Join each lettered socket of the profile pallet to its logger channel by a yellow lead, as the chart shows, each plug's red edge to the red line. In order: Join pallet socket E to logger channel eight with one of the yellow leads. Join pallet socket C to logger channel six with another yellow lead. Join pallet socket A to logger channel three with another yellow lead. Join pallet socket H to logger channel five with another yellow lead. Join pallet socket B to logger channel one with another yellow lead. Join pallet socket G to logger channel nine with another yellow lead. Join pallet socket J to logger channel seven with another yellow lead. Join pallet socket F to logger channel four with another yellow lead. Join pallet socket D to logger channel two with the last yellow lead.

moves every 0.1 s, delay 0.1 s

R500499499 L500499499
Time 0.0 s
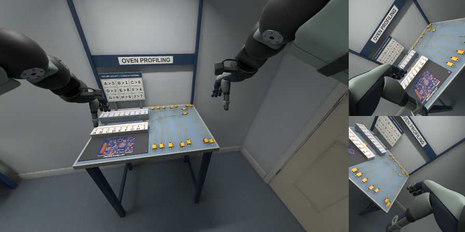C533 R536543342500600500490500599081t513490603i518589604m503590605r489590602e571514264 L430558338500600500510500401081t513510603i518411604m503411605r489410602e407520253 E495533

Lm500501500
Li498500500m500516499r500509501
Li497500500m500537488r500536496
Li496500500m501548468r502554473
Li497500500m502537463r502545457
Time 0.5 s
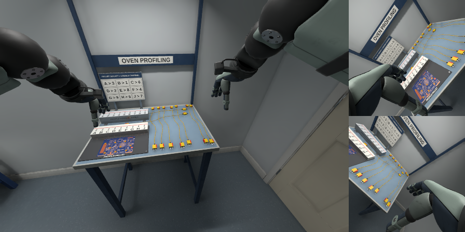C533 R536543342500600500490500599081t513490603i518589604m503590605r489590602e571514264 L430558338501600500510500401074t513510603i516411604m503437600r489433602e407520253 E495533

Li498500500m502517472r502522461
Lm501504487
Lm500501494r500501493
Lm500500496r500500496
Rm500499500 Lr500499497
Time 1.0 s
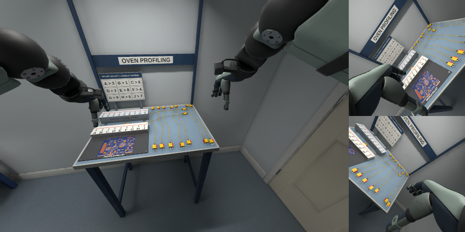C533 R536543342500600500490500599081t513490603i518589604m503590605r489590602e571514264 L430558338500600500510500401061t513511603i513411604m505463565r491467558e407520253 E495533

Ri498500500m500484499r500491501
Ri496500500m500463488r500464495
Ri496500500m501452468r502446473
Ri497500500m502463463r502455456
Rm502483472r502479460
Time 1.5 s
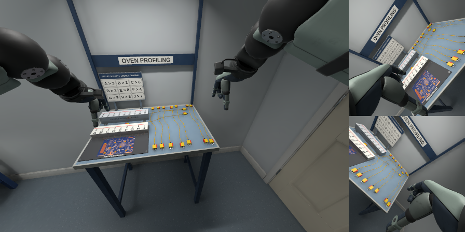C533 R536543342500600500490500599065t513490603i514589604m504546586r490544589e571514264 L430558338500600500510500401061t513511603i513411604m505463563r491466556e407520253 E495533

hold
Rm500498494
Rm500500496r500500497
R501498498 L501497498
R501492498e500492501 L501491498e500492501
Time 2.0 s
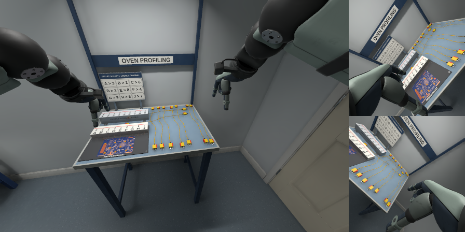C533 R536543342500600500490500599061t513489603i513589604m505536564r491534557e571514264 L430558338500600500510500401061t513511603i513411604m505463563r491466556e407520253 E495533

R500483499e500483501 L500483499e500483502
R500475499e498477501 L500476499e501478502
R500472498e495477501 L500472499e504476501
R500475498e497479501 L500475499e503478501
R500478499e498479501 L500478499e501479501
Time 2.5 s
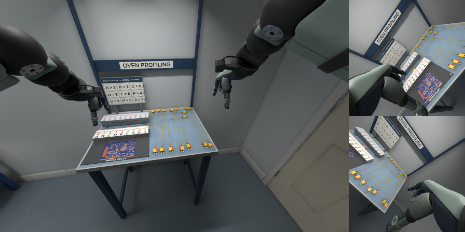C533 R536541341500600500490500599061t513489603i513589604m505537563r491534556e570515264 L430556338501600500510500401061t513511603i513411604m505463563r491466556e408521253 E495533

R501479499e500479502 L500480499e500480502
R501479499e500479502 L500479499e500479501
R501479499e500479502 L500479498e500479501
R500482499e502480502 L501482498e498480502
R500489498e504486502 L501489499e497486502
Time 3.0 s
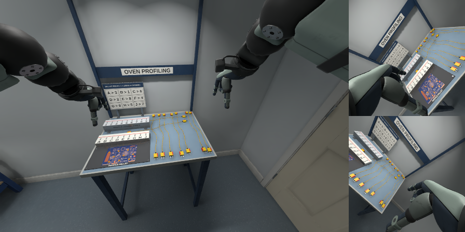C533 R536542342500600500490500599061t513489603i513589604m505537563r491534556e570515264 L430556338500600500510500401061t513511603i513411604m505463563r491466556e408521253 E495533

L500496499
hold
hold
R500499499
hold
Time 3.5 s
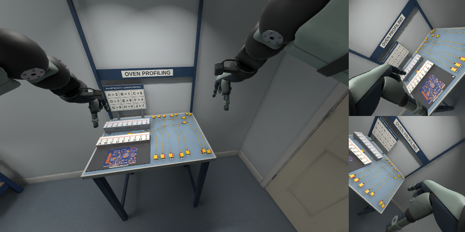C533 R536543342500600500490500599061t513489603i513589604m505537563r491534556e571514264 L430558338501600500510500401061t513511603i513411604m505463563r491466556e407520253 E495533

E505508
E518531
E534559
E545577
E543574
E530551
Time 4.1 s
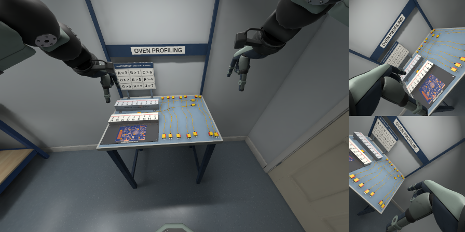C542 R545540339500600500498500600061t513489603i513589604m505537563r491534556e574511259 L439554344500600500502500400061t513511603i513411604m505463563r491466556e410517262 E499542

hold
hold
hold
hold
hold
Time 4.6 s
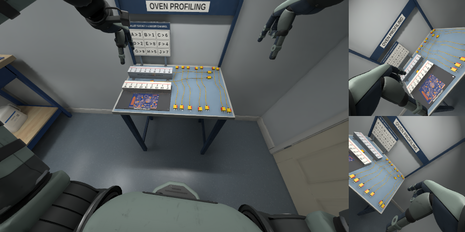C554 R559536335500600500512500599061t513489603i513589604m505537563r491534556e577507251 L455550354500600500488500401061t513511603i513411604m505463563r491466556e415513276 E507554

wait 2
B504501499
B510502497
B518503495
B525504493
B531505492
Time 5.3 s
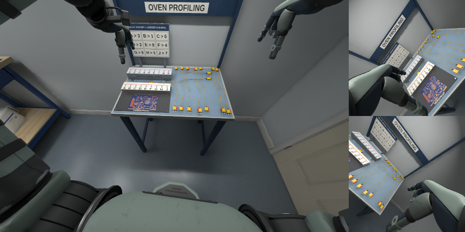C554 R559536335500600501512499599061t513489603i513589604m505537563r491534556e577507252 L455550354500600500488500401061t513511603i513411604m505463563r491466556e415513276 E507554

B537506490
B543507489
B548508487
B552509486
B554509485
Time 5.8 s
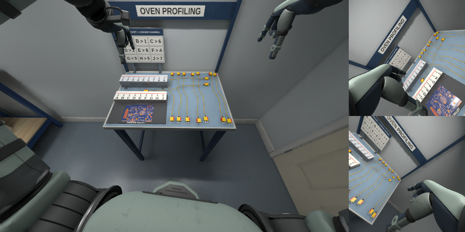C554 R559536335500600500512500599061t513489603i513589604m505537563r491534556e577507250 L455550354500600500488500401061t513511603i513411604m505463563r491466556e415513274 E507554

B557509484
B558509484
B559509484
B558509485
B556509485
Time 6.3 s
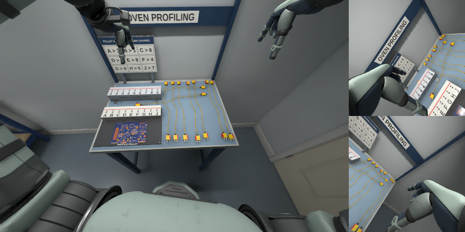C554 R559536335500600500512500599061t513489603i513589604m505537563r491534556e577507249 L455550354500600500488500401061t513511603i513411604m505463563r491466556e415513273 E507554

B553509485
B550509486
B545508488
B540507489
B534506491
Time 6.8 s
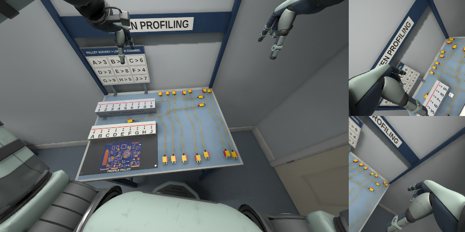C555 R559536334500600500512500599061t513489603i513589604m505537563r491534556e577507248 L455550353500600500488500401061t513511603i513411604m505463563r491466556e415513273 E507554

B528505492
B522503494
B514502496
B507501498
hold
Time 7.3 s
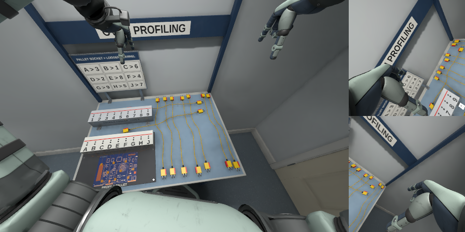C555 R559536334500600500512500599061t513489603i513589604m505537563r491534556e577506249 L455550353500600499488500401061t513511603i513411604m505463563r491466556e415513274 E507554

hold
hold
hold
hold
hold
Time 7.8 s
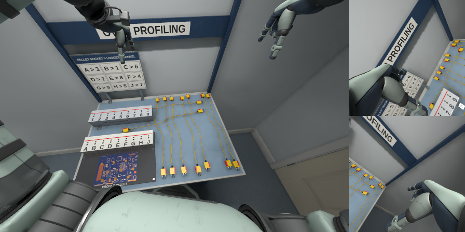C554 R559536335500600500512500599061t513489603i513589604m505537563r491534556e577507251 L455550354500600500488500401061t513511603i513411604m505463563r491466556e415513276 E507554

hold
hold
hold
hold
R495507502499497500500t500502501i500498501 L502505503500503501500t500498501i500502501
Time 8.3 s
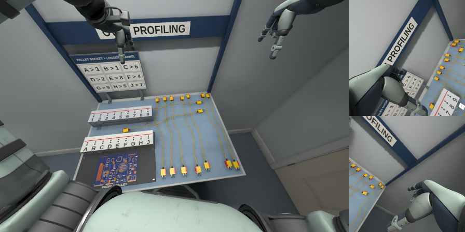C554 R559536335500600500512500599061t513489603i513589604m505537563r491534556e577507251 L455550354500600500488500401061t513511603i513411604m505463563r491466556e415513276 E507554

R488515505497493500500t500506501i500495501 L503511507500507502500t500494501i500506501
R479525508495488499500t500509501i500492501 L505518512500512503500t500491501i500509501
R472532509493485499500t500511501i500490501 L507523515500516504500t500489501i500510501
R469536509492483499500t500510500i500491499 L507526516500518504500t500490500i500510500
R469536508492483500500 L507526516501519504500i500510500
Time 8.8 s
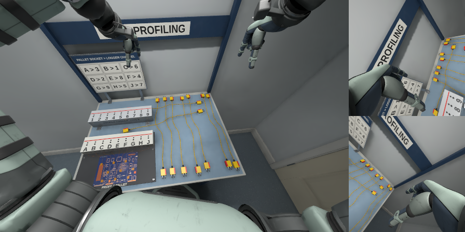C554 R550547338502600492493508599044t513500606i513576607m505537563r491534556e577509257 L458559360495600500469498405045t513500606i513422605m505463563r491466556e415516280 E507554

R469537505492483500500t500505499 L507527516501519504500t500495499i500511500
R470537502492483501500t500506500i500498499 L508528515502518504500t500494500i500511500
R471537499492483502500t500509500i500494500 L508529514503518504500t500491500i500505500
R471537496492483503500t500510500i500491500e495511520 L507530514503519504500t500490500i500505500
R471536494492483503500t500501500i500499500 L506530513503518503500t500495500i500501500
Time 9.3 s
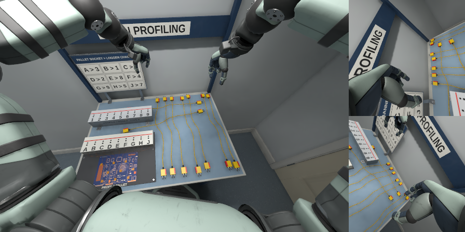C555 R533567340505597478462522590031t513510605i513569605m505537563r491534556e575514269 L461574368488599506439497421028t513490605i513436605m505463563r491466556e415522288 E507554

R471536491492483503500t501513498i501485498m500500498r500500499 L507531512503518503500t500489499i501516497m500500499r500500499
R471535489492483504500t500499500i500499500m500500499r501500500 L506532510504518503500t500501500i500501500m500500499
R472534486492484505500t499502500i499496500 L506532509505518502500t499499500i499499500m500501500
R473534483491484505500t500504500i500496500 L506532508505518502500t499500500i499494501m500500501
R473532481491484505500t502526492i503475492m500500499r500500498 L506532508505518502500t500498500r500500501e499522515
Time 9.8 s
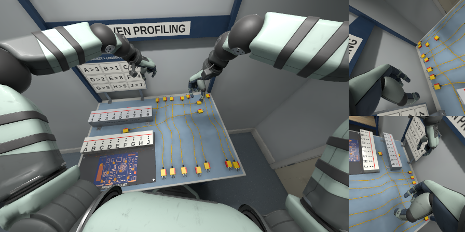C555 R518586334508594466436531570021t513515605i513562605m505537562r492534556e572521278 L464591375486598517416498445020t513484605i513440605m505464562r491466555e414530295 E507554

R474530479492484506500t500501500i500501500m500500501r499500500 L506533507506518502500
R475528478492485507500i499507501 L505536506507518501500
R476527475491485507500 L505540504507518501500
R477525473491485507500 L505543502507517501500
R478523471491485508500 L504546501507516501500
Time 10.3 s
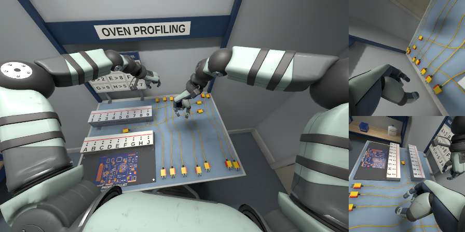C555 R504602322509588453415532543017t513519604i513560605m505537562r491534555e570531287 L467611380491594532403499475019t513482605i513439605m505463563r491466556e413541302 E507554

R479521471491486509500 L503545501507513500500
R480521469491486509500e495526515 L503541500505509500500
R481520469491486509500e494528515 L502534499502504500500
R482520467491486509500 L501524499
R483520466491486510500 L501515498
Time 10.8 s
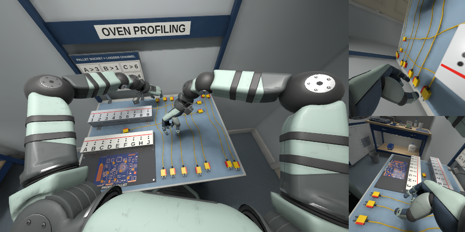C555 R493613307510581442403522514019t513517605i513561605m505537563r491534555e568543295 L468632381497591540400500492018t513482605i513439605m505463563r491466556e414553307 E507554

R484521466491487511500 L501507498
R486522467491488511500
R488523470491489510500
R490524474492490508500
R493526482495494505500
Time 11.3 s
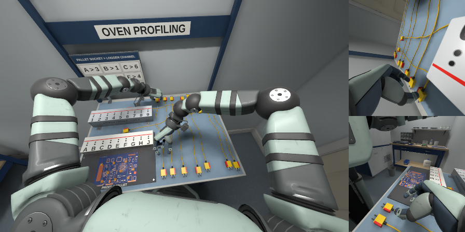C555 R485625290510572432401504489019t513517605i513561605m505537563r491534555e564557301 L468636381497591540400500492018t513482605i513439605m505463563r491466556e415556308 E507554

R496526489498498503500
R499522495
R501514498
R502507499
hold
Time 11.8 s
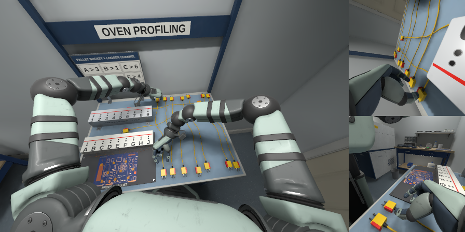C555 R483636286510570430401500486019t513517605i513561605m505537563r491534555e560566302 L468636381497591540400500492018t513482605i513439605m505463563r491466556e415556308 E507554

hold
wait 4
R501499498 L501498498
hold
hold
R501499499
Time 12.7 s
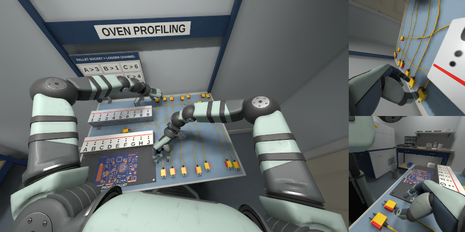C555 R483636286510571430401500486019t513517605i513561605m505537563r491534555e560567302 L468635381497591540400500492018t513482605i513439605m505463563r491466556e415556308 E507554

hold
L501500499
R501502495 L500503502
R502505491 L498507506500501500500
R503510486 L497512511
R503513484500501500500 L496515512
R502514484 L497515509
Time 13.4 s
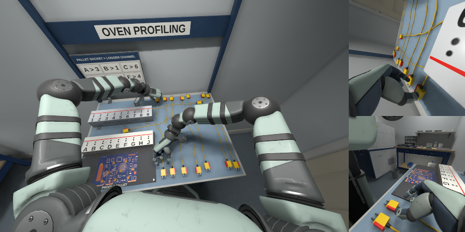C555 R484638283510571430401500486019t513517605i513561605m505537563r491534555e560568302 L467638384497592540400500493018t513482605i513439605m505463563r491466556e417559310 E507554

R502513487 L499513505
R501511490501501500500e503513500 L500509502
R500510493e501511499 L500506501
R499507496 L501502500
R499505497
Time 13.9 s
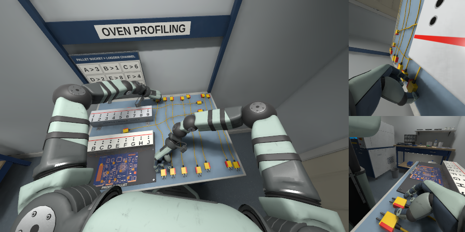C555 R484644277509571430401500488019t513517605i513561605m505537563r491534555e562573302 L466645387497592540400500493018t513482605i513439605m505463563r491466556e420564311 E507554

hold
R501501499
Rt499503500i499500501 Lt500498500i500501500
R501501499500500500500t499506500i499497501 L501500498500501500500t500495500i500505500
hold
Rt499505500i499495500 L500500499t501495500i500505500
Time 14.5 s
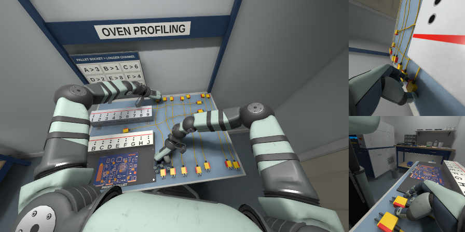C555 R483645277509571430401500487015t513520605i513559606m505537562r491534555e561574303 L466645387497591540400500494015t512480605i513441605m505463563r491466556e420565312 E507554

Rt500505500i500493500 Lt501495500i500505500
Rt499500500i500495500 Lt501500500i500501500
Rt500504499i501493498m500500499 L501500499t501496499i501505499m500500499r500500499
Rt500509497i501490496m500500497r500500498 Lt501491497i501509497m500500497r500500497
Rt501513496i502487495 L501499499t501488497i501511497
Ri501488497m500500497r500500497 L503495498m500500497
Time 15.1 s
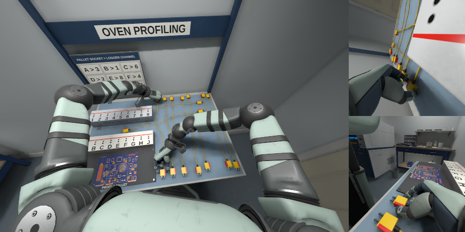C555 R483645277509571430401500488012t513522605i513556606m505537562r491534555e561574303 L466645387497591540400500494012t512478604i513444605m505463562r491466555e420565312 E507554

Rt500511497m500500497 L508491497t501492498i501507498m500500497r500500498
Rr500500498 L516486496t501495499i501504499r500500498
Rm500500497r500500498 L525484493m500500497r500500498e508493502
L534489491i501505499r500499498e512496503
Rm500500497r500500498 L540496490
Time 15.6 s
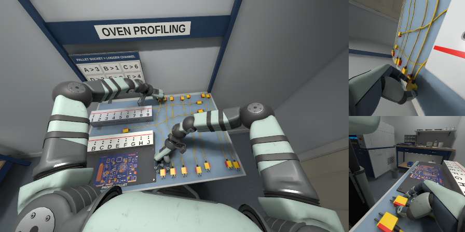C555 R483645277509571430401500487011t513522604i513555605m505537558r491534552e561574302 L471641386497592540400500494011t512477604i513444605m505463558r491466552e421561312 E507554

L537503491500499500500
Rm500500498r500501498 L529508492501499500500
L518512494503499500500
L510512496505500500500
Rt500512497m500501499r500501498 L504508497510500501500
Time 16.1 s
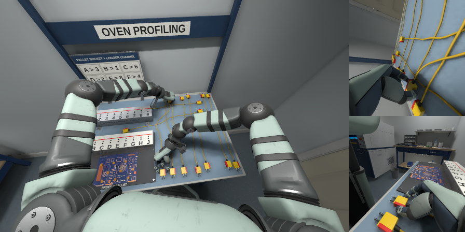C555 R483645277509571430401500487011t513523604i513555606m506537554r491535549e561574302 L488643382497591542400500492011t512477604i513444605m506463556r491465550e428562314 E507554

L502505497515500501500
L501504496517500501500t501493499i501506499
L500503496518500501500t501492498i501507498m500500499r500500499
L500503497518500501500t502490498i501508498m500499498r500499498
L500503497516500501500t502489498i501509498e495512500
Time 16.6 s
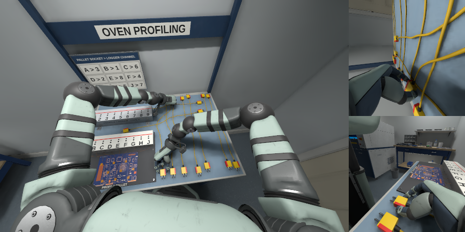C555 R483645277509571430401500488012t513523604i513555606m506538553r491536547e561574303 L490645382496577563400500492012t511478604i513445605m506463556r491465550e426564314 E507554

L500502497512500501500t502488497i501510498m500499498r500499498
L500502498509499501500
Lt502487497i501511497
Lm500500499
hold
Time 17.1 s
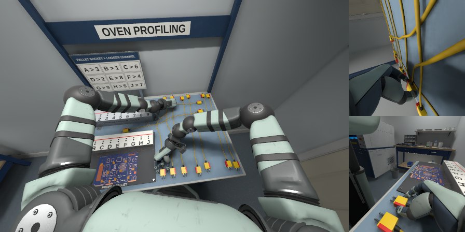C555 R483645277509571430401500487012t513523604i513555606m506538553r491536547e561574303 L490645382494563577400501492012t511478604i513445605m506462553r491464547e424567313 E507554

hold
hold
R502496501501499500500 L500495497499500500500
R503489504502499501500 L500489494498499499500
R503479507504498503500t501510497i501491497r500501500 L501479491497498498500t502489497i501509497
R505471509506497504500t501507498i501494498 L503470489495497497500t502492499i501506499
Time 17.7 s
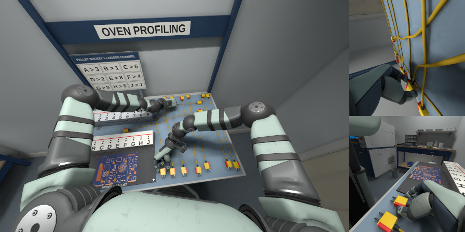C555 R483644277509571430401500487012t512523604i513555606m506538553r491536547e561572302 L490644381494564577400501492012t511478605i513445605m506462553r491464547e423565313 E507554

R509463512508494506500t501505499i501495499m500500501r500500501 L506462488491495495500t502493499i501505499m500500502r500501501e492476493
R514459514511493507500m500499502r500499502 L510458488488494493500m500501502
R518457515513492509500 L513454488487493492500t501494499m500501503r500501502
R520456515513491510500m500499502 L516452488486492491500
R520459514514491510500 L517453488485491491500
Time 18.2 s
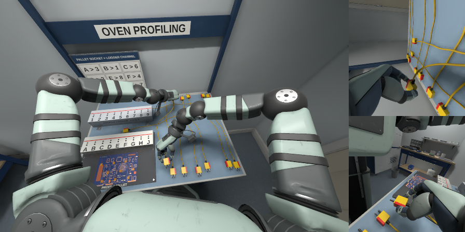C555 R489625285506583445403491476012t513522604i513556606m506537554r491535549e569556299 L493624375495577564402509481012t513478605i513444606m506463555r491465548e420552309 E507554

R521464514514491509500 L517457489485491491500
R521470513514491509500 L517464491486492491500e508486497
R521475513514491510500 L517470491485492491500e508493500
R521481512514491510500 L517476492485492491500e510495501
R521485511514491510500 L518480493485492491500
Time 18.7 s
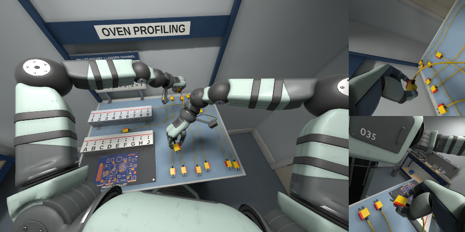C555 R499607294497595469411483457012t513522604i513556606m506537556r491535549e579541290 L502604369501591541409518463012t513478605i513444606m506463556r491465549e422542306 E507554

R522488510514491510500 L518484493486492491500
R522490510514491509500e518494485 L517487494486491491500
R522493509514491509500 L517491494486491491500
R522494510514491510500 L518493494486492490500
R521496510514491510500 L517495494486492490500
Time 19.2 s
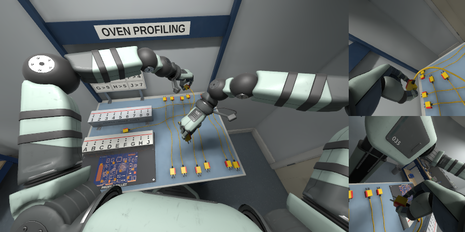C555 R510602301483598493423482439012t513522604i513556606m506537556r491535549e589536280 L512596366513598517420520444012t513478605i513444606m506463556r491465549e428540307 E507554

R521497509514491509500 L517496495486492490500
R522499509514491509500 L517496495486492491500
R522499509514491510500 L517498494485492491500
R522499509515491510500 L517498495485492491500
R522499509515491510500 L517499495486492490500
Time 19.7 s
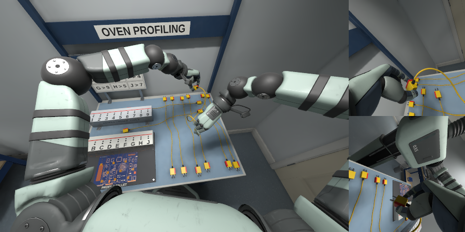C555 R521600307464592514437487423012t513522604i513556606m506537556r491535549e597534272 L522595362529595494433516428012t513478605i513444606m506463556r491465549e433543310 E507554

R521499509514491509500 L517499494486492490500
R520498509513492509500 L516499494486491490500
R515499507510494507500 L516498495486492491500
R510499504507496504500 L515499495487492492500
R504499502504498502500 L511499495490494493500
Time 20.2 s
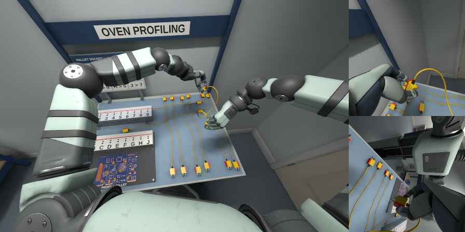C555 R532600313447580529450498413012t513522604i513556606m506537556r491535549e603535265 L532594360548585476447506416012t513478605i513444606m506463556r491465549e437549312 E507554

L506499497493496495500
L502499498t500494498
hold
hold
L499499498500500500500
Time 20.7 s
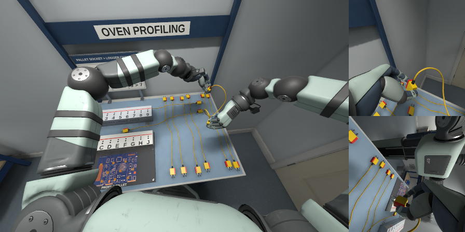C555 R533599313445578530452500412012t513522604i513556606m506537556r491535549e603535265 L536594359555578470452500412011t512478605i513444606m506463556r491465549e438551313 E507554

hold
L499499499
hold
R498500499
hold
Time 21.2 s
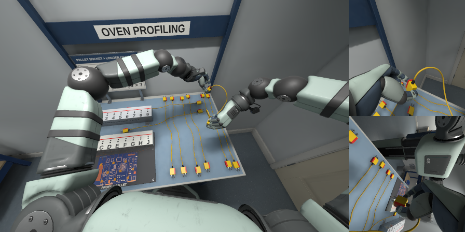C555 R533599313445578530452500412012t513522604i513556606m506537556r491535549e603535265 L536594359555578470452500412011t512478604i513444606m506463556r491465549e438551313 E507554

R498499499
R498499499
hold
hold
B500500502
B500500511
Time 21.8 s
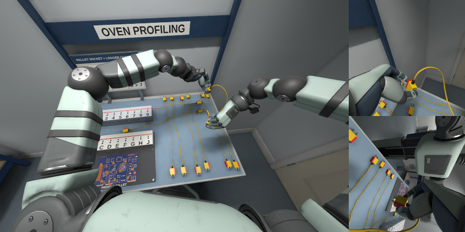C555 R532599313445578530452500412012t513522604i513556606m506537556r491535549e603535265 L536594359555578470452500412011t512478604i513444606m506463556r491465549e438551313 E507554

B500500524
B500500538
B500500550
B499501560
B499501567
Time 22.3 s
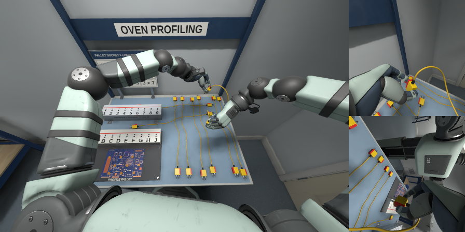C555 R532599314445578530452500412012t513522604i513556606m506537556r491535549e604535263 L535594359555578470452500412011t512478604i513444606m506463556r491465549e440551314 E507554

B499501573
R499499498 B500500576
B500500577
B499500575
B499501571
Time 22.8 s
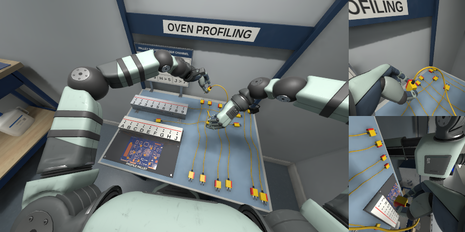C555 R532600313445578530452500412012t513522604i513556606m506537556r491535549e604535262 L536594358555578470452500412011t512478604i513444606m506463556r491465549e441551315 E507554

B500501563
B500501555
B500500543
B499500531
B500500517
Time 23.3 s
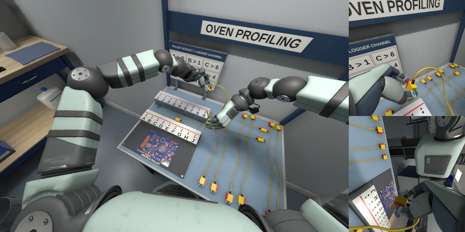C555 R532599313445578530452500412012t513522604i513556606m506537556r491535549e604535264 L536594358555578470452500412011t512478604i513444606m506463556r491465549e440551313 E507554

hold
hold
hold
hold
hold
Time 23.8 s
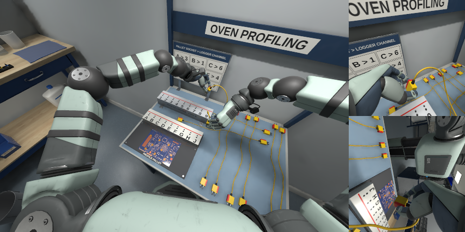C555 R532600313445578530452500412012t513522604i513556606m506537556r491535549e603535265 L536594359555578470452500412011t512478604i513444606m506463556r491465549e438551313 E507554

L498504499498500497500
L498510499496500493500
L497517500494500488500
L497522501493500485500
L496525501492500483500
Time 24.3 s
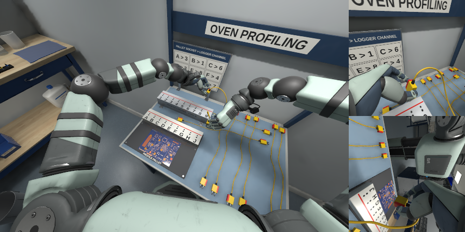C555 R532599314445578530452500412012t513522604i513556606m506537556r491535549e603535265 L536599359564569465452500412011t512478604i513444606m506463556r491465549e435557314 E507554

L497525500491500483500
L497525499491500484500
L498524499493500486500
L498523499496500491500
L499520499498500495500
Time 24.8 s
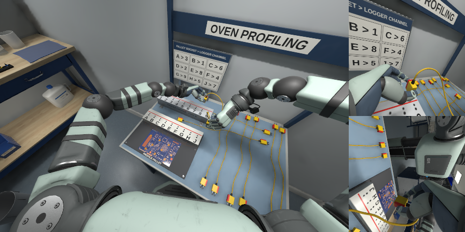C555 R532599313445578530452500412012t513522604i513556606m506537556r491535549e603535265 L535612359579543457452500412011t512478604i513444606m506463556r491465549e430578315 E507554

L500515499
L500509499
L499504499
hold
hold
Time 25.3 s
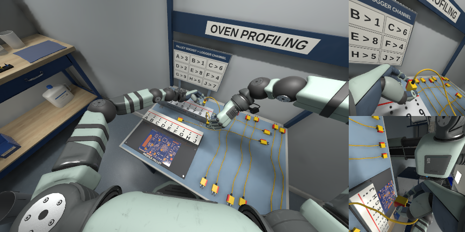C555 R532599313445578530452500412012t513522604i513556606m506537556r491535549e603535265 L535618359580541456452501412011t512478604i513444606m506463556r491465549e430583314 E507554

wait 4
L498499499
hold
hold
hold
L499501498
L499504498
L499509498500501499500
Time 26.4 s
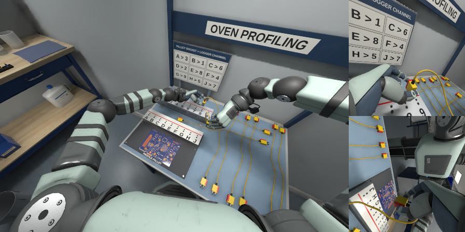C555 R532599313445578530452500412012t513522604i513556606m506537556r491535549e603535265 L535618359580541457452501412011t512478604i513444606m506463556r491465549e430584314 E507554

L500512497
L500513497501501499500
L499511498501501499500
L499509498
L499507498
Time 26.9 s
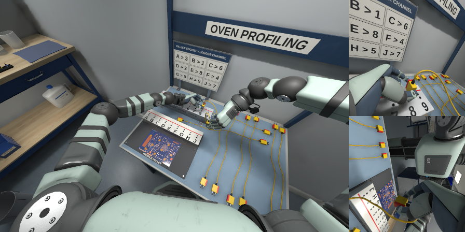C555 R532599313445578530452500412012t513522604i513556606m506537556r491535549e603535265 L535624358580540456451502413011t512478604i513444606m506463556r491465549e431587314 E507554

L500505498501500502500
L500505498503500506500t500494499i501508498
L500503498506500511500t499493499i501509498e504489503
L500501498508500516500t499492498i501510497m500500499r500500499
L500500497509500518500t499490498i501511497m500499498r500499499
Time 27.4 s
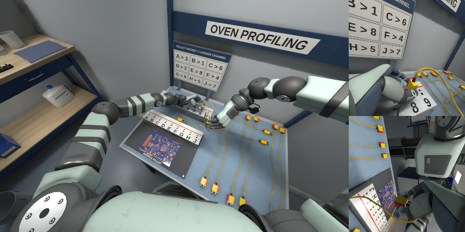C555 R532600314445578530452500412012t513522604i513556606m506537556r491535549e603536265 L535627358577548457450502413011t514478604i513444605m506463556r491465549e432586314 E507554

L500500497510500518500t499489498i501512497r500499498
L500500498510500518500t499488497i502512496m500499498
L501501498509500519500
L500501498509499519500
L500501497510499518500
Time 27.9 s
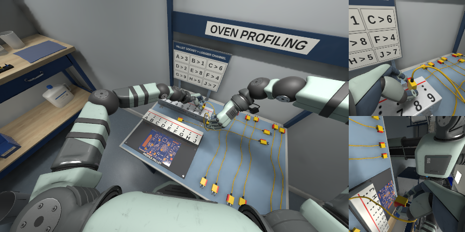C554 R532600314445578530452500412012t513522604i513556606m506537556r491535549e603536265 L535627358560573467450502413011t514477605i513445605m506462553r491464547e437572316 E507554

L500502497510500518500
L500502498509500518500
L498502499507500514500
L497502499504500508500
L497503499501500502500
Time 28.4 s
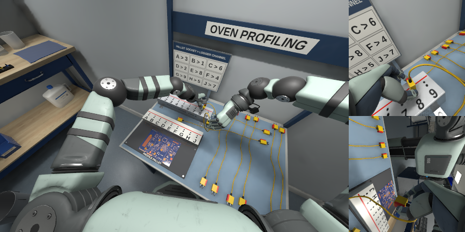C554 R532600314445578530452500412012t513522604i513556606m506537556r491535549e603536266 L536627358533593481450500413011t514477605i514445605m506462553r491464547e448560316 E507554

L496503500499500499500
hold
hold
hold
hold
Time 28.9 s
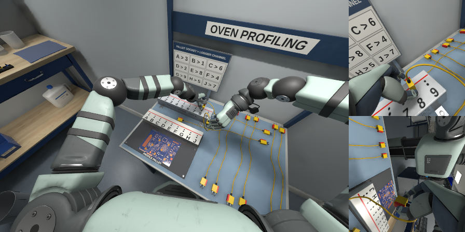C554 R532600314445578530452500412012t513522604i513556606m506537556r491535549e603536265 L536627358533593481450500413011t514477605i514445605m506462553r491464547e448560315 E507554

hold
hold
L498501499
L498499499
L498497499
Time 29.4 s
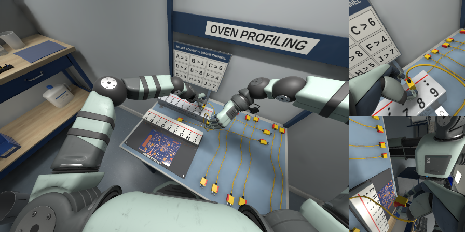C554 R532600314445578530452500412012t513522604i513556606m506537556r491535549e603536265 L536627358533593481450500413011t514477605i514445605m506462553r491464547e448560315 E507554

L498495499
L499493498t500491498i501509498
L499494498t500495499i500506499m500500501
Lm500501502r500501501
Lr500501502
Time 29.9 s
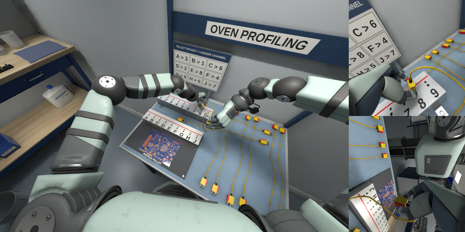C555 R532600313445578530452500412012t513522604i513556606m506537556r491535549e603536265 L535625358532593481450500414012t511478605i513444605m506462553r491464547e448558315 E507554

Lt501494499m500501502
hold
hold
L498499499499499497500
L498500499497498494500
L497501500495497492500e487515502
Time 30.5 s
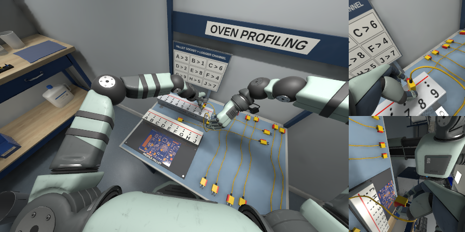C555 R532600313445578530452500412012t513522604i513556606m506537556r491535549e603536265 L535625358533592481450500413012t511478605i513445605m506463555r491465549e447559315 E507554

L497501500495497490500
L497501500494497488500
L497501499494497488500
L497502499494497488500
L497502500495497490500
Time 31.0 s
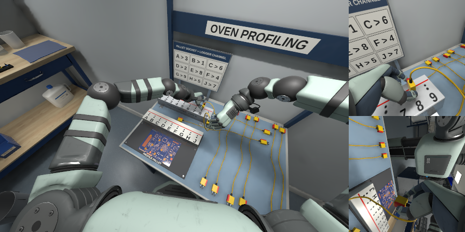C555 R532599313445578530452500412012t513522604i513556606m506537556r491535549e603535265 L535625358551582475455500411012t511478605i513445605m506463556r491465549e439566316 E507554

L498504500497498493500
L499504499
L500505498501500501500
L500505498502500505500
L500504498505500510500t501493499r500500501
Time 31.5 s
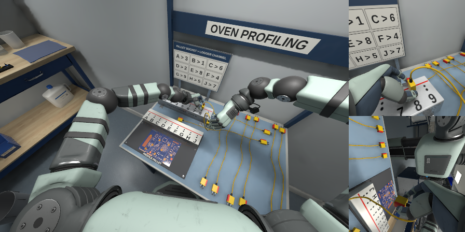C555 R532599313445578530452500412012t513522604i513556606m506537556r491535549e603535265 L535627358559576473458501409012t512478605i513445605m506463556r491465549e436571316 E507554

L501503498508500515500t501492498i501508498
L501502497509500517500t500491498i501509498m500499499r500500499
L501502497509499517500t499489497i501510497m500499498r500499498
L500502498507499513500t499489497i501511497
L498503499504500508500t499488497i502512497r500499498
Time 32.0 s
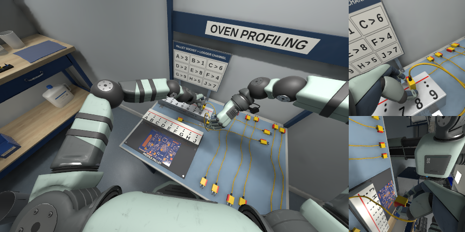C554 R532599314445578530452500412012t513522604i513556606m506537556r491535549e603535265 L536628358540590483458502409011t514477605i513445605m506463555r491465549e445563316 E507554

L497503500501500503500m500500499
L496503500499500500500
L497503500499500499500
L497503500
hold
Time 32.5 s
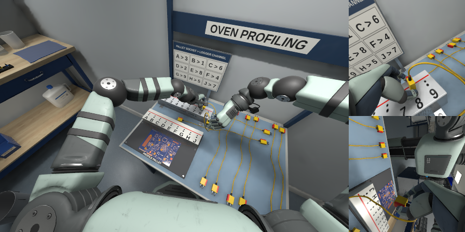C554 R532599314445578530452500412012t513522604i513556606m506537556r491535549e603535266 L536628358536592486458502409011t514477605i514445605m506462553r491464547e447561316 E507554

hold
hold
hold
L497501500
L497500500
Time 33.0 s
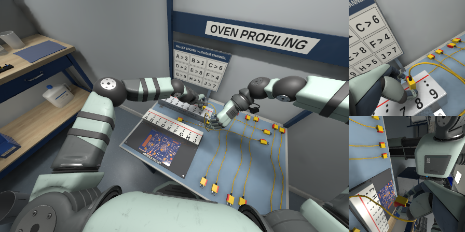C554 R532599314445578530452500412012t513522604i513556606m506537556r491535549e603535266 L536628358536592486458502409011t514477605i514445605m506462553r491464547e447561316 E507554

L497497499
L498495499
L499494499t499490497i501511497
L499495499t500493499i500507498
Lt500495499i500506498m500500501r500501501
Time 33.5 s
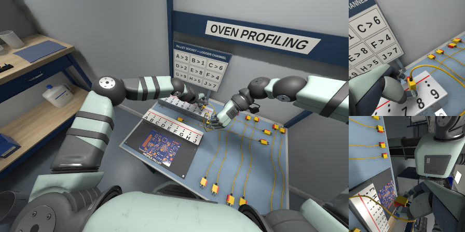C555 R532599313445578530452500412012t513522604i513556606m506537556r491535549e603535265 L535626358535593486458502409011t512477605i514445605m506462553r491464547e447560315 E507554

L499498499t501494499m500500502r500501502
hold
Lm500501502r500500502
hold
hold
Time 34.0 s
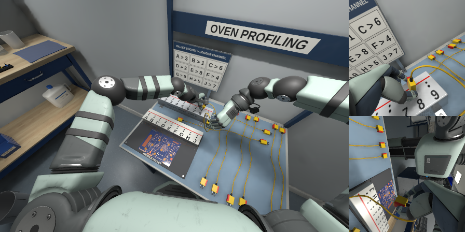C555 R532599313445578530452500412012t513522604i513556606m506537556r491535549e603535265 L535626358535593486458502409012t511478605i513445605m506463555r491465549e447559315 E507554

L498499499499500498500
L498500499497500496500
L497500499494500493500e489513502
L497500500493500490500
L497500500492500489500
L497500500492500489500
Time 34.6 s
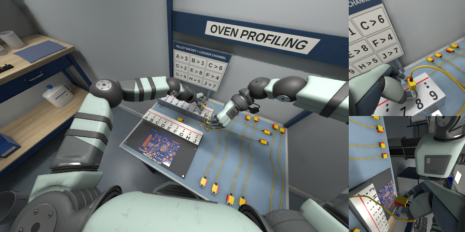C555 R532599313445578530452500412012t513522604i513556606m506537556r491535549e603535265 L535626358544588479458499409011t511478605i513445605m506463556r491464550e443564316 E507554

L497501500492500489500
L497501500492500489500
L498502499493500491500
L498503499495500493500
L499504499t502493499
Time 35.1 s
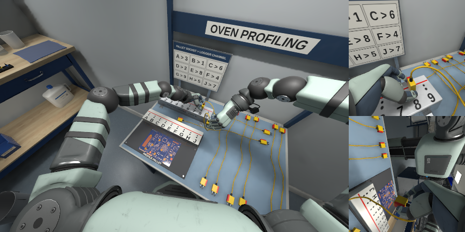C555 R532599313445578530452500412012t513522604i513556606m506537556r491535549e603535265 L535626358559574468457495410011t511478605i513445605m506463556r491464550e437571316 E507554

L499504499500500500500
L500504498503500505500
L500502498505500509500
L501501498507499513500
L502500498509499516500
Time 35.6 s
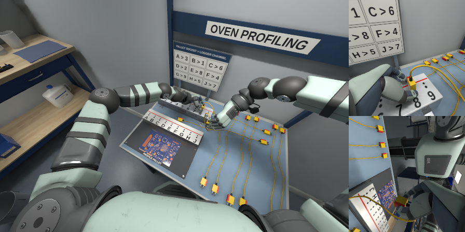C555 R532599313445578530452500412012t513522604i513556606m506537556r491535549e603535265 L535629358556576469457494410011t513478605i513444605m506463556r491464550e438571316 E507554

L502500497510500518500
L501500498509500517500t501491498i501507499
L500501498506500512500t500493498i500506499
L499501499503500507500t500491498i500507499m500499500
L498501499501500502500t500491498i501509498m500499499r500500499
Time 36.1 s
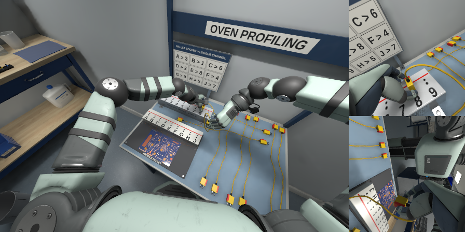C554 R532600314445578530452500412012t513522604i513556606m506537556r491535549e603536265 L535629357533593481459496409011t513478605i513444605m506463556r491464550e449561316 E507554

L498501499499500498500t501490497i502510497m500499498r500500498
Lt501489497i502511497
Lt501487497i502512497r500499498
Lm500500499
Lt500488497
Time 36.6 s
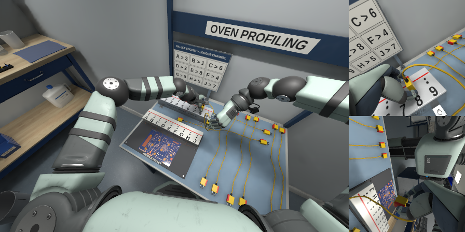C555 R532600314445578530452500412012t513522604i513556606m506537556r491535549e603535265 L535629357532593482459496409011t513477605i513445605m506462554r491464548e449560315 E507554

Li501512496
hold
hold
hold
L499500499501500499500t502476491i504523491m500500501r500501501
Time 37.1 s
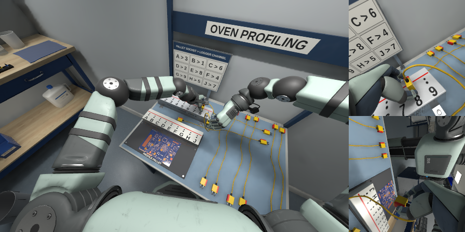C555 R532599314445578530452500412012t513522604i513556606m506537556r491535549e603535265 L535629357533593481459496409011t513477605i513445605m506462553r491464547e449561315 E507554

L498500498502500498500t504462481i507535480
L497500496503500497500t506456472i508542471e491509502
L497500495504500496500e489509502
L496500495505500495500t507457473m500500499r500499499
L496500495505500495500t507460475i510544470
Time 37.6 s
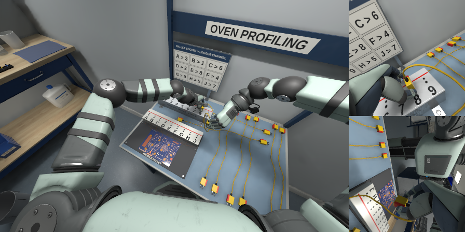C555 R532600313445578530452500412012t513522604i513556606m506537556r491535549e603535265 L535629357535592484459500409009t512475604i514444605m506462554r491464548e446563316 E507554

L496502495504500497500t506462477i510546469
L497503496502500498500t506464478i511548468
L497506497
L497508498500500500500
L498510498
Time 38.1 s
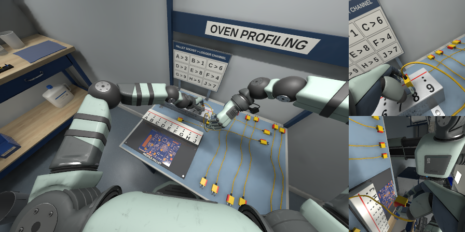C555 R532600313445578530452500412012t513522604i513556606m506537556r491535549e603535265 L534630355541591491459509409006t513470603i512439605m506462553r491463547e441565316 E507554

L498512498t505466479i511550467
L498514498
L498516498t506464476i510548471
L498517498
L498517499
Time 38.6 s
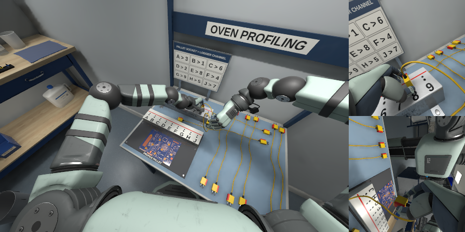C554 R532600314445578530452500412012t513522604i513556606m506537556r491535549e603536267 L534631356543590491459511409005t514468602i513437605m506462553r491463547e442566317 E507554

hold
Lt504468479
hold
L499516499
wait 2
L499515499500500502500
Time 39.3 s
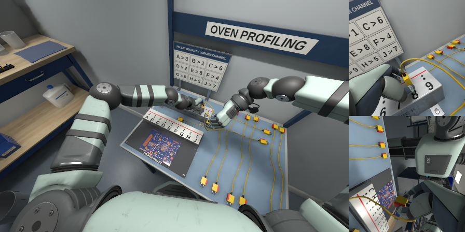C554 R533600315445578530452500412012t513522604i513556606m506537556r491535549e603536267 L534631356543590492459511409004t515465601i513435605m506462553r491463547e442566318 E507554

L499515498501500502500
L499514498502500501500
L499514497503499501500
L499515498503499501500
L499516498
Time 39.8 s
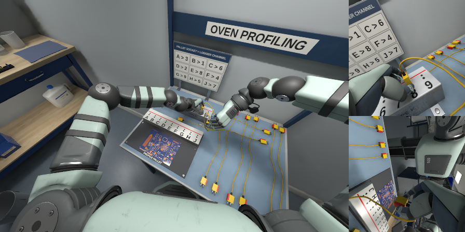C554 R533599314445578530452500412012t513522604i513556606m506537556r491535549e603536267 L534632356544590496460516410003t516463600i512433605m506462553r491463547e441566317 E507554

L499517499
L500517500
L500517500t503473482
hold
hold
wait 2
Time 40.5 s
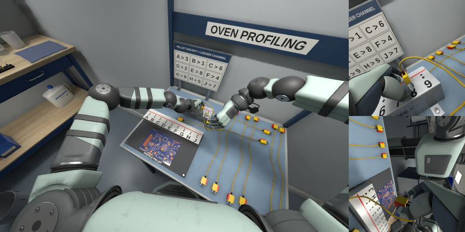C554 R533599315445578530452500412012t513522604i513556606m506537556r491535549e604536267 L534632356544590498459518410002t516462599i512432605m506462553r491463547e441567318 E507554

L500515501t502478487i509551477
L500514502t501484492i507545484m500500499
L501511503t499490497i505538490
L502508504t499493498i504534492
L502505505t499494499i504529493
L502504504t499493498i504525493
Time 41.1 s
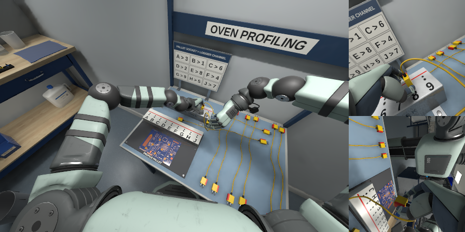C554 R532599314445578530452500412012t513522604i513556606m506537556r491535549e603536267 L535631357544590497459517410006t515468601i511438606m506462552r491463547e441566317 E507554

L502503503t499492498i504522494
L501503502t499493499i502514497
Lt500496499i500504499
Lt500498500i499498500
Lt500498499
Lt500499500i500498500
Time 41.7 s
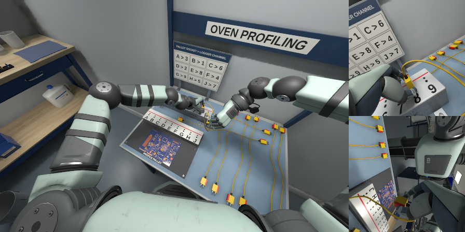C554 R532599314445578530452500412012t513522604i513556606m506537556r491535549e603536266 L535630357543590496459516410010t515474603i512440606m506462552r491463547e442565317 E507554

L501504501i500498500
Lt499501500i500497500
hold
hold
hold
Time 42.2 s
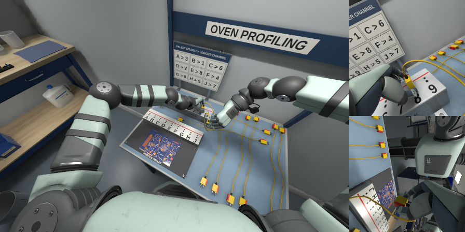C554 R532599314445578530452500412012t513522604i513556606m506537556r491535549e603536266 L535630357543590497459516410013t516475602i512436606m506462552r491463547e442565317 E507554

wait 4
L501502500498501502500t498500501
L501499501496502503500
L502496502494503505500
L503493503493504506500
L503492502494504505500t499497500
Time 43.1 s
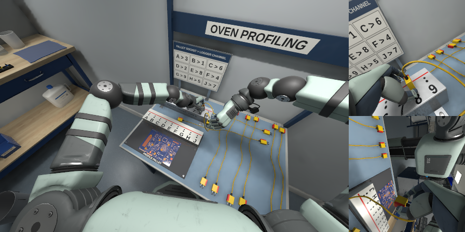C554 R532599314445578530452500412012t513522604i513556606m506537556r491535549e603536265 L535630357539592491456509410015t515477603i512436606m506462552r491463547e444564316 E507554

L501492501495503504500t500496499
Lt501494498
Lt501494498
Lt502493498
Lt499503501i501507499m499501510r500503509
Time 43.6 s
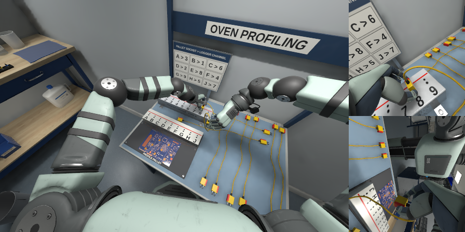C554 R532599314445578530452500412012t513522604i513556606m506537556r491535549e603535265 L535628357532593482452500412016t514478603i512436606m506462552r491463547e448561316 E507554

Li501508499
Lt499503501
Li500505500
Li500504500
Li500504500
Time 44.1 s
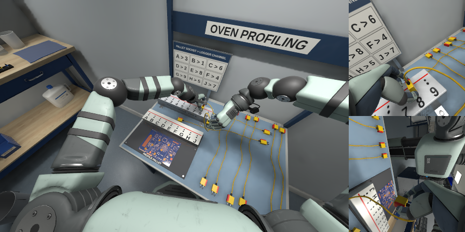C555 R532600313445578530452500412012t513522604i513556606m506537556r491535549e603535265 L535628358533593482453500412014t513481604i513444605m505464562r491466556e448561315 E507554

Lt500499500i500501500
Lt500495499i501505499r500500499
Lt500490498i501509497m500500498r500500497
Lt500488498i501511497m500500497
hold
Lt501489498i502511497m500500497r500500498
Lr500500498
Lm500500497r500500498
Lr500500498
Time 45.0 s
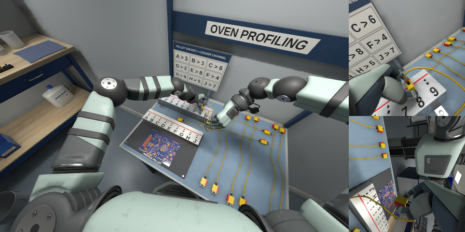C555 R532599313445578530452500412012t513522604i513556606m506537556r491535549e603535265 L535628358533593482452500412011t513479604i513446605m505463557r491466551e448561315 E507554

hold
Lm500500498r500499498
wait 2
L499499498501500499500t502478492i503522491m500499499r500499499
L498500497502500499500t504464483i506535480
L497500496504500498500t506457474i509541471r500499499
L497500494506500497500t506458475m500500499
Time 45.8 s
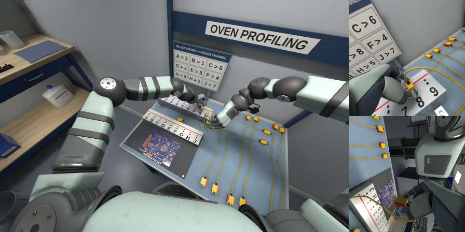C555 R532600313445578530452500412012t513522604i513556606m506537556r491535549e603535265 L535628357533593484453501412010t513477604i513446605m505463554r491465548e447561315 E507554

L497500494506500497500t506458474i510543469r500499499
L497500494505500497500t505460476
L497501494504500497500i511546468
L497503495503500498500t505464478i511548467
L497506496
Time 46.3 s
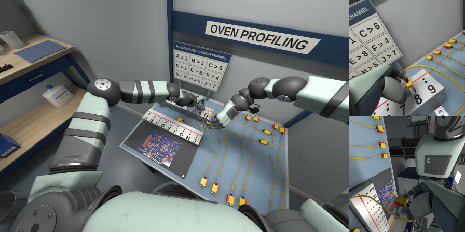C555 R532600313445578530452500412012t513522604i513556606m506537556r491535549e603535265 L535628356538592493453512413007t513472603i512441605m505463553r491464547e442562315 E507554

L498509497t505466480i512550466e500509501
L498512498e501510501
L498514498500500501500e501511501
L499513498
L498514498
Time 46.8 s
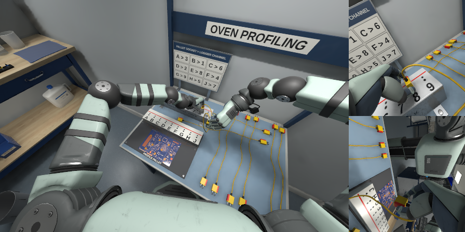C554 R532600314445578530452500412012t513522604i513556606m506537556r491535549e603536266 L535630356540592495454515413006t513470602i512440605m505463553r491464547e441565316 E507554

hold
L498515498t505465478i511549470
L499515498
L499515498
L499515498
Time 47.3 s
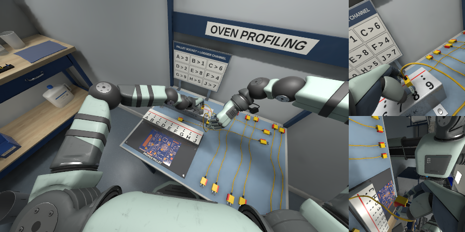C554 R532600314445578530452500412012t513522604i513556606m506537556r491535549e603536267 L535631356540591495454516413005t514468601i512438605m505463553r491464547e442566317 E507554

hold
hold
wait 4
L500512499
L500509500
L500506500
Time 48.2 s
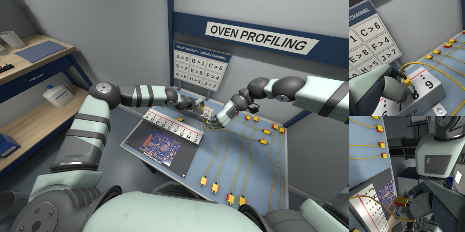C554 R533600314445578530452500412012t513522604i513556606m506537556r491535549e603536267 L535631356540591495453516413005t515467601i512437605m505463553r491464547e442566317 E507554

L500503500
L500504500
L501506500t503474485i508542481
L501507501t501490496i502516497
L501508501t500500499i500499500
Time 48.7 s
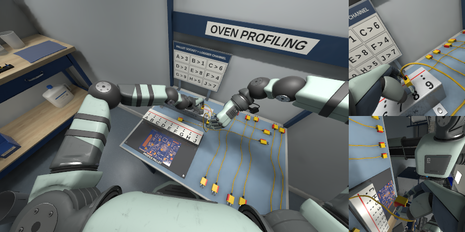C554 R532599314445578530452500412012t513522604i513556606m506537556r491535549e603536266 L535631356539592495453515413005t515468601i512438605m505463553r491464547e442565317 E507554

L501507502t500499500
L502505503t500499500i500498500
L502502504t499500500i500499500
L501499504i500498500
L498492504i500499500
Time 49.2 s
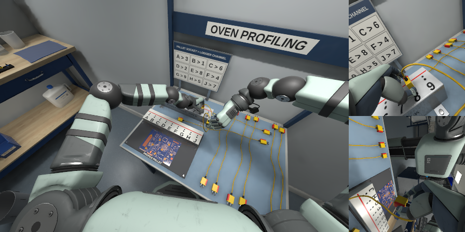C554 R532600314445578530452500412012t513522604i513556606m506537556r491535549e603536266 L535631357539592494453514413011t515473602i512436605m505463553r491464547e443565317 E507554

R499500500 L494484503i500501500
R494500501 L489475503t499494499
R486500504501500501500 L485470503t500493498i500502500
R473501512501500502500 L480467506500500500500i500502500
R461503519502500504500 L474468509499500501500t500505501m500501504r500501503
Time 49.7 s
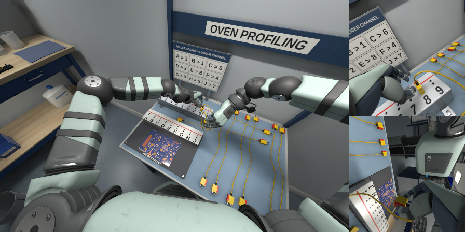C554 R529600316444577531452500412012t513522604i513556606m506537556r491535549e602536267 L530620358539592494453514413008t514470601i512437605m505463553r491464547e438559315 E507554

R453504523502499504500 L468470515498500502500t499511503i501502500m500501506r500502505e481486494
R451504524502499504500t501506499i500493498r500500501 L463472521497500503500t499511503m500501506r500502506e483488494
R452505523503500505500t502507499i501492498 L460474525496500504500t499508502m500500505r500501505e487488494
R455507522503500505500t502508498i501491497m500501499r500500499 L459475526496500504500m500500502
R462514518502500504500t501510498 L459476526496500505500m500500502r500500502
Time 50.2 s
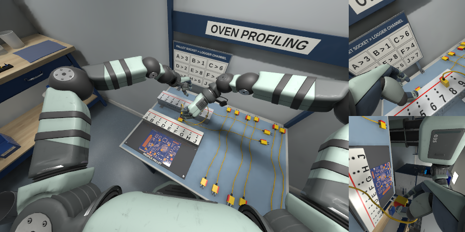C555 R507602327439572532453500412012t514522604i512555605m506537556r491535550e589541283 L514607366535593490453509412016t513480604i513439605m505464559r491466553e429550311 E507554

R470522514502500503500t500511497i501490497m500501498r500501498 L461477525497500505500m500500502
R482531509t499510498i501491498 L470481520497500503500t500501500
R492536504501500501500t499506499i501494499 L480487513498500502500m500499501
R498534500t500505499i501495499m500500501r500500501 L490494506
R501527499t500505499r500499501
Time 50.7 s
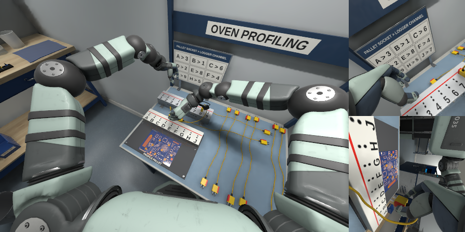C555 R494617334436569534453499412012t513522605i512556605m506538554r491536548e578550294 L496596378529594484452500412018t513482604i513439605m505464562r491466555e428545309 E507554

R501518498m500499502r500499502
R501510498
R500504499
hold
hold
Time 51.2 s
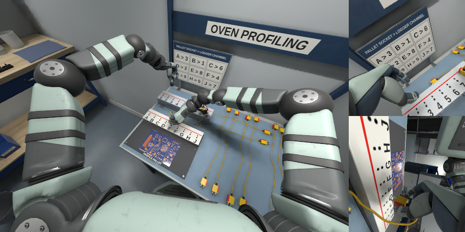C555 R493624334436569534453500412012t514522605i513556605m506537555r491535550e577555296 L496596379529594485452500412019t513482604i513439605m505463562r491466555e428544309 E507554

hold
hold
hold
R501499498
R502499498 L501500498
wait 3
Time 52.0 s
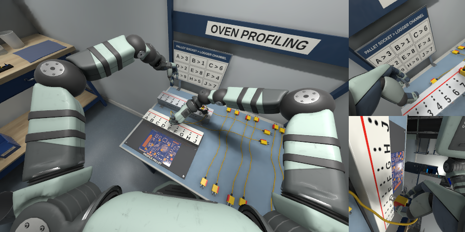C555 R494624334436569534453500412012t514522605i513556605m506537555r491535550e577555296 L496596378529595485453500412019t513482604i513439605m505463562r491466555e428544309 E507554

R500502499
R500505499501500501500e496502502
R501509498502500501500e496502502
R501511498503501501500e496502502
R501511498
R501509498501500500500
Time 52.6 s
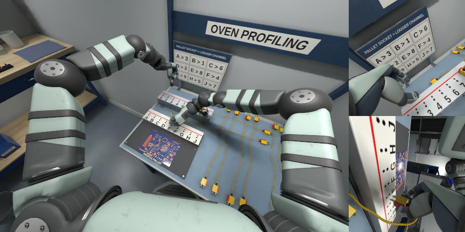C555 R494627334435567535453501412012t514522605i513556605m506537555r491535550e576555296 L496596378529594485452500412019t513482604i513439605m505463562r491466555e428544309 E507554

R500507499500500499500
R499505499499500496500t499505499m500500501e489497503
R499502500496500491500
R499500500493500486500t500506498i501493498
R498500500491500483500t501507498i501491498m500501499r500500499
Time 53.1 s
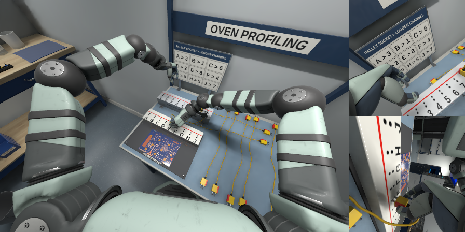C555 R494631334438570536452502412012t512522605i513556605m506537556r491535550e572554297 L496596378529595485452500412019t513482604i513439605m505463562r491466555e428544309 E507554

R498500500491501482500t501509498i501490498m500501498
R498500500490501482500t502510498r500501498
R498500500491500483500t502511498i502488497m500500498
R499500500493500487500t502512497i502487496
R500501499496500492500r500500499
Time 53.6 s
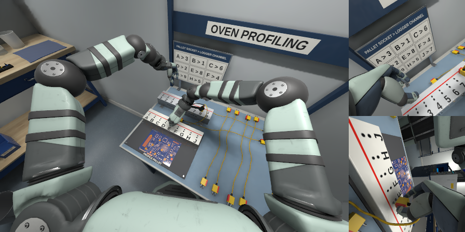C555 R494631334464591522453502412011t512523604i512556606m506537554r491536548e558549299 L496596379529594485452500412019t513482604i513439605m505463562r491466555e428544309 E507554

R502501499499501498500
R503501499501500501500
hold
R502501499500500501500
hold
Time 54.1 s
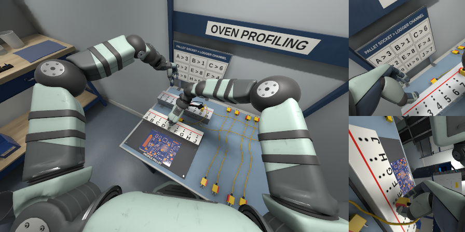C555 R494631334468593519453503412011t512523604i512555605m506537553r491536547e555549299 L496596379529594485452500412019t513482604i513439605m505463562r491466555e428544309 E507554

hold
hold
R502501499499500500500t503523492i504477491m500500501r500500501
R503501500498500502500t506537482i508464480
R503502502497501504500t507544473i510458471
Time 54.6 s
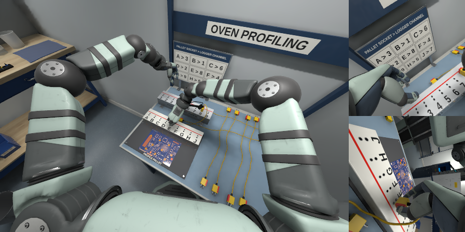C555 R494631334467593519453502412011t512523604i512555605m506537553r491536547e556549299 L496596379529594485452500412019t513482604i513439605m505463562r491466555e428544309 E507554

R504502503497501505500m500500499
R504504502498500505500i510457470r500500499
R503505502498500504500m500501499
R502507500
R501510499
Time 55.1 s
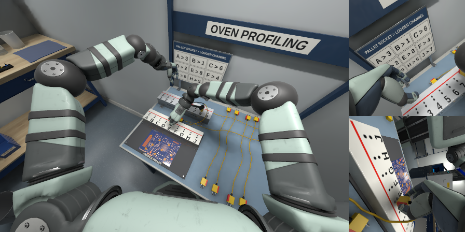C555 R494632336460590515453494412007t511529603i512559605m506537553r491536547e559554301 L496596379529595485452500412019t513482604i513439605m505463562r491466555e428544309 E507554

R501511499
R501512499
R500513500
R500514500t509536477
R500514499
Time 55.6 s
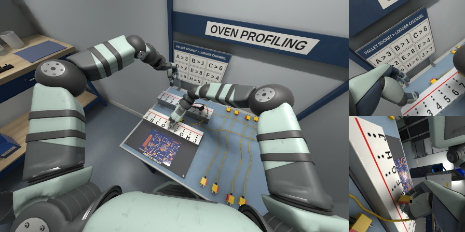C554 R495634337459590515453494412006t510532601i512562605m506538553r491536547e558556302 L496596379529595485452500412019t513482604i513439605m505463562r491466555e428545310 E507554

R500512499
hold
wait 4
R499507499
R500505499
R500501499
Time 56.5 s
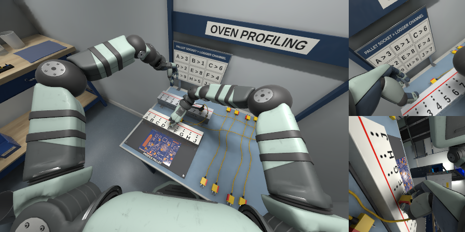C554 R495635337459590515453494412006t510532601i512563605m506538553r491536547e558557302 L496596379529595485452500412019t513482604i513439605m505463562r491466555e428545310 E507554

R500499499
hold
R500502498t508534479i511450471
R500503498t506525487i508458482m500499502r500499502
R499504497t503504499i503479496m500498506r500499504
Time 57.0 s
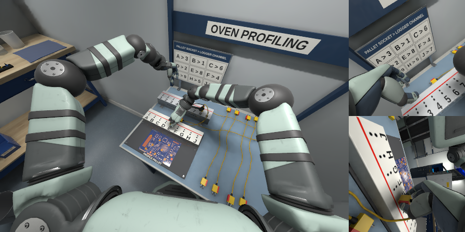C555 R495635336460590515453494412006t511532602i512562605m506538553r491536547e559556301 L496596379529595485452500412019t513482604i513439605m505463562r491466555e428544309 E507554

R498503496t502488502i501497500m500500506r501497506
R498502496t502486502i501500500m500499507r500498507
R500499496t502487502m499500505r500500507
R501494496t501493501m499499505r500501506
R503488495t500499500m499500504r500501505
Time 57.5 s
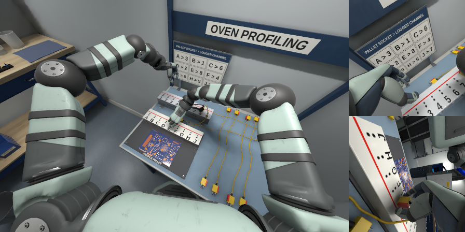C555 R494634335460590515453494412018t512518604i513561605m506536560r492533554e559555301 L496596379529594485452500412019t513482604i513439605m505463562r491466555e428544309 E507554

R506481495m500501502
R511475494m500501500r500500501
R513471494r500500498
R514465494r500500497
R513459494
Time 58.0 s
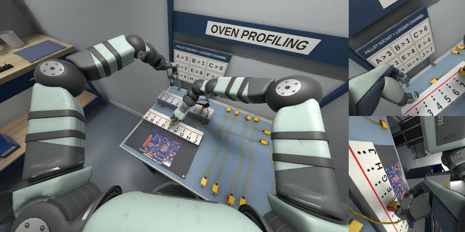C555 R499622332460590515453494412020t512517604i513561605m505537563r492534557e564547297 L496596378529594485453500412019t513482604i513439605m505463562r491466555e428544309 E507554

R509453496
R504451497
R501460498
R500472499
R500486499
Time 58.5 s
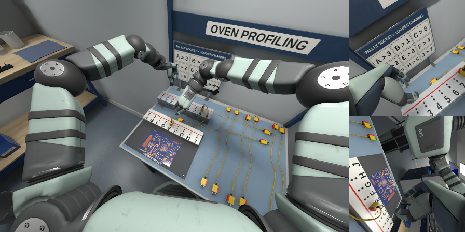C555 R502600331460590515453494412020t512517604i513561605m505537563r492534556e569535291 L496596379529594485452500412019t513482604i513439605m505463562r491466555e428544309 E507554

R501495499
hold
hold
hold
B500500494
B500500483
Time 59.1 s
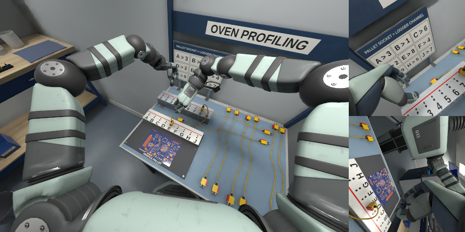C555 R502598331460590515453493412020t512517604i513561605m505537563r492534556e569534290 L496596378529594485452500412019t513482604i513439605m505463562r491466555e428544309 E507554

B500500470
B500500459
B500499449
B500499440
B500499432
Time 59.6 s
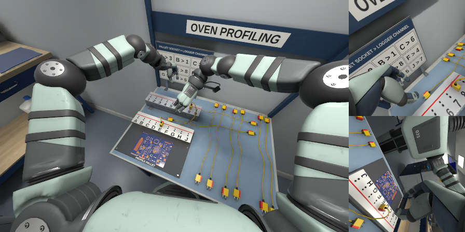C555 R502598331460590515453493412020t512517604i513561605m505537563r492534556e568534291 L496596378529594485452500412019t513482604i513439605m505463562r491466555e426544307 E507554

B500499426
B500499424
B499499421
B499500421
B500500423
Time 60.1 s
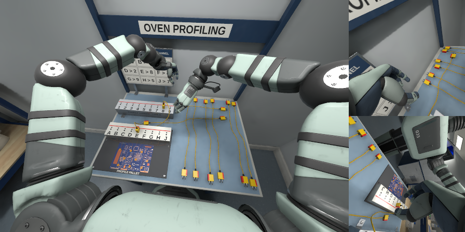C555 R502598331460590515453493412020t512517604i513561605m505537563r492534556e567534292 L496597378529594484452500412019t513482604i513439605m505463562r491466555e425544306 E507554

B500499428
B500499434
R500500499 B500499441
B500500451
B500500460
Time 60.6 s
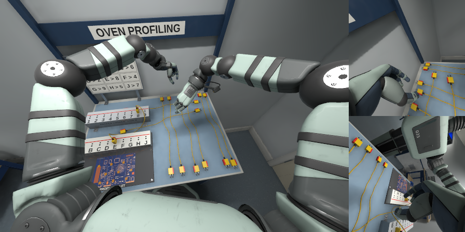C555 R502598331460590515453493412020t512517604i513561605m505537563r492534556e569534290 L496596378529595485452500412019t513482604i513439605m505463562r491466555e427544309 E507554

B500500472
B500499485
hold
hold
hold
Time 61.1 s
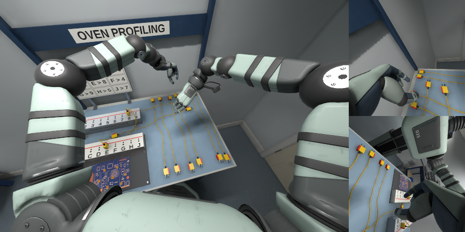C555 R502598331460590515453493412020t512517604i513561605m505537563r492534556e569534290 L496596378529595485452500412019t513482604i513439605m505463562r491466555e428544309 E507554

hold
hold
hold
R499500495498502498500 L496500499502503501500
R497501491495503496500 L491502500503506503500
R493501487492505493500 L484504501505510504500
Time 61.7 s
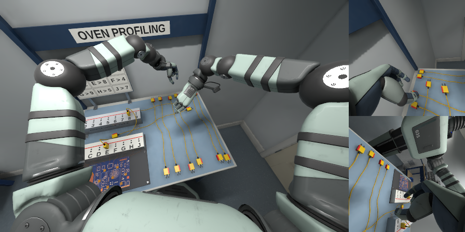C555 R502598331461591514452493412020t512517604i513561605m505537563r492534556e569534290 L495597379528595485451501413019t513482604i513439605m505463562r491466555e427544309 E507554

R491502483489507490500 L480505502507513505500
R491503481487509489500 L477506503509514506500
R491503481487509489500 L477506502509515507500
R492503481487509489500 L477507502508515507500
R492503481487508489500 L478508502508515507500
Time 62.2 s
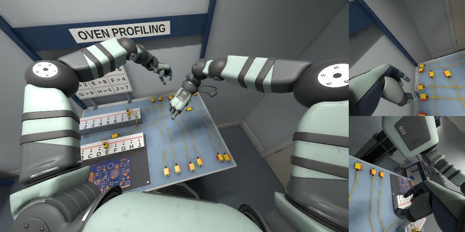C555 R499600323476597501441486420020t512517604i513561605m505537563r492534556e566534291 L486600380517598491435505424019t513482604i513439605m505463562r491466555e423544307 E507554

R492504481487508489500 L477511502508515506500
R491504481487508489500 L477513502508515506500
R491505481487509489500 L477517502508515506500
R491506481487508489500 L477521502508514506500
R492507481488508489500 L478528502508513506500
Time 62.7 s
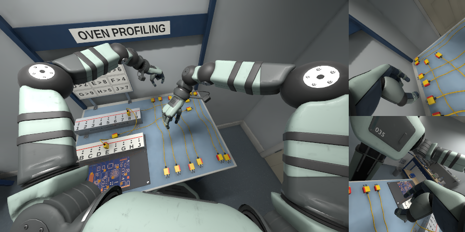C555 R494602312496597477425482436020t512517604i513561605m505537563r492534556e563537293 L472607383504600504414505449019t513482604i513439605m505463562r491466555e420545307 E507554

R492508481488508489500 L479534502507512506500
R492510481487509489500 L481538501507511505500
R492514480487509489500 L484540501506510505500
R492517480487509490500 L490537500504508503500
R493521480488508490500 L496531499503505502500
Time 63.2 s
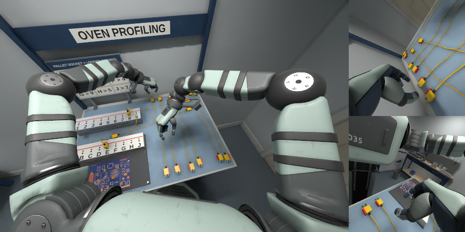C555 R490607302510588454413485453020t512517604i513561605m505537563r492534556e560543297 L461625385496598517405501469019t513482604i513439605m505463562r491466555e417553308 E507554

R493526480488508489500 L499522499e502518505
R492531480487508489500 L501513499501501501500
R492534481488508490500 L501506498
R494537483489507491500
R497535488492506493500
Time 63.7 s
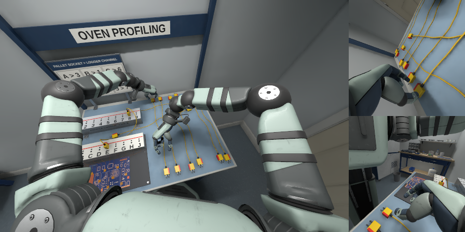C555 R485622291517572433405494469020t512517604i513561605m505537563r492534556e556557301 L459636385494598520403500474019t513482604i513439605m505463562r491466555e417560310 E507554

R498532493495504495500
R499524496497502497500
R500516498498502499500
R501508499
hold
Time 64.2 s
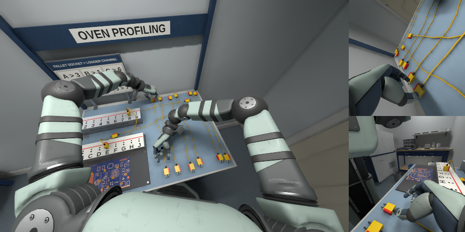C555 R484636287518563424403500476020t512517604i513561605m505537563r492534556e553568303 L459636385494598520403500474019t513482604i513439605m505463562r491466555e417560310 E507554

hold
hold
L500499499
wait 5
L502498498
hold
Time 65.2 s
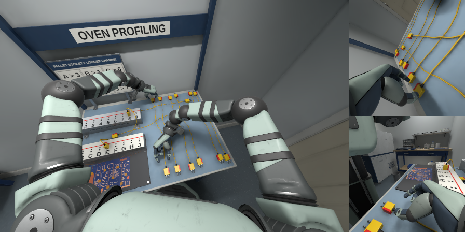C555 R484637288518563424403500477020t512517604i513561605m505537563r492534556e553568303 L459636385494598520403500474019t513482604i513439605m505463562r491466555e417560310 E507554

hold
hold
R502502495 L500503501
R504504491e505507501 L500507502
R506508486500502500500 L500512504
R507510483 L500515504500501500500
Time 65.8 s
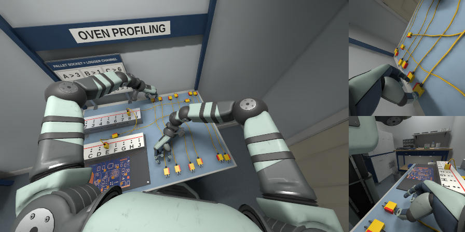C555 R485638286518563424403500477020t512517604i513561605m505537563r492534556e554569303 L459638386494598520403500474019t513482604i513439605m505463562r491466555e418561310 E507554

R507511484500502500500 L499514503
R506511486 L499512501
R504510489 L499508500
R502509492 L500505499
R501507496
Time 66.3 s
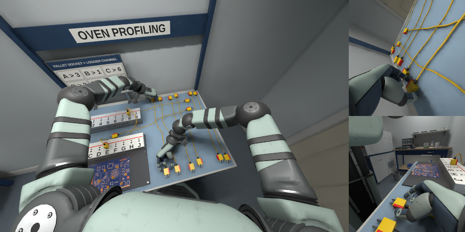C555 R487644279516563424402500479020t512517604i513561605m505537563r492534556e558573303 L459645388495598520403500475019t513482604i513439605m505463562r491466555e420566312 E507554

R501505497
hold
R501501499
Rt499501500i499498500 Lt500499500i500501500
Rt499505500i499495500 Lt500496500i500505500
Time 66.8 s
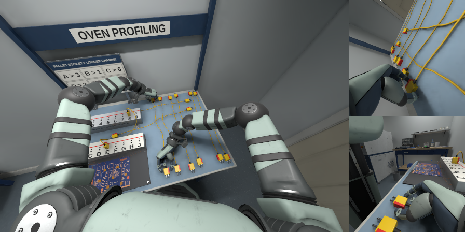C555 R487646278516563424402499479020t513517604i513561605m505537563r492534555e558574303 L458645388495598520403500475018t513482604i513439605m505463562r491466555e420567312 E507554

hold
Ri500494500 Lt500496500i500505500
R502501499501501499500t500504500i500493500 Lt500497500i500505500
Rt499504500i500493500 Lt500497500i500506500
Rt499500500i500496499 Lt500499500i501503499
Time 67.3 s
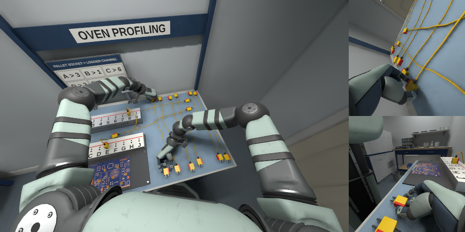C555 R487646278515563424402499480014t513521605i513558606m505537563r492534555e558574303 L459645388495598520403500475013t513478604i513442606m505463562r491466555e421567312 E507554

Rt500506499i500491498m500500499 Lt500495499i501507498m500500499r500500499
Rt500511497i501487496m500500497r500500498 Lt501490498i502510497m500500497r500500498
Rt501514497i502484496 Lt500489497i501511497
R501501499500500500500m500500497r500500497 Lt501488497m500500497r500500498
Rm500500497 L504495499i501511497m500500497r500500498
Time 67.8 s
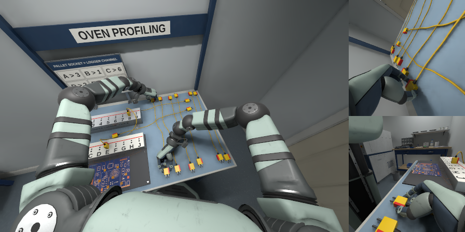C555 R487646278515563424402500480011t513522605i513555606m505537560r492534554e558574303 L458645388495598520403500475011t513477604i513445605m505463559r491466553e421567312 E507554

Rr500500498 L508490498r500500498
R502501498 L517485498t501493498i501508498m500500497r500500498
Rt500514496i501485495m500500497r500500498 L525483498t501496499i501505499r500500498
L537486497r500499498
L544493497t500495499
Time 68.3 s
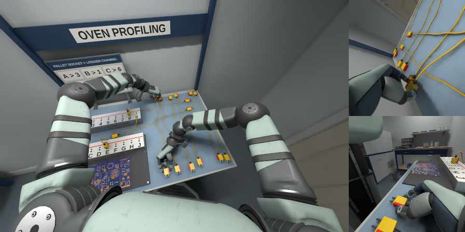C555 R487646278515563424402499480011t513522605i513554606m505537556r492534551e558574303 L466640388495598520403500475012t513478604i513444605m505463556r491466550e423563312 E507554

Rm500500498r500500498 L544500497
L539505497
L528510498
Rm500501498r500501498 L518513498502499500500
L509512497506499501500
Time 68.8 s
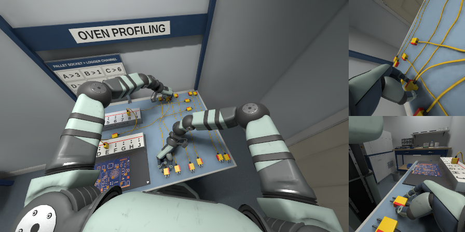C555 R487646278515563424402499480011t513522605i513555606m505537554r492534549e558574303 L485642387494598520403500475012t513478604i513444605m505463555r491465549e434564315 E507554

L505509496509500502500e496505500
L503506496513500503500i501506499m500500501e491502499
L502506496516500504500t501492499i501506499e491500499
L501504497518500505500t501491498i501507498m500500499r500500499e492497498
L500504497518500505500t501489498i501508498m500499498r500499499e493501499
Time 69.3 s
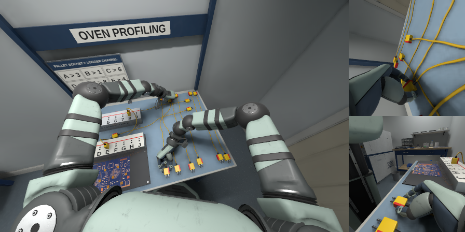C554 R487646278515563424402499480012t513522605i513554606m505538552r492535547e558574303 L488645387490591541403501474012t512479605i513446605m505463556r491465549e432565315 E507554

L500504497518500505500t501488497i501509497r500499498
L500504497518500505500t501487497i501510497m500499498
L500503497518500505500t502487497
L500503497517500505500
L499503498513500504500
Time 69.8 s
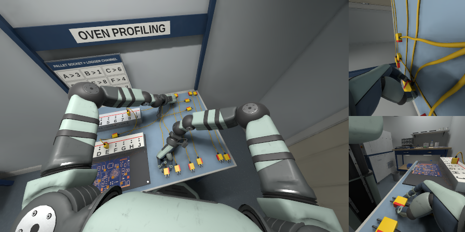C554 R487646278515563424402499480012t513522605i513554606m505538552r492535547e558574303 L488645386483572568403501475012t511479604i513446605m505462553r491464547e429564314 E507554

L499502498509500503500
hold
hold
hold
hold
R502496502501499500500 L500495497499499500500
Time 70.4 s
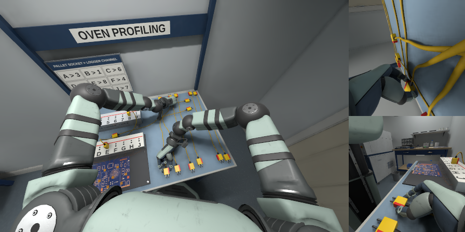C554 R487646278515563424402499480012t513522605i513554606m505538552r492535547e558574303 L487645386480563575403500475012t512479604i513446605m505462553r491464547e429566315 E507554

R502490504502499500500 L500488495498499499500
R502479507504498502500t500513497i502487496r500501499 L502478492497499498500t501489498i501509498
R504470510506498504500t500509498i501491498m500500501r500501500 L503469489495498496500t501493499i501505499e490482495
R508463513510496506500t500508498i501492498m500499502r500500501 L508460487491496494500t501494499i501504499m500501501r500500501e490477493
R511460514512495508500m500499503r500499502 L512455487488495492500i501505499m500501502r500501502
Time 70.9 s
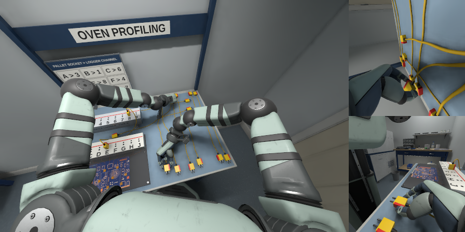C555 R488638282515568428403498478012t513522605i512554606m505538552r492536547e560568302 L488637383481567571404502473012t512478605i513445605m505462553r491464547e426559312 E507554

R515456516514494509500r500499502 L516451487486494491500i501506499
R517455516515493510500 L518450487485494491500m500500502
R517459516515493510500 L519453488485494491500r500500501
R517464515515493510500 L518458489485494490500
R518470515515493509500 L519465490485493490500
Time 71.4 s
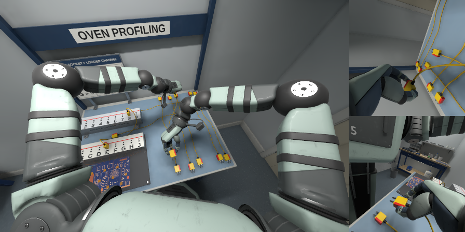C555 R495616291509586449407489465012t512522605i512555606m505537555r492535549e569547296 L496614376488585551408510461012t512478605i513445606m505463555r491465549e425545308 E507554

R518475514515493509500 L520471491485494490500e510495500
R518480513515493510500 L520478492485494490500
R518484513515493510500 L519483492485494490500
R519488512515493510500e518491486 L520486493485494490500
R519490511515493510500 L520489494485494489500
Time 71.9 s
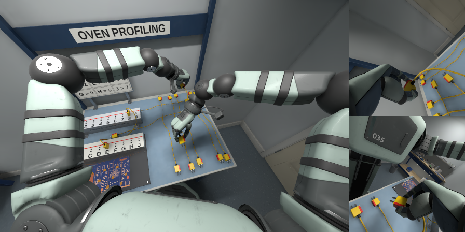C555 R504604300497597476415485450012t512522605i512555606m505537555r492535549e579535287 L507599371501597524416514448012t512478605i513445606m505463555r491465550e430541308 E507554

R519492511515493510500 L520492494485493489500
R518495511515493510500 L519494494485493490500
R518496511515494510500 L519495494485494490500
R519497511515494509500 L519496494485494489500
R519498510515493509500 L520498494485494489500
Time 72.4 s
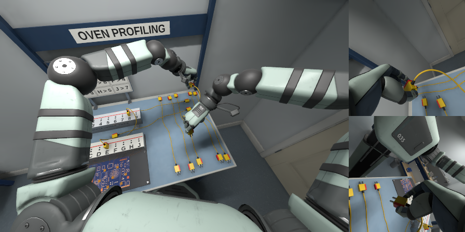C555 R513601307480598502424486436012t512522605i512555606m505537555r492535549e588532278 L518596368518598498426513434012t512478605i513445606m505463555r491465550e436543310 E507554

R518499510515493510500 L519499494485494489500
R518499511515493510500 L519499494485494490500
R519499511515493510500 L519499494485494490500
R519499511516493510500 L519499494485494489500
R517499510515494509500 L518499494486494490500
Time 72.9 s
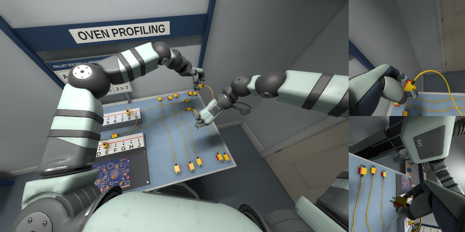C555 R523600314461589525435493424012t512522605i512555606m505537555r492535549e596533271 L529595365538589475436506424012t512478605i513445606m505463555r491465550e441550313 E507554

R513499507512495507500 L513499495489495492500
R509499505508497505500 L508499496493497494500
R504500502504498502500 L503499497
L500499498499499499500
R498499499500500500500
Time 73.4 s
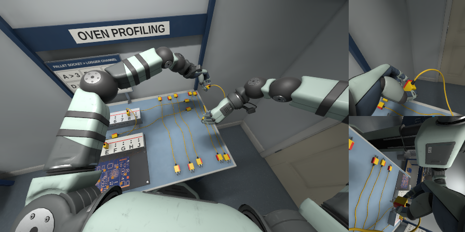C555 R529600319449578537441500419012t512522605i512555606m505537555r492535549e601535267 L536595363551578464442500419012t512478605i513445606m505463555r491465550e443555314 E507554

L499499499500500500500
hold
hold
hold
hold
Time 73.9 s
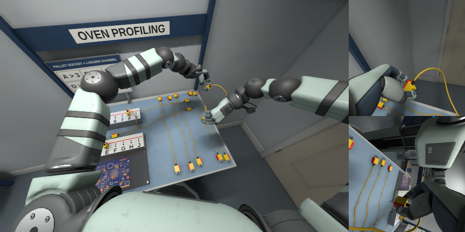C555 R529600319449578537441500419012t512522605i512555606m505537555r492535549e601535267 L536595363551578464442500418012t512478605i513445606m505463555r491465550e443555314 E507554

L497499498
R498500499 L496500498
Rt501508499m500500501r500500501
R498499499
L499499499
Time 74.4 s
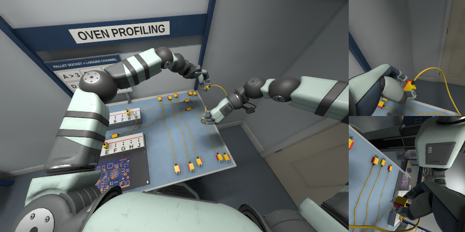C555 R528600319449578537441500419012t513522605i512555606m505537555r492535549e601535267 L536595362551578464442500419012t512478605i513445606m505463555r491465550e442555314 E507554

hold
B500500502
B500500509
B500500519
B500500531
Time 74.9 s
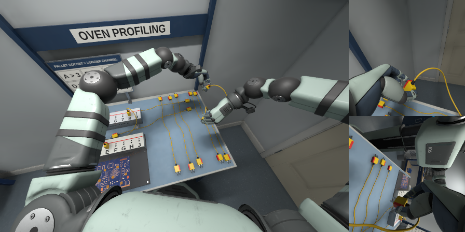C555 R528600319449578537441500419012t513521605i512555606m505537556r492535550e601535267 L536595362551578464442500419012t512478605i513445606m505463555r491465550e442555314 E507554

B500501541
B500501550
B500501559
B500500566
B500500572
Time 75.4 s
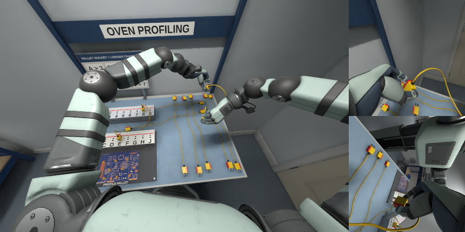C555 R528600319449578537441500419012t513521605i512555606m505537556r492535550e601535267 L535595362551578464442500419012t512478605i513445606m505463555r491465550e442555314 E507554

B500501576
B500501580
B500501581
B500501581
B500501580
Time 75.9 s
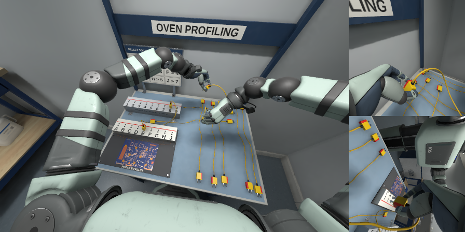C555 R528600319449578537441500419012t513521605i512555606m505537556r492535550e601535267 L536595362551578464442500419012t512478605i513445606m505463555r491465550e443555314 E507554

B500500576
B500500572
B500501565
B501501557
B501500549
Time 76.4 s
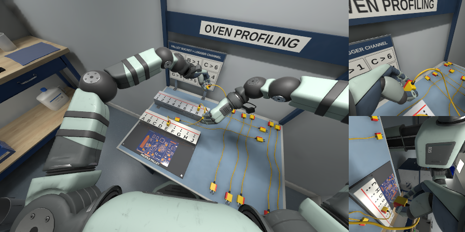C555 R528600319449578537442500419012t513521605i512555606m505537556r492535550e601535267 L536595362551578464442500419012t512478605i513445606m505463555r491465550e442555314 E507554

B500500541
B500500531
B500500520
hold
hold
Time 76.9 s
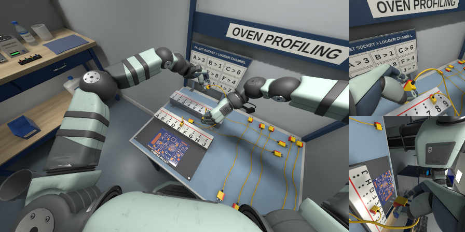C555 R528600319449578537442500419012t513521605i512555606m505537556r492535550e601535267 L536595362551578463442500419012t512478605i513445606m505463555r491465550e442555314 E507554

hold
B500500501
hold
hold
hold
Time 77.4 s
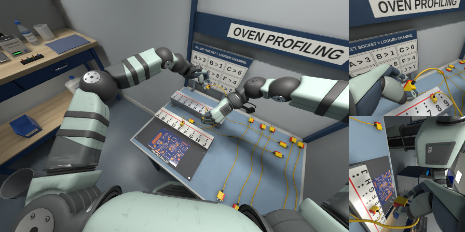C555 R528600319449578537441500419012t513521605i512555606m505537556r492535550e601535267 L536595362551578464442500419012t512478605i513445606m505463555r491465550e442555314 E507554

hold
L499503499498500497500
L499507499496500494500
L499513499493500491500
L499516499491499488500
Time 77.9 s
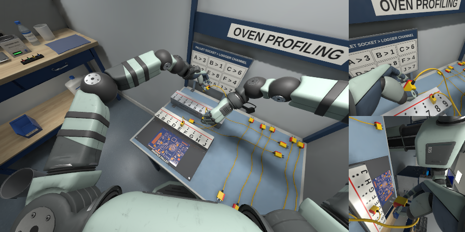C555 R528600319449578537441500419012t513521605i512555606m505537556r492535550e601535267 L536596363554574461442500419012t512478605i513445606m505463555r491465550e441557315 E507554

L499519499489499486500
L499520499489500485500
L499520499489500485500
L500520499489499485500
L500520499489499485500
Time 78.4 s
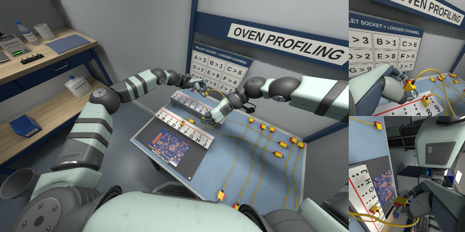C555 R528600319449578537441500419012t513521605i512555606m505537556r492535550e601535267 L537606362570551450442499418012t512478605i513445606m505463555r491465550e438574316 E507554

L500520499490499485500t501495499m500500501
L500520499491499487500
L500520498492500489500
L500519498495500493500
L500517498497500497500
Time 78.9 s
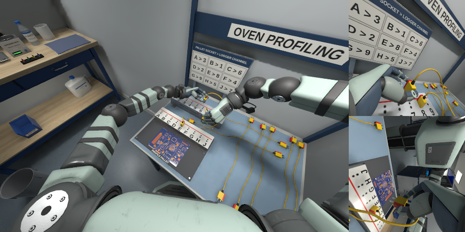C555 R528600319449578537441500419012t513521605i512555606m505537556r492535550e601535267 L537616362580523444443498418012t513479605i513445606m505463556r491465550e440591314 E507554

L499513499499500499500
L499508498
L499504499
hold
hold
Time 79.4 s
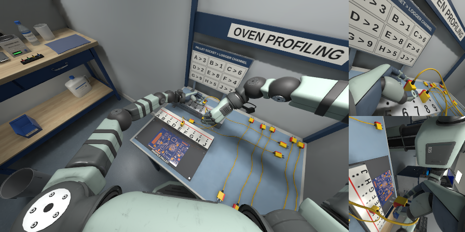C555 R528600319449578537441500419012t513521605i512555606m505537556r492535550e601535267 L537622362580519444443498418012t513479605i513445606m505463556r491465550e442595313 E507554

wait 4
L499498498
hold
hold
L499499499
hold
hold
L500501498501500500500
L500504498
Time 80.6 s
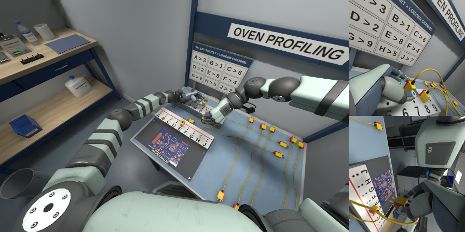C555 R528600319449578537441500419012t513521605i512555606m505537556r492535550e601535267 L537622362580519444443498418012t513479605i513445606m505463556r491465550e442595313 E507554

L499507498501499500500
L499507498502499500500
L499507498
L499505498502500502500
L499503498504500506500
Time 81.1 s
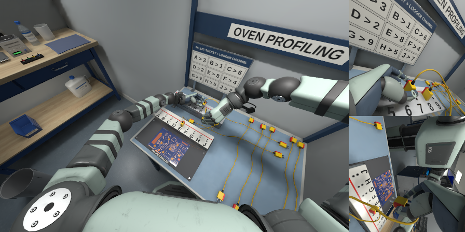C555 R528600319449578537441500419012t513521605i512555606m505537556r492535550e601535267 L538626362581521445444500417012t513479605i513445606m505463556r491465550e443597312 E507554

L500501498507500510500
L500499498510500513500
L500499498511500515500t498493499i500507498
L499498498511500516500t498492498i501508497m500500499r500500499
L500498498511500516500t498491498i501509497m500500498
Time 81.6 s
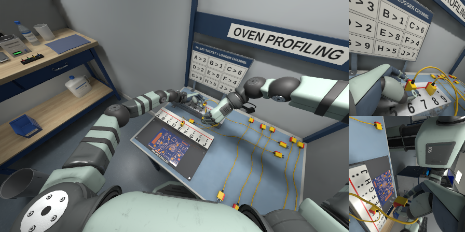C555 R528600319449578537441500419012t513521605i512555606m505537556r492535550e601535267 L538627362575542449444501417012t514479605i513445606m505463556r491465550e441589314 E507554

L500498498512500516500t498490497i501510497r500499498e504480503
L501499498512500516500t498489497i501511497m500500498
L501499497511500516500t498488497m500499498
L501499497511500516500r500500499
L500499498511500516500
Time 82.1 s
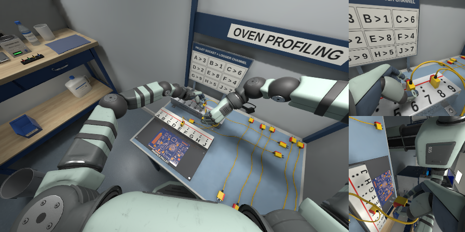C554 R528600319449578537441500419012t513521605i512555606m505537556r492535550e601535267 L538627362558571461443501418012t514478604i513446605m505463554r491464548e442577316 E507554

L501499498512500516500
L501499498512500516500
L501500497511500515500
L500500498507500510500
L500500499504500506500
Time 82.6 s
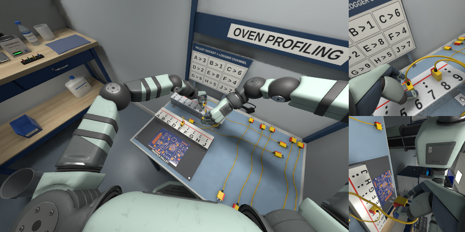C554 R528600319449578537441500419012t513521605i512555606m505537556r492535550e601535267 L538627361534591478443502418012t513478604i513446605m505462553r491464547e450565316 E507554

L499501499501500501500
L498501499499500498500
hold
hold
hold
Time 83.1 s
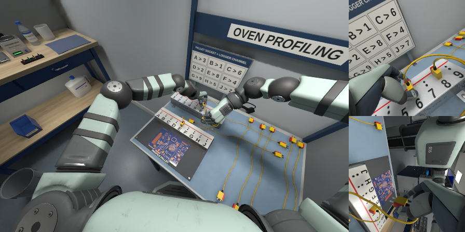C554 R528600319449578537441500419012t513521605i512555606m505537556r492535550e601535267 L538627361531593480443502418012t513478604i513446605m505462553r491464547e451564316 E507554

hold
hold
hold
Lt499477492i504522491m500501501r500500501
L498501498500500498500t502463482i507535480
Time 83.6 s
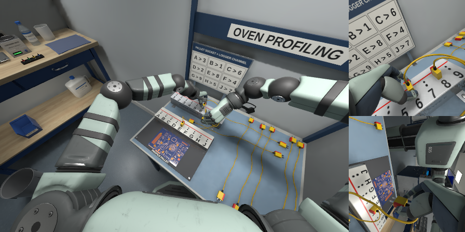C554 R528600319449578537441500419012t513521605i512555606m505537556r492535550e601535267 L538627361531593480443502418012t513478604i513446605m505462553r491464547e451564316 E507554

L497501496501500496500t505456474i510541471
L496501495502500495500i509541471
L496501495502500496500i509542470m500499499r500500499
L496501494502500496500t505459475i510543469
L496503495501500496500t505461477
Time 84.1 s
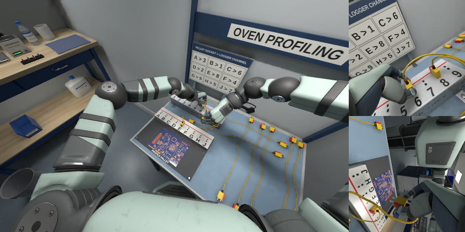C555 R528600319449578537441500419012t513521605i512555606m505537556r492535550e601535267 L537627360536592483443507418008t513474603i513444605m505463554r491464548e446565316 E507554

L497505496501500497500i510546468
L498507497t504464479
L498510497
L498512498
L498512498
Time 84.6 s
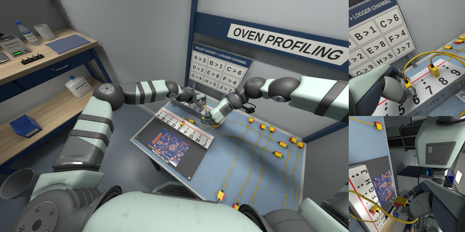C554 R528600319449578537441500419012t513521605i512555606m505537556r492535550e601535267 L537628360540591486444512418007t512471603i513441604m505462553r491464547e443567316 E507554

L498514497
L498516497
L497516497t506463475i509546472
L498516498
L499511498t506465477i510548471
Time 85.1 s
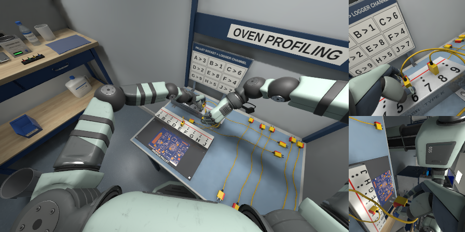C554 R528600319449578537441500419012t513521605i512555606m505537556r492535550e601535268 L537631360540591486444512418006t514469602i513439604m505462553r491464547e444569317 E507554

hold
Lt504468479i510550470
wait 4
L499505498
L499502498
L500500499
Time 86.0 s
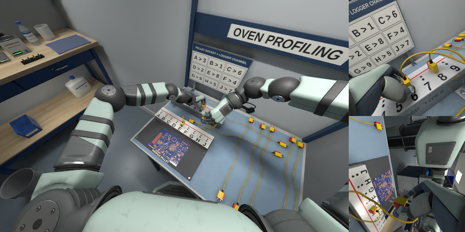C554 R528600319449578537441500419012t513521605i512555606m505537556r492535550e601535268 L537631360539591486443512418005t515468601i512438605m505462553r491464547e444569317 E507554

L500499499
L500500499
L500502499t502474486i507541481
L500503500t501491496i502516497
L501503501t500501500i500499500
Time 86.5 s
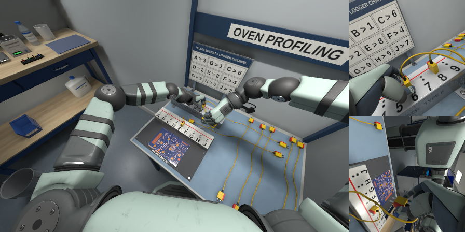C554 R528600319449578537441500419012t513521605i512555606m505537556r492535550e601535267 L537631360539591486443511418006t514468601i512438605m505462553r491464547e444568316 E507554

L502502501
L502501502i500498500
L502497503t500499500i500498500
L500493503
L498486503t499497499i500499500
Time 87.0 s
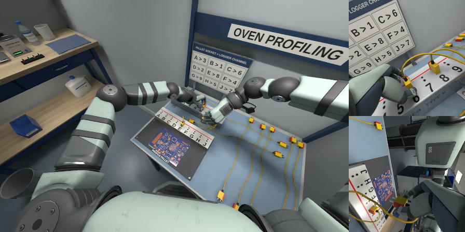C554 R528600319449578537441500419012t513521605i512555606m505537556r492535550e601535268 L537631361539591485443511418012t515473603i513436605m505462553r491464547e445568317 E507554

R498499500 L494479504t499495498i500501500e493492499
R492499503 L489472504i500503500e491488499
R484501508 L485469506t500493497i500503500e488486498
R472502517 L481467510499501500500t500498499i500503500m500500501r500501501e488484497
R461503526501500500500 L476468514499501501500t499508502m500501505r500501504
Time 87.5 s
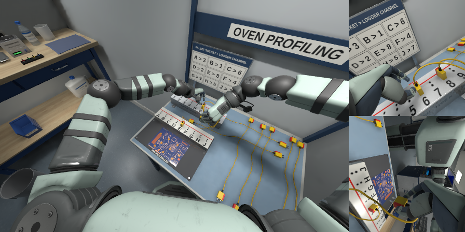C554 R525600321449578537442500419012t513521605i512555606m505537556r492535550e599535270 L533620363539591485444511418008t514471601i512438605m505462553r491464547e441563316 E507554

R455503530501500501500 L470470520499500503500t499511503
R454504530t500510498 L465474525499500504500t499510503m500500505r500501505
R456505529501501501500t500511497i502490497r500500499 L463474529499500504500t499506502m500500505r500501504
R460509526t500512497i502489497m500501499 L463476529499501505500r500501504
R468518521t501513497i502488497m500501498r500501498 L463476529498501505500t500502500m500501503
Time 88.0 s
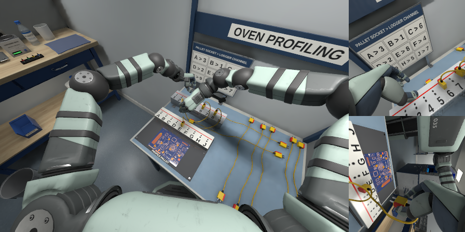C555 R504602336448577537441500419012t513522605i513555606m505537556r492535550e582539287 L517606374534592483443507418017t513481604i513439605m505463559r491466553e437553313 E507554

R477527515501500501500t501514496i502486496 L465478528498500505500t500501500
R488536508t501512497i502487497m500500498r500501498 L474483521499500504500
R496541502t501508498i501491498m500500499r500500499 L484488513500500503500m500500501
R499537499501500500500i501492498m500500501r500500501 L493494505
R500528499r500499502e497520507
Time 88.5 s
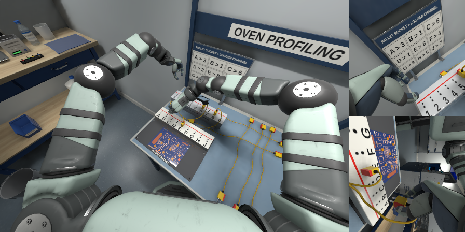C555 R493618344448576538441500419012t513522605i513555606m505538553r492536547e571549296 L501596387527594481442500419018t512483604i513439605m506464562r491466555e445549312 E507554

R500518499i501491498m500499502
R501511499 L499500497
hold
hold
R500499498
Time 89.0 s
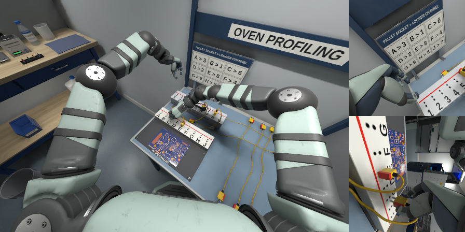C555 R493628344448576539441501419012t513522605i513555606m505537555r492535549e570555298 L501596388527594481442500419018t512483604i513439605m506464562r491466555e445549312 E507554

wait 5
R501499499 L500500497
R502499499
L500500497
hold
hold
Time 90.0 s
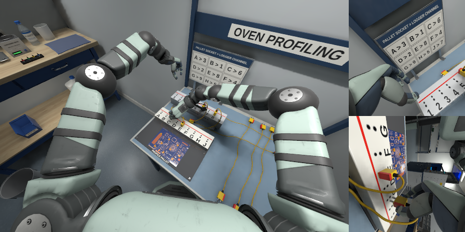C555 R494628344448576539441501419011t513522605i513555606m505537555r492535549e571555298 L501596388527594481442500419018t512483604i513439605m506464562r491466555e445549312 E507554

R500501499500500501500 L500499498
R500503499500500502500
R500505499500500502500
R500506499
R499506500498500498500
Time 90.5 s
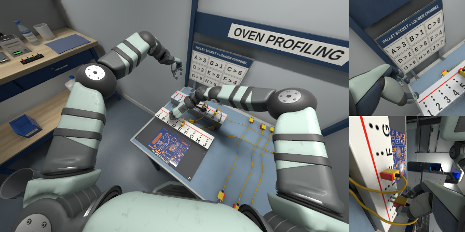C555 R494629344447575538441500419011t513522605i513555606m505537555r492535549e571557298 L501596388527594481442500419018t512483604i513439605m506464562r491466555e445549312 E507554

R499504500497500495500
R499502499494500491500
R498501500491500487500t502508498i501490497m500500501
R498501500489500484500t502510498i501489497
R498501500489501484500t502511498i501488497m500501499r500500499
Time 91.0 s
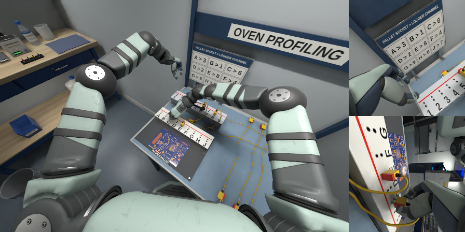C555 R493631344456584531441499419011t512522605i513555606m505537555r492535549e564556300 L501596388527594481442500419018t512483604i513439605m506464562r491466555e445549312 E507554

R498501500491501488500t501512497i502487496r500501499
R500501499495500493500t501513497i502486496m500501498r500501498
R501501498499500498500t502514496i503485495
R502501498501500501500m500500498
R502501498501500502500
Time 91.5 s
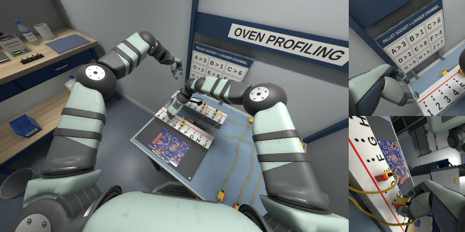C555 R493631344471593521441500419012t512522605i512554606m505538554r492536547e555555301 L501596388527594481442500419018t512483604i513439605m506464562r491466555e446549312 E507554

hold
hold
hold
hold
R502502499499500501500t503526491i504475489m500500501r500500501
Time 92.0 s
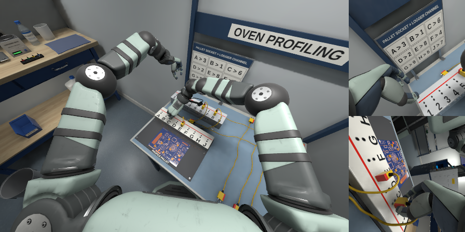C555 R493631344469593522441499419012t512522605i513554606m505537552r492536547e556555301 L501596388527594481442500419018t512483604i513439605m506464562r491466555e446549312 E507554

R503502500498500502500t505540480i507462477m500500502
R503502502497500503500t507546471i510456468m500500501
R503502503496500504500
R504503503496500504500r500500499
R503504502497500503500t507542473m500500499
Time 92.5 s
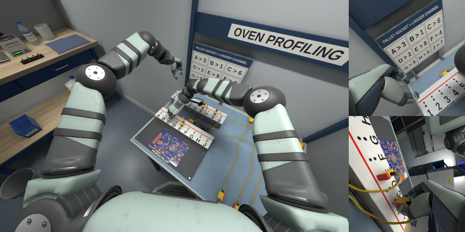C555 R494631346465592518441494419008t512526604i512557606m505537554r492536548e556559302 L501596388527594481442500419018t512483604i513439605m506464562r491466555e446549312 E507554

R502505501498501502500
R501507499
R501509499
R501512499500500500500
R500513499
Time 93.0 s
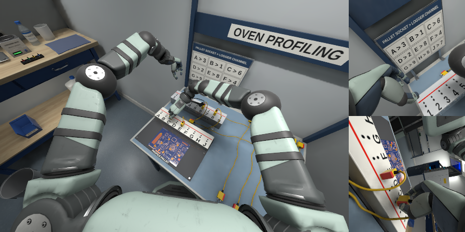C554 R494633347462591516441489420006t510531602i512561606m505537553r492536547e556562303 L501596388527594481442500419018t512483604i513439605m506464562r491466555e445549313 E507554

R500513500
R499511500
R499511499t509535476i512447467
hold
hold
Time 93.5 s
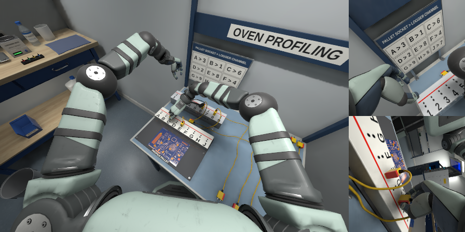C554 R495635347461591516441489420005t510534601i511564606m505537553r492536547e556564303 L501596388527594481442500419018t512483604i513439605m506464562r491466555e445549313 E507554

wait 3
R499507498
R499504498
R499501498
R499499498
hold
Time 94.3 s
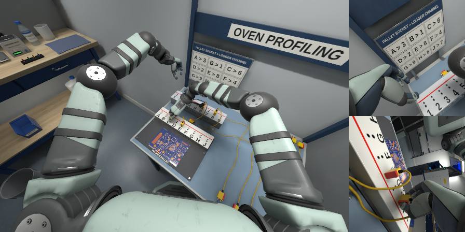C555 R495635347462591515441489420005t510534601i511564605m505537553r492536547e556564303 L501596388527594481442500419018t512483604i513439605m506464562r491466555e446549313 E507554

R499502498t508533478i511448470
R499503497t506524487i509455480m500500502r500499502
R498503496t503503499i503477495m500499506r500499504
R497503496t502487503i501495500m500499507r500498508
R498502496t502486503i501499500m500499507
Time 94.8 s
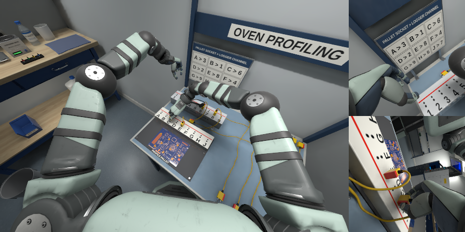C555 R495635346462591516441489420005t510532602i511563605m505537553r492536548e556563302 L501596388527594481442500419018t512483604i513439605m506464562r491466555e445549312 E507554

R499499496t502486502m500499505r500499506
R500494495t501492501m500500504r500500505
R503488494t500498500m499502505
R506481494t500501500
R510475494m500501501r499500500
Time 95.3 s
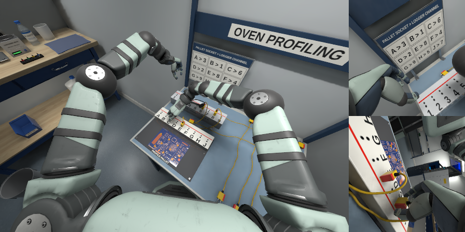C555 R495632344462591515441489420020t513516605i513561606m505536562r492534557e558560301 L501596388527594481442500419018t512483604i513439605m506464562r491466555e445549312 E507554

R513471494t500501500m500500499r500500498
R514465494
R513459494m500500499
R509453495
R504452496
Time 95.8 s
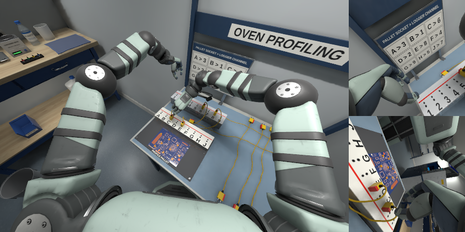C555 R501616342462591515441489420020t513517605i513561606m505537563r492534556e566549297 L501596388527594481442500419018t512483604i513439605m506464562r491466555e445549312 E507554

R501461497
R500473499
R500486499
R500495499
hold
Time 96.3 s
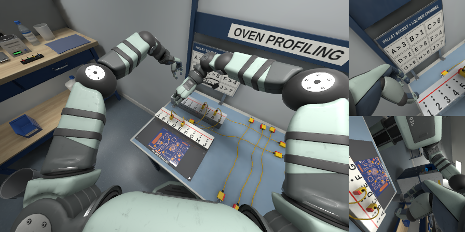C555 R502598341462591515441489420020t513517605i513561606m505537563r492534556e567541294 L501596388527594481442500419018t512483604i513439605m506464562r491466555e445549312 E507554

hold
hold
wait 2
R500501498
hold
hold
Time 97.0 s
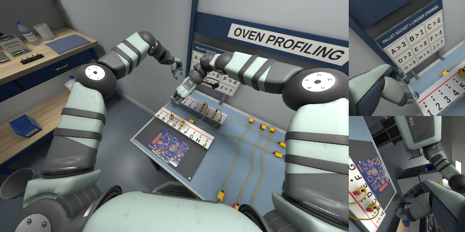C555 R502598341462591515441489420020t513517605i513561606m505537563r492534556e567541294 L501596388527594481442500419018t512483604i513439605m506464562r491466555e445549312 E507554

R500499499
hold
B500500497
B499500490
B498500480
B496500469
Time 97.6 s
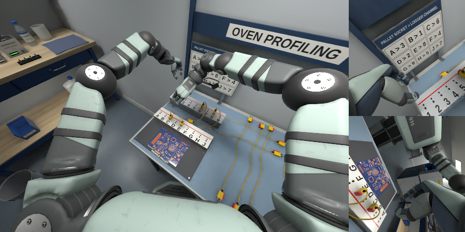C555 R502598341462591515441489420020t513517605i513561606m505537563r492534556e568541294 L501596388527594481442500419018t512483604i513439605m506464562r491466555e446549312 E507554

B495500458
B495500449
B494500441
B493500433
B492501428
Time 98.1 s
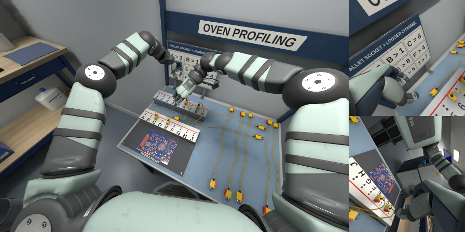C555 R502598341462591515441489420020t513517605i513561606m505537563r492534556e566541296 L501596388527594481442500419018t512483604i513439605m506464562r491466555e443549311 E507554

B492501423
B492500420
B492500419
B491500420
B491501420
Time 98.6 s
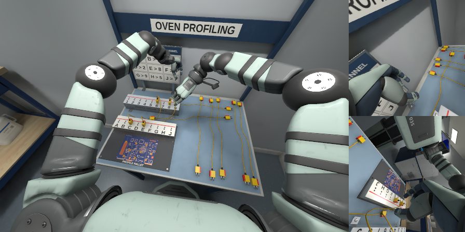C555 R502598341462591515441489420020t513517605i513561606m505537563r492534556e565541296 L501596388527594481442500419018t512483604i513439605m506464562r491466555e442549311 E507554

B492501423
B493501428
B493500435
B494500442
B495500450
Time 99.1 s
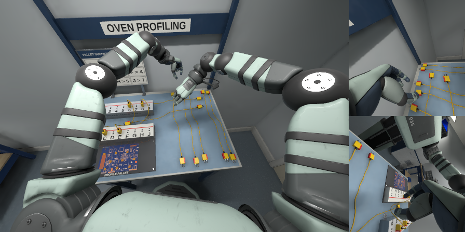C555 R502598341462591515441489420020t513517605i513561606m505537563r492534556e567541294 L501596388527594481442500419018t512483604i513439605m506464562r491466555e445549312 E507554

B496500459
B497500469
B498500480
B499500490
hold
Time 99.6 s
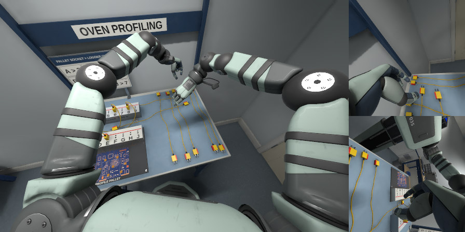C555 R502598341462591515441489420020t513517605i513561606m505537563r492534556e567541294 L501596388527594481442500419018t512483604i513439605m506464562r491466555e445549312 E507554

hold
hold
hold
hold
R500500500501503500500 L491500492500498499500
R500500502502508499500 L481502486499495498500
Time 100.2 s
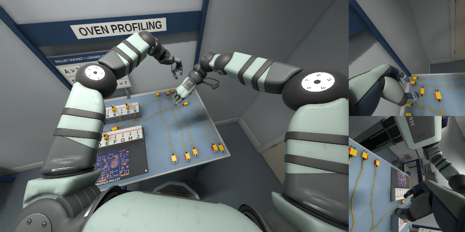C555 R502598341462591515441489420020t513517605i513561606m505537563r492534556e567541294 L501596388527594481442500419018t512483604i513439605m506464562r491466555e445549312 E507554

R499501504504513499500 L467503478499492497500
R499501506505516498500 L458503472499490497500
R500501507505518498500 L453503469499489496500
R500502507505518498500 L454504468498489496500
R501502508506519498500 L454505468498489496500
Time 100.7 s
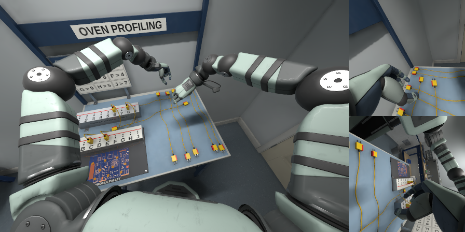C555 R502599345469591529424495435020t513517605i513561606m505537563r492534556e572538291 L484598377534593484455502411018t512483604i513439605m506464562r491466555e416548306 E507554

R501502509506519498500 L455505469498489496500
R501502509505519499500 L454505468498489496500
R501503508505518499500 L454505468498489496500e458519464
R500502508506518498500 L455505469498489496500
R500502509506519498500 L456505471498489496500
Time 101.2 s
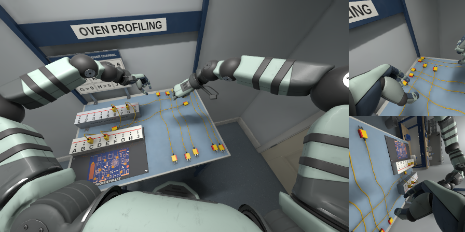C555 R502601351485588545406502465020t513517605i513561606m505537563r492534556e575534288 L460600361544589490475502403018t512483604i513439605m506464562r491466555e389554288 E507554

R500502509506518498500e496499501 L466503477499492497500
R501503509505518498500 L478502484499495498500
R501503510505519498500 L490501492499497500500
R501503510506519499500
R500503509506518499500 L501499499
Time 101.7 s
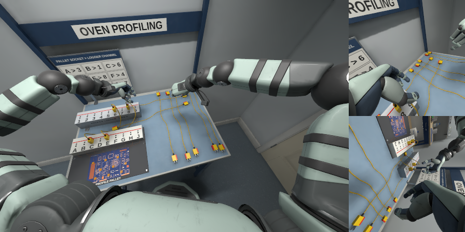C554 R503602357506583555400508499020t513517605i513561606m505537563r492534556e572532288 L444602351550587494488501401018t512483604i513439605m506464562r491466555e378562273 E507554

R500502510506518498500
R500503510506519498500
R500505510506519498500
R500509511505519498500
R500512511505518498500
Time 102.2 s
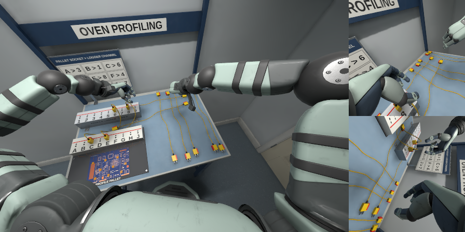C554 R503604363528577558406509534020t513517605i513561606m505537563r492534556e562531290 L444602351549587494488500401018t512483604i513439605m506464562r491466555e378562273 E507554

R500514511506518498500
R500516511506519498500e468518511
R500520512505519499500
R500523512505518499500
R501525512506519498500
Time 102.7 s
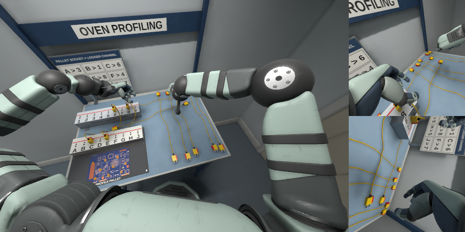C555 R504613369549571551424507564020t513517605i513561606m505537563r492534556e545538295 L444602351549587494488500401018t512483604i513439605m506464562r491466555e378561273 E507554

R500525511506518498500e464539509
R499526509505517498500e470547508
R500528508505516499500e474552506
R500530505504514499500e476551501
R501528503503510499500e481545500
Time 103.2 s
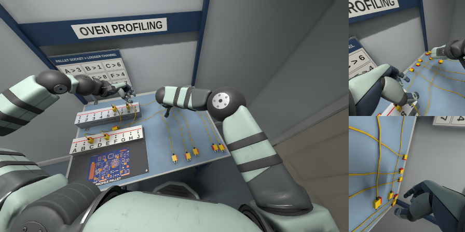C555 R504627375566565538448502586020t513517605i513561606m505537563r492534556e529558299 L445602351549587494488500401018t512483604i513439605m506464562r491466555e378561273 E507554

R501522501502506499500e489535498
R501515500501504500500e493525498
R501507499501502500500
R501502498
hold
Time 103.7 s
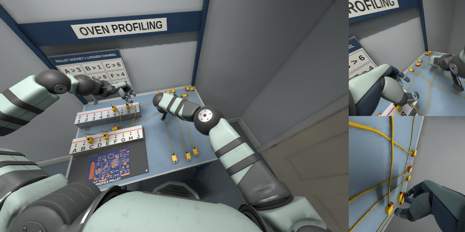C555 R504638376571563532459500591020t513517605i513561606m505537563r492534556e523574298 L445602351549587494488500401018t512483604i513439605m506464562r491466555e378561273 E507554

hold
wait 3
R502498499 L501499499
L501498500
hold
hold
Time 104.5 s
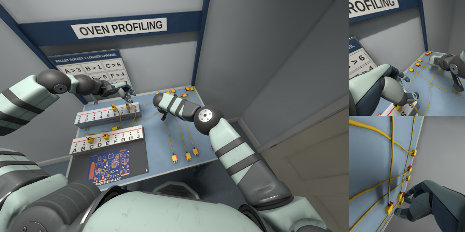C555 R505637377571563532459500591020t513517605i513561606m505537563r492534556e524574298 L445602351549587494488500401018t512483604i513439605m506464562r491466555e378561273 E507554

hold
R505501499
R510503501
R517506504e515506505
R521508506e518507506
R521509507
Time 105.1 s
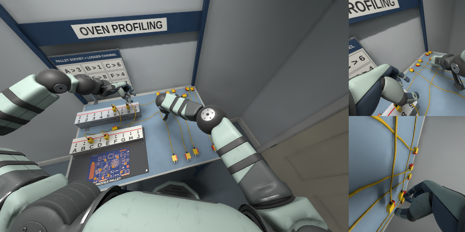C555 R508639378571563532459500591020t513517605i513561606m505537563r492534556e527575300 L445602351549587494488500401018t512483604i513439605m506464562r491466555e379561274 E507554

R517510505
R511510503
R507509501
R504507500
R504505499
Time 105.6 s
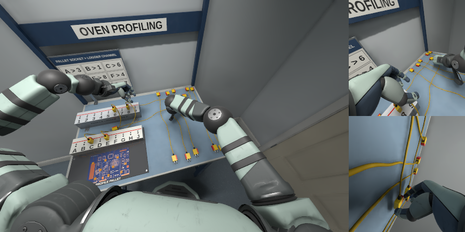C555 R515644381571563532459500591020t513517605i513561606m505537563r492534556e532578301 L445602351549587494488500401018t512483604i513439605m506464562r491466555e378561273 E507554

hold
hold
Rt500503500i500497500
Rt500506500i500493500
hold
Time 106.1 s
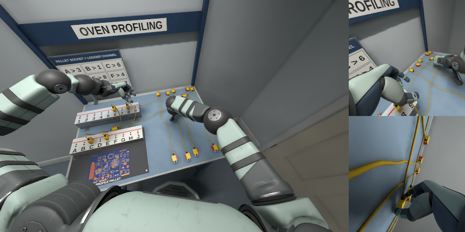C555 R516646381571563532459500591019t513517605i513560606m505537563r492534556e532578301 L445602351549587494488500401018t512483604i513439605m506464562r491466555e378561273 E507554

Rt500506500i500493500
Rt500502499i500496499
Rt500506498i501492498m500500499r500500499
Rt501511497i502489496m500500497r500500497
Rt501513496i502488496
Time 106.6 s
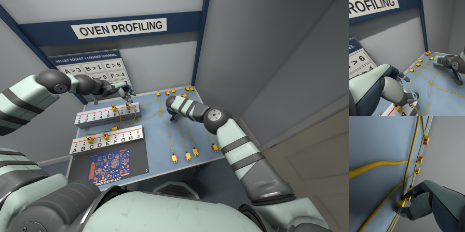C555 R516646381571563532459500591013t513521605i513555606m505537563r492534556e532578301 L445602351549587494488500401018t512483604i513439605m506464562r491466555e378561273 E507554

Rt501514497m500500497
Rm500500497r500500498
Rt501512497r500500498
Rm500500497r500500498
hold
R501498499m500500497r500500498
R501494499
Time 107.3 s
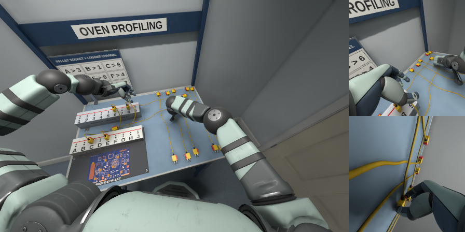C555 R516646381571563532459500591012t513522604i513554605m505537556r492534551e532578301 L445602351549587494488500401018t512483604i513439605m506464562r491466555e378561273 E507554

R500488500500499500500
R500480501500497500500m500501498r500501498
R501474503500495500500
R502471505500489500500
R501472506500484500500
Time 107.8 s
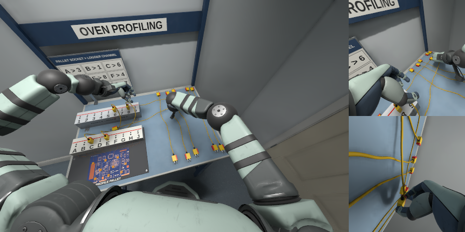C555 R516638382570563535455500589012t513522604i513554605m505538553r492535548e535572302 L445602351549587494488500401018t512483604i513439605m506464562r491466555e378561273 E507554

R502472506500481500500r500501499
R501474506500481501500e530475500
R501479505500485501500e524484499
R500486503500490500500
R500493501500495500500
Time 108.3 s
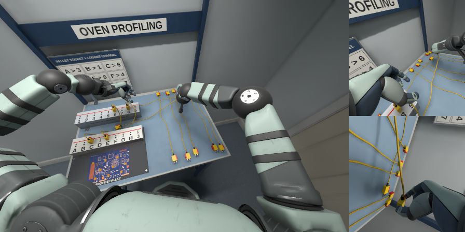C555 R515625387556563554430500572012t513522604i513554605m505538553r492536547e550558302 L444602351549587494488500401018t512483604i513439605m506464562r491466555e378561273 E507554

hold
hold
hold
hold
B501497501
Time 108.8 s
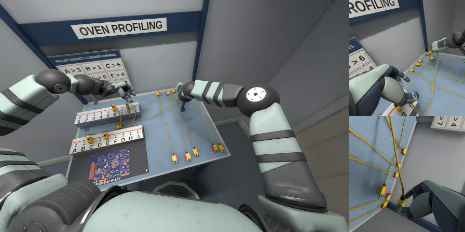C555 R515623387553563557427500569012t513522604i513554605m505538553r492536547e552556302 L444602351549587494488500401018t512483604i513439605m506464562r491466555e378561273 E507554

B502487505
R502499499 B505473510
B507459514
B509449517
B511442520
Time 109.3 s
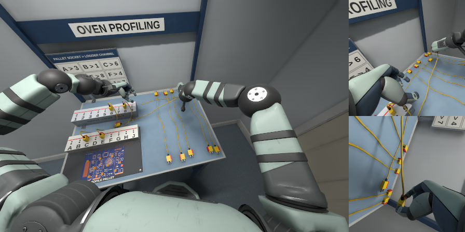C555 R516623387554563556427500569012t513522604i513554605m505538553r492536547e552556301 L446602351550587494488500401018t512483604i513439605m506464562r491466555e378561275 E507554

B512439521
B511440521
B510445520
L498500498 B509453517
B507465512
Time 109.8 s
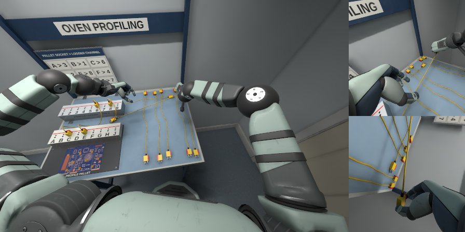C555 R514624387553563557427500568012t515523604i513556605m505538553r492536547e549557301 L444602351549587494488500401018t512483604i513439605m506464562r491466555e375561274 E507554

B504477507
Rt499504499i500496499
Rt498492503i498508503m500499510r500498508
Rt499496503i499505503
Rt499498502i499503502
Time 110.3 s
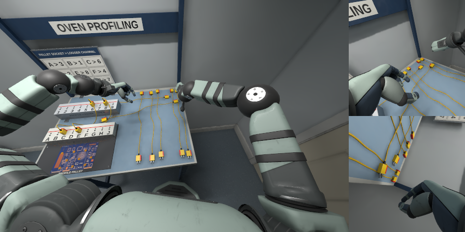C555 R514623387553563556427500569000t513530603i514547604m505537557r492534551e551556302 L444602351549587494488500401018t512483604i513439605m506464562r491466555e378561273 E507554

Rt500504501i500498501r500500503
Rt500505500i500496500
Rt500505500i501496500
Rt500506500i501495500
Rt500503499i500498499m500500499
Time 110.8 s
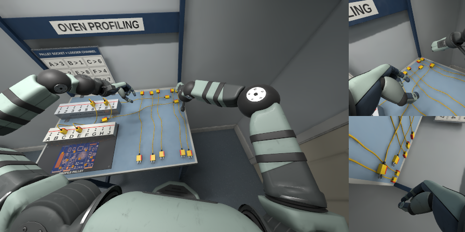C555 R515623387553563556427500569000t513533605i514545605m505537563r492534556e551556302 L444602351549587494488500401018t512483604i513439605m506464562r491466555e378561273 E507554

Rt501507497i501493497m500500498r500500499
Rt501513496i502486495m500500497r500500497
Rt501514495i502488495m500500497
Rt501510498i501494498m500500497
Rt501509497m500500497r500500498
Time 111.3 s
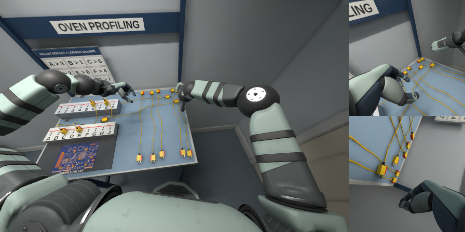C555 R515623387553563556427500569000t512535605i514542605m505537560r492534553e552556302 L445602351549587494488500401018t512483604i513439605m506464562r491466555e378561273 E507554

Rt502512496i503490496r500500498
Rt501508497i502492497m500500497r500500498
Rr500501498
Rt501510495i499490495m500500498
Ri501489495m500500498r500501498
R502499499t501506497i501494497m500500498r500501498
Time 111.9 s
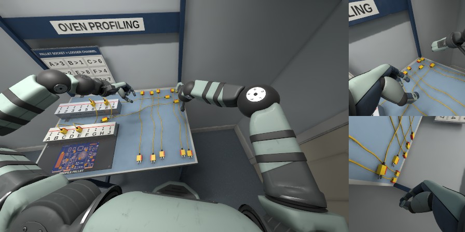C555 R515623387553563556427500569000t512536604i516543605m505537555r492535550e552556302 L445602351549587494488500401018t512483604i513439605m506464562r491466555e378561273 E507554

R507499500500497500500t501502499i499497499
R511500502500495500500i497498499m500500501r499500500
R514500503500494500500t501502499m500500502r500500501
R513500502500495500500i500497499m500500503r500499502
R508499500500497500500
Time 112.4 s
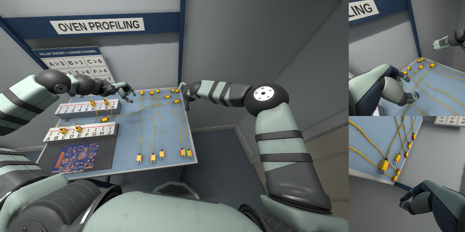C555 R519624389550563560423500564000t511535604i515543605m505537555r491535549e556555301 L445602351549587494488500401018t512483604i513439605m506464562r491466555e378561273 E507554

hold
Rr500500501
hold
R502499499
R507500501
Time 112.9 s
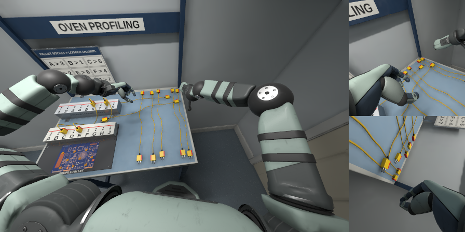C555 R520624389549563561422500562000t511536603i516544606m505537557r492535551e558555301 L444602351549587494488500401018t512483604i513439605m506464562r491466555e378561273 E507554

R513500503
R520499505
R525498506
R529499507
R529499508
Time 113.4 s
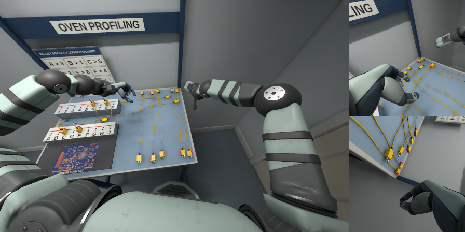C555 R529624392549563560422500562000t511536603i516544606m505537557r492535551e562555300 L444602351549587494488500401018t512483604i513439605m506464562r491466555e378561273 E507554

R528499507
R526499507e514507498
R521499505e511507499
R514500503e506505499
R507499501e502502499
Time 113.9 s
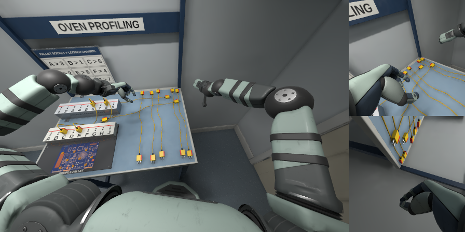C555 R541624396549563561422500562000t511536603i516544606m505537557r492535551e569556299 L444602351549587494488500401018t512483604i513439605m506464562r491466555e378561273 E507554

Re499503501
hold
hold
R506499500
R513499502
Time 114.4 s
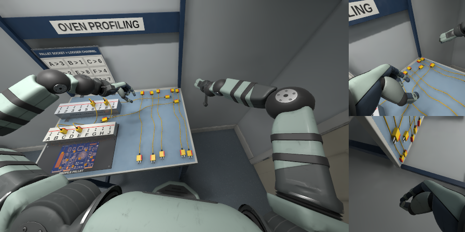C555 R542623396549563561422500562000t511536603i516544606m505537557r492535551e570556299 L444602351549587494488500401018t512483604i513439605m506464562r491466555e378561273 E507554

R521499505
R525500506
R528499507
R528499507
R528499508
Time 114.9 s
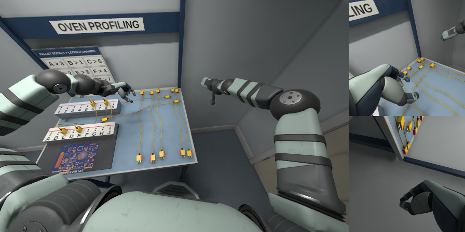C555 R554623400549563561422501562000t511536603i516544606m505537557r492535551e574557298 L444602351549587494488500401018t512483604i513439605m506464562r491466555e378561273 E507554

R526499507
R521499505
R515499503
R508499501
hold
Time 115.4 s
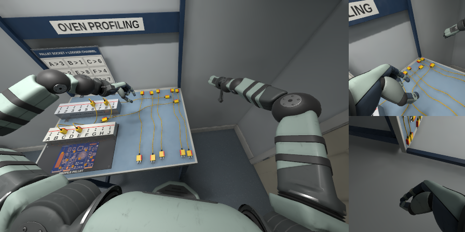C555 R565623403549563561422501562000t511536603i516544606m505537557r492535551e576560297 L444602351549587494488500401018t512483604i513439605m506464562r491466555e378561273 E507554

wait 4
R500500499
Rt501502499
hold
hold
B500504500
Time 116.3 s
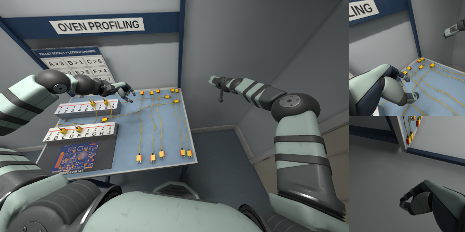C555 R565624403549563561422501562000t511535603i516544605m505537557r492535551e576560297 L444602351549587494488500401018t512483604i513439605m506464562r491466555e378561273 E507554

B501515500
Rt501503499 B502530500
R496498499500500500500 B504542500
B504546501
B503542501
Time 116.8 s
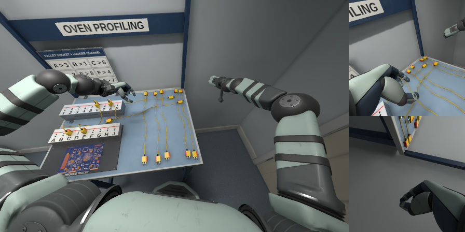C554 R564624403548563561422500562000t511535603i516543605m505537557r492535551e574560298 L443602351549587494488500401018t512483604i513439605m506464562r491466555e376561274 E507554

B502530500
B501514499
hold
hold
hold
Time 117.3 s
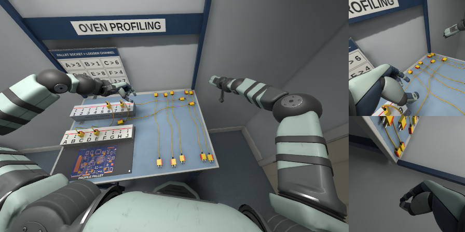C555 R566623403549563561422500563000t511535603i516543605m505537557r492535551e579560297 L446602351550587494488500401018t512483604i513439605m506464562r491466555e380561273 E507554

hold
hold
hold
hold
hold
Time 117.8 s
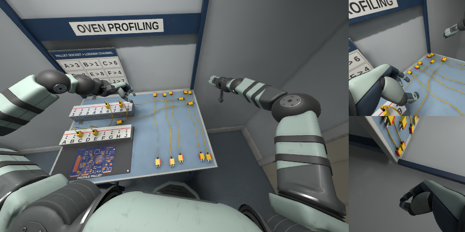C555 R565623403549563561422500562000t511535603i516543605m505537557r492535551e577560297 L444602351550587494488500401018t512483604i513439605m506464562r491466555e379561273 E507554

hold
hold
R492494495500503500500t501501499i500498499m500500501 L501499499
R483488490500507500500t500493501i499506501m500500503r500500502 L502499499
R472481484500511500500t500484501i498516501m500500505r500499504 L502499499
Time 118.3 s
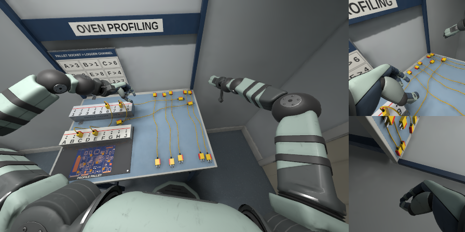C555 R564623403550563560423500564000t511535603i516543605m505537557r492535551e576559297 L444602351549587494488500401018t512483604i513439605m506464562r491466555e378561273 E507554

R464476480500515500500t500481501i499520501r500499504 L502499499
R459475479500517500500i498515500m500500503
R459478479500518499500t501493500i499507499
R460485479500517499500r500500501e456499507
R462494480500516500500t501500500i500500499
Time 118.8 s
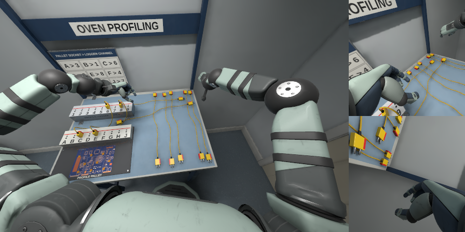C555 R546612394563563545442500581021t511516604i513563606m505537562r492534555e562549299 L445602351549587494488500401018t512483604i513439605m506464562r491466555e378561274 E507554

R467507481500515500500i499499500 L502499499
R470518482500513500500t500501500
R474529485500511500500
R478535488500509500500i500499500
R486536491500506500500
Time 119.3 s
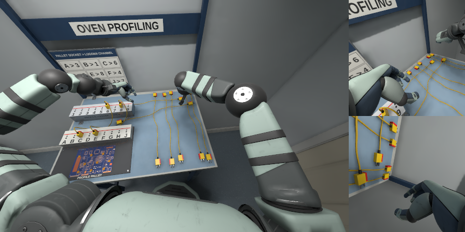C555 R528617384572563528464500593021t512516604i513562606m505537562r492534556e540556301 L445602351549587494488500401018t512483604i513439605m506464562r491466555e379561274 E507554

R492533494500504500500
R498524497
R500515498501501500500
R502507498
R501502498
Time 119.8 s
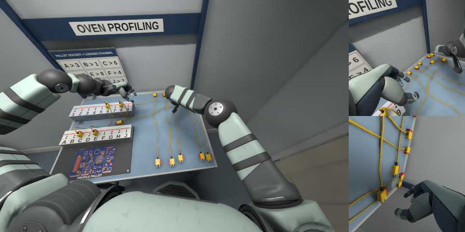C555 R524632382574563523470500596020t512517604i513562606m505537562r492534556e531569301 L446602351549587494488500401018t512483604i513439605m506464562r491466555e379561274 E507554

hold
hold
hold
R501505498500501500500
R501511497500503500500
R499517495500504500500
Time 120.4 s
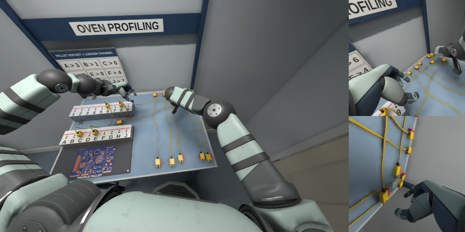C555 R524634382574563523471500596020t512517604i513562606m505537562r492534556e530570301 L445602351549587494488500401018t512483604i513439605m506464562r491466555e379561274 E507554

R499520495500504500500e489525496
R500519496e495524496
R502516498e498518498
R502510499e500512499
R501506498
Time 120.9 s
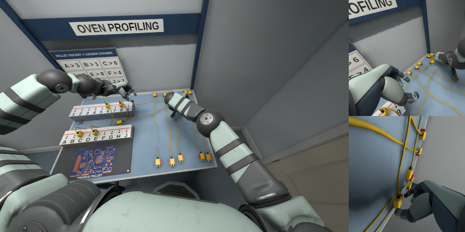C555 R523644381576563519476500597020t512517604i513562606m505537562r492534556e526580299 L446602351549587494488500401018t512483604i513439605m506464562r491466555e379561274 E507554

R501502498
hold
hold
Rt501501501i500497500
Rt501504501i500494500
hold
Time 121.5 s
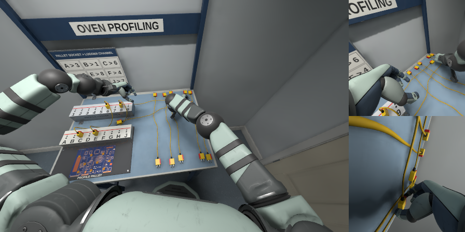C555 R523646381576563519476500597020t512517604i513561606m505537562r492534556e527582299 L446602351549587494488500401018t512483604i513439605m506464562r491466555e379561274 E507554

Rt500506500i500494500
Rt500506500i500494500
Rt500502499i500497499
Rt500506498i501494498r500500499
Rt501510497i502490497m500500497r500500498
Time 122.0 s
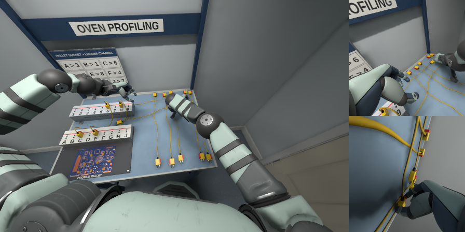C555 R523646381576563519476500597013t513521605i512556606m505537562r492534556e527582299 L446602351549587494488500401018t512483604i513439605m506464562r491466555e379561274 E507554

Rt501513497i502488497r500500497
hold
Rm500500497r500500498
Rr500500498
Rm500500497r500500498
hold
Rm500500497r500500498
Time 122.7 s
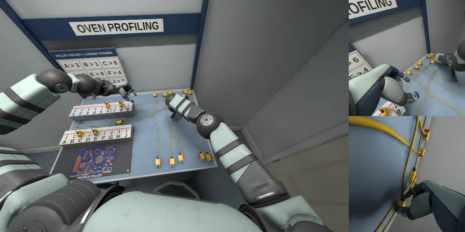C555 R523646381576563519476500597012t513522605i513555606m506537557r492534551e527582299 L446602351549587494488500401018t512483604i513439605m506464562r491466555e379561274 E507554

hold
R502499497
Rm500501498r500501498
hold
hold
R501494496
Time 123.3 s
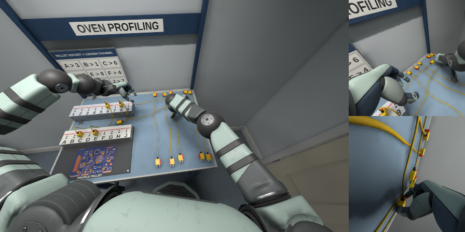C555 R523646381576563519476500597012t513522605i513555606m506538554r492534549e527582299 L446602351549587494488500401018t512483604i513439605m506464562r491466555e379561274 E507554

R500488493r500501499
R500482487
R500479480500499500500
R502480471500497500500
R504483463500495500500
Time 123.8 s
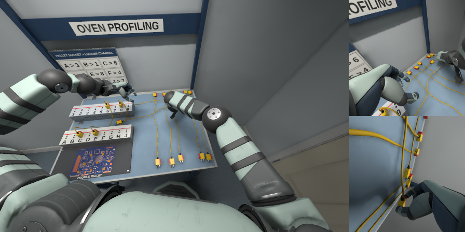C555 R523639376575563520475500597012t513522605i513555606m506538553r492536547e532575301 L446602351549587494488500401018t512483604i513439605m506464562r491466555e379561274 E507554

R504484458500493500500e523475503
R503486455500493500500e506464498
R505487453500494500500e493454492
R507488454500494499500e489456489
R511488461500493499500e493462488
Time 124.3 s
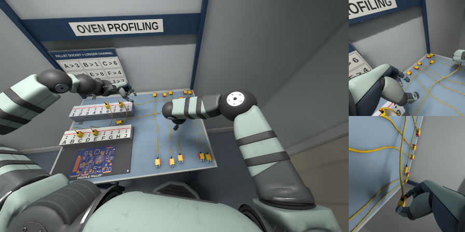C555 R523632355572563529463499593012t513522605i513555606m506538553r492536547e539557301 L445602351549587494488500401018t512483604i513439605m506464562r491466555e378561274 E507554

R515489469500493499500e497466488
R520491480499492500500e506470489 L502499499500500500500
R524491488499491500500e513472489
R527491494499491500500e521474490
R527491496499491499500
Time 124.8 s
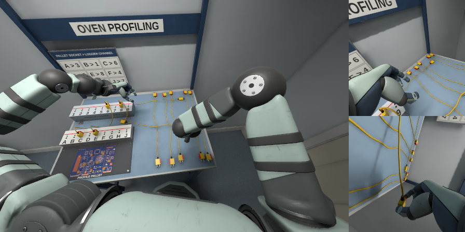C555 R531626342567563539450500587012t513522605i513555606m506538553r492536547e541539295 L446602352550587494488500401018t512483604i513439605m506464562r491466555e379561274 E507554

R521493498500492500500
R515495498500495500500 L501500499
R508497499500498500500
hold
hold
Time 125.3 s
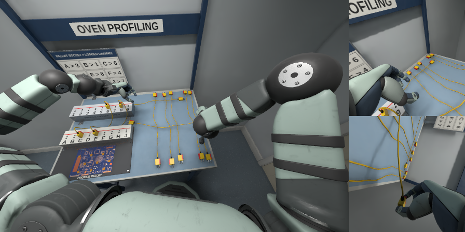C554 R540623341563563546441500580012t513522605i513555606m506538553r492536547e552532292 L445602352550587494488500401018t512483604i513439605m506464562r491466555e378561274 E507554

hold
Rt502512497i501488496r500501500
hold
hold
hold
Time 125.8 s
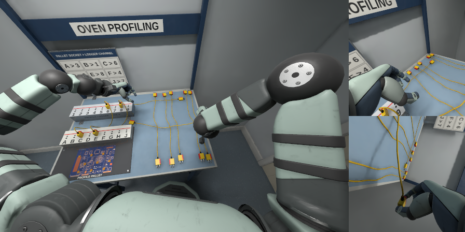C555 R540623341563563546441500580012t513522605i513554605m506538553r492536547e553532292 L445602352550587494488500401018t512483604i513439605m506464562r491466555e379561274 E507554

hold
hold
hold
R500500499
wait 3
R508500498500497500500
R516500498500494500500
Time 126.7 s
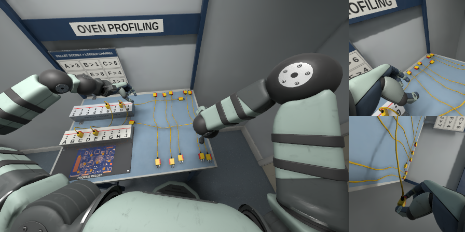C555 R540624341563563546441500580012t514522605i513554605m506538553r492537547e552533292 L445602352550587494488500401018t512483604i513439605m506464562r491466555e379561274 E507554

R525500498500491500500t500512497
R530500497499489500500
R528500497500489501500
R522499498500491501500
R514499499500494500500
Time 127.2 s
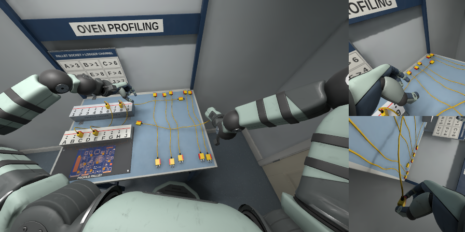C555 R551624341555563555429500571012t514522605i513554605m506538553r492537547e579531284 L445602352550587494488500401018t512483604i513439605m506464562r491466555e378561274 E507554

hold
R500499499
hold
hold
Rt499512497
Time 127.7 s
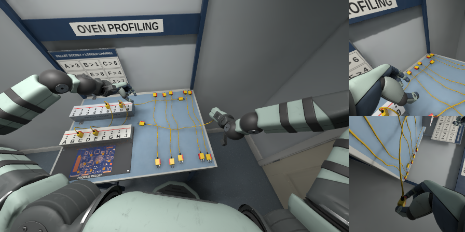C555 R555624341552563558426500567012t514522605i513554605m506538553r492537547e588533280 L445602352550587494488500401018t512483604i513439605m506464562r491466555e378561274 E507554

hold
hold
hold
R495498498499501503500
R488495498498503506500
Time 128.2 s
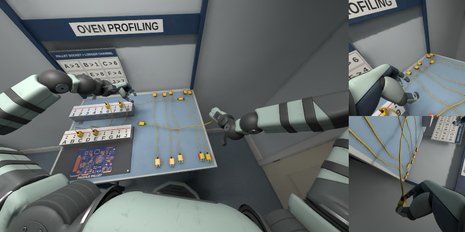C554 R555624341552563558426500567012t513522605i513554605m506538553r492537547e587533280 L445602352550587494488500401018t512483604i513439605m506464562r491466555e378561274 E507554

R480492497497506511500
R474490496495507514500
R471489495494508515500e482491503
R471489495494508516500e482492502
R472490495494509517500e484492501
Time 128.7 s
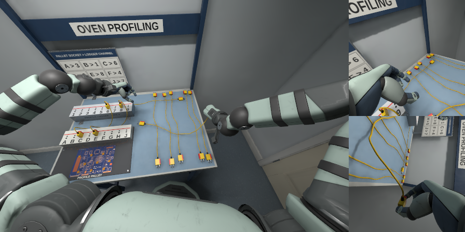C554 R544620339543576548433491574012t512522605i513554605m506538553r492537547e579528281 L445602352550587494488500401018t512483604i513439605m506464562r491466555e378561274 E507554

R472490495494509517500
R471490495494508516500
R471490495494508516500
R471490496494508516500
R472490496495508516500
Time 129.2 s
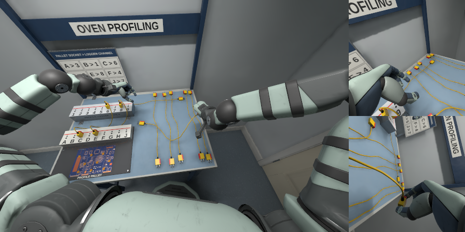C554 R529616337526590535447483583012t512522605i513554605m506538553r492537547e571524281 L445602352550587494488500401018t512483604i513439605m506464562r491466555e378561274 E507554

R472490495494508517500
R472491495494508517500
R472491495494508516500
R472491495494508516500
R472491495495508516500
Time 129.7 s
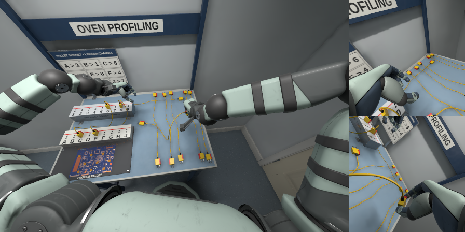C554 R511611335500598521468480593012t512522605i513554605m506538553r492537547e567522282 L445602352550587494488500401018t512483604i513439605m506464562r491466555e378561274 E507554

R472491495495508516500e495505506
R472491494494508517500
R472492495494508517500
R472492495494508516500
R472491494494507516500
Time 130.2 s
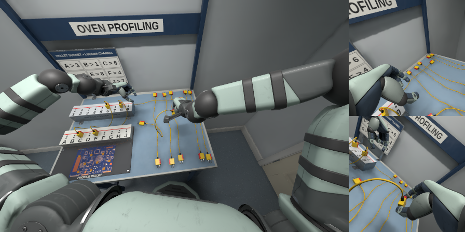C554 R495606332473595512488484598012t512522605i513554605m506538553r492537547e563524284 L445602352550587494488500401018t512483604i513439605m506464562r491466555e379561274 E507554

R471491494494507516500
R472492494494508516500
R472492495495508516500
R474493495495508516500
R480494495496506512500
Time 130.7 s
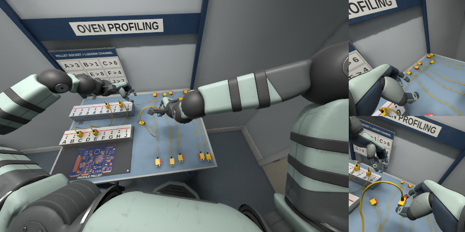C554 R479602330448585508505494600012t512522605i513554605m506538553r492537547e557526287 L445602352550587494488500401018t512483604i513439605m506464562r491466555e379561274 E507554

R487495496497504508500
R494497497
hold
hold
hold
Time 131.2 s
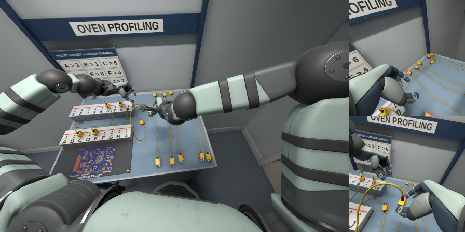C554 R472600329438578508512500599012t512522605i513554605m506538553r492537547e554527288 L445602352550587494488500401018t512483604i513439605m506464562r491466555e379561274 E507554

hold
R501500499
hold
B500499494
B501498481
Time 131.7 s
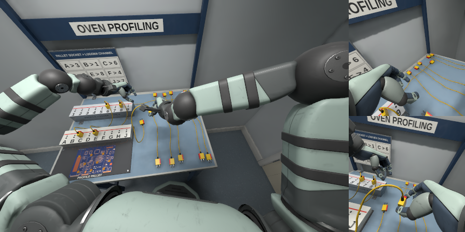C554 R472600329438578508512500599012t512522605i513554605m506538553r492537547e554527288 L445602352550587494488500401018t512483604i513439605m506464562r491466555e379561274 E507554

B502495464
R503499499500500501500t502512497 B503493449
B504491438
B504491432
B504491432
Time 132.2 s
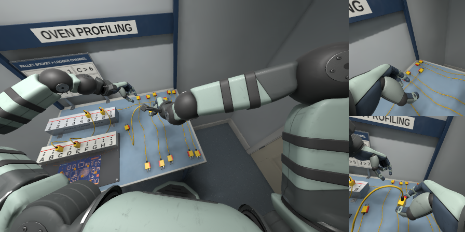C555 R472600329437578508512500599012t513522605i513554605m506538553r492537547e553527289 L446602352550587494488500401018t512483604i513439605m506464562r491466555e377561271 E507554

B504491435
B503492444
B502495458
B501497474
hold
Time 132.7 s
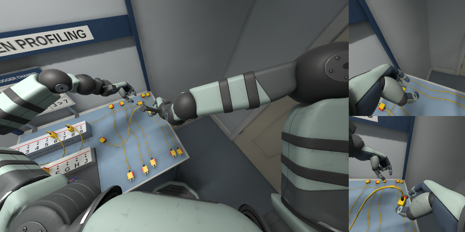C555 R471600329437578507512500599012t513522605i513554605m506538553r492537547e553527288 L445602351549587494488500401018t512483604i513439605m506464562r491466555e377561273 E507554

hold
R500499499
hold
hold
hold
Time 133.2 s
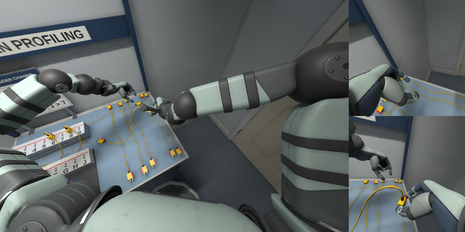C554 R472600329438578508512500599012t513522605i513554605m506538553r492537547e555527288 L445602352550587494488500401018t512483604i513439605m506464562r491466555e379561274 E507554

hold
hold
R499499498 L499499498498497500500
R499499498 L498499497495494501500
R499499499 L498499495492490502500
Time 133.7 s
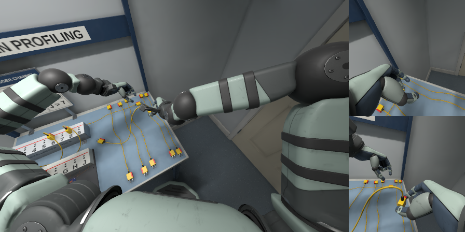C554 R472600329438578508512500599012t513522605i513554605m506538553r492537547e554527288 L445602351550587494490499401018t512483604i513439605m506464562r491466555e379561274 E507554

R499499499 L497500494490487502500
L496500493489485502500
R500499498 L495500493488485502500
L495499493488485502500
L495499494488485502500
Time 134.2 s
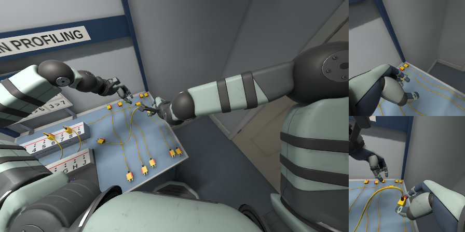C554 R471600329437578508512500599012t513522605i513554605m506538553r492537547e554527288 L442602349549586489516479404018t512483604i513439605m506464562r491466555e381557277 E507554

R501499499 L495500493488485503500
L495500493488485503500e511484509
L495500493488485502500e512480507
Rt500512497 L495499493488485502500e513478506
L495500493488485502500e515477506
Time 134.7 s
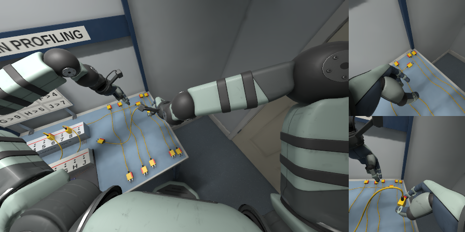C555 R471599329437578508512500599012t513522605i513554605m506538553r492537547e553527288 L439603345550585484542459419018t512483604i513439605m506464562r491466555e386549281 E507554

L495500494488485502500e516477505
L494500493488485502500e517478505
L494499493488485502500e517479505
L495500493488485502500e519479506
L495500493488485503500e520480506
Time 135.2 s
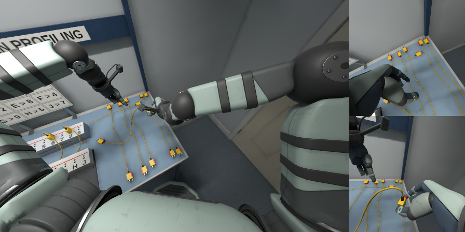C555 R471599329437578508512500599012t513522605i513554605m506538553r492537547e553527288 L436603342553582479563446444018t512483604i513439605m506464562r491466555e394537283 E507554

L495500493488486503500e521482506
L495500493488486502500e522483506
L494500493488485502500e522484506
L494500493488485502500e522487507
L494500493489485502500e522490507
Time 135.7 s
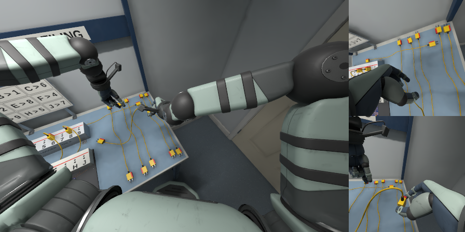C555 R470600329437578508512500599012t513522605i513554605m506538553r492537547e553527288 L433603339556579476576439476018t512483604i513439605m506464562r491466555e404528286 E507554

L495500492490485503500e520492507
L495499492493484505500e517492505
L495499491496484508500e514492502
L495499491498484509500e512493500
L495499491499484510500e513492500
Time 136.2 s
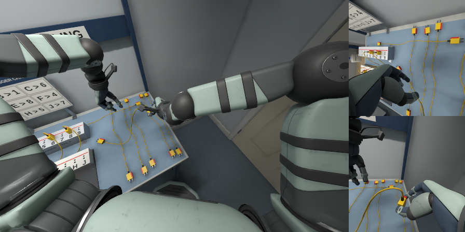C555 R470600329438578508512500599012t513522605i513554605m506538553r492537547e553527288 L430603336555581481583445508018t512483604i513439605m506464562r491466555e413522287 E507554

L495499491499484511500e512494501
L496500491500484511500e513494501
L496500492500484511500e514494501
L496499492500484510500e513495502
L496499491499484510500e515495503
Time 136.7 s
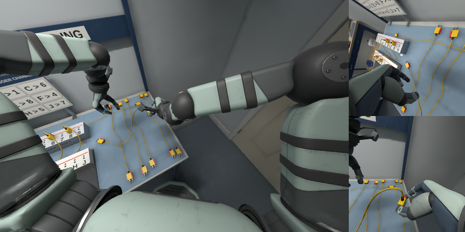C555 R470599329438578508512500599012t513522605i513554605m506538553r492537547e553527288 L426604332542591495586462534018t512483604i513439605m506464562r491466555e419518286 E507554

L495501491499484510500e516497504
L496501491500484511500
L496502491500484511500e514500506
L496503492500484511500e516500507
L496504492499484510500e515502508
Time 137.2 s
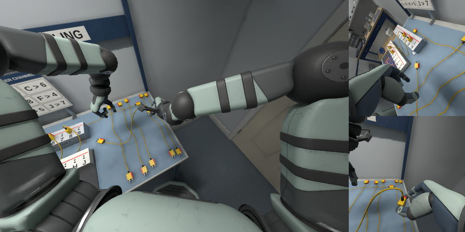C555 R470599329438578507512500599012t513522605i513554605m506538553r492537547e553527288 L423605329526597503579477557018t512483604i513439605m506464562r491466555e425516287 E507554

L496505492500484511500e516502508
L496505492500485511500e515503508
L496506492501485512500
L497507492502486513500
L497508492502487514500e515507510
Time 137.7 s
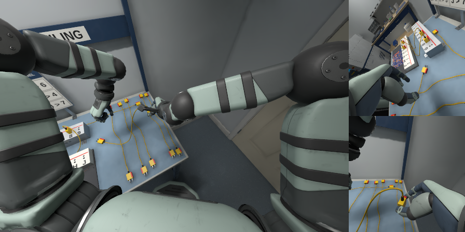C555 R470600329437578508512500599012t513522605i513554605m506538553r492537547e553527288 L419608325501600508561493579018t512483604i513439605m506464562r491466555e432518291 E507554

L497509492502487514500e518507511
L497509492502486514500e515510513
L497510492502486514500e511513514
L496512493502486514500e515514514
L496512493502487514500e517515514
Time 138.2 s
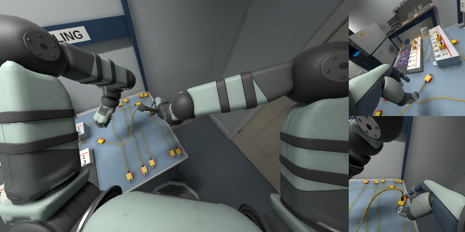C555 R470600329437578508512500599012t513522605i513554605m506538553r492537547e553527288 L416614322474596508540503592018t512483604i513439605m506464562r491466555e438522296 E507554

L496512493502487513500e513517514
L497513493502487513500e508520515
L497513493502487514500
L496514493502486514500e512522515
L496514494502486514500e514522513
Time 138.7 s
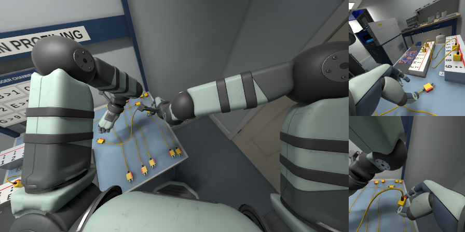C555 R470599329438578508512500599012t513522605i513554605m506538553r492537547e553527288 L413621318449586502515507599018t512483604i513439605m506464562r491466555e444531304 E507554

L496514494502487514500e511525513
L497516494502487513500e508528513
L498519495502487513500e506531513
L499522496502488512500
L500525497502489512500
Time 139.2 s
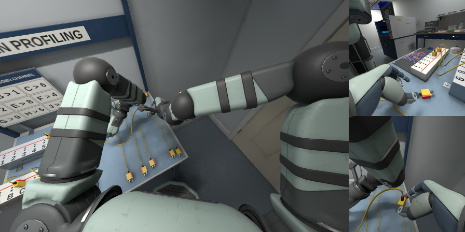C555 R470599329437578508512500599012t513522605i513554605m506538553r492537547e553527288 L411629316431571490489504599018t512483604i513439605m506464562r491466555e449544311 E507554

L500521498502492509500
L501514499501495505500
L501506499
L501501498500499501500
hold
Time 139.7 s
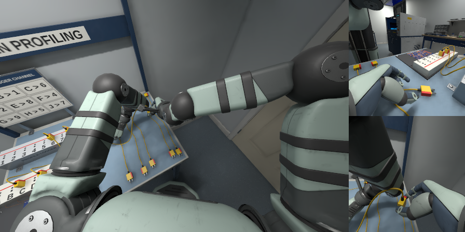C555 R470600329437578508512500599012t513522605i513554605m506538553r492537547e553527288 L410637315424563483478500598018t512483604i513439605m506464562r491466555e450557314 E507554

hold
hold
L498501498500504500500
L495502497500508500500
L491504495500513500500
L488505494501518500500
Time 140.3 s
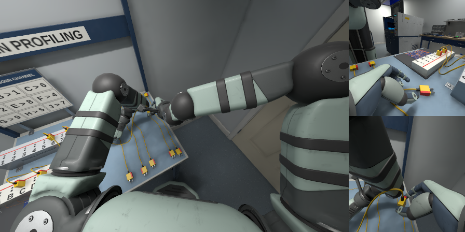C555 R470600329437578507512500599012t513522605i513554605m506538553r492537547e553527288 L409638315423563486483500599018t512483604i513439605m506464562r491466555e450557314 E507554

L487506493501520500500
L487506493500519500500
L489507494500517500500
L490508496500514500500
L492509497500509500500
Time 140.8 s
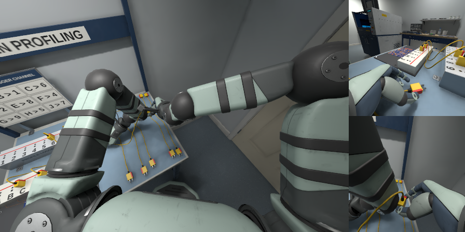C555 R470600329437578508512500599012t512522605i513554605m506538553r492537547e553527288 L402641313423563512516500599018t512483604i513439605m506464562r491466555e448553314 E507554

L494509498
L497508499
L499505500
L500502499
L500501499
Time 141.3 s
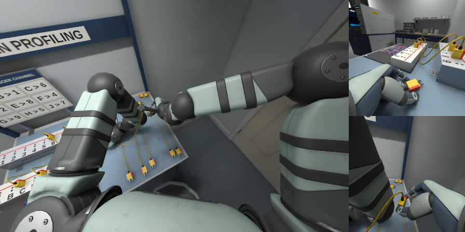C555 R470600329437578508512500599012t512522605i513554605m506538553r492537547e553527288 L400646313424563518523500597018t513483604i513439605m506464562r491466555e447557315 E507554

Li500499501
Lt499499500i500500501
Lt499495500i500503500
Li499505500
Lt499495500
Lt499496500i500505500
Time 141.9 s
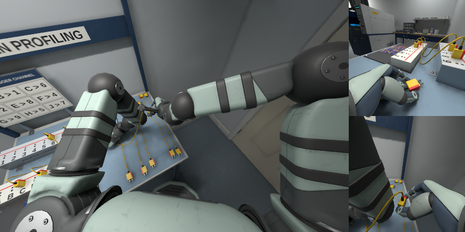C554 R470600329437578508512500599012t512522605i513554605m506538553r492537547e553527288 L399646313424562518523500597015t514480605i513441605m506464563r491466555e447557315 E507554

Lt499496500i500506500
Lt499499499i500503499
Lt500493498i501509498m500500499
Lt500488497i501513496m500500497r500500498
Lt500487497i501514496
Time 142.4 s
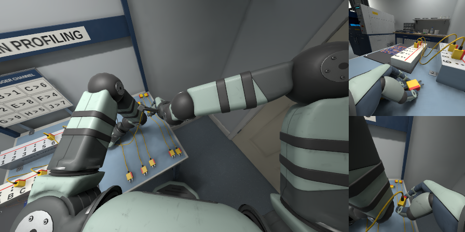C554 R470600329437578508512500599012t512522605i513554605m506538553r492537547e553527288 L399646313424562518523500597012t513478604i513443606m506464562r491466555e447557315 E507554

Lm500500497r500500498
Lm500500497r500500498
Lr500500498
hold
Lm500500497r500500498
L501500500500500499500
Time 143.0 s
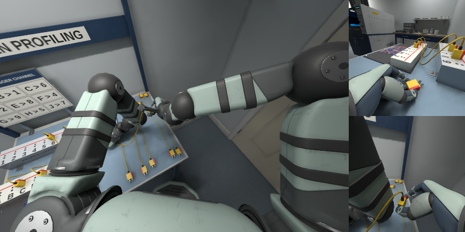C554 R470600329437578508512500599012t512522605i513554605m506538553r492537547e553527288 L399646313424562518523500597010t513477604i513444605m506463557r491466551e447557315 E507554

L503495500500500498500r500499498
L505488501500500497500m500500498r500499498
L505478501499500495500t501490497i502512497r500499498
L503469503499499493500t500493498i501508498m500499499
R502499499 L497460505498499489500t500494499i501507499m500499500
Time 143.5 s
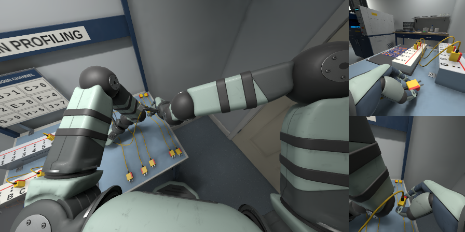C555 R470600329437578507512500599012t512522605i513554605m506538553r492537547e553527288 L401641314427566518524500597010t513477604i512444605m506463554r491465549e446551313 E507554

R505499502 L490455507497499485500m500500501r500500501
R514497511 L484453510497499482500m500500502
R524494521 L482453511497499481500
R532493529 L484455510496499481500
R536493532 L488461510496499481500
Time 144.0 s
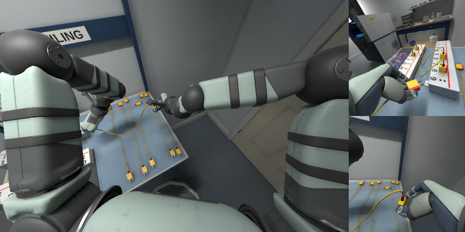C554 R478598336438578508512500599012t512522605i513554605m506538553r492537547e559528288 L395617319451586513521498598011t513477605i512444606m506463555r491465549e436528301 E507554

R533492533 L492468509496499481500
R525493532 L496474508496499481500
R512494529 L500480507496499481500
R499495526 L503486506497499481500
R483496523 L506491505497499481500
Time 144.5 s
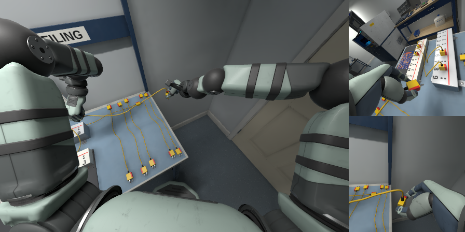C555 R489595353438578508512500599012t512522605i513554605m506538553r492537547e570532288 L393603324484599505518498598011t513477605i512444606m506463555r491465549e433522296 E507554

R470497520 L508494504496500481500
R460498518 L512496504496499481500
R457499516t502512497 L516497503496499481500
R464499511 L520498502497499481500
R477499506 L523498502497499481500
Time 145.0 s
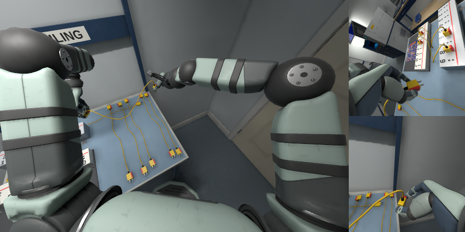C555 R472594363438578507512500599012t513522605i513554605m506538553r492537547e553535293 L400601326519598499516498599011t513477605i512444606m506463555r491465549e436527300 E507554

R490499502 L529498500497499482500
L536498500497499484500
L543499499497499486500
L547500498497499487500
L551500498498499487500e494498497
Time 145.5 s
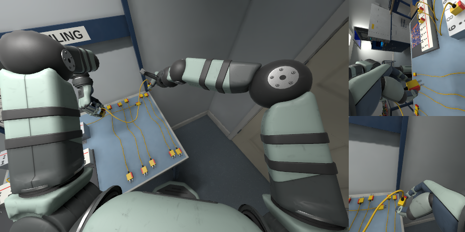C555 R467594365438578508512500599012t513522605i513554605m506538553r492537547e547537294 L419600327547588494514499599011t513477605i512444606m506463555r491465549e436528301 E507554

L550500497498499487500t501493498r500500501e488499497
L540500497498499490500e486501498
L527500497499499493500t501492498i501509498
L514500498t501493499i501508498r500500499
Lt501494499i501507498
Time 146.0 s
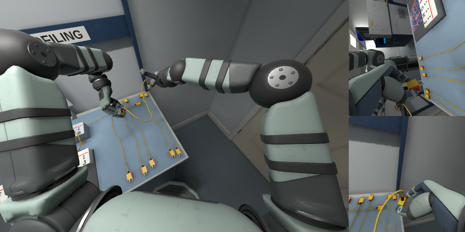C555 R467594365438578508512500599012t513522605i513554605m506538553r492537547e546537294 L439600327562578492512500599011t513477604i512444606m506463555r491465550e430527299 E507554

hold
Lr500500501
hold
hold
hold
B500502502
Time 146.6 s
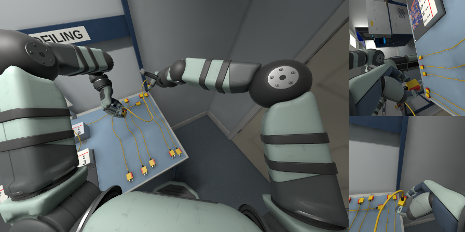C555 R467594365438578508512500599012t513522605i513554605m506538553r492537547e547537294 L440600327563578493512500599012t513478605i512444605m506463555r491465550e430527299 E507554

B499508511
B497518524
R497499498 B495529538
B493539549
L494500498500500499500 B491547559
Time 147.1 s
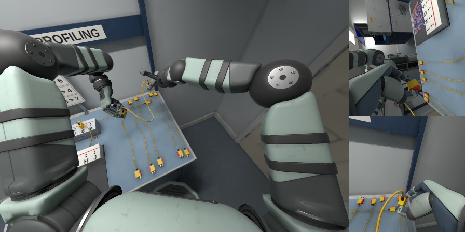C555 R467594365437577508512500599012t513522605i513554605m506538553r492537547e548537293 L439600326562578493512500599012t513478605i512444605m506463555r491465550e431527300 E507554

Rt500512497 B490552567
L501499498 B489556573
B488558576
B487559577
B488557576
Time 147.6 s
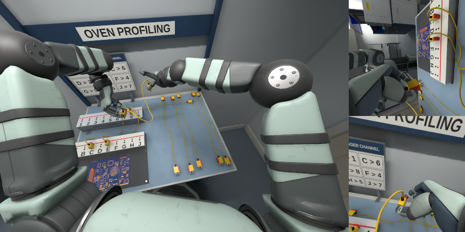C555 R467594364438578508512500599012t513522605i513554605m506538553r492537547e546536293 L440600326563578492512500599012t513478605i512444605m506463555r491465550e429527298 E507554

B489554571
B490548563
B492543555
B494534544
B496524532
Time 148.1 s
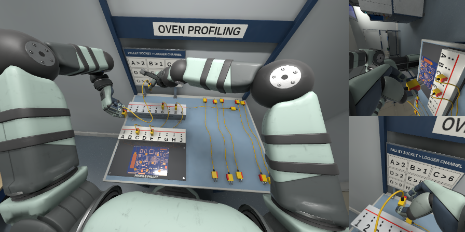C555 R468594365438578508512499599012t513522605i513554605m506538553r492537547e552536293 L441600327563577492512500599012t513478605i512444605m506463555r491465550e434527300 E507554

B497514518
Lt499493499m500500501
hold
hold
hold
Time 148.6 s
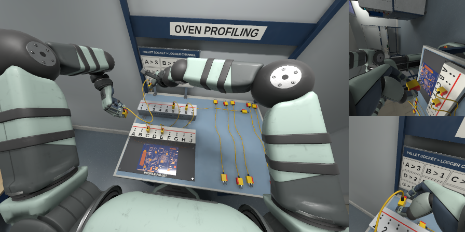C555 R468594365438578508512500599012t513522605i513554605m506538553r492537547e547536294 L441600327562578492512500599012t512478605i512444605m506463556r491465550e430527299 E507554

hold
R497499498500500500500
hold
hold
Lt501493498
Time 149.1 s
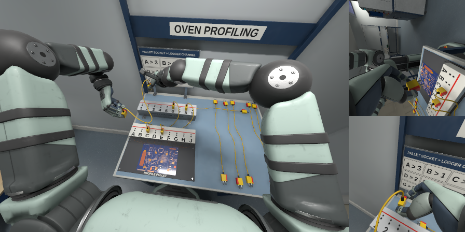C555 R467594365438578508512500599012t513522605i513554605m506538553r492537547e547537294 L440600327563577492512500599012t512478605i512444605m506463556r491465550e430527299 E507554

hold
hold
R500507499500500501500 L500508498500500499500
R501517499501501502500 L500517498500500497500
R501531500501501503500 L499531499499500494500
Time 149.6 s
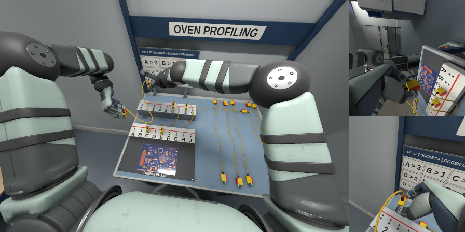C554 R467596365437577508512500599012t513522605i513554605m506538553r492537547e547537295 L440602327564577492512500599011t512477605i512444605m506463556r491465550e429528300 E507554

R501540500501501504500 L499540499499500493500
R501542500501501505500 L499542499499500493500
R501537499502501504500 L500537499500500494500
R501530498501501503500 L501530498500500496500
R501522498 L501522497
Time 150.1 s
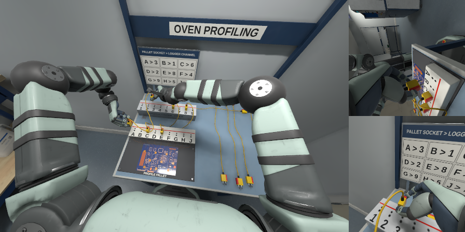C555 R467616365432573511515499599012t513522605i513554605m506538553r492537547e548549299 L440622327572569491512500599011t512477605i512444605m506463556r491465550e419543305 E507554

R501514499 L501514498
R501508498 L501508498
R501504498
L501500498
hold
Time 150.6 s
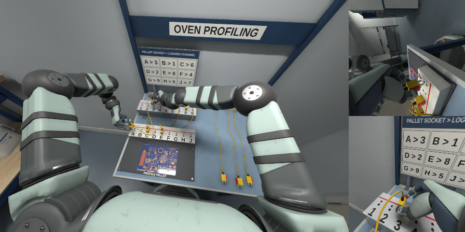C555 R467622365432572511515499599012t513522605i513554605m506538553r492537547e548554301 L439628327572569491512500599011t512477605i512444605m506463556r491465550e417550307 E507554

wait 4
R502498499
hold
hold
hold
R502501499500501500500 L503501499
R503503498500502501500 L505502500499499500500t502493499
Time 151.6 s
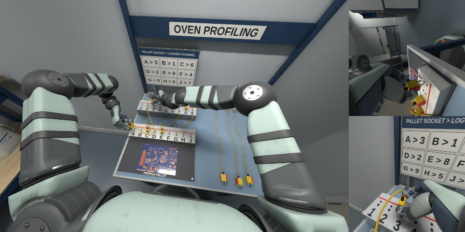C555 R468622365432572511515499599012t513522605i513554605m506538553r492537547e548554301 L439628327572569491512500599011t512477605i512444605m506463556r491465550e417550307 E507554

R503505498500502501500 L505504500
R503506499 L505505500
R502506499499501499500 L503505499500500501500
R501505498499501498500 L502504498500500503500
R500503498499500493500 L502503498501500509500
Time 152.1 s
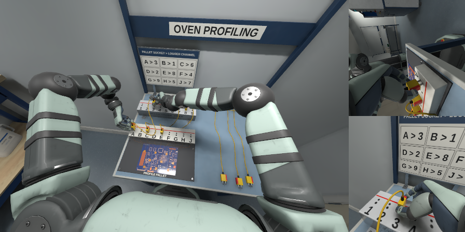C555 R468625365432572513518500598012t513522605i513554605m506538553r492537547e547555301 L441630327572569491511501599011t514478605i512444605m506463556r491465550e417552308 E507554

R500503499499500487500 L502502498502500514500e500494498
R498500500499500484500 L503500498502500518500t501492498i501508499
R498500499498500482500 L503500498503499519500t501491497i501509498m500500499r500500499e503490498
R499500500498501482500 L504500499503500520500t502489497i502510497m500500498r500499498e507487498
R499500500498501482500e470503494 L504500499503500519500t501489497i502512496e512488500
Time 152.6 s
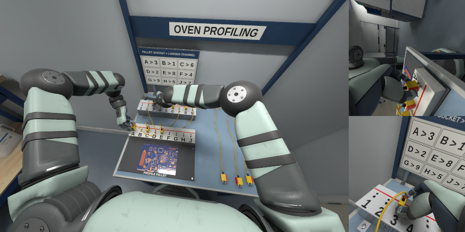C554 R468626366452587510517498599012t514521605i513554605m506538553r492537547e537552300 L441631327550586494511501599011t512477604i512444606m506463556r491465550e417549307 E507554

R500499499499500488500 L503500499502500514500t501488497i502513496m500500498r500499498
R501500499499500494500 L501501499501500508500t502487497i502514497
R501500499500500499500e499505501 L501501499500500502500
R501500499501500502500 L500501499500500499500m500499499
hold
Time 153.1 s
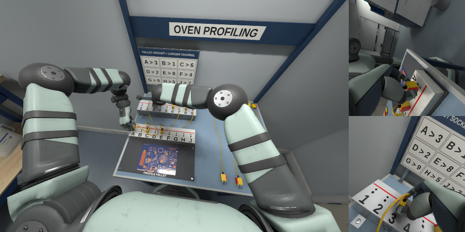C554 R468627366465593509517497599012t513521605i513554605m506538553r492537547e529553298 L442631327536593495511501599010t511477604i512444606m506463553r491464547e420545307 E507554

L500501499500500499500
hold
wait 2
Rt499512497
Rt500524492i504478491m500499501r500499501 Lt504476491i505525490m500501501
R501500498501500500500t503538481i507465480 L500501500498500500500t506462480i508538478r500501501
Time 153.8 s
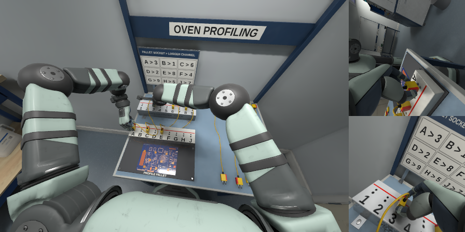C554 R468627366464593509517497599012t513521605i513554605m506538553r492537547e530553298 L442631327538593495510501599011t511477604i512444606m506462553r491464547e420545307 E507554

R501500497502500499500t505545473i509459471 L500502502496500499500t508455472i511544469
R500500496503500499500i509459471 L500502504494500498500r501500500
R500500495504500499500i509458470m500501499r500501499 L500502504494500497500t508456472m500499499r500499499
R499500494504500498500t506542474i510457469 L500502504495500497500
R499501494504500498500t506540475 L500504502496500498500
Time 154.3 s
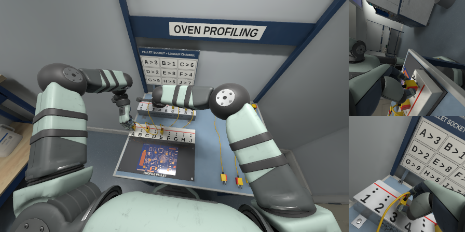C555 R468627364465593513517493598009t513526604i513556605m506537554r492536548e530552298 L442632329540591488510509599007t511472603i512442606m506463554r492464548e428548310 E507554

R499502494503500499500e499505501 L500506500
R500504495t505538477i510454468e502508503 L501508500
R500506496500500500500e502510503 L501509499
R500509497t505535479i511452467e501511503 L501511499t509464475
R500511498 L500512499
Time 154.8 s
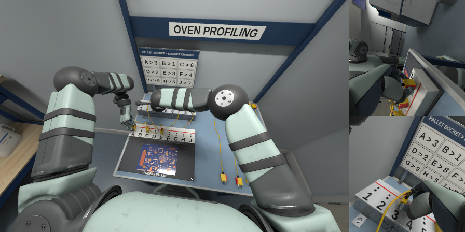C554 R467627363466592518517488598007t513529603i513560605m506538553r492537547e530554298 L441634330542589485511512599005t510468602i512437605m506462553r491463547e432551312 E507554

R500512498 L500510500500500500500
R500513498 L501511500
R500512497t504533480
R500512497 L501510499t510467478i512553469
R500512498t503531482i511449467
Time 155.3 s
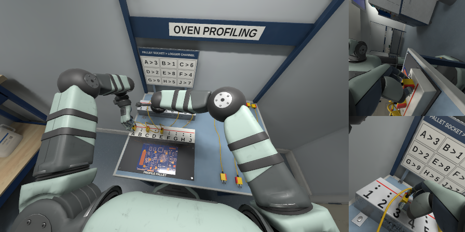C554 R467630364466592519518487598006t514532602i512562604m506538553r492537547e530556300 L441635331543589485510512599004t508466601i511436605m506462553r491463547e432553314 E507554

Rt505534477i510450471
hold
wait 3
R501508499 L501507499
R501505499 L501505499
R501502500t504532479 L501502499
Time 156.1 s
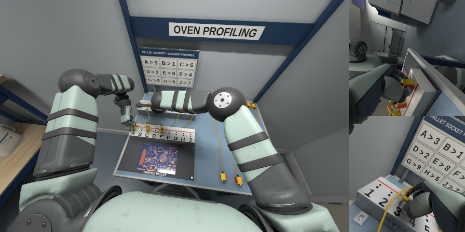C554 R467630364466592519517487598005t514534600i512564604m506538553r492537547e530556300 L441635331543589485510512599004t508466601i511436605m506462553r491463547e432553314 E507554

R501499499 L501499499
R501500499 L501500499
R501502500t503526485i507458482 L501502498i512552470
R501503500500500500500t501509496i502484497 L501503497t507476487i508544480m500501502r500501501
R502504501t501500500i500501500 L500504496t505498499i504523495m499500505r500502505
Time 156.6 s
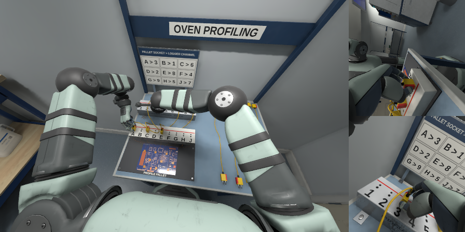C554 R467629363466593517517488598005t514534601i512564605m506538553r492537547e530555299 L441635330542589484510512599004t509466601i512436605m506462553r491463547e432551312 E507554

R502503502 L500503495t504514503i501505500m499501508r500501506
R502501504t500501500i500502500 L500501494t504515503i500502500m499500507r500502507
R502497505t499501499i500501500 L499498496t503514502m500500507r500501506
R503493504 L498494496t501508501m500500504r500501506
R506487501t500505498i500499500 L497488498t500502500m500500504
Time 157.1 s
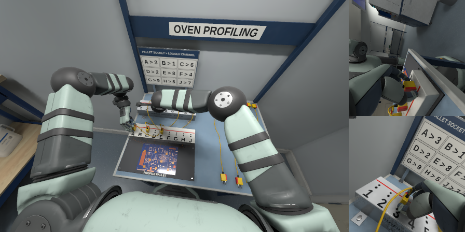C554 R467630364467593517517488598012t514527603i512565605m506538553r492537547e530556299 L441635328542589484510512599017t513481604i513439605m505463561r491466554e430551312 E507554

R509480498t500507497i500498500 L495481500t500499500m500500501
R512473496t501508497i500497500 L492475502m500500499r500500499
R514469494t501509497i500497500 L489470502m500500499r500500498
R514464492t500499501m500499503r500499502 L487465503m500500499
R513458492t499489503i500498500m500500505r500498505 L488459503r500500498
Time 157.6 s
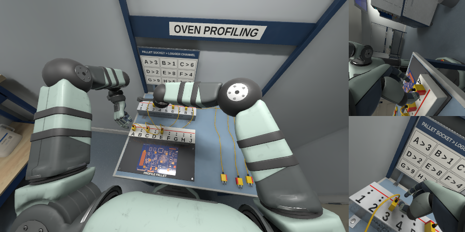C555 R472619362467593517517488598005t514533600i512563605m506538553r492537547e535548297 L437624329542589484511512599019t513483605i512439605m505463563r491466557e433543309 E507554

R509453494t498486504m500500505r500498505 L492453501r500500499
R506452496t499488503m500500505r500498505 L497452499
R503459498m500499504r500499504 L500460499e513481489
R501471499m500499504 L501472499e505487491
R500485499t500498500r500500502 L500486499
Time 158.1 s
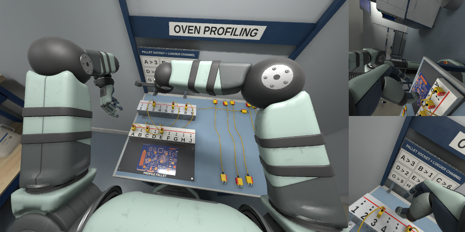C555 R475597361466593517517488598017t513519604i512561605m506537560r492534553e541534292 L433602330542589485511512599019t513483605i512439605m505463562r491466556e442530303 E507554

L500496499
hold
hold
hold
hold
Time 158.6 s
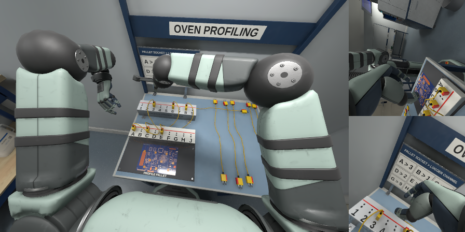C555 R475593360466593517517488598019t513518604i512561605m506536562r492534555e541532291 L433598330542589484511512599019t513483605i512439605m505463562r491466556e442528301 E507554

B501497496
B502486484
B505471467
B506457451
B508447439
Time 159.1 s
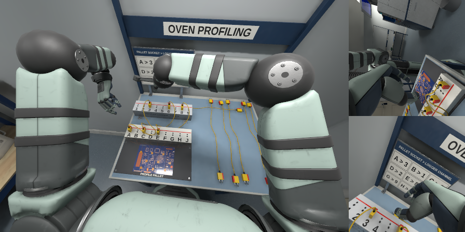C554 R477593361467593517517488598019t513517604i512561605m506536562r492534555e545532291 L434599330543589485511512599019t513483605i512439605m505463562r491466556e446528302 E507554

B508442433
B508440432
B507445437
B506453445
B505465459
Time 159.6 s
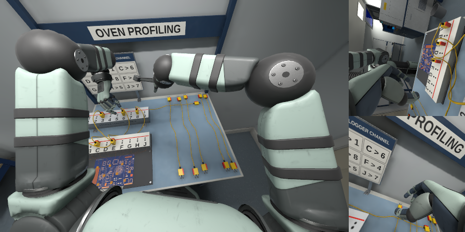C555 R475593360466592517517488598019t513517604i512561605m506536562r492534555e539532290 L432598330542589484511512599019t513483605i512439605m505463562r491466556e441528301 E507554

B503479475
hold
hold
hold
hold
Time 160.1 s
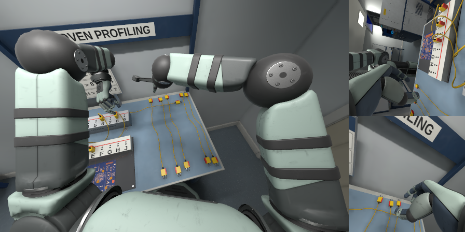C555 R474593360466593517517488598019t513517604i512561605m506536562r492534555e539532291 L432598330542589484511512599019t513483605i512439605m505463562r491466556e441528301 E507554

hold
hold
hold
hold
hold
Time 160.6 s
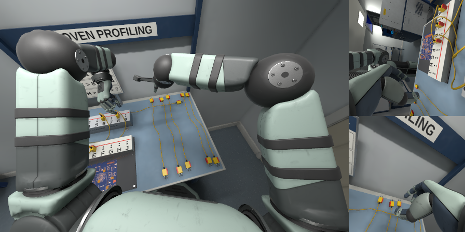C555 R475593361466593517517488598019t513517604i512561605m506536562r492534555e540532291 L433598330542589484511512599019t513483605i512439605m505463562r491466556e442528301 E507554

hold
R502500495499497501500 L502499500501503498500
R504501491498493501500 L503499502503506496500
R505503485497488502500 L504499503504510493500
R505503480496484503500 L503498505505513491500
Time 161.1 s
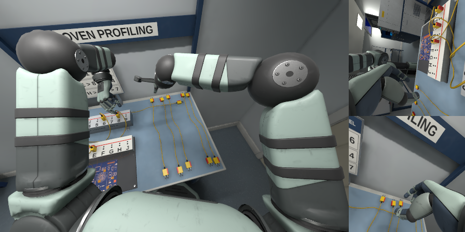C555 R476593359465593514512489599019t513517604i512561605m506536562r492534555e544532291 L433598331544588484515510598019t513483605i512439605m505463562r491466556e443528302 E507554

R505504478495482503500 L503498506506515490500
R504504477494482503500 L503498506506515489500
R504504477494482503500 L503499505506515489500
R504503478495482503500 L503499506506515489500
R504503478495482503500 L503499506506515489500
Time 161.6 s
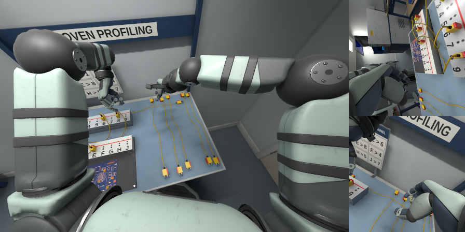C555 R477596347459591494482498598019t513517604i512561605m506536562r492534555e559533292 L434597334555581479541495591019t513483605i512439605m505463562r491466556e442528301 E507554

R504504477495482503500 L503499506506515489500
R504505477495482503500 L503499506506514489500
R503505477494482503500 L503498506507514490500
R503505477494482503500 L503498506507515490500
R504504478495482503500 L504499506506515489500
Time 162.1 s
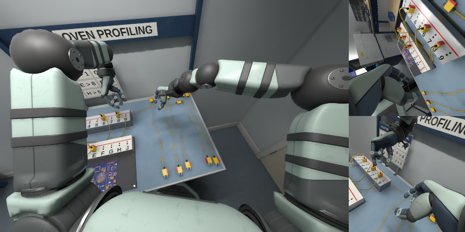C555 R478598335460587473451505587019t513517604i512561605m506536562r492534555e569537292 L436597338564571472561475575019t513483605i512439605m505463562r491466556e440527301 E507554

R504504477495482503500 L504499507506515489500
R503505477494482503500 L503499507506515489500
R503506476494482503500 L503499506506515489500
R503507475495482503500e503514505 L504499506506514490500
R503508475495482503500 L504498507506514490500
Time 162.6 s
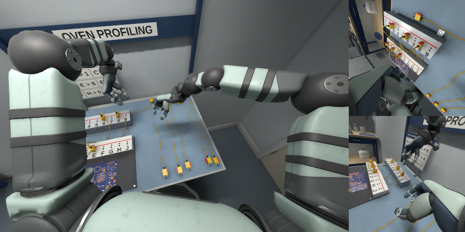C555 R480601323468582452425508565019t513517604i512561605m506536562r492534555e573542293 L438596342568562460572455552019t513483605i512439605m505463562r491466556e439528301 E507554

R503509475495482503500 L504499506506515489500
R503510475495482503500 L504499506506515489500
R503513474495483503500 L504499507506515489500
R503516473494483503500 L504499507506515489500
R503519473494482502500 L504499506506515490500
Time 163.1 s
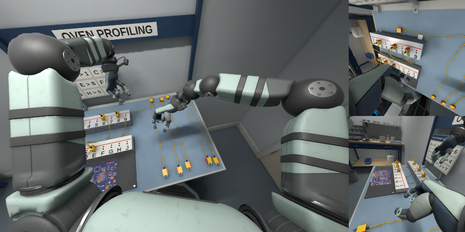C555 R482605311480576438408508539019t513517604i512561605m506536562r492534555e573548295 L439596345567554449573438529019t513483605i512439605m505463562r491466556e437530302 E507554

R502521473495482502500 L504499506506514490500
R502523473495482503500 L505498507506514489500
R503524474495482503500 L505499507506515489500
R503526474495482503500 L505499507506515489500
R502527477495484503500 L504499507506515490500
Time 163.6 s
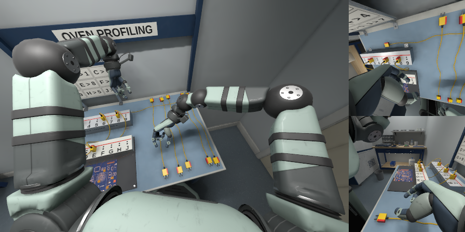C555 R484617295501568427400505503019t513517604i512561605m506536562r492534555e566555299 L441595350561547436561421500019t513483605i512439605m505463562r491466556e434532304 E507554

R502528480496485502500 L505498506506515490500
R502528485497488502500 L506498506507515491500
R501527491498491502500 L505498506508515493500
R501521495498494501500 L506498506509516494500
R501514498499497500500 L507498507509517495500
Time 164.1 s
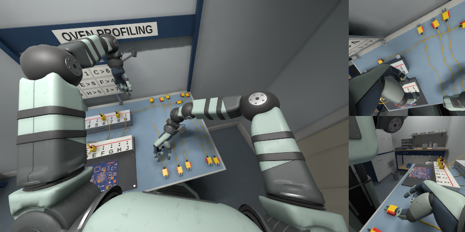C555 R485632286517564425402500479019t513517604i512561605m506536562r492534555e555563302 L443595354549547426544414475019t513483605i512439605m505463562r491466556e433535305 E507554

R501506499 L506498507509516495500
R501502499 L506498506509516495500
L506498506509516495500
L506498506509516495500
L506499506509516495500
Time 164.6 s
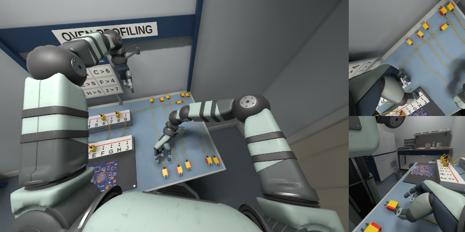C555 R485636286519563425403500476019t513517604i512561605m506536562r492534555e552566303 L445594358531556423524417450019t513483605i512439605m505463562r491466556e435536306 E507554

L506499507509516495500
L506499507510516495500
L506499506509516495500
L506499506509516495500
L506500506509517495500
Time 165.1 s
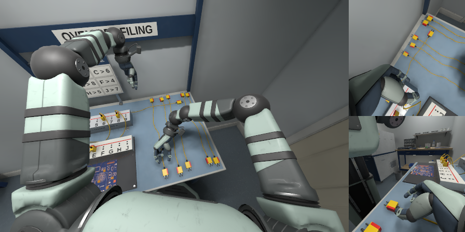C555 R485636286519563425403500476019t513517604i512561605m506536562r492534555e552566303 L447595363513566426499426433019t513483605i512439605m505463562r491466556e436536306 E507554

L506501506509516495500
L506502506509516495500
L506502506510516495500e499509505
L506503506510516495500e499509505
R500500498500499500500 L506503506510515496500
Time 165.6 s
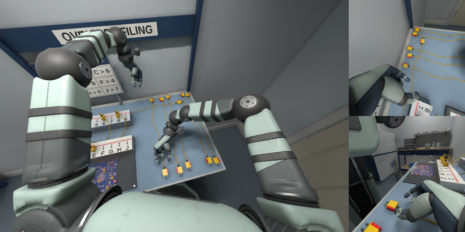C555 R485636286519563425403500476019t513517604i512561605m506536562r492534555e552566303 L449596368499578437471439426019t513483605i512439605m505463562r491466556e437538307 E507554

L506503506511515496500
R501499499 L506504506511515497500
L506505505511515497500
L506506505511515497500
L506506506512516496500
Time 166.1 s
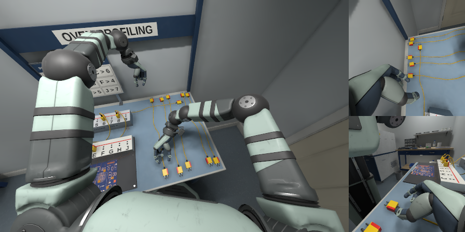C555 R485636286520563425403500475019t513517604i512561605m506536562r492534555e552566303 L452599373489589455447457427019t513483605i512439605m505463562r491466556e439538308 E507554

L505506506512516496500
L505507505511515497500
L505509505511515497500
L505510505511515497500
L504510505511515496500
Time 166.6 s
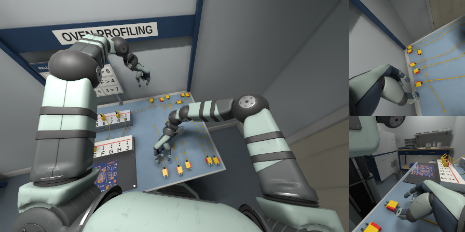C555 R485636286520563425403500475019t513517604i512561605m506536562r492534555e552566303 L454603377485597479425475439019t513483605i512439605m505463562r491466556e442539308 E507554

L504511504512515496500
L504513504512515497500
L504514503511515497500
L503516503509513497500
L503518502507510498500
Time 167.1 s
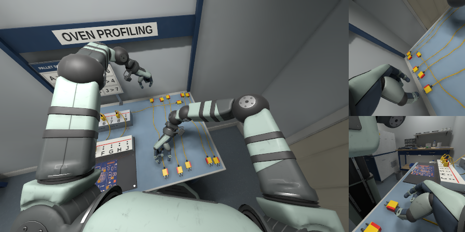C555 R485636286520563425403500475019t513517604i512561605m506536562r492534555e552566303 L456610382488599503409491459019t513483605i512439605m505463562r491466556e443542310 E507554

L503520502506507498500
L503523501504505499500
L501526499504505499500
L501529498504505499500
L500530498503504499500
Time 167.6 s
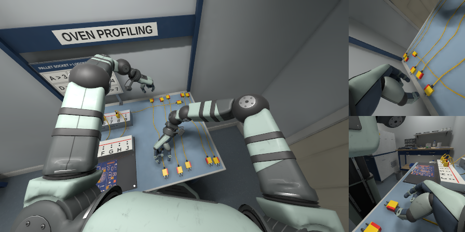C555 R485636286520563425403500475019t513517604i512561605m506536562r492534555e552566303 L457622384493599515404497471019t513483605i512439605m505463562r491466556e442549312 E507554

L501530498503504499500
L501524498503504499500
L501516498
L501507498501501500500
hold
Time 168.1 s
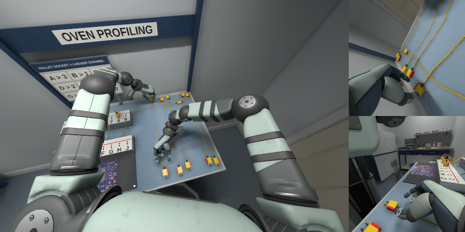C555 R485636286520563425403500475019t513517604i512561605m506536562r492534555e552566303 L457636384495598520403500477019t513483605i512439605m505463562r491466556e441558315 E507554

hold
hold
hold
R501500499
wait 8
R501502495 L501503500
R501505491 L502507503500499500500
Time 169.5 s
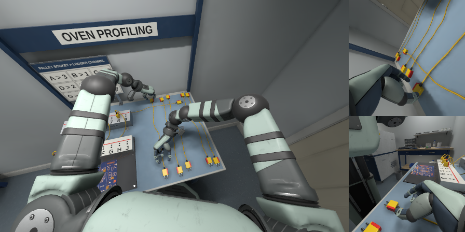C555 R485636286520563425403500475019t513517604i512561605m506536562r492534555e552566303 L457636384495598520403500478019t513483605i512439605m505463562r491466556e441559315 E507554

R501509487 L502512505500498500500
R502511484 L501514506501498500500
R502512484 L501514503
R502511487 L501512501
R502510491 L501508499
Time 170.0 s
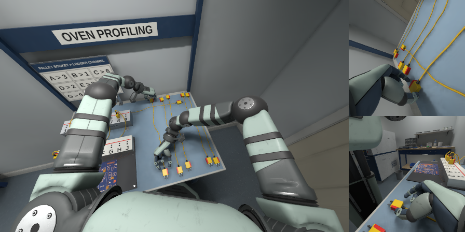C555 R485641280519563425403500475019t513517604i512561605m506536562r492534555e552568303 L457643387495598520403500475019t513483605i512439605m505463562r491466556e439566316 E507554

R502509494e501510501 L501505498
R502507496
R501504497 Lt499499500
R501502499
Li500499500
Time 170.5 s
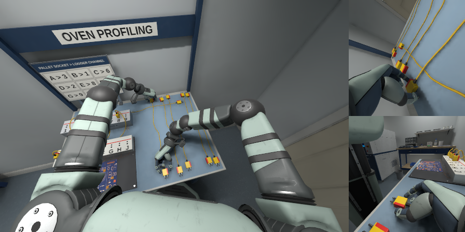C555 R485645278519563425403500475019t513517604i512561605m506536562r492534555e553571303 L457645388495598521403500475019t513483605i512440605m505463562r491466556e438569316 E507554

R501500499
Rt500501500 Lt500497500i500502500
Rt500505500i500497500 Lt500494500i500505500
hold
Lt500495500i500506500
Rt500503500i500497500 Lt500495500i500506500
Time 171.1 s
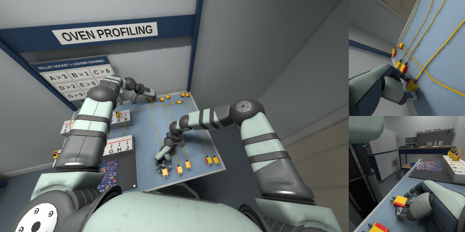C555 R486646278519563425403500475016t513520604i513560605m506536562r492534555e553571303 L457645388495598521403500475015t512480605i512441606m505463562r491466556e438569316 E507554

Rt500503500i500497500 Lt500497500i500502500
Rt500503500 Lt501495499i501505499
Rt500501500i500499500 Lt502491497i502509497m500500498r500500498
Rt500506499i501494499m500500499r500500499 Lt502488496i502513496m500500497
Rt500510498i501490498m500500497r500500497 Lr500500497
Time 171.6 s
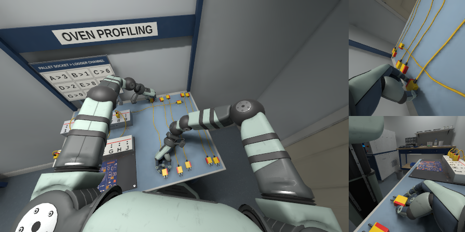C555 R486646277519563425403500475012t513523605i513558605m506536562r492534555e553571303 L457645388495598521403500475011t512478605i513444606m505463561r491466555e438569316 E507554

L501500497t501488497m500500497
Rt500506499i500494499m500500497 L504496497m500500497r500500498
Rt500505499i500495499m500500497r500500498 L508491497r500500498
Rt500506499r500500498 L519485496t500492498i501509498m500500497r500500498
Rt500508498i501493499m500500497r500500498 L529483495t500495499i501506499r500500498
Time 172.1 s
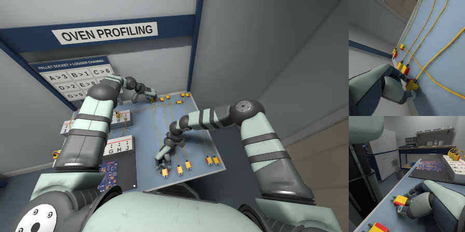C555 R486645277520563425403500475011t513523605i513557605m506537558r492534552e553571303 L459643387495598520403500475011t513477604i513445605m505463557r491466551e440567316 E507554

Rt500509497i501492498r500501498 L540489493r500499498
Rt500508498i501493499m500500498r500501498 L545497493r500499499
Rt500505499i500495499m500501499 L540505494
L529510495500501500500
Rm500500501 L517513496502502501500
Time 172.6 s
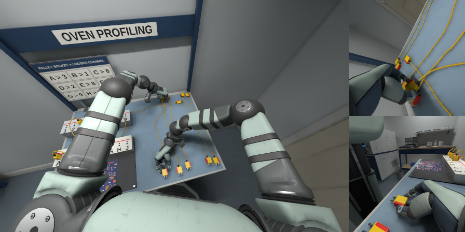C555 R485645277519563425403500475011t513524604i513557605m506537555r492535549e552571303 L478641385495598520403500476012t512478604i513444606m505463555r491465549e453561315 E507554

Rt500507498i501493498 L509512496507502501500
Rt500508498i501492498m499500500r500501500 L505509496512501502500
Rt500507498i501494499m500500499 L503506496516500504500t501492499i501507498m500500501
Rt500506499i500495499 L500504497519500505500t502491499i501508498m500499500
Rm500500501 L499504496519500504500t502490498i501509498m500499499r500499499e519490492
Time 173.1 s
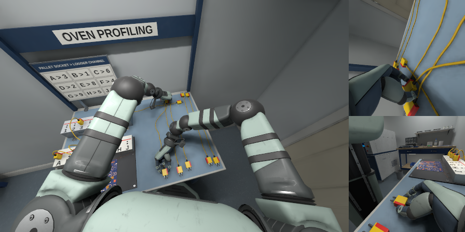C554 R486646278520563425403500475011t513524604i513557605m505537555r492535549e553571304 L483645385491592539403500478012t511479605i513445605m505463556r491465549e463558313 E507554

L499504497519500504500t502488497i501510497m500499498e510491494
Rm500500501 L499504497519500504500t502487497i501512497m500500498r500499498e503493497
Ri501494499 L499504497519500505500e498496500
Rt500508498i501493499 L499504497518500504500t503487497e494499502
Rt500509497i501492498m500500499 L499503498515500503500i502513496e494503503
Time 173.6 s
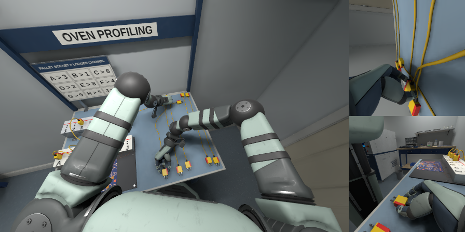C554 R485646278519563425403500475011t513524605i513557605m506537556r492536549e552572304 L482646384485572567403500478011t510478604i512445606m505462553r491464547e469553310 E507554

Rt500508498i501493498 L499502498510500502500e494504503
Rt500508498i501492498r500500499 L499502499505500502500
Rt500510498i501491498m500501498 L499501500502500501500
Rt500511497i501489497r500500498
Rt500507498i501493498
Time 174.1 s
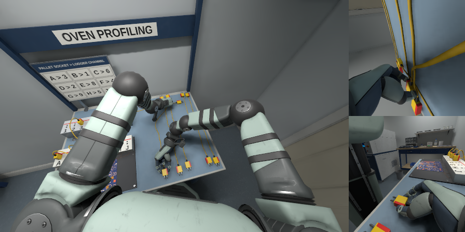C554 R485646278519563425403500475011t513524604i513557605m506538554r492536548e552572304 L482646384483563576402500478011t511478604i513446605m505463553r491464547e467553310 E507554

Rt500508498i501492498
Rt500509498i501491498
Rt500506499i501494499
R500499500t500505499i501495499m500499501r500500501 L499500499
R500495502501500501500t500506499i501494499m500499502r500500502 L499495497499499499500e495495500
R500488504502499502500t500505499 L500489495498498498500e490489500
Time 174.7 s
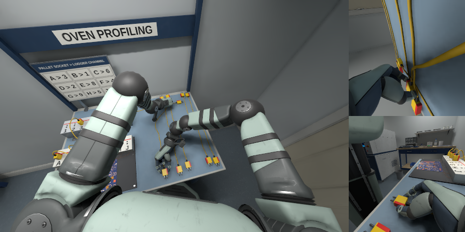C555 R485645278519563425403500475011t513524605i513558605m506537554r492536547e552571303 L482645384483563576402500478011t511478604i513446605m505463553r491464547e467553310 E507554

R500479507504498503500i500494499m500500502 L500478492497498497500t502488497i502511497e488479497
R500471510505497505500r500499501 L499469490495497496500t501492498i501507498
R501466513508495507500 L499462490492495493500t501493499i501506499m500500501r500500501
R503463515510493509500 L499458492490494491500m500500502
R503460517511493510500 L499454494488493490500r500501502
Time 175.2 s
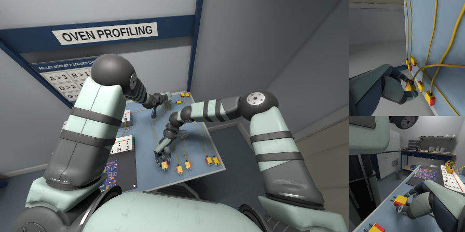C555 R486635283518570431405495471011t513524605i512558605m506537556r492535549e555562302 L482634380483570569404505472012t512478605i513445606m505463553r491464547e463540306 E507554

R503459519512492511500 L498452494487492489500m500500502
R503461519513492511500 L498454495487492489500
R503465518513492512500 L499459495487492489500
R504470517512492512500 L498465497487492489500
R504475517512492511500 L498470498487492489500
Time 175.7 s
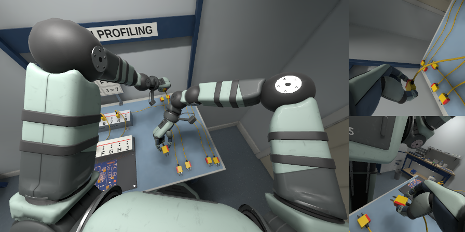C555 R487613295509588453413484454011t513524605i512558605m506537556r492535549e559545298 L482609377492588548412516456012t512478605i513444606m505463556r491465549e456523297 E507554

R504480517513492511500 L498476499487492489500
R504484517513492511500 L498480499487492489500
R504486516512492512500 L498484499487492489500
R504489514512492511500 L498487500487492489500
R505491514513492511500 L498490500487492489500
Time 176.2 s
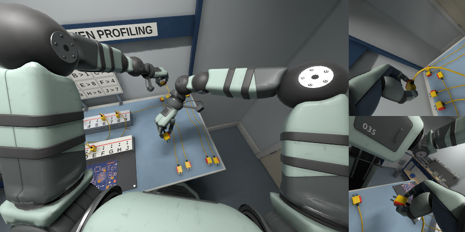C555 R489604305495597475425480437011t513524605i512558605m506537556r492535549e561537293 L481599376506597525424520439012t512478605i513444606m505463556r491465549e447519293 E507554

R504493515513493511500 L497492500487492489500
R504495514513493512500 L497494501488492489500
R505496514513492512500 L498495501487492488500
R505497513513492511500 L498497501487492489500
R505498514513492511500 L497498501487492489500
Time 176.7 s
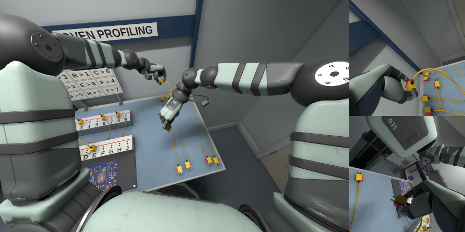C555 R490601313478597495437482424011t513524605i512558605m506537556r492535549e564533291 L480596376522597505437519425012t512478605i513444606m505463556r491465549e438521296 E507554

R505499514512492511500e507504500 L497499501487492489500
R505499514512492511500 L498498501487492489500
R504499513513492512500 L498498501488492489500
R505499513513492512500 L498498500488492489500
R505499513512492511500 L497499500487492489500
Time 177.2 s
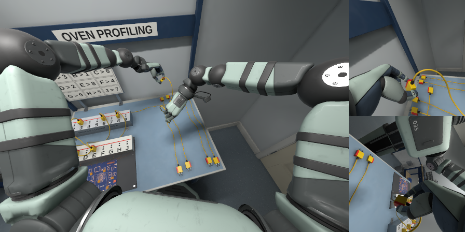C555 R492600322456588514454491412011t513524605i512558605m506537556r492535549e567533290 L479595377544589486453510412012t512478605i513444606m505463556r491465549e430527299 E507554

R504499513512493510500 L498499501488492490500
R503500511510495508500 L498499500491494492500
R503500506506496506500 L499499499494496495500
R502499502503498503500
L501499498499500499500
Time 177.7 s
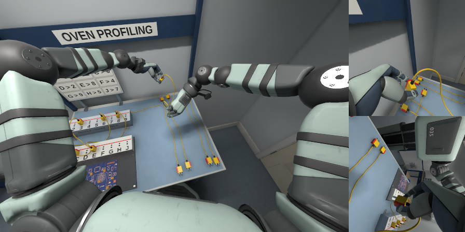C555 R493600328441578523464500407011t513524605i512558605m506537556r492535549e570535290 L478594377558578477464500407012t512478605i513444606m505463556r491465549e424531301 E507554

hold
hold
hold
hold
hold
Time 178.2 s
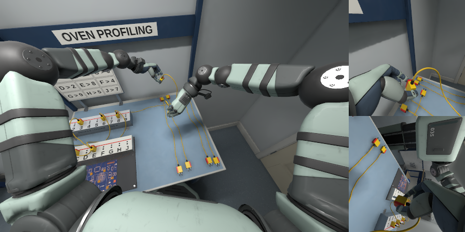C555 R493600328441578523464500407011t513524605i512558605m506537556r492535549e570535290 L478594377559578477464500407012t512478605i513444606m505463556r491465549e424532301 E507554

hold
hold
hold
hold
hold
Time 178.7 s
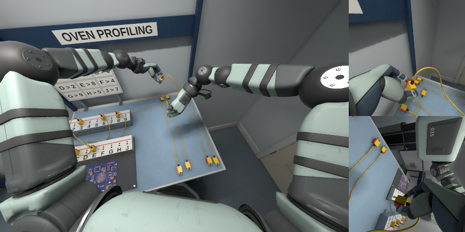C555 R493600328441578523464500407011t513524605i512558605m506537556r492535549e570535290 L478594377559578477464500407012t512478605i513444606m505463556r491465549e424532301 E507554

hold
hold
B500500501
B500500509
B500500522
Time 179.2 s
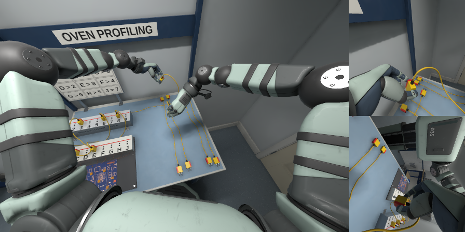C555 R493600328441578523464500407011t513524605i512558605m506537556r492535549e570535290 L478594377559578477464500407012t512478605i513444606m505463556r491465549e424532301 E507554

B500500536
B500500548
B500500558
B500501567
B500501573
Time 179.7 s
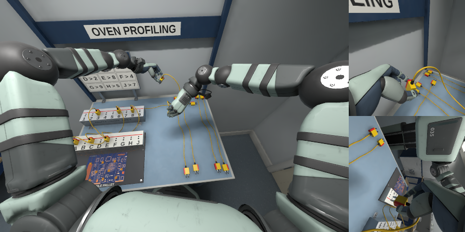C555 R493600328441578523464500407011t513524605i512558605m506537556r492535549e569535290 L478594377559578477464500407012t512478605i513444606m505463556r491465549e424532301 E507554

B500500577
Lt499493499i501508498 B500500578
Rt499506498 B500500575
B500501570
B499501563
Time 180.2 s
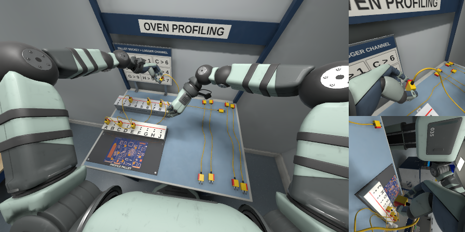C555 R493600328441578523464500407011t512524604i512558605m506537556r492535549e572535288 L478594377559578477464500407012t511478605i513445606m505463556r491465549e426532302 E507554

B499500554
Lt502493498 B500500543
B500500530
B500500517
hold
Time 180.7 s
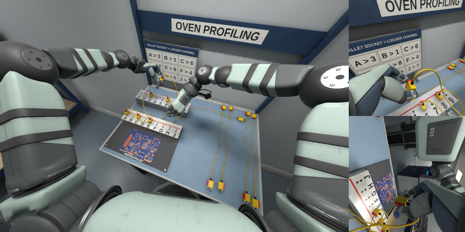C555 R493600328442578523464500407011t511524604i512558605m506537556r492535549e570535290 L478594377559578477464500407012t512478605i513445606m505463556r491465549e425532301 E507554

hold
hold
hold
Rt501506499
hold
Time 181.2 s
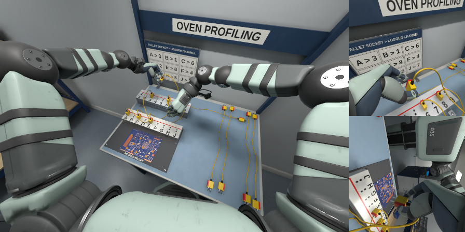C555 R493600328441578523463500407011t511524604i512558605m506537556r492535549e570535290 L478594377559578477464500407012t512478605i513445606m505463556r491465549e424532301 E507554

hold
hold
hold
R501507499 L501507498499499498500
R501517499501500500500 L502517498498498496500
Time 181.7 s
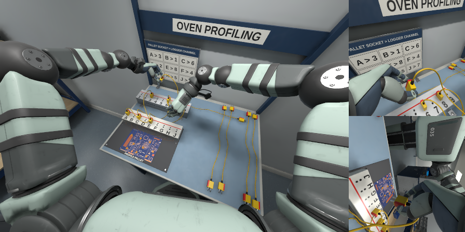C555 R493600328441578523464500407011t512524604i512558605m506537556r492535549e570535290 L478594377559578477464500407012t512478605i513445606m505463556r491465549e424532301 E507554

R501531499502500501500 L502531498497498494500
R501540499503500501500 L503540498496497492500
R501541499 L503542498496496492500
R501537498502500500500 L502538498496497493500
R501529498 L502529497498498495500
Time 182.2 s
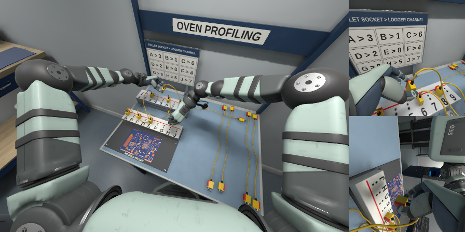C555 R493616328441576525463503407011t512524604i512558605m506537556r492535549e567540294 L479611376568569476468498405012t512478605i513445606m505463556r491465549e421543306 E507554

R501522498 L501522498
R500513498 L502513498
R501508498 L502508498
R501503499
hold
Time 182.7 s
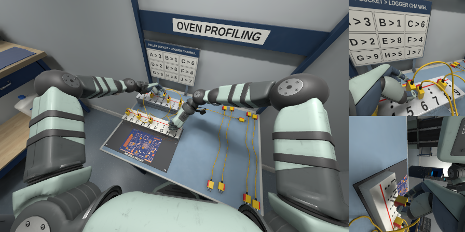C555 R493627328441576526463504407011t512524604i512558605m506537556r492535549e565546297 L480622376571566476470498405012t512478605i513445606m505463556r491465549e421551309 E507554

hold
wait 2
R499501499499500501500 L500501499500500501500
R498503499498501502500 L499504499500500502500
R498505499498501502500 L498507499500500503500
R499505500498501501500t502506499 L498507499500500503500
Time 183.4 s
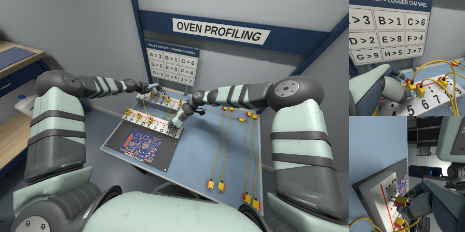C555 R492628328440576525462501407011t512524604i512558605m506537556r492535549e565547297 L480623376570567476470497405012t512478605i513445606m505463556r491465549e421552309 E507554

R499505499498501499500 L499506499501500503500
R500504499498500496500 L500505499502500504500
R499503499497500490500 L501502498504500509500
R499501499495500485500 L500501498505500514500t499492498
R498501500493500482500t501507498i501493499 L500500499506499517500t498491498i501509498
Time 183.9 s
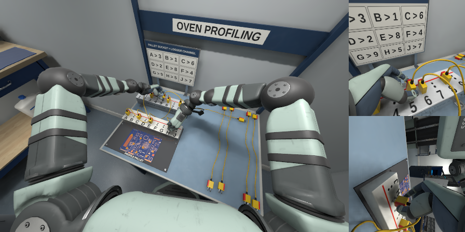C555 R492631329447582522462500408011t512524605i512558605m506537556r492535549e562549299 L479626377562575478470498405012t514478605i513445606m505463556r491465549e424550310 E507554

R498501500493501482500t501509498i502491498m500500499r500501499 L500500499507499518500t498490498i501510497m500500499r500499499
R499501500495501486500t501510498i502490498m500500498 L500501499507500518500t498489498i501511497m500500498
R500501499497500492500t502511497i502489497r500501498 L499501499506500517500t499487497i502512496r500499498
R501501499499500498500t502512497i502487497m500501498 L499501499505500513500t500486496i502512496m500500498
R501502499501500502500 L499501499503500507500
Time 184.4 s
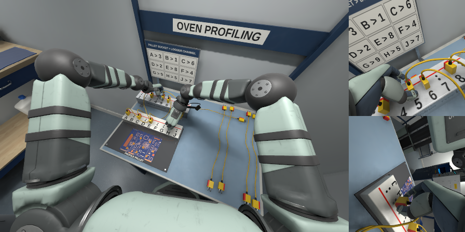C554 R491631329467593514462501408010t512525604i513557605m506537554r492536548e551547299 L478626377537592488471500404011t513478605i513446605m505463554r491464548e436538307 E507554

L499501499500500502500
R501501499 L499501500499500499500
L499501500499500498500
hold
hold
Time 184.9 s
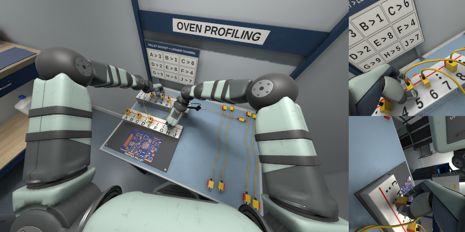C555 R491631329465592515462501408011t512525604i513557606m506538553r492536547e552546299 L478626377536593489471500404011t513478605i513446605m505463553r491464547e438537307 E507554

hold
hold
R502502500499500501500t503523491i503476491m500499501r500500501 L499501498t501475492i503523491m500500501r500500501
R502502501497500502500t506537480i507463480 L499501497501500499500t504461480i507536479
R503501502496500504500t508544472i510457472 L499501496503500498500t506454472i506542470
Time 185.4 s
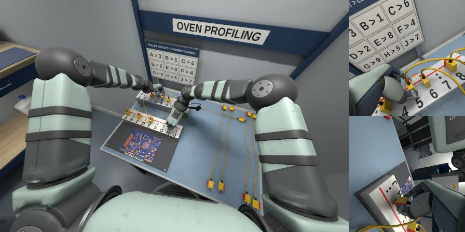C554 R492631329464592514462499408010t512525604i512557605m506538553r492536548e552547299 L478626377536593489471500404010t514477605i520446606m505463553r491464548e437537307 E507554

R503501503495500505500i510457471r500500499 L500500495504500498500r500500499
R503502503495501505500m500501499 L498501494503500498500i507542469m500499499
R503503503496501505500 L498502495503500498500t507458474i509544469
R502505501 L498503496503500498500t507461475i510546468
R501508500 L498505496
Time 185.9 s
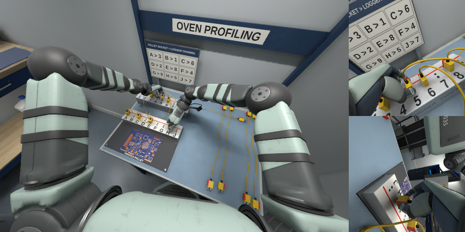C555 R492632331456590507462489408007t512530603i512561605m506538553r492536547e556554301 L477626375540592495471507405007t512472603i513441605m505462553r491464547e435536306 E507554

R501509499500500500500 L498508497
R501511499 L499511498t507464477i511549467
R500512500 L499512499
R500512500 L498512498t506465479
R500511500 L498514498
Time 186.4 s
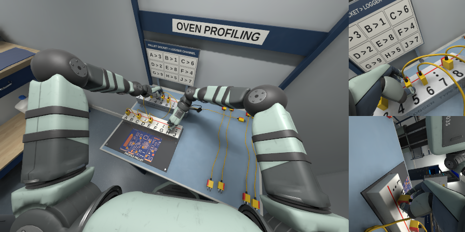C554 R493634331456589507462489408005t510533602i512563605m506538553r492536547e556557302 L477628376541591496471509405007t513470602i513440605m505462553r491464547e434538308 E507554

R500511500t509535476 L498516498
L498515498498500501500t506463475i510549470
L498515498
hold
Lt505466477
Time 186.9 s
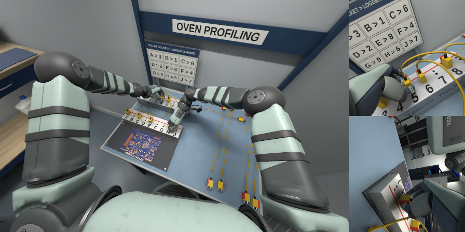C554 R493635332455589508462489408005t509535601i511565605m506538553r492536547e556558303 L477630376541591497470510405005t514467601i513437605m505462553r491464547e434539310 E507554

hold
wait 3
L499508500497500500500
L499508500497500499500
L499508500497499499500
L500509499
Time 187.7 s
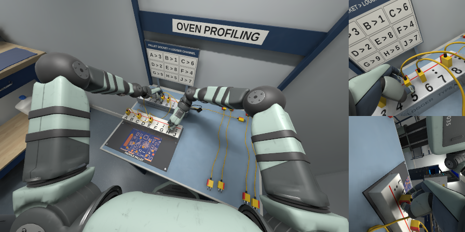C554 R493635332455589507462489408004t509535601i511565605m506538553r492536547e556558303 L477630376542591495470509405005t514466601i513436605m505462553r491464547e433540310 E507554

L500511499
L500513500
L500515500
L500516499
L500515500
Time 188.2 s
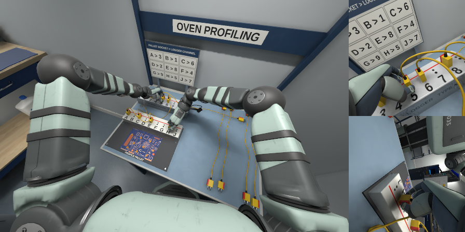C554 R493635333455589508462489408004t509535601i511565605m506538553r492536547e556558304 L477631376543590495471509405005t515467601i513436605m505462553r491464547e433541310 E507554

L500514500497500501500
hold
hold
L500514499
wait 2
R499507499 L500512499
R500504499 L500509499
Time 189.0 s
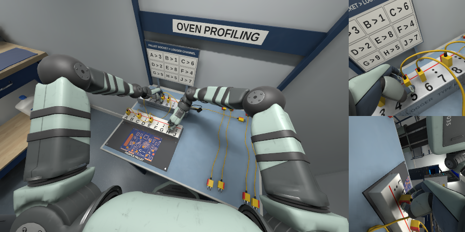C554 R493635333455589508462489408004t509535601i511565605m506538553r492536547e556558304 L477631376543590495470509405005t515467601i513436605m505462553r491464547e433541311 E507554

R500501499 L500505499
R501499499 L500501499
R501500499 L501500499
R501502499t509533478
R501503497t507524487i508457482m500499502r500500502 L501502499
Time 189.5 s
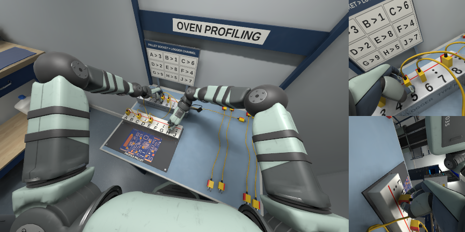C554 R493634331456590507462488408004t510535601i512565605m506538553r492536547e556557302 L477630375542590493470507405005t514467601i512436605m505462553r491464547e433540308 E507554

R500503496t504502499i503477496m500498506r500498505 L501504500t503473485i507542482
R500503495t503485503i501494500m500500507r500498506 L501504501t501490496i502516497
R500502495t503484502i501498500m500500505r500499505 L501503502t501500500i500499500
R501499496t503486502m500500505r500500506 L502503503t500499500
R502493496t501492501r500500506 L502500503t500499499i500498500
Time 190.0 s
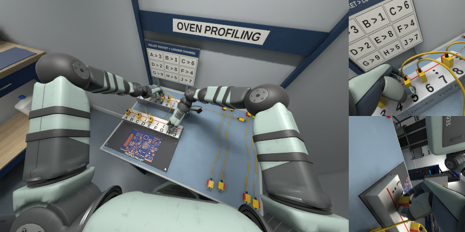C554 R493635330456590507462488408016t512520604i512561605m506537560r492534552e556556302 L477631375542590493470507405009t515470602i513437605m505462553r491464547e434540309 E507554

R504487496t500498500r500500506 L501495503t499498499i500498500
R507482497t500502500r500500503 L499490503i500498500
R511476497r500500499 L495483503t499496498i500499500
R514471497r500500497 L492477502t500494498i500501500
R514465496 L489471502t500493497i500502500
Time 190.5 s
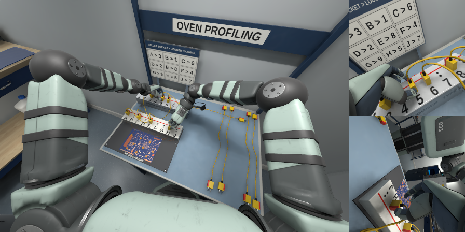C555 R496625328456590507462489408019t513517605i513561605m506536563r492534558e560549299 L476626376542591493471506405013t514474603i512434605m505462553r491464547e433538307 E507554

R514460496 L487467502t500493497i500503500
R510455497 L488463501t499504501m500501503r500501503
R505452498 L490458500t499512503i500502500m500502506r500502505
R502460498 L494453499t499513503i500502500m500502506r500502506
R501473498 L497453499t499509502m500500506r500501505
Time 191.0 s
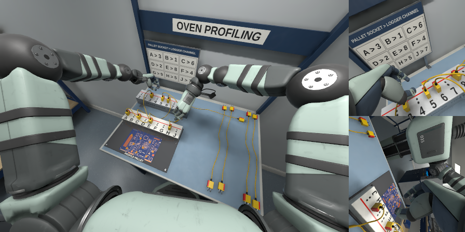C555 R501603327456590507462489408019t513518605i513561605m506536563r492534556e567538292 L469607377542590493471506405012t513475603i513438605m505463557r491466550e429529300 E507554

R501487499 L500462499t500505501m500500504r500500504
L501475499
L501488499
R500500499
hold
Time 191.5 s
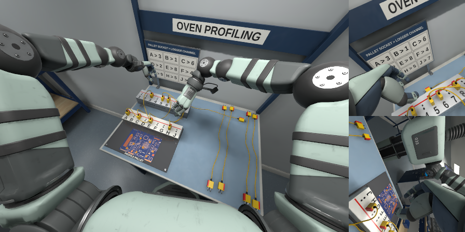C555 R501598327456590507462488408019t513518605i513561605m506536563r492534556e568536291 L469593378542590493471506405018t513482604i513439605m505464562r491466555e428522294 E507554

hold
hold
hold
R506501501501503500500 L505501492499503500500
R512501503502507500500e513499495 L511502485498507500500
R519501506504512500500 L518503474497512499500
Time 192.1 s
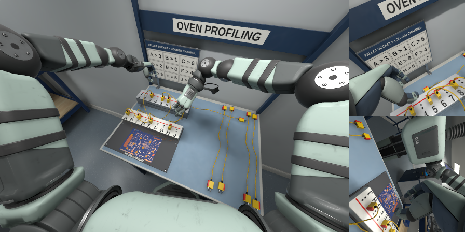C555 R503598328456590509459489409019t513518605i513561605m506536563r492534556e569535291 L470593376542590491468505405018t513482604i513439605m505464562r491466555e428522294 E507554

R525502507506516501500 L524503466496516498500
R528503509506518501500 L525504462495518498500
R529503509506518501500 L526505462494518499500
R528503510506517501500 L526505463494518499500
R527503510506517501500 L526506463494518498500
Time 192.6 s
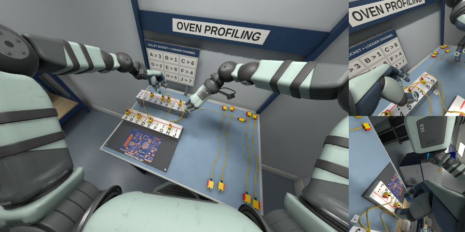C555 R515600333461587530434496425019t513518605i513561605m506536563r492534556e580531283 L483596358539588471441499419018t513482604i513439605m505464562r491466555e428521293 E507554

R527503510506518501500 L526506462494518498500
R528503510506518500500 L526505461494518498500
R528503510506518500500 L526505461495518498500
R528503510506518501500 L527506460495518498500
R528504510506518501500e519505486 L528507459494518498500
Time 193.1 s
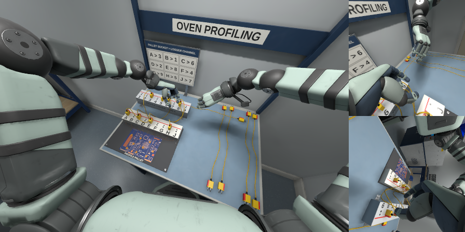C555 R530601340473582550413502450019t513518605i513561605m506536563r492534556e591529274 L496599337528582451418494443018t513482604i513439605m505464562r491466555e432522295 E507554

R528504511506518501500e518507487 L528507459494518498500
R529505512507518500500 L528508459494518498500
R529507512507517500500 L528509459495518498500
R529511512506517501500 L528511458495518498500
R530516512506518501500 L528514458494518498500
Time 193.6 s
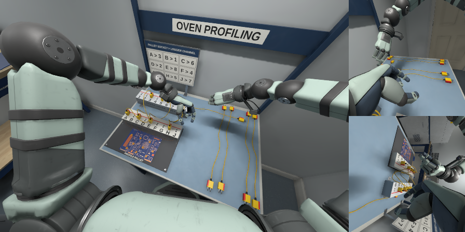C555 R546604347491575565402504481019t513518605i513561605m506536563r492534556e599532267 L511603316512576436404493474018t513482604i513439605m505464562r491466555e442525299 E507554

R530521513506518501500 L528517458494517498500
R529525513506518501500 L528519459495516499500
R529528513506518501500 L527522460496515499500
R528532512506518500500 L526524460496515498500
R525533511506516500500 L525526461495515498500
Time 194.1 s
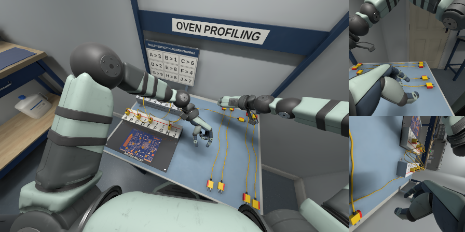C555 R563617355512569572401502514019t513518605i513561605m506536563r492534556e605540266 L525613294493570429400494504018t513482604i513439605m505464562r491466555e457533304 E507554

R520533510506515500500e506529511 L524527462495515498500
R513532507504512501500e503527512 L522528466496514498500
R507530503503508501500 L519528470496513498500e525538503
R502521501502504500500 L512529479497510499500e514539506
R499514500501503500500 L507528487498507499500e510536505
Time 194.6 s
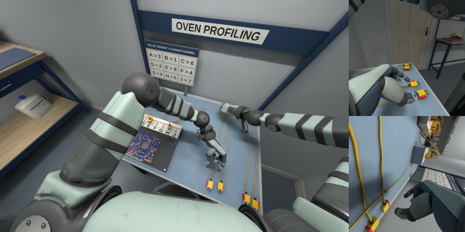C555 R572635359528564572407500536019t513518605i513561605m506536563r492534556e607553271 L537628276476564427405499530018t513482604i513439605m505464562r491466555e474551306 E507554

L502522494499505499500e508527502
R498501499 L500515497500503499500e506518501
L499507499500501500500
L499502499
L498500499500500500500
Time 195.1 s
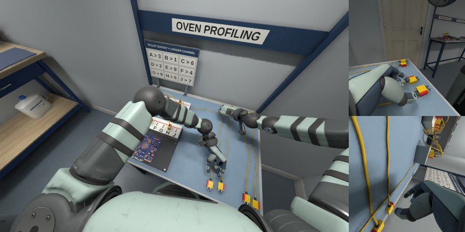C555 R572637359529563572407499538019t513518605i513561605m506536563r492534556e607556273 L538637274471563428407500537018t513482604i513439605m505464562r491466555e478562307 E507554

hold
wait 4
R498498499 L498499500
R497498499
hold
L498500499
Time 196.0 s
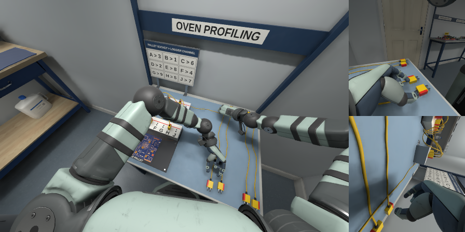C555 R572637359529563572407499538019t513518605i513561605m506536563r492534556e607556273 L538637275471563428407500537018t513482604i513439605m505464562r491466555e477562307 E507554

hold
R500499500
R502501503501498499500 L498501496
R504503506501496499500 L497504492e499503501
R507506511500494500500 L496508488e497505502
R509507516500492500500 L495511485e496507503
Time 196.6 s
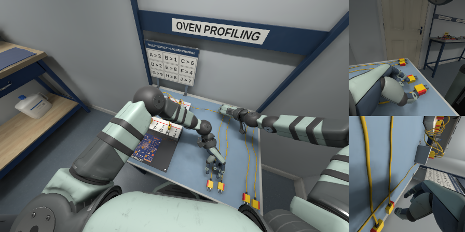C554 R573638361526562573406500534019t513518605i513561605m506536563r492534556e606556274 L537638273471563428407500537018t513482604i513439605m505464562r491466555e477562307 E507554

R508509516500493500500 L495512486e498508502
R506510513500495500500 L495512488e501509501
R504510508500497500500 L495511492e501509501
R502508505 L495509494e498508502
R500506502 L496506497e496507503
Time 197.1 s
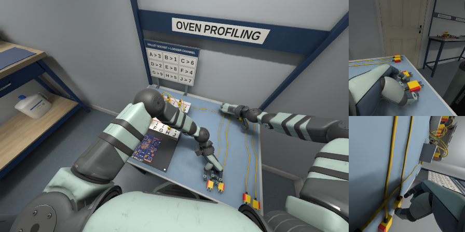C555 R577643368519563576403500525019t513518605i513561605m506536563r492534556e604562278 L535644267471563428407500537018t513482604i513439605m505464562r491466555e477565308 E507554

R499505501500500500500 L497504498e497506502
hold
hold
hold
Rt500502500i500499500 Lt499499500
Rt500505500i500496500 Lt499496500i500504500
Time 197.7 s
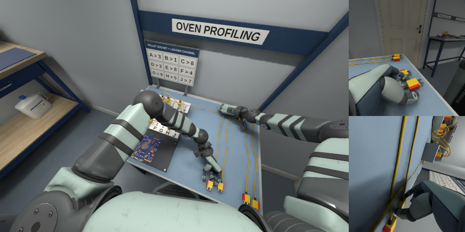C555 R577646369519563576403500525019t513518605i513561605m506536563r492534556e603565280 L535646267472563428407500537018t514482604i513439605m505464562r491466555e475568309 E507554

hold
Rt500505500i500496500 Lt499496500
Rt499505500i500496500 Lt499496500i500504500
Rt499501500i500499500 Li500504500
Rt500504499i501495499m500500499r500500499 Lt499497500
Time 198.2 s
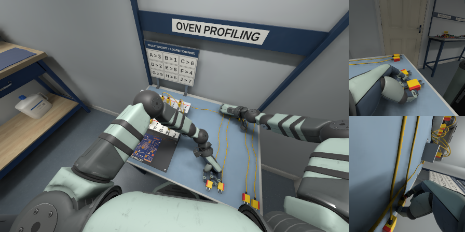C555 R577646369519563576403500525012t513523605i513558606m506536563r492534556e603565280 L535646267472563428407500537013t514478604i513441605m505464562r491466555e475568309 E507554

Rt501509497i501490497m500500497r500500497 Lt499500500i500501500
Rt501511497i501489497 Lt499495499i500506499r500500499
Rm500500497 Lt500490497i501511497m500500498r500500497
Rt501511497i502489497m500500497r500500498 Lt500488497i501513497m500500497
Rr500500498
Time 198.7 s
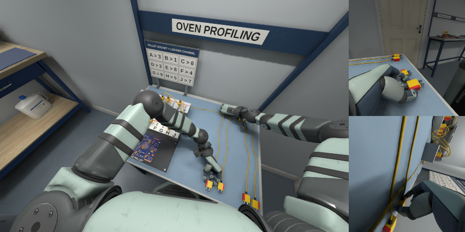C555 R577646369519563576403500525011t513523604i512556605m506537559r492534553e603565280 L535646267472563428407500537010t514476604i514443605m505464561r491466554e475568309 E507554

Rm500500497r500500498 Lm500500497r500500498
Lm500500497r500500498
Rm500500497r500500498 Lr500500498
R499498499
R498493497499500501500 L499496501501500499500m500500497r500499498
R497487494498501502500m500501498r500501498 L500489504502501498500
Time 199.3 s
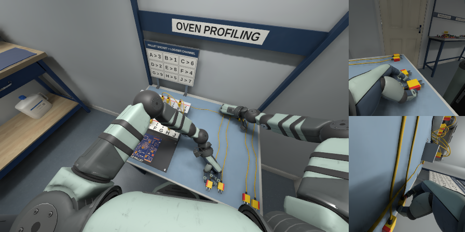C555 R577645369519563575403500525010t513524604i513556605m506537555r492534549e603565280 L535646267472563428407500537010t514476604i513443605m506464556r491466550e475568309 E507554

R494477492497503503500 L501479509503502496500t500490497i501510497r500499498
R492468492495505505500 L501472512504504495500t500494499i501507499m500499499r500499498
R488460494493506508500 L499465517507506492500t499495499i500506499m500499500r500499499
R485456495491508510500r500501499 L497462521509507489500t500495499m500499501r500500501
R482452497489509512500e498474490 L495459526509508487500m500500502
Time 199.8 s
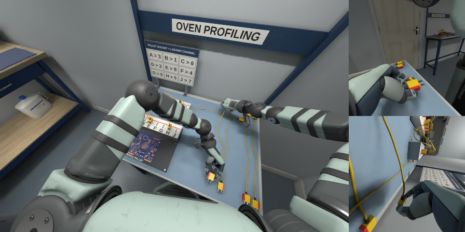C555 R573631366517571568406492532011t513524604i513556605m506538553r492535548e605555275 L535633274474572435410506543011t513477604i513443606m506463554r491464548e473558309 E507554

R480451499488510513500e496476492 L495458528510509487500
R480454500488510512500e493478495 L494460529510509487500
R480457501489510512500 L494463528510509487500
R480463502488510513500 L493468528510509486500
R481470503488510513500 L493473527511509486500
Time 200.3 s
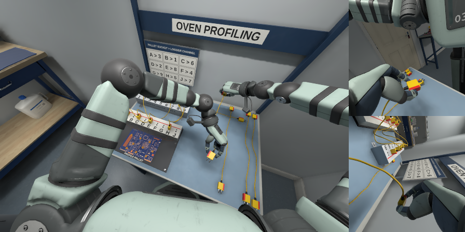C555 R563607366509587549416480551011t513524604i513556605m506538553r492536547e603541270 L533613290484587454421517559011t513477604i512443606m506463555r491465549e466542306 E507554

R481477504488510513500 L492479526511508486500
R480481505489510513500 L492483526510508486500
R480484506489510513500 L491487526510509487500
R481487506489510513500 L491490526510509487500
R481490506489510513500 L490492525510509486500
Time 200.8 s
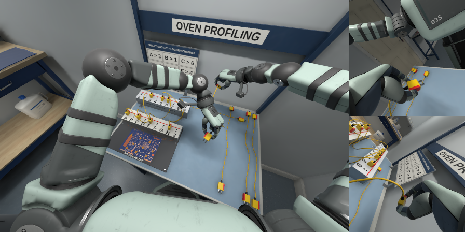C555 R554598368496595531431475568011t513524604i513556605m506538553r492536547e597537274 L531604303500596471435522573011t513477604i512443606m506463555r491465549e460536305 E507554

R481493506489510513500 L490494525511509486500
R481495506488510513500t502511497 L490496525511509487500
R481495506488510513500 L490497524511509487500
R481497507489510512500 L490498524510508486500
R481497507489510513500 L490498525510509486500
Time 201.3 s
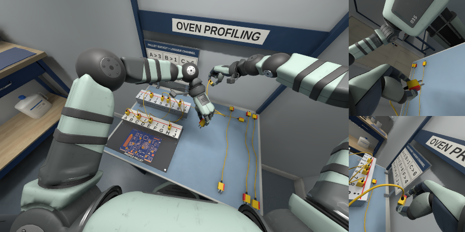C555 R543594371474596511453478585011t514524604i513556605m506538553r492536547e592538279 L526601319523597490456519588011t513477604i512443606m506463555r491465549e457537306 E507554

R481498507489510513500 L489499525510509486500
R481499506489509513500 L490499525511509486500
R481499506489509513500 L490499524511508487500
R482498506489510513500 L490499524511508487500
R482498506489510512500 L491499524510509486500
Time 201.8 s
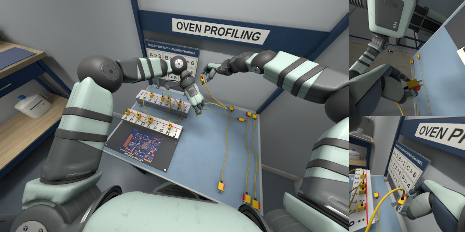C555 R533593375452588498473488596011t514524604i513556605m506538553r492536547e587542285 L522600333546589503475510596011t513477604i512443606m506463555r491465549e453541309 E507554

R483499505489509512500 L491499523510508487500
R486499504492507510500 L493500518508506490500
R491499502495505506500 L495499511505504493500
R496499500498502503500 L497499504
R498499498499501501500 L499499500501501499500
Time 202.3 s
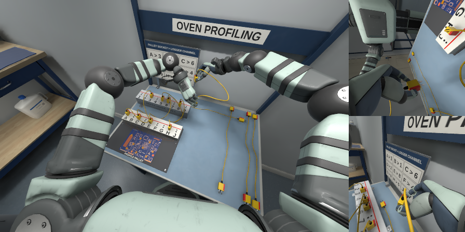C555 R526593377438578492487499599011t514524604i513556605m506538553r492536547e584546289 L519600343562578508487501599011t513477604i512443606m506463555r491465549e449551312 E507554

L500499498
hold
hold
hold
L499500497
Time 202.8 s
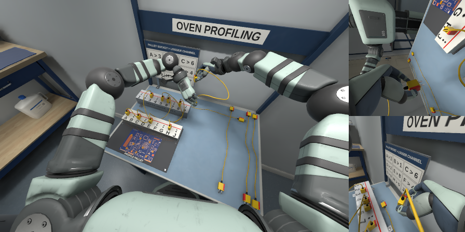C555 R526593378437577492487500599011t514524604i513556605m506538553r492536547e584546289 L519600344562578508487500599011t513477604i512443606m506463555r491465549e449551313 E507554

R500500499 L500500496
hold
hold
hold
B500502499
B498509497
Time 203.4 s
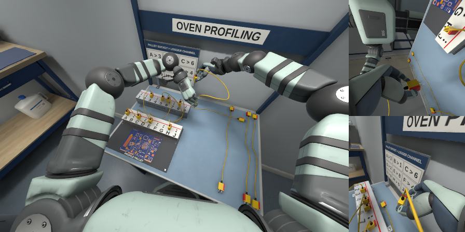C555 R526593378437577492487500599011t514524604i513556605m506538553r492536547e584546290 L519600343562578508487500599011t513477604i512443606m506463555r491465549e449551313 E507554

R499499498 L498499498 B496519493
B494530489
B493539485
B491548482
B490555480
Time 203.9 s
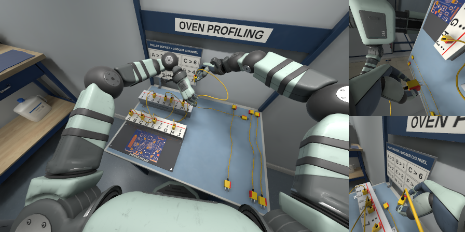C555 R525593377437577492487500599011t514524604i513556605m506538553r492536547e582546290 L518600343562578508487500599011t513477604i512443606m506463555r491465549e448551313 E507554

B489561477
B489564476
B488567475
B488568474
B488568474
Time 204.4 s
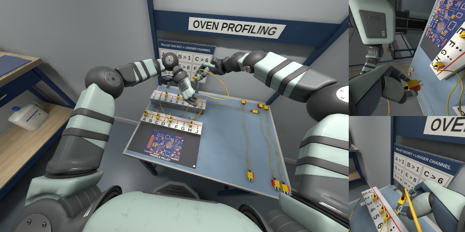C555 R526593378437577492487500599011t514524604i513556605m506538553r492536547e584546290 L519600343562578508487500599011t513477604i512443606m506463555r491465549e449551313 E507554

B489566475
B489562477
B490557479
B491549482
B492542484
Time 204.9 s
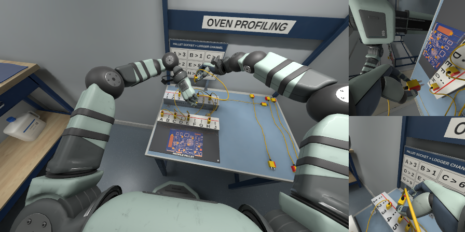C555 R526593378437578492487500599011t514524604i513556605m506538553r492536547e585547290 L519600344562578508487500599011t513477604i512443606m506463555r491465549e450551313 E507554

B494534487
B496524491
B497514495
B499507496
B501511492
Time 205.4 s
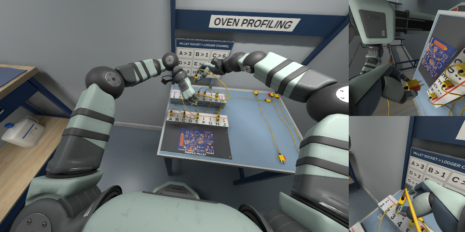C555 R526593378438578492487500599011t514524604i513556605m506538553r492536547e585546289 L520600344563578508487500599011t513477604i512443606m506463555r491465549e451551313 E507554

B502523484
Lt499495499m500500501r500500501 B503538474
B505550467
B506558462
B506561459
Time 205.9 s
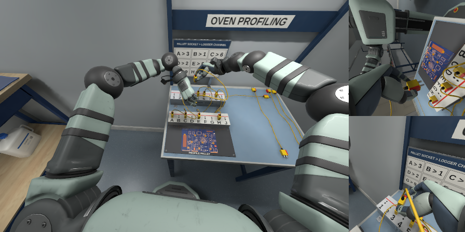C555 R525593378437577492487500599011t514524604i513556605m506538553r492536547e582546290 L518600344562578508487500599011t512477604i512443606m506463556r491465550e447551313 E507554

B506561458
B506557461
B505549466
B504538474
B502525483
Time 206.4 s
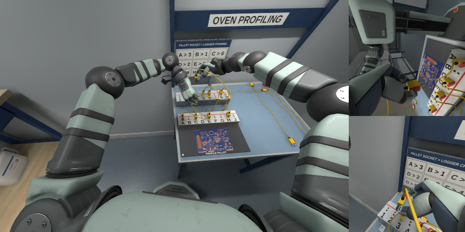C555 R526593378437578492487500599011t514524604i513556605m506538553r492536547e585546289 L519600343562578508487500599011t512477604i512443606m506463556r491465550e450551313 E507554

B501511492
hold
hold
Lt501494499
R497499499
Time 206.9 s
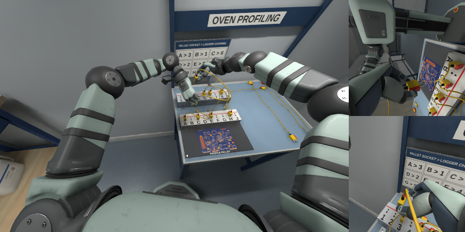C555 R526593377437577492487500599011t514524604i513556605m506538553r492536547e584546289 L519600343562578508488500599011t512477604i512443606m506463556r491465550e449551313 E507554

hold
hold
hold
hold
hold
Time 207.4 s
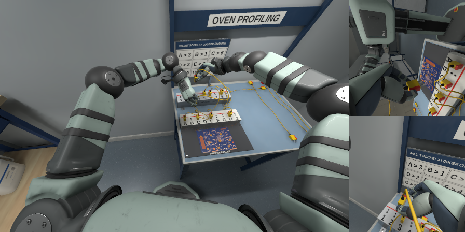C555 R526593378437578492487500599011t514524604i513556605m506538553r492536547e584546289 L519600343562578508487500599011t512477605i512443606m506463556r491465550e450551313 E507554

hold
L496508494499500499500
L495519490498500497500
L494532488497500496500
L494541488497500497500
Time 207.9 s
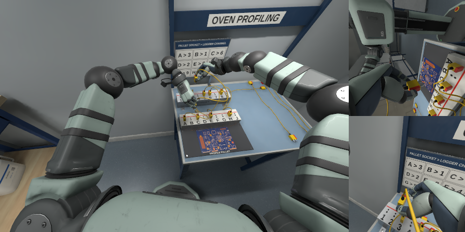C555 R526593378437577492487500599011t514524604i513556605m506538553r492536547e584546289 L518604342564577507487502599011t512477605i512443606m506463556r491465550e449551313 E507554

L496543491498500498500
L498538495
L499529499
L500520501
L501511504
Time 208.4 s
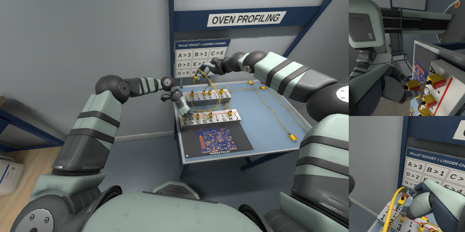C555 R526593378437577492487500599011t514524604i513556605m506538553r492536547e584546289 L517624339566575504488505599011t512477605i512443606m506463556r491465550e451560315 E507554

L501505508
L500501508
L499500506
hold
hold
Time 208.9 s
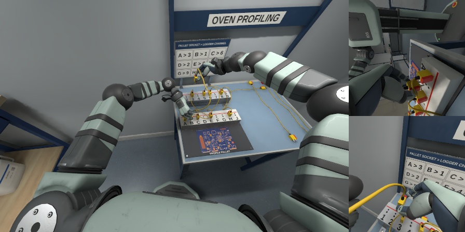C555 R526593378437578492487500599011t514524604i513556605m506538553r492536547e584546289 L517627343566575504488505599011t512477605i512443606m506463556r491465550e451568316 E507554

hold
L500499498
hold
hold
hold
L500500499
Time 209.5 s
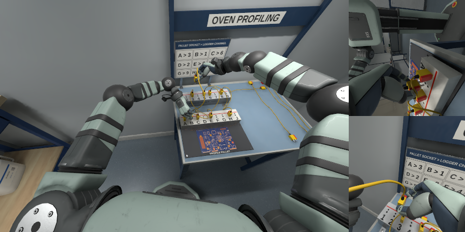C555 R526593378437577492487500599011t514524604i513556605m506538553r492536547e584546289 L517627343566575505487505599011t512477605i512443606m506463556r491465550e451568316 E507554

L502502501500499501500
L502504502
L501505501500499502500
L501505500500500503500
L501505499500500504500t500493498i501508498
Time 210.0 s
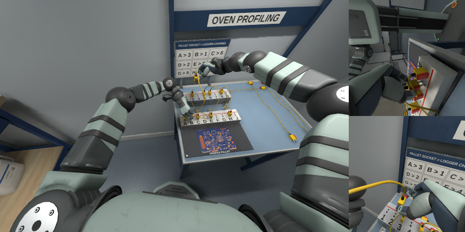C555 R526593378437578492487500599011t514524604i513556605m506538553r492536547e584546290 L518629345564577505486505599011t513476605i512443606m506463556r491465550e452571316 E507554

L501503499499500509500t500492498i501509498m500500499r500500499
L502502499498500515500t501491498i502510497
L503501498498500519500t501490498i502512497m500500498r500500498
L502501498498500519500t501489497i502513496
L501500498498500515500t502488497i502514497m500499498r500499498
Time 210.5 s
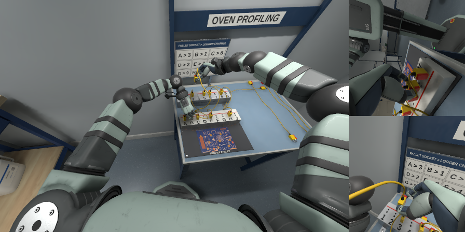C555 R526593378437578492487500599011t514524604i513556605m506538553r492536547e584546290 L519631345545589503485504599010t512475604i512443606m506463555r491465549e458571315 E507554

L500501498498500509500
L499501498500500502500
L498501498500500498500i502514496m500500499
hold
hold
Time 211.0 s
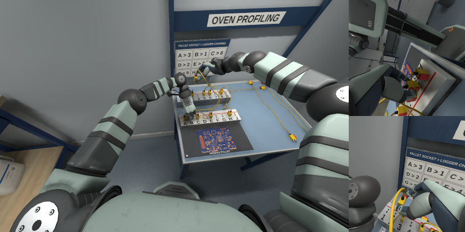C555 R526593378437577492487500599011t514524604i513556605m506538553r492536547e584546290 L519631345537593502485504599010t512476604i512443606m506462553r491464547e462571314 E507554

hold
hold
hold
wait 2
L498501499499500499500t502483494i503518494m500500501
L498502500498500498500t504469486i506531485m500500502r500501501
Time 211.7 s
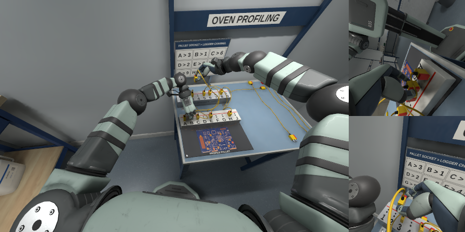C555 R526593378437577492487500599011t514524604i513556605m506538553r492536547e584546290 L519631345538593501485505599010t512476605i512443606m506462553r491464547e461571314 E507554

Rt500510497i501488497 L498502501497500497500t507457473i510543472
L497502502496500496500t507456471i510544470m499500500
L497503503495500496500m500500499r500500499
L497504503496500496500t507458473
L498506500r500499499
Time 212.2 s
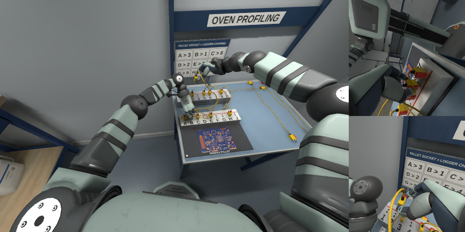C555 R526593378437578492487500599011t513523604i512556605m506538553r492536547e584546290 L519631347543590495485513598006t512469603i512439606m505462553r491464548e461578314 E507554

L498508498499500499500
L499509498
L500510498
L500511498t508466476
L500511498
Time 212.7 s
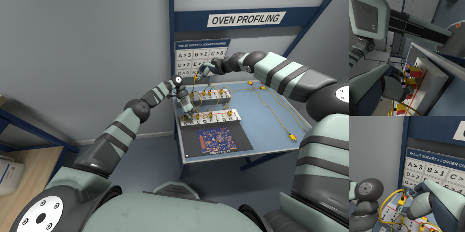C554 R526593378437578492487500599011t513523604i512556605m506538553r492536547e584547290 L518634348545589494485514598004t510465601i512435605m506462553r491463547e463582313 E507554

L500511497
hold
hold
hold
hold
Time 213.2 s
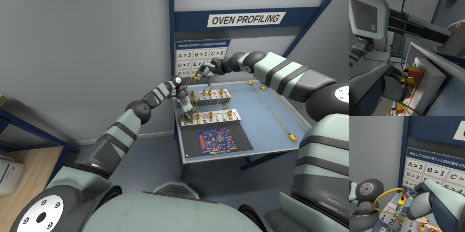C554 R526593378437578492487500599011t513523604i512556605m506538553r492536547e584547290 L518634348545589494485514598003t509463600i511433605m506462553r491463547e464583313 E507554

L501509496
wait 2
L501507497
L501504497
L500501497
L500499498
L500500498
L500501497
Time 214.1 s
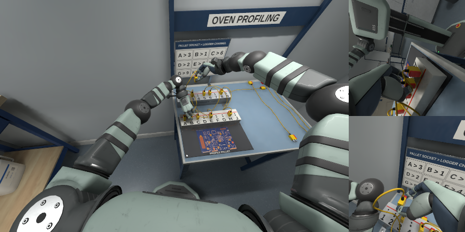C555 R526593378437578492487500599011t513523604i512556605m506538553r492536547e584547290 L518634348545589493486515598003t510463600i512433605m506462553r491463547e463583313 E507554

L499503496
L500504495t508470479i510553471
L500503493t507479488i508546481m500500502r500501502
L500501491t504500500i503525495m500501506r500502505
L500499490t503516504i501507500m500500507
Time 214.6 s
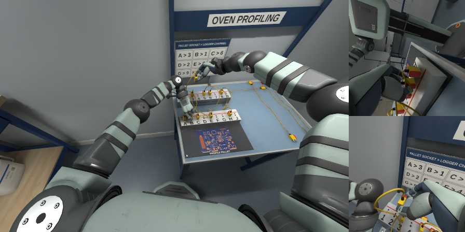C555 R526593378437578492487500599011t513523604i512556605m506538553r492536547e584546290 L518634347545589494485514598004t510464601i512434605m506462553r491464547e462582313 E507554

L499497491t503516503i501502500r500502507
L496491494t503514502m500500505r500501505
R498500499 L493485497t502511500m500501503
R491501501 L490478499
R481503503 L486474499500500500500t500501500
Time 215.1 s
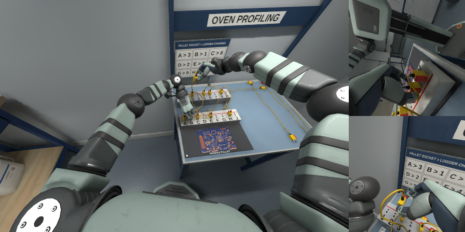C555 R526593378437577492487500599011t513523604i512556605m506538553r492536547e584546290 L517631345545589494485514598019t513483605i513439605m506463561r491466555e458576315 E507554

R468508506 L481470499t499497500
R459514508 L476467498501500501500t499496500
R463523508 L470466496503501503500
R473532505500500500500 L466467493505502505500t500498500
R485540502 L463467490507502507500
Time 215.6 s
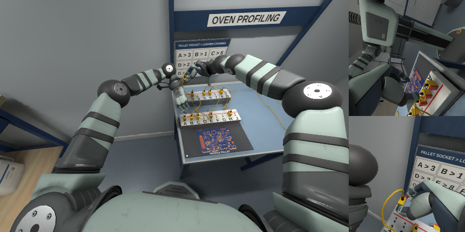C555 R511599382437578492487500599011t513523604i512556605m506538553r492536547e573550296 L507615345543590495485512598020t513484604i513439605m506464562r491466556e448561315 E507554

R494542499500500500500 L464469488507501508500
R499537498 L471475490505501506500
R501528499 L481484493503501504500
R501519499 L490493496
R500511499 L496497498
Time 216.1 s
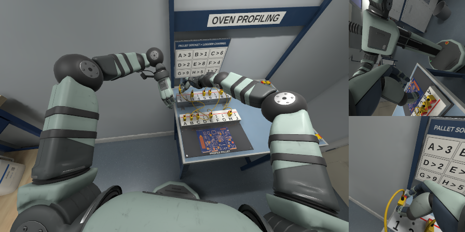C555 R507617383438578492487500599011t513523604i512556605m506538553r492536547e569561300 L491601342534594503487501599019t513483604i513439605m506464562r491466556e440541309 E507554

R500504499
hold
R500499498
hold
hold
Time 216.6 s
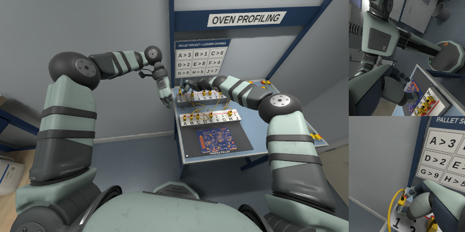C555 R507622383438578492487500599011t513523604i512556605m506538553r492536547e569563300 L489600341533594504487500599019t513483604i513439605m506464562r491466556e439540309 E507554

hold
hold
L501500498
L501500499
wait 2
L500500498
hold
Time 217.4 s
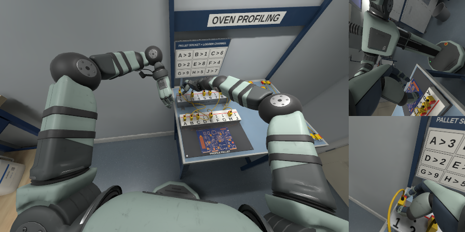C555 R507622383438578492487501599011t513523604i512556605m506538553r492536547e569563300 L490600341533594504487500599019t513483604i513439605m506464562r491466556e439541309 E507554

R501500499
R502501499500500501500
R503504500499501502500
R504506500499501502500
R503506499
R501506499
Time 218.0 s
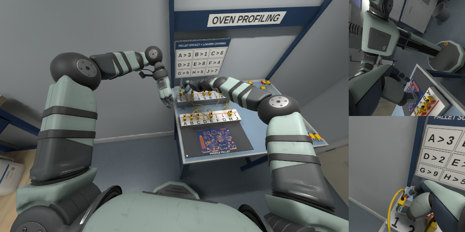C555 R508624383436576491488501599011t513523604i512556605m506538553r492536547e570565300 L490600341533594504487500599019t513483604i513439605m506464562r491466556e440541309 E507554

R500504499500500497500
R499503498501500493500
R498501498502500489500
R497501498502500485500
R498501498502500483500
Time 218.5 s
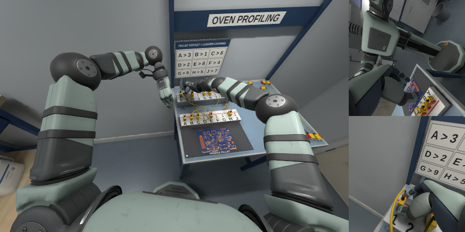C555 R508626383443582492488501599011t513523604i512556605m506538553r492536547e567563301 L490600341533594504487500599019t513483604i513439605m506464562r491466556e439541309 E507554

R498501498502500482500
R499501498502501486500
R500500498501501493500
hold
R501500499500500501500
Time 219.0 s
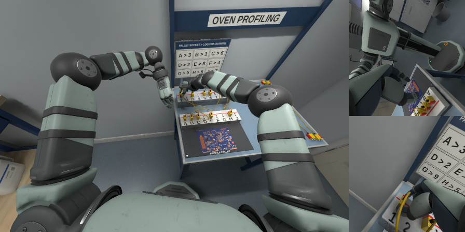C555 R508626383464593495489501599011t513523604i512556605m506538553r492536547e559556301 L490600341533594504487500599019t513483604i513439605m506464562r491466556e440541309 E507554

R501500499500500502500
hold
hold
hold
hold
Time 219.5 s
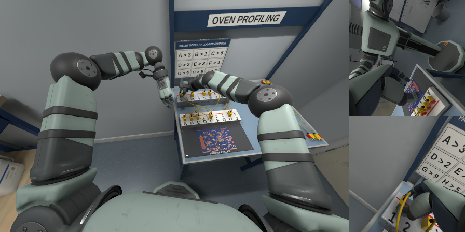C555 R508626383463593495489501599011t513523604i512556605m506538553r492536547e559557301 L490600341533594504487500599019t513483604i513439605m506464562r491466556e440541309 E507554

hold
R501500498501500500500t501523493i504478492m500500501r500500501
R501500496503500500500t504537482i507466481
R501500495504500501500t506544474i509459472e510504499
R501501494505500501500
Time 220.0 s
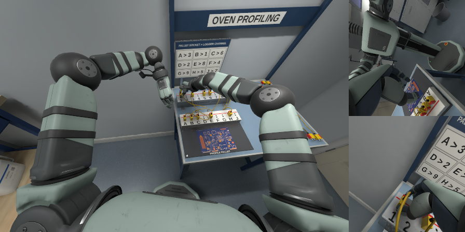C555 R508627383463593497489498599010t513524604i513555605m506538554r492536548e560556301 L490600341533594504487500599019t513483604i513439605m506464562r491466556e440541309 E507554

R501501494506500500500i509458471m500500499r500500499
R500502493506500500500
R500504495t505539476i510455470
R500506496502499500500
R501509497t504536478i510453469
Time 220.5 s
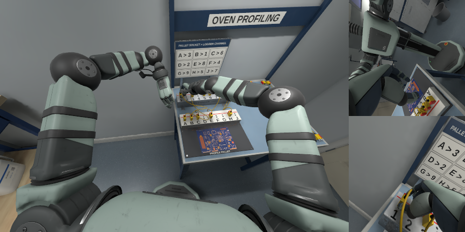C555 R508627381462592505489490599007t514529603i512560605m506538553r492536547e565557300 L490600341533594504487500599019t513483604i513439605m506464562r491466556e440541309 E507554

R501512498
R501513498 L500500499
R500513497
R500512497
R500513497
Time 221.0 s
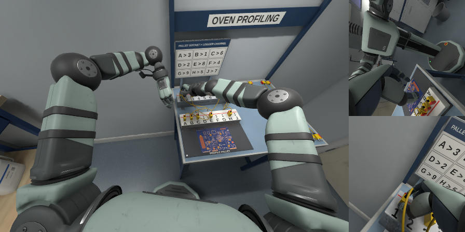C554 R508629382461592507489488599006t514530603i512561604m506538553r492536547e566558301 L490600342533594504487500599019t513483604i513439605m506464562r491466556e440541310 E507554

Rt504533480
R500512497498500499500
Rt505535476i510452473
hold
hold
R500508498
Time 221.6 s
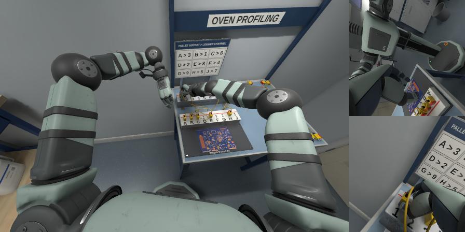C554 R508629382461592507489488599005t514532602i512562604m506538553r492536547e565559301 L490600342533594504487500599019t513483604i513439605m506464562r491466556e439541310 E507554

R500505499
R500502499
R501499499
hold
hold
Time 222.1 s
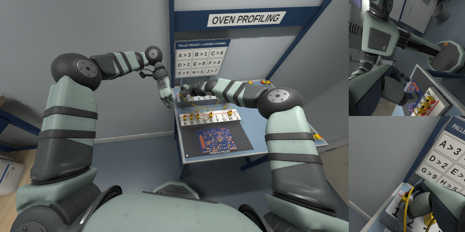C555 R508629381462592506488489599005t514533602i512563604m506538553r492536547e566558300 L490600342533594504487500599019t513483604i513439605m506464562r491466556e440541309 E507554

R500502500
R500503501t503527485i507460483
R500502502t501510496i502485497
R500501503t500500499i500501500
R500499503t500501499
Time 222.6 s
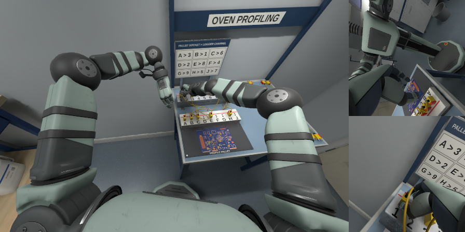C554 R508629382462592506488489599006t514532602i512562605m506538553r492536547e565558301 L490600342533594504487500599019t513483604i513439605m506464562r491466556e439541310 E507554

R501495502t500502499i500503500
R504488501i500503500
R507481500t500503499
R511473499i500501500
R514468498t500505498i500499500
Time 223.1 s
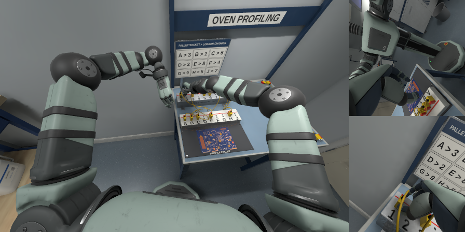C555 R509625382462592505488490599013t514526603i512565605m506538553r492536547e566555299 L490600341533594504487501599019t513483604i513439605m506464562r491466556e440541309 E507554

R514464497t499498500i500498500m500499503r500499503
R514459497t499491502m500500505r500498505
R509453497t498489503i500498501m500500505r500498505
R505451497t499491502i500498501m500500505r500499505
R502459498i500498501m499500505r500500504
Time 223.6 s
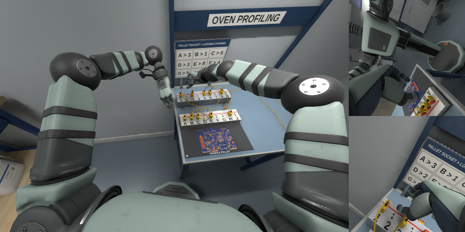C555 R516605381462592505488489599015t513523603i512563605m506537557r492534551e570544294 L490600341533594504487500599019t513483604i513439605m506464562r491466556e439540309 E507554

R500471499e497492497
R500486499
R501496499t500499500m500500501r500500501
hold
hold
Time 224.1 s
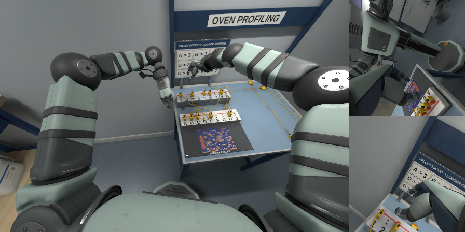C555 R517593381462592505488490599019t513518604i512562606m505537562r492534555e570538292 L490600341533594504487500599019t513483604i513439605m506464562r491466556e440541309 E507554

B500499500
B500492500
B500478500
B499463501
R507500498 B499451500
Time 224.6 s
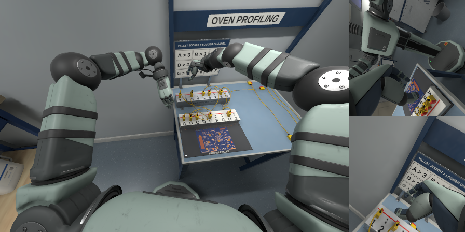C555 R517593381463593505488490599019t513518604i512562606m505537562r492534555e573538291 L490600341533594504487501599019t513483604i513439605m506464562r491466556e442541309 E507554

B498445500
B498445500
B499450500
B500461500
B500476500
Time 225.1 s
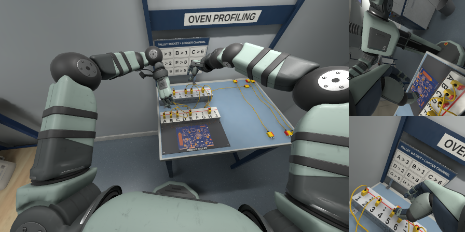C555 R516593381461592505488489599019t513518604i512562606m505537562r492534555e569538292 L489600341532595504487500599019t513483604i513439605m506464562r491466556e438541309 E507554

B500489500
B503494500
B510488500
B517477500
B524467500
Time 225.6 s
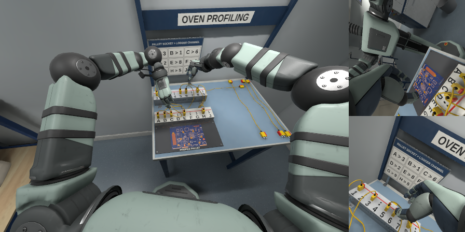C554 R517593382463593505488489599019t513518604i512562606m505537562r492534555e572539293 L490600342533594504487500599019t513483604i513439605m506464562r491466556e441541310 E507554

B529460500
B533454500
B537449500
L497499498501500500500 B538446501
B539446500
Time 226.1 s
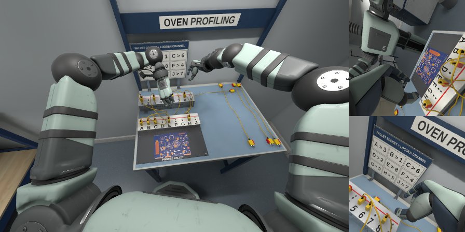C555 R517593382462592505488490599019t513518604i512562606m505537562r492534555e573539294 L490601341532595504487501599019t513483604i513439605m506464562r491466556e443541311 E507554

B539446500
L501499497 B539447500
B536451500
B532456500
B526464500
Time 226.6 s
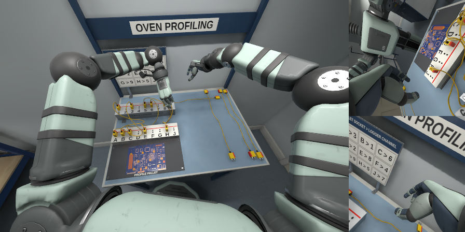C555 R516593381462592505488490599019t513518604i512562606m505537562r492534555e570538292 L489600341532595504487500599019t513483604i513439605m506464562r491466556e439540308 E507554

B520471500
B514480500
B508489500
hold
hold
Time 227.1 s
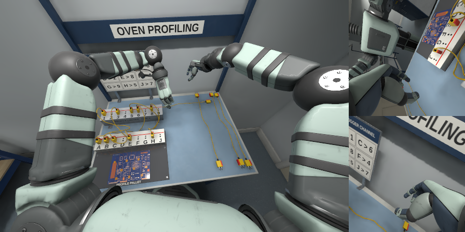C555 R516593381462592505488489599019t513518604i512562606m505537562r492534555e569538291 L489600341532595504487500599019t513483604i513439605m506464562r491466556e438540308 E507554

hold
hold
hold
hold
hold
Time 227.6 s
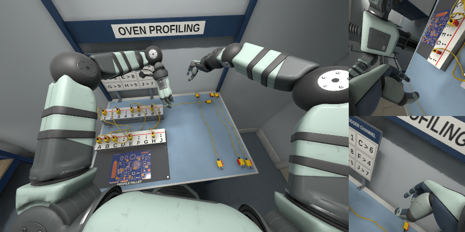C555 R517593381462592505488490599019t513518604i512562606m505537562r492534555e570538292 L490600341532594504487500599019t513483604i513439605m506464562r491466556e440540309 E507554

hold
hold
hold
R502501499500500496500 L498500499499497500500
R505503499500501492500 L496500500497493500500
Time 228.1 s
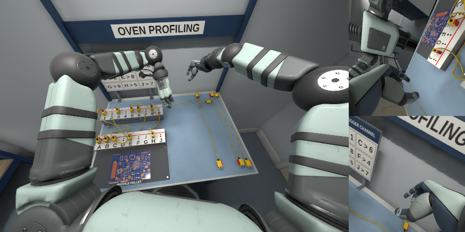C555 R516593381462592505488490599019t513518604i512562606m505537562r492534555e570538292 L490600341532595504487500599019t513483604i513439605m506464562r491466556e440540309 E507554

R508504500501501487500 L492500500494487500500
R510506500501501483500 L490500500493484500500
R510507500501501480500 L489499501492482500500
R511507500501501480500 L489499501492482500500
R512507500501501480500 L490500501492482500500
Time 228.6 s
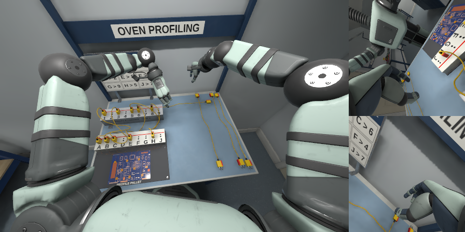C555 R521596382486599506487492599019t513518604i512562606m505537562r492534555e561535292 L486600342532595502464510593019t513483604i513439605m506464562r491466556e433541308 E507554

R513508500501502480500 L490500501492482500500
R512509500501502480500 L490500501492482500500
R511510500501501480500 L490499501492482500500
R512512501501501480500 L490500500492482500500
R513515500501501480500 L490500501492482500500
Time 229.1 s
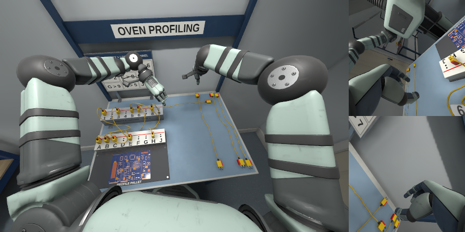C555 R529601383523597508487495599019t513518604i512562606m505537562r492534555e548534293 L480601343532595498437523574019t513483604i513439605m506464562r491466556e424540306 E507554

R513519500501501481500 L491499501492482500500
R513523500501502481500 L491499501492482500500
R514528501501502480500 L491500501492482500500
R513534501501501480500 L490500501492482500500
R512539500501501482500e482548511 L490500501492482500500
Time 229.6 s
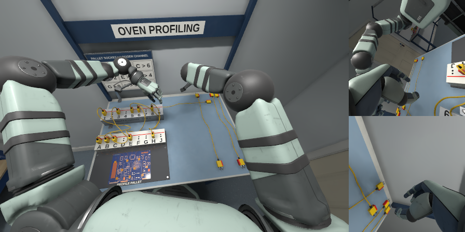C555 R537612384556583507489499599019t513518604i512562606m505537562r492534555e534544296 L475601345533594494417532544019t513483604i513439605m506464562r491466556e415539302 E507554

R510540500501501484500e488556510 L490499501492482500500
R508540499501501487500e490556506 L491499501492482500500
R506536498501500491500e492550502 L491499501492482500500e487499490
R504525497501500495500e494537500 L490499501492482501500
R502516497e495526499 L490500500492483501500
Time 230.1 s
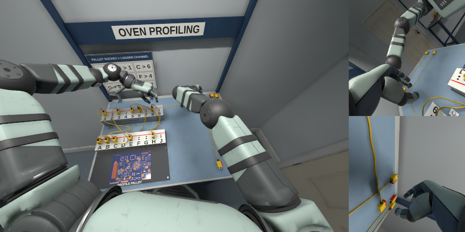C555 R542633385576565508490500599019t513518604i512562606m505537562r492534555e527570299 L469602346536593491408537509019t513483604i513439605m506464562r491466556e408537296 E507554

R501505498e496515498 L490499501492482500500e489498490
R501503497500500500500 L491501501492482500500e488501488
L490500501492482500500e489500488
L490498501492482500500
R502499498500500500500 L490499501492482500500
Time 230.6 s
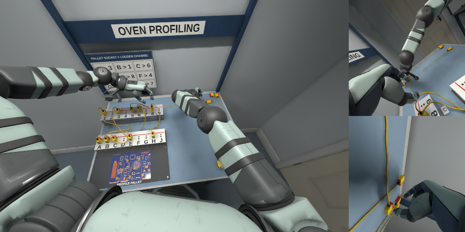C555 R542637385577563508490500600019t513518604i512562606m505537562r492534555e526575299 L464601347539591490410536473019t513483604i513439605m506464562r491466556e402534289 E507554

L491499501492482500500
L490500501492482500500
L490500501492482501500
L490499501492482501500
L490499501492482500500
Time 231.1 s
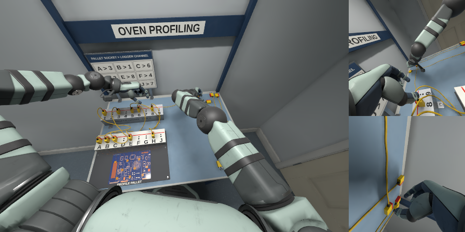C555 R542637385577563507490500600019t513518604i512562606m505537562r492534555e526576299 L458602348543590489425529440019t513483604i513439605m506464562r491466556e398531283 E507554

L490500501492482500500
L491500501492483500500
L491499501492483500500
L490499501492482500500
L490499501492482501500
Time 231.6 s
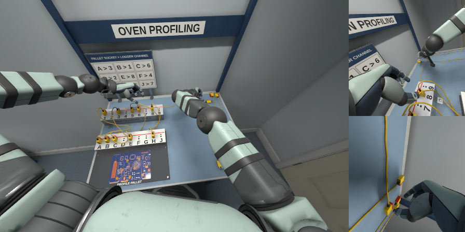C555 R542637385577563507490500600019t513518604i512562606m505537562r492534555e526576299 L453602350546588490446519418019t513483604i513439605m506464562r491466556e397528277 E507554

L490500500492482501500
L491499500492482500500
L491499501493483500500
L493500501494487500500
L496499500496491500500
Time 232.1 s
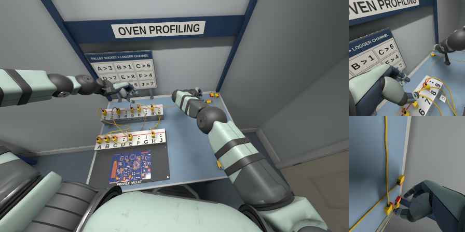C555 R542637385577563507490500600019t513518604i512562606m505537562r492534555e526576299 L447602351549587493479504402019t513483604i513439605m506464562r491466556e398524273 E507554

L498499499498495501500
hold
L501499499500500500500
hold
hold
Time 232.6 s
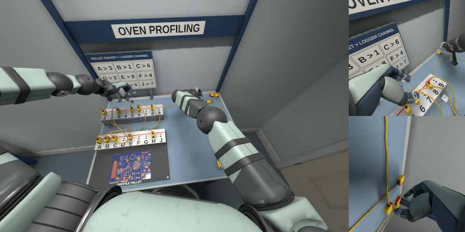C555 R542637385577563507490500600019t513518604i512562606m505537562r492534555e526576299 L446602351550587494488500401019t513483604i513439605m506464562r491466556e399522272 E507554

hold
hold
R502498497
R503498496 L502499498
hold
L502498499
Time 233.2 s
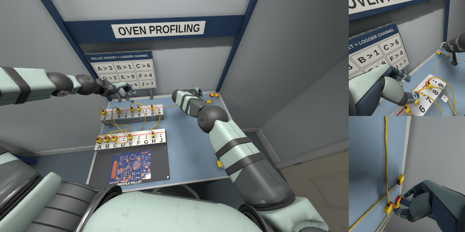C555 R543637385577563507490500600019t513518604i512562606m505537562r492534555e526574299 L446602351550586494488500401019t513483604i513439605m506464562r491466556e399522272 E507554

hold
hold
R506501498
R511504498
R518507499500499500500e516500504
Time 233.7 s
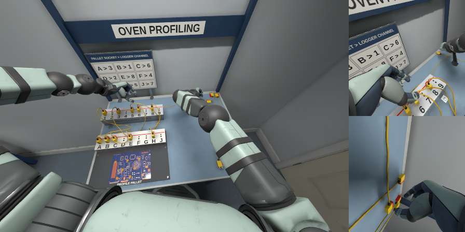C555 R544637385577563507490500600019t513518604i512562606m505537562r492534555e527574300 L446602351550586494488500401019t513483604i513439605m506464562r491466556e399522272 E507554

R522510499e520502505
R522511499500499500500e518503504
R518511499e511504501
R512511499
R507510498
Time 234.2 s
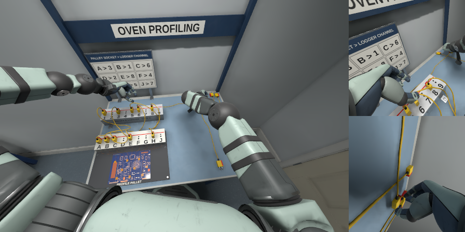C555 R553643385577563509489500599019t513518604i512562606m505537562r492534555e535574302 L446601351550587494488500401019t513483604i513439605m506464562r491466556e399522272 E507554

R505508498
R504504499
hold
hold
Rt500501500i500496499
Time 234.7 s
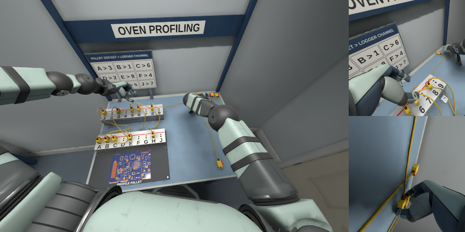C555 R555646385577563508489500599019t513518604i512562606m505537562r492534555e536577302 L446601351550586494488500401019t513483604i513439605m506464562r491466556e399522272 E507554

Rt500504500i500492499
hold
Rt500504500i500495500
Rt500499500i501500500
Rt500504499i501496499
Rt500508498i501492498m500500498r500500498
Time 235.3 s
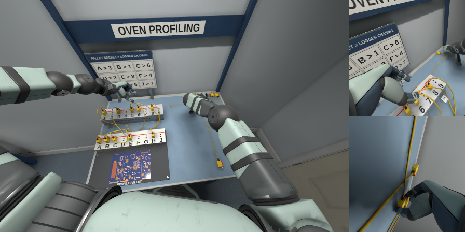C555 R555646385577563508489500599014t513520604i513556605m505537562r492534555e536577302 L446602351550586494488500401019t513483604i513439605m506464562r491466556e399522272 E507554

Rt501511497i501489497m500500497
Rt501510498r500500497
Rt501511498m500500497
Rr500500498
Rm500500497r500500498
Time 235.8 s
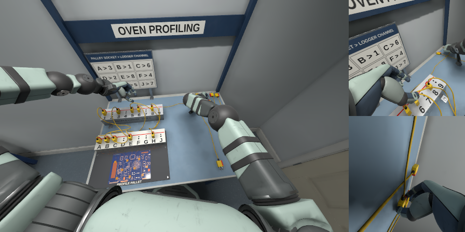C555 R555646385577563508489500599012t513522604i513555605m505537559r492534553e536577302 L446602351550586494488500401019t513483604i513439605m506464562r491466556e399522272 E507554

Rr500500498
hold
R500495499m500500498r500500498
R499490500
R497483501500498500500
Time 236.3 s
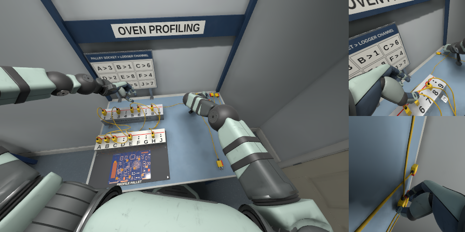C555 R555645385577563508489500599012t513522604i513555605m505537555r492534550e536576302 L446602351550586494488500401019t513483604i513439605m506464562r491466556e399522272 E507554

R496479503500496500500m500501498r500501498
R495478505501491500500
R494480505500486500500
R493481506500483500500
R492482507500482500500r500501499
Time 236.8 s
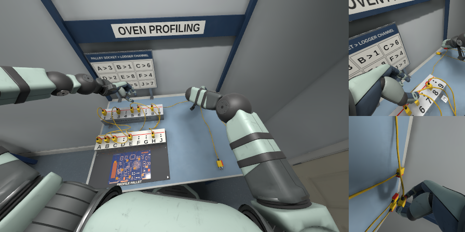C555 R551635389575563521473500596012t513522604i513555605m505538553r492535547e539565302 L446602351550586494488500401019t513483604i513439605m506464562r491466556e399522272 E507554

R492483507500482500500
R491483508500481501500
R492484507500481501500
R492484507500483500500
R494488505500487500500
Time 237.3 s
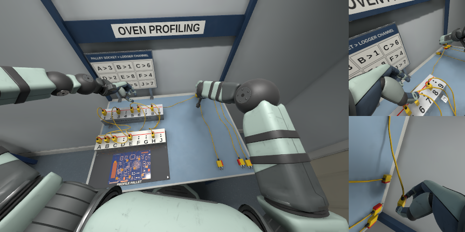C555 R546626394564563544443500582012t513522604i513555605m505538553r492536547e547551300 L446602351550586494488500401019t513483604i513439605m506464562r491466556e399522272 E507554

R497492503500491500500
R499496500
R500498499
hold
hold
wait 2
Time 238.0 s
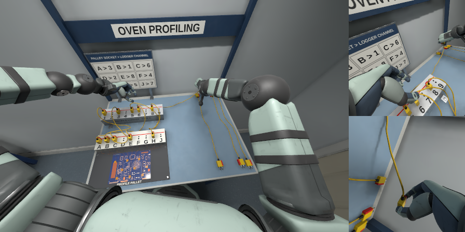C555 R544623396559563551435500576012t513522604i513555605m505538553r492536547e549548299 L446602351550586494488500401019t513483604i513439605m506464562r491466556e399522272 E507554

hold
R501500500
hold
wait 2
B500496500
B502486500
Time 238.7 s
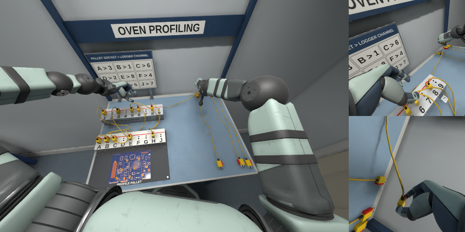C555 R544624396559563551435500576012t513522604i513555605m505538553r492536547e549549299 L446602351550586494488500401019t513483604i513439605m506464562r491466556e399522272 E507554

L502499498 B503472500
B505458499
B506446499
B507440499
B506441500
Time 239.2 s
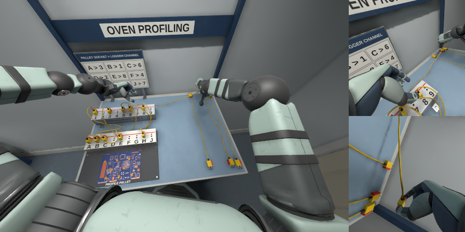C555 R546624396559563551435500576012t513522604i513555605m505538553r492536547e552549299 L447602351550586494488500401019t513483604i513439605m506464562r491466556e401522272 E507554

R497498499500499500500 B506445500
R495498498 B505453500
B504465499
R497499499 B502479499
hold
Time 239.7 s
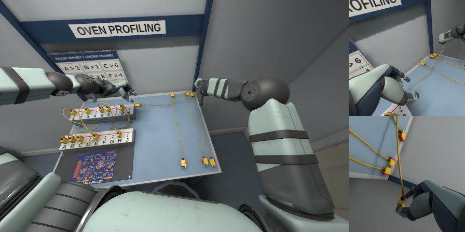C555 R543624396558563551434500575012t513522604i513555605m505538553r492536547e550548299 L445601351550587494488500401019t513483604i513439605m506464562r491466556e399522272 E507554

hold
hold
hold
hold
hold
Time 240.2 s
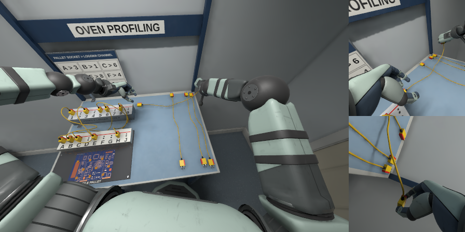C555 R544623396559563551434500575012t513522604i513555605m505538553r492536547e551548299 L446602351550586494488500401019t513483604i513439605m506464562r491466556e400522272 E507554

hold
hold
hold
hold
Rt502510497
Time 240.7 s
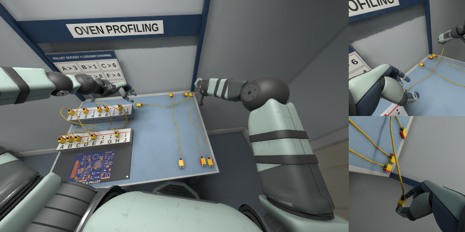C555 R544624396559563551434500575012t513522604i513555605m505538553r492536547e550548299 L446602351550586494488500401019t513483604i513439605m506464562r491466556e399522272 E507554

hold
L502499500500500503500
L502500503500499507500
L503500507501499512500
L505500511501498517500
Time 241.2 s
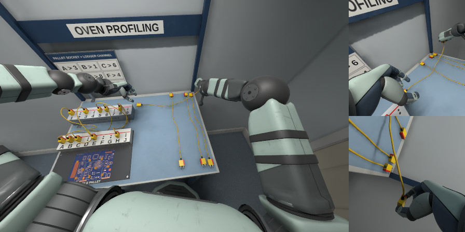C555 R544624396559563551434500575012t514522604i513555605m505538553r492536547e550548300 L446602352546589494488500401019t513483604i513439605m506464562r491466556e401521273 E507554

L506500513501498519500
L506500512501498520500
L505500512501498520500
L504500512501498520500
L504501512501498520500
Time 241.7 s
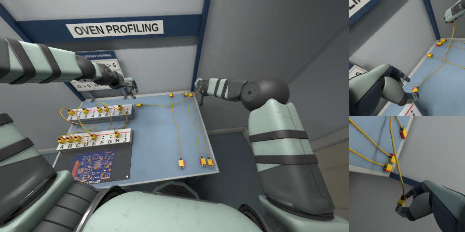C555 R544624396558563551434500575012t514522604i513555605m505538553r492536547e549548299 L447603359514599496492498400019t513483604i513439605m506464562r491466556e421513280 E507554

L505502512501497520500
L506503513501498520500
L506505513501498520500
L504508513501498520500
L503510513501498519500
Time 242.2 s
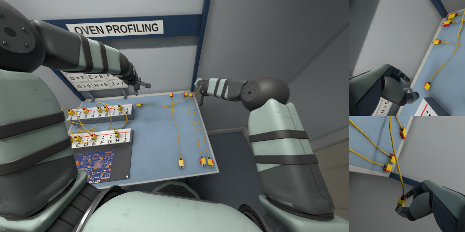C555 R544624396558563551434500575012t514522604i513555605m505538553r492536547e549548299 L448604366478597497497497400019t513483604i513439605m506464562r491466556e446513287 E507554

L503514513501498520500
L504518513501498520500
Rt500510498 L505525514501498520500e536541524
L505531514501498519500e526548527
L504537513501498518500e521555527
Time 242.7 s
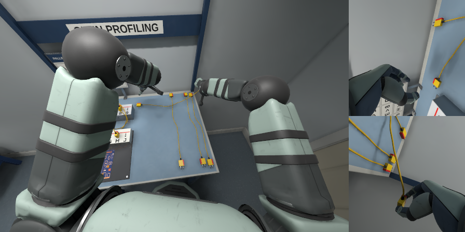C555 R544624396558563551434500575012t514522604i513555605m505538553r492536547e549548299 L448613374445583497502498400019t513483604i513439605m506464562r491466556e467527296 E507554

L503539511501498517500e518561525
L502538507501499514500e511558520
L502535503501500510500e504551515
L500527501501500506500e500539510
L499518499e501526506
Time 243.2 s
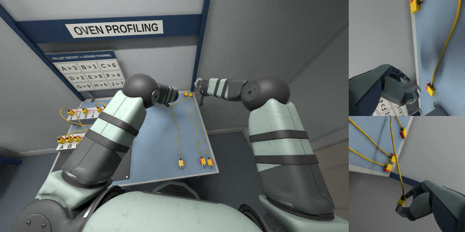C555 R544624396558563551434500575012t513522604i513555605m505538553r492536547e549548299 L449632379424565496505500400019t513483604i513439605m506464562r491466556e475554307 E507554

L499509499500500501500e500515503
Le498509503
hold
hold
hold
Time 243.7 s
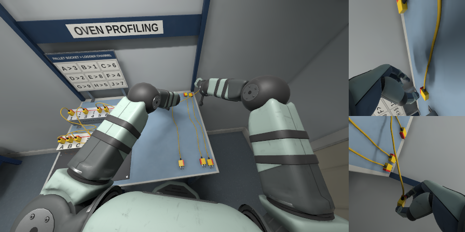C555 R544624396558563551434500575012t513522604i513555605m505538553r492536547e549548299 L449637380422563495506500400019t513483604i513439605m506464562r491466556e474561309 E507554

hold
hold
R499499498 L499499499
L498499499
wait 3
L496500497
L491502496
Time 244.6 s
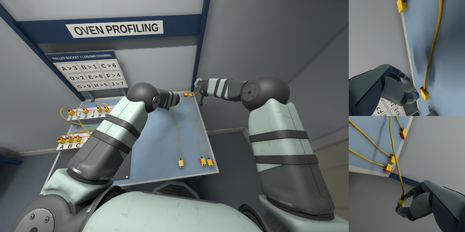C555 R543624396558563551434500575012t513522604i513555605m505538553r492536547e549548299 L449637380422563496506500400019t513483604i513439605m506464562r491466556e474561309 E507554

L484505495
L479507495
L480508495
L484509496
Rt499510497 L489510497
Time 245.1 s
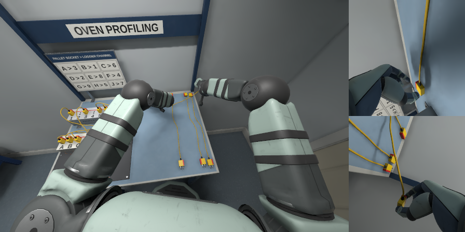C555 R543624396558563551434500575012t513522604i513555605m505538553r492536547e549548299 L441640378422563496506500400019t513483604i513439605m506464562r491466556e470560310 E507554

L493509497
L496507498
L498504499
L499502499
L500500498
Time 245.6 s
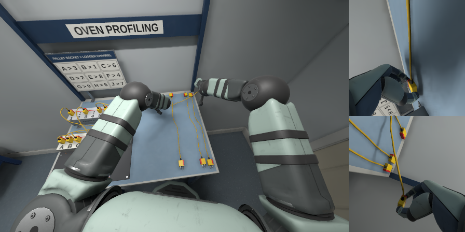C555 R543624396558563551434500575012t512522604i513555605m505538553r492536547e549548299 L437645378422563496506500400019t513483604i513439605m506464562r491466556e468562311 E507554

hold
Lt500499500i500502500
L500499499t500495500i500505500
Rt502510498
Lt500495500i500505500
Lt500496500i500505500
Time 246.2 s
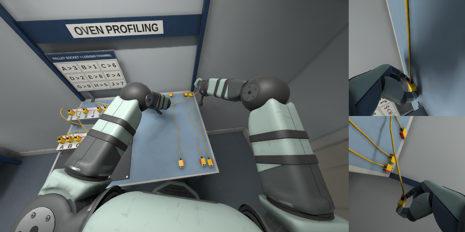C555 R543624396558563551434500575012t512522604i513555605m505538553r492536547e549548299 L437645378422563496505500400014t513479605i513443605m506464562r491466556e468562311 E507554

Lt500497499i500504499
Lt500493498i501507498m500500498r500500498
Lt501489497i502511496m500500497
Lr500500497
Lt500488497i501511497m500500497
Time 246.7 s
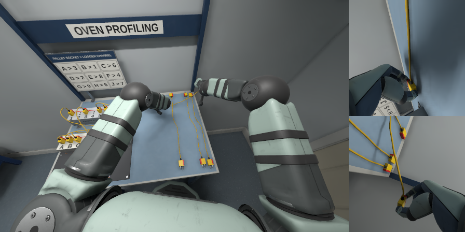C555 R543624396558563551434500575012t513522604i513555605m505538553r492536547e549548299 L437645378422563496505500400011t513478604i513445605m506464561r491466554e468562311 E507554

Lt501488497m500500497r500500498
Lr500500498
Lm500500497r500500498
R499498499 L500498499
R498494498500501501500 L502494499500500499500m500500497r500500498
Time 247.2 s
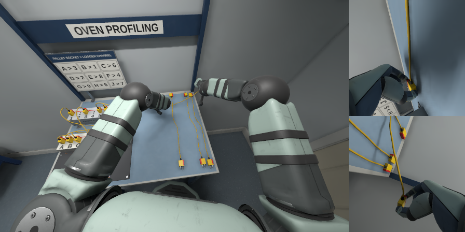C555 R543624396558563551434500575012t513522604i513555605m505538553r492536547e549548299 L437645378422563496505500400011t513478604i513445605m506464557r491466551e468562311 E507554

R495488497500501502500 L504488499500500498500
R492480496499502505500 L507479498500501496500
R490475495499504507500 L510472497499502494500m500499499r500499498
R488474493498506510500 L513465494498502490500
R487475492497507513500 L514460491498502487500
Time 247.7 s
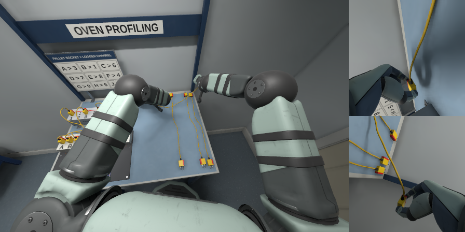C555 R540617395556567549437497577012t513522604i513555605m505538553r492536547e549543297 L441638377426567496504499400011t513478604i513445605m506463554r491466549e467553310 E507554

R487475491497508516500 L515456489498503484500
R487476490498509517500 L516456487497504482500m500499499r500499499
R487478490497509517500 L517458486496504482500
R487481490497509517500 L516462485497504482500
R488483490497509517500 L515468485497503482500
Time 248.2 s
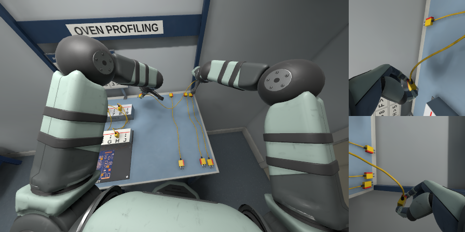C555 R533605391541583538451485586012t513522604i513555605m505538553r492536547e551536294 L450617372448585497497494400012t513478604i513445605m506462553r491465547e454528301 E507554

R489486490497509517500 L514474484497503482500
R491488490497509517500 L513480484496504482500
R491490490497509517500 L512484484497504482500
R492492490497509516500 L511487484497504482500
R492493490497509517500 L512489484497504482500
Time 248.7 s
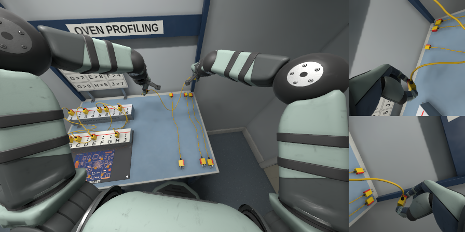C555 R526598386518594528472478594012t513522604i513555605m505538553r492536547e556532291 L458604365478597494487491401012t513478604i513445605m506462552r491464547e436517291 E507554

R492494490497509517500 L511492484497504482500
R493496490497509517500e514505500 L511494484497503482500
R493497490497509516500 L511495484497503482500
R494497490497508516500 L511497483496504482500
R494497489497509517500 L511498483497504482500
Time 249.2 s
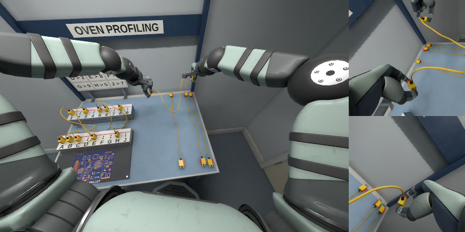C555 R521596381492597521495478598012t513522604i513555605m505538553r492536547e562532290 L465600357511599490478492403012t513478604i513445605m506462552r491464547e417519286 E507554

R494499489497509517500 L511498483497504482500
R494499489497509517500 L511498484497504482500
R494498490498509517500 L511499484497504482500
R493499490497509517500 L511499483497504482500
R493499489497508517500 L510499484497504483500
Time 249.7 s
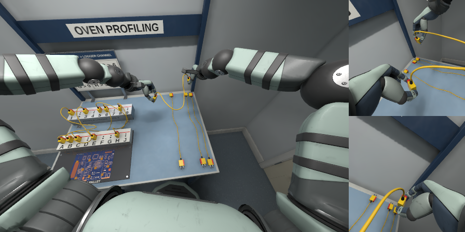C555 R517595376466592520517486597012t513522604i513555605m505538553r492536547e570534289 L472599348541589482468496405012t513478604i513445605m506462552r491464547e401528283 E507554

R494499489497508517500 L508500487498503486500
R495499490498508516500 L506499491498502490500
R496499491498507513500 L504499495
R498499493498505509500
R498499496
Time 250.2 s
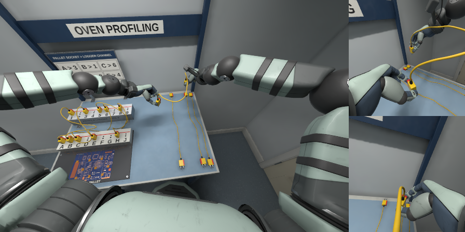C555 R512594371444580522534498594012t513522604i513555605m505538553r492536547e577537289 L476599343559578477463500407012t513478604i513445605m506462552r491464547e394536282 E507554

R500499498500501501500
hold
hold
L501499498
hold
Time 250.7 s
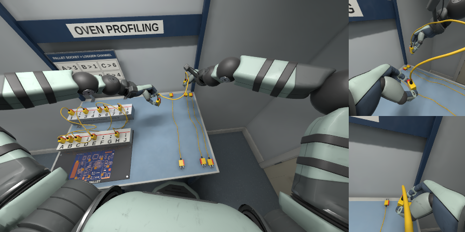C555 R512594371441578523536500593012t513522604i513555605m505538553r492536547e577537289 L476599343559578477463500407012t513478604i513445605m506462552r491464547e394536282 E507554

R501500499
R502500499
hold
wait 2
B500500503
B500501514
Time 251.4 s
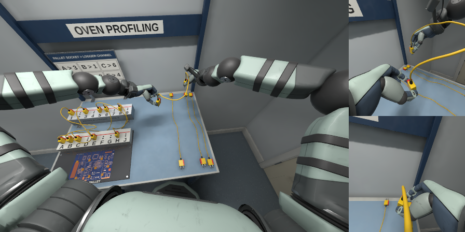C555 R512594371442578523536500593012t513522604i513555605m505538553r492536547e577537289 L476599343558578477463500407012t513478604i513445605m506462552r491464547e394536282 E507554

B500503529
B500505543
B500506555
B500507565
B499507572
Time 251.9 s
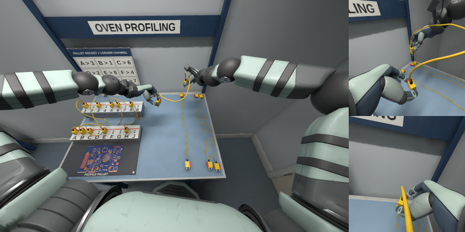C555 R512594371441578523536500593012t513522604i513555605m505538553r492536547e577537289 L476599343558578477463500407012t513478604i513445605m506462552r491464547e393536282 E507554

B499507574
B499507572
Lt500489497r500499500 B500507568
B500507561
B500505551
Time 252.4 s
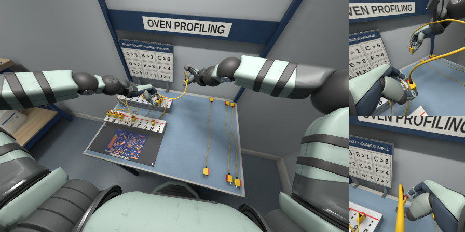C555 R512594371442578523536500593012t513522604i513555605m505538553r492536547e578537289 L476599343559578477463500407012t513478604i513445605m506462552r491464547e394536282 E507554

B500504538
B500502523
hold
hold
hold
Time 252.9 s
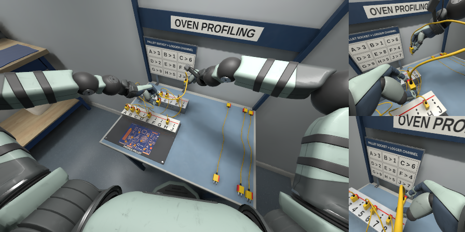C555 R512594371442578523536500593012t513522604i513555605m505538553r492536547e578537289 L477599343559578477463500407012t512477604i512445605m506462552r491463547e394536282 E507554

hold
hold
hold
hold
hold
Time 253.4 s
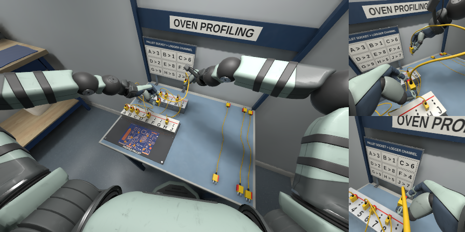C555 R512594371442578523536500593012t513522604i513555605m505538553r492536547e577537289 L476599343558578477463500407012t512477604i512445605m506462552r491463547e394536282 E507554

hold
hold
hold
R501507499 L501508499
R501518499 L501518499
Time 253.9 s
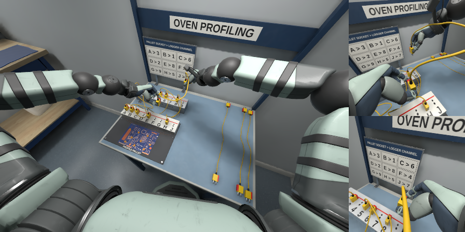C555 R512594371442578523536500593012t513522604i513555605m505538553r492536547e577537289 L476599343558578477463500407012t512477604i512445605m506462552r491463547e394536282 E507554

R501532499 L502531499499500499500
R501541500 L502540499
R501543500500499499500 L502542499499500499500
R501539500 L502539498
R501530498500500500500 L502531498500500499500
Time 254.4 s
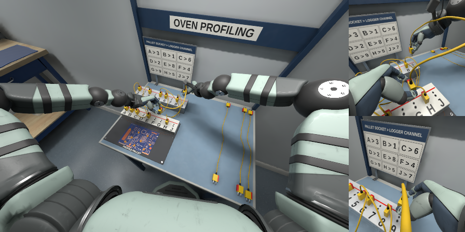C555 R512613371442579522536500593012t513522604i513555605m505538553r492536547e577545293 L477618342559577475463499407012t512477604i512445605m506462552r491463547e395543289 E507554

R501522498 L501522498
R501514498 L500513498
R501508498 L500508498
R501503499
hold
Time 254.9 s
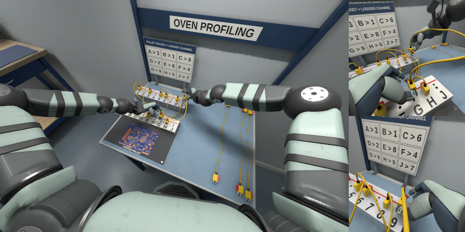C555 R512622371442578522536500593012t513522604i513555605m505538553r492536547e577551295 L477627342560576475463499407012t512477604i512445605m506462552r491463547e396549293 E507554

hold
L501499499
Lt502489497
hold
hold
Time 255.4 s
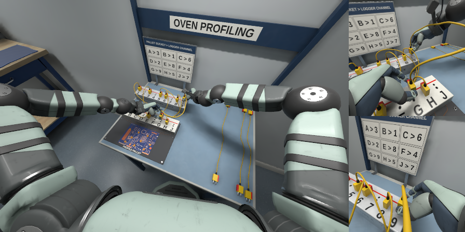C555 R512623371442578522536500593012t513522604i513555605m505538553r492536547e577552295 L477627342560576476463499407012t512477604i512445605m506462552r491463547e396549293 E507554

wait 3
L501500499
hold
L501499499
hold
hold
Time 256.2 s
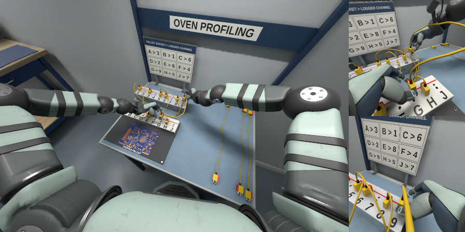C555 R512623371442578522536500593012t513522604i513555605m505538553r492536547e577552295 L477627342560576476463499407011t513477604i512445605m506462552r491463547e396549294 E507554

R500501499500501500500 L500501498
R499503499 L498503497501499500500
R499506499501502499500 L497505496502499499500
R500507499 L497505496503500499500
R500506498500501498500 L498506497
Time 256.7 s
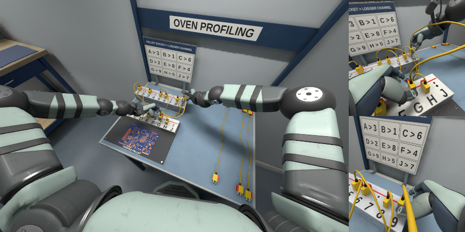C555 R512624371443579524538499593012t513522604i513555605m505538553r492536547e575552296 L476629342560576477464500407011t513477604i512445605m506462552r491463547e395550293 E507554

R500505499499500497500 L500505498501500501500
R500505499497500492500 L501505499501500504500
R500503500495500487500 L502503499503500508500
R499502500493500484500e470493506 L503502498505500512500
R498502500493500483500 L503501498506500515500
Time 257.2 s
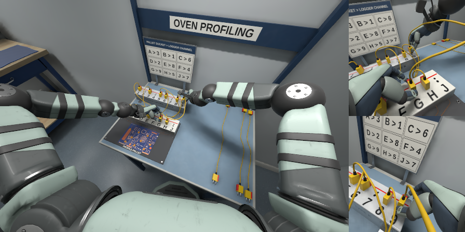C554 R512626372452585521538498593012t514522604i513554605m505538553r492536547e570551298 L476631342556580480464502407011t513477604i512445605m506462552r491463547e396550295 E507554

R499502500495501488500 L503501498506500517500
R501500500498501493500 L502501498506499516500
R502501499500500499500 L502502498504499511500
R502501499501500502500 L501502499t499489498
L499502500500500501500
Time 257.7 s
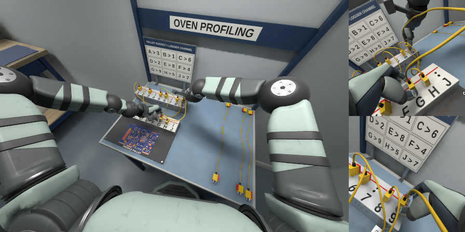C554 R512627372466593515538498593012t514521604i513554605m505538553r492536547e560549299 L477631342534593489463502407011t514477604i513445605m506462552r491463547e406540297 E507554

L499502500499500499500
L499502499
hold
hold
L501501499500500500500
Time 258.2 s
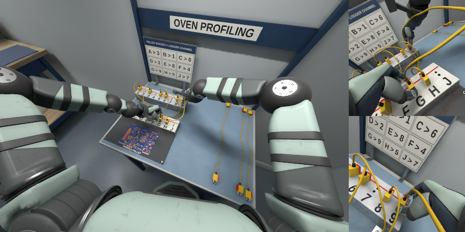C554 R512627372466593516538498592012t514521604i513554605m505538553r492536547e561549299 L476632342535593488463502407012t513477605i513445605m506462552r491463547e406540297 E507554

hold
hold
hold
hold
R501501498501500500500 L500500498501500499500
R501501498502500499500t501522492i504480492m500500501r500500501 L499501497t501478492i504522492m500501501r500501501
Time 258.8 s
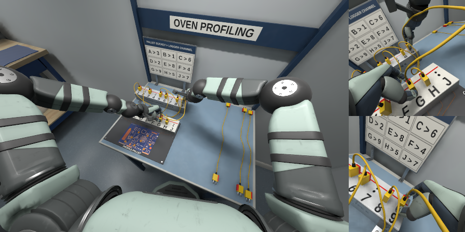C554 R512627372466593516538498592012t514521604i513554605m505538553r492536547e561549299 L477632341535593488463502407012t513478605i513445605m506462552r491463547e405540297 E507554

R500501496503500499500t503536483i507467482 L498501496502500497500t503464481i507535480m500501502
R499501495504500499500t505543475i508460473 L498501495504500496500t505457473i509542471m500500501
R498500494505499499500i507460472 L498501494504500496500t505458474
R498501493505499499500t505542475i508459472m500500499 L498501494503500497500i509543470r500499499
R499501494504500499500i509458471 L499504495502501498500t506462477i510545469m500500499
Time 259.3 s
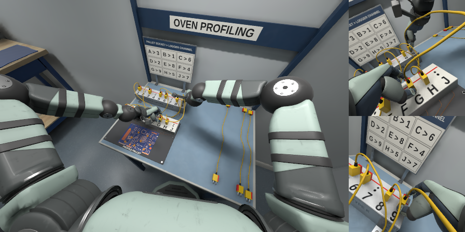C555 R511627370467592522537491592009t513525603i513556605m505538554r492536548e561548298 L476632340541591493464510407008t513472603i513442605m506462554r491464548e401544295 E507554

R499502494503500499500t505538477i510456470r500501499 L499506496i510547468
R499505496 L499509497
R499508497t505535479i511453469 L500511497t504465478
R500510497500500500500 L500512497
R500512497 L499513497499500501500t504467480
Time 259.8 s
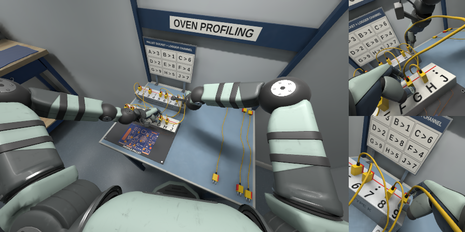C554 R511628370468591527538486592007t514529602i512560605m505538553r492537547e561549300 L476634340543590495463513408006t513469602i513439605m506462553r491463547e399547296 E507554

R500513497 L499512497
R500513498t504533480i511451468 L499511497t504469481i511551467
R500512497 Lt505466478i510549471
Rt503531482i511450467 L500510498
R500512498
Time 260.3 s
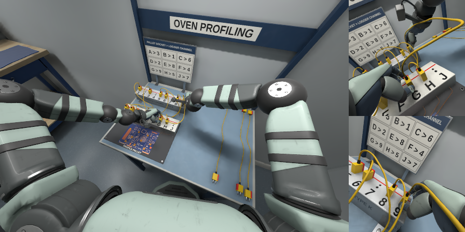C554 R511630370468591528538485591006t514532601i512562605m505538553r492537547e561551301 L476635340543590496463513408004t515466601i512436605m506462553r491463547e399548297 E507554

hold
Rt504532479i510451472
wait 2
R501508499 L501506499
R501505499 L501504499e498502500
R501501499 L501501499e498501499
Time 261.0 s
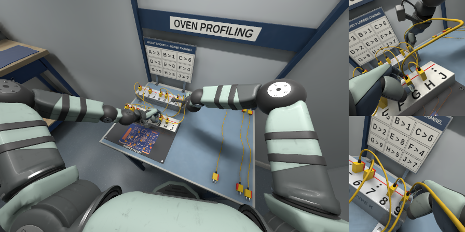C554 R511630370468591528538485591005t515533601i512563604m505538553r492537547e561551301 L476635340543590496463513408004t515465601i512435605m506462553r491463547e399548297 E507554

R501499499 L501498499e500498499
L501499499e502498501
R501501499t503525486i507459483 L501501499t503475486i507542483e502500502
R501502500t501509496i502485497 L502502500t501491496i502516498e502501503
R501503501t500499500i500501500 L502503501t501500500i500499500e504502504
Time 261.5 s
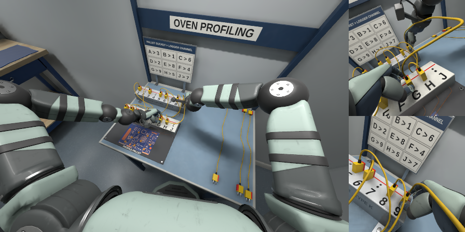C554 R510630369468591526537487592005t514533601i512563605m505538553r492537547e561550299 L475635339542590495463512408004t514466601i512436605m506462553r491463547e398548295 E507554

R502503502 L502502502t500499499e505501504
R502501503i500502500 L503501503t500499499i500498499e505499504
R503496503t500501500i500501500 L503496505t500499499i500499500
R504492502500500500500t500502499 L501492505
R506486500t500504499i500499500 L498486504i500500501
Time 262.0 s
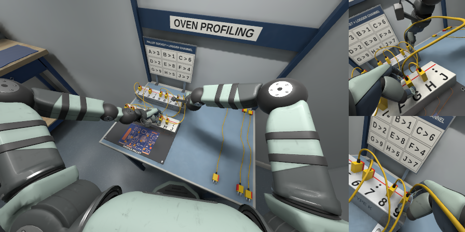C554 R511630370468591526537487592011t514528602i512565605m505538553r492537547e561550300 L476635340542591494463511408010t515471602i512434604m506462553r491463547e400547296 E507554

R508480497t500506498i500498500 L494479503t500494498i500502500
R510474493t501507497i500497500e514486492 L491473503t500492498i500503500
R512469491t501508497i500497500 L488468503t500491497
R513464490t500499500m500499502r500499502 L487464501t499502501i500502500m500501503r500501503
R512458490t499490503m500499506r500499504 L487458500t499512503i501502500m500501506r500501504
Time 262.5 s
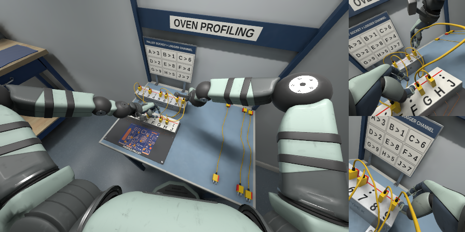C555 R515619367468591526537487592006t515532600i512562605m505538553r492537547e566543296 L472624342542590494463511408005t514467601i512436605m506462553r491463547e395541289 E507554

R508452492t498487504m500498506r500499505 L491453499t499515503i501502500m500501507r500501504
R504451495t499489503m500499506r500499505 L496452499t499512502i500502500r500501504
R502459498m500500504r500499504 L500461500t499507501m499500504r500501504
R502472499t500497501m500501503r500499504 L501473500r500501504
R501485500 L501486500
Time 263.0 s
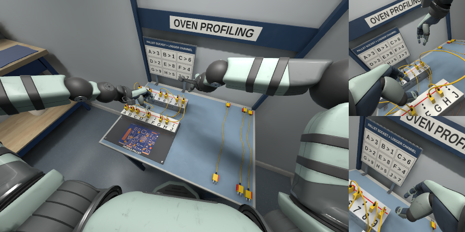C554 R518596365468591526537487592017t513519604i512561605m505536560r492535553e570530288 L468602342543590495463512408017t513481604i512438605m506464560r491465553e392532277 E507554

Rt500499500 Lm500500501
hold
hold
B500500499
B501500491
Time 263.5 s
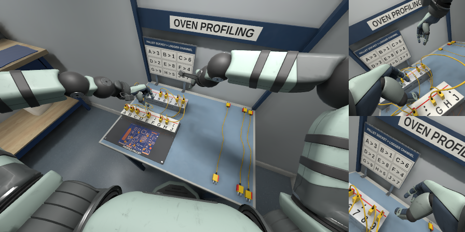C555 R518593365468591526537487592019t513518604i512561605m505537562r492534555e570528286 L468598342542590494463511408019t513482604i512438605m505464562r491466555e392530275 E507554

B503500476
B505499459
B507499445
B508498436
B508498430
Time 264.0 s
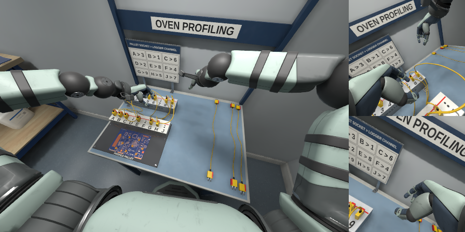C554 R518593365468591526537487592019t513518604i512561605m505537562r492534555e569529287 L468598342542590494463511408019t513482604i512438605m505464562r491466555e391530272 E507554

B508498432
B507499438
B506499448
B504499462
B502500479
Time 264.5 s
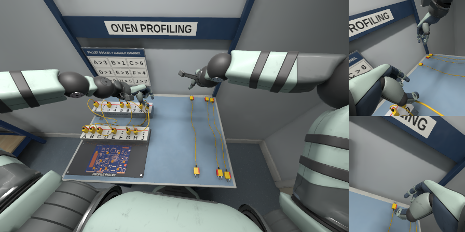C555 R518593365468591526537487592019t513518604i512561605m505537562r492534555e570528286 L468598342542590494463511408019t513482604i512438605m505464562r491466555e392530274 E507554

hold
hold
hold
hold
hold
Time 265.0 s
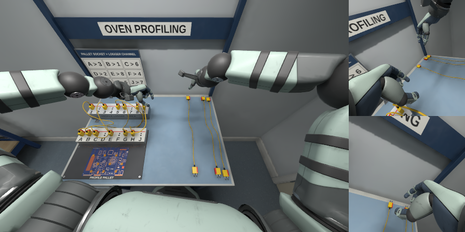C554 R518593365468591526537487592019t513518604i512561605m505537562r492534555e570528286 L468598342543590494463512408019t513482604i512438605m505464562r491466555e393530275 E507554

hold
hold
hold
R501500494499497501500 L504500501502502502500
R502501489498492502500 L509500504505504504500
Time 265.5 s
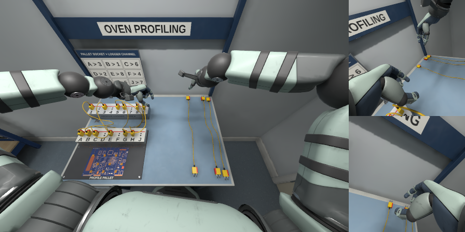C555 R518593365468591525537487592019t513518604i512561605m505537562r492534555e570529286 L468598342542590494463512408019t513482604i512438605m505464562r491466555e392530275 E507554

R504502484497487503500 L516501508509507507500
R505504479496483503500 L520501511511509509500
R504504477496482504500 L522502512512511509500
R503504476496481504500 L521502512512511509500
R502505476495481504500 L520502512513511509500
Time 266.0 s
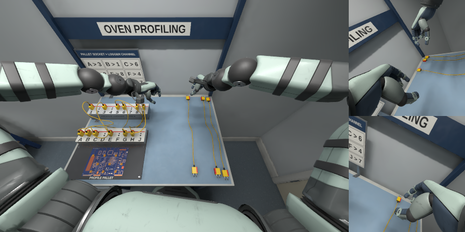C555 R519595355458590510512494599019t513518604i512561605m505537562r492534555e583531281 L476599348529596505447521418019t513482604i512438605m505464562r491466555e401526282 E507554

R501505476495481504500 L520502512513511510500
R502504476495481504500 L520502512513510510500
R502504476495481504500 L521502512512510509500
R502505475495481504500 L521503513512511509500
R502505475495481504500 L521503513513511510500
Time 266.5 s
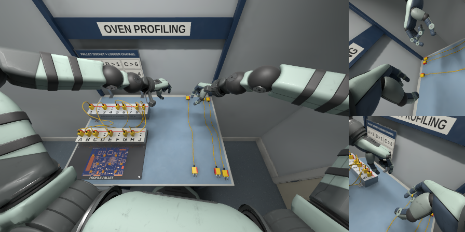C555 R519597342453587487477502597019t513518604i512561605m505537562r492534555e595536276 L486601356515596523428526435019t513482604i512438605m505464562r491466555e414524290 E507554

R502505475495481504500 L521503513513510510500
R501505476496482504500 L521504513513510509500
R501506475496482504500 L521505513513511509500
R501506474495481504500 L521507513512511510500
R501506474495481504500 L521511514512510510500
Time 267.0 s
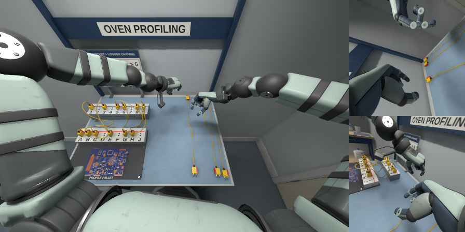C555 R520600328455582464445506583019t513518604i512561605m505537562r492534555e601541273 L497603365504590543413524457019t513482604i512438605m505464562r491466555e427524296 E507554

R500508474495481504500e503511504 L522515514513510509500
R500510473495481504500 L522519514513511509500
R500512473495482504500 L522523515512511509500
R500515473496481503500 L522528515512511509500
R500518472496481503500 L521531514513511509500
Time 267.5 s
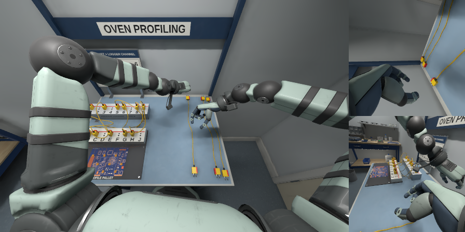C555 R521605314465575444420507559019t513518604i512561605m505537562r492534555e602546274 L509613374499578562403515480019t513482604i512438605m505464562r491466555e442531304 E507554

R500521472495481504500 L518532512513510509500
R499524471495481504500 L516533510511509508500
R499526472495481504500 L511532507508507506500
R499528472496482504500 L506530504506505504500e511529509
R499529475496483503500 L502523501504503503500e505523507
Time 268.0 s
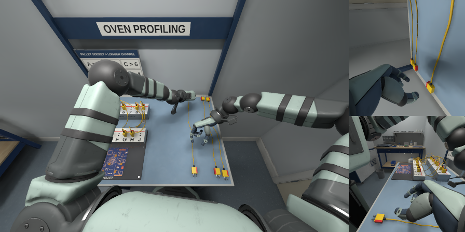C555 R521618299483568429404504527019t513518604i512561605m505537562r492534555e598550281 L517630380500565576400502498019t513482604i512438605m505464562r491466555e456545310 E507554

R499529478496484503500 L500515499503502502500
R499530484497486502500 L499506499
R499529489498490502500
R499523495499494501500 L499499499
R499516498499496501500
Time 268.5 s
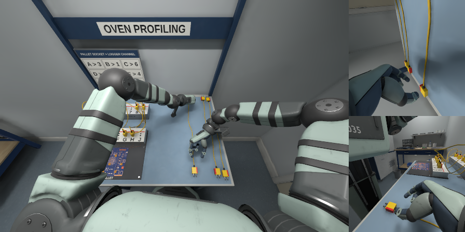C555 R522633290498563423400500503019t513518604i512561605m505537562r492534555e589557290 L518636380500563578400500500019t513482604i512438605m505464562r491466555e458552312 E507554

R499507499
hold
hold
hold
R499500499
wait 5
R498499499 L498499499
hold
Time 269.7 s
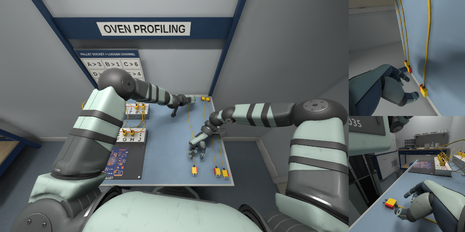C555 R522637290499563422400500500019t513518604i512561605m505537562r492534555e586560292 L518636380500563578400500500019t513482604i512438605m505464562r491466555e457552312 E507554

hold
hold
R499502496 L500501504
R497504491 L500504509
R496507485 L500507515500499500500
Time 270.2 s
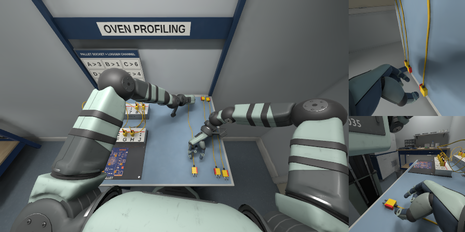C555 R521637289499563422400500501019t513518604i512561605m505537562r492534555e586560292 L518636381500563578400500500019t513482604i512438605m505464562r491466555e457552312 E507554

R495509481 L501510519
R496510481 L501510519
R497510484e502510500 L501510516500499499500
R498510489 L500510511
R498510492 L500510505
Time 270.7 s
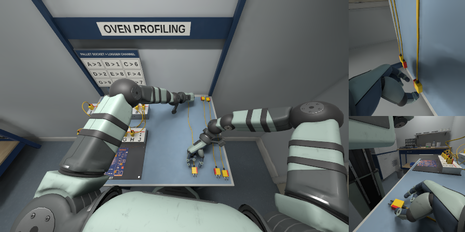C555 R520641282499563422400500500019t513518604i512561605m505537562r492534555e587563292 L518641390499563578400500499019t513482604i512438605m505464562r491466555e460562314 E507554

R499508495 L499507502
R499505497 L499504501
L499502500
hold
Rt500501500
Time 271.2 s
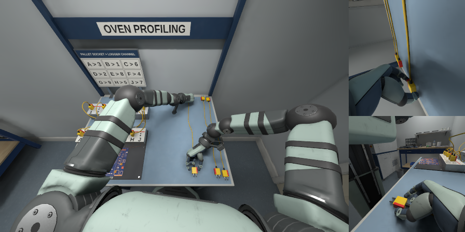C555 R519645279499563422400500501019t513518604i512561605m505537562r492534555e587565293 L518645393499563578400500498019t513482604i512438605m505464562r491466555e461567314 E507554

Rt500505499i501496500r500500499 Lt500499500
Rt500507499i501494499m500500497r500500497 Lt500496500i500504500
Rt500507499i501493499
Rt500507499i500493499 Lt500496500i500504500
Rt500507499m500500497r500500498 Lt500497500i500504500
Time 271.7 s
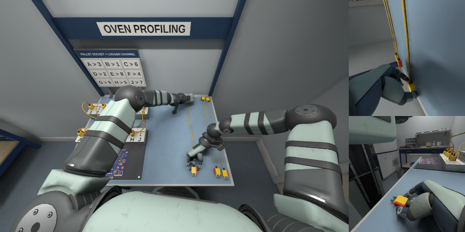C555 R519645279499563422400500501012t513522604i513557604m505537559r492534553e587565293 L518645393499563578400500498014t513479604i512441605m505464562r491466555e461567314 E507554

Ri501493499r500500498 Lt500497500i500504500
Rt500508498m500500497r500500498 Lt500501500i500501500
Rt501509498i501492498m500500497r500500498 Lt500497499i501504499
Rr500500498 Lt500492498i501508498m500500498r500500498
Ri501491498m500500498r500500498 Lt501489497i502510497m500500497
Rt501509498m500501498r500501498 Lr500500498
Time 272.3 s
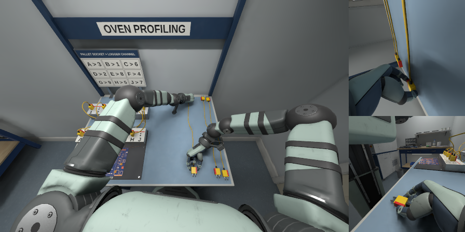C555 R519645279499563422400500501011t513523604i513557605m506537555r492534550e587565293 L518645393499563578400500498011t513478604i513444605m505464562r491466555e461567314 E507554

Lt501489498i501510498m500500497r500500498
Lt501490498m500500497r500500498
Rt501510498i501490498r499501499 Lr500500498
Li501510497m500500497r500500498
R500499499 L499498499
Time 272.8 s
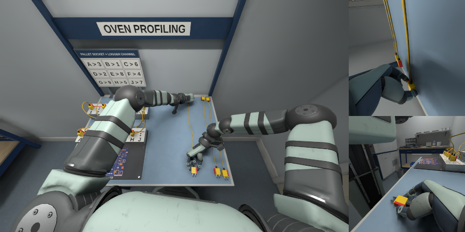C555 R519645279499563422400500501011t513523604i513556605m506538553r492535548e587565293 L518645393499563578400500498010t513477604i513444605m505464557r492466552e461567314 E507554

R500494501501500500500 L499493497499500500500m500500498r500500498
R499488503502499501500 L499487494498499499500
R498479507504497503500 L498478491496497497500m500499498r500499498
R498471511506496504500 L497469489494496496500
R497465514509494506500 L495461488491494494500
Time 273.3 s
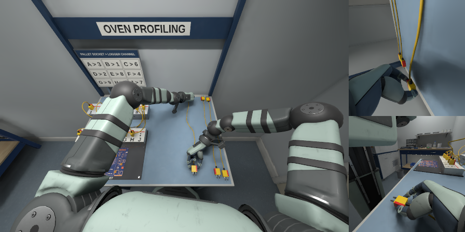C555 R519641281499565424400498499011t513524604i513557605m506538553r491536547e588562292 L518640391498565576400502496010t513477604i512444605m505464554r492465549e459562314 E507554

R495462515512492508500 L492458488489492492500m500499499r500499498e481467495
R494460515513491509500 L490455489487491491500
R493459516514490509500 L488454490486491491500
R493462517514490510500 L488455490486490491500
R494466516514490510500e497483494 L488459491486490490500
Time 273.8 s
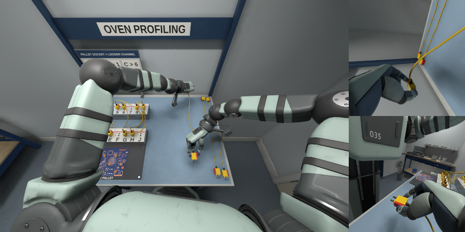C555 R517623289499578438402487485011t513524604i513557605m506538553r491536547e588547288 L515621385499578563402513483011t513477604i512444605m505462552r491464547e450543310 E507554

R494471515514490510500e497486495 L488466492485490490500
R494475515514490509500e495487496 L488472493485491490500
R494480514514490509500 L488477494486491491500
R494484513514490510500 L487481495486490491500
R494487512514490510500 L487485495486490490500
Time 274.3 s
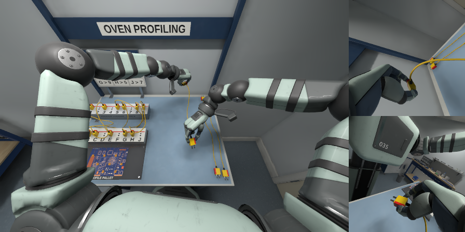C555 R514607299493592462411477460011t513524604i513557605m506538553r491536547e586539285 L508602380506592538412523459011t513477604i512444605m505462552r491464547e440533305 E507554

R494489512514490510500 L487487495486490490500
R494491512514491510500 L487490495486491490500
R495493512514491510500 L487492495486491490500
R495495511514490509500 L486494496486490491500
R495496511514490509500 L487495496486490491500
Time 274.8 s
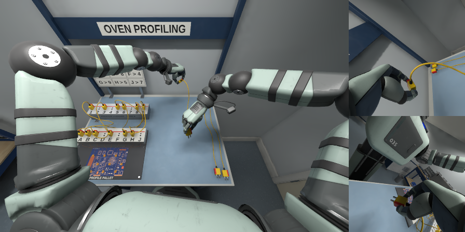C555 R511602307480597485425475439011t513524604i513557605m506538553r491536547e584535284 L502596378519597515426525438011t513477604i512444605m505462552r491464547e431533304 E507554

R495497511515490510500t500510497i502490497 L487496496486491490500
R495498511515490510500 L487498496486491490500
R495499511514490510500 L487498496486491490500
R495499511514491509500 L487499496486490491500
R495499511514490510500 L487499496486490491500
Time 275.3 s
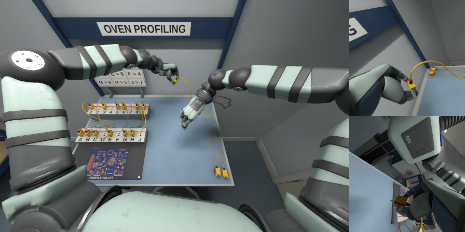C555 R508600315464593505442482421011t512524604i513556605m506538553r491536547e581533284 L496595375536593495442518421011t513477604i512444605m505462552r491464547e422536303 E507554

R495499511514490510500 L487498496486491490500
R495500511514490510500 L487499496486491490500
R495499511514491509500 L487499496487491491500
R496499509511493507500 L490499496489493493500
R498499505507495505500 L493499497492495495500
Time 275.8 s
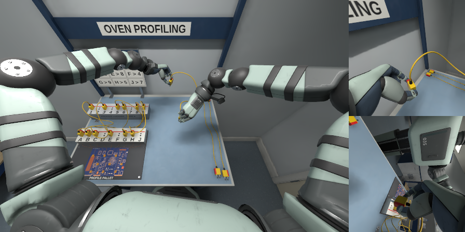C555 R504600322446582520459496409011t512524604i513556605m506538553r491536547e579533284 L489594373554582480459505409011t513477604i512444605m505462552r491464547e414540302 E507554

R499500502504497503500
L500499499499499499500
hold
R501499498
hold
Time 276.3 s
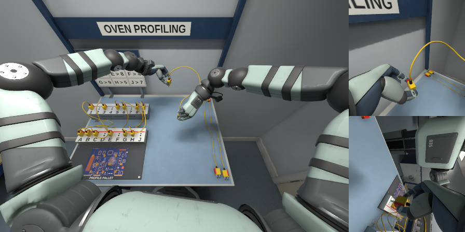C555 R503600324441578523464500407011t512524604i513556605m506538553r491536547e579533285 L488594373559578477464500407011t513477604i512444605m505462552r491464547e412541301 E507554

L500499498
R501499498
hold
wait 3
B500500504
Rt502510497 B500500516
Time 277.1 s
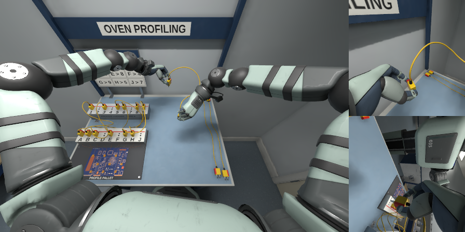C555 R504599323441578523464500407011t512524604i513556605m506538553r491536547e579533285 L488594373559578477464500407011t513477604i512444605m505462552r491464547e412541301 E507554

B500500532
B500500548
B500501560
B500501567
B499501569
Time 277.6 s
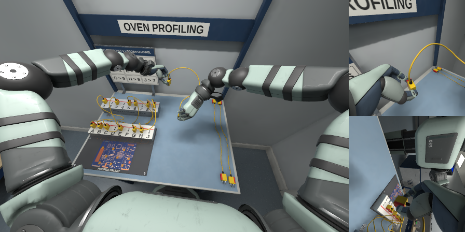C555 R503599323441578523464500407011t513524604i513556605m506538553r491536547e579533285 L487594373558578477464500407011t513477604i512444605m505462552r491464547e412541301 E507554

B499500565
R502499498 B500500558
L502498498 B500500545
B500500530
hold
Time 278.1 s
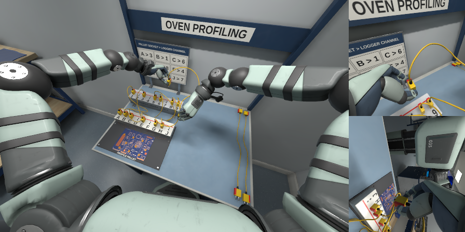C555 R504599323441578523464500407011t513524604i513556605m506538553r491536547e579533285 L488594373559578477464500407011t513477604i512444605m505462552r491464547e412541301 E507554

hold
hold
B500500501
L500503498501500501500
L501510498502500503500
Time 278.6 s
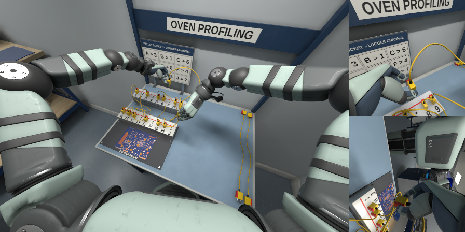C555 R504599324441578523464500407011t513524604i513556605m506538553r491536547e579533285 L488594373559578477463500407011t513477604i512444605m505462552r491464547e412541301 E507554

L504521498503500507500
L507534497504499512500
L508541496505499514500
L507540496505499512500
L505535496504500509500
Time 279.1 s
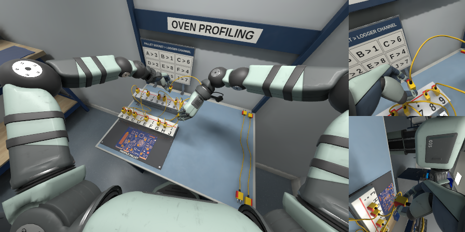C555 R504599324441578523464500407011t513524604i513556605m506538553r491536547e579533285 L490608372546587482464500407011t513477604i512444605m505462552r491464547e418541304 E507554

L502527498502500505500
L501519498501500502500t501489497i502511497
L500512499
L500506499
hold
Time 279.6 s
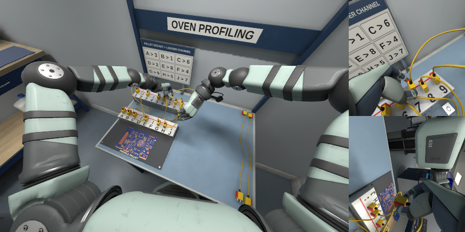C555 R504599323441578523464500407011t513524604i513556605m506538553r491536547e579533285 L491621372538591485464500407011t513477604i513444605m505462552r491464547e422545307 E507554

hold
hold
hold
hold
hold
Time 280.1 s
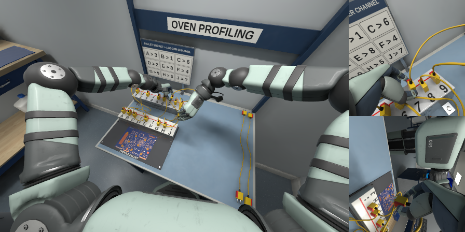C555 R504599323441578523464500407011t513524604i513556605m506538553r491536547e579533285 L491622372538591486464500407011t513477604i513444605m505462552r491464547e422545308 E507554

hold
L501499498
hold
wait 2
L500501499499500500500
L499503499497499501500
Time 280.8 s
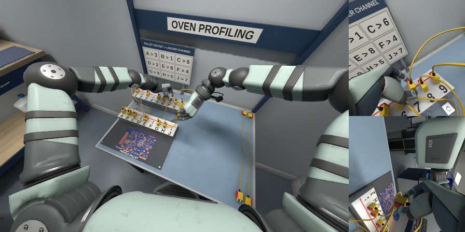C555 R504599323441578523464500407011t513524604i513556605m506538553r491536547e579533285 L491622372538591486464500407011t513477604i513444605m505462552r491464547e422545308 E507554

L498505499497499502500
L499506499498500502500
L499506498500500503500
L499505498502500506500
L500502499504500511500
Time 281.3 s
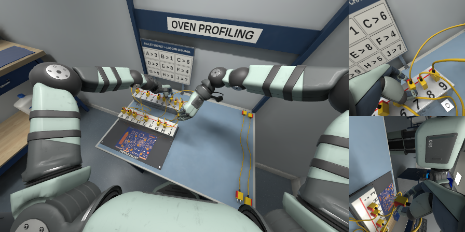C555 R504599323441578523464500407011t513524604i513556605m506538553r491536547e579533285 L490625372535592483465496406011t513477604i513444605m505462552r491464546e424546308 E507554

L500501499506500516500
L499501498507500518500
L498502499507499518500
L497502500505499513500
L497501499503500507500
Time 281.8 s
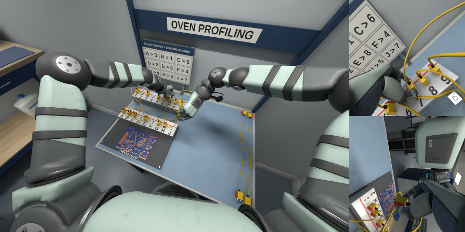C555 R504599324441578523464500407011t513524604i513556605m506538553r491536547e579533285 L489625372510599493466496406011t513477604i513444605m505462552r491464546e435539308 E507554

L497501499500500502500
L497501499499500499500
L498501499499500498500
hold
hold
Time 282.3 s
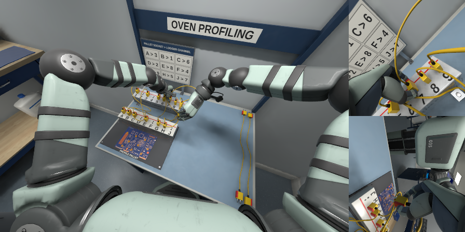C555 R504599324441578523464500407011t513524604i513556605m506538553r491536547e579533285 L489625372506600494466496406011t513477604i513444605m505462552r491464546e437538308 E507554

hold
hold
hold
hold
hold
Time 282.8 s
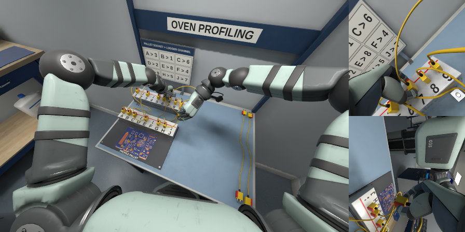C555 R504599324441578523464500407011t513524604i513556605m506538553r491536547e579533285 L489625372507600494466496406011t513477604i513444605m505462552r491464546e437538308 E507554

L499500498501500499500
L498500497502500498500t502478492i503522492m500501502r500500501e492504501
L497501495503500496500t504464482i506535481r500500502
L497501494504500495500t506457474i509541473m500500501r500500501
L497502493504500496500
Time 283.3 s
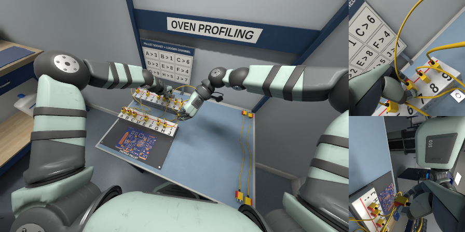C555 R504599323441578523464500407011t513524604i513556605m506538553r491536547e579533285 L488626372511599497466501406009t513475604i513444605m505463554r491464548e434539307 E507554

L497503494503500497500i509542472m500499499
L498506495r500500499
L498509497
L499510498500500500500
L499511498
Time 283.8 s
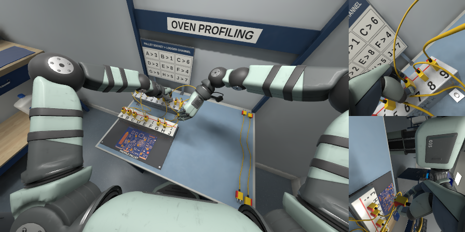C555 R504599324441578523464500407011t513524604i513556605m506538553r491536547e579533285 L488627371515599501466506406006t513469602i512438605m505462553r491464547e430540308 E507554

L499512498
L499512498
L499511498
L499511498
L499511498
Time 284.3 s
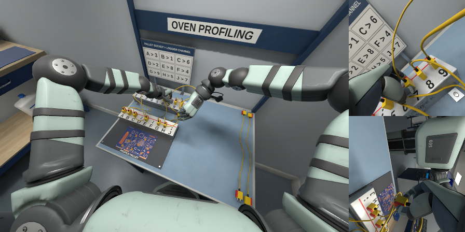C554 R504599324441578523464500407011t513524604i513556605m506538553r491536547e579533286 L488629372515599503466508406005t513468601i512437605m505462553r491464547e430542309 E507554

hold
L499511498
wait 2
L499508499
L500506499
L500502499
L500499499
hold
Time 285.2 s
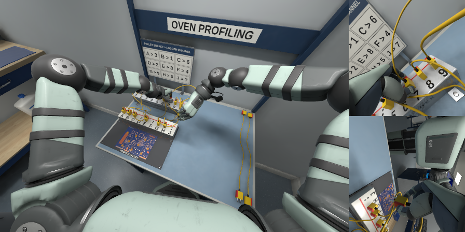C554 R504599324441578523464500407011t513524604i513556605m506538553r491536547e579533286 L488629371515599502466507406005t513467601i512437605m505462553r491464547e430541308 E507554

R499500499 L501501499
R492503501500501499500 L501503500
R485508504501502498500 L501504501t506467479
R481520507501502498500 L501503502t504476487i507541482m500501502r500501502
R481533508501502498500 L502502504t502496499i503520496m500502506r500501504
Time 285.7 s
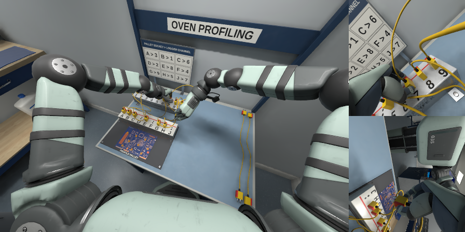C554 R500602326443578525462502407011t513524604i513556605m506538553r491536547e576533287 L488629371515599502466507406006t512468602i512437605m505462553r491464547e430541309 E507554

R487543506 L502499504t500512502i500503500m500500506r500502507
R495544503 L500496503t500512502i500498501m500500505r500501507
R500538499 L497490501t500511501m500500505r500501506
R501529497 L494482499t500508501m500501503r500500505
R500518497 L490475497t500502500m500500502
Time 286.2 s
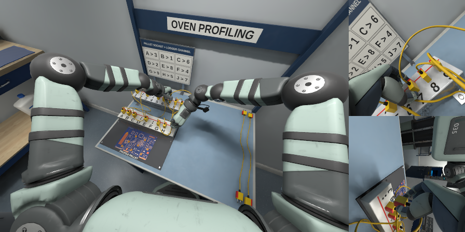C555 R495623327445579525461502408011t513524604i513556605m506538553r491536547e568542294 L487626372514599501466506406019t513483604i513439606m505463561r492466555e430540307 E507554

R500511498 L488471498t500499500r500500502
L487466500500500501500
L490461501499500502500
L498456502499501505500r500500498
L506455503499502508500
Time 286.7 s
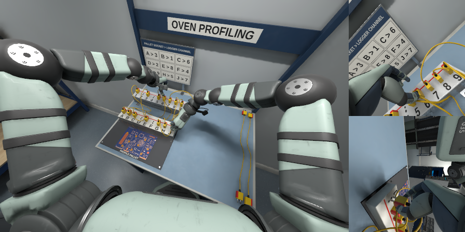C555 R495627327445579526461503408011t513524604i513556605m506538553r491536547e568545296 L482611372513599501466505406019t513483604i513438606m505463562r492466558e426531301 E507554

L509461503499502507500r500500498e520487495
R501500499 L508473503499501505500
L504486502
L501495500500500501500
hold
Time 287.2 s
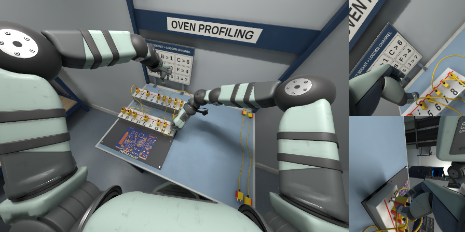C555 R495627327445579526461502408011t513524604i513556605m506538553r491536547e567545296 L484594374504600499464500407019t513483604i513438606m505463562r492466556e433524298 E507554

hold
hold
hold
R499500500500499501500
R498501500501498502500
R497503500501498502500
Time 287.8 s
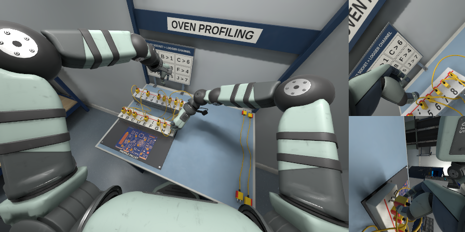C555 R495627327444579525461502408011t513524604i513556605m506538553r491536547e567546296 L484594374504600499464500407019t513483604i513438606m505463562r492466556e434524297 E507554

R498505500
R499505500500499499500
R500504499499500496500t501509498
R499502499497500491500
R498501500495500486500
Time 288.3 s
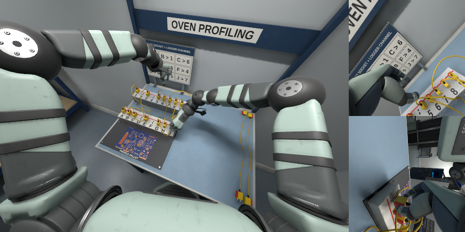C555 R494630328445580524463503407011t513524604i513556605m506538553r491536547e565547297 L484594374504600499464500407019t513483604i513438606m505463562r492466556e434524297 E507554

R498500500494500483500t501511497
R498500500493501483500
R499501500495501488500
R500501499497500493500
R502501499500500498500
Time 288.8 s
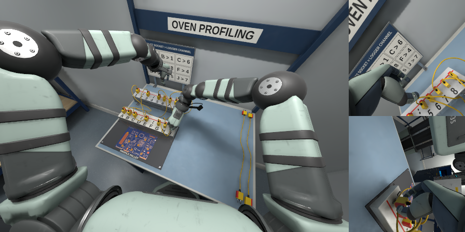C555 R494630328466593516464503407011t512524604i513557605m506538553r491536547e554545298 L485595374504600499464500407019t513483604i513438606m505463562r492466556e434524297 E507554

R502501498501500502500
hold
hold
R501501499
hold
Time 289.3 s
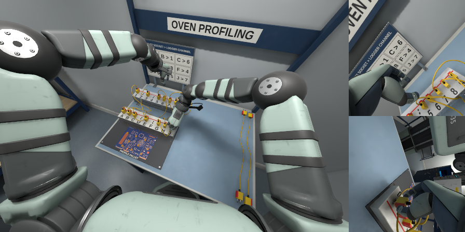C555 R494630328466593516464503407011t512524604i513557605m506538553r491536547e554545298 L485595374504600499464500407019t513483604i513438606m505463562r492466556e434524297 E507554

hold
hold
hold
R502501499499500501500
R502502501498500502500t503521493i503478492m500500501r500500501
R502502502496500503500t505535483i506465482
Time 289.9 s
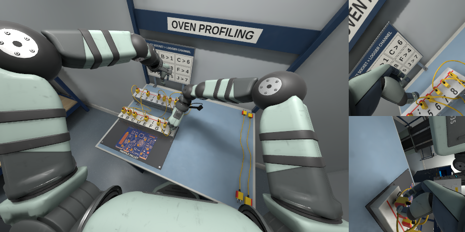C555 R494630328465593515464502407011t512524604i513557605m506538553r491536547e554545298 L485594374504600499464500407019t513483604i513438606m505463562r492466556e434524298 E507554

R503502503495501503500t507542474i509459473
R503503503496501503500t507542474i509458473
R503505503497500503500m500500499r500500499
R502507501498500502500
R502509500i510455472
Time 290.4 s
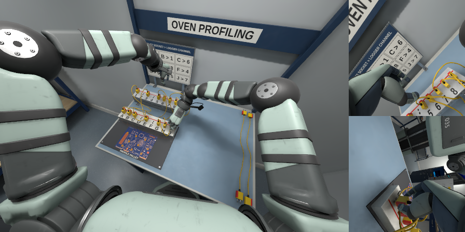C554 R494631330460591509464494407008t512529603i512559605m505538554r491536548e556551300 L485594374504600499464500407019t513483604i513438606m505463562r492466556e434524298 E507554

R501510500
R501511499
R501512499
R500513500
R500511500
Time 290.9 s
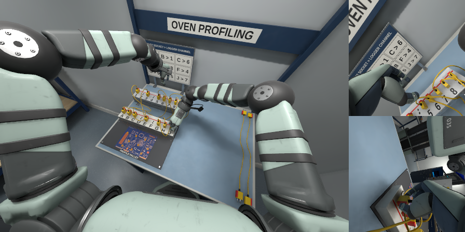C554 R495634330459591509464493407006t511532602i512562605m506538553r491536547e556553301 L484594375504600499464500407019t513483604i513438606m505463562r492466556e434524298 E507554

R500511500t508534478
hold
hold
hold
hold
hold
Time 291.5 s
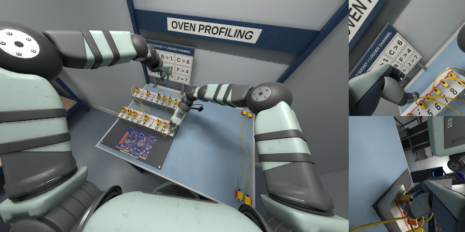C554 R495634331459591509464493407004t510535601i511565605m506538553r491536547e556554301 L484595375503600499464500407019t513483604i513438606m505463562r492466556e434524298 E507554

R499507498
R500504498
R500501499
R500499499
hold
R500502498t508532479
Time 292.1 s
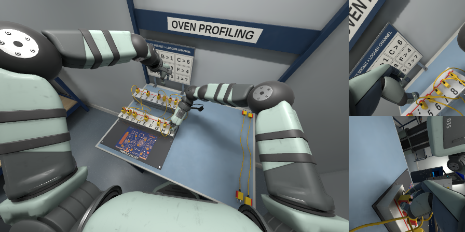C555 R495634330460591508464492407005t511534601i512565605m505538553r491536547e556553301 L485594374504600499464500407019t513483604i513438606m505463562r492466556e434524298 E507554

R500503497t506523487i508458482m500499502r501499502
R500504496t503502499i503478496m500500505r501499504
R499503495t502486503i501495500m500498507r501497506
R499502495t503485503i501498500m500499507r500498507
R500499495t503485502m500500507r500499507
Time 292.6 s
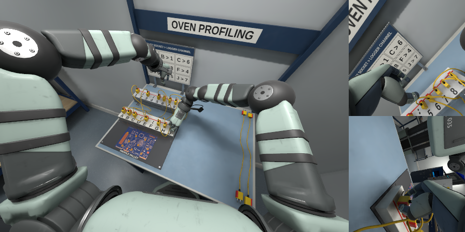C554 R495634329460591509464493407011t511526603i512561605m506536558r492534551e556553301 L485594374504600499464500407019t513483604i513438606m505463562r492466556e434524298 E507554

R502494495t501492501m499501506r499501507
R504487495t500498500m499502505
R506481495m500501501
R510475496t499502500m500500499r500500499
R514471496
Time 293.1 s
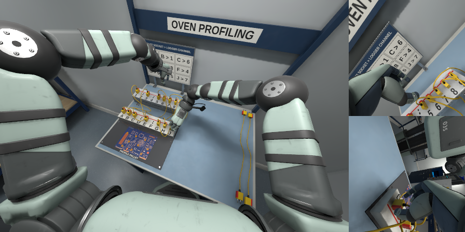C555 R497628327460591509463493407020t513516604i513561605m505537564r491534558e559548299 L485594374504600499464500407019t513483604i513438606m505463562r492466556e434524297 E507554

R515465496m500500498r501500497e518483490
R514460496m500500499
R510454497r500500499
R505452498
R501461498
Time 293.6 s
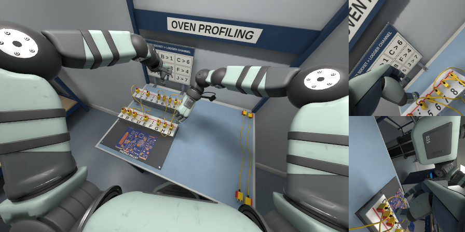C555 R503607326460591509464493407019t512517605i513561605m505537563r492534555e567537292 L484595374504600499464500407019t513483604i513438606m505463562r492466556e433524297 E507554

R500473499
R500486499
hold
hold
hold
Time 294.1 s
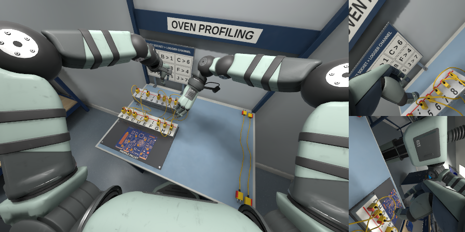C555 R503598326460591509464493407019t512517605i513561605m505537563r491534556e568533289 L484595374504600499464500407019t513483604i513438606m505463562r492466556e434524297 E507554

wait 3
R499500499
hold
R500500499
hold
hold
B500500497
B500500488
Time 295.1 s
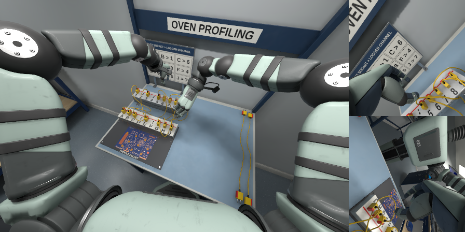C555 R503598326460591509464493407019t512517605i513561605m505537563r491534556e568533289 L484595374504600499464500407019t513483604i513438606m505463562r492466556e434524297 E507554

B500500475
B500500461
B500500449
B500500439
B500500432
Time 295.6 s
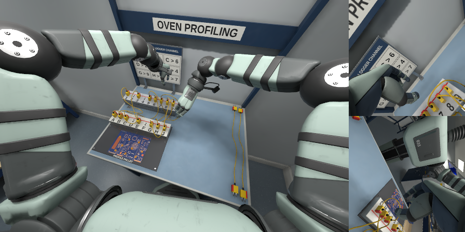C555 R503598326460591509464493407019t512517605i513561605m505537563r491534556e569533289 L485595374504600499464500407019t513483604i513438606m505463562r492466556e434524297 E507554

B500499427
B500499424
B500500424
B500500426
B500500429
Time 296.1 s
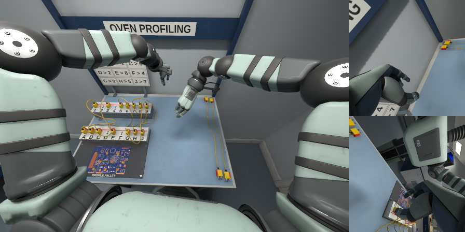C555 R503598326460591509464493407019t512517605i513561605m505537563r491534556e568533289 L484595374503600499464500407019t513483604i513438606m505463562r492466556e433524297 E507554

B500500437
B500500447
B500500458
B500500471
B500500484
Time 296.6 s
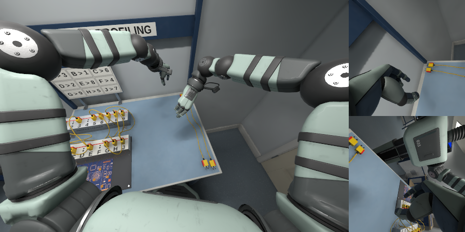C555 R503598326460591509464493407019t512517605i513561605m505537563r491534556e569533288 L484595374503600499464500407019t513483604i513438606m505463562r492466556e434524298 E507554

hold
hold
hold
hold
hold
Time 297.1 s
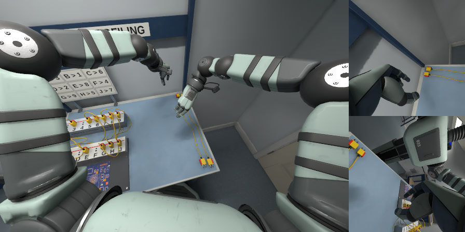C555 R503598326460591509464493407019t512517605i513561605m505537563r491534556e568533289 L485595374504600499464500407019t513483604i513438606m505463562r492466556e434524297 E507554

R503500497498502498500 L503500500502502502500
R506501494495504495500 L506502501504505504500
R509501491492506492500 L510504502507508506500
R512502489490509490500 L513505503509511507500
R513502488488510489500 L515506504510512508500
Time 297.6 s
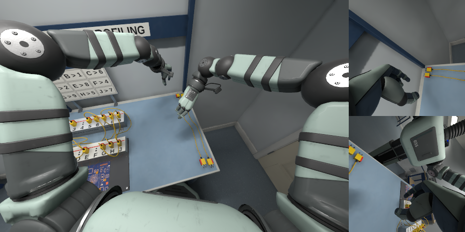C555 R505598324466594504458489410019t512517605i513561605m505537563r491534556e569533289 L487596375499600504458503409019t513483604i513438606m505463562r492466556e436524298 E507554

R514503488488510488500 L515506504510513509500
R514503488488509488500 L515507504510513509500
R513503488488509488500 L514507504511513509500
R513503488488510488500 L514507504511512509500
R513504488488510488500 L514507504510512509500
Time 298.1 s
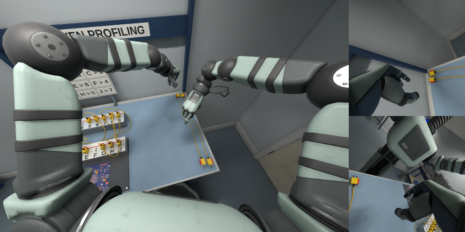C555 R513600318486598487440481422019t512517605i513561605m505537563r491534556e571533288 L494599379486596524437510423019t513483604i513438606m505463562r492466556e444525299 E507554

R513505489488510488500 L514508505510513508500
R513505489488509488500 L514510505510513508500
R513507489488509488500 L514512504510512509500
R514508488488510488500 L514514504511512509500
R514511487488510488500 L514518505511513508500
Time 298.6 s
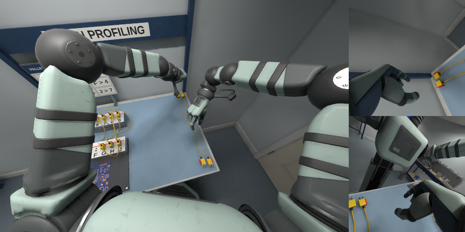C555 R520603311503594466423480439019t512517605i513561605m505537563r491534556e573534289 L501604383479587545420511442019t513483604i513438606m505463562r492466556e451528301 E507554

R514513488488510489500 L515522505510513508500
R514517488488509489500 L514528505510512509500
R515521488488509488500 L513533505510512509500
R515527488488509488500 L513537504510512508500
R514531488488510488500 L511537503509511507500
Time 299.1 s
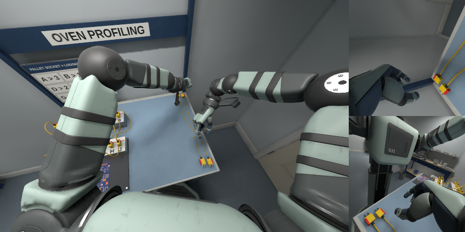C555 R528611305514582444411486457019t512517605i513561605m505537563r491534556e575539290 L509617387478572565407505463019t513483604i513438606m505463562r492466556e460537305 E507554

R513534489489509489500 L507535502506508505500e508532511
R511536490490508490500 L503531501504505503500
R508535492493506492500 L500523499503503501500
R504532495495504494500 L499515498
R501524497497503497500
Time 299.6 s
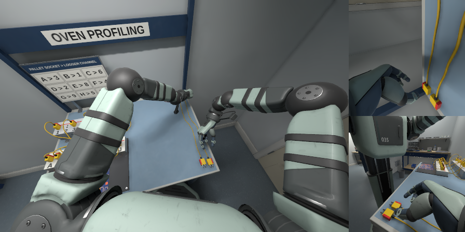C555 R535629299518566427404497474019t512517605i513561605m505537563r491534556e576550295 L512634388482563575403500476019t513483604i513438606m505463562r492466556e465551310 E507554

R500516499498502498500 L499501499
R500507499
hold
hold
R499499499
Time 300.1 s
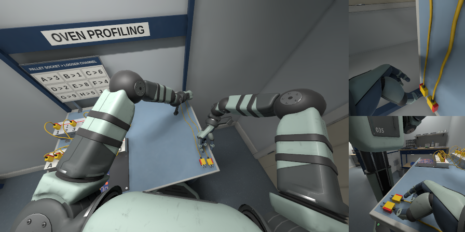C555 R536637298518563424403500477019t512517605i513561605m505537563r491534556e574556297 L512636389482563575403500476019t513483604i513438606m505463562r492466556e465552310 E507554

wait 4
R499499499
L498499499
R499499500
L499499499
R499499499
R499499498501500500500t500502500i500499500 Lt500498500i500504499
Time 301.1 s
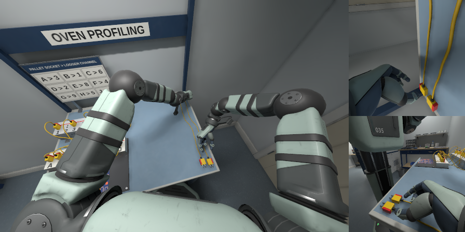C555 R536636299518563424403500476019t512517605i513561605m505537563r491534556e574556297 L512636389482563575403500476019t513483604i513438606m505463562r492466556e465552310 E507554

R500500497503500501500t500505500i500496500 L499500500497500500500t500495500i500507499
R502502495506500502500t500505500 L499501503494500499500
R503504492511500502500t500505500i500496500 L498502506490500497500t500496500
R504505490515500503500t500504500i500496500e517492490 L498504508486499496500t500496500i500503500
R503506490515500504500t500500499i500499500 L498505508486499497500t500498500r500500499
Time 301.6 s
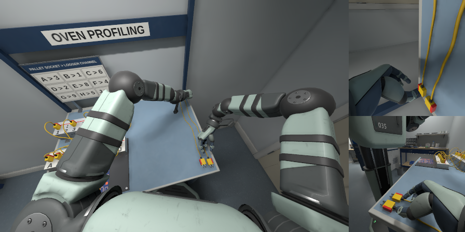C555 R536638297517570430403500476013t512522605i513557605m505537562r491534556e577553295 L512637390483570570403500476012t513478604i513445605m505463562r492466556e463553311 E507554

R503507491512500503500t500504499i500496499m500500499r500500499 L498506507488500497500t500493498i501506498m500500498r500500498
R503508493508500502500t500501500i500499500m500499500r501500500 L498507505492500498500t500499500i500501500m500500501r500500499
R501509495t500500501m500499500r501500500 L498508503496500499500t500498500i500502500m500500501
R500509496t500504499i500496499m500500499r500500499 L498508502t499502501i499497501r500500501
R500509496t501509497i501490497m500500497r500500497 L498508501t500499500i500501500
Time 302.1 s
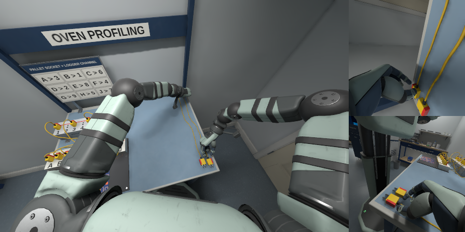C555 R538643294513582444403500477008t513525604i513555605m505536562r492534555e585552291 L511641394486582556403500475006t513474604i513448605m505463562r492466554e462561313 E507554

R500506497t500499500i500501500m500501500r499500500 L499506501t500501500i500498500
R500504498t500501500i500501500r500500501 L499505500
Rt500503500i500499500m500500499r500500499
Rt500508498i501492498m500500497
hold
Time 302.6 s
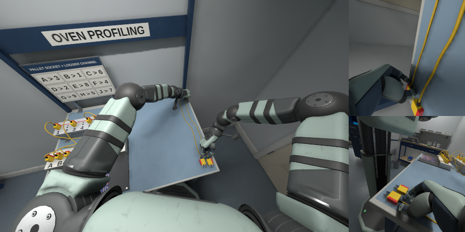C555 R538646293513582444403500477003t514529603i513551604m505537561r492534554e584554292 L511645394486582556403500476007t513475604i513447605m505463563r492466555e462564313 E507554

R499500498t500506498m500500497r500500498 Lt500497500i500501500
Rt499502500i500499500m500500497r500500498 Lt500496500i500503500
Rt499503499i500497499r500500498 Lt500496500
Rt500505499i501496499m500500497r500500498 Lt500496500i500503500
Rt500506498i501494498r500500498 Lt500496500i500503500
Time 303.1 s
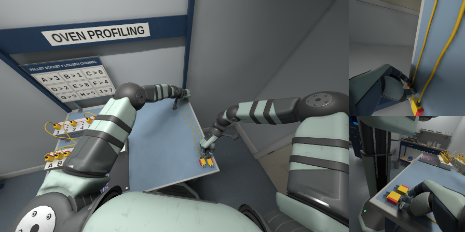C555 R538646293513582444403500477000t514532603i514548604m505537556r492534551e584554292 L511645394486582556403500475004t513472604i513448605m505463563r492466555e462564313 E507554

Rm500500498r500500498 Lt500497499i500502499m500500499
Rt500506498m500501498r500501498 Lt501493498i501507498m500500497r500500498
Lt501490496i502510496
R500500499 L501499498m500500497r500500497
R501500500r500501499 L504499498m500500497
R503500502 L506499497r500500498
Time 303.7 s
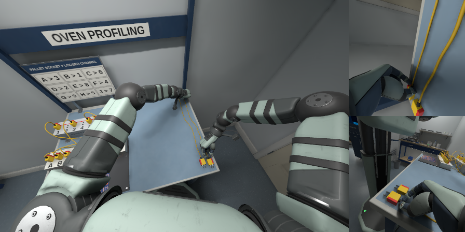C555 R538646293513582444403500477000t514533603i514547604m505538553r492535548e584554292 L511645394486582556403500475003t513472604i514449605m505463560r492466553e462564313 E507554

R506500504t500504499i501496499 L506499497m500500497r500500498
R506499504t500505498i501495498 L505499498r500500498
R505499502t500506498i501494498
R502500501t500505498i501495498 Lt501490497i501509497m500500499
Rt499500500i499500500m500499504r500499503 Lt500495499i500504499m500500502r500500502
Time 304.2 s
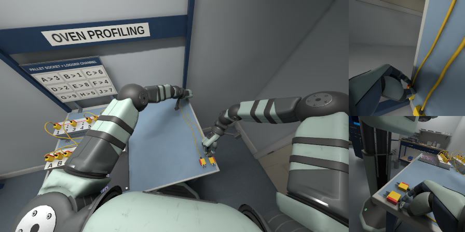C555 R541646295513582444403500477000t514533603i514547604m505538553r492536547e584553292 L514645394486582556403500475004t513472604i514449605m506463556r492466550e464565313 E507554

Rt499493501i499505501m500499508r500498507 Lt500501500i499499500m500499503r500500504
Rt499491502i499506502m500499505r500499506 Lt500503500i499497500m500499504r500500505
Rt498491502i499507502m500500503r500499505 Lt500504500
Rt498492501i499506501m500500502r500500503
R500499499t498494501i499506501 L499497498m500500501
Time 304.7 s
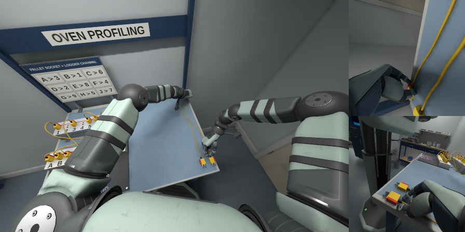C555 R541646295513582444403500477005t514527604i513552605m505536559r492534554e584553292 L514645394486582556403500475008t513475604i513446605m506462560r492466555e464565313 E507554

R499496500t498494501i499505501 L500495496
R499492503m500500502 L500491495501500500500
R498488505498500499500t500501500i500499500 L500488492502500500500m500501501
R497487507495500499500t500500499i500501499 L500486491505500501500t500504500i500496500
R496488508491500498500t500497499i500504499 L501488490510500502500t500507500i500493500
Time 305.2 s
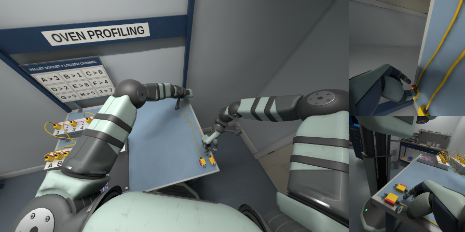C555 R541642297514580442403500477013t512521605i513556606m506536562r492534555e584552292 L514641392486581557403500476009t513476604i513446605m506463561r492466555e464561312 E507554

R496491508487500497500 L501491490513500503500m500500501
R496493507485501496500i500504500 L501493490514500504500
R497494506488500497500 L501494492512500503500
R498496503492500498500 L500496494509500502500
R498497501495500498500 L499497496506500502500
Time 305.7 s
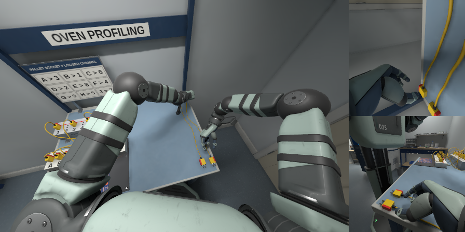C555 R539637301517566427403500477018t512518604i513561605m506536562r492534555e576556296 L515636388482566573403500476019t512482604i513439605m506463562r492466555e467553310 E507554

hold
hold
R500500499
hold
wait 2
R500501494 L499501503
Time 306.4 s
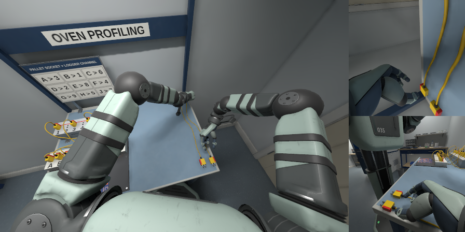C555 R539637301518563425403500477018t512518604i513561605m506536562r492534556e574557297 L515636388481563576403500476019t512483604i513439605m506463562r492466555e468552309 E507554

R502504490 L497504507500501499500
R504507485500499500500 L496508512500502499500
R504509481 L495510516500503500500
R504510481500499500500 L495511516
R504510484500499500500 L496510513500502500500
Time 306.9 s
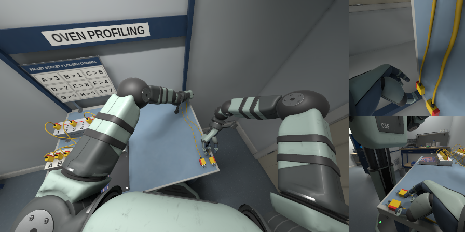C555 R541641294519563425403500476018t512518604i513561605m506536562r492534556e577557296 L514640394483563576402500479019t512483604i513439605m506463562r492466555e467558311 E507554

R502510489 L497510508
R501510493 L497509505
R501508495 L498507502
R501505497 L499504501
hold
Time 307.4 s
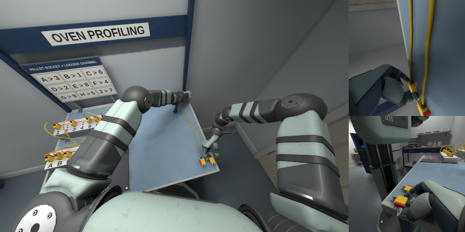C555 R542645290519563425403500475018t512518604i513561605m506536562r492534555e578559296 L513645398484563576402500480019t512483604i513439605m506463562r492466555e467566312 E507554

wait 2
Rt501503500i500497500 Lt500496500i500502500
Rt501505500i500496500 Lt500495500i500504500
Lt500495500
Rt500504500i499496500 Lt500496500i500504500
Rt500504500i500495500 Lt500496500i500504500
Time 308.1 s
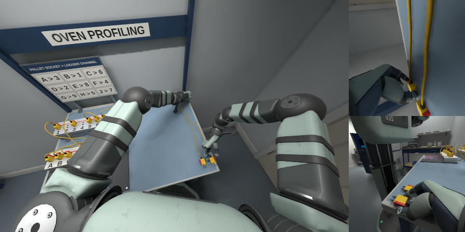C555 R543646290519563425403500475013t513522604i513559605m506536562r492534555e578560296 L513645398484563576402500480014t512479604i513442605m506463562r492466555e467567312 E507554

Rt500499500i500497500 Lt500499500i500501500
Rt500504499i500495499 Lt501495499i501504499m500501499r500500499
Rt501509498i501490498m500500498r500500498 Lt501491498i501508498m500500497r500500497
Rt501513497i501487497m500500497 Lt501489497i501510497
Rr500500497 Lt501489497i501511497m500500497
Rm500500497 Lt501489497m500500497r500500498
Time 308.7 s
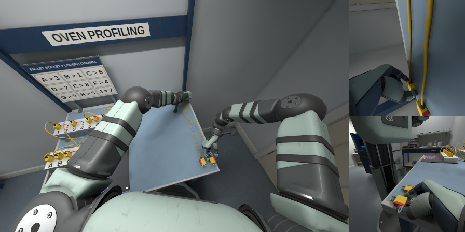C555 R543646290519563425403500475011t513524604i513557606m506536561r492534555e578560296 L513645398484563576402500480011t513477604i513443605m506463560r492466554e467567312 E507554

Rm500500497r500500498 Lr500500498
Rt501512497i501487496r500500498 Lm500500497r500500498
Rm500500497r500500498
Lm500500498r500500498
R499497501501500500500m500500497r500500498 L499496498500499499500m500500498
R499492503502499501500 L500491496499499499500
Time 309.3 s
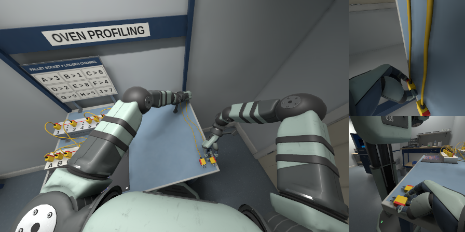C555 R543646290519563425403500475010t513524604i513556605m506537556r492534551e578560297 L513645398484563576402500480010t513476604i513443605m506463555r492466550e467567312 E507554

R497483505503498502500t501511497i502490497m500501498r500500498 L500482493497499498500m500499498r500499498e493484500
R494474508504498503500t500507498i501493498r500501498 L500472489495498496500
R491466511507497505500t501506499i501494499m500501500r500501499 L497463487493496494500
R488460514510495508500m500500502r500501500 L495456487489494493500
R485457515513493510500r500500501 L493452488487493491500t500489497r500499499
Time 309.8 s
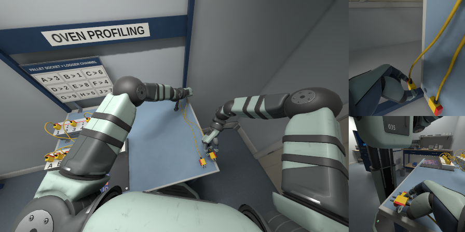C555 R541636294518569430404497472011t512523604i513557605m506537553r492535548e578552294 L513635394485569571403504476011t513476604i513443605m506462553r492465548e463555311 E507554

R483455516514493511500 L492449488486492490500
R481457517514493511500 L490450488485492489500
R481461516514493511500 L490454489485493489500
R482467516514493511500 L489462490485493489500
R482473515514492512500e500493495 L488469491485492489500
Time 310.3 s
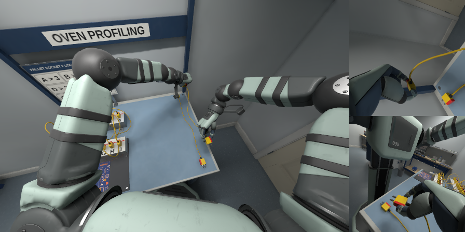C555 R532614305511587452410488458012t513523605i513557606m506537555r492535549e579537288 L510610388492587549409514461011t512476604i513443605m506462553r492464547e453536306 E507554

R482478514514492512500 L489475492485492489500
R483483513514493511500 L489480493485492490500
R483486513514493511500 L488483494485492490500
R482489512514493511500 L488487494486493489500
R482492511514493512500 L487490494486493489500
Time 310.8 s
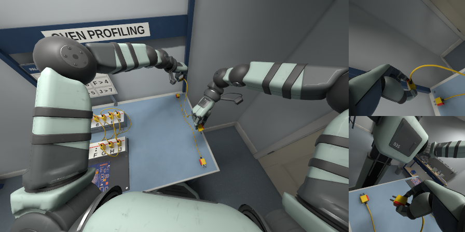C555 R522603314496597477420483442011t513523605i513557606m506537555r492535549e578533285 L504597383505597523419518444011t512476604i513443605m506462553r492464547e443531304 E507554

R482494511515493512500 L487493494485492489500
R483496512515493511500t500507498m500500501r500500501 L487495494485492489500
R483497511515492511500t500506498 L487497494485492489500
R483498511514492512500 L487498495485492489500
R483498511514493512500t500506499 L487498495485492489500
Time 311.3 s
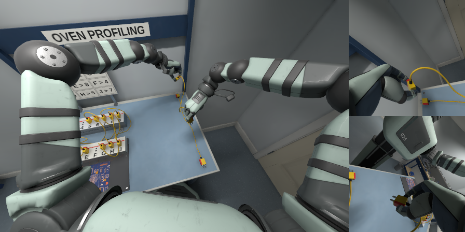C555 R512600321477597502433485427011t513523605i513557606m506537556r492535549e578532285 L498594380524597499432516429011t512476604i513443605m506462553r492464547e433533304 E507554

R484499512515493512500 L487498494486493489500
R484499511515493511500 L487498494486493489500
R484499511514493511500 L487498494485492489500
R483499511514493511500 L487499494485492490500
R486500510513494510500 L489500494487494491500
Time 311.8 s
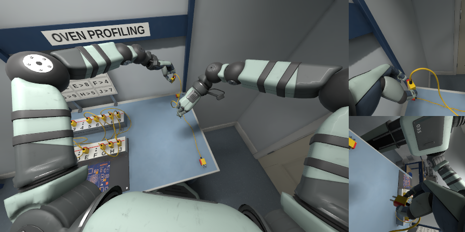C555 R503599328456587522445493416012t513523605i513557606m506537556r492535550e577534287 L492593377545587479445507417011t512476604i513443605m506462553r492464547e423538305 E507554

R490499507509495508500 L493499496491496493500
R495499503505497505500 L496499497495497496500
hold
R500500499501500500500
L500498498500500500500
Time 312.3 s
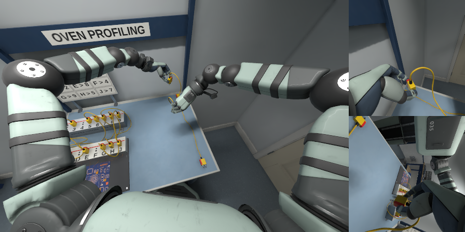C555 R498599332444578530452500412012t513523605i513557606m506537556r492535550e576536288 L489593375555578470452500412011t512476604i513443605m506462553r492464547e418542304 E507554

L500499498
R501499498
hold
L502500498
hold
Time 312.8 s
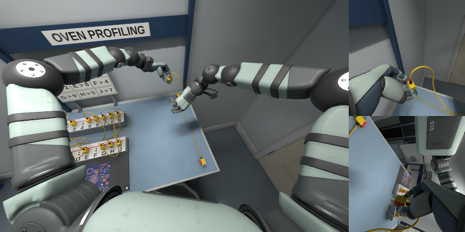C555 R498599332445578530452500412012t513523605i513557606m506537556r492535550e576536288 L489593375555578470452500412011t512476604i513443605m506462553r492464547e417542304 E507554

hold
hold
hold
B500500506
B500501517
B500502529
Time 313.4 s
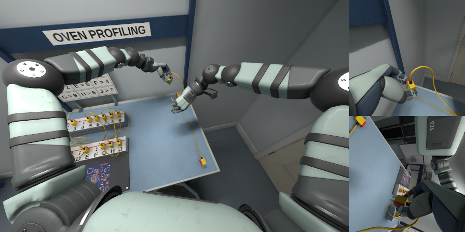C555 R498599332445578530452500412012t513523605i513557606m506537556r492535550e576536288 L489593375555578470452500412011t512476604i513443605m506462553r492464547e418542305 E507554

B500504541
B500504550
B500505559
B499505567
B499506574
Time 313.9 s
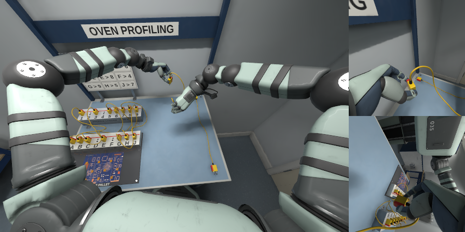C555 R498599332445578530452500412012t513523605i513557606m506537556r492535550e577536286 L489593375555578470452500412011t512476604i513443605m506462553r492464547e420542306 E507554

B500506578
B500506579
B499506580
B499506577
B500506574
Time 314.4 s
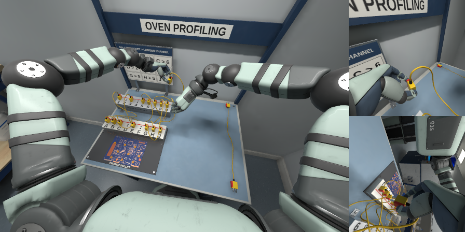C555 R498599332445578530452500412012t513523605i513557606m506537556r492535550e578536285 L489593375555578470452500412011t512476604i513443605m506462553r492464547e420542306 E507554

B500505568
B500505561
B500504553
R501499499 B500503542
B500502531
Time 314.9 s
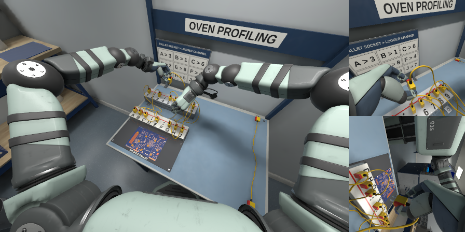C555 R498599332445578530452500412011t513523605i513557606m506537556r492535550e577536287 L489593375555578470452500412011t512476604i513443605m506462553r492464547e419542305 E507554

B500502519
Lt502489497
hold
hold
hold
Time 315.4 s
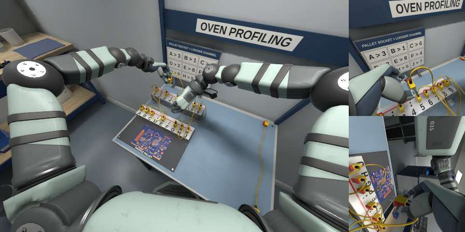C555 R498599333445578530452500412011t513523605i513557606m506537556r492535550e576536288 L489593375555578470452500412011t513476604i513443605m506462553r492464547e418542304 E507554

hold
hold
L502505501502500504500
L505512505504499508500
L509522509505499512500
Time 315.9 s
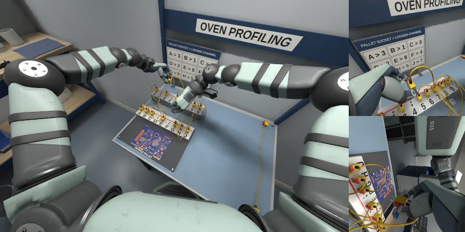C555 R498599333445578530452500412011t513523605i513557606m506537556r492535550e576536288 L490595376552580471452500412011t513476604i513443605m506462553r492464547e419541304 E507554

L509531510506499514500
L508537508505499511500
L505540505504499507500
L501537502
L500531499501500501500
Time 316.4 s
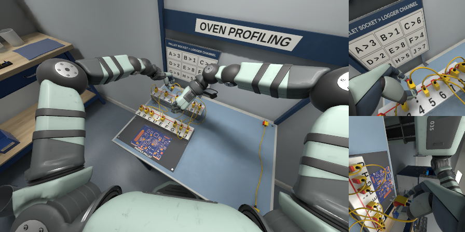C555 R497599333445578530452500412011t513523605i513557606m506537556r492535550e575536288 L492611380538590479454498411011t513476604i513443605m506462553r492464547e429544309 E507554

L499522498
L500513498
hold
hold
L500499499
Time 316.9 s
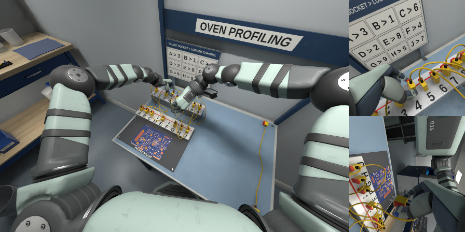C555 R497599332445578530452500412011t513523605i513557606m506537556r492535550e575536288 L492622381537591479454498411011t513476604i513443605m506462553r492464547e430549311 E507554

Rt502506499
hold
hold
hold
hold
Rt499506498
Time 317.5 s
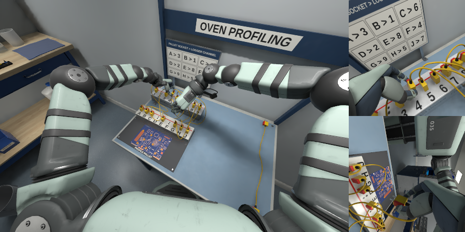C555 R497599332445578530452500412012t514523605i513557606m506537556r492535550e575536288 L492622381537591479454498411011t513476604i513443605m506462553r492464547e430549311 E507554

hold
L500501499500501500500t500489497
L500504499500502501500
L501507499500503501500
L501507499501503501500
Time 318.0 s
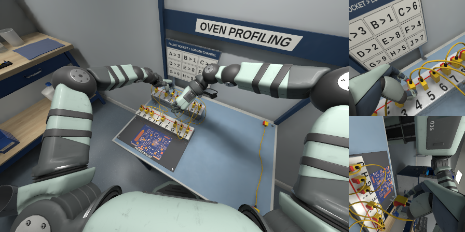C555 R497599332445578530452500412011t513523604i513557606m506537556r492535550e575536288 L492623381536591479453498412011t512476604i513443605m506462553r492464547e431550311 E507554

L501506499502501503500
L500504499504500505500
L499502499506500510500
L499502499508500515500
L499502499509500518500
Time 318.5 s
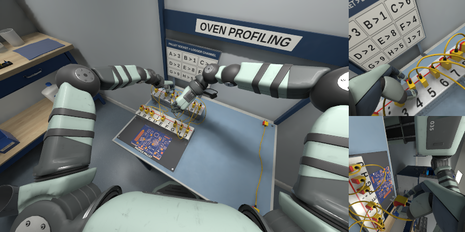C554 R498599333445578530452500412011t513523604i513557606m506537556r492535550e576536289 L492625382526595484451499413011t513476604i513444605m506462553r492464547e434549312 E507554

L498502500509500517500
L498502500507499512500
L498502500504499507500
L497502500501500502500
L497502500499500499500
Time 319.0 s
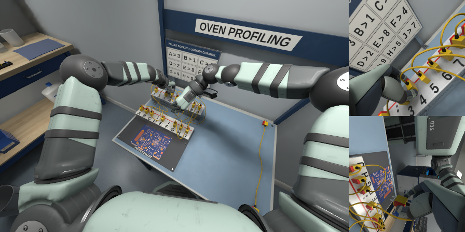C554 R497599333445578530452500412011t513523604i513557606m506537556r492535550e575536289 L491626382505600496451498413011t513476604i513444605m506462553r492464547e443542310 E507554

hold
hold
hold
hold
hold
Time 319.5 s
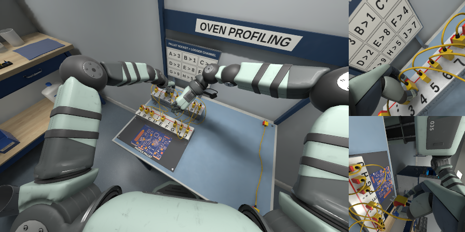C555 R497599333445578530452500412011t513523604i513557606m506537556r492535550e575536289 L491626382506600495451498413011t513476604i513444605m506462553r492464547e442543310 E507554

L499501498501500499500t500485495i503515496r500500501
L498501496502500498500t502471487i505528488m500501501
L497501495504500497500t505458475i508540475
L496502494505500496500t506458474i508541473
L496502494505500496500m500499500
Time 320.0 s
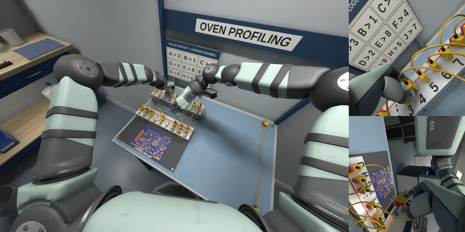C555 R497599333445578530452500412011t513523604i513557606m506537556r492535550e575536288 L490626381510600499451504413008t513474604i513443605m506463554r492464547e440542310 E507554

L496503494505499497500i509543472m500499499
L497506495t505462475i509544471r500500499
L498509497501500500500t505463477
L499511498
L499512498t505466479i509547470
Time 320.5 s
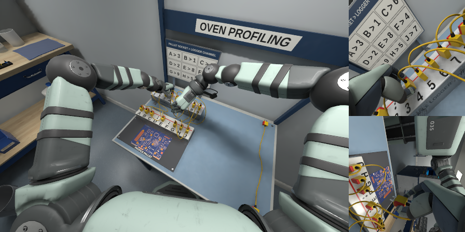C554 R497599333445578530452500412011t513523604i513557606m506537556r492535550e575536289 L490627380513599506452511413006t512470602i513439605m506462553r492464547e436542310 E507554

L498513497
L498515497
L498515497
L499514497t507464476i509546474
hold
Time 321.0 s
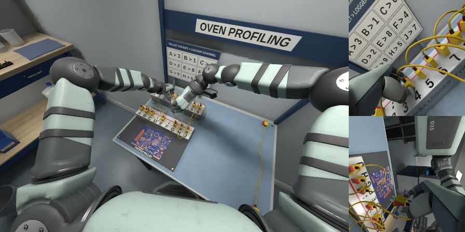C554 R498599333445578530452500412011t513523604i513557606m506537556r492535550e575536289 L490629381514599506452512413006t512469602i513438604m506462553r492464547e436544311 E507554

hold
hold
L499511498t506466478
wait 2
L499508498
L500505498e498505502
L500502498e498503501
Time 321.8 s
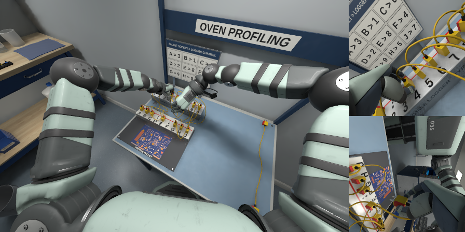C554 R498599333445578530452500412011t513523604i513557606m506537556r492535550e575536290 L490629381514599506452512413005t513467601i512437604m506462553r492464547e436544311 E507554

L500499498
hold
L500501498
L501502499
L501503500t505473485i507539484
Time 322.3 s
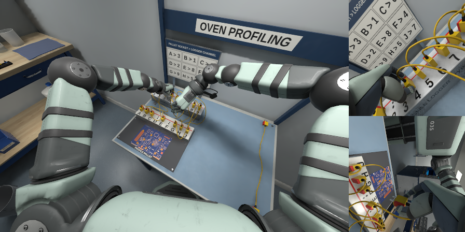C555 R497599333445578530452500412011t513523604i513557606m506537556r492535550e575536289 L490629380513599505452511413005t512467602i512437604m506462553r492464547e435543310 E507554

L502503501t502490496i502514497
L502501502t500500499i500499500
L502499502t500499499
R500500500 L501496502t500498499i500497500
R495502502501500501500 L498489501t500498499
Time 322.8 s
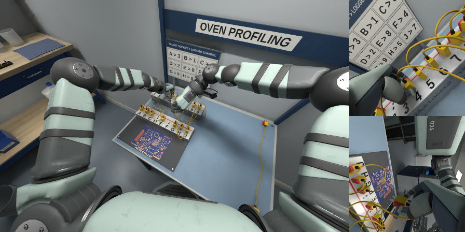C554 R498599333445578530452500412011t513523604i513557606m506537556r492535550e575536289 L490629381513599505452510413010t512472602i512437604m506462553r492464547e436544311 E507554

R490506504502500502500 L495481499
R483517504503501503500 L491474497
R480528503503501504500 L488471495t500497499i500501500
R485539500 L487466496t500503501m500501503r500501503
R493544498 L489461499499500502500t500509502m500500505r500501504
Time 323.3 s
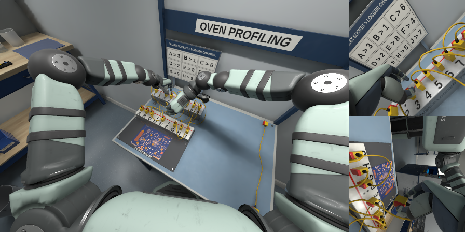C555 R490608335441574533451501413011t513523604i513557606m506537556r492535550e572540292 L486618380513599505452511413009t512470601i512436604m506462553r492464547e433538307 E507554

R499540497 L496456505497500505500t500511503i500502501m500500505r500500505
R501532498 L504454510495500507500m499500505r500501505
R503523501 L508462510496499506500t500505501i500503501m499501504r500501504
R504515503 L507472507497499505500i500502500m500501504r500501503
R503507504 L503485503r500500502
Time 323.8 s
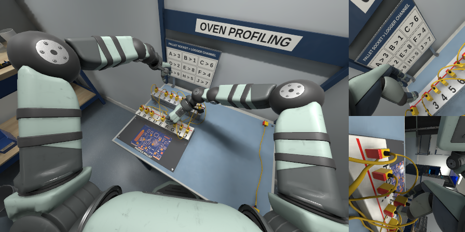C555 R490626335441574533451501413011t513523604i513557606m506537556r492535550e568550298 L485597384505600499452502412018t512481604i512438605m505463560r492466554e437528302 E507554

R502502503 L501495500
Lm500500501r500500501
hold
R500499499
hold
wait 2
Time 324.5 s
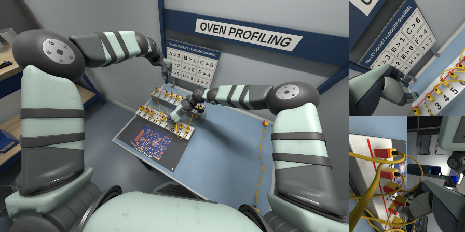C555 R490627337442574534451501413011t513523604i513557606m506537556r492535550e567552298 L486595384503600498452500412018t512482604i512439605m506464562r492466555e441528301 E507554

R500501499500500501500
R500503500500499502500
R501505500
R501505500
R500505499500500499500
R499504499499500497500
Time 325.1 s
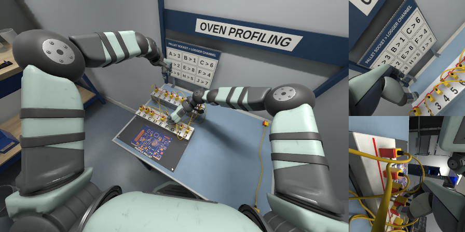C555 R491629337440573533452500412011t513523604i513557606m506537556r492535550e568554299 L486595384503600498452500412018t512482604i512439605m506464562r492466555e441528301 E507554

R499503499496500493500
R499501500494500489500
R498500501492500486500t501508498i501492498
R498501501491500484500t501509498i501491498m500500499r500501499
R498501500492500484500t501510498i501490497m500500498r500501498
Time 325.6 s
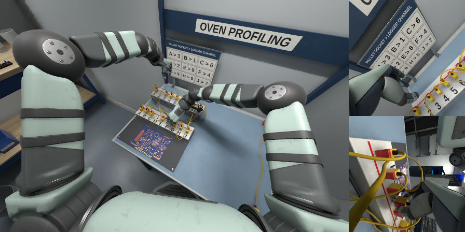C555 R490630337449581528452500412011t512523604i512557606m506537556r492535550e561552300 L486595384503600498452500412018t512482604i512439605m506464562r492466555e441528302 E507554

R499501500492500485500t502511498i502488497
R500501499495501490500t502512497i502487496m500501498
Rr500500499
R502501498500500500500 L501499499
Ri502488497
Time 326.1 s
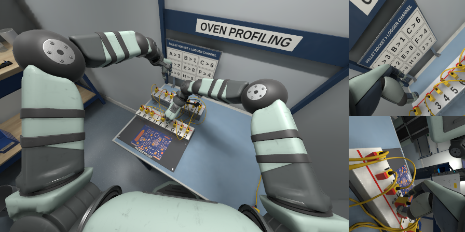C555 R490630337468593517452500412011t512524604i512556605m506538554r492536548e552552300 L486595384504600498452500412018t512482604i512439605m506464562r492466555e441528301 E507554

R502502498500500501500
hold
hold
R501501498500500500500
hold
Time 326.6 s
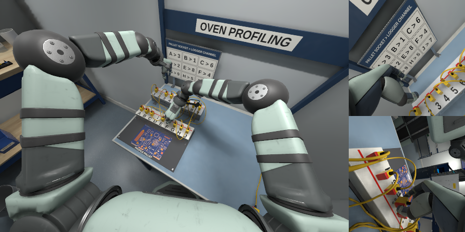C555 R490630337467593518452500412011t511524604i512557605m506538553r492536547e552552300 L486595384503600498452500412018t512482604i512439605m506464562r492466555e441528301 E507554

hold
R502502499499500501500t503523491i504477491m500499501r500500501
R503502500498500503500t506537481i508464480
R504502501497500505500t508544473i510457472
R505502502497500506500t508543473m500500499
R505503503497500506500i510457471r500500499
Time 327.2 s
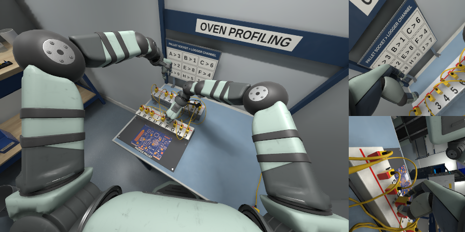C555 R491631338462591515452495412008t512527604i512557605m506537554r492536548e554554301 L486595384504600498452500412018t512482604i512439605m506464562r492466555e441528302 E507554

R504504502497501505500t508541473
R503507501
R502509499
R501510499500500500500
R501511499
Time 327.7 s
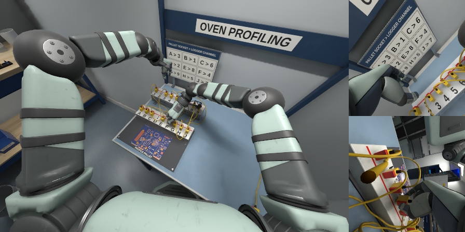C555 R491632339457589513452490413006t511531602i512561605m506537553r492536547e556559302 L486595384503600498452500412018t512482604i512439605m506464562r492466555e441528302 E507554

R501513499
R501514499
R500511500t508536476
R500511499
R500511499
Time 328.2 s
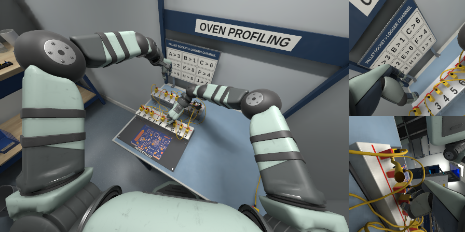C554 R491634340456589513452489413004t510535601i511565605m506537553r492536547e556561303 L486595385503600498452500412018t512482604i512439605m506464562r492466555e441528302 E507554

hold
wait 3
R499507498
R500504498
R500501499
R500499499
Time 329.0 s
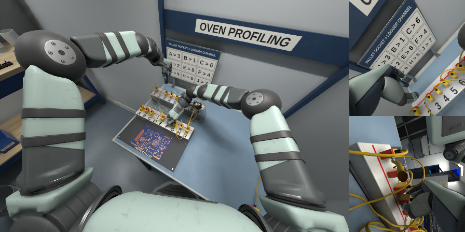C554 R492634340456589513452489413004t509535601i511565605m506537553r492536547e556561303 L486595385503600498452500412018t512482604i512439605m506464562r492466555e441528302 E507554

hold
R500502498t509532479
R500503497t507523487i508456482m500500502r500499502
R499504496t504501500i503477496m500499506r500498505
R498503495t503485503i501494500m500498507r500498507
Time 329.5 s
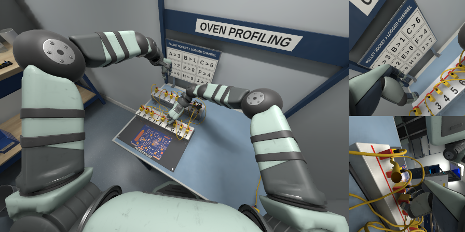C555 R492634339457589513452489413004t510534601i512565605m506537553r492536547e556560302 L486595384503600498452500412018t512482604i512439605m506464562r492466555e441528302 E507554

R498502494t503484503i501498500m499499507r500500506
R499499495t503485502i501499500m499501507r500500506
R501494495t501492501m499501505r500500505
R503487494t500498500m500501504r499500505
R506481495t499502500m500501502
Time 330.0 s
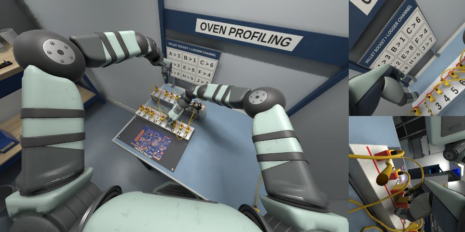C555 R491633337457589513452489413021t513516605i513561605m505536563r492534556e557558301 L486595384503600498452500412018t512482604i512439605m506464562r492466555e441528301 E507554

R511475495m500500499r499500500
R514471495r500500498
R514465495r501500497
R513459495i500501500
R509453496
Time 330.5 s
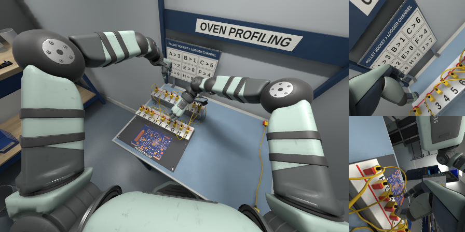C555 R496620335457589513452489413019t513517605i513560605m505536563r491534557e563548298 L486595384503600498452500412018t512482604i512439605m506464562r492466555e441528301 E507554

R504452497
R501461498
R500473499
R500487499
R500496499
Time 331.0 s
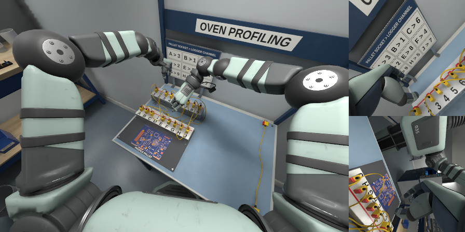C555 R499599334457589513452489413019t513517605i513561605m505536563r492534555e567539293 L486595384503600498452500412018t512482604i512439605m506464562r492466555e441528302 E507554

hold
hold
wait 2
R501500499
hold
R501500499
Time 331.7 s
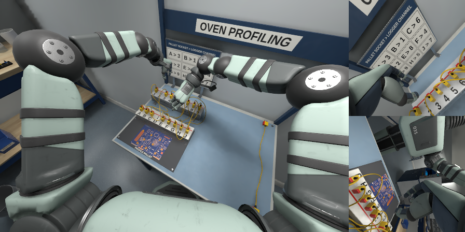C555 R499598334457589513452489413019t513517605i513561605m505536563r492534555e567538293 L486595384503600498452500412018t512482604i512439605m506464562r492466555e441528301 E507554

R501500498
hold
hold
B500500496
B500498486
B499496472
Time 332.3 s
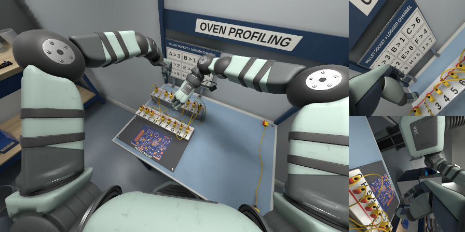C555 R499598334457589513452489413019t513517605i513561605m505536563r492534555e567538293 L486595384503600498452500412018t512482604i512439605m506464562r492466555e441528301 E507554

B499495457
B499494445
B499492434
B498491428
B498491426
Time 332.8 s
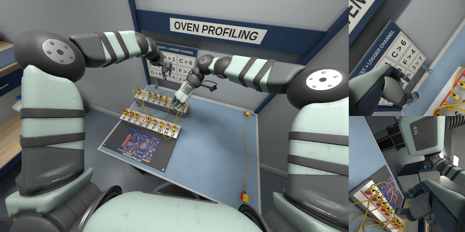C555 R499598334457589513452489413019t513517605i513561605m505536563r492534555e570538290 L486595384504600498452500412018t512482604i512439605m506464562r492466555e444528303 E507554

B498492428
B498492432
B499493439
B499494449
B499495462
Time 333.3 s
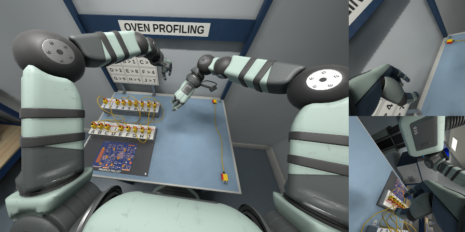C555 R499598334457589513452489413019t513517605i513561605m505536563r492534555e567538293 L486595384503600498452500412018t512482604i512439605m506464562r492466555e440528301 E507554

B499497478
hold
hold
hold
hold
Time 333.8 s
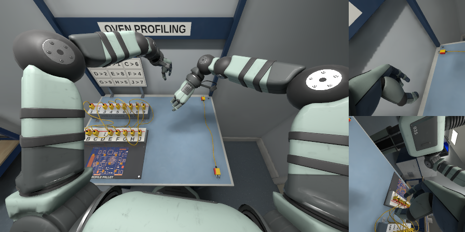C555 R499598334457589513452489413019t513517605i513561605m505536563r492534555e567538293 L486595384503600498452500412018t512482604i512439605m506464562r492466555e440528301 E507554

hold
hold
hold
hold
R506500502501503500500 L503500490498503499500
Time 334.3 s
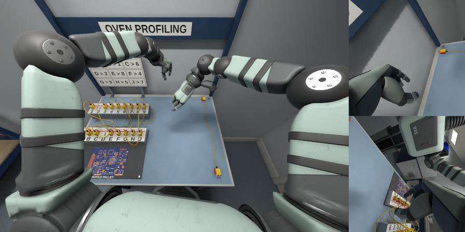C555 R499598334457589513452489413019t513517605i513561605m505536563r492534555e567538293 L486595384503600498452500412018t512482604i512439605m506464562r492466555e441528301 E507554

R514501507503507501500 L507502481495506497500
R525502513505512502500 L513503469492510495500
R532503517507515502500 L517504460490513494500
R535504518508517502500 L519504456490515494500
R534504519508518502500 L519505456489515494500
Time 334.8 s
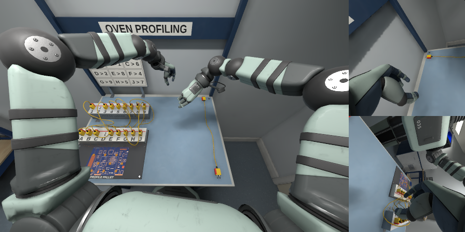C555 R508599340458587525439493421019t513517605i513562605m505536563r492534555e575537289 L491596372509599487440495420018t512482604i512439605m506464562r492466555e436526300 E507554

R533504520507518502500 L520506456488515493500
R532504522507518502500 L521507456488515493500
R530505522507517502500 L522507456489514494500
R528506522508517502500 L525506455489514494500
R526508523508518502500 L527506454489513494500
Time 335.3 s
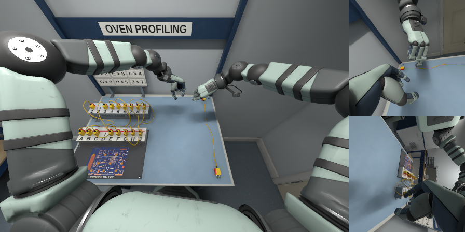C555 R526601352467581549417499444019t513517605i513562605m505536563r492534555e586536283 L503600349513593465420489441018t512482604i512439605m506464562r492466555e431528300 E507554

R524510524508518502500 L528508454489513494500
R521517524507517502500e510516502 L530510455490513494500
R519523524507516501500e508521506 L530512457490513494500
R517531525507516501500 L531515457490513494500
R516536524507516502500 L530518459491511494500
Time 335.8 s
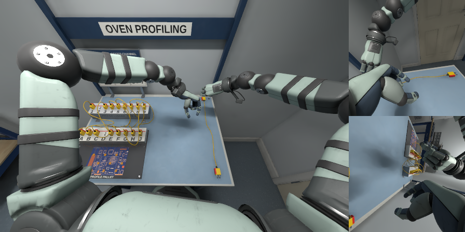C555 R539609366483572567404502473019t513517605i513562605m505536563r492534555e592543283 L518604325511582445407489464018t512482604i512439605m506464562r492466555e435534305 E507554

R514540521507515502500 L530522459492510495500
R511540518506514502500 L529524460492510495500
R506537512505510501500 L529526461493510495500
R503533507503507501500 L528528462493510495500
R501524502502504500500 L526529466493509496500
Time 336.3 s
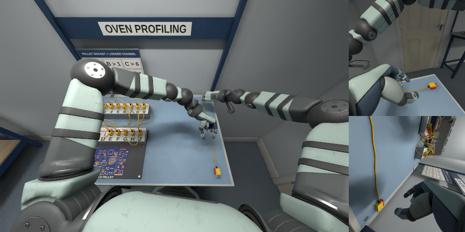C555 R546629377499564576400500498019t513517605i513562605m505536563r492534555e592557288 L534616304506572431401494485018t512482604i512439605m506464562r492466555e447546311 E507554

R500516500502503500500 L522530471493509496500
R498507499501501500500 L516530479495507496500
L509529487496505497500
L503523494497503498500
L499515498
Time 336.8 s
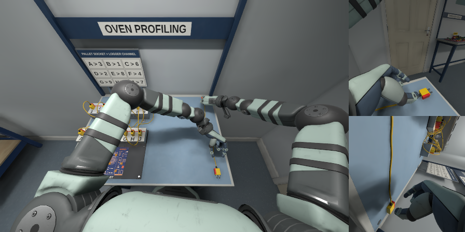C555 R547637379502563578400500503019t513517605i513562605m505536563r492534555e590563290 L545632291500564423400499500018t512482604i512439605m506464562r492466555e461564314 E507554

R499499498 L498507499
L499502499
hold
L499499499
hold
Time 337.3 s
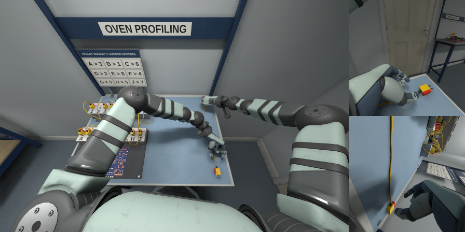C555 R547637378502563578400500503019t513517605i513562605m505536563r492534555e591563290 L545636290499563422400500501018t512482604i512439605m506464562r492466555e462568314 E507554

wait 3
R498499499 L498499500
R497498500
L498499500
hold
hold
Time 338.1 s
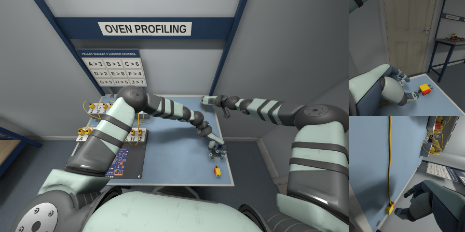C555 R547637379502563578400500503019t513517605i513562605m505536563r492534555e590563290 L545636291500563422400500501018t512482604i512439605m506464562r492466555e462568314 E507554

L499499499500501500500
R500500501 L499500497
R500501505 L499503492500500500500
R499504511500499500500 L499506487
R500506517 L499510482e500508500
R500508519500499500500 L499512480
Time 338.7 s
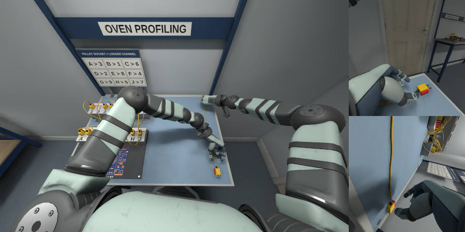C555 R547638381502563578400500502019t513517605i513562605m505536563r492534555e589565292 L545637288499563422400500501018t512482604i512439605m506464562r492466555e462568314 E507554

R500508516500499500500 L500512481
R499509511 L500511485
R499509507 L499511490
R499508503 L499509494
R499505501 L499506496500499500500
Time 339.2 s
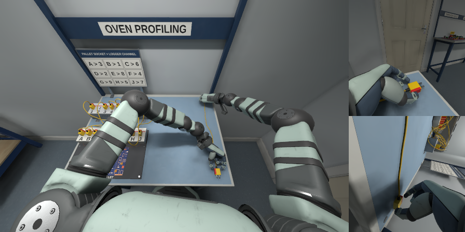C555 R547643389501563577400500501019t513517605i513562605m505536563r492534555e583574295 L545644280499563422400500501018t512482604i512439605m506464562r492466555e464572313 E507554

R499502500 L499503498
hold
R499499499
Rt500503500i499498500 L499500499t500499500i500501500
Rt500506500i499495500 Lt500496500i500505500
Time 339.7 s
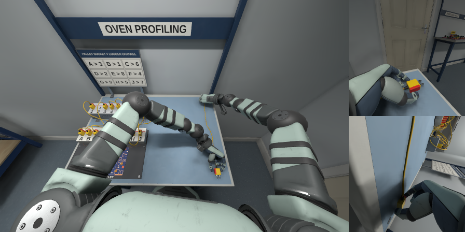C555 R548645390501563578400500501019t513518605i513561605m505536563r492534555e582576296 L545646279500563422400500500018t513482604i512439605m506464562r492466555e464573313 E507554

Rt500506500i500495500
Rt500506500i500494500 Lt500496500i500505500
Rt500505500i500494500 Lt500496500i500505500
Rt500504499i500495499m500500499 Li500501500
Rt501508497i502492497m500500498r500500498 Li501505499
Rt501512496i502488496m500500497 Lt500492498i501510497m500500498r500500498
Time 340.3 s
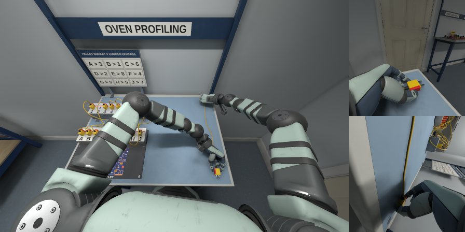C555 R548645390501563578400500501011t512523605i512557606m505536563r492534555e582576296 L545646279500563422400500500012t513478605i513443606m506464562r492466555e464573313 E507554

Rr500500497 Lt501488497i502514496m500500497
Rt501512497m500500497 Lt500492498i501509498r500500497
Rr500500498 Lt500493498i501508498m500500497
Rm500500497r500500498 Lt499495499i500506499m500500497r500500498
Lt500495499r500500498
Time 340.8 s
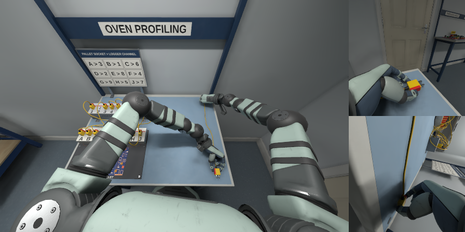C555 R548645390501563578400500501010t513523604i513556605m505536558r492534552e582576296 L545646279499563422400500500011t513477604i513444605m506464559r492466553e464573313 E507554

R499498498m500500497r500500498 L499499499m500500498
R499494497500500501500 L499495501501501499500t500493498i501507498r500499498
R499488495499501502500m500500498r500500498 L498489504502502498500t500494499i501506499m500499498
R497479492497503502500 L497480507504503497500m500499499
R495471489495504503500m500501498r500501498e510475494 L494473511505504496500
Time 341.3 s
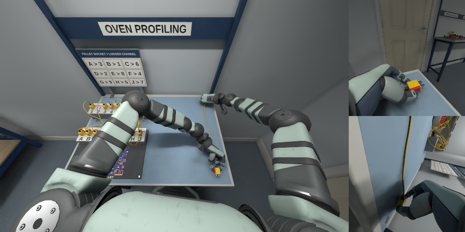C555 R548643389500564577400498502010t513523605i513556605m505536555r492534550e583574295 L545644280499564423400501502012t513478604i513445605m506463556r492465550e464572313 E507554

R492464489492506506500e510474493 L489467514508506493500
R489460491489508508500e505472493 L484463517510508492500
R485456493488509509500e501473495 L480461519512509491500
R483455493487509509500r499501499 L476461520512510490500
R482455494487510509500 L475461521513510490500
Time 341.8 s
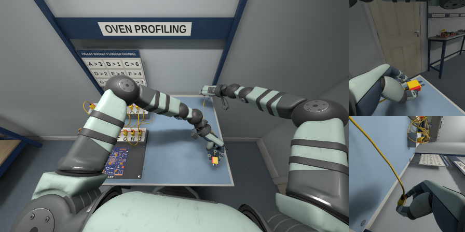C555 R543625385501575566402488515011t513523605i513556605m505537553r492535548e587559291 L539627289499575434402512514012t513478605i513444606m506463556r492465550e457556313 E507554

R482458494487510510500 L475463521513510490500
R482464495487510510500 L474467520512510490500
R482469496487510510500 L474472519512510490500
R481474498487510510500 L474477519513510490500
R481479498487510510500 L473481518513510490500
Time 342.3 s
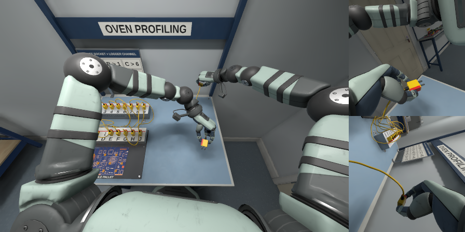C555 R534605382496588547410477536011t513523605i513556605m505537553r491536547e585547289 L526609301505588453410524536012t513478605i513444606m506463556r492465550e445540309 E507554

R482483499487510509500 L473484517513511490500
R482486499488510509500 L473488517513510490500
R482489499488510510500 L473492517512510490500
R482491499487510510500 L473494517512510490500
R482493500487510510500 L472496516513510491500
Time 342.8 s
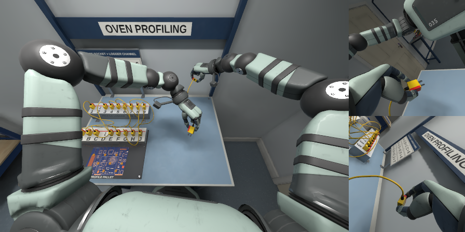C555 R524597381486595527423472558011t513523605i513556605m505537553r491536547e579545291 L513602311515595474423528558012t513478605i513444606m506463556r492465550e435532304 E507554

R481494500488510510500 L472497516513510490500
R482496500488510510500 L473498515513510490500
R482496500487510510500 L472498516513510490500
R482497500487510510500 L473499516513510491500
R482499500488510510500 L472499516513510490500
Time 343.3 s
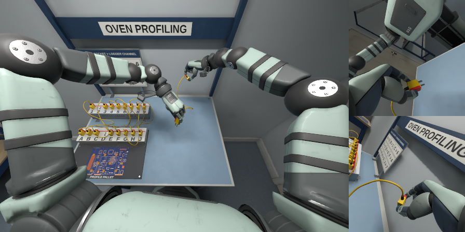C555 R515594381473596510439475575011t513523605i513556605m505537553r491536547e572546295 L500600320528596491439525575012t513478605i513444606m506463556r492465550e428528300 E507554

R483499500488510510500 L473499516512510490500
R483498500488509510500 L473498516513510490500
R483498500487509509500 L473499516513510490500
R482499499487510510500 L473499516513510490500
R482499499488510510500 L473499515512510491500
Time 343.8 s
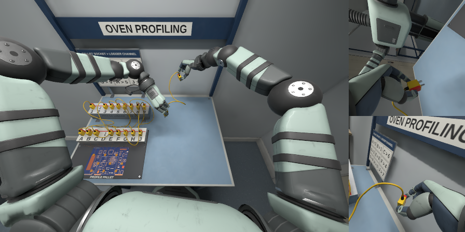C555 R504593382454589493459486590011t513523605i513556605m505537553r491536547e565550298 L484600330547588508460513591012t513478605i513444606m506463556r492465550e422528297 E507554

R484499499488510509500 L475499514512509491500
R488499499490508507500 L481500511509507493500
R492499499494505505500 L487500507506505496500
R496499498497502503500 L495499503503502498500
hold
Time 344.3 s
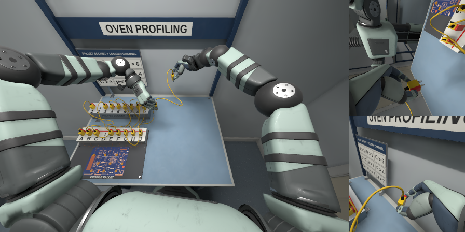C555 R496593382440579485474499597011t513523605i513556605m505537553r491536547e561553300 L473600338561578515475501597012t513478605i513444606m506463556r492465550e417531297 E507554

hold
hold
hold
hold
R502499498 Lt501494499m500500501
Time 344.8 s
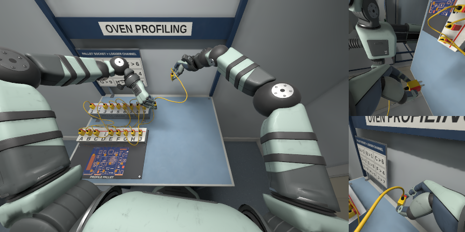C555 R496593382439578484475500597011t513523605i513556605m505537553r491536547e560553300 L473599338561578516475500597012t513478605i513444606m506463556r492465550e416532297 E507554

R503499498 L502499498
L503499497
hold
hold
L500500499
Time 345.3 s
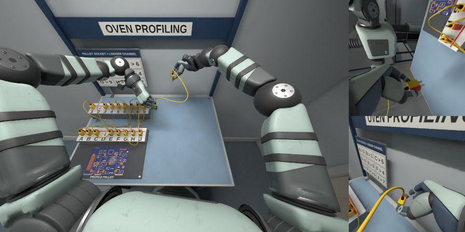C555 R496593382439578484475500597011t513523605i513556605m505537553r491536547e560553300 L473599338561578515475500597012t513478605i513444606m506463556r492465550e417531297 E507554

B499502500
R501500498 B496508502
B491519505
B486530507
B482539509
B478547512
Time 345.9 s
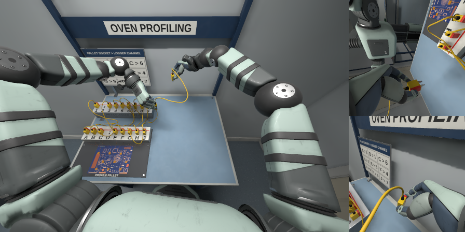C555 R496593382439577484475500597011t513523605i513556605m505537553r491536547e558553299 L472599337561578515475500597012t513478605i513444606m506463556r492465550e414531297 E507554

B474553514
B472557514
B471559514
B471561515
B471559515
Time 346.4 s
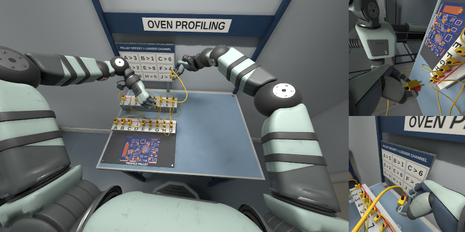C555 R496593382439578484475500597011t513523605i513556605m505537553r491536547e560553300 L473599338561578516475500597012t513478605i513444606m506463556r492465550e416531297 E507554

B472557514
B475552513
B478546512
B482538510
B486529507
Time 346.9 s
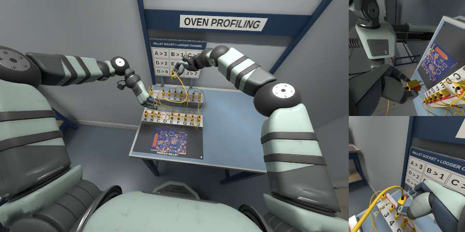C554 R497593382439578484474500597011t513523605i513556605m505537553r491536547e562553300 L474599338561577516475500597012t513478605i513444606m506463556r492465550e418532298 E507554

L503499499 B491519504
B496509502
B499506497
B500512491
B500523483
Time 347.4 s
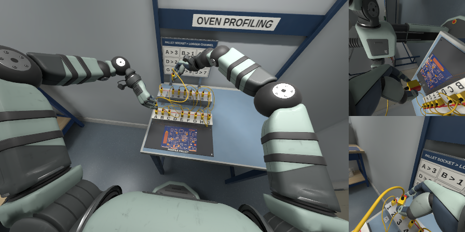C554 R497593382439578484475500597011t513523605i513556605m505537553r491536547e562553300 L474599338561578516475500597012t513478605i513444606m506463556r492465550e418532298 E507554

B499533477
B498543471
B498550466
B499556461
B499559459
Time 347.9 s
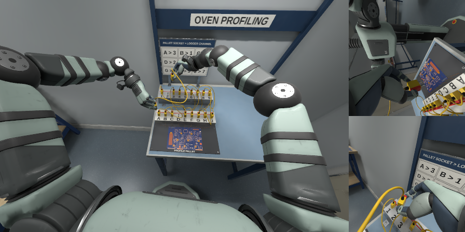C555 R496593382439578484474500597011t513523605i513556605m505537553r491536547e560553300 L473599338561578516475500597012t513478605i513444606m506463556r492465550e416531298 E507554

B499562457
B499562457
B500560458
B499557460
B499552463
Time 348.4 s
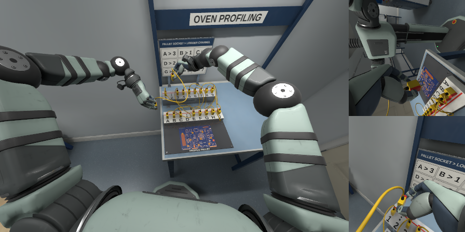C555 R497593382439578484475500597011t513523605i513556605m505537553r491536547e561553300 L473599338561578516475500597012t513478605i513444606m506463556r492465550e417532298 E507554

B499546468
B499539473
B499529480
B499519486
B500508494
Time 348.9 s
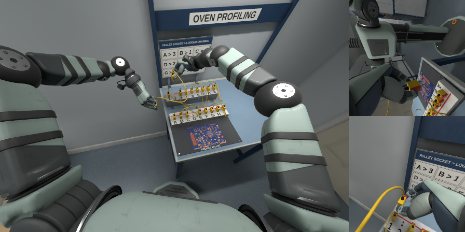C555 R497593382439578484475500597011t513523605i513556605m505537553r491536547e562553300 L474600338561578515475501597012t513478605i513444606m506463556r492465550e418531297 E507554

hold
hold
hold
hold
hold
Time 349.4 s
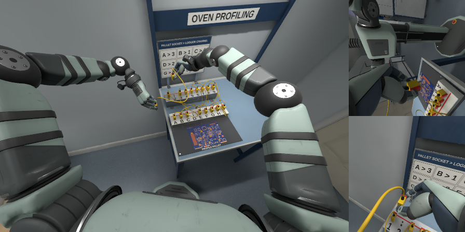C555 R496593382439578484475500597011t513523605i513556605m505537553r491536547e560553300 L473599338561578515475500597012t513478605i513444606m506463556r492465550e416531297 E507554

hold
hold
hold
R501507499501500497500
R499517501501500494500
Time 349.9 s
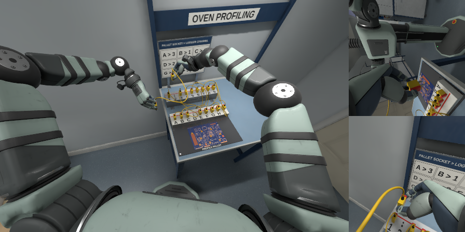C555 R496593382439578484475500597011t513523605i513556605m505537553r491536547e560553300 L473599338561578516475500597012t513478605i513444606m506463556r492465550e417531297 E507554

R497530503502500490500
R497539504503501487500
R498541504503501486500
R498538503502501488500
R499530501502500493500
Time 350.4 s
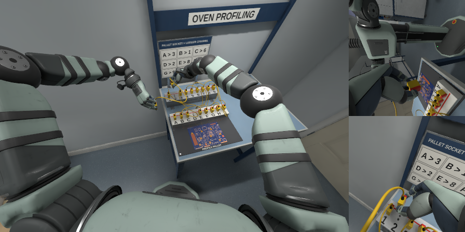C555 R496610385455588487475501597011t513523605i513556605m505537553r491536547e552557302 L473599338561578516475500597012t513478605i513444606m506463556r492465550e417532297 E507554

R500523499501500497500
R502515499
R501509498
hold
hold
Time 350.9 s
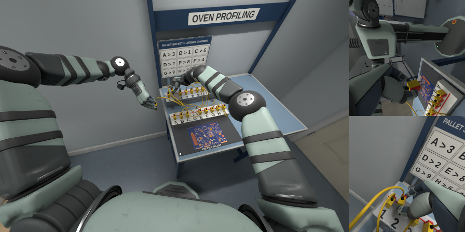C555 R495621386461591488476502597011t513523605i513556605m505537553r491536547e548563302 L473599338561578516475500597012t513478605i513444606m506463556r492465550e417531297 E507554

hold
hold
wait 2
R503502498500501499500
R504504498
R504506498500501499500
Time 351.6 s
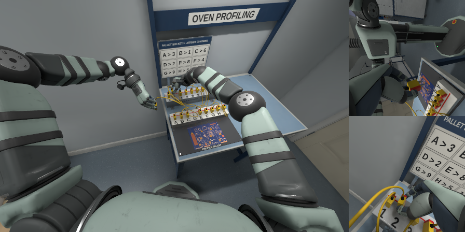C555 R496622386461591489476502597011t513523605i513556605m505537553r491536547e548563303 L473599338561578516475500597012t513478605i513444606m506463556r492465550e417531297 E507554

R504507498
R503507498501501498500
R502505498501501496500
R501503498502500490500
R502502499504500485500
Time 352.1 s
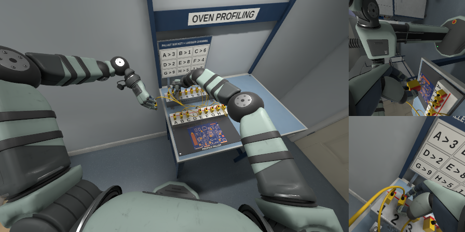C555 R497625386465593490478502597011t513523605i513556605m505537553r491536546e547564303 L473599338561578516475500597012t513478605i513444606m506463556r492465550e417532298 E507554

R502502498505500482500
R503502498505500482500
R503502498503500486500
R503501498502500492500
R503500498501500498500
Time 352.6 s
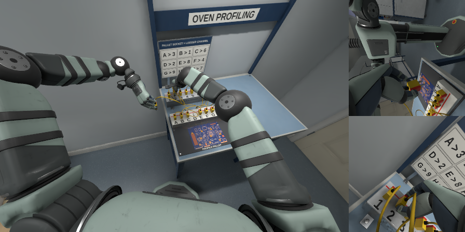C555 R498626386493600497478501598011t513523605i513556605m505537553r491536547e537561301 L473599338561578516475500597012t513478605i513444606m506463556r492465550e417532298 E507554

R503500498500500502500
hold
hold
hold
hold
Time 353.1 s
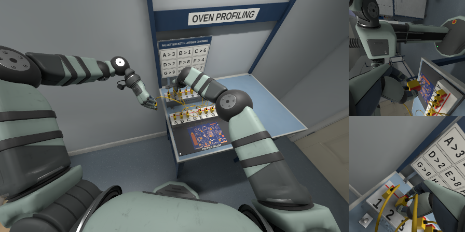C555 R498626386492600497478501598011t513523605i513556605m505537553r491536547e537561301 L473599338561578516475500597012t513478605i513444606m506463556r492465550e417532298 E507554

R501500498
hold
hold
R502500497t502523492i504478492m500500501r500500501
R502500496501501500500t505537481i507465481
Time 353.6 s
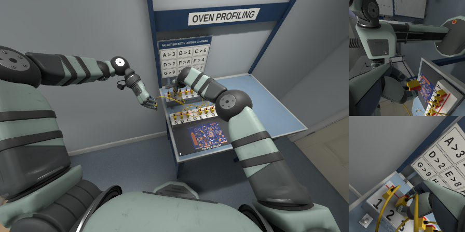C555 R498626386492600497478501598011t513523605i513556605m505537553r491536547e537561301 L473599338561578516475500597012t513478605i513444606m506463556r492465550e417532298 E507554

R503501495503501501500t506544472i508458472
R502501494504500501500m500501500
R503501494504500501500m500501499
R502501494503500501500r500500499e511501501
R502503495t506539474i509455471e506506502
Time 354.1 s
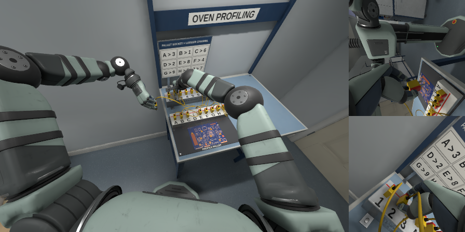C555 R499627385490599503479495598007t513529603i513560605m505538553r491536548e543558301 L473599338561578516475500597012t513478605i513444606m506463556r492465550e417532297 E507554

R502506496501500500500e503506501
R502508497
R502509497
R502511498
R502512498t507535477
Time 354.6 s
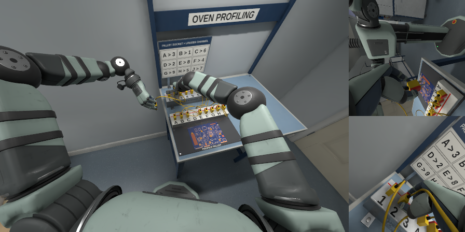C554 R499628385490599505479493597006t513532602i513563605m505538553r491536546e545559302 L473599338561578516475500597012t513478605i513444606m506463556r492465550e417532298 E507554

R502512498
R502513498
R502513498
R502514498
hold
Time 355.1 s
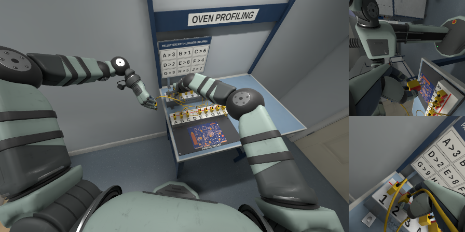C554 R499630386489599506479492597006t513533602i512563605m505538553r491536546e545560303 L473599339561578516475500597012t513478605i513444606m506463556r492465550e417532299 E507554

R502513498
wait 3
R502510498
R502507498
R502503498
R501500498
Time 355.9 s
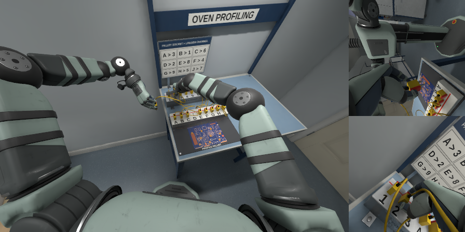C554 R499630385490599505479492597006t513533602i512563605m505538553r491536546e545560303 L473600339561578516475500597012t513478605i513444606m506463556r492465550e417532299 E507554

hold
R501502498t506534478i510451473
R501503499t504525486i507459482m500499502r500499502
R501504500t501504498i503479496m500498506r501498505
R501503501t500487502i501496500m500500506
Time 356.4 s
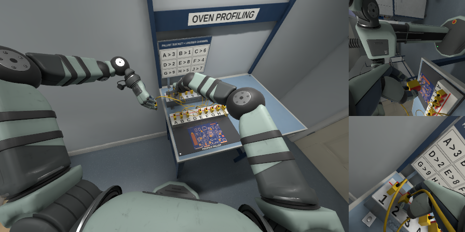C554 R499630385490599505479493597006t513532602i512562605m505538554r491535547e545560302 L473599338561578516475500597012t513478605i513444606m506463556r492465550e417532298 E507554

R501502501t500486502i500499500m500499507r500499505
R500499501t499487502m500500505r500500507
R500492500t500493501i500501500m500500502
R501484499m500500501r500500504
R502477499t500501500r499500500 L502499498
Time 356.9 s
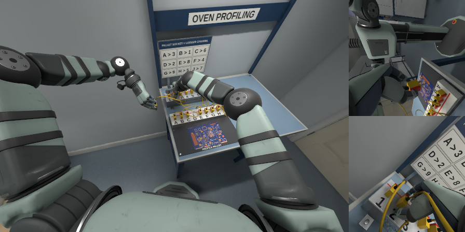C555 R498628386490599504479494598020t513516605i513561605m505537562r492534557e543560302 L473599338561578515475500597012t513478605i513444606m506463556r492465550e417532297 E507554

R503471499m500500501r500500499 L508500500
R505467499 L518500503
R514466502499500500500 L533501507
R526469505499500499500 L546502509500500499500
R539473509499499499500 L554503511
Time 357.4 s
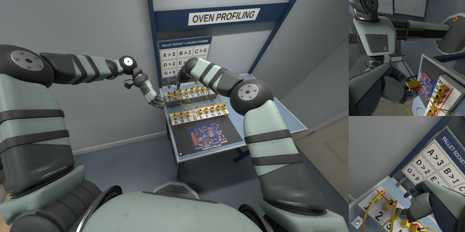C555 R502612387491599503479495598020t513517605i513562605m505536562r492534556e544552300 L483600340561578515475500597012t513478605i513444606m506463556r492465550e421533300 E507554

R548477511499499498500 L555502512500500499500
R551478511498499498500 L554502511500500499500i501507498
R551478511498499498500 L554503511500500498500t501495499i501506498
R551479511499499498500e497514504 L550506509t501494499i501507498
R549481511499499498500e492524507 L543512507500500499500
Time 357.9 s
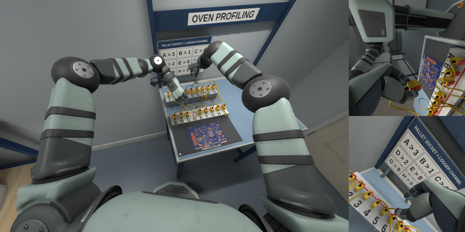C555 R527601393494600500477498597020t513517605i513562605m505536562r492534556e550548299 L511602347563577515475502597012t514478605i513445605m506463556r492465550e437543310 E507554

R538485508e492527507 L529525503t500493498m500500499
R523488503e496523505 L516537499t500494499i500505499
R511493499500500499500 L505541497
L500538497
L499530499m500500501
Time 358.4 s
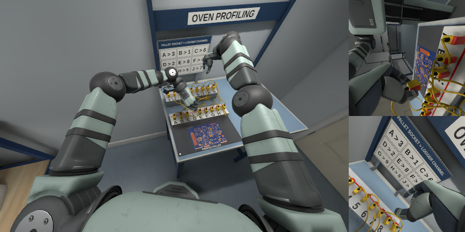C555 R542594397496600499476500597020t513517605i513562605m505536562r492534556e547557301 L522618349563576514475502597012t514478605i512444605m506463556r492465550e449556314 E507554

L499521500
L499512501
L499505502
hold
hold
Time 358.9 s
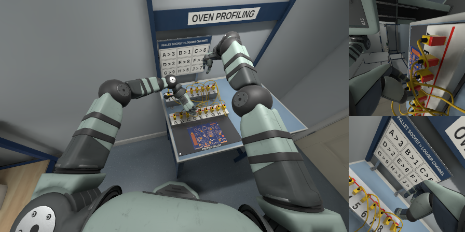C555 R542594397496600499476500597020t513517605i513562605m505536562r492534556e548558301 L522626350563576515475502597012t514478605i512444605m506463556r492465550e450563315 E507554

L499500498
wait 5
L499499498
hold
hold
hold
L500500499502501499500
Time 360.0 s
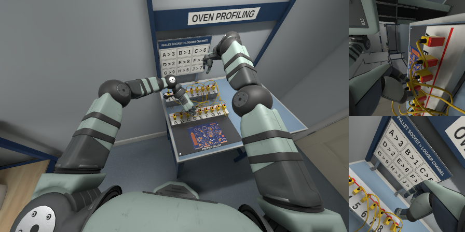C555 R542594398496600499476500597020t513517605i513562605m505536562r492534556e548558302 L522626350563576515475502597012t514478605i512444605m506463556r492465550e450563315 E507554

L501501501503501498500
L501503502504501497500
L501505501504501498500
L500506500
L500505499500500501500
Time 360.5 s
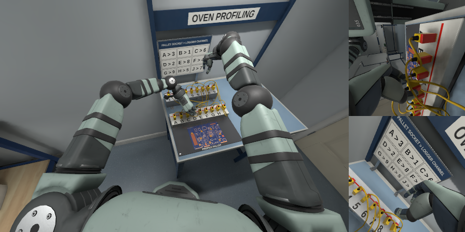C555 R542594397496600499476500597020t513517605i513562605m505536562r492534556e548558302 L522628351565574518477497597012t514478605i512444605m506463556r492465550e451564315 E507554

L501503498499500506500
L501502498498500511500
L502501499497500515500t500493498i501507498
R501500496 L502501500496500517500t500492498i501509498m500500499
L503501499495500518500t500491498m500500498r500499499
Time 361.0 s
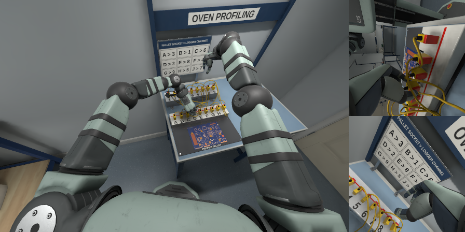C555 R542594398496600499476500597020t513517605i513562605m505536562r492534556e548558302 L522630352552584515478497597012t513478605i512444605m506463556r492465550e456565315 E507554

L502501499495500517500t501490497i502511497r500499498
L501501498497500512500t501489497i502512497m500500498
Lt502488497i502513496
Lr500500499
L498501497500500499500m500500499
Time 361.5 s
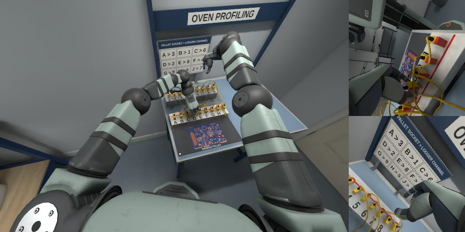C555 R542594398496600499476500597020t513517605i513562605m505536562r492534556e547558302 L523630352535593510478498598011t512477604i512444605m506463554r492464548e465569313 E507554

L498501497500500498500
hold
hold
hold
hold
L498501499t503477492i504523491m500500501r500500501
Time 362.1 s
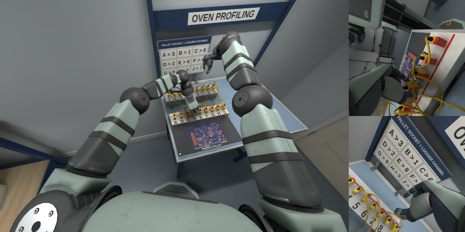C555 R542594398496600499476500597020t513517605i513562605m505536562r492534556e548558302 L523630352536593510478498598011t512477604i512445605m506463553r492464547e465569313 E507554

L498501500499500499500t505463481i507536480
L498501501497500498500t507456473i510542471
L497501503496500497500
L497502504496499497500m500500499r500500499
L497502503496499497500
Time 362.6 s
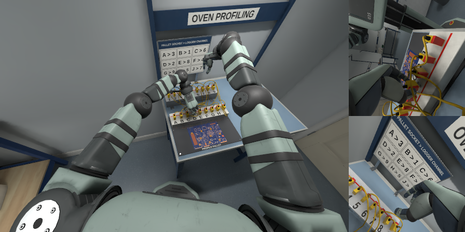C555 R542594398496600499476500597020t513517605i513562605m505536562r492534556e548558302 L523630353539592506478503598007t513472603i512442605m506463554r492464548e466574313 E507554

L497503500496500498500i511547470e516517492
L497504499497500498500
L498506497499499499500
L498508497
hold
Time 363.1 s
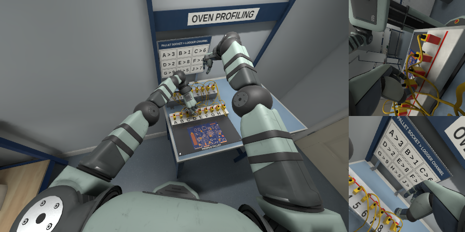C555 R542595398496600499476500597020t513517605i513562605m505536562r492534556e547558302 L522632354542591501478509597006t512469602i512438605m506463553r492464547e472582310 E507554

L498505497t507465477
hold
hold
L498504497
L496504498e493495503 B500500498
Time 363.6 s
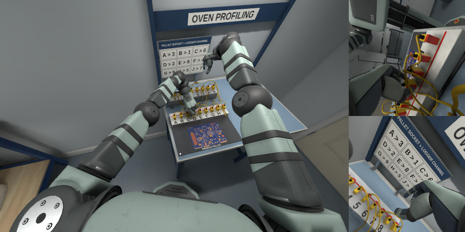C554 R542595398496600499476500597020t513517605i513562605m505536562r492534556e548558302 L522632354542591501478509597005t511468602i512437605m506463553r492464547e472582310 E507554

L492504498500498501500e483489508 B500500494
L489503499 B500500490
L485503499500497500500 B500500486
L482503500501496500500 B500500483
L480503500501495500500 B500500481
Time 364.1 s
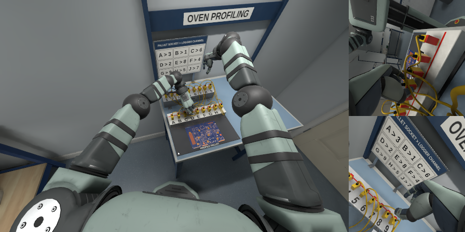C555 R542595398496600499476500597020t513517605i513562605m505536562r492534556e547558302 L517632355542591503475509596005t511467601i512437605m506463553r492464547e463576313 E507554

L479503500500495500500 B500500479
L479503500500496500500 B500500479
L479503500500496501500 B500500479
L480503500500496501500 B500500480
L483503499500496500500 B500500482
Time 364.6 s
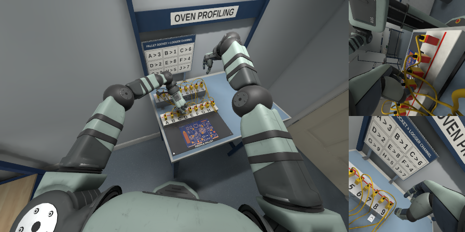C555 R542594398496600499476500597020t513517605i513562605m505536562r492534556e547558302 L507632356541591506467508594005t511467601i512437605m506463553r492464547e451568315 E507554

L486503499500497500500 B500500486
L489503498 B500500490
L493503498500498501500 B500500493
hold
hold
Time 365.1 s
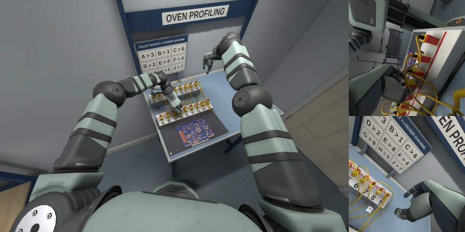C555 R542594398496600499476500597020t513517605i513562605m505536562r492534556e548558302 L502632356541591508464508593005t511467601i512437605m506463553r492464547e445565316 E507554

hold
L500501499500500500500
L500502499
L500505499
L499507498
L499510498
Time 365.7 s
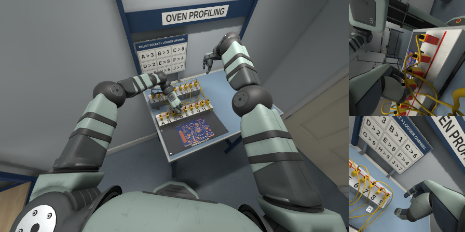C555 R542594398496600499476500597020t513517605i513562605m505536562r492534556e548558302 L502632357541591509464508593005t510467601i512437605m506463553r492464547e445565316 E507554

L500513499
L500514499
L500512499
L500512498
L500512498
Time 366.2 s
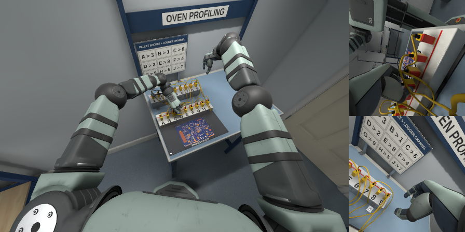C554 R542594398496600499476500597020t513517605i513562605m505536562r492534556e548558303 L501634358542590509463508593004t509466601i511436605m506463553r492464547e446567317 E507554

hold
hold
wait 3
R501499498t500496500i500504500 L501509498
R500498498t500492500i500507500e503496500 L500506498
R500497498t500489500i500510500e503496499 L500502498
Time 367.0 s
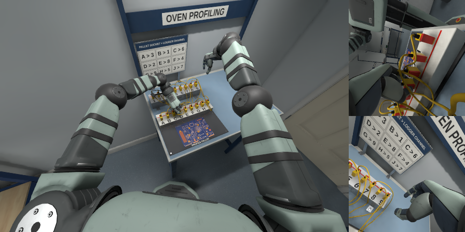C554 R542594398496600499476500597022t512516605i513564605m505537562r492534556e548558302 L501634358542590509463508593004t509465600i511435605m506463553r492464547e446567317 E507554

R501496498t500489500i500511500e503497499 L499499498
R500495497t500492500e502498500
R500494496e501499500 L499501498
R500494496e502500500 L499502497
R500495496 L499504497t508469480i511552471
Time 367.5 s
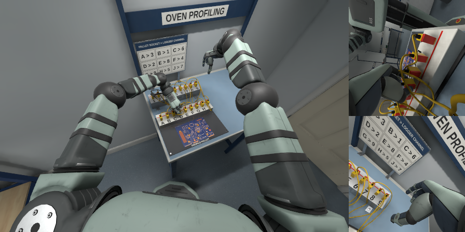C555 R542592397496600499476500597040t512503605i513576605m505537562r492534556e549555301 L501634357541591509463508593004t510465601i511435605m506463553r492464547e445566316 E507554

R500496496 L500503495t506478488i508544481m500500502r500501502
R500495496 L501502493t504499500i504523496m500501506r500502505
R500496496e501503501 L501501492t503514503i501505500m499500507r500501506
R500497496e502501500 L500499493t503514503i500501500m499499507r500500506
L497494495t503512502m499500505r500500506
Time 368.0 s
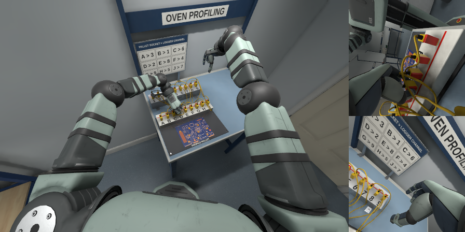C555 R542589397496600499476500597041t513503605i513576605m505537562r492534556e549554301 L502634355541591509463508593011t511476603i513441605m505463559r492466552e445564316 E507554

L495486496i500498500m500500502r500501506
L492480496t500502500m500500501r500501503
L490476496t499499500m500500501r500501500
L486471495r500500498
L482468495t500500499i500499500
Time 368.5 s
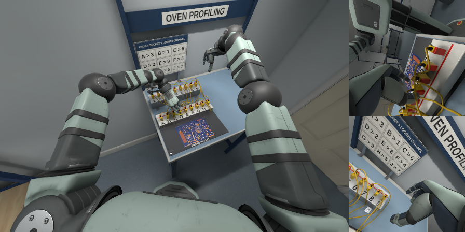C555 R542589397496600499476500597041t513503605i513576605m505537562r492534556e550554301 L498625354541591509463508593020t513484605i513438605m505463562r492467557e441557314 E507554

L476464494t500504500i500495500
L473462493t500508500i500492500
L470460492t500511500i500490500
L468461492t500511500i500490500
L466461492
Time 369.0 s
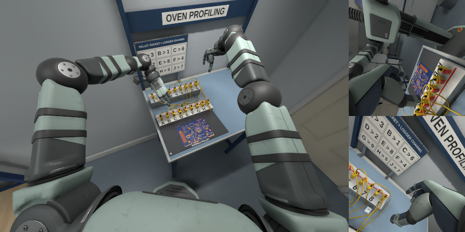C555 R542589397496600499476500597041t513503605i513576605m505537562r492534556e550554301 L484605351541591509463508593032t512491605i513430606m505463563r492466556e429544309 E507554

L469463492
L476470494
L485481495
L493491497500500501500
hold
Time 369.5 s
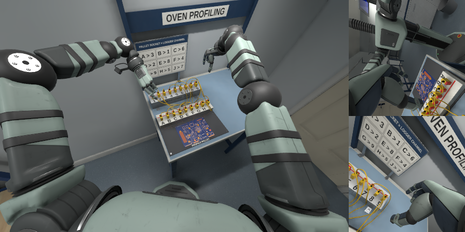C555 R542589398496600499476500597041t513503605i513576605m505537562r492534556e550554301 L472591348542591509463508593041t512497605i513425606m505463563r492466556e419536302 E507554

L501499499
hold
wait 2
L501500498
L502500498
hold
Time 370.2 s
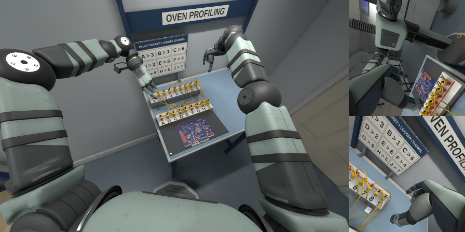C555 R542589397496600499476500597041t513503605i513576605m505537562r492534556e550554301 L471590348541591509463508593041t512498605i513425606m505463563r492466556e419535301 E507554

hold
hold
hold
hold
hold
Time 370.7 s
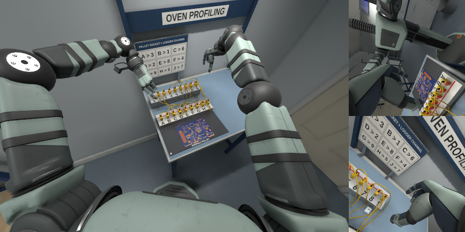C555 R542589397496600499476500597041t513503605i513576605m505537562r492534556e550554301 L472590348541591509463508593041t512498605i513425606m505463563r492466556e419535301 E507554

hold
hold
hold
hold
hold
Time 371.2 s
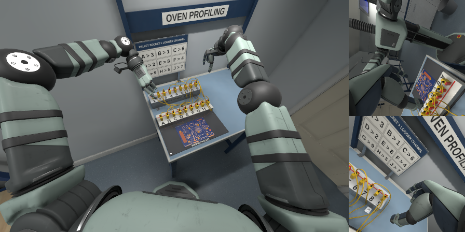C555 R542589397496600499476500597041t513503605i513576605m505537562r492534556e550554301 L472590348541591509463508593041t512498605i513425606m505463563r492466556e419535301 E507554

done
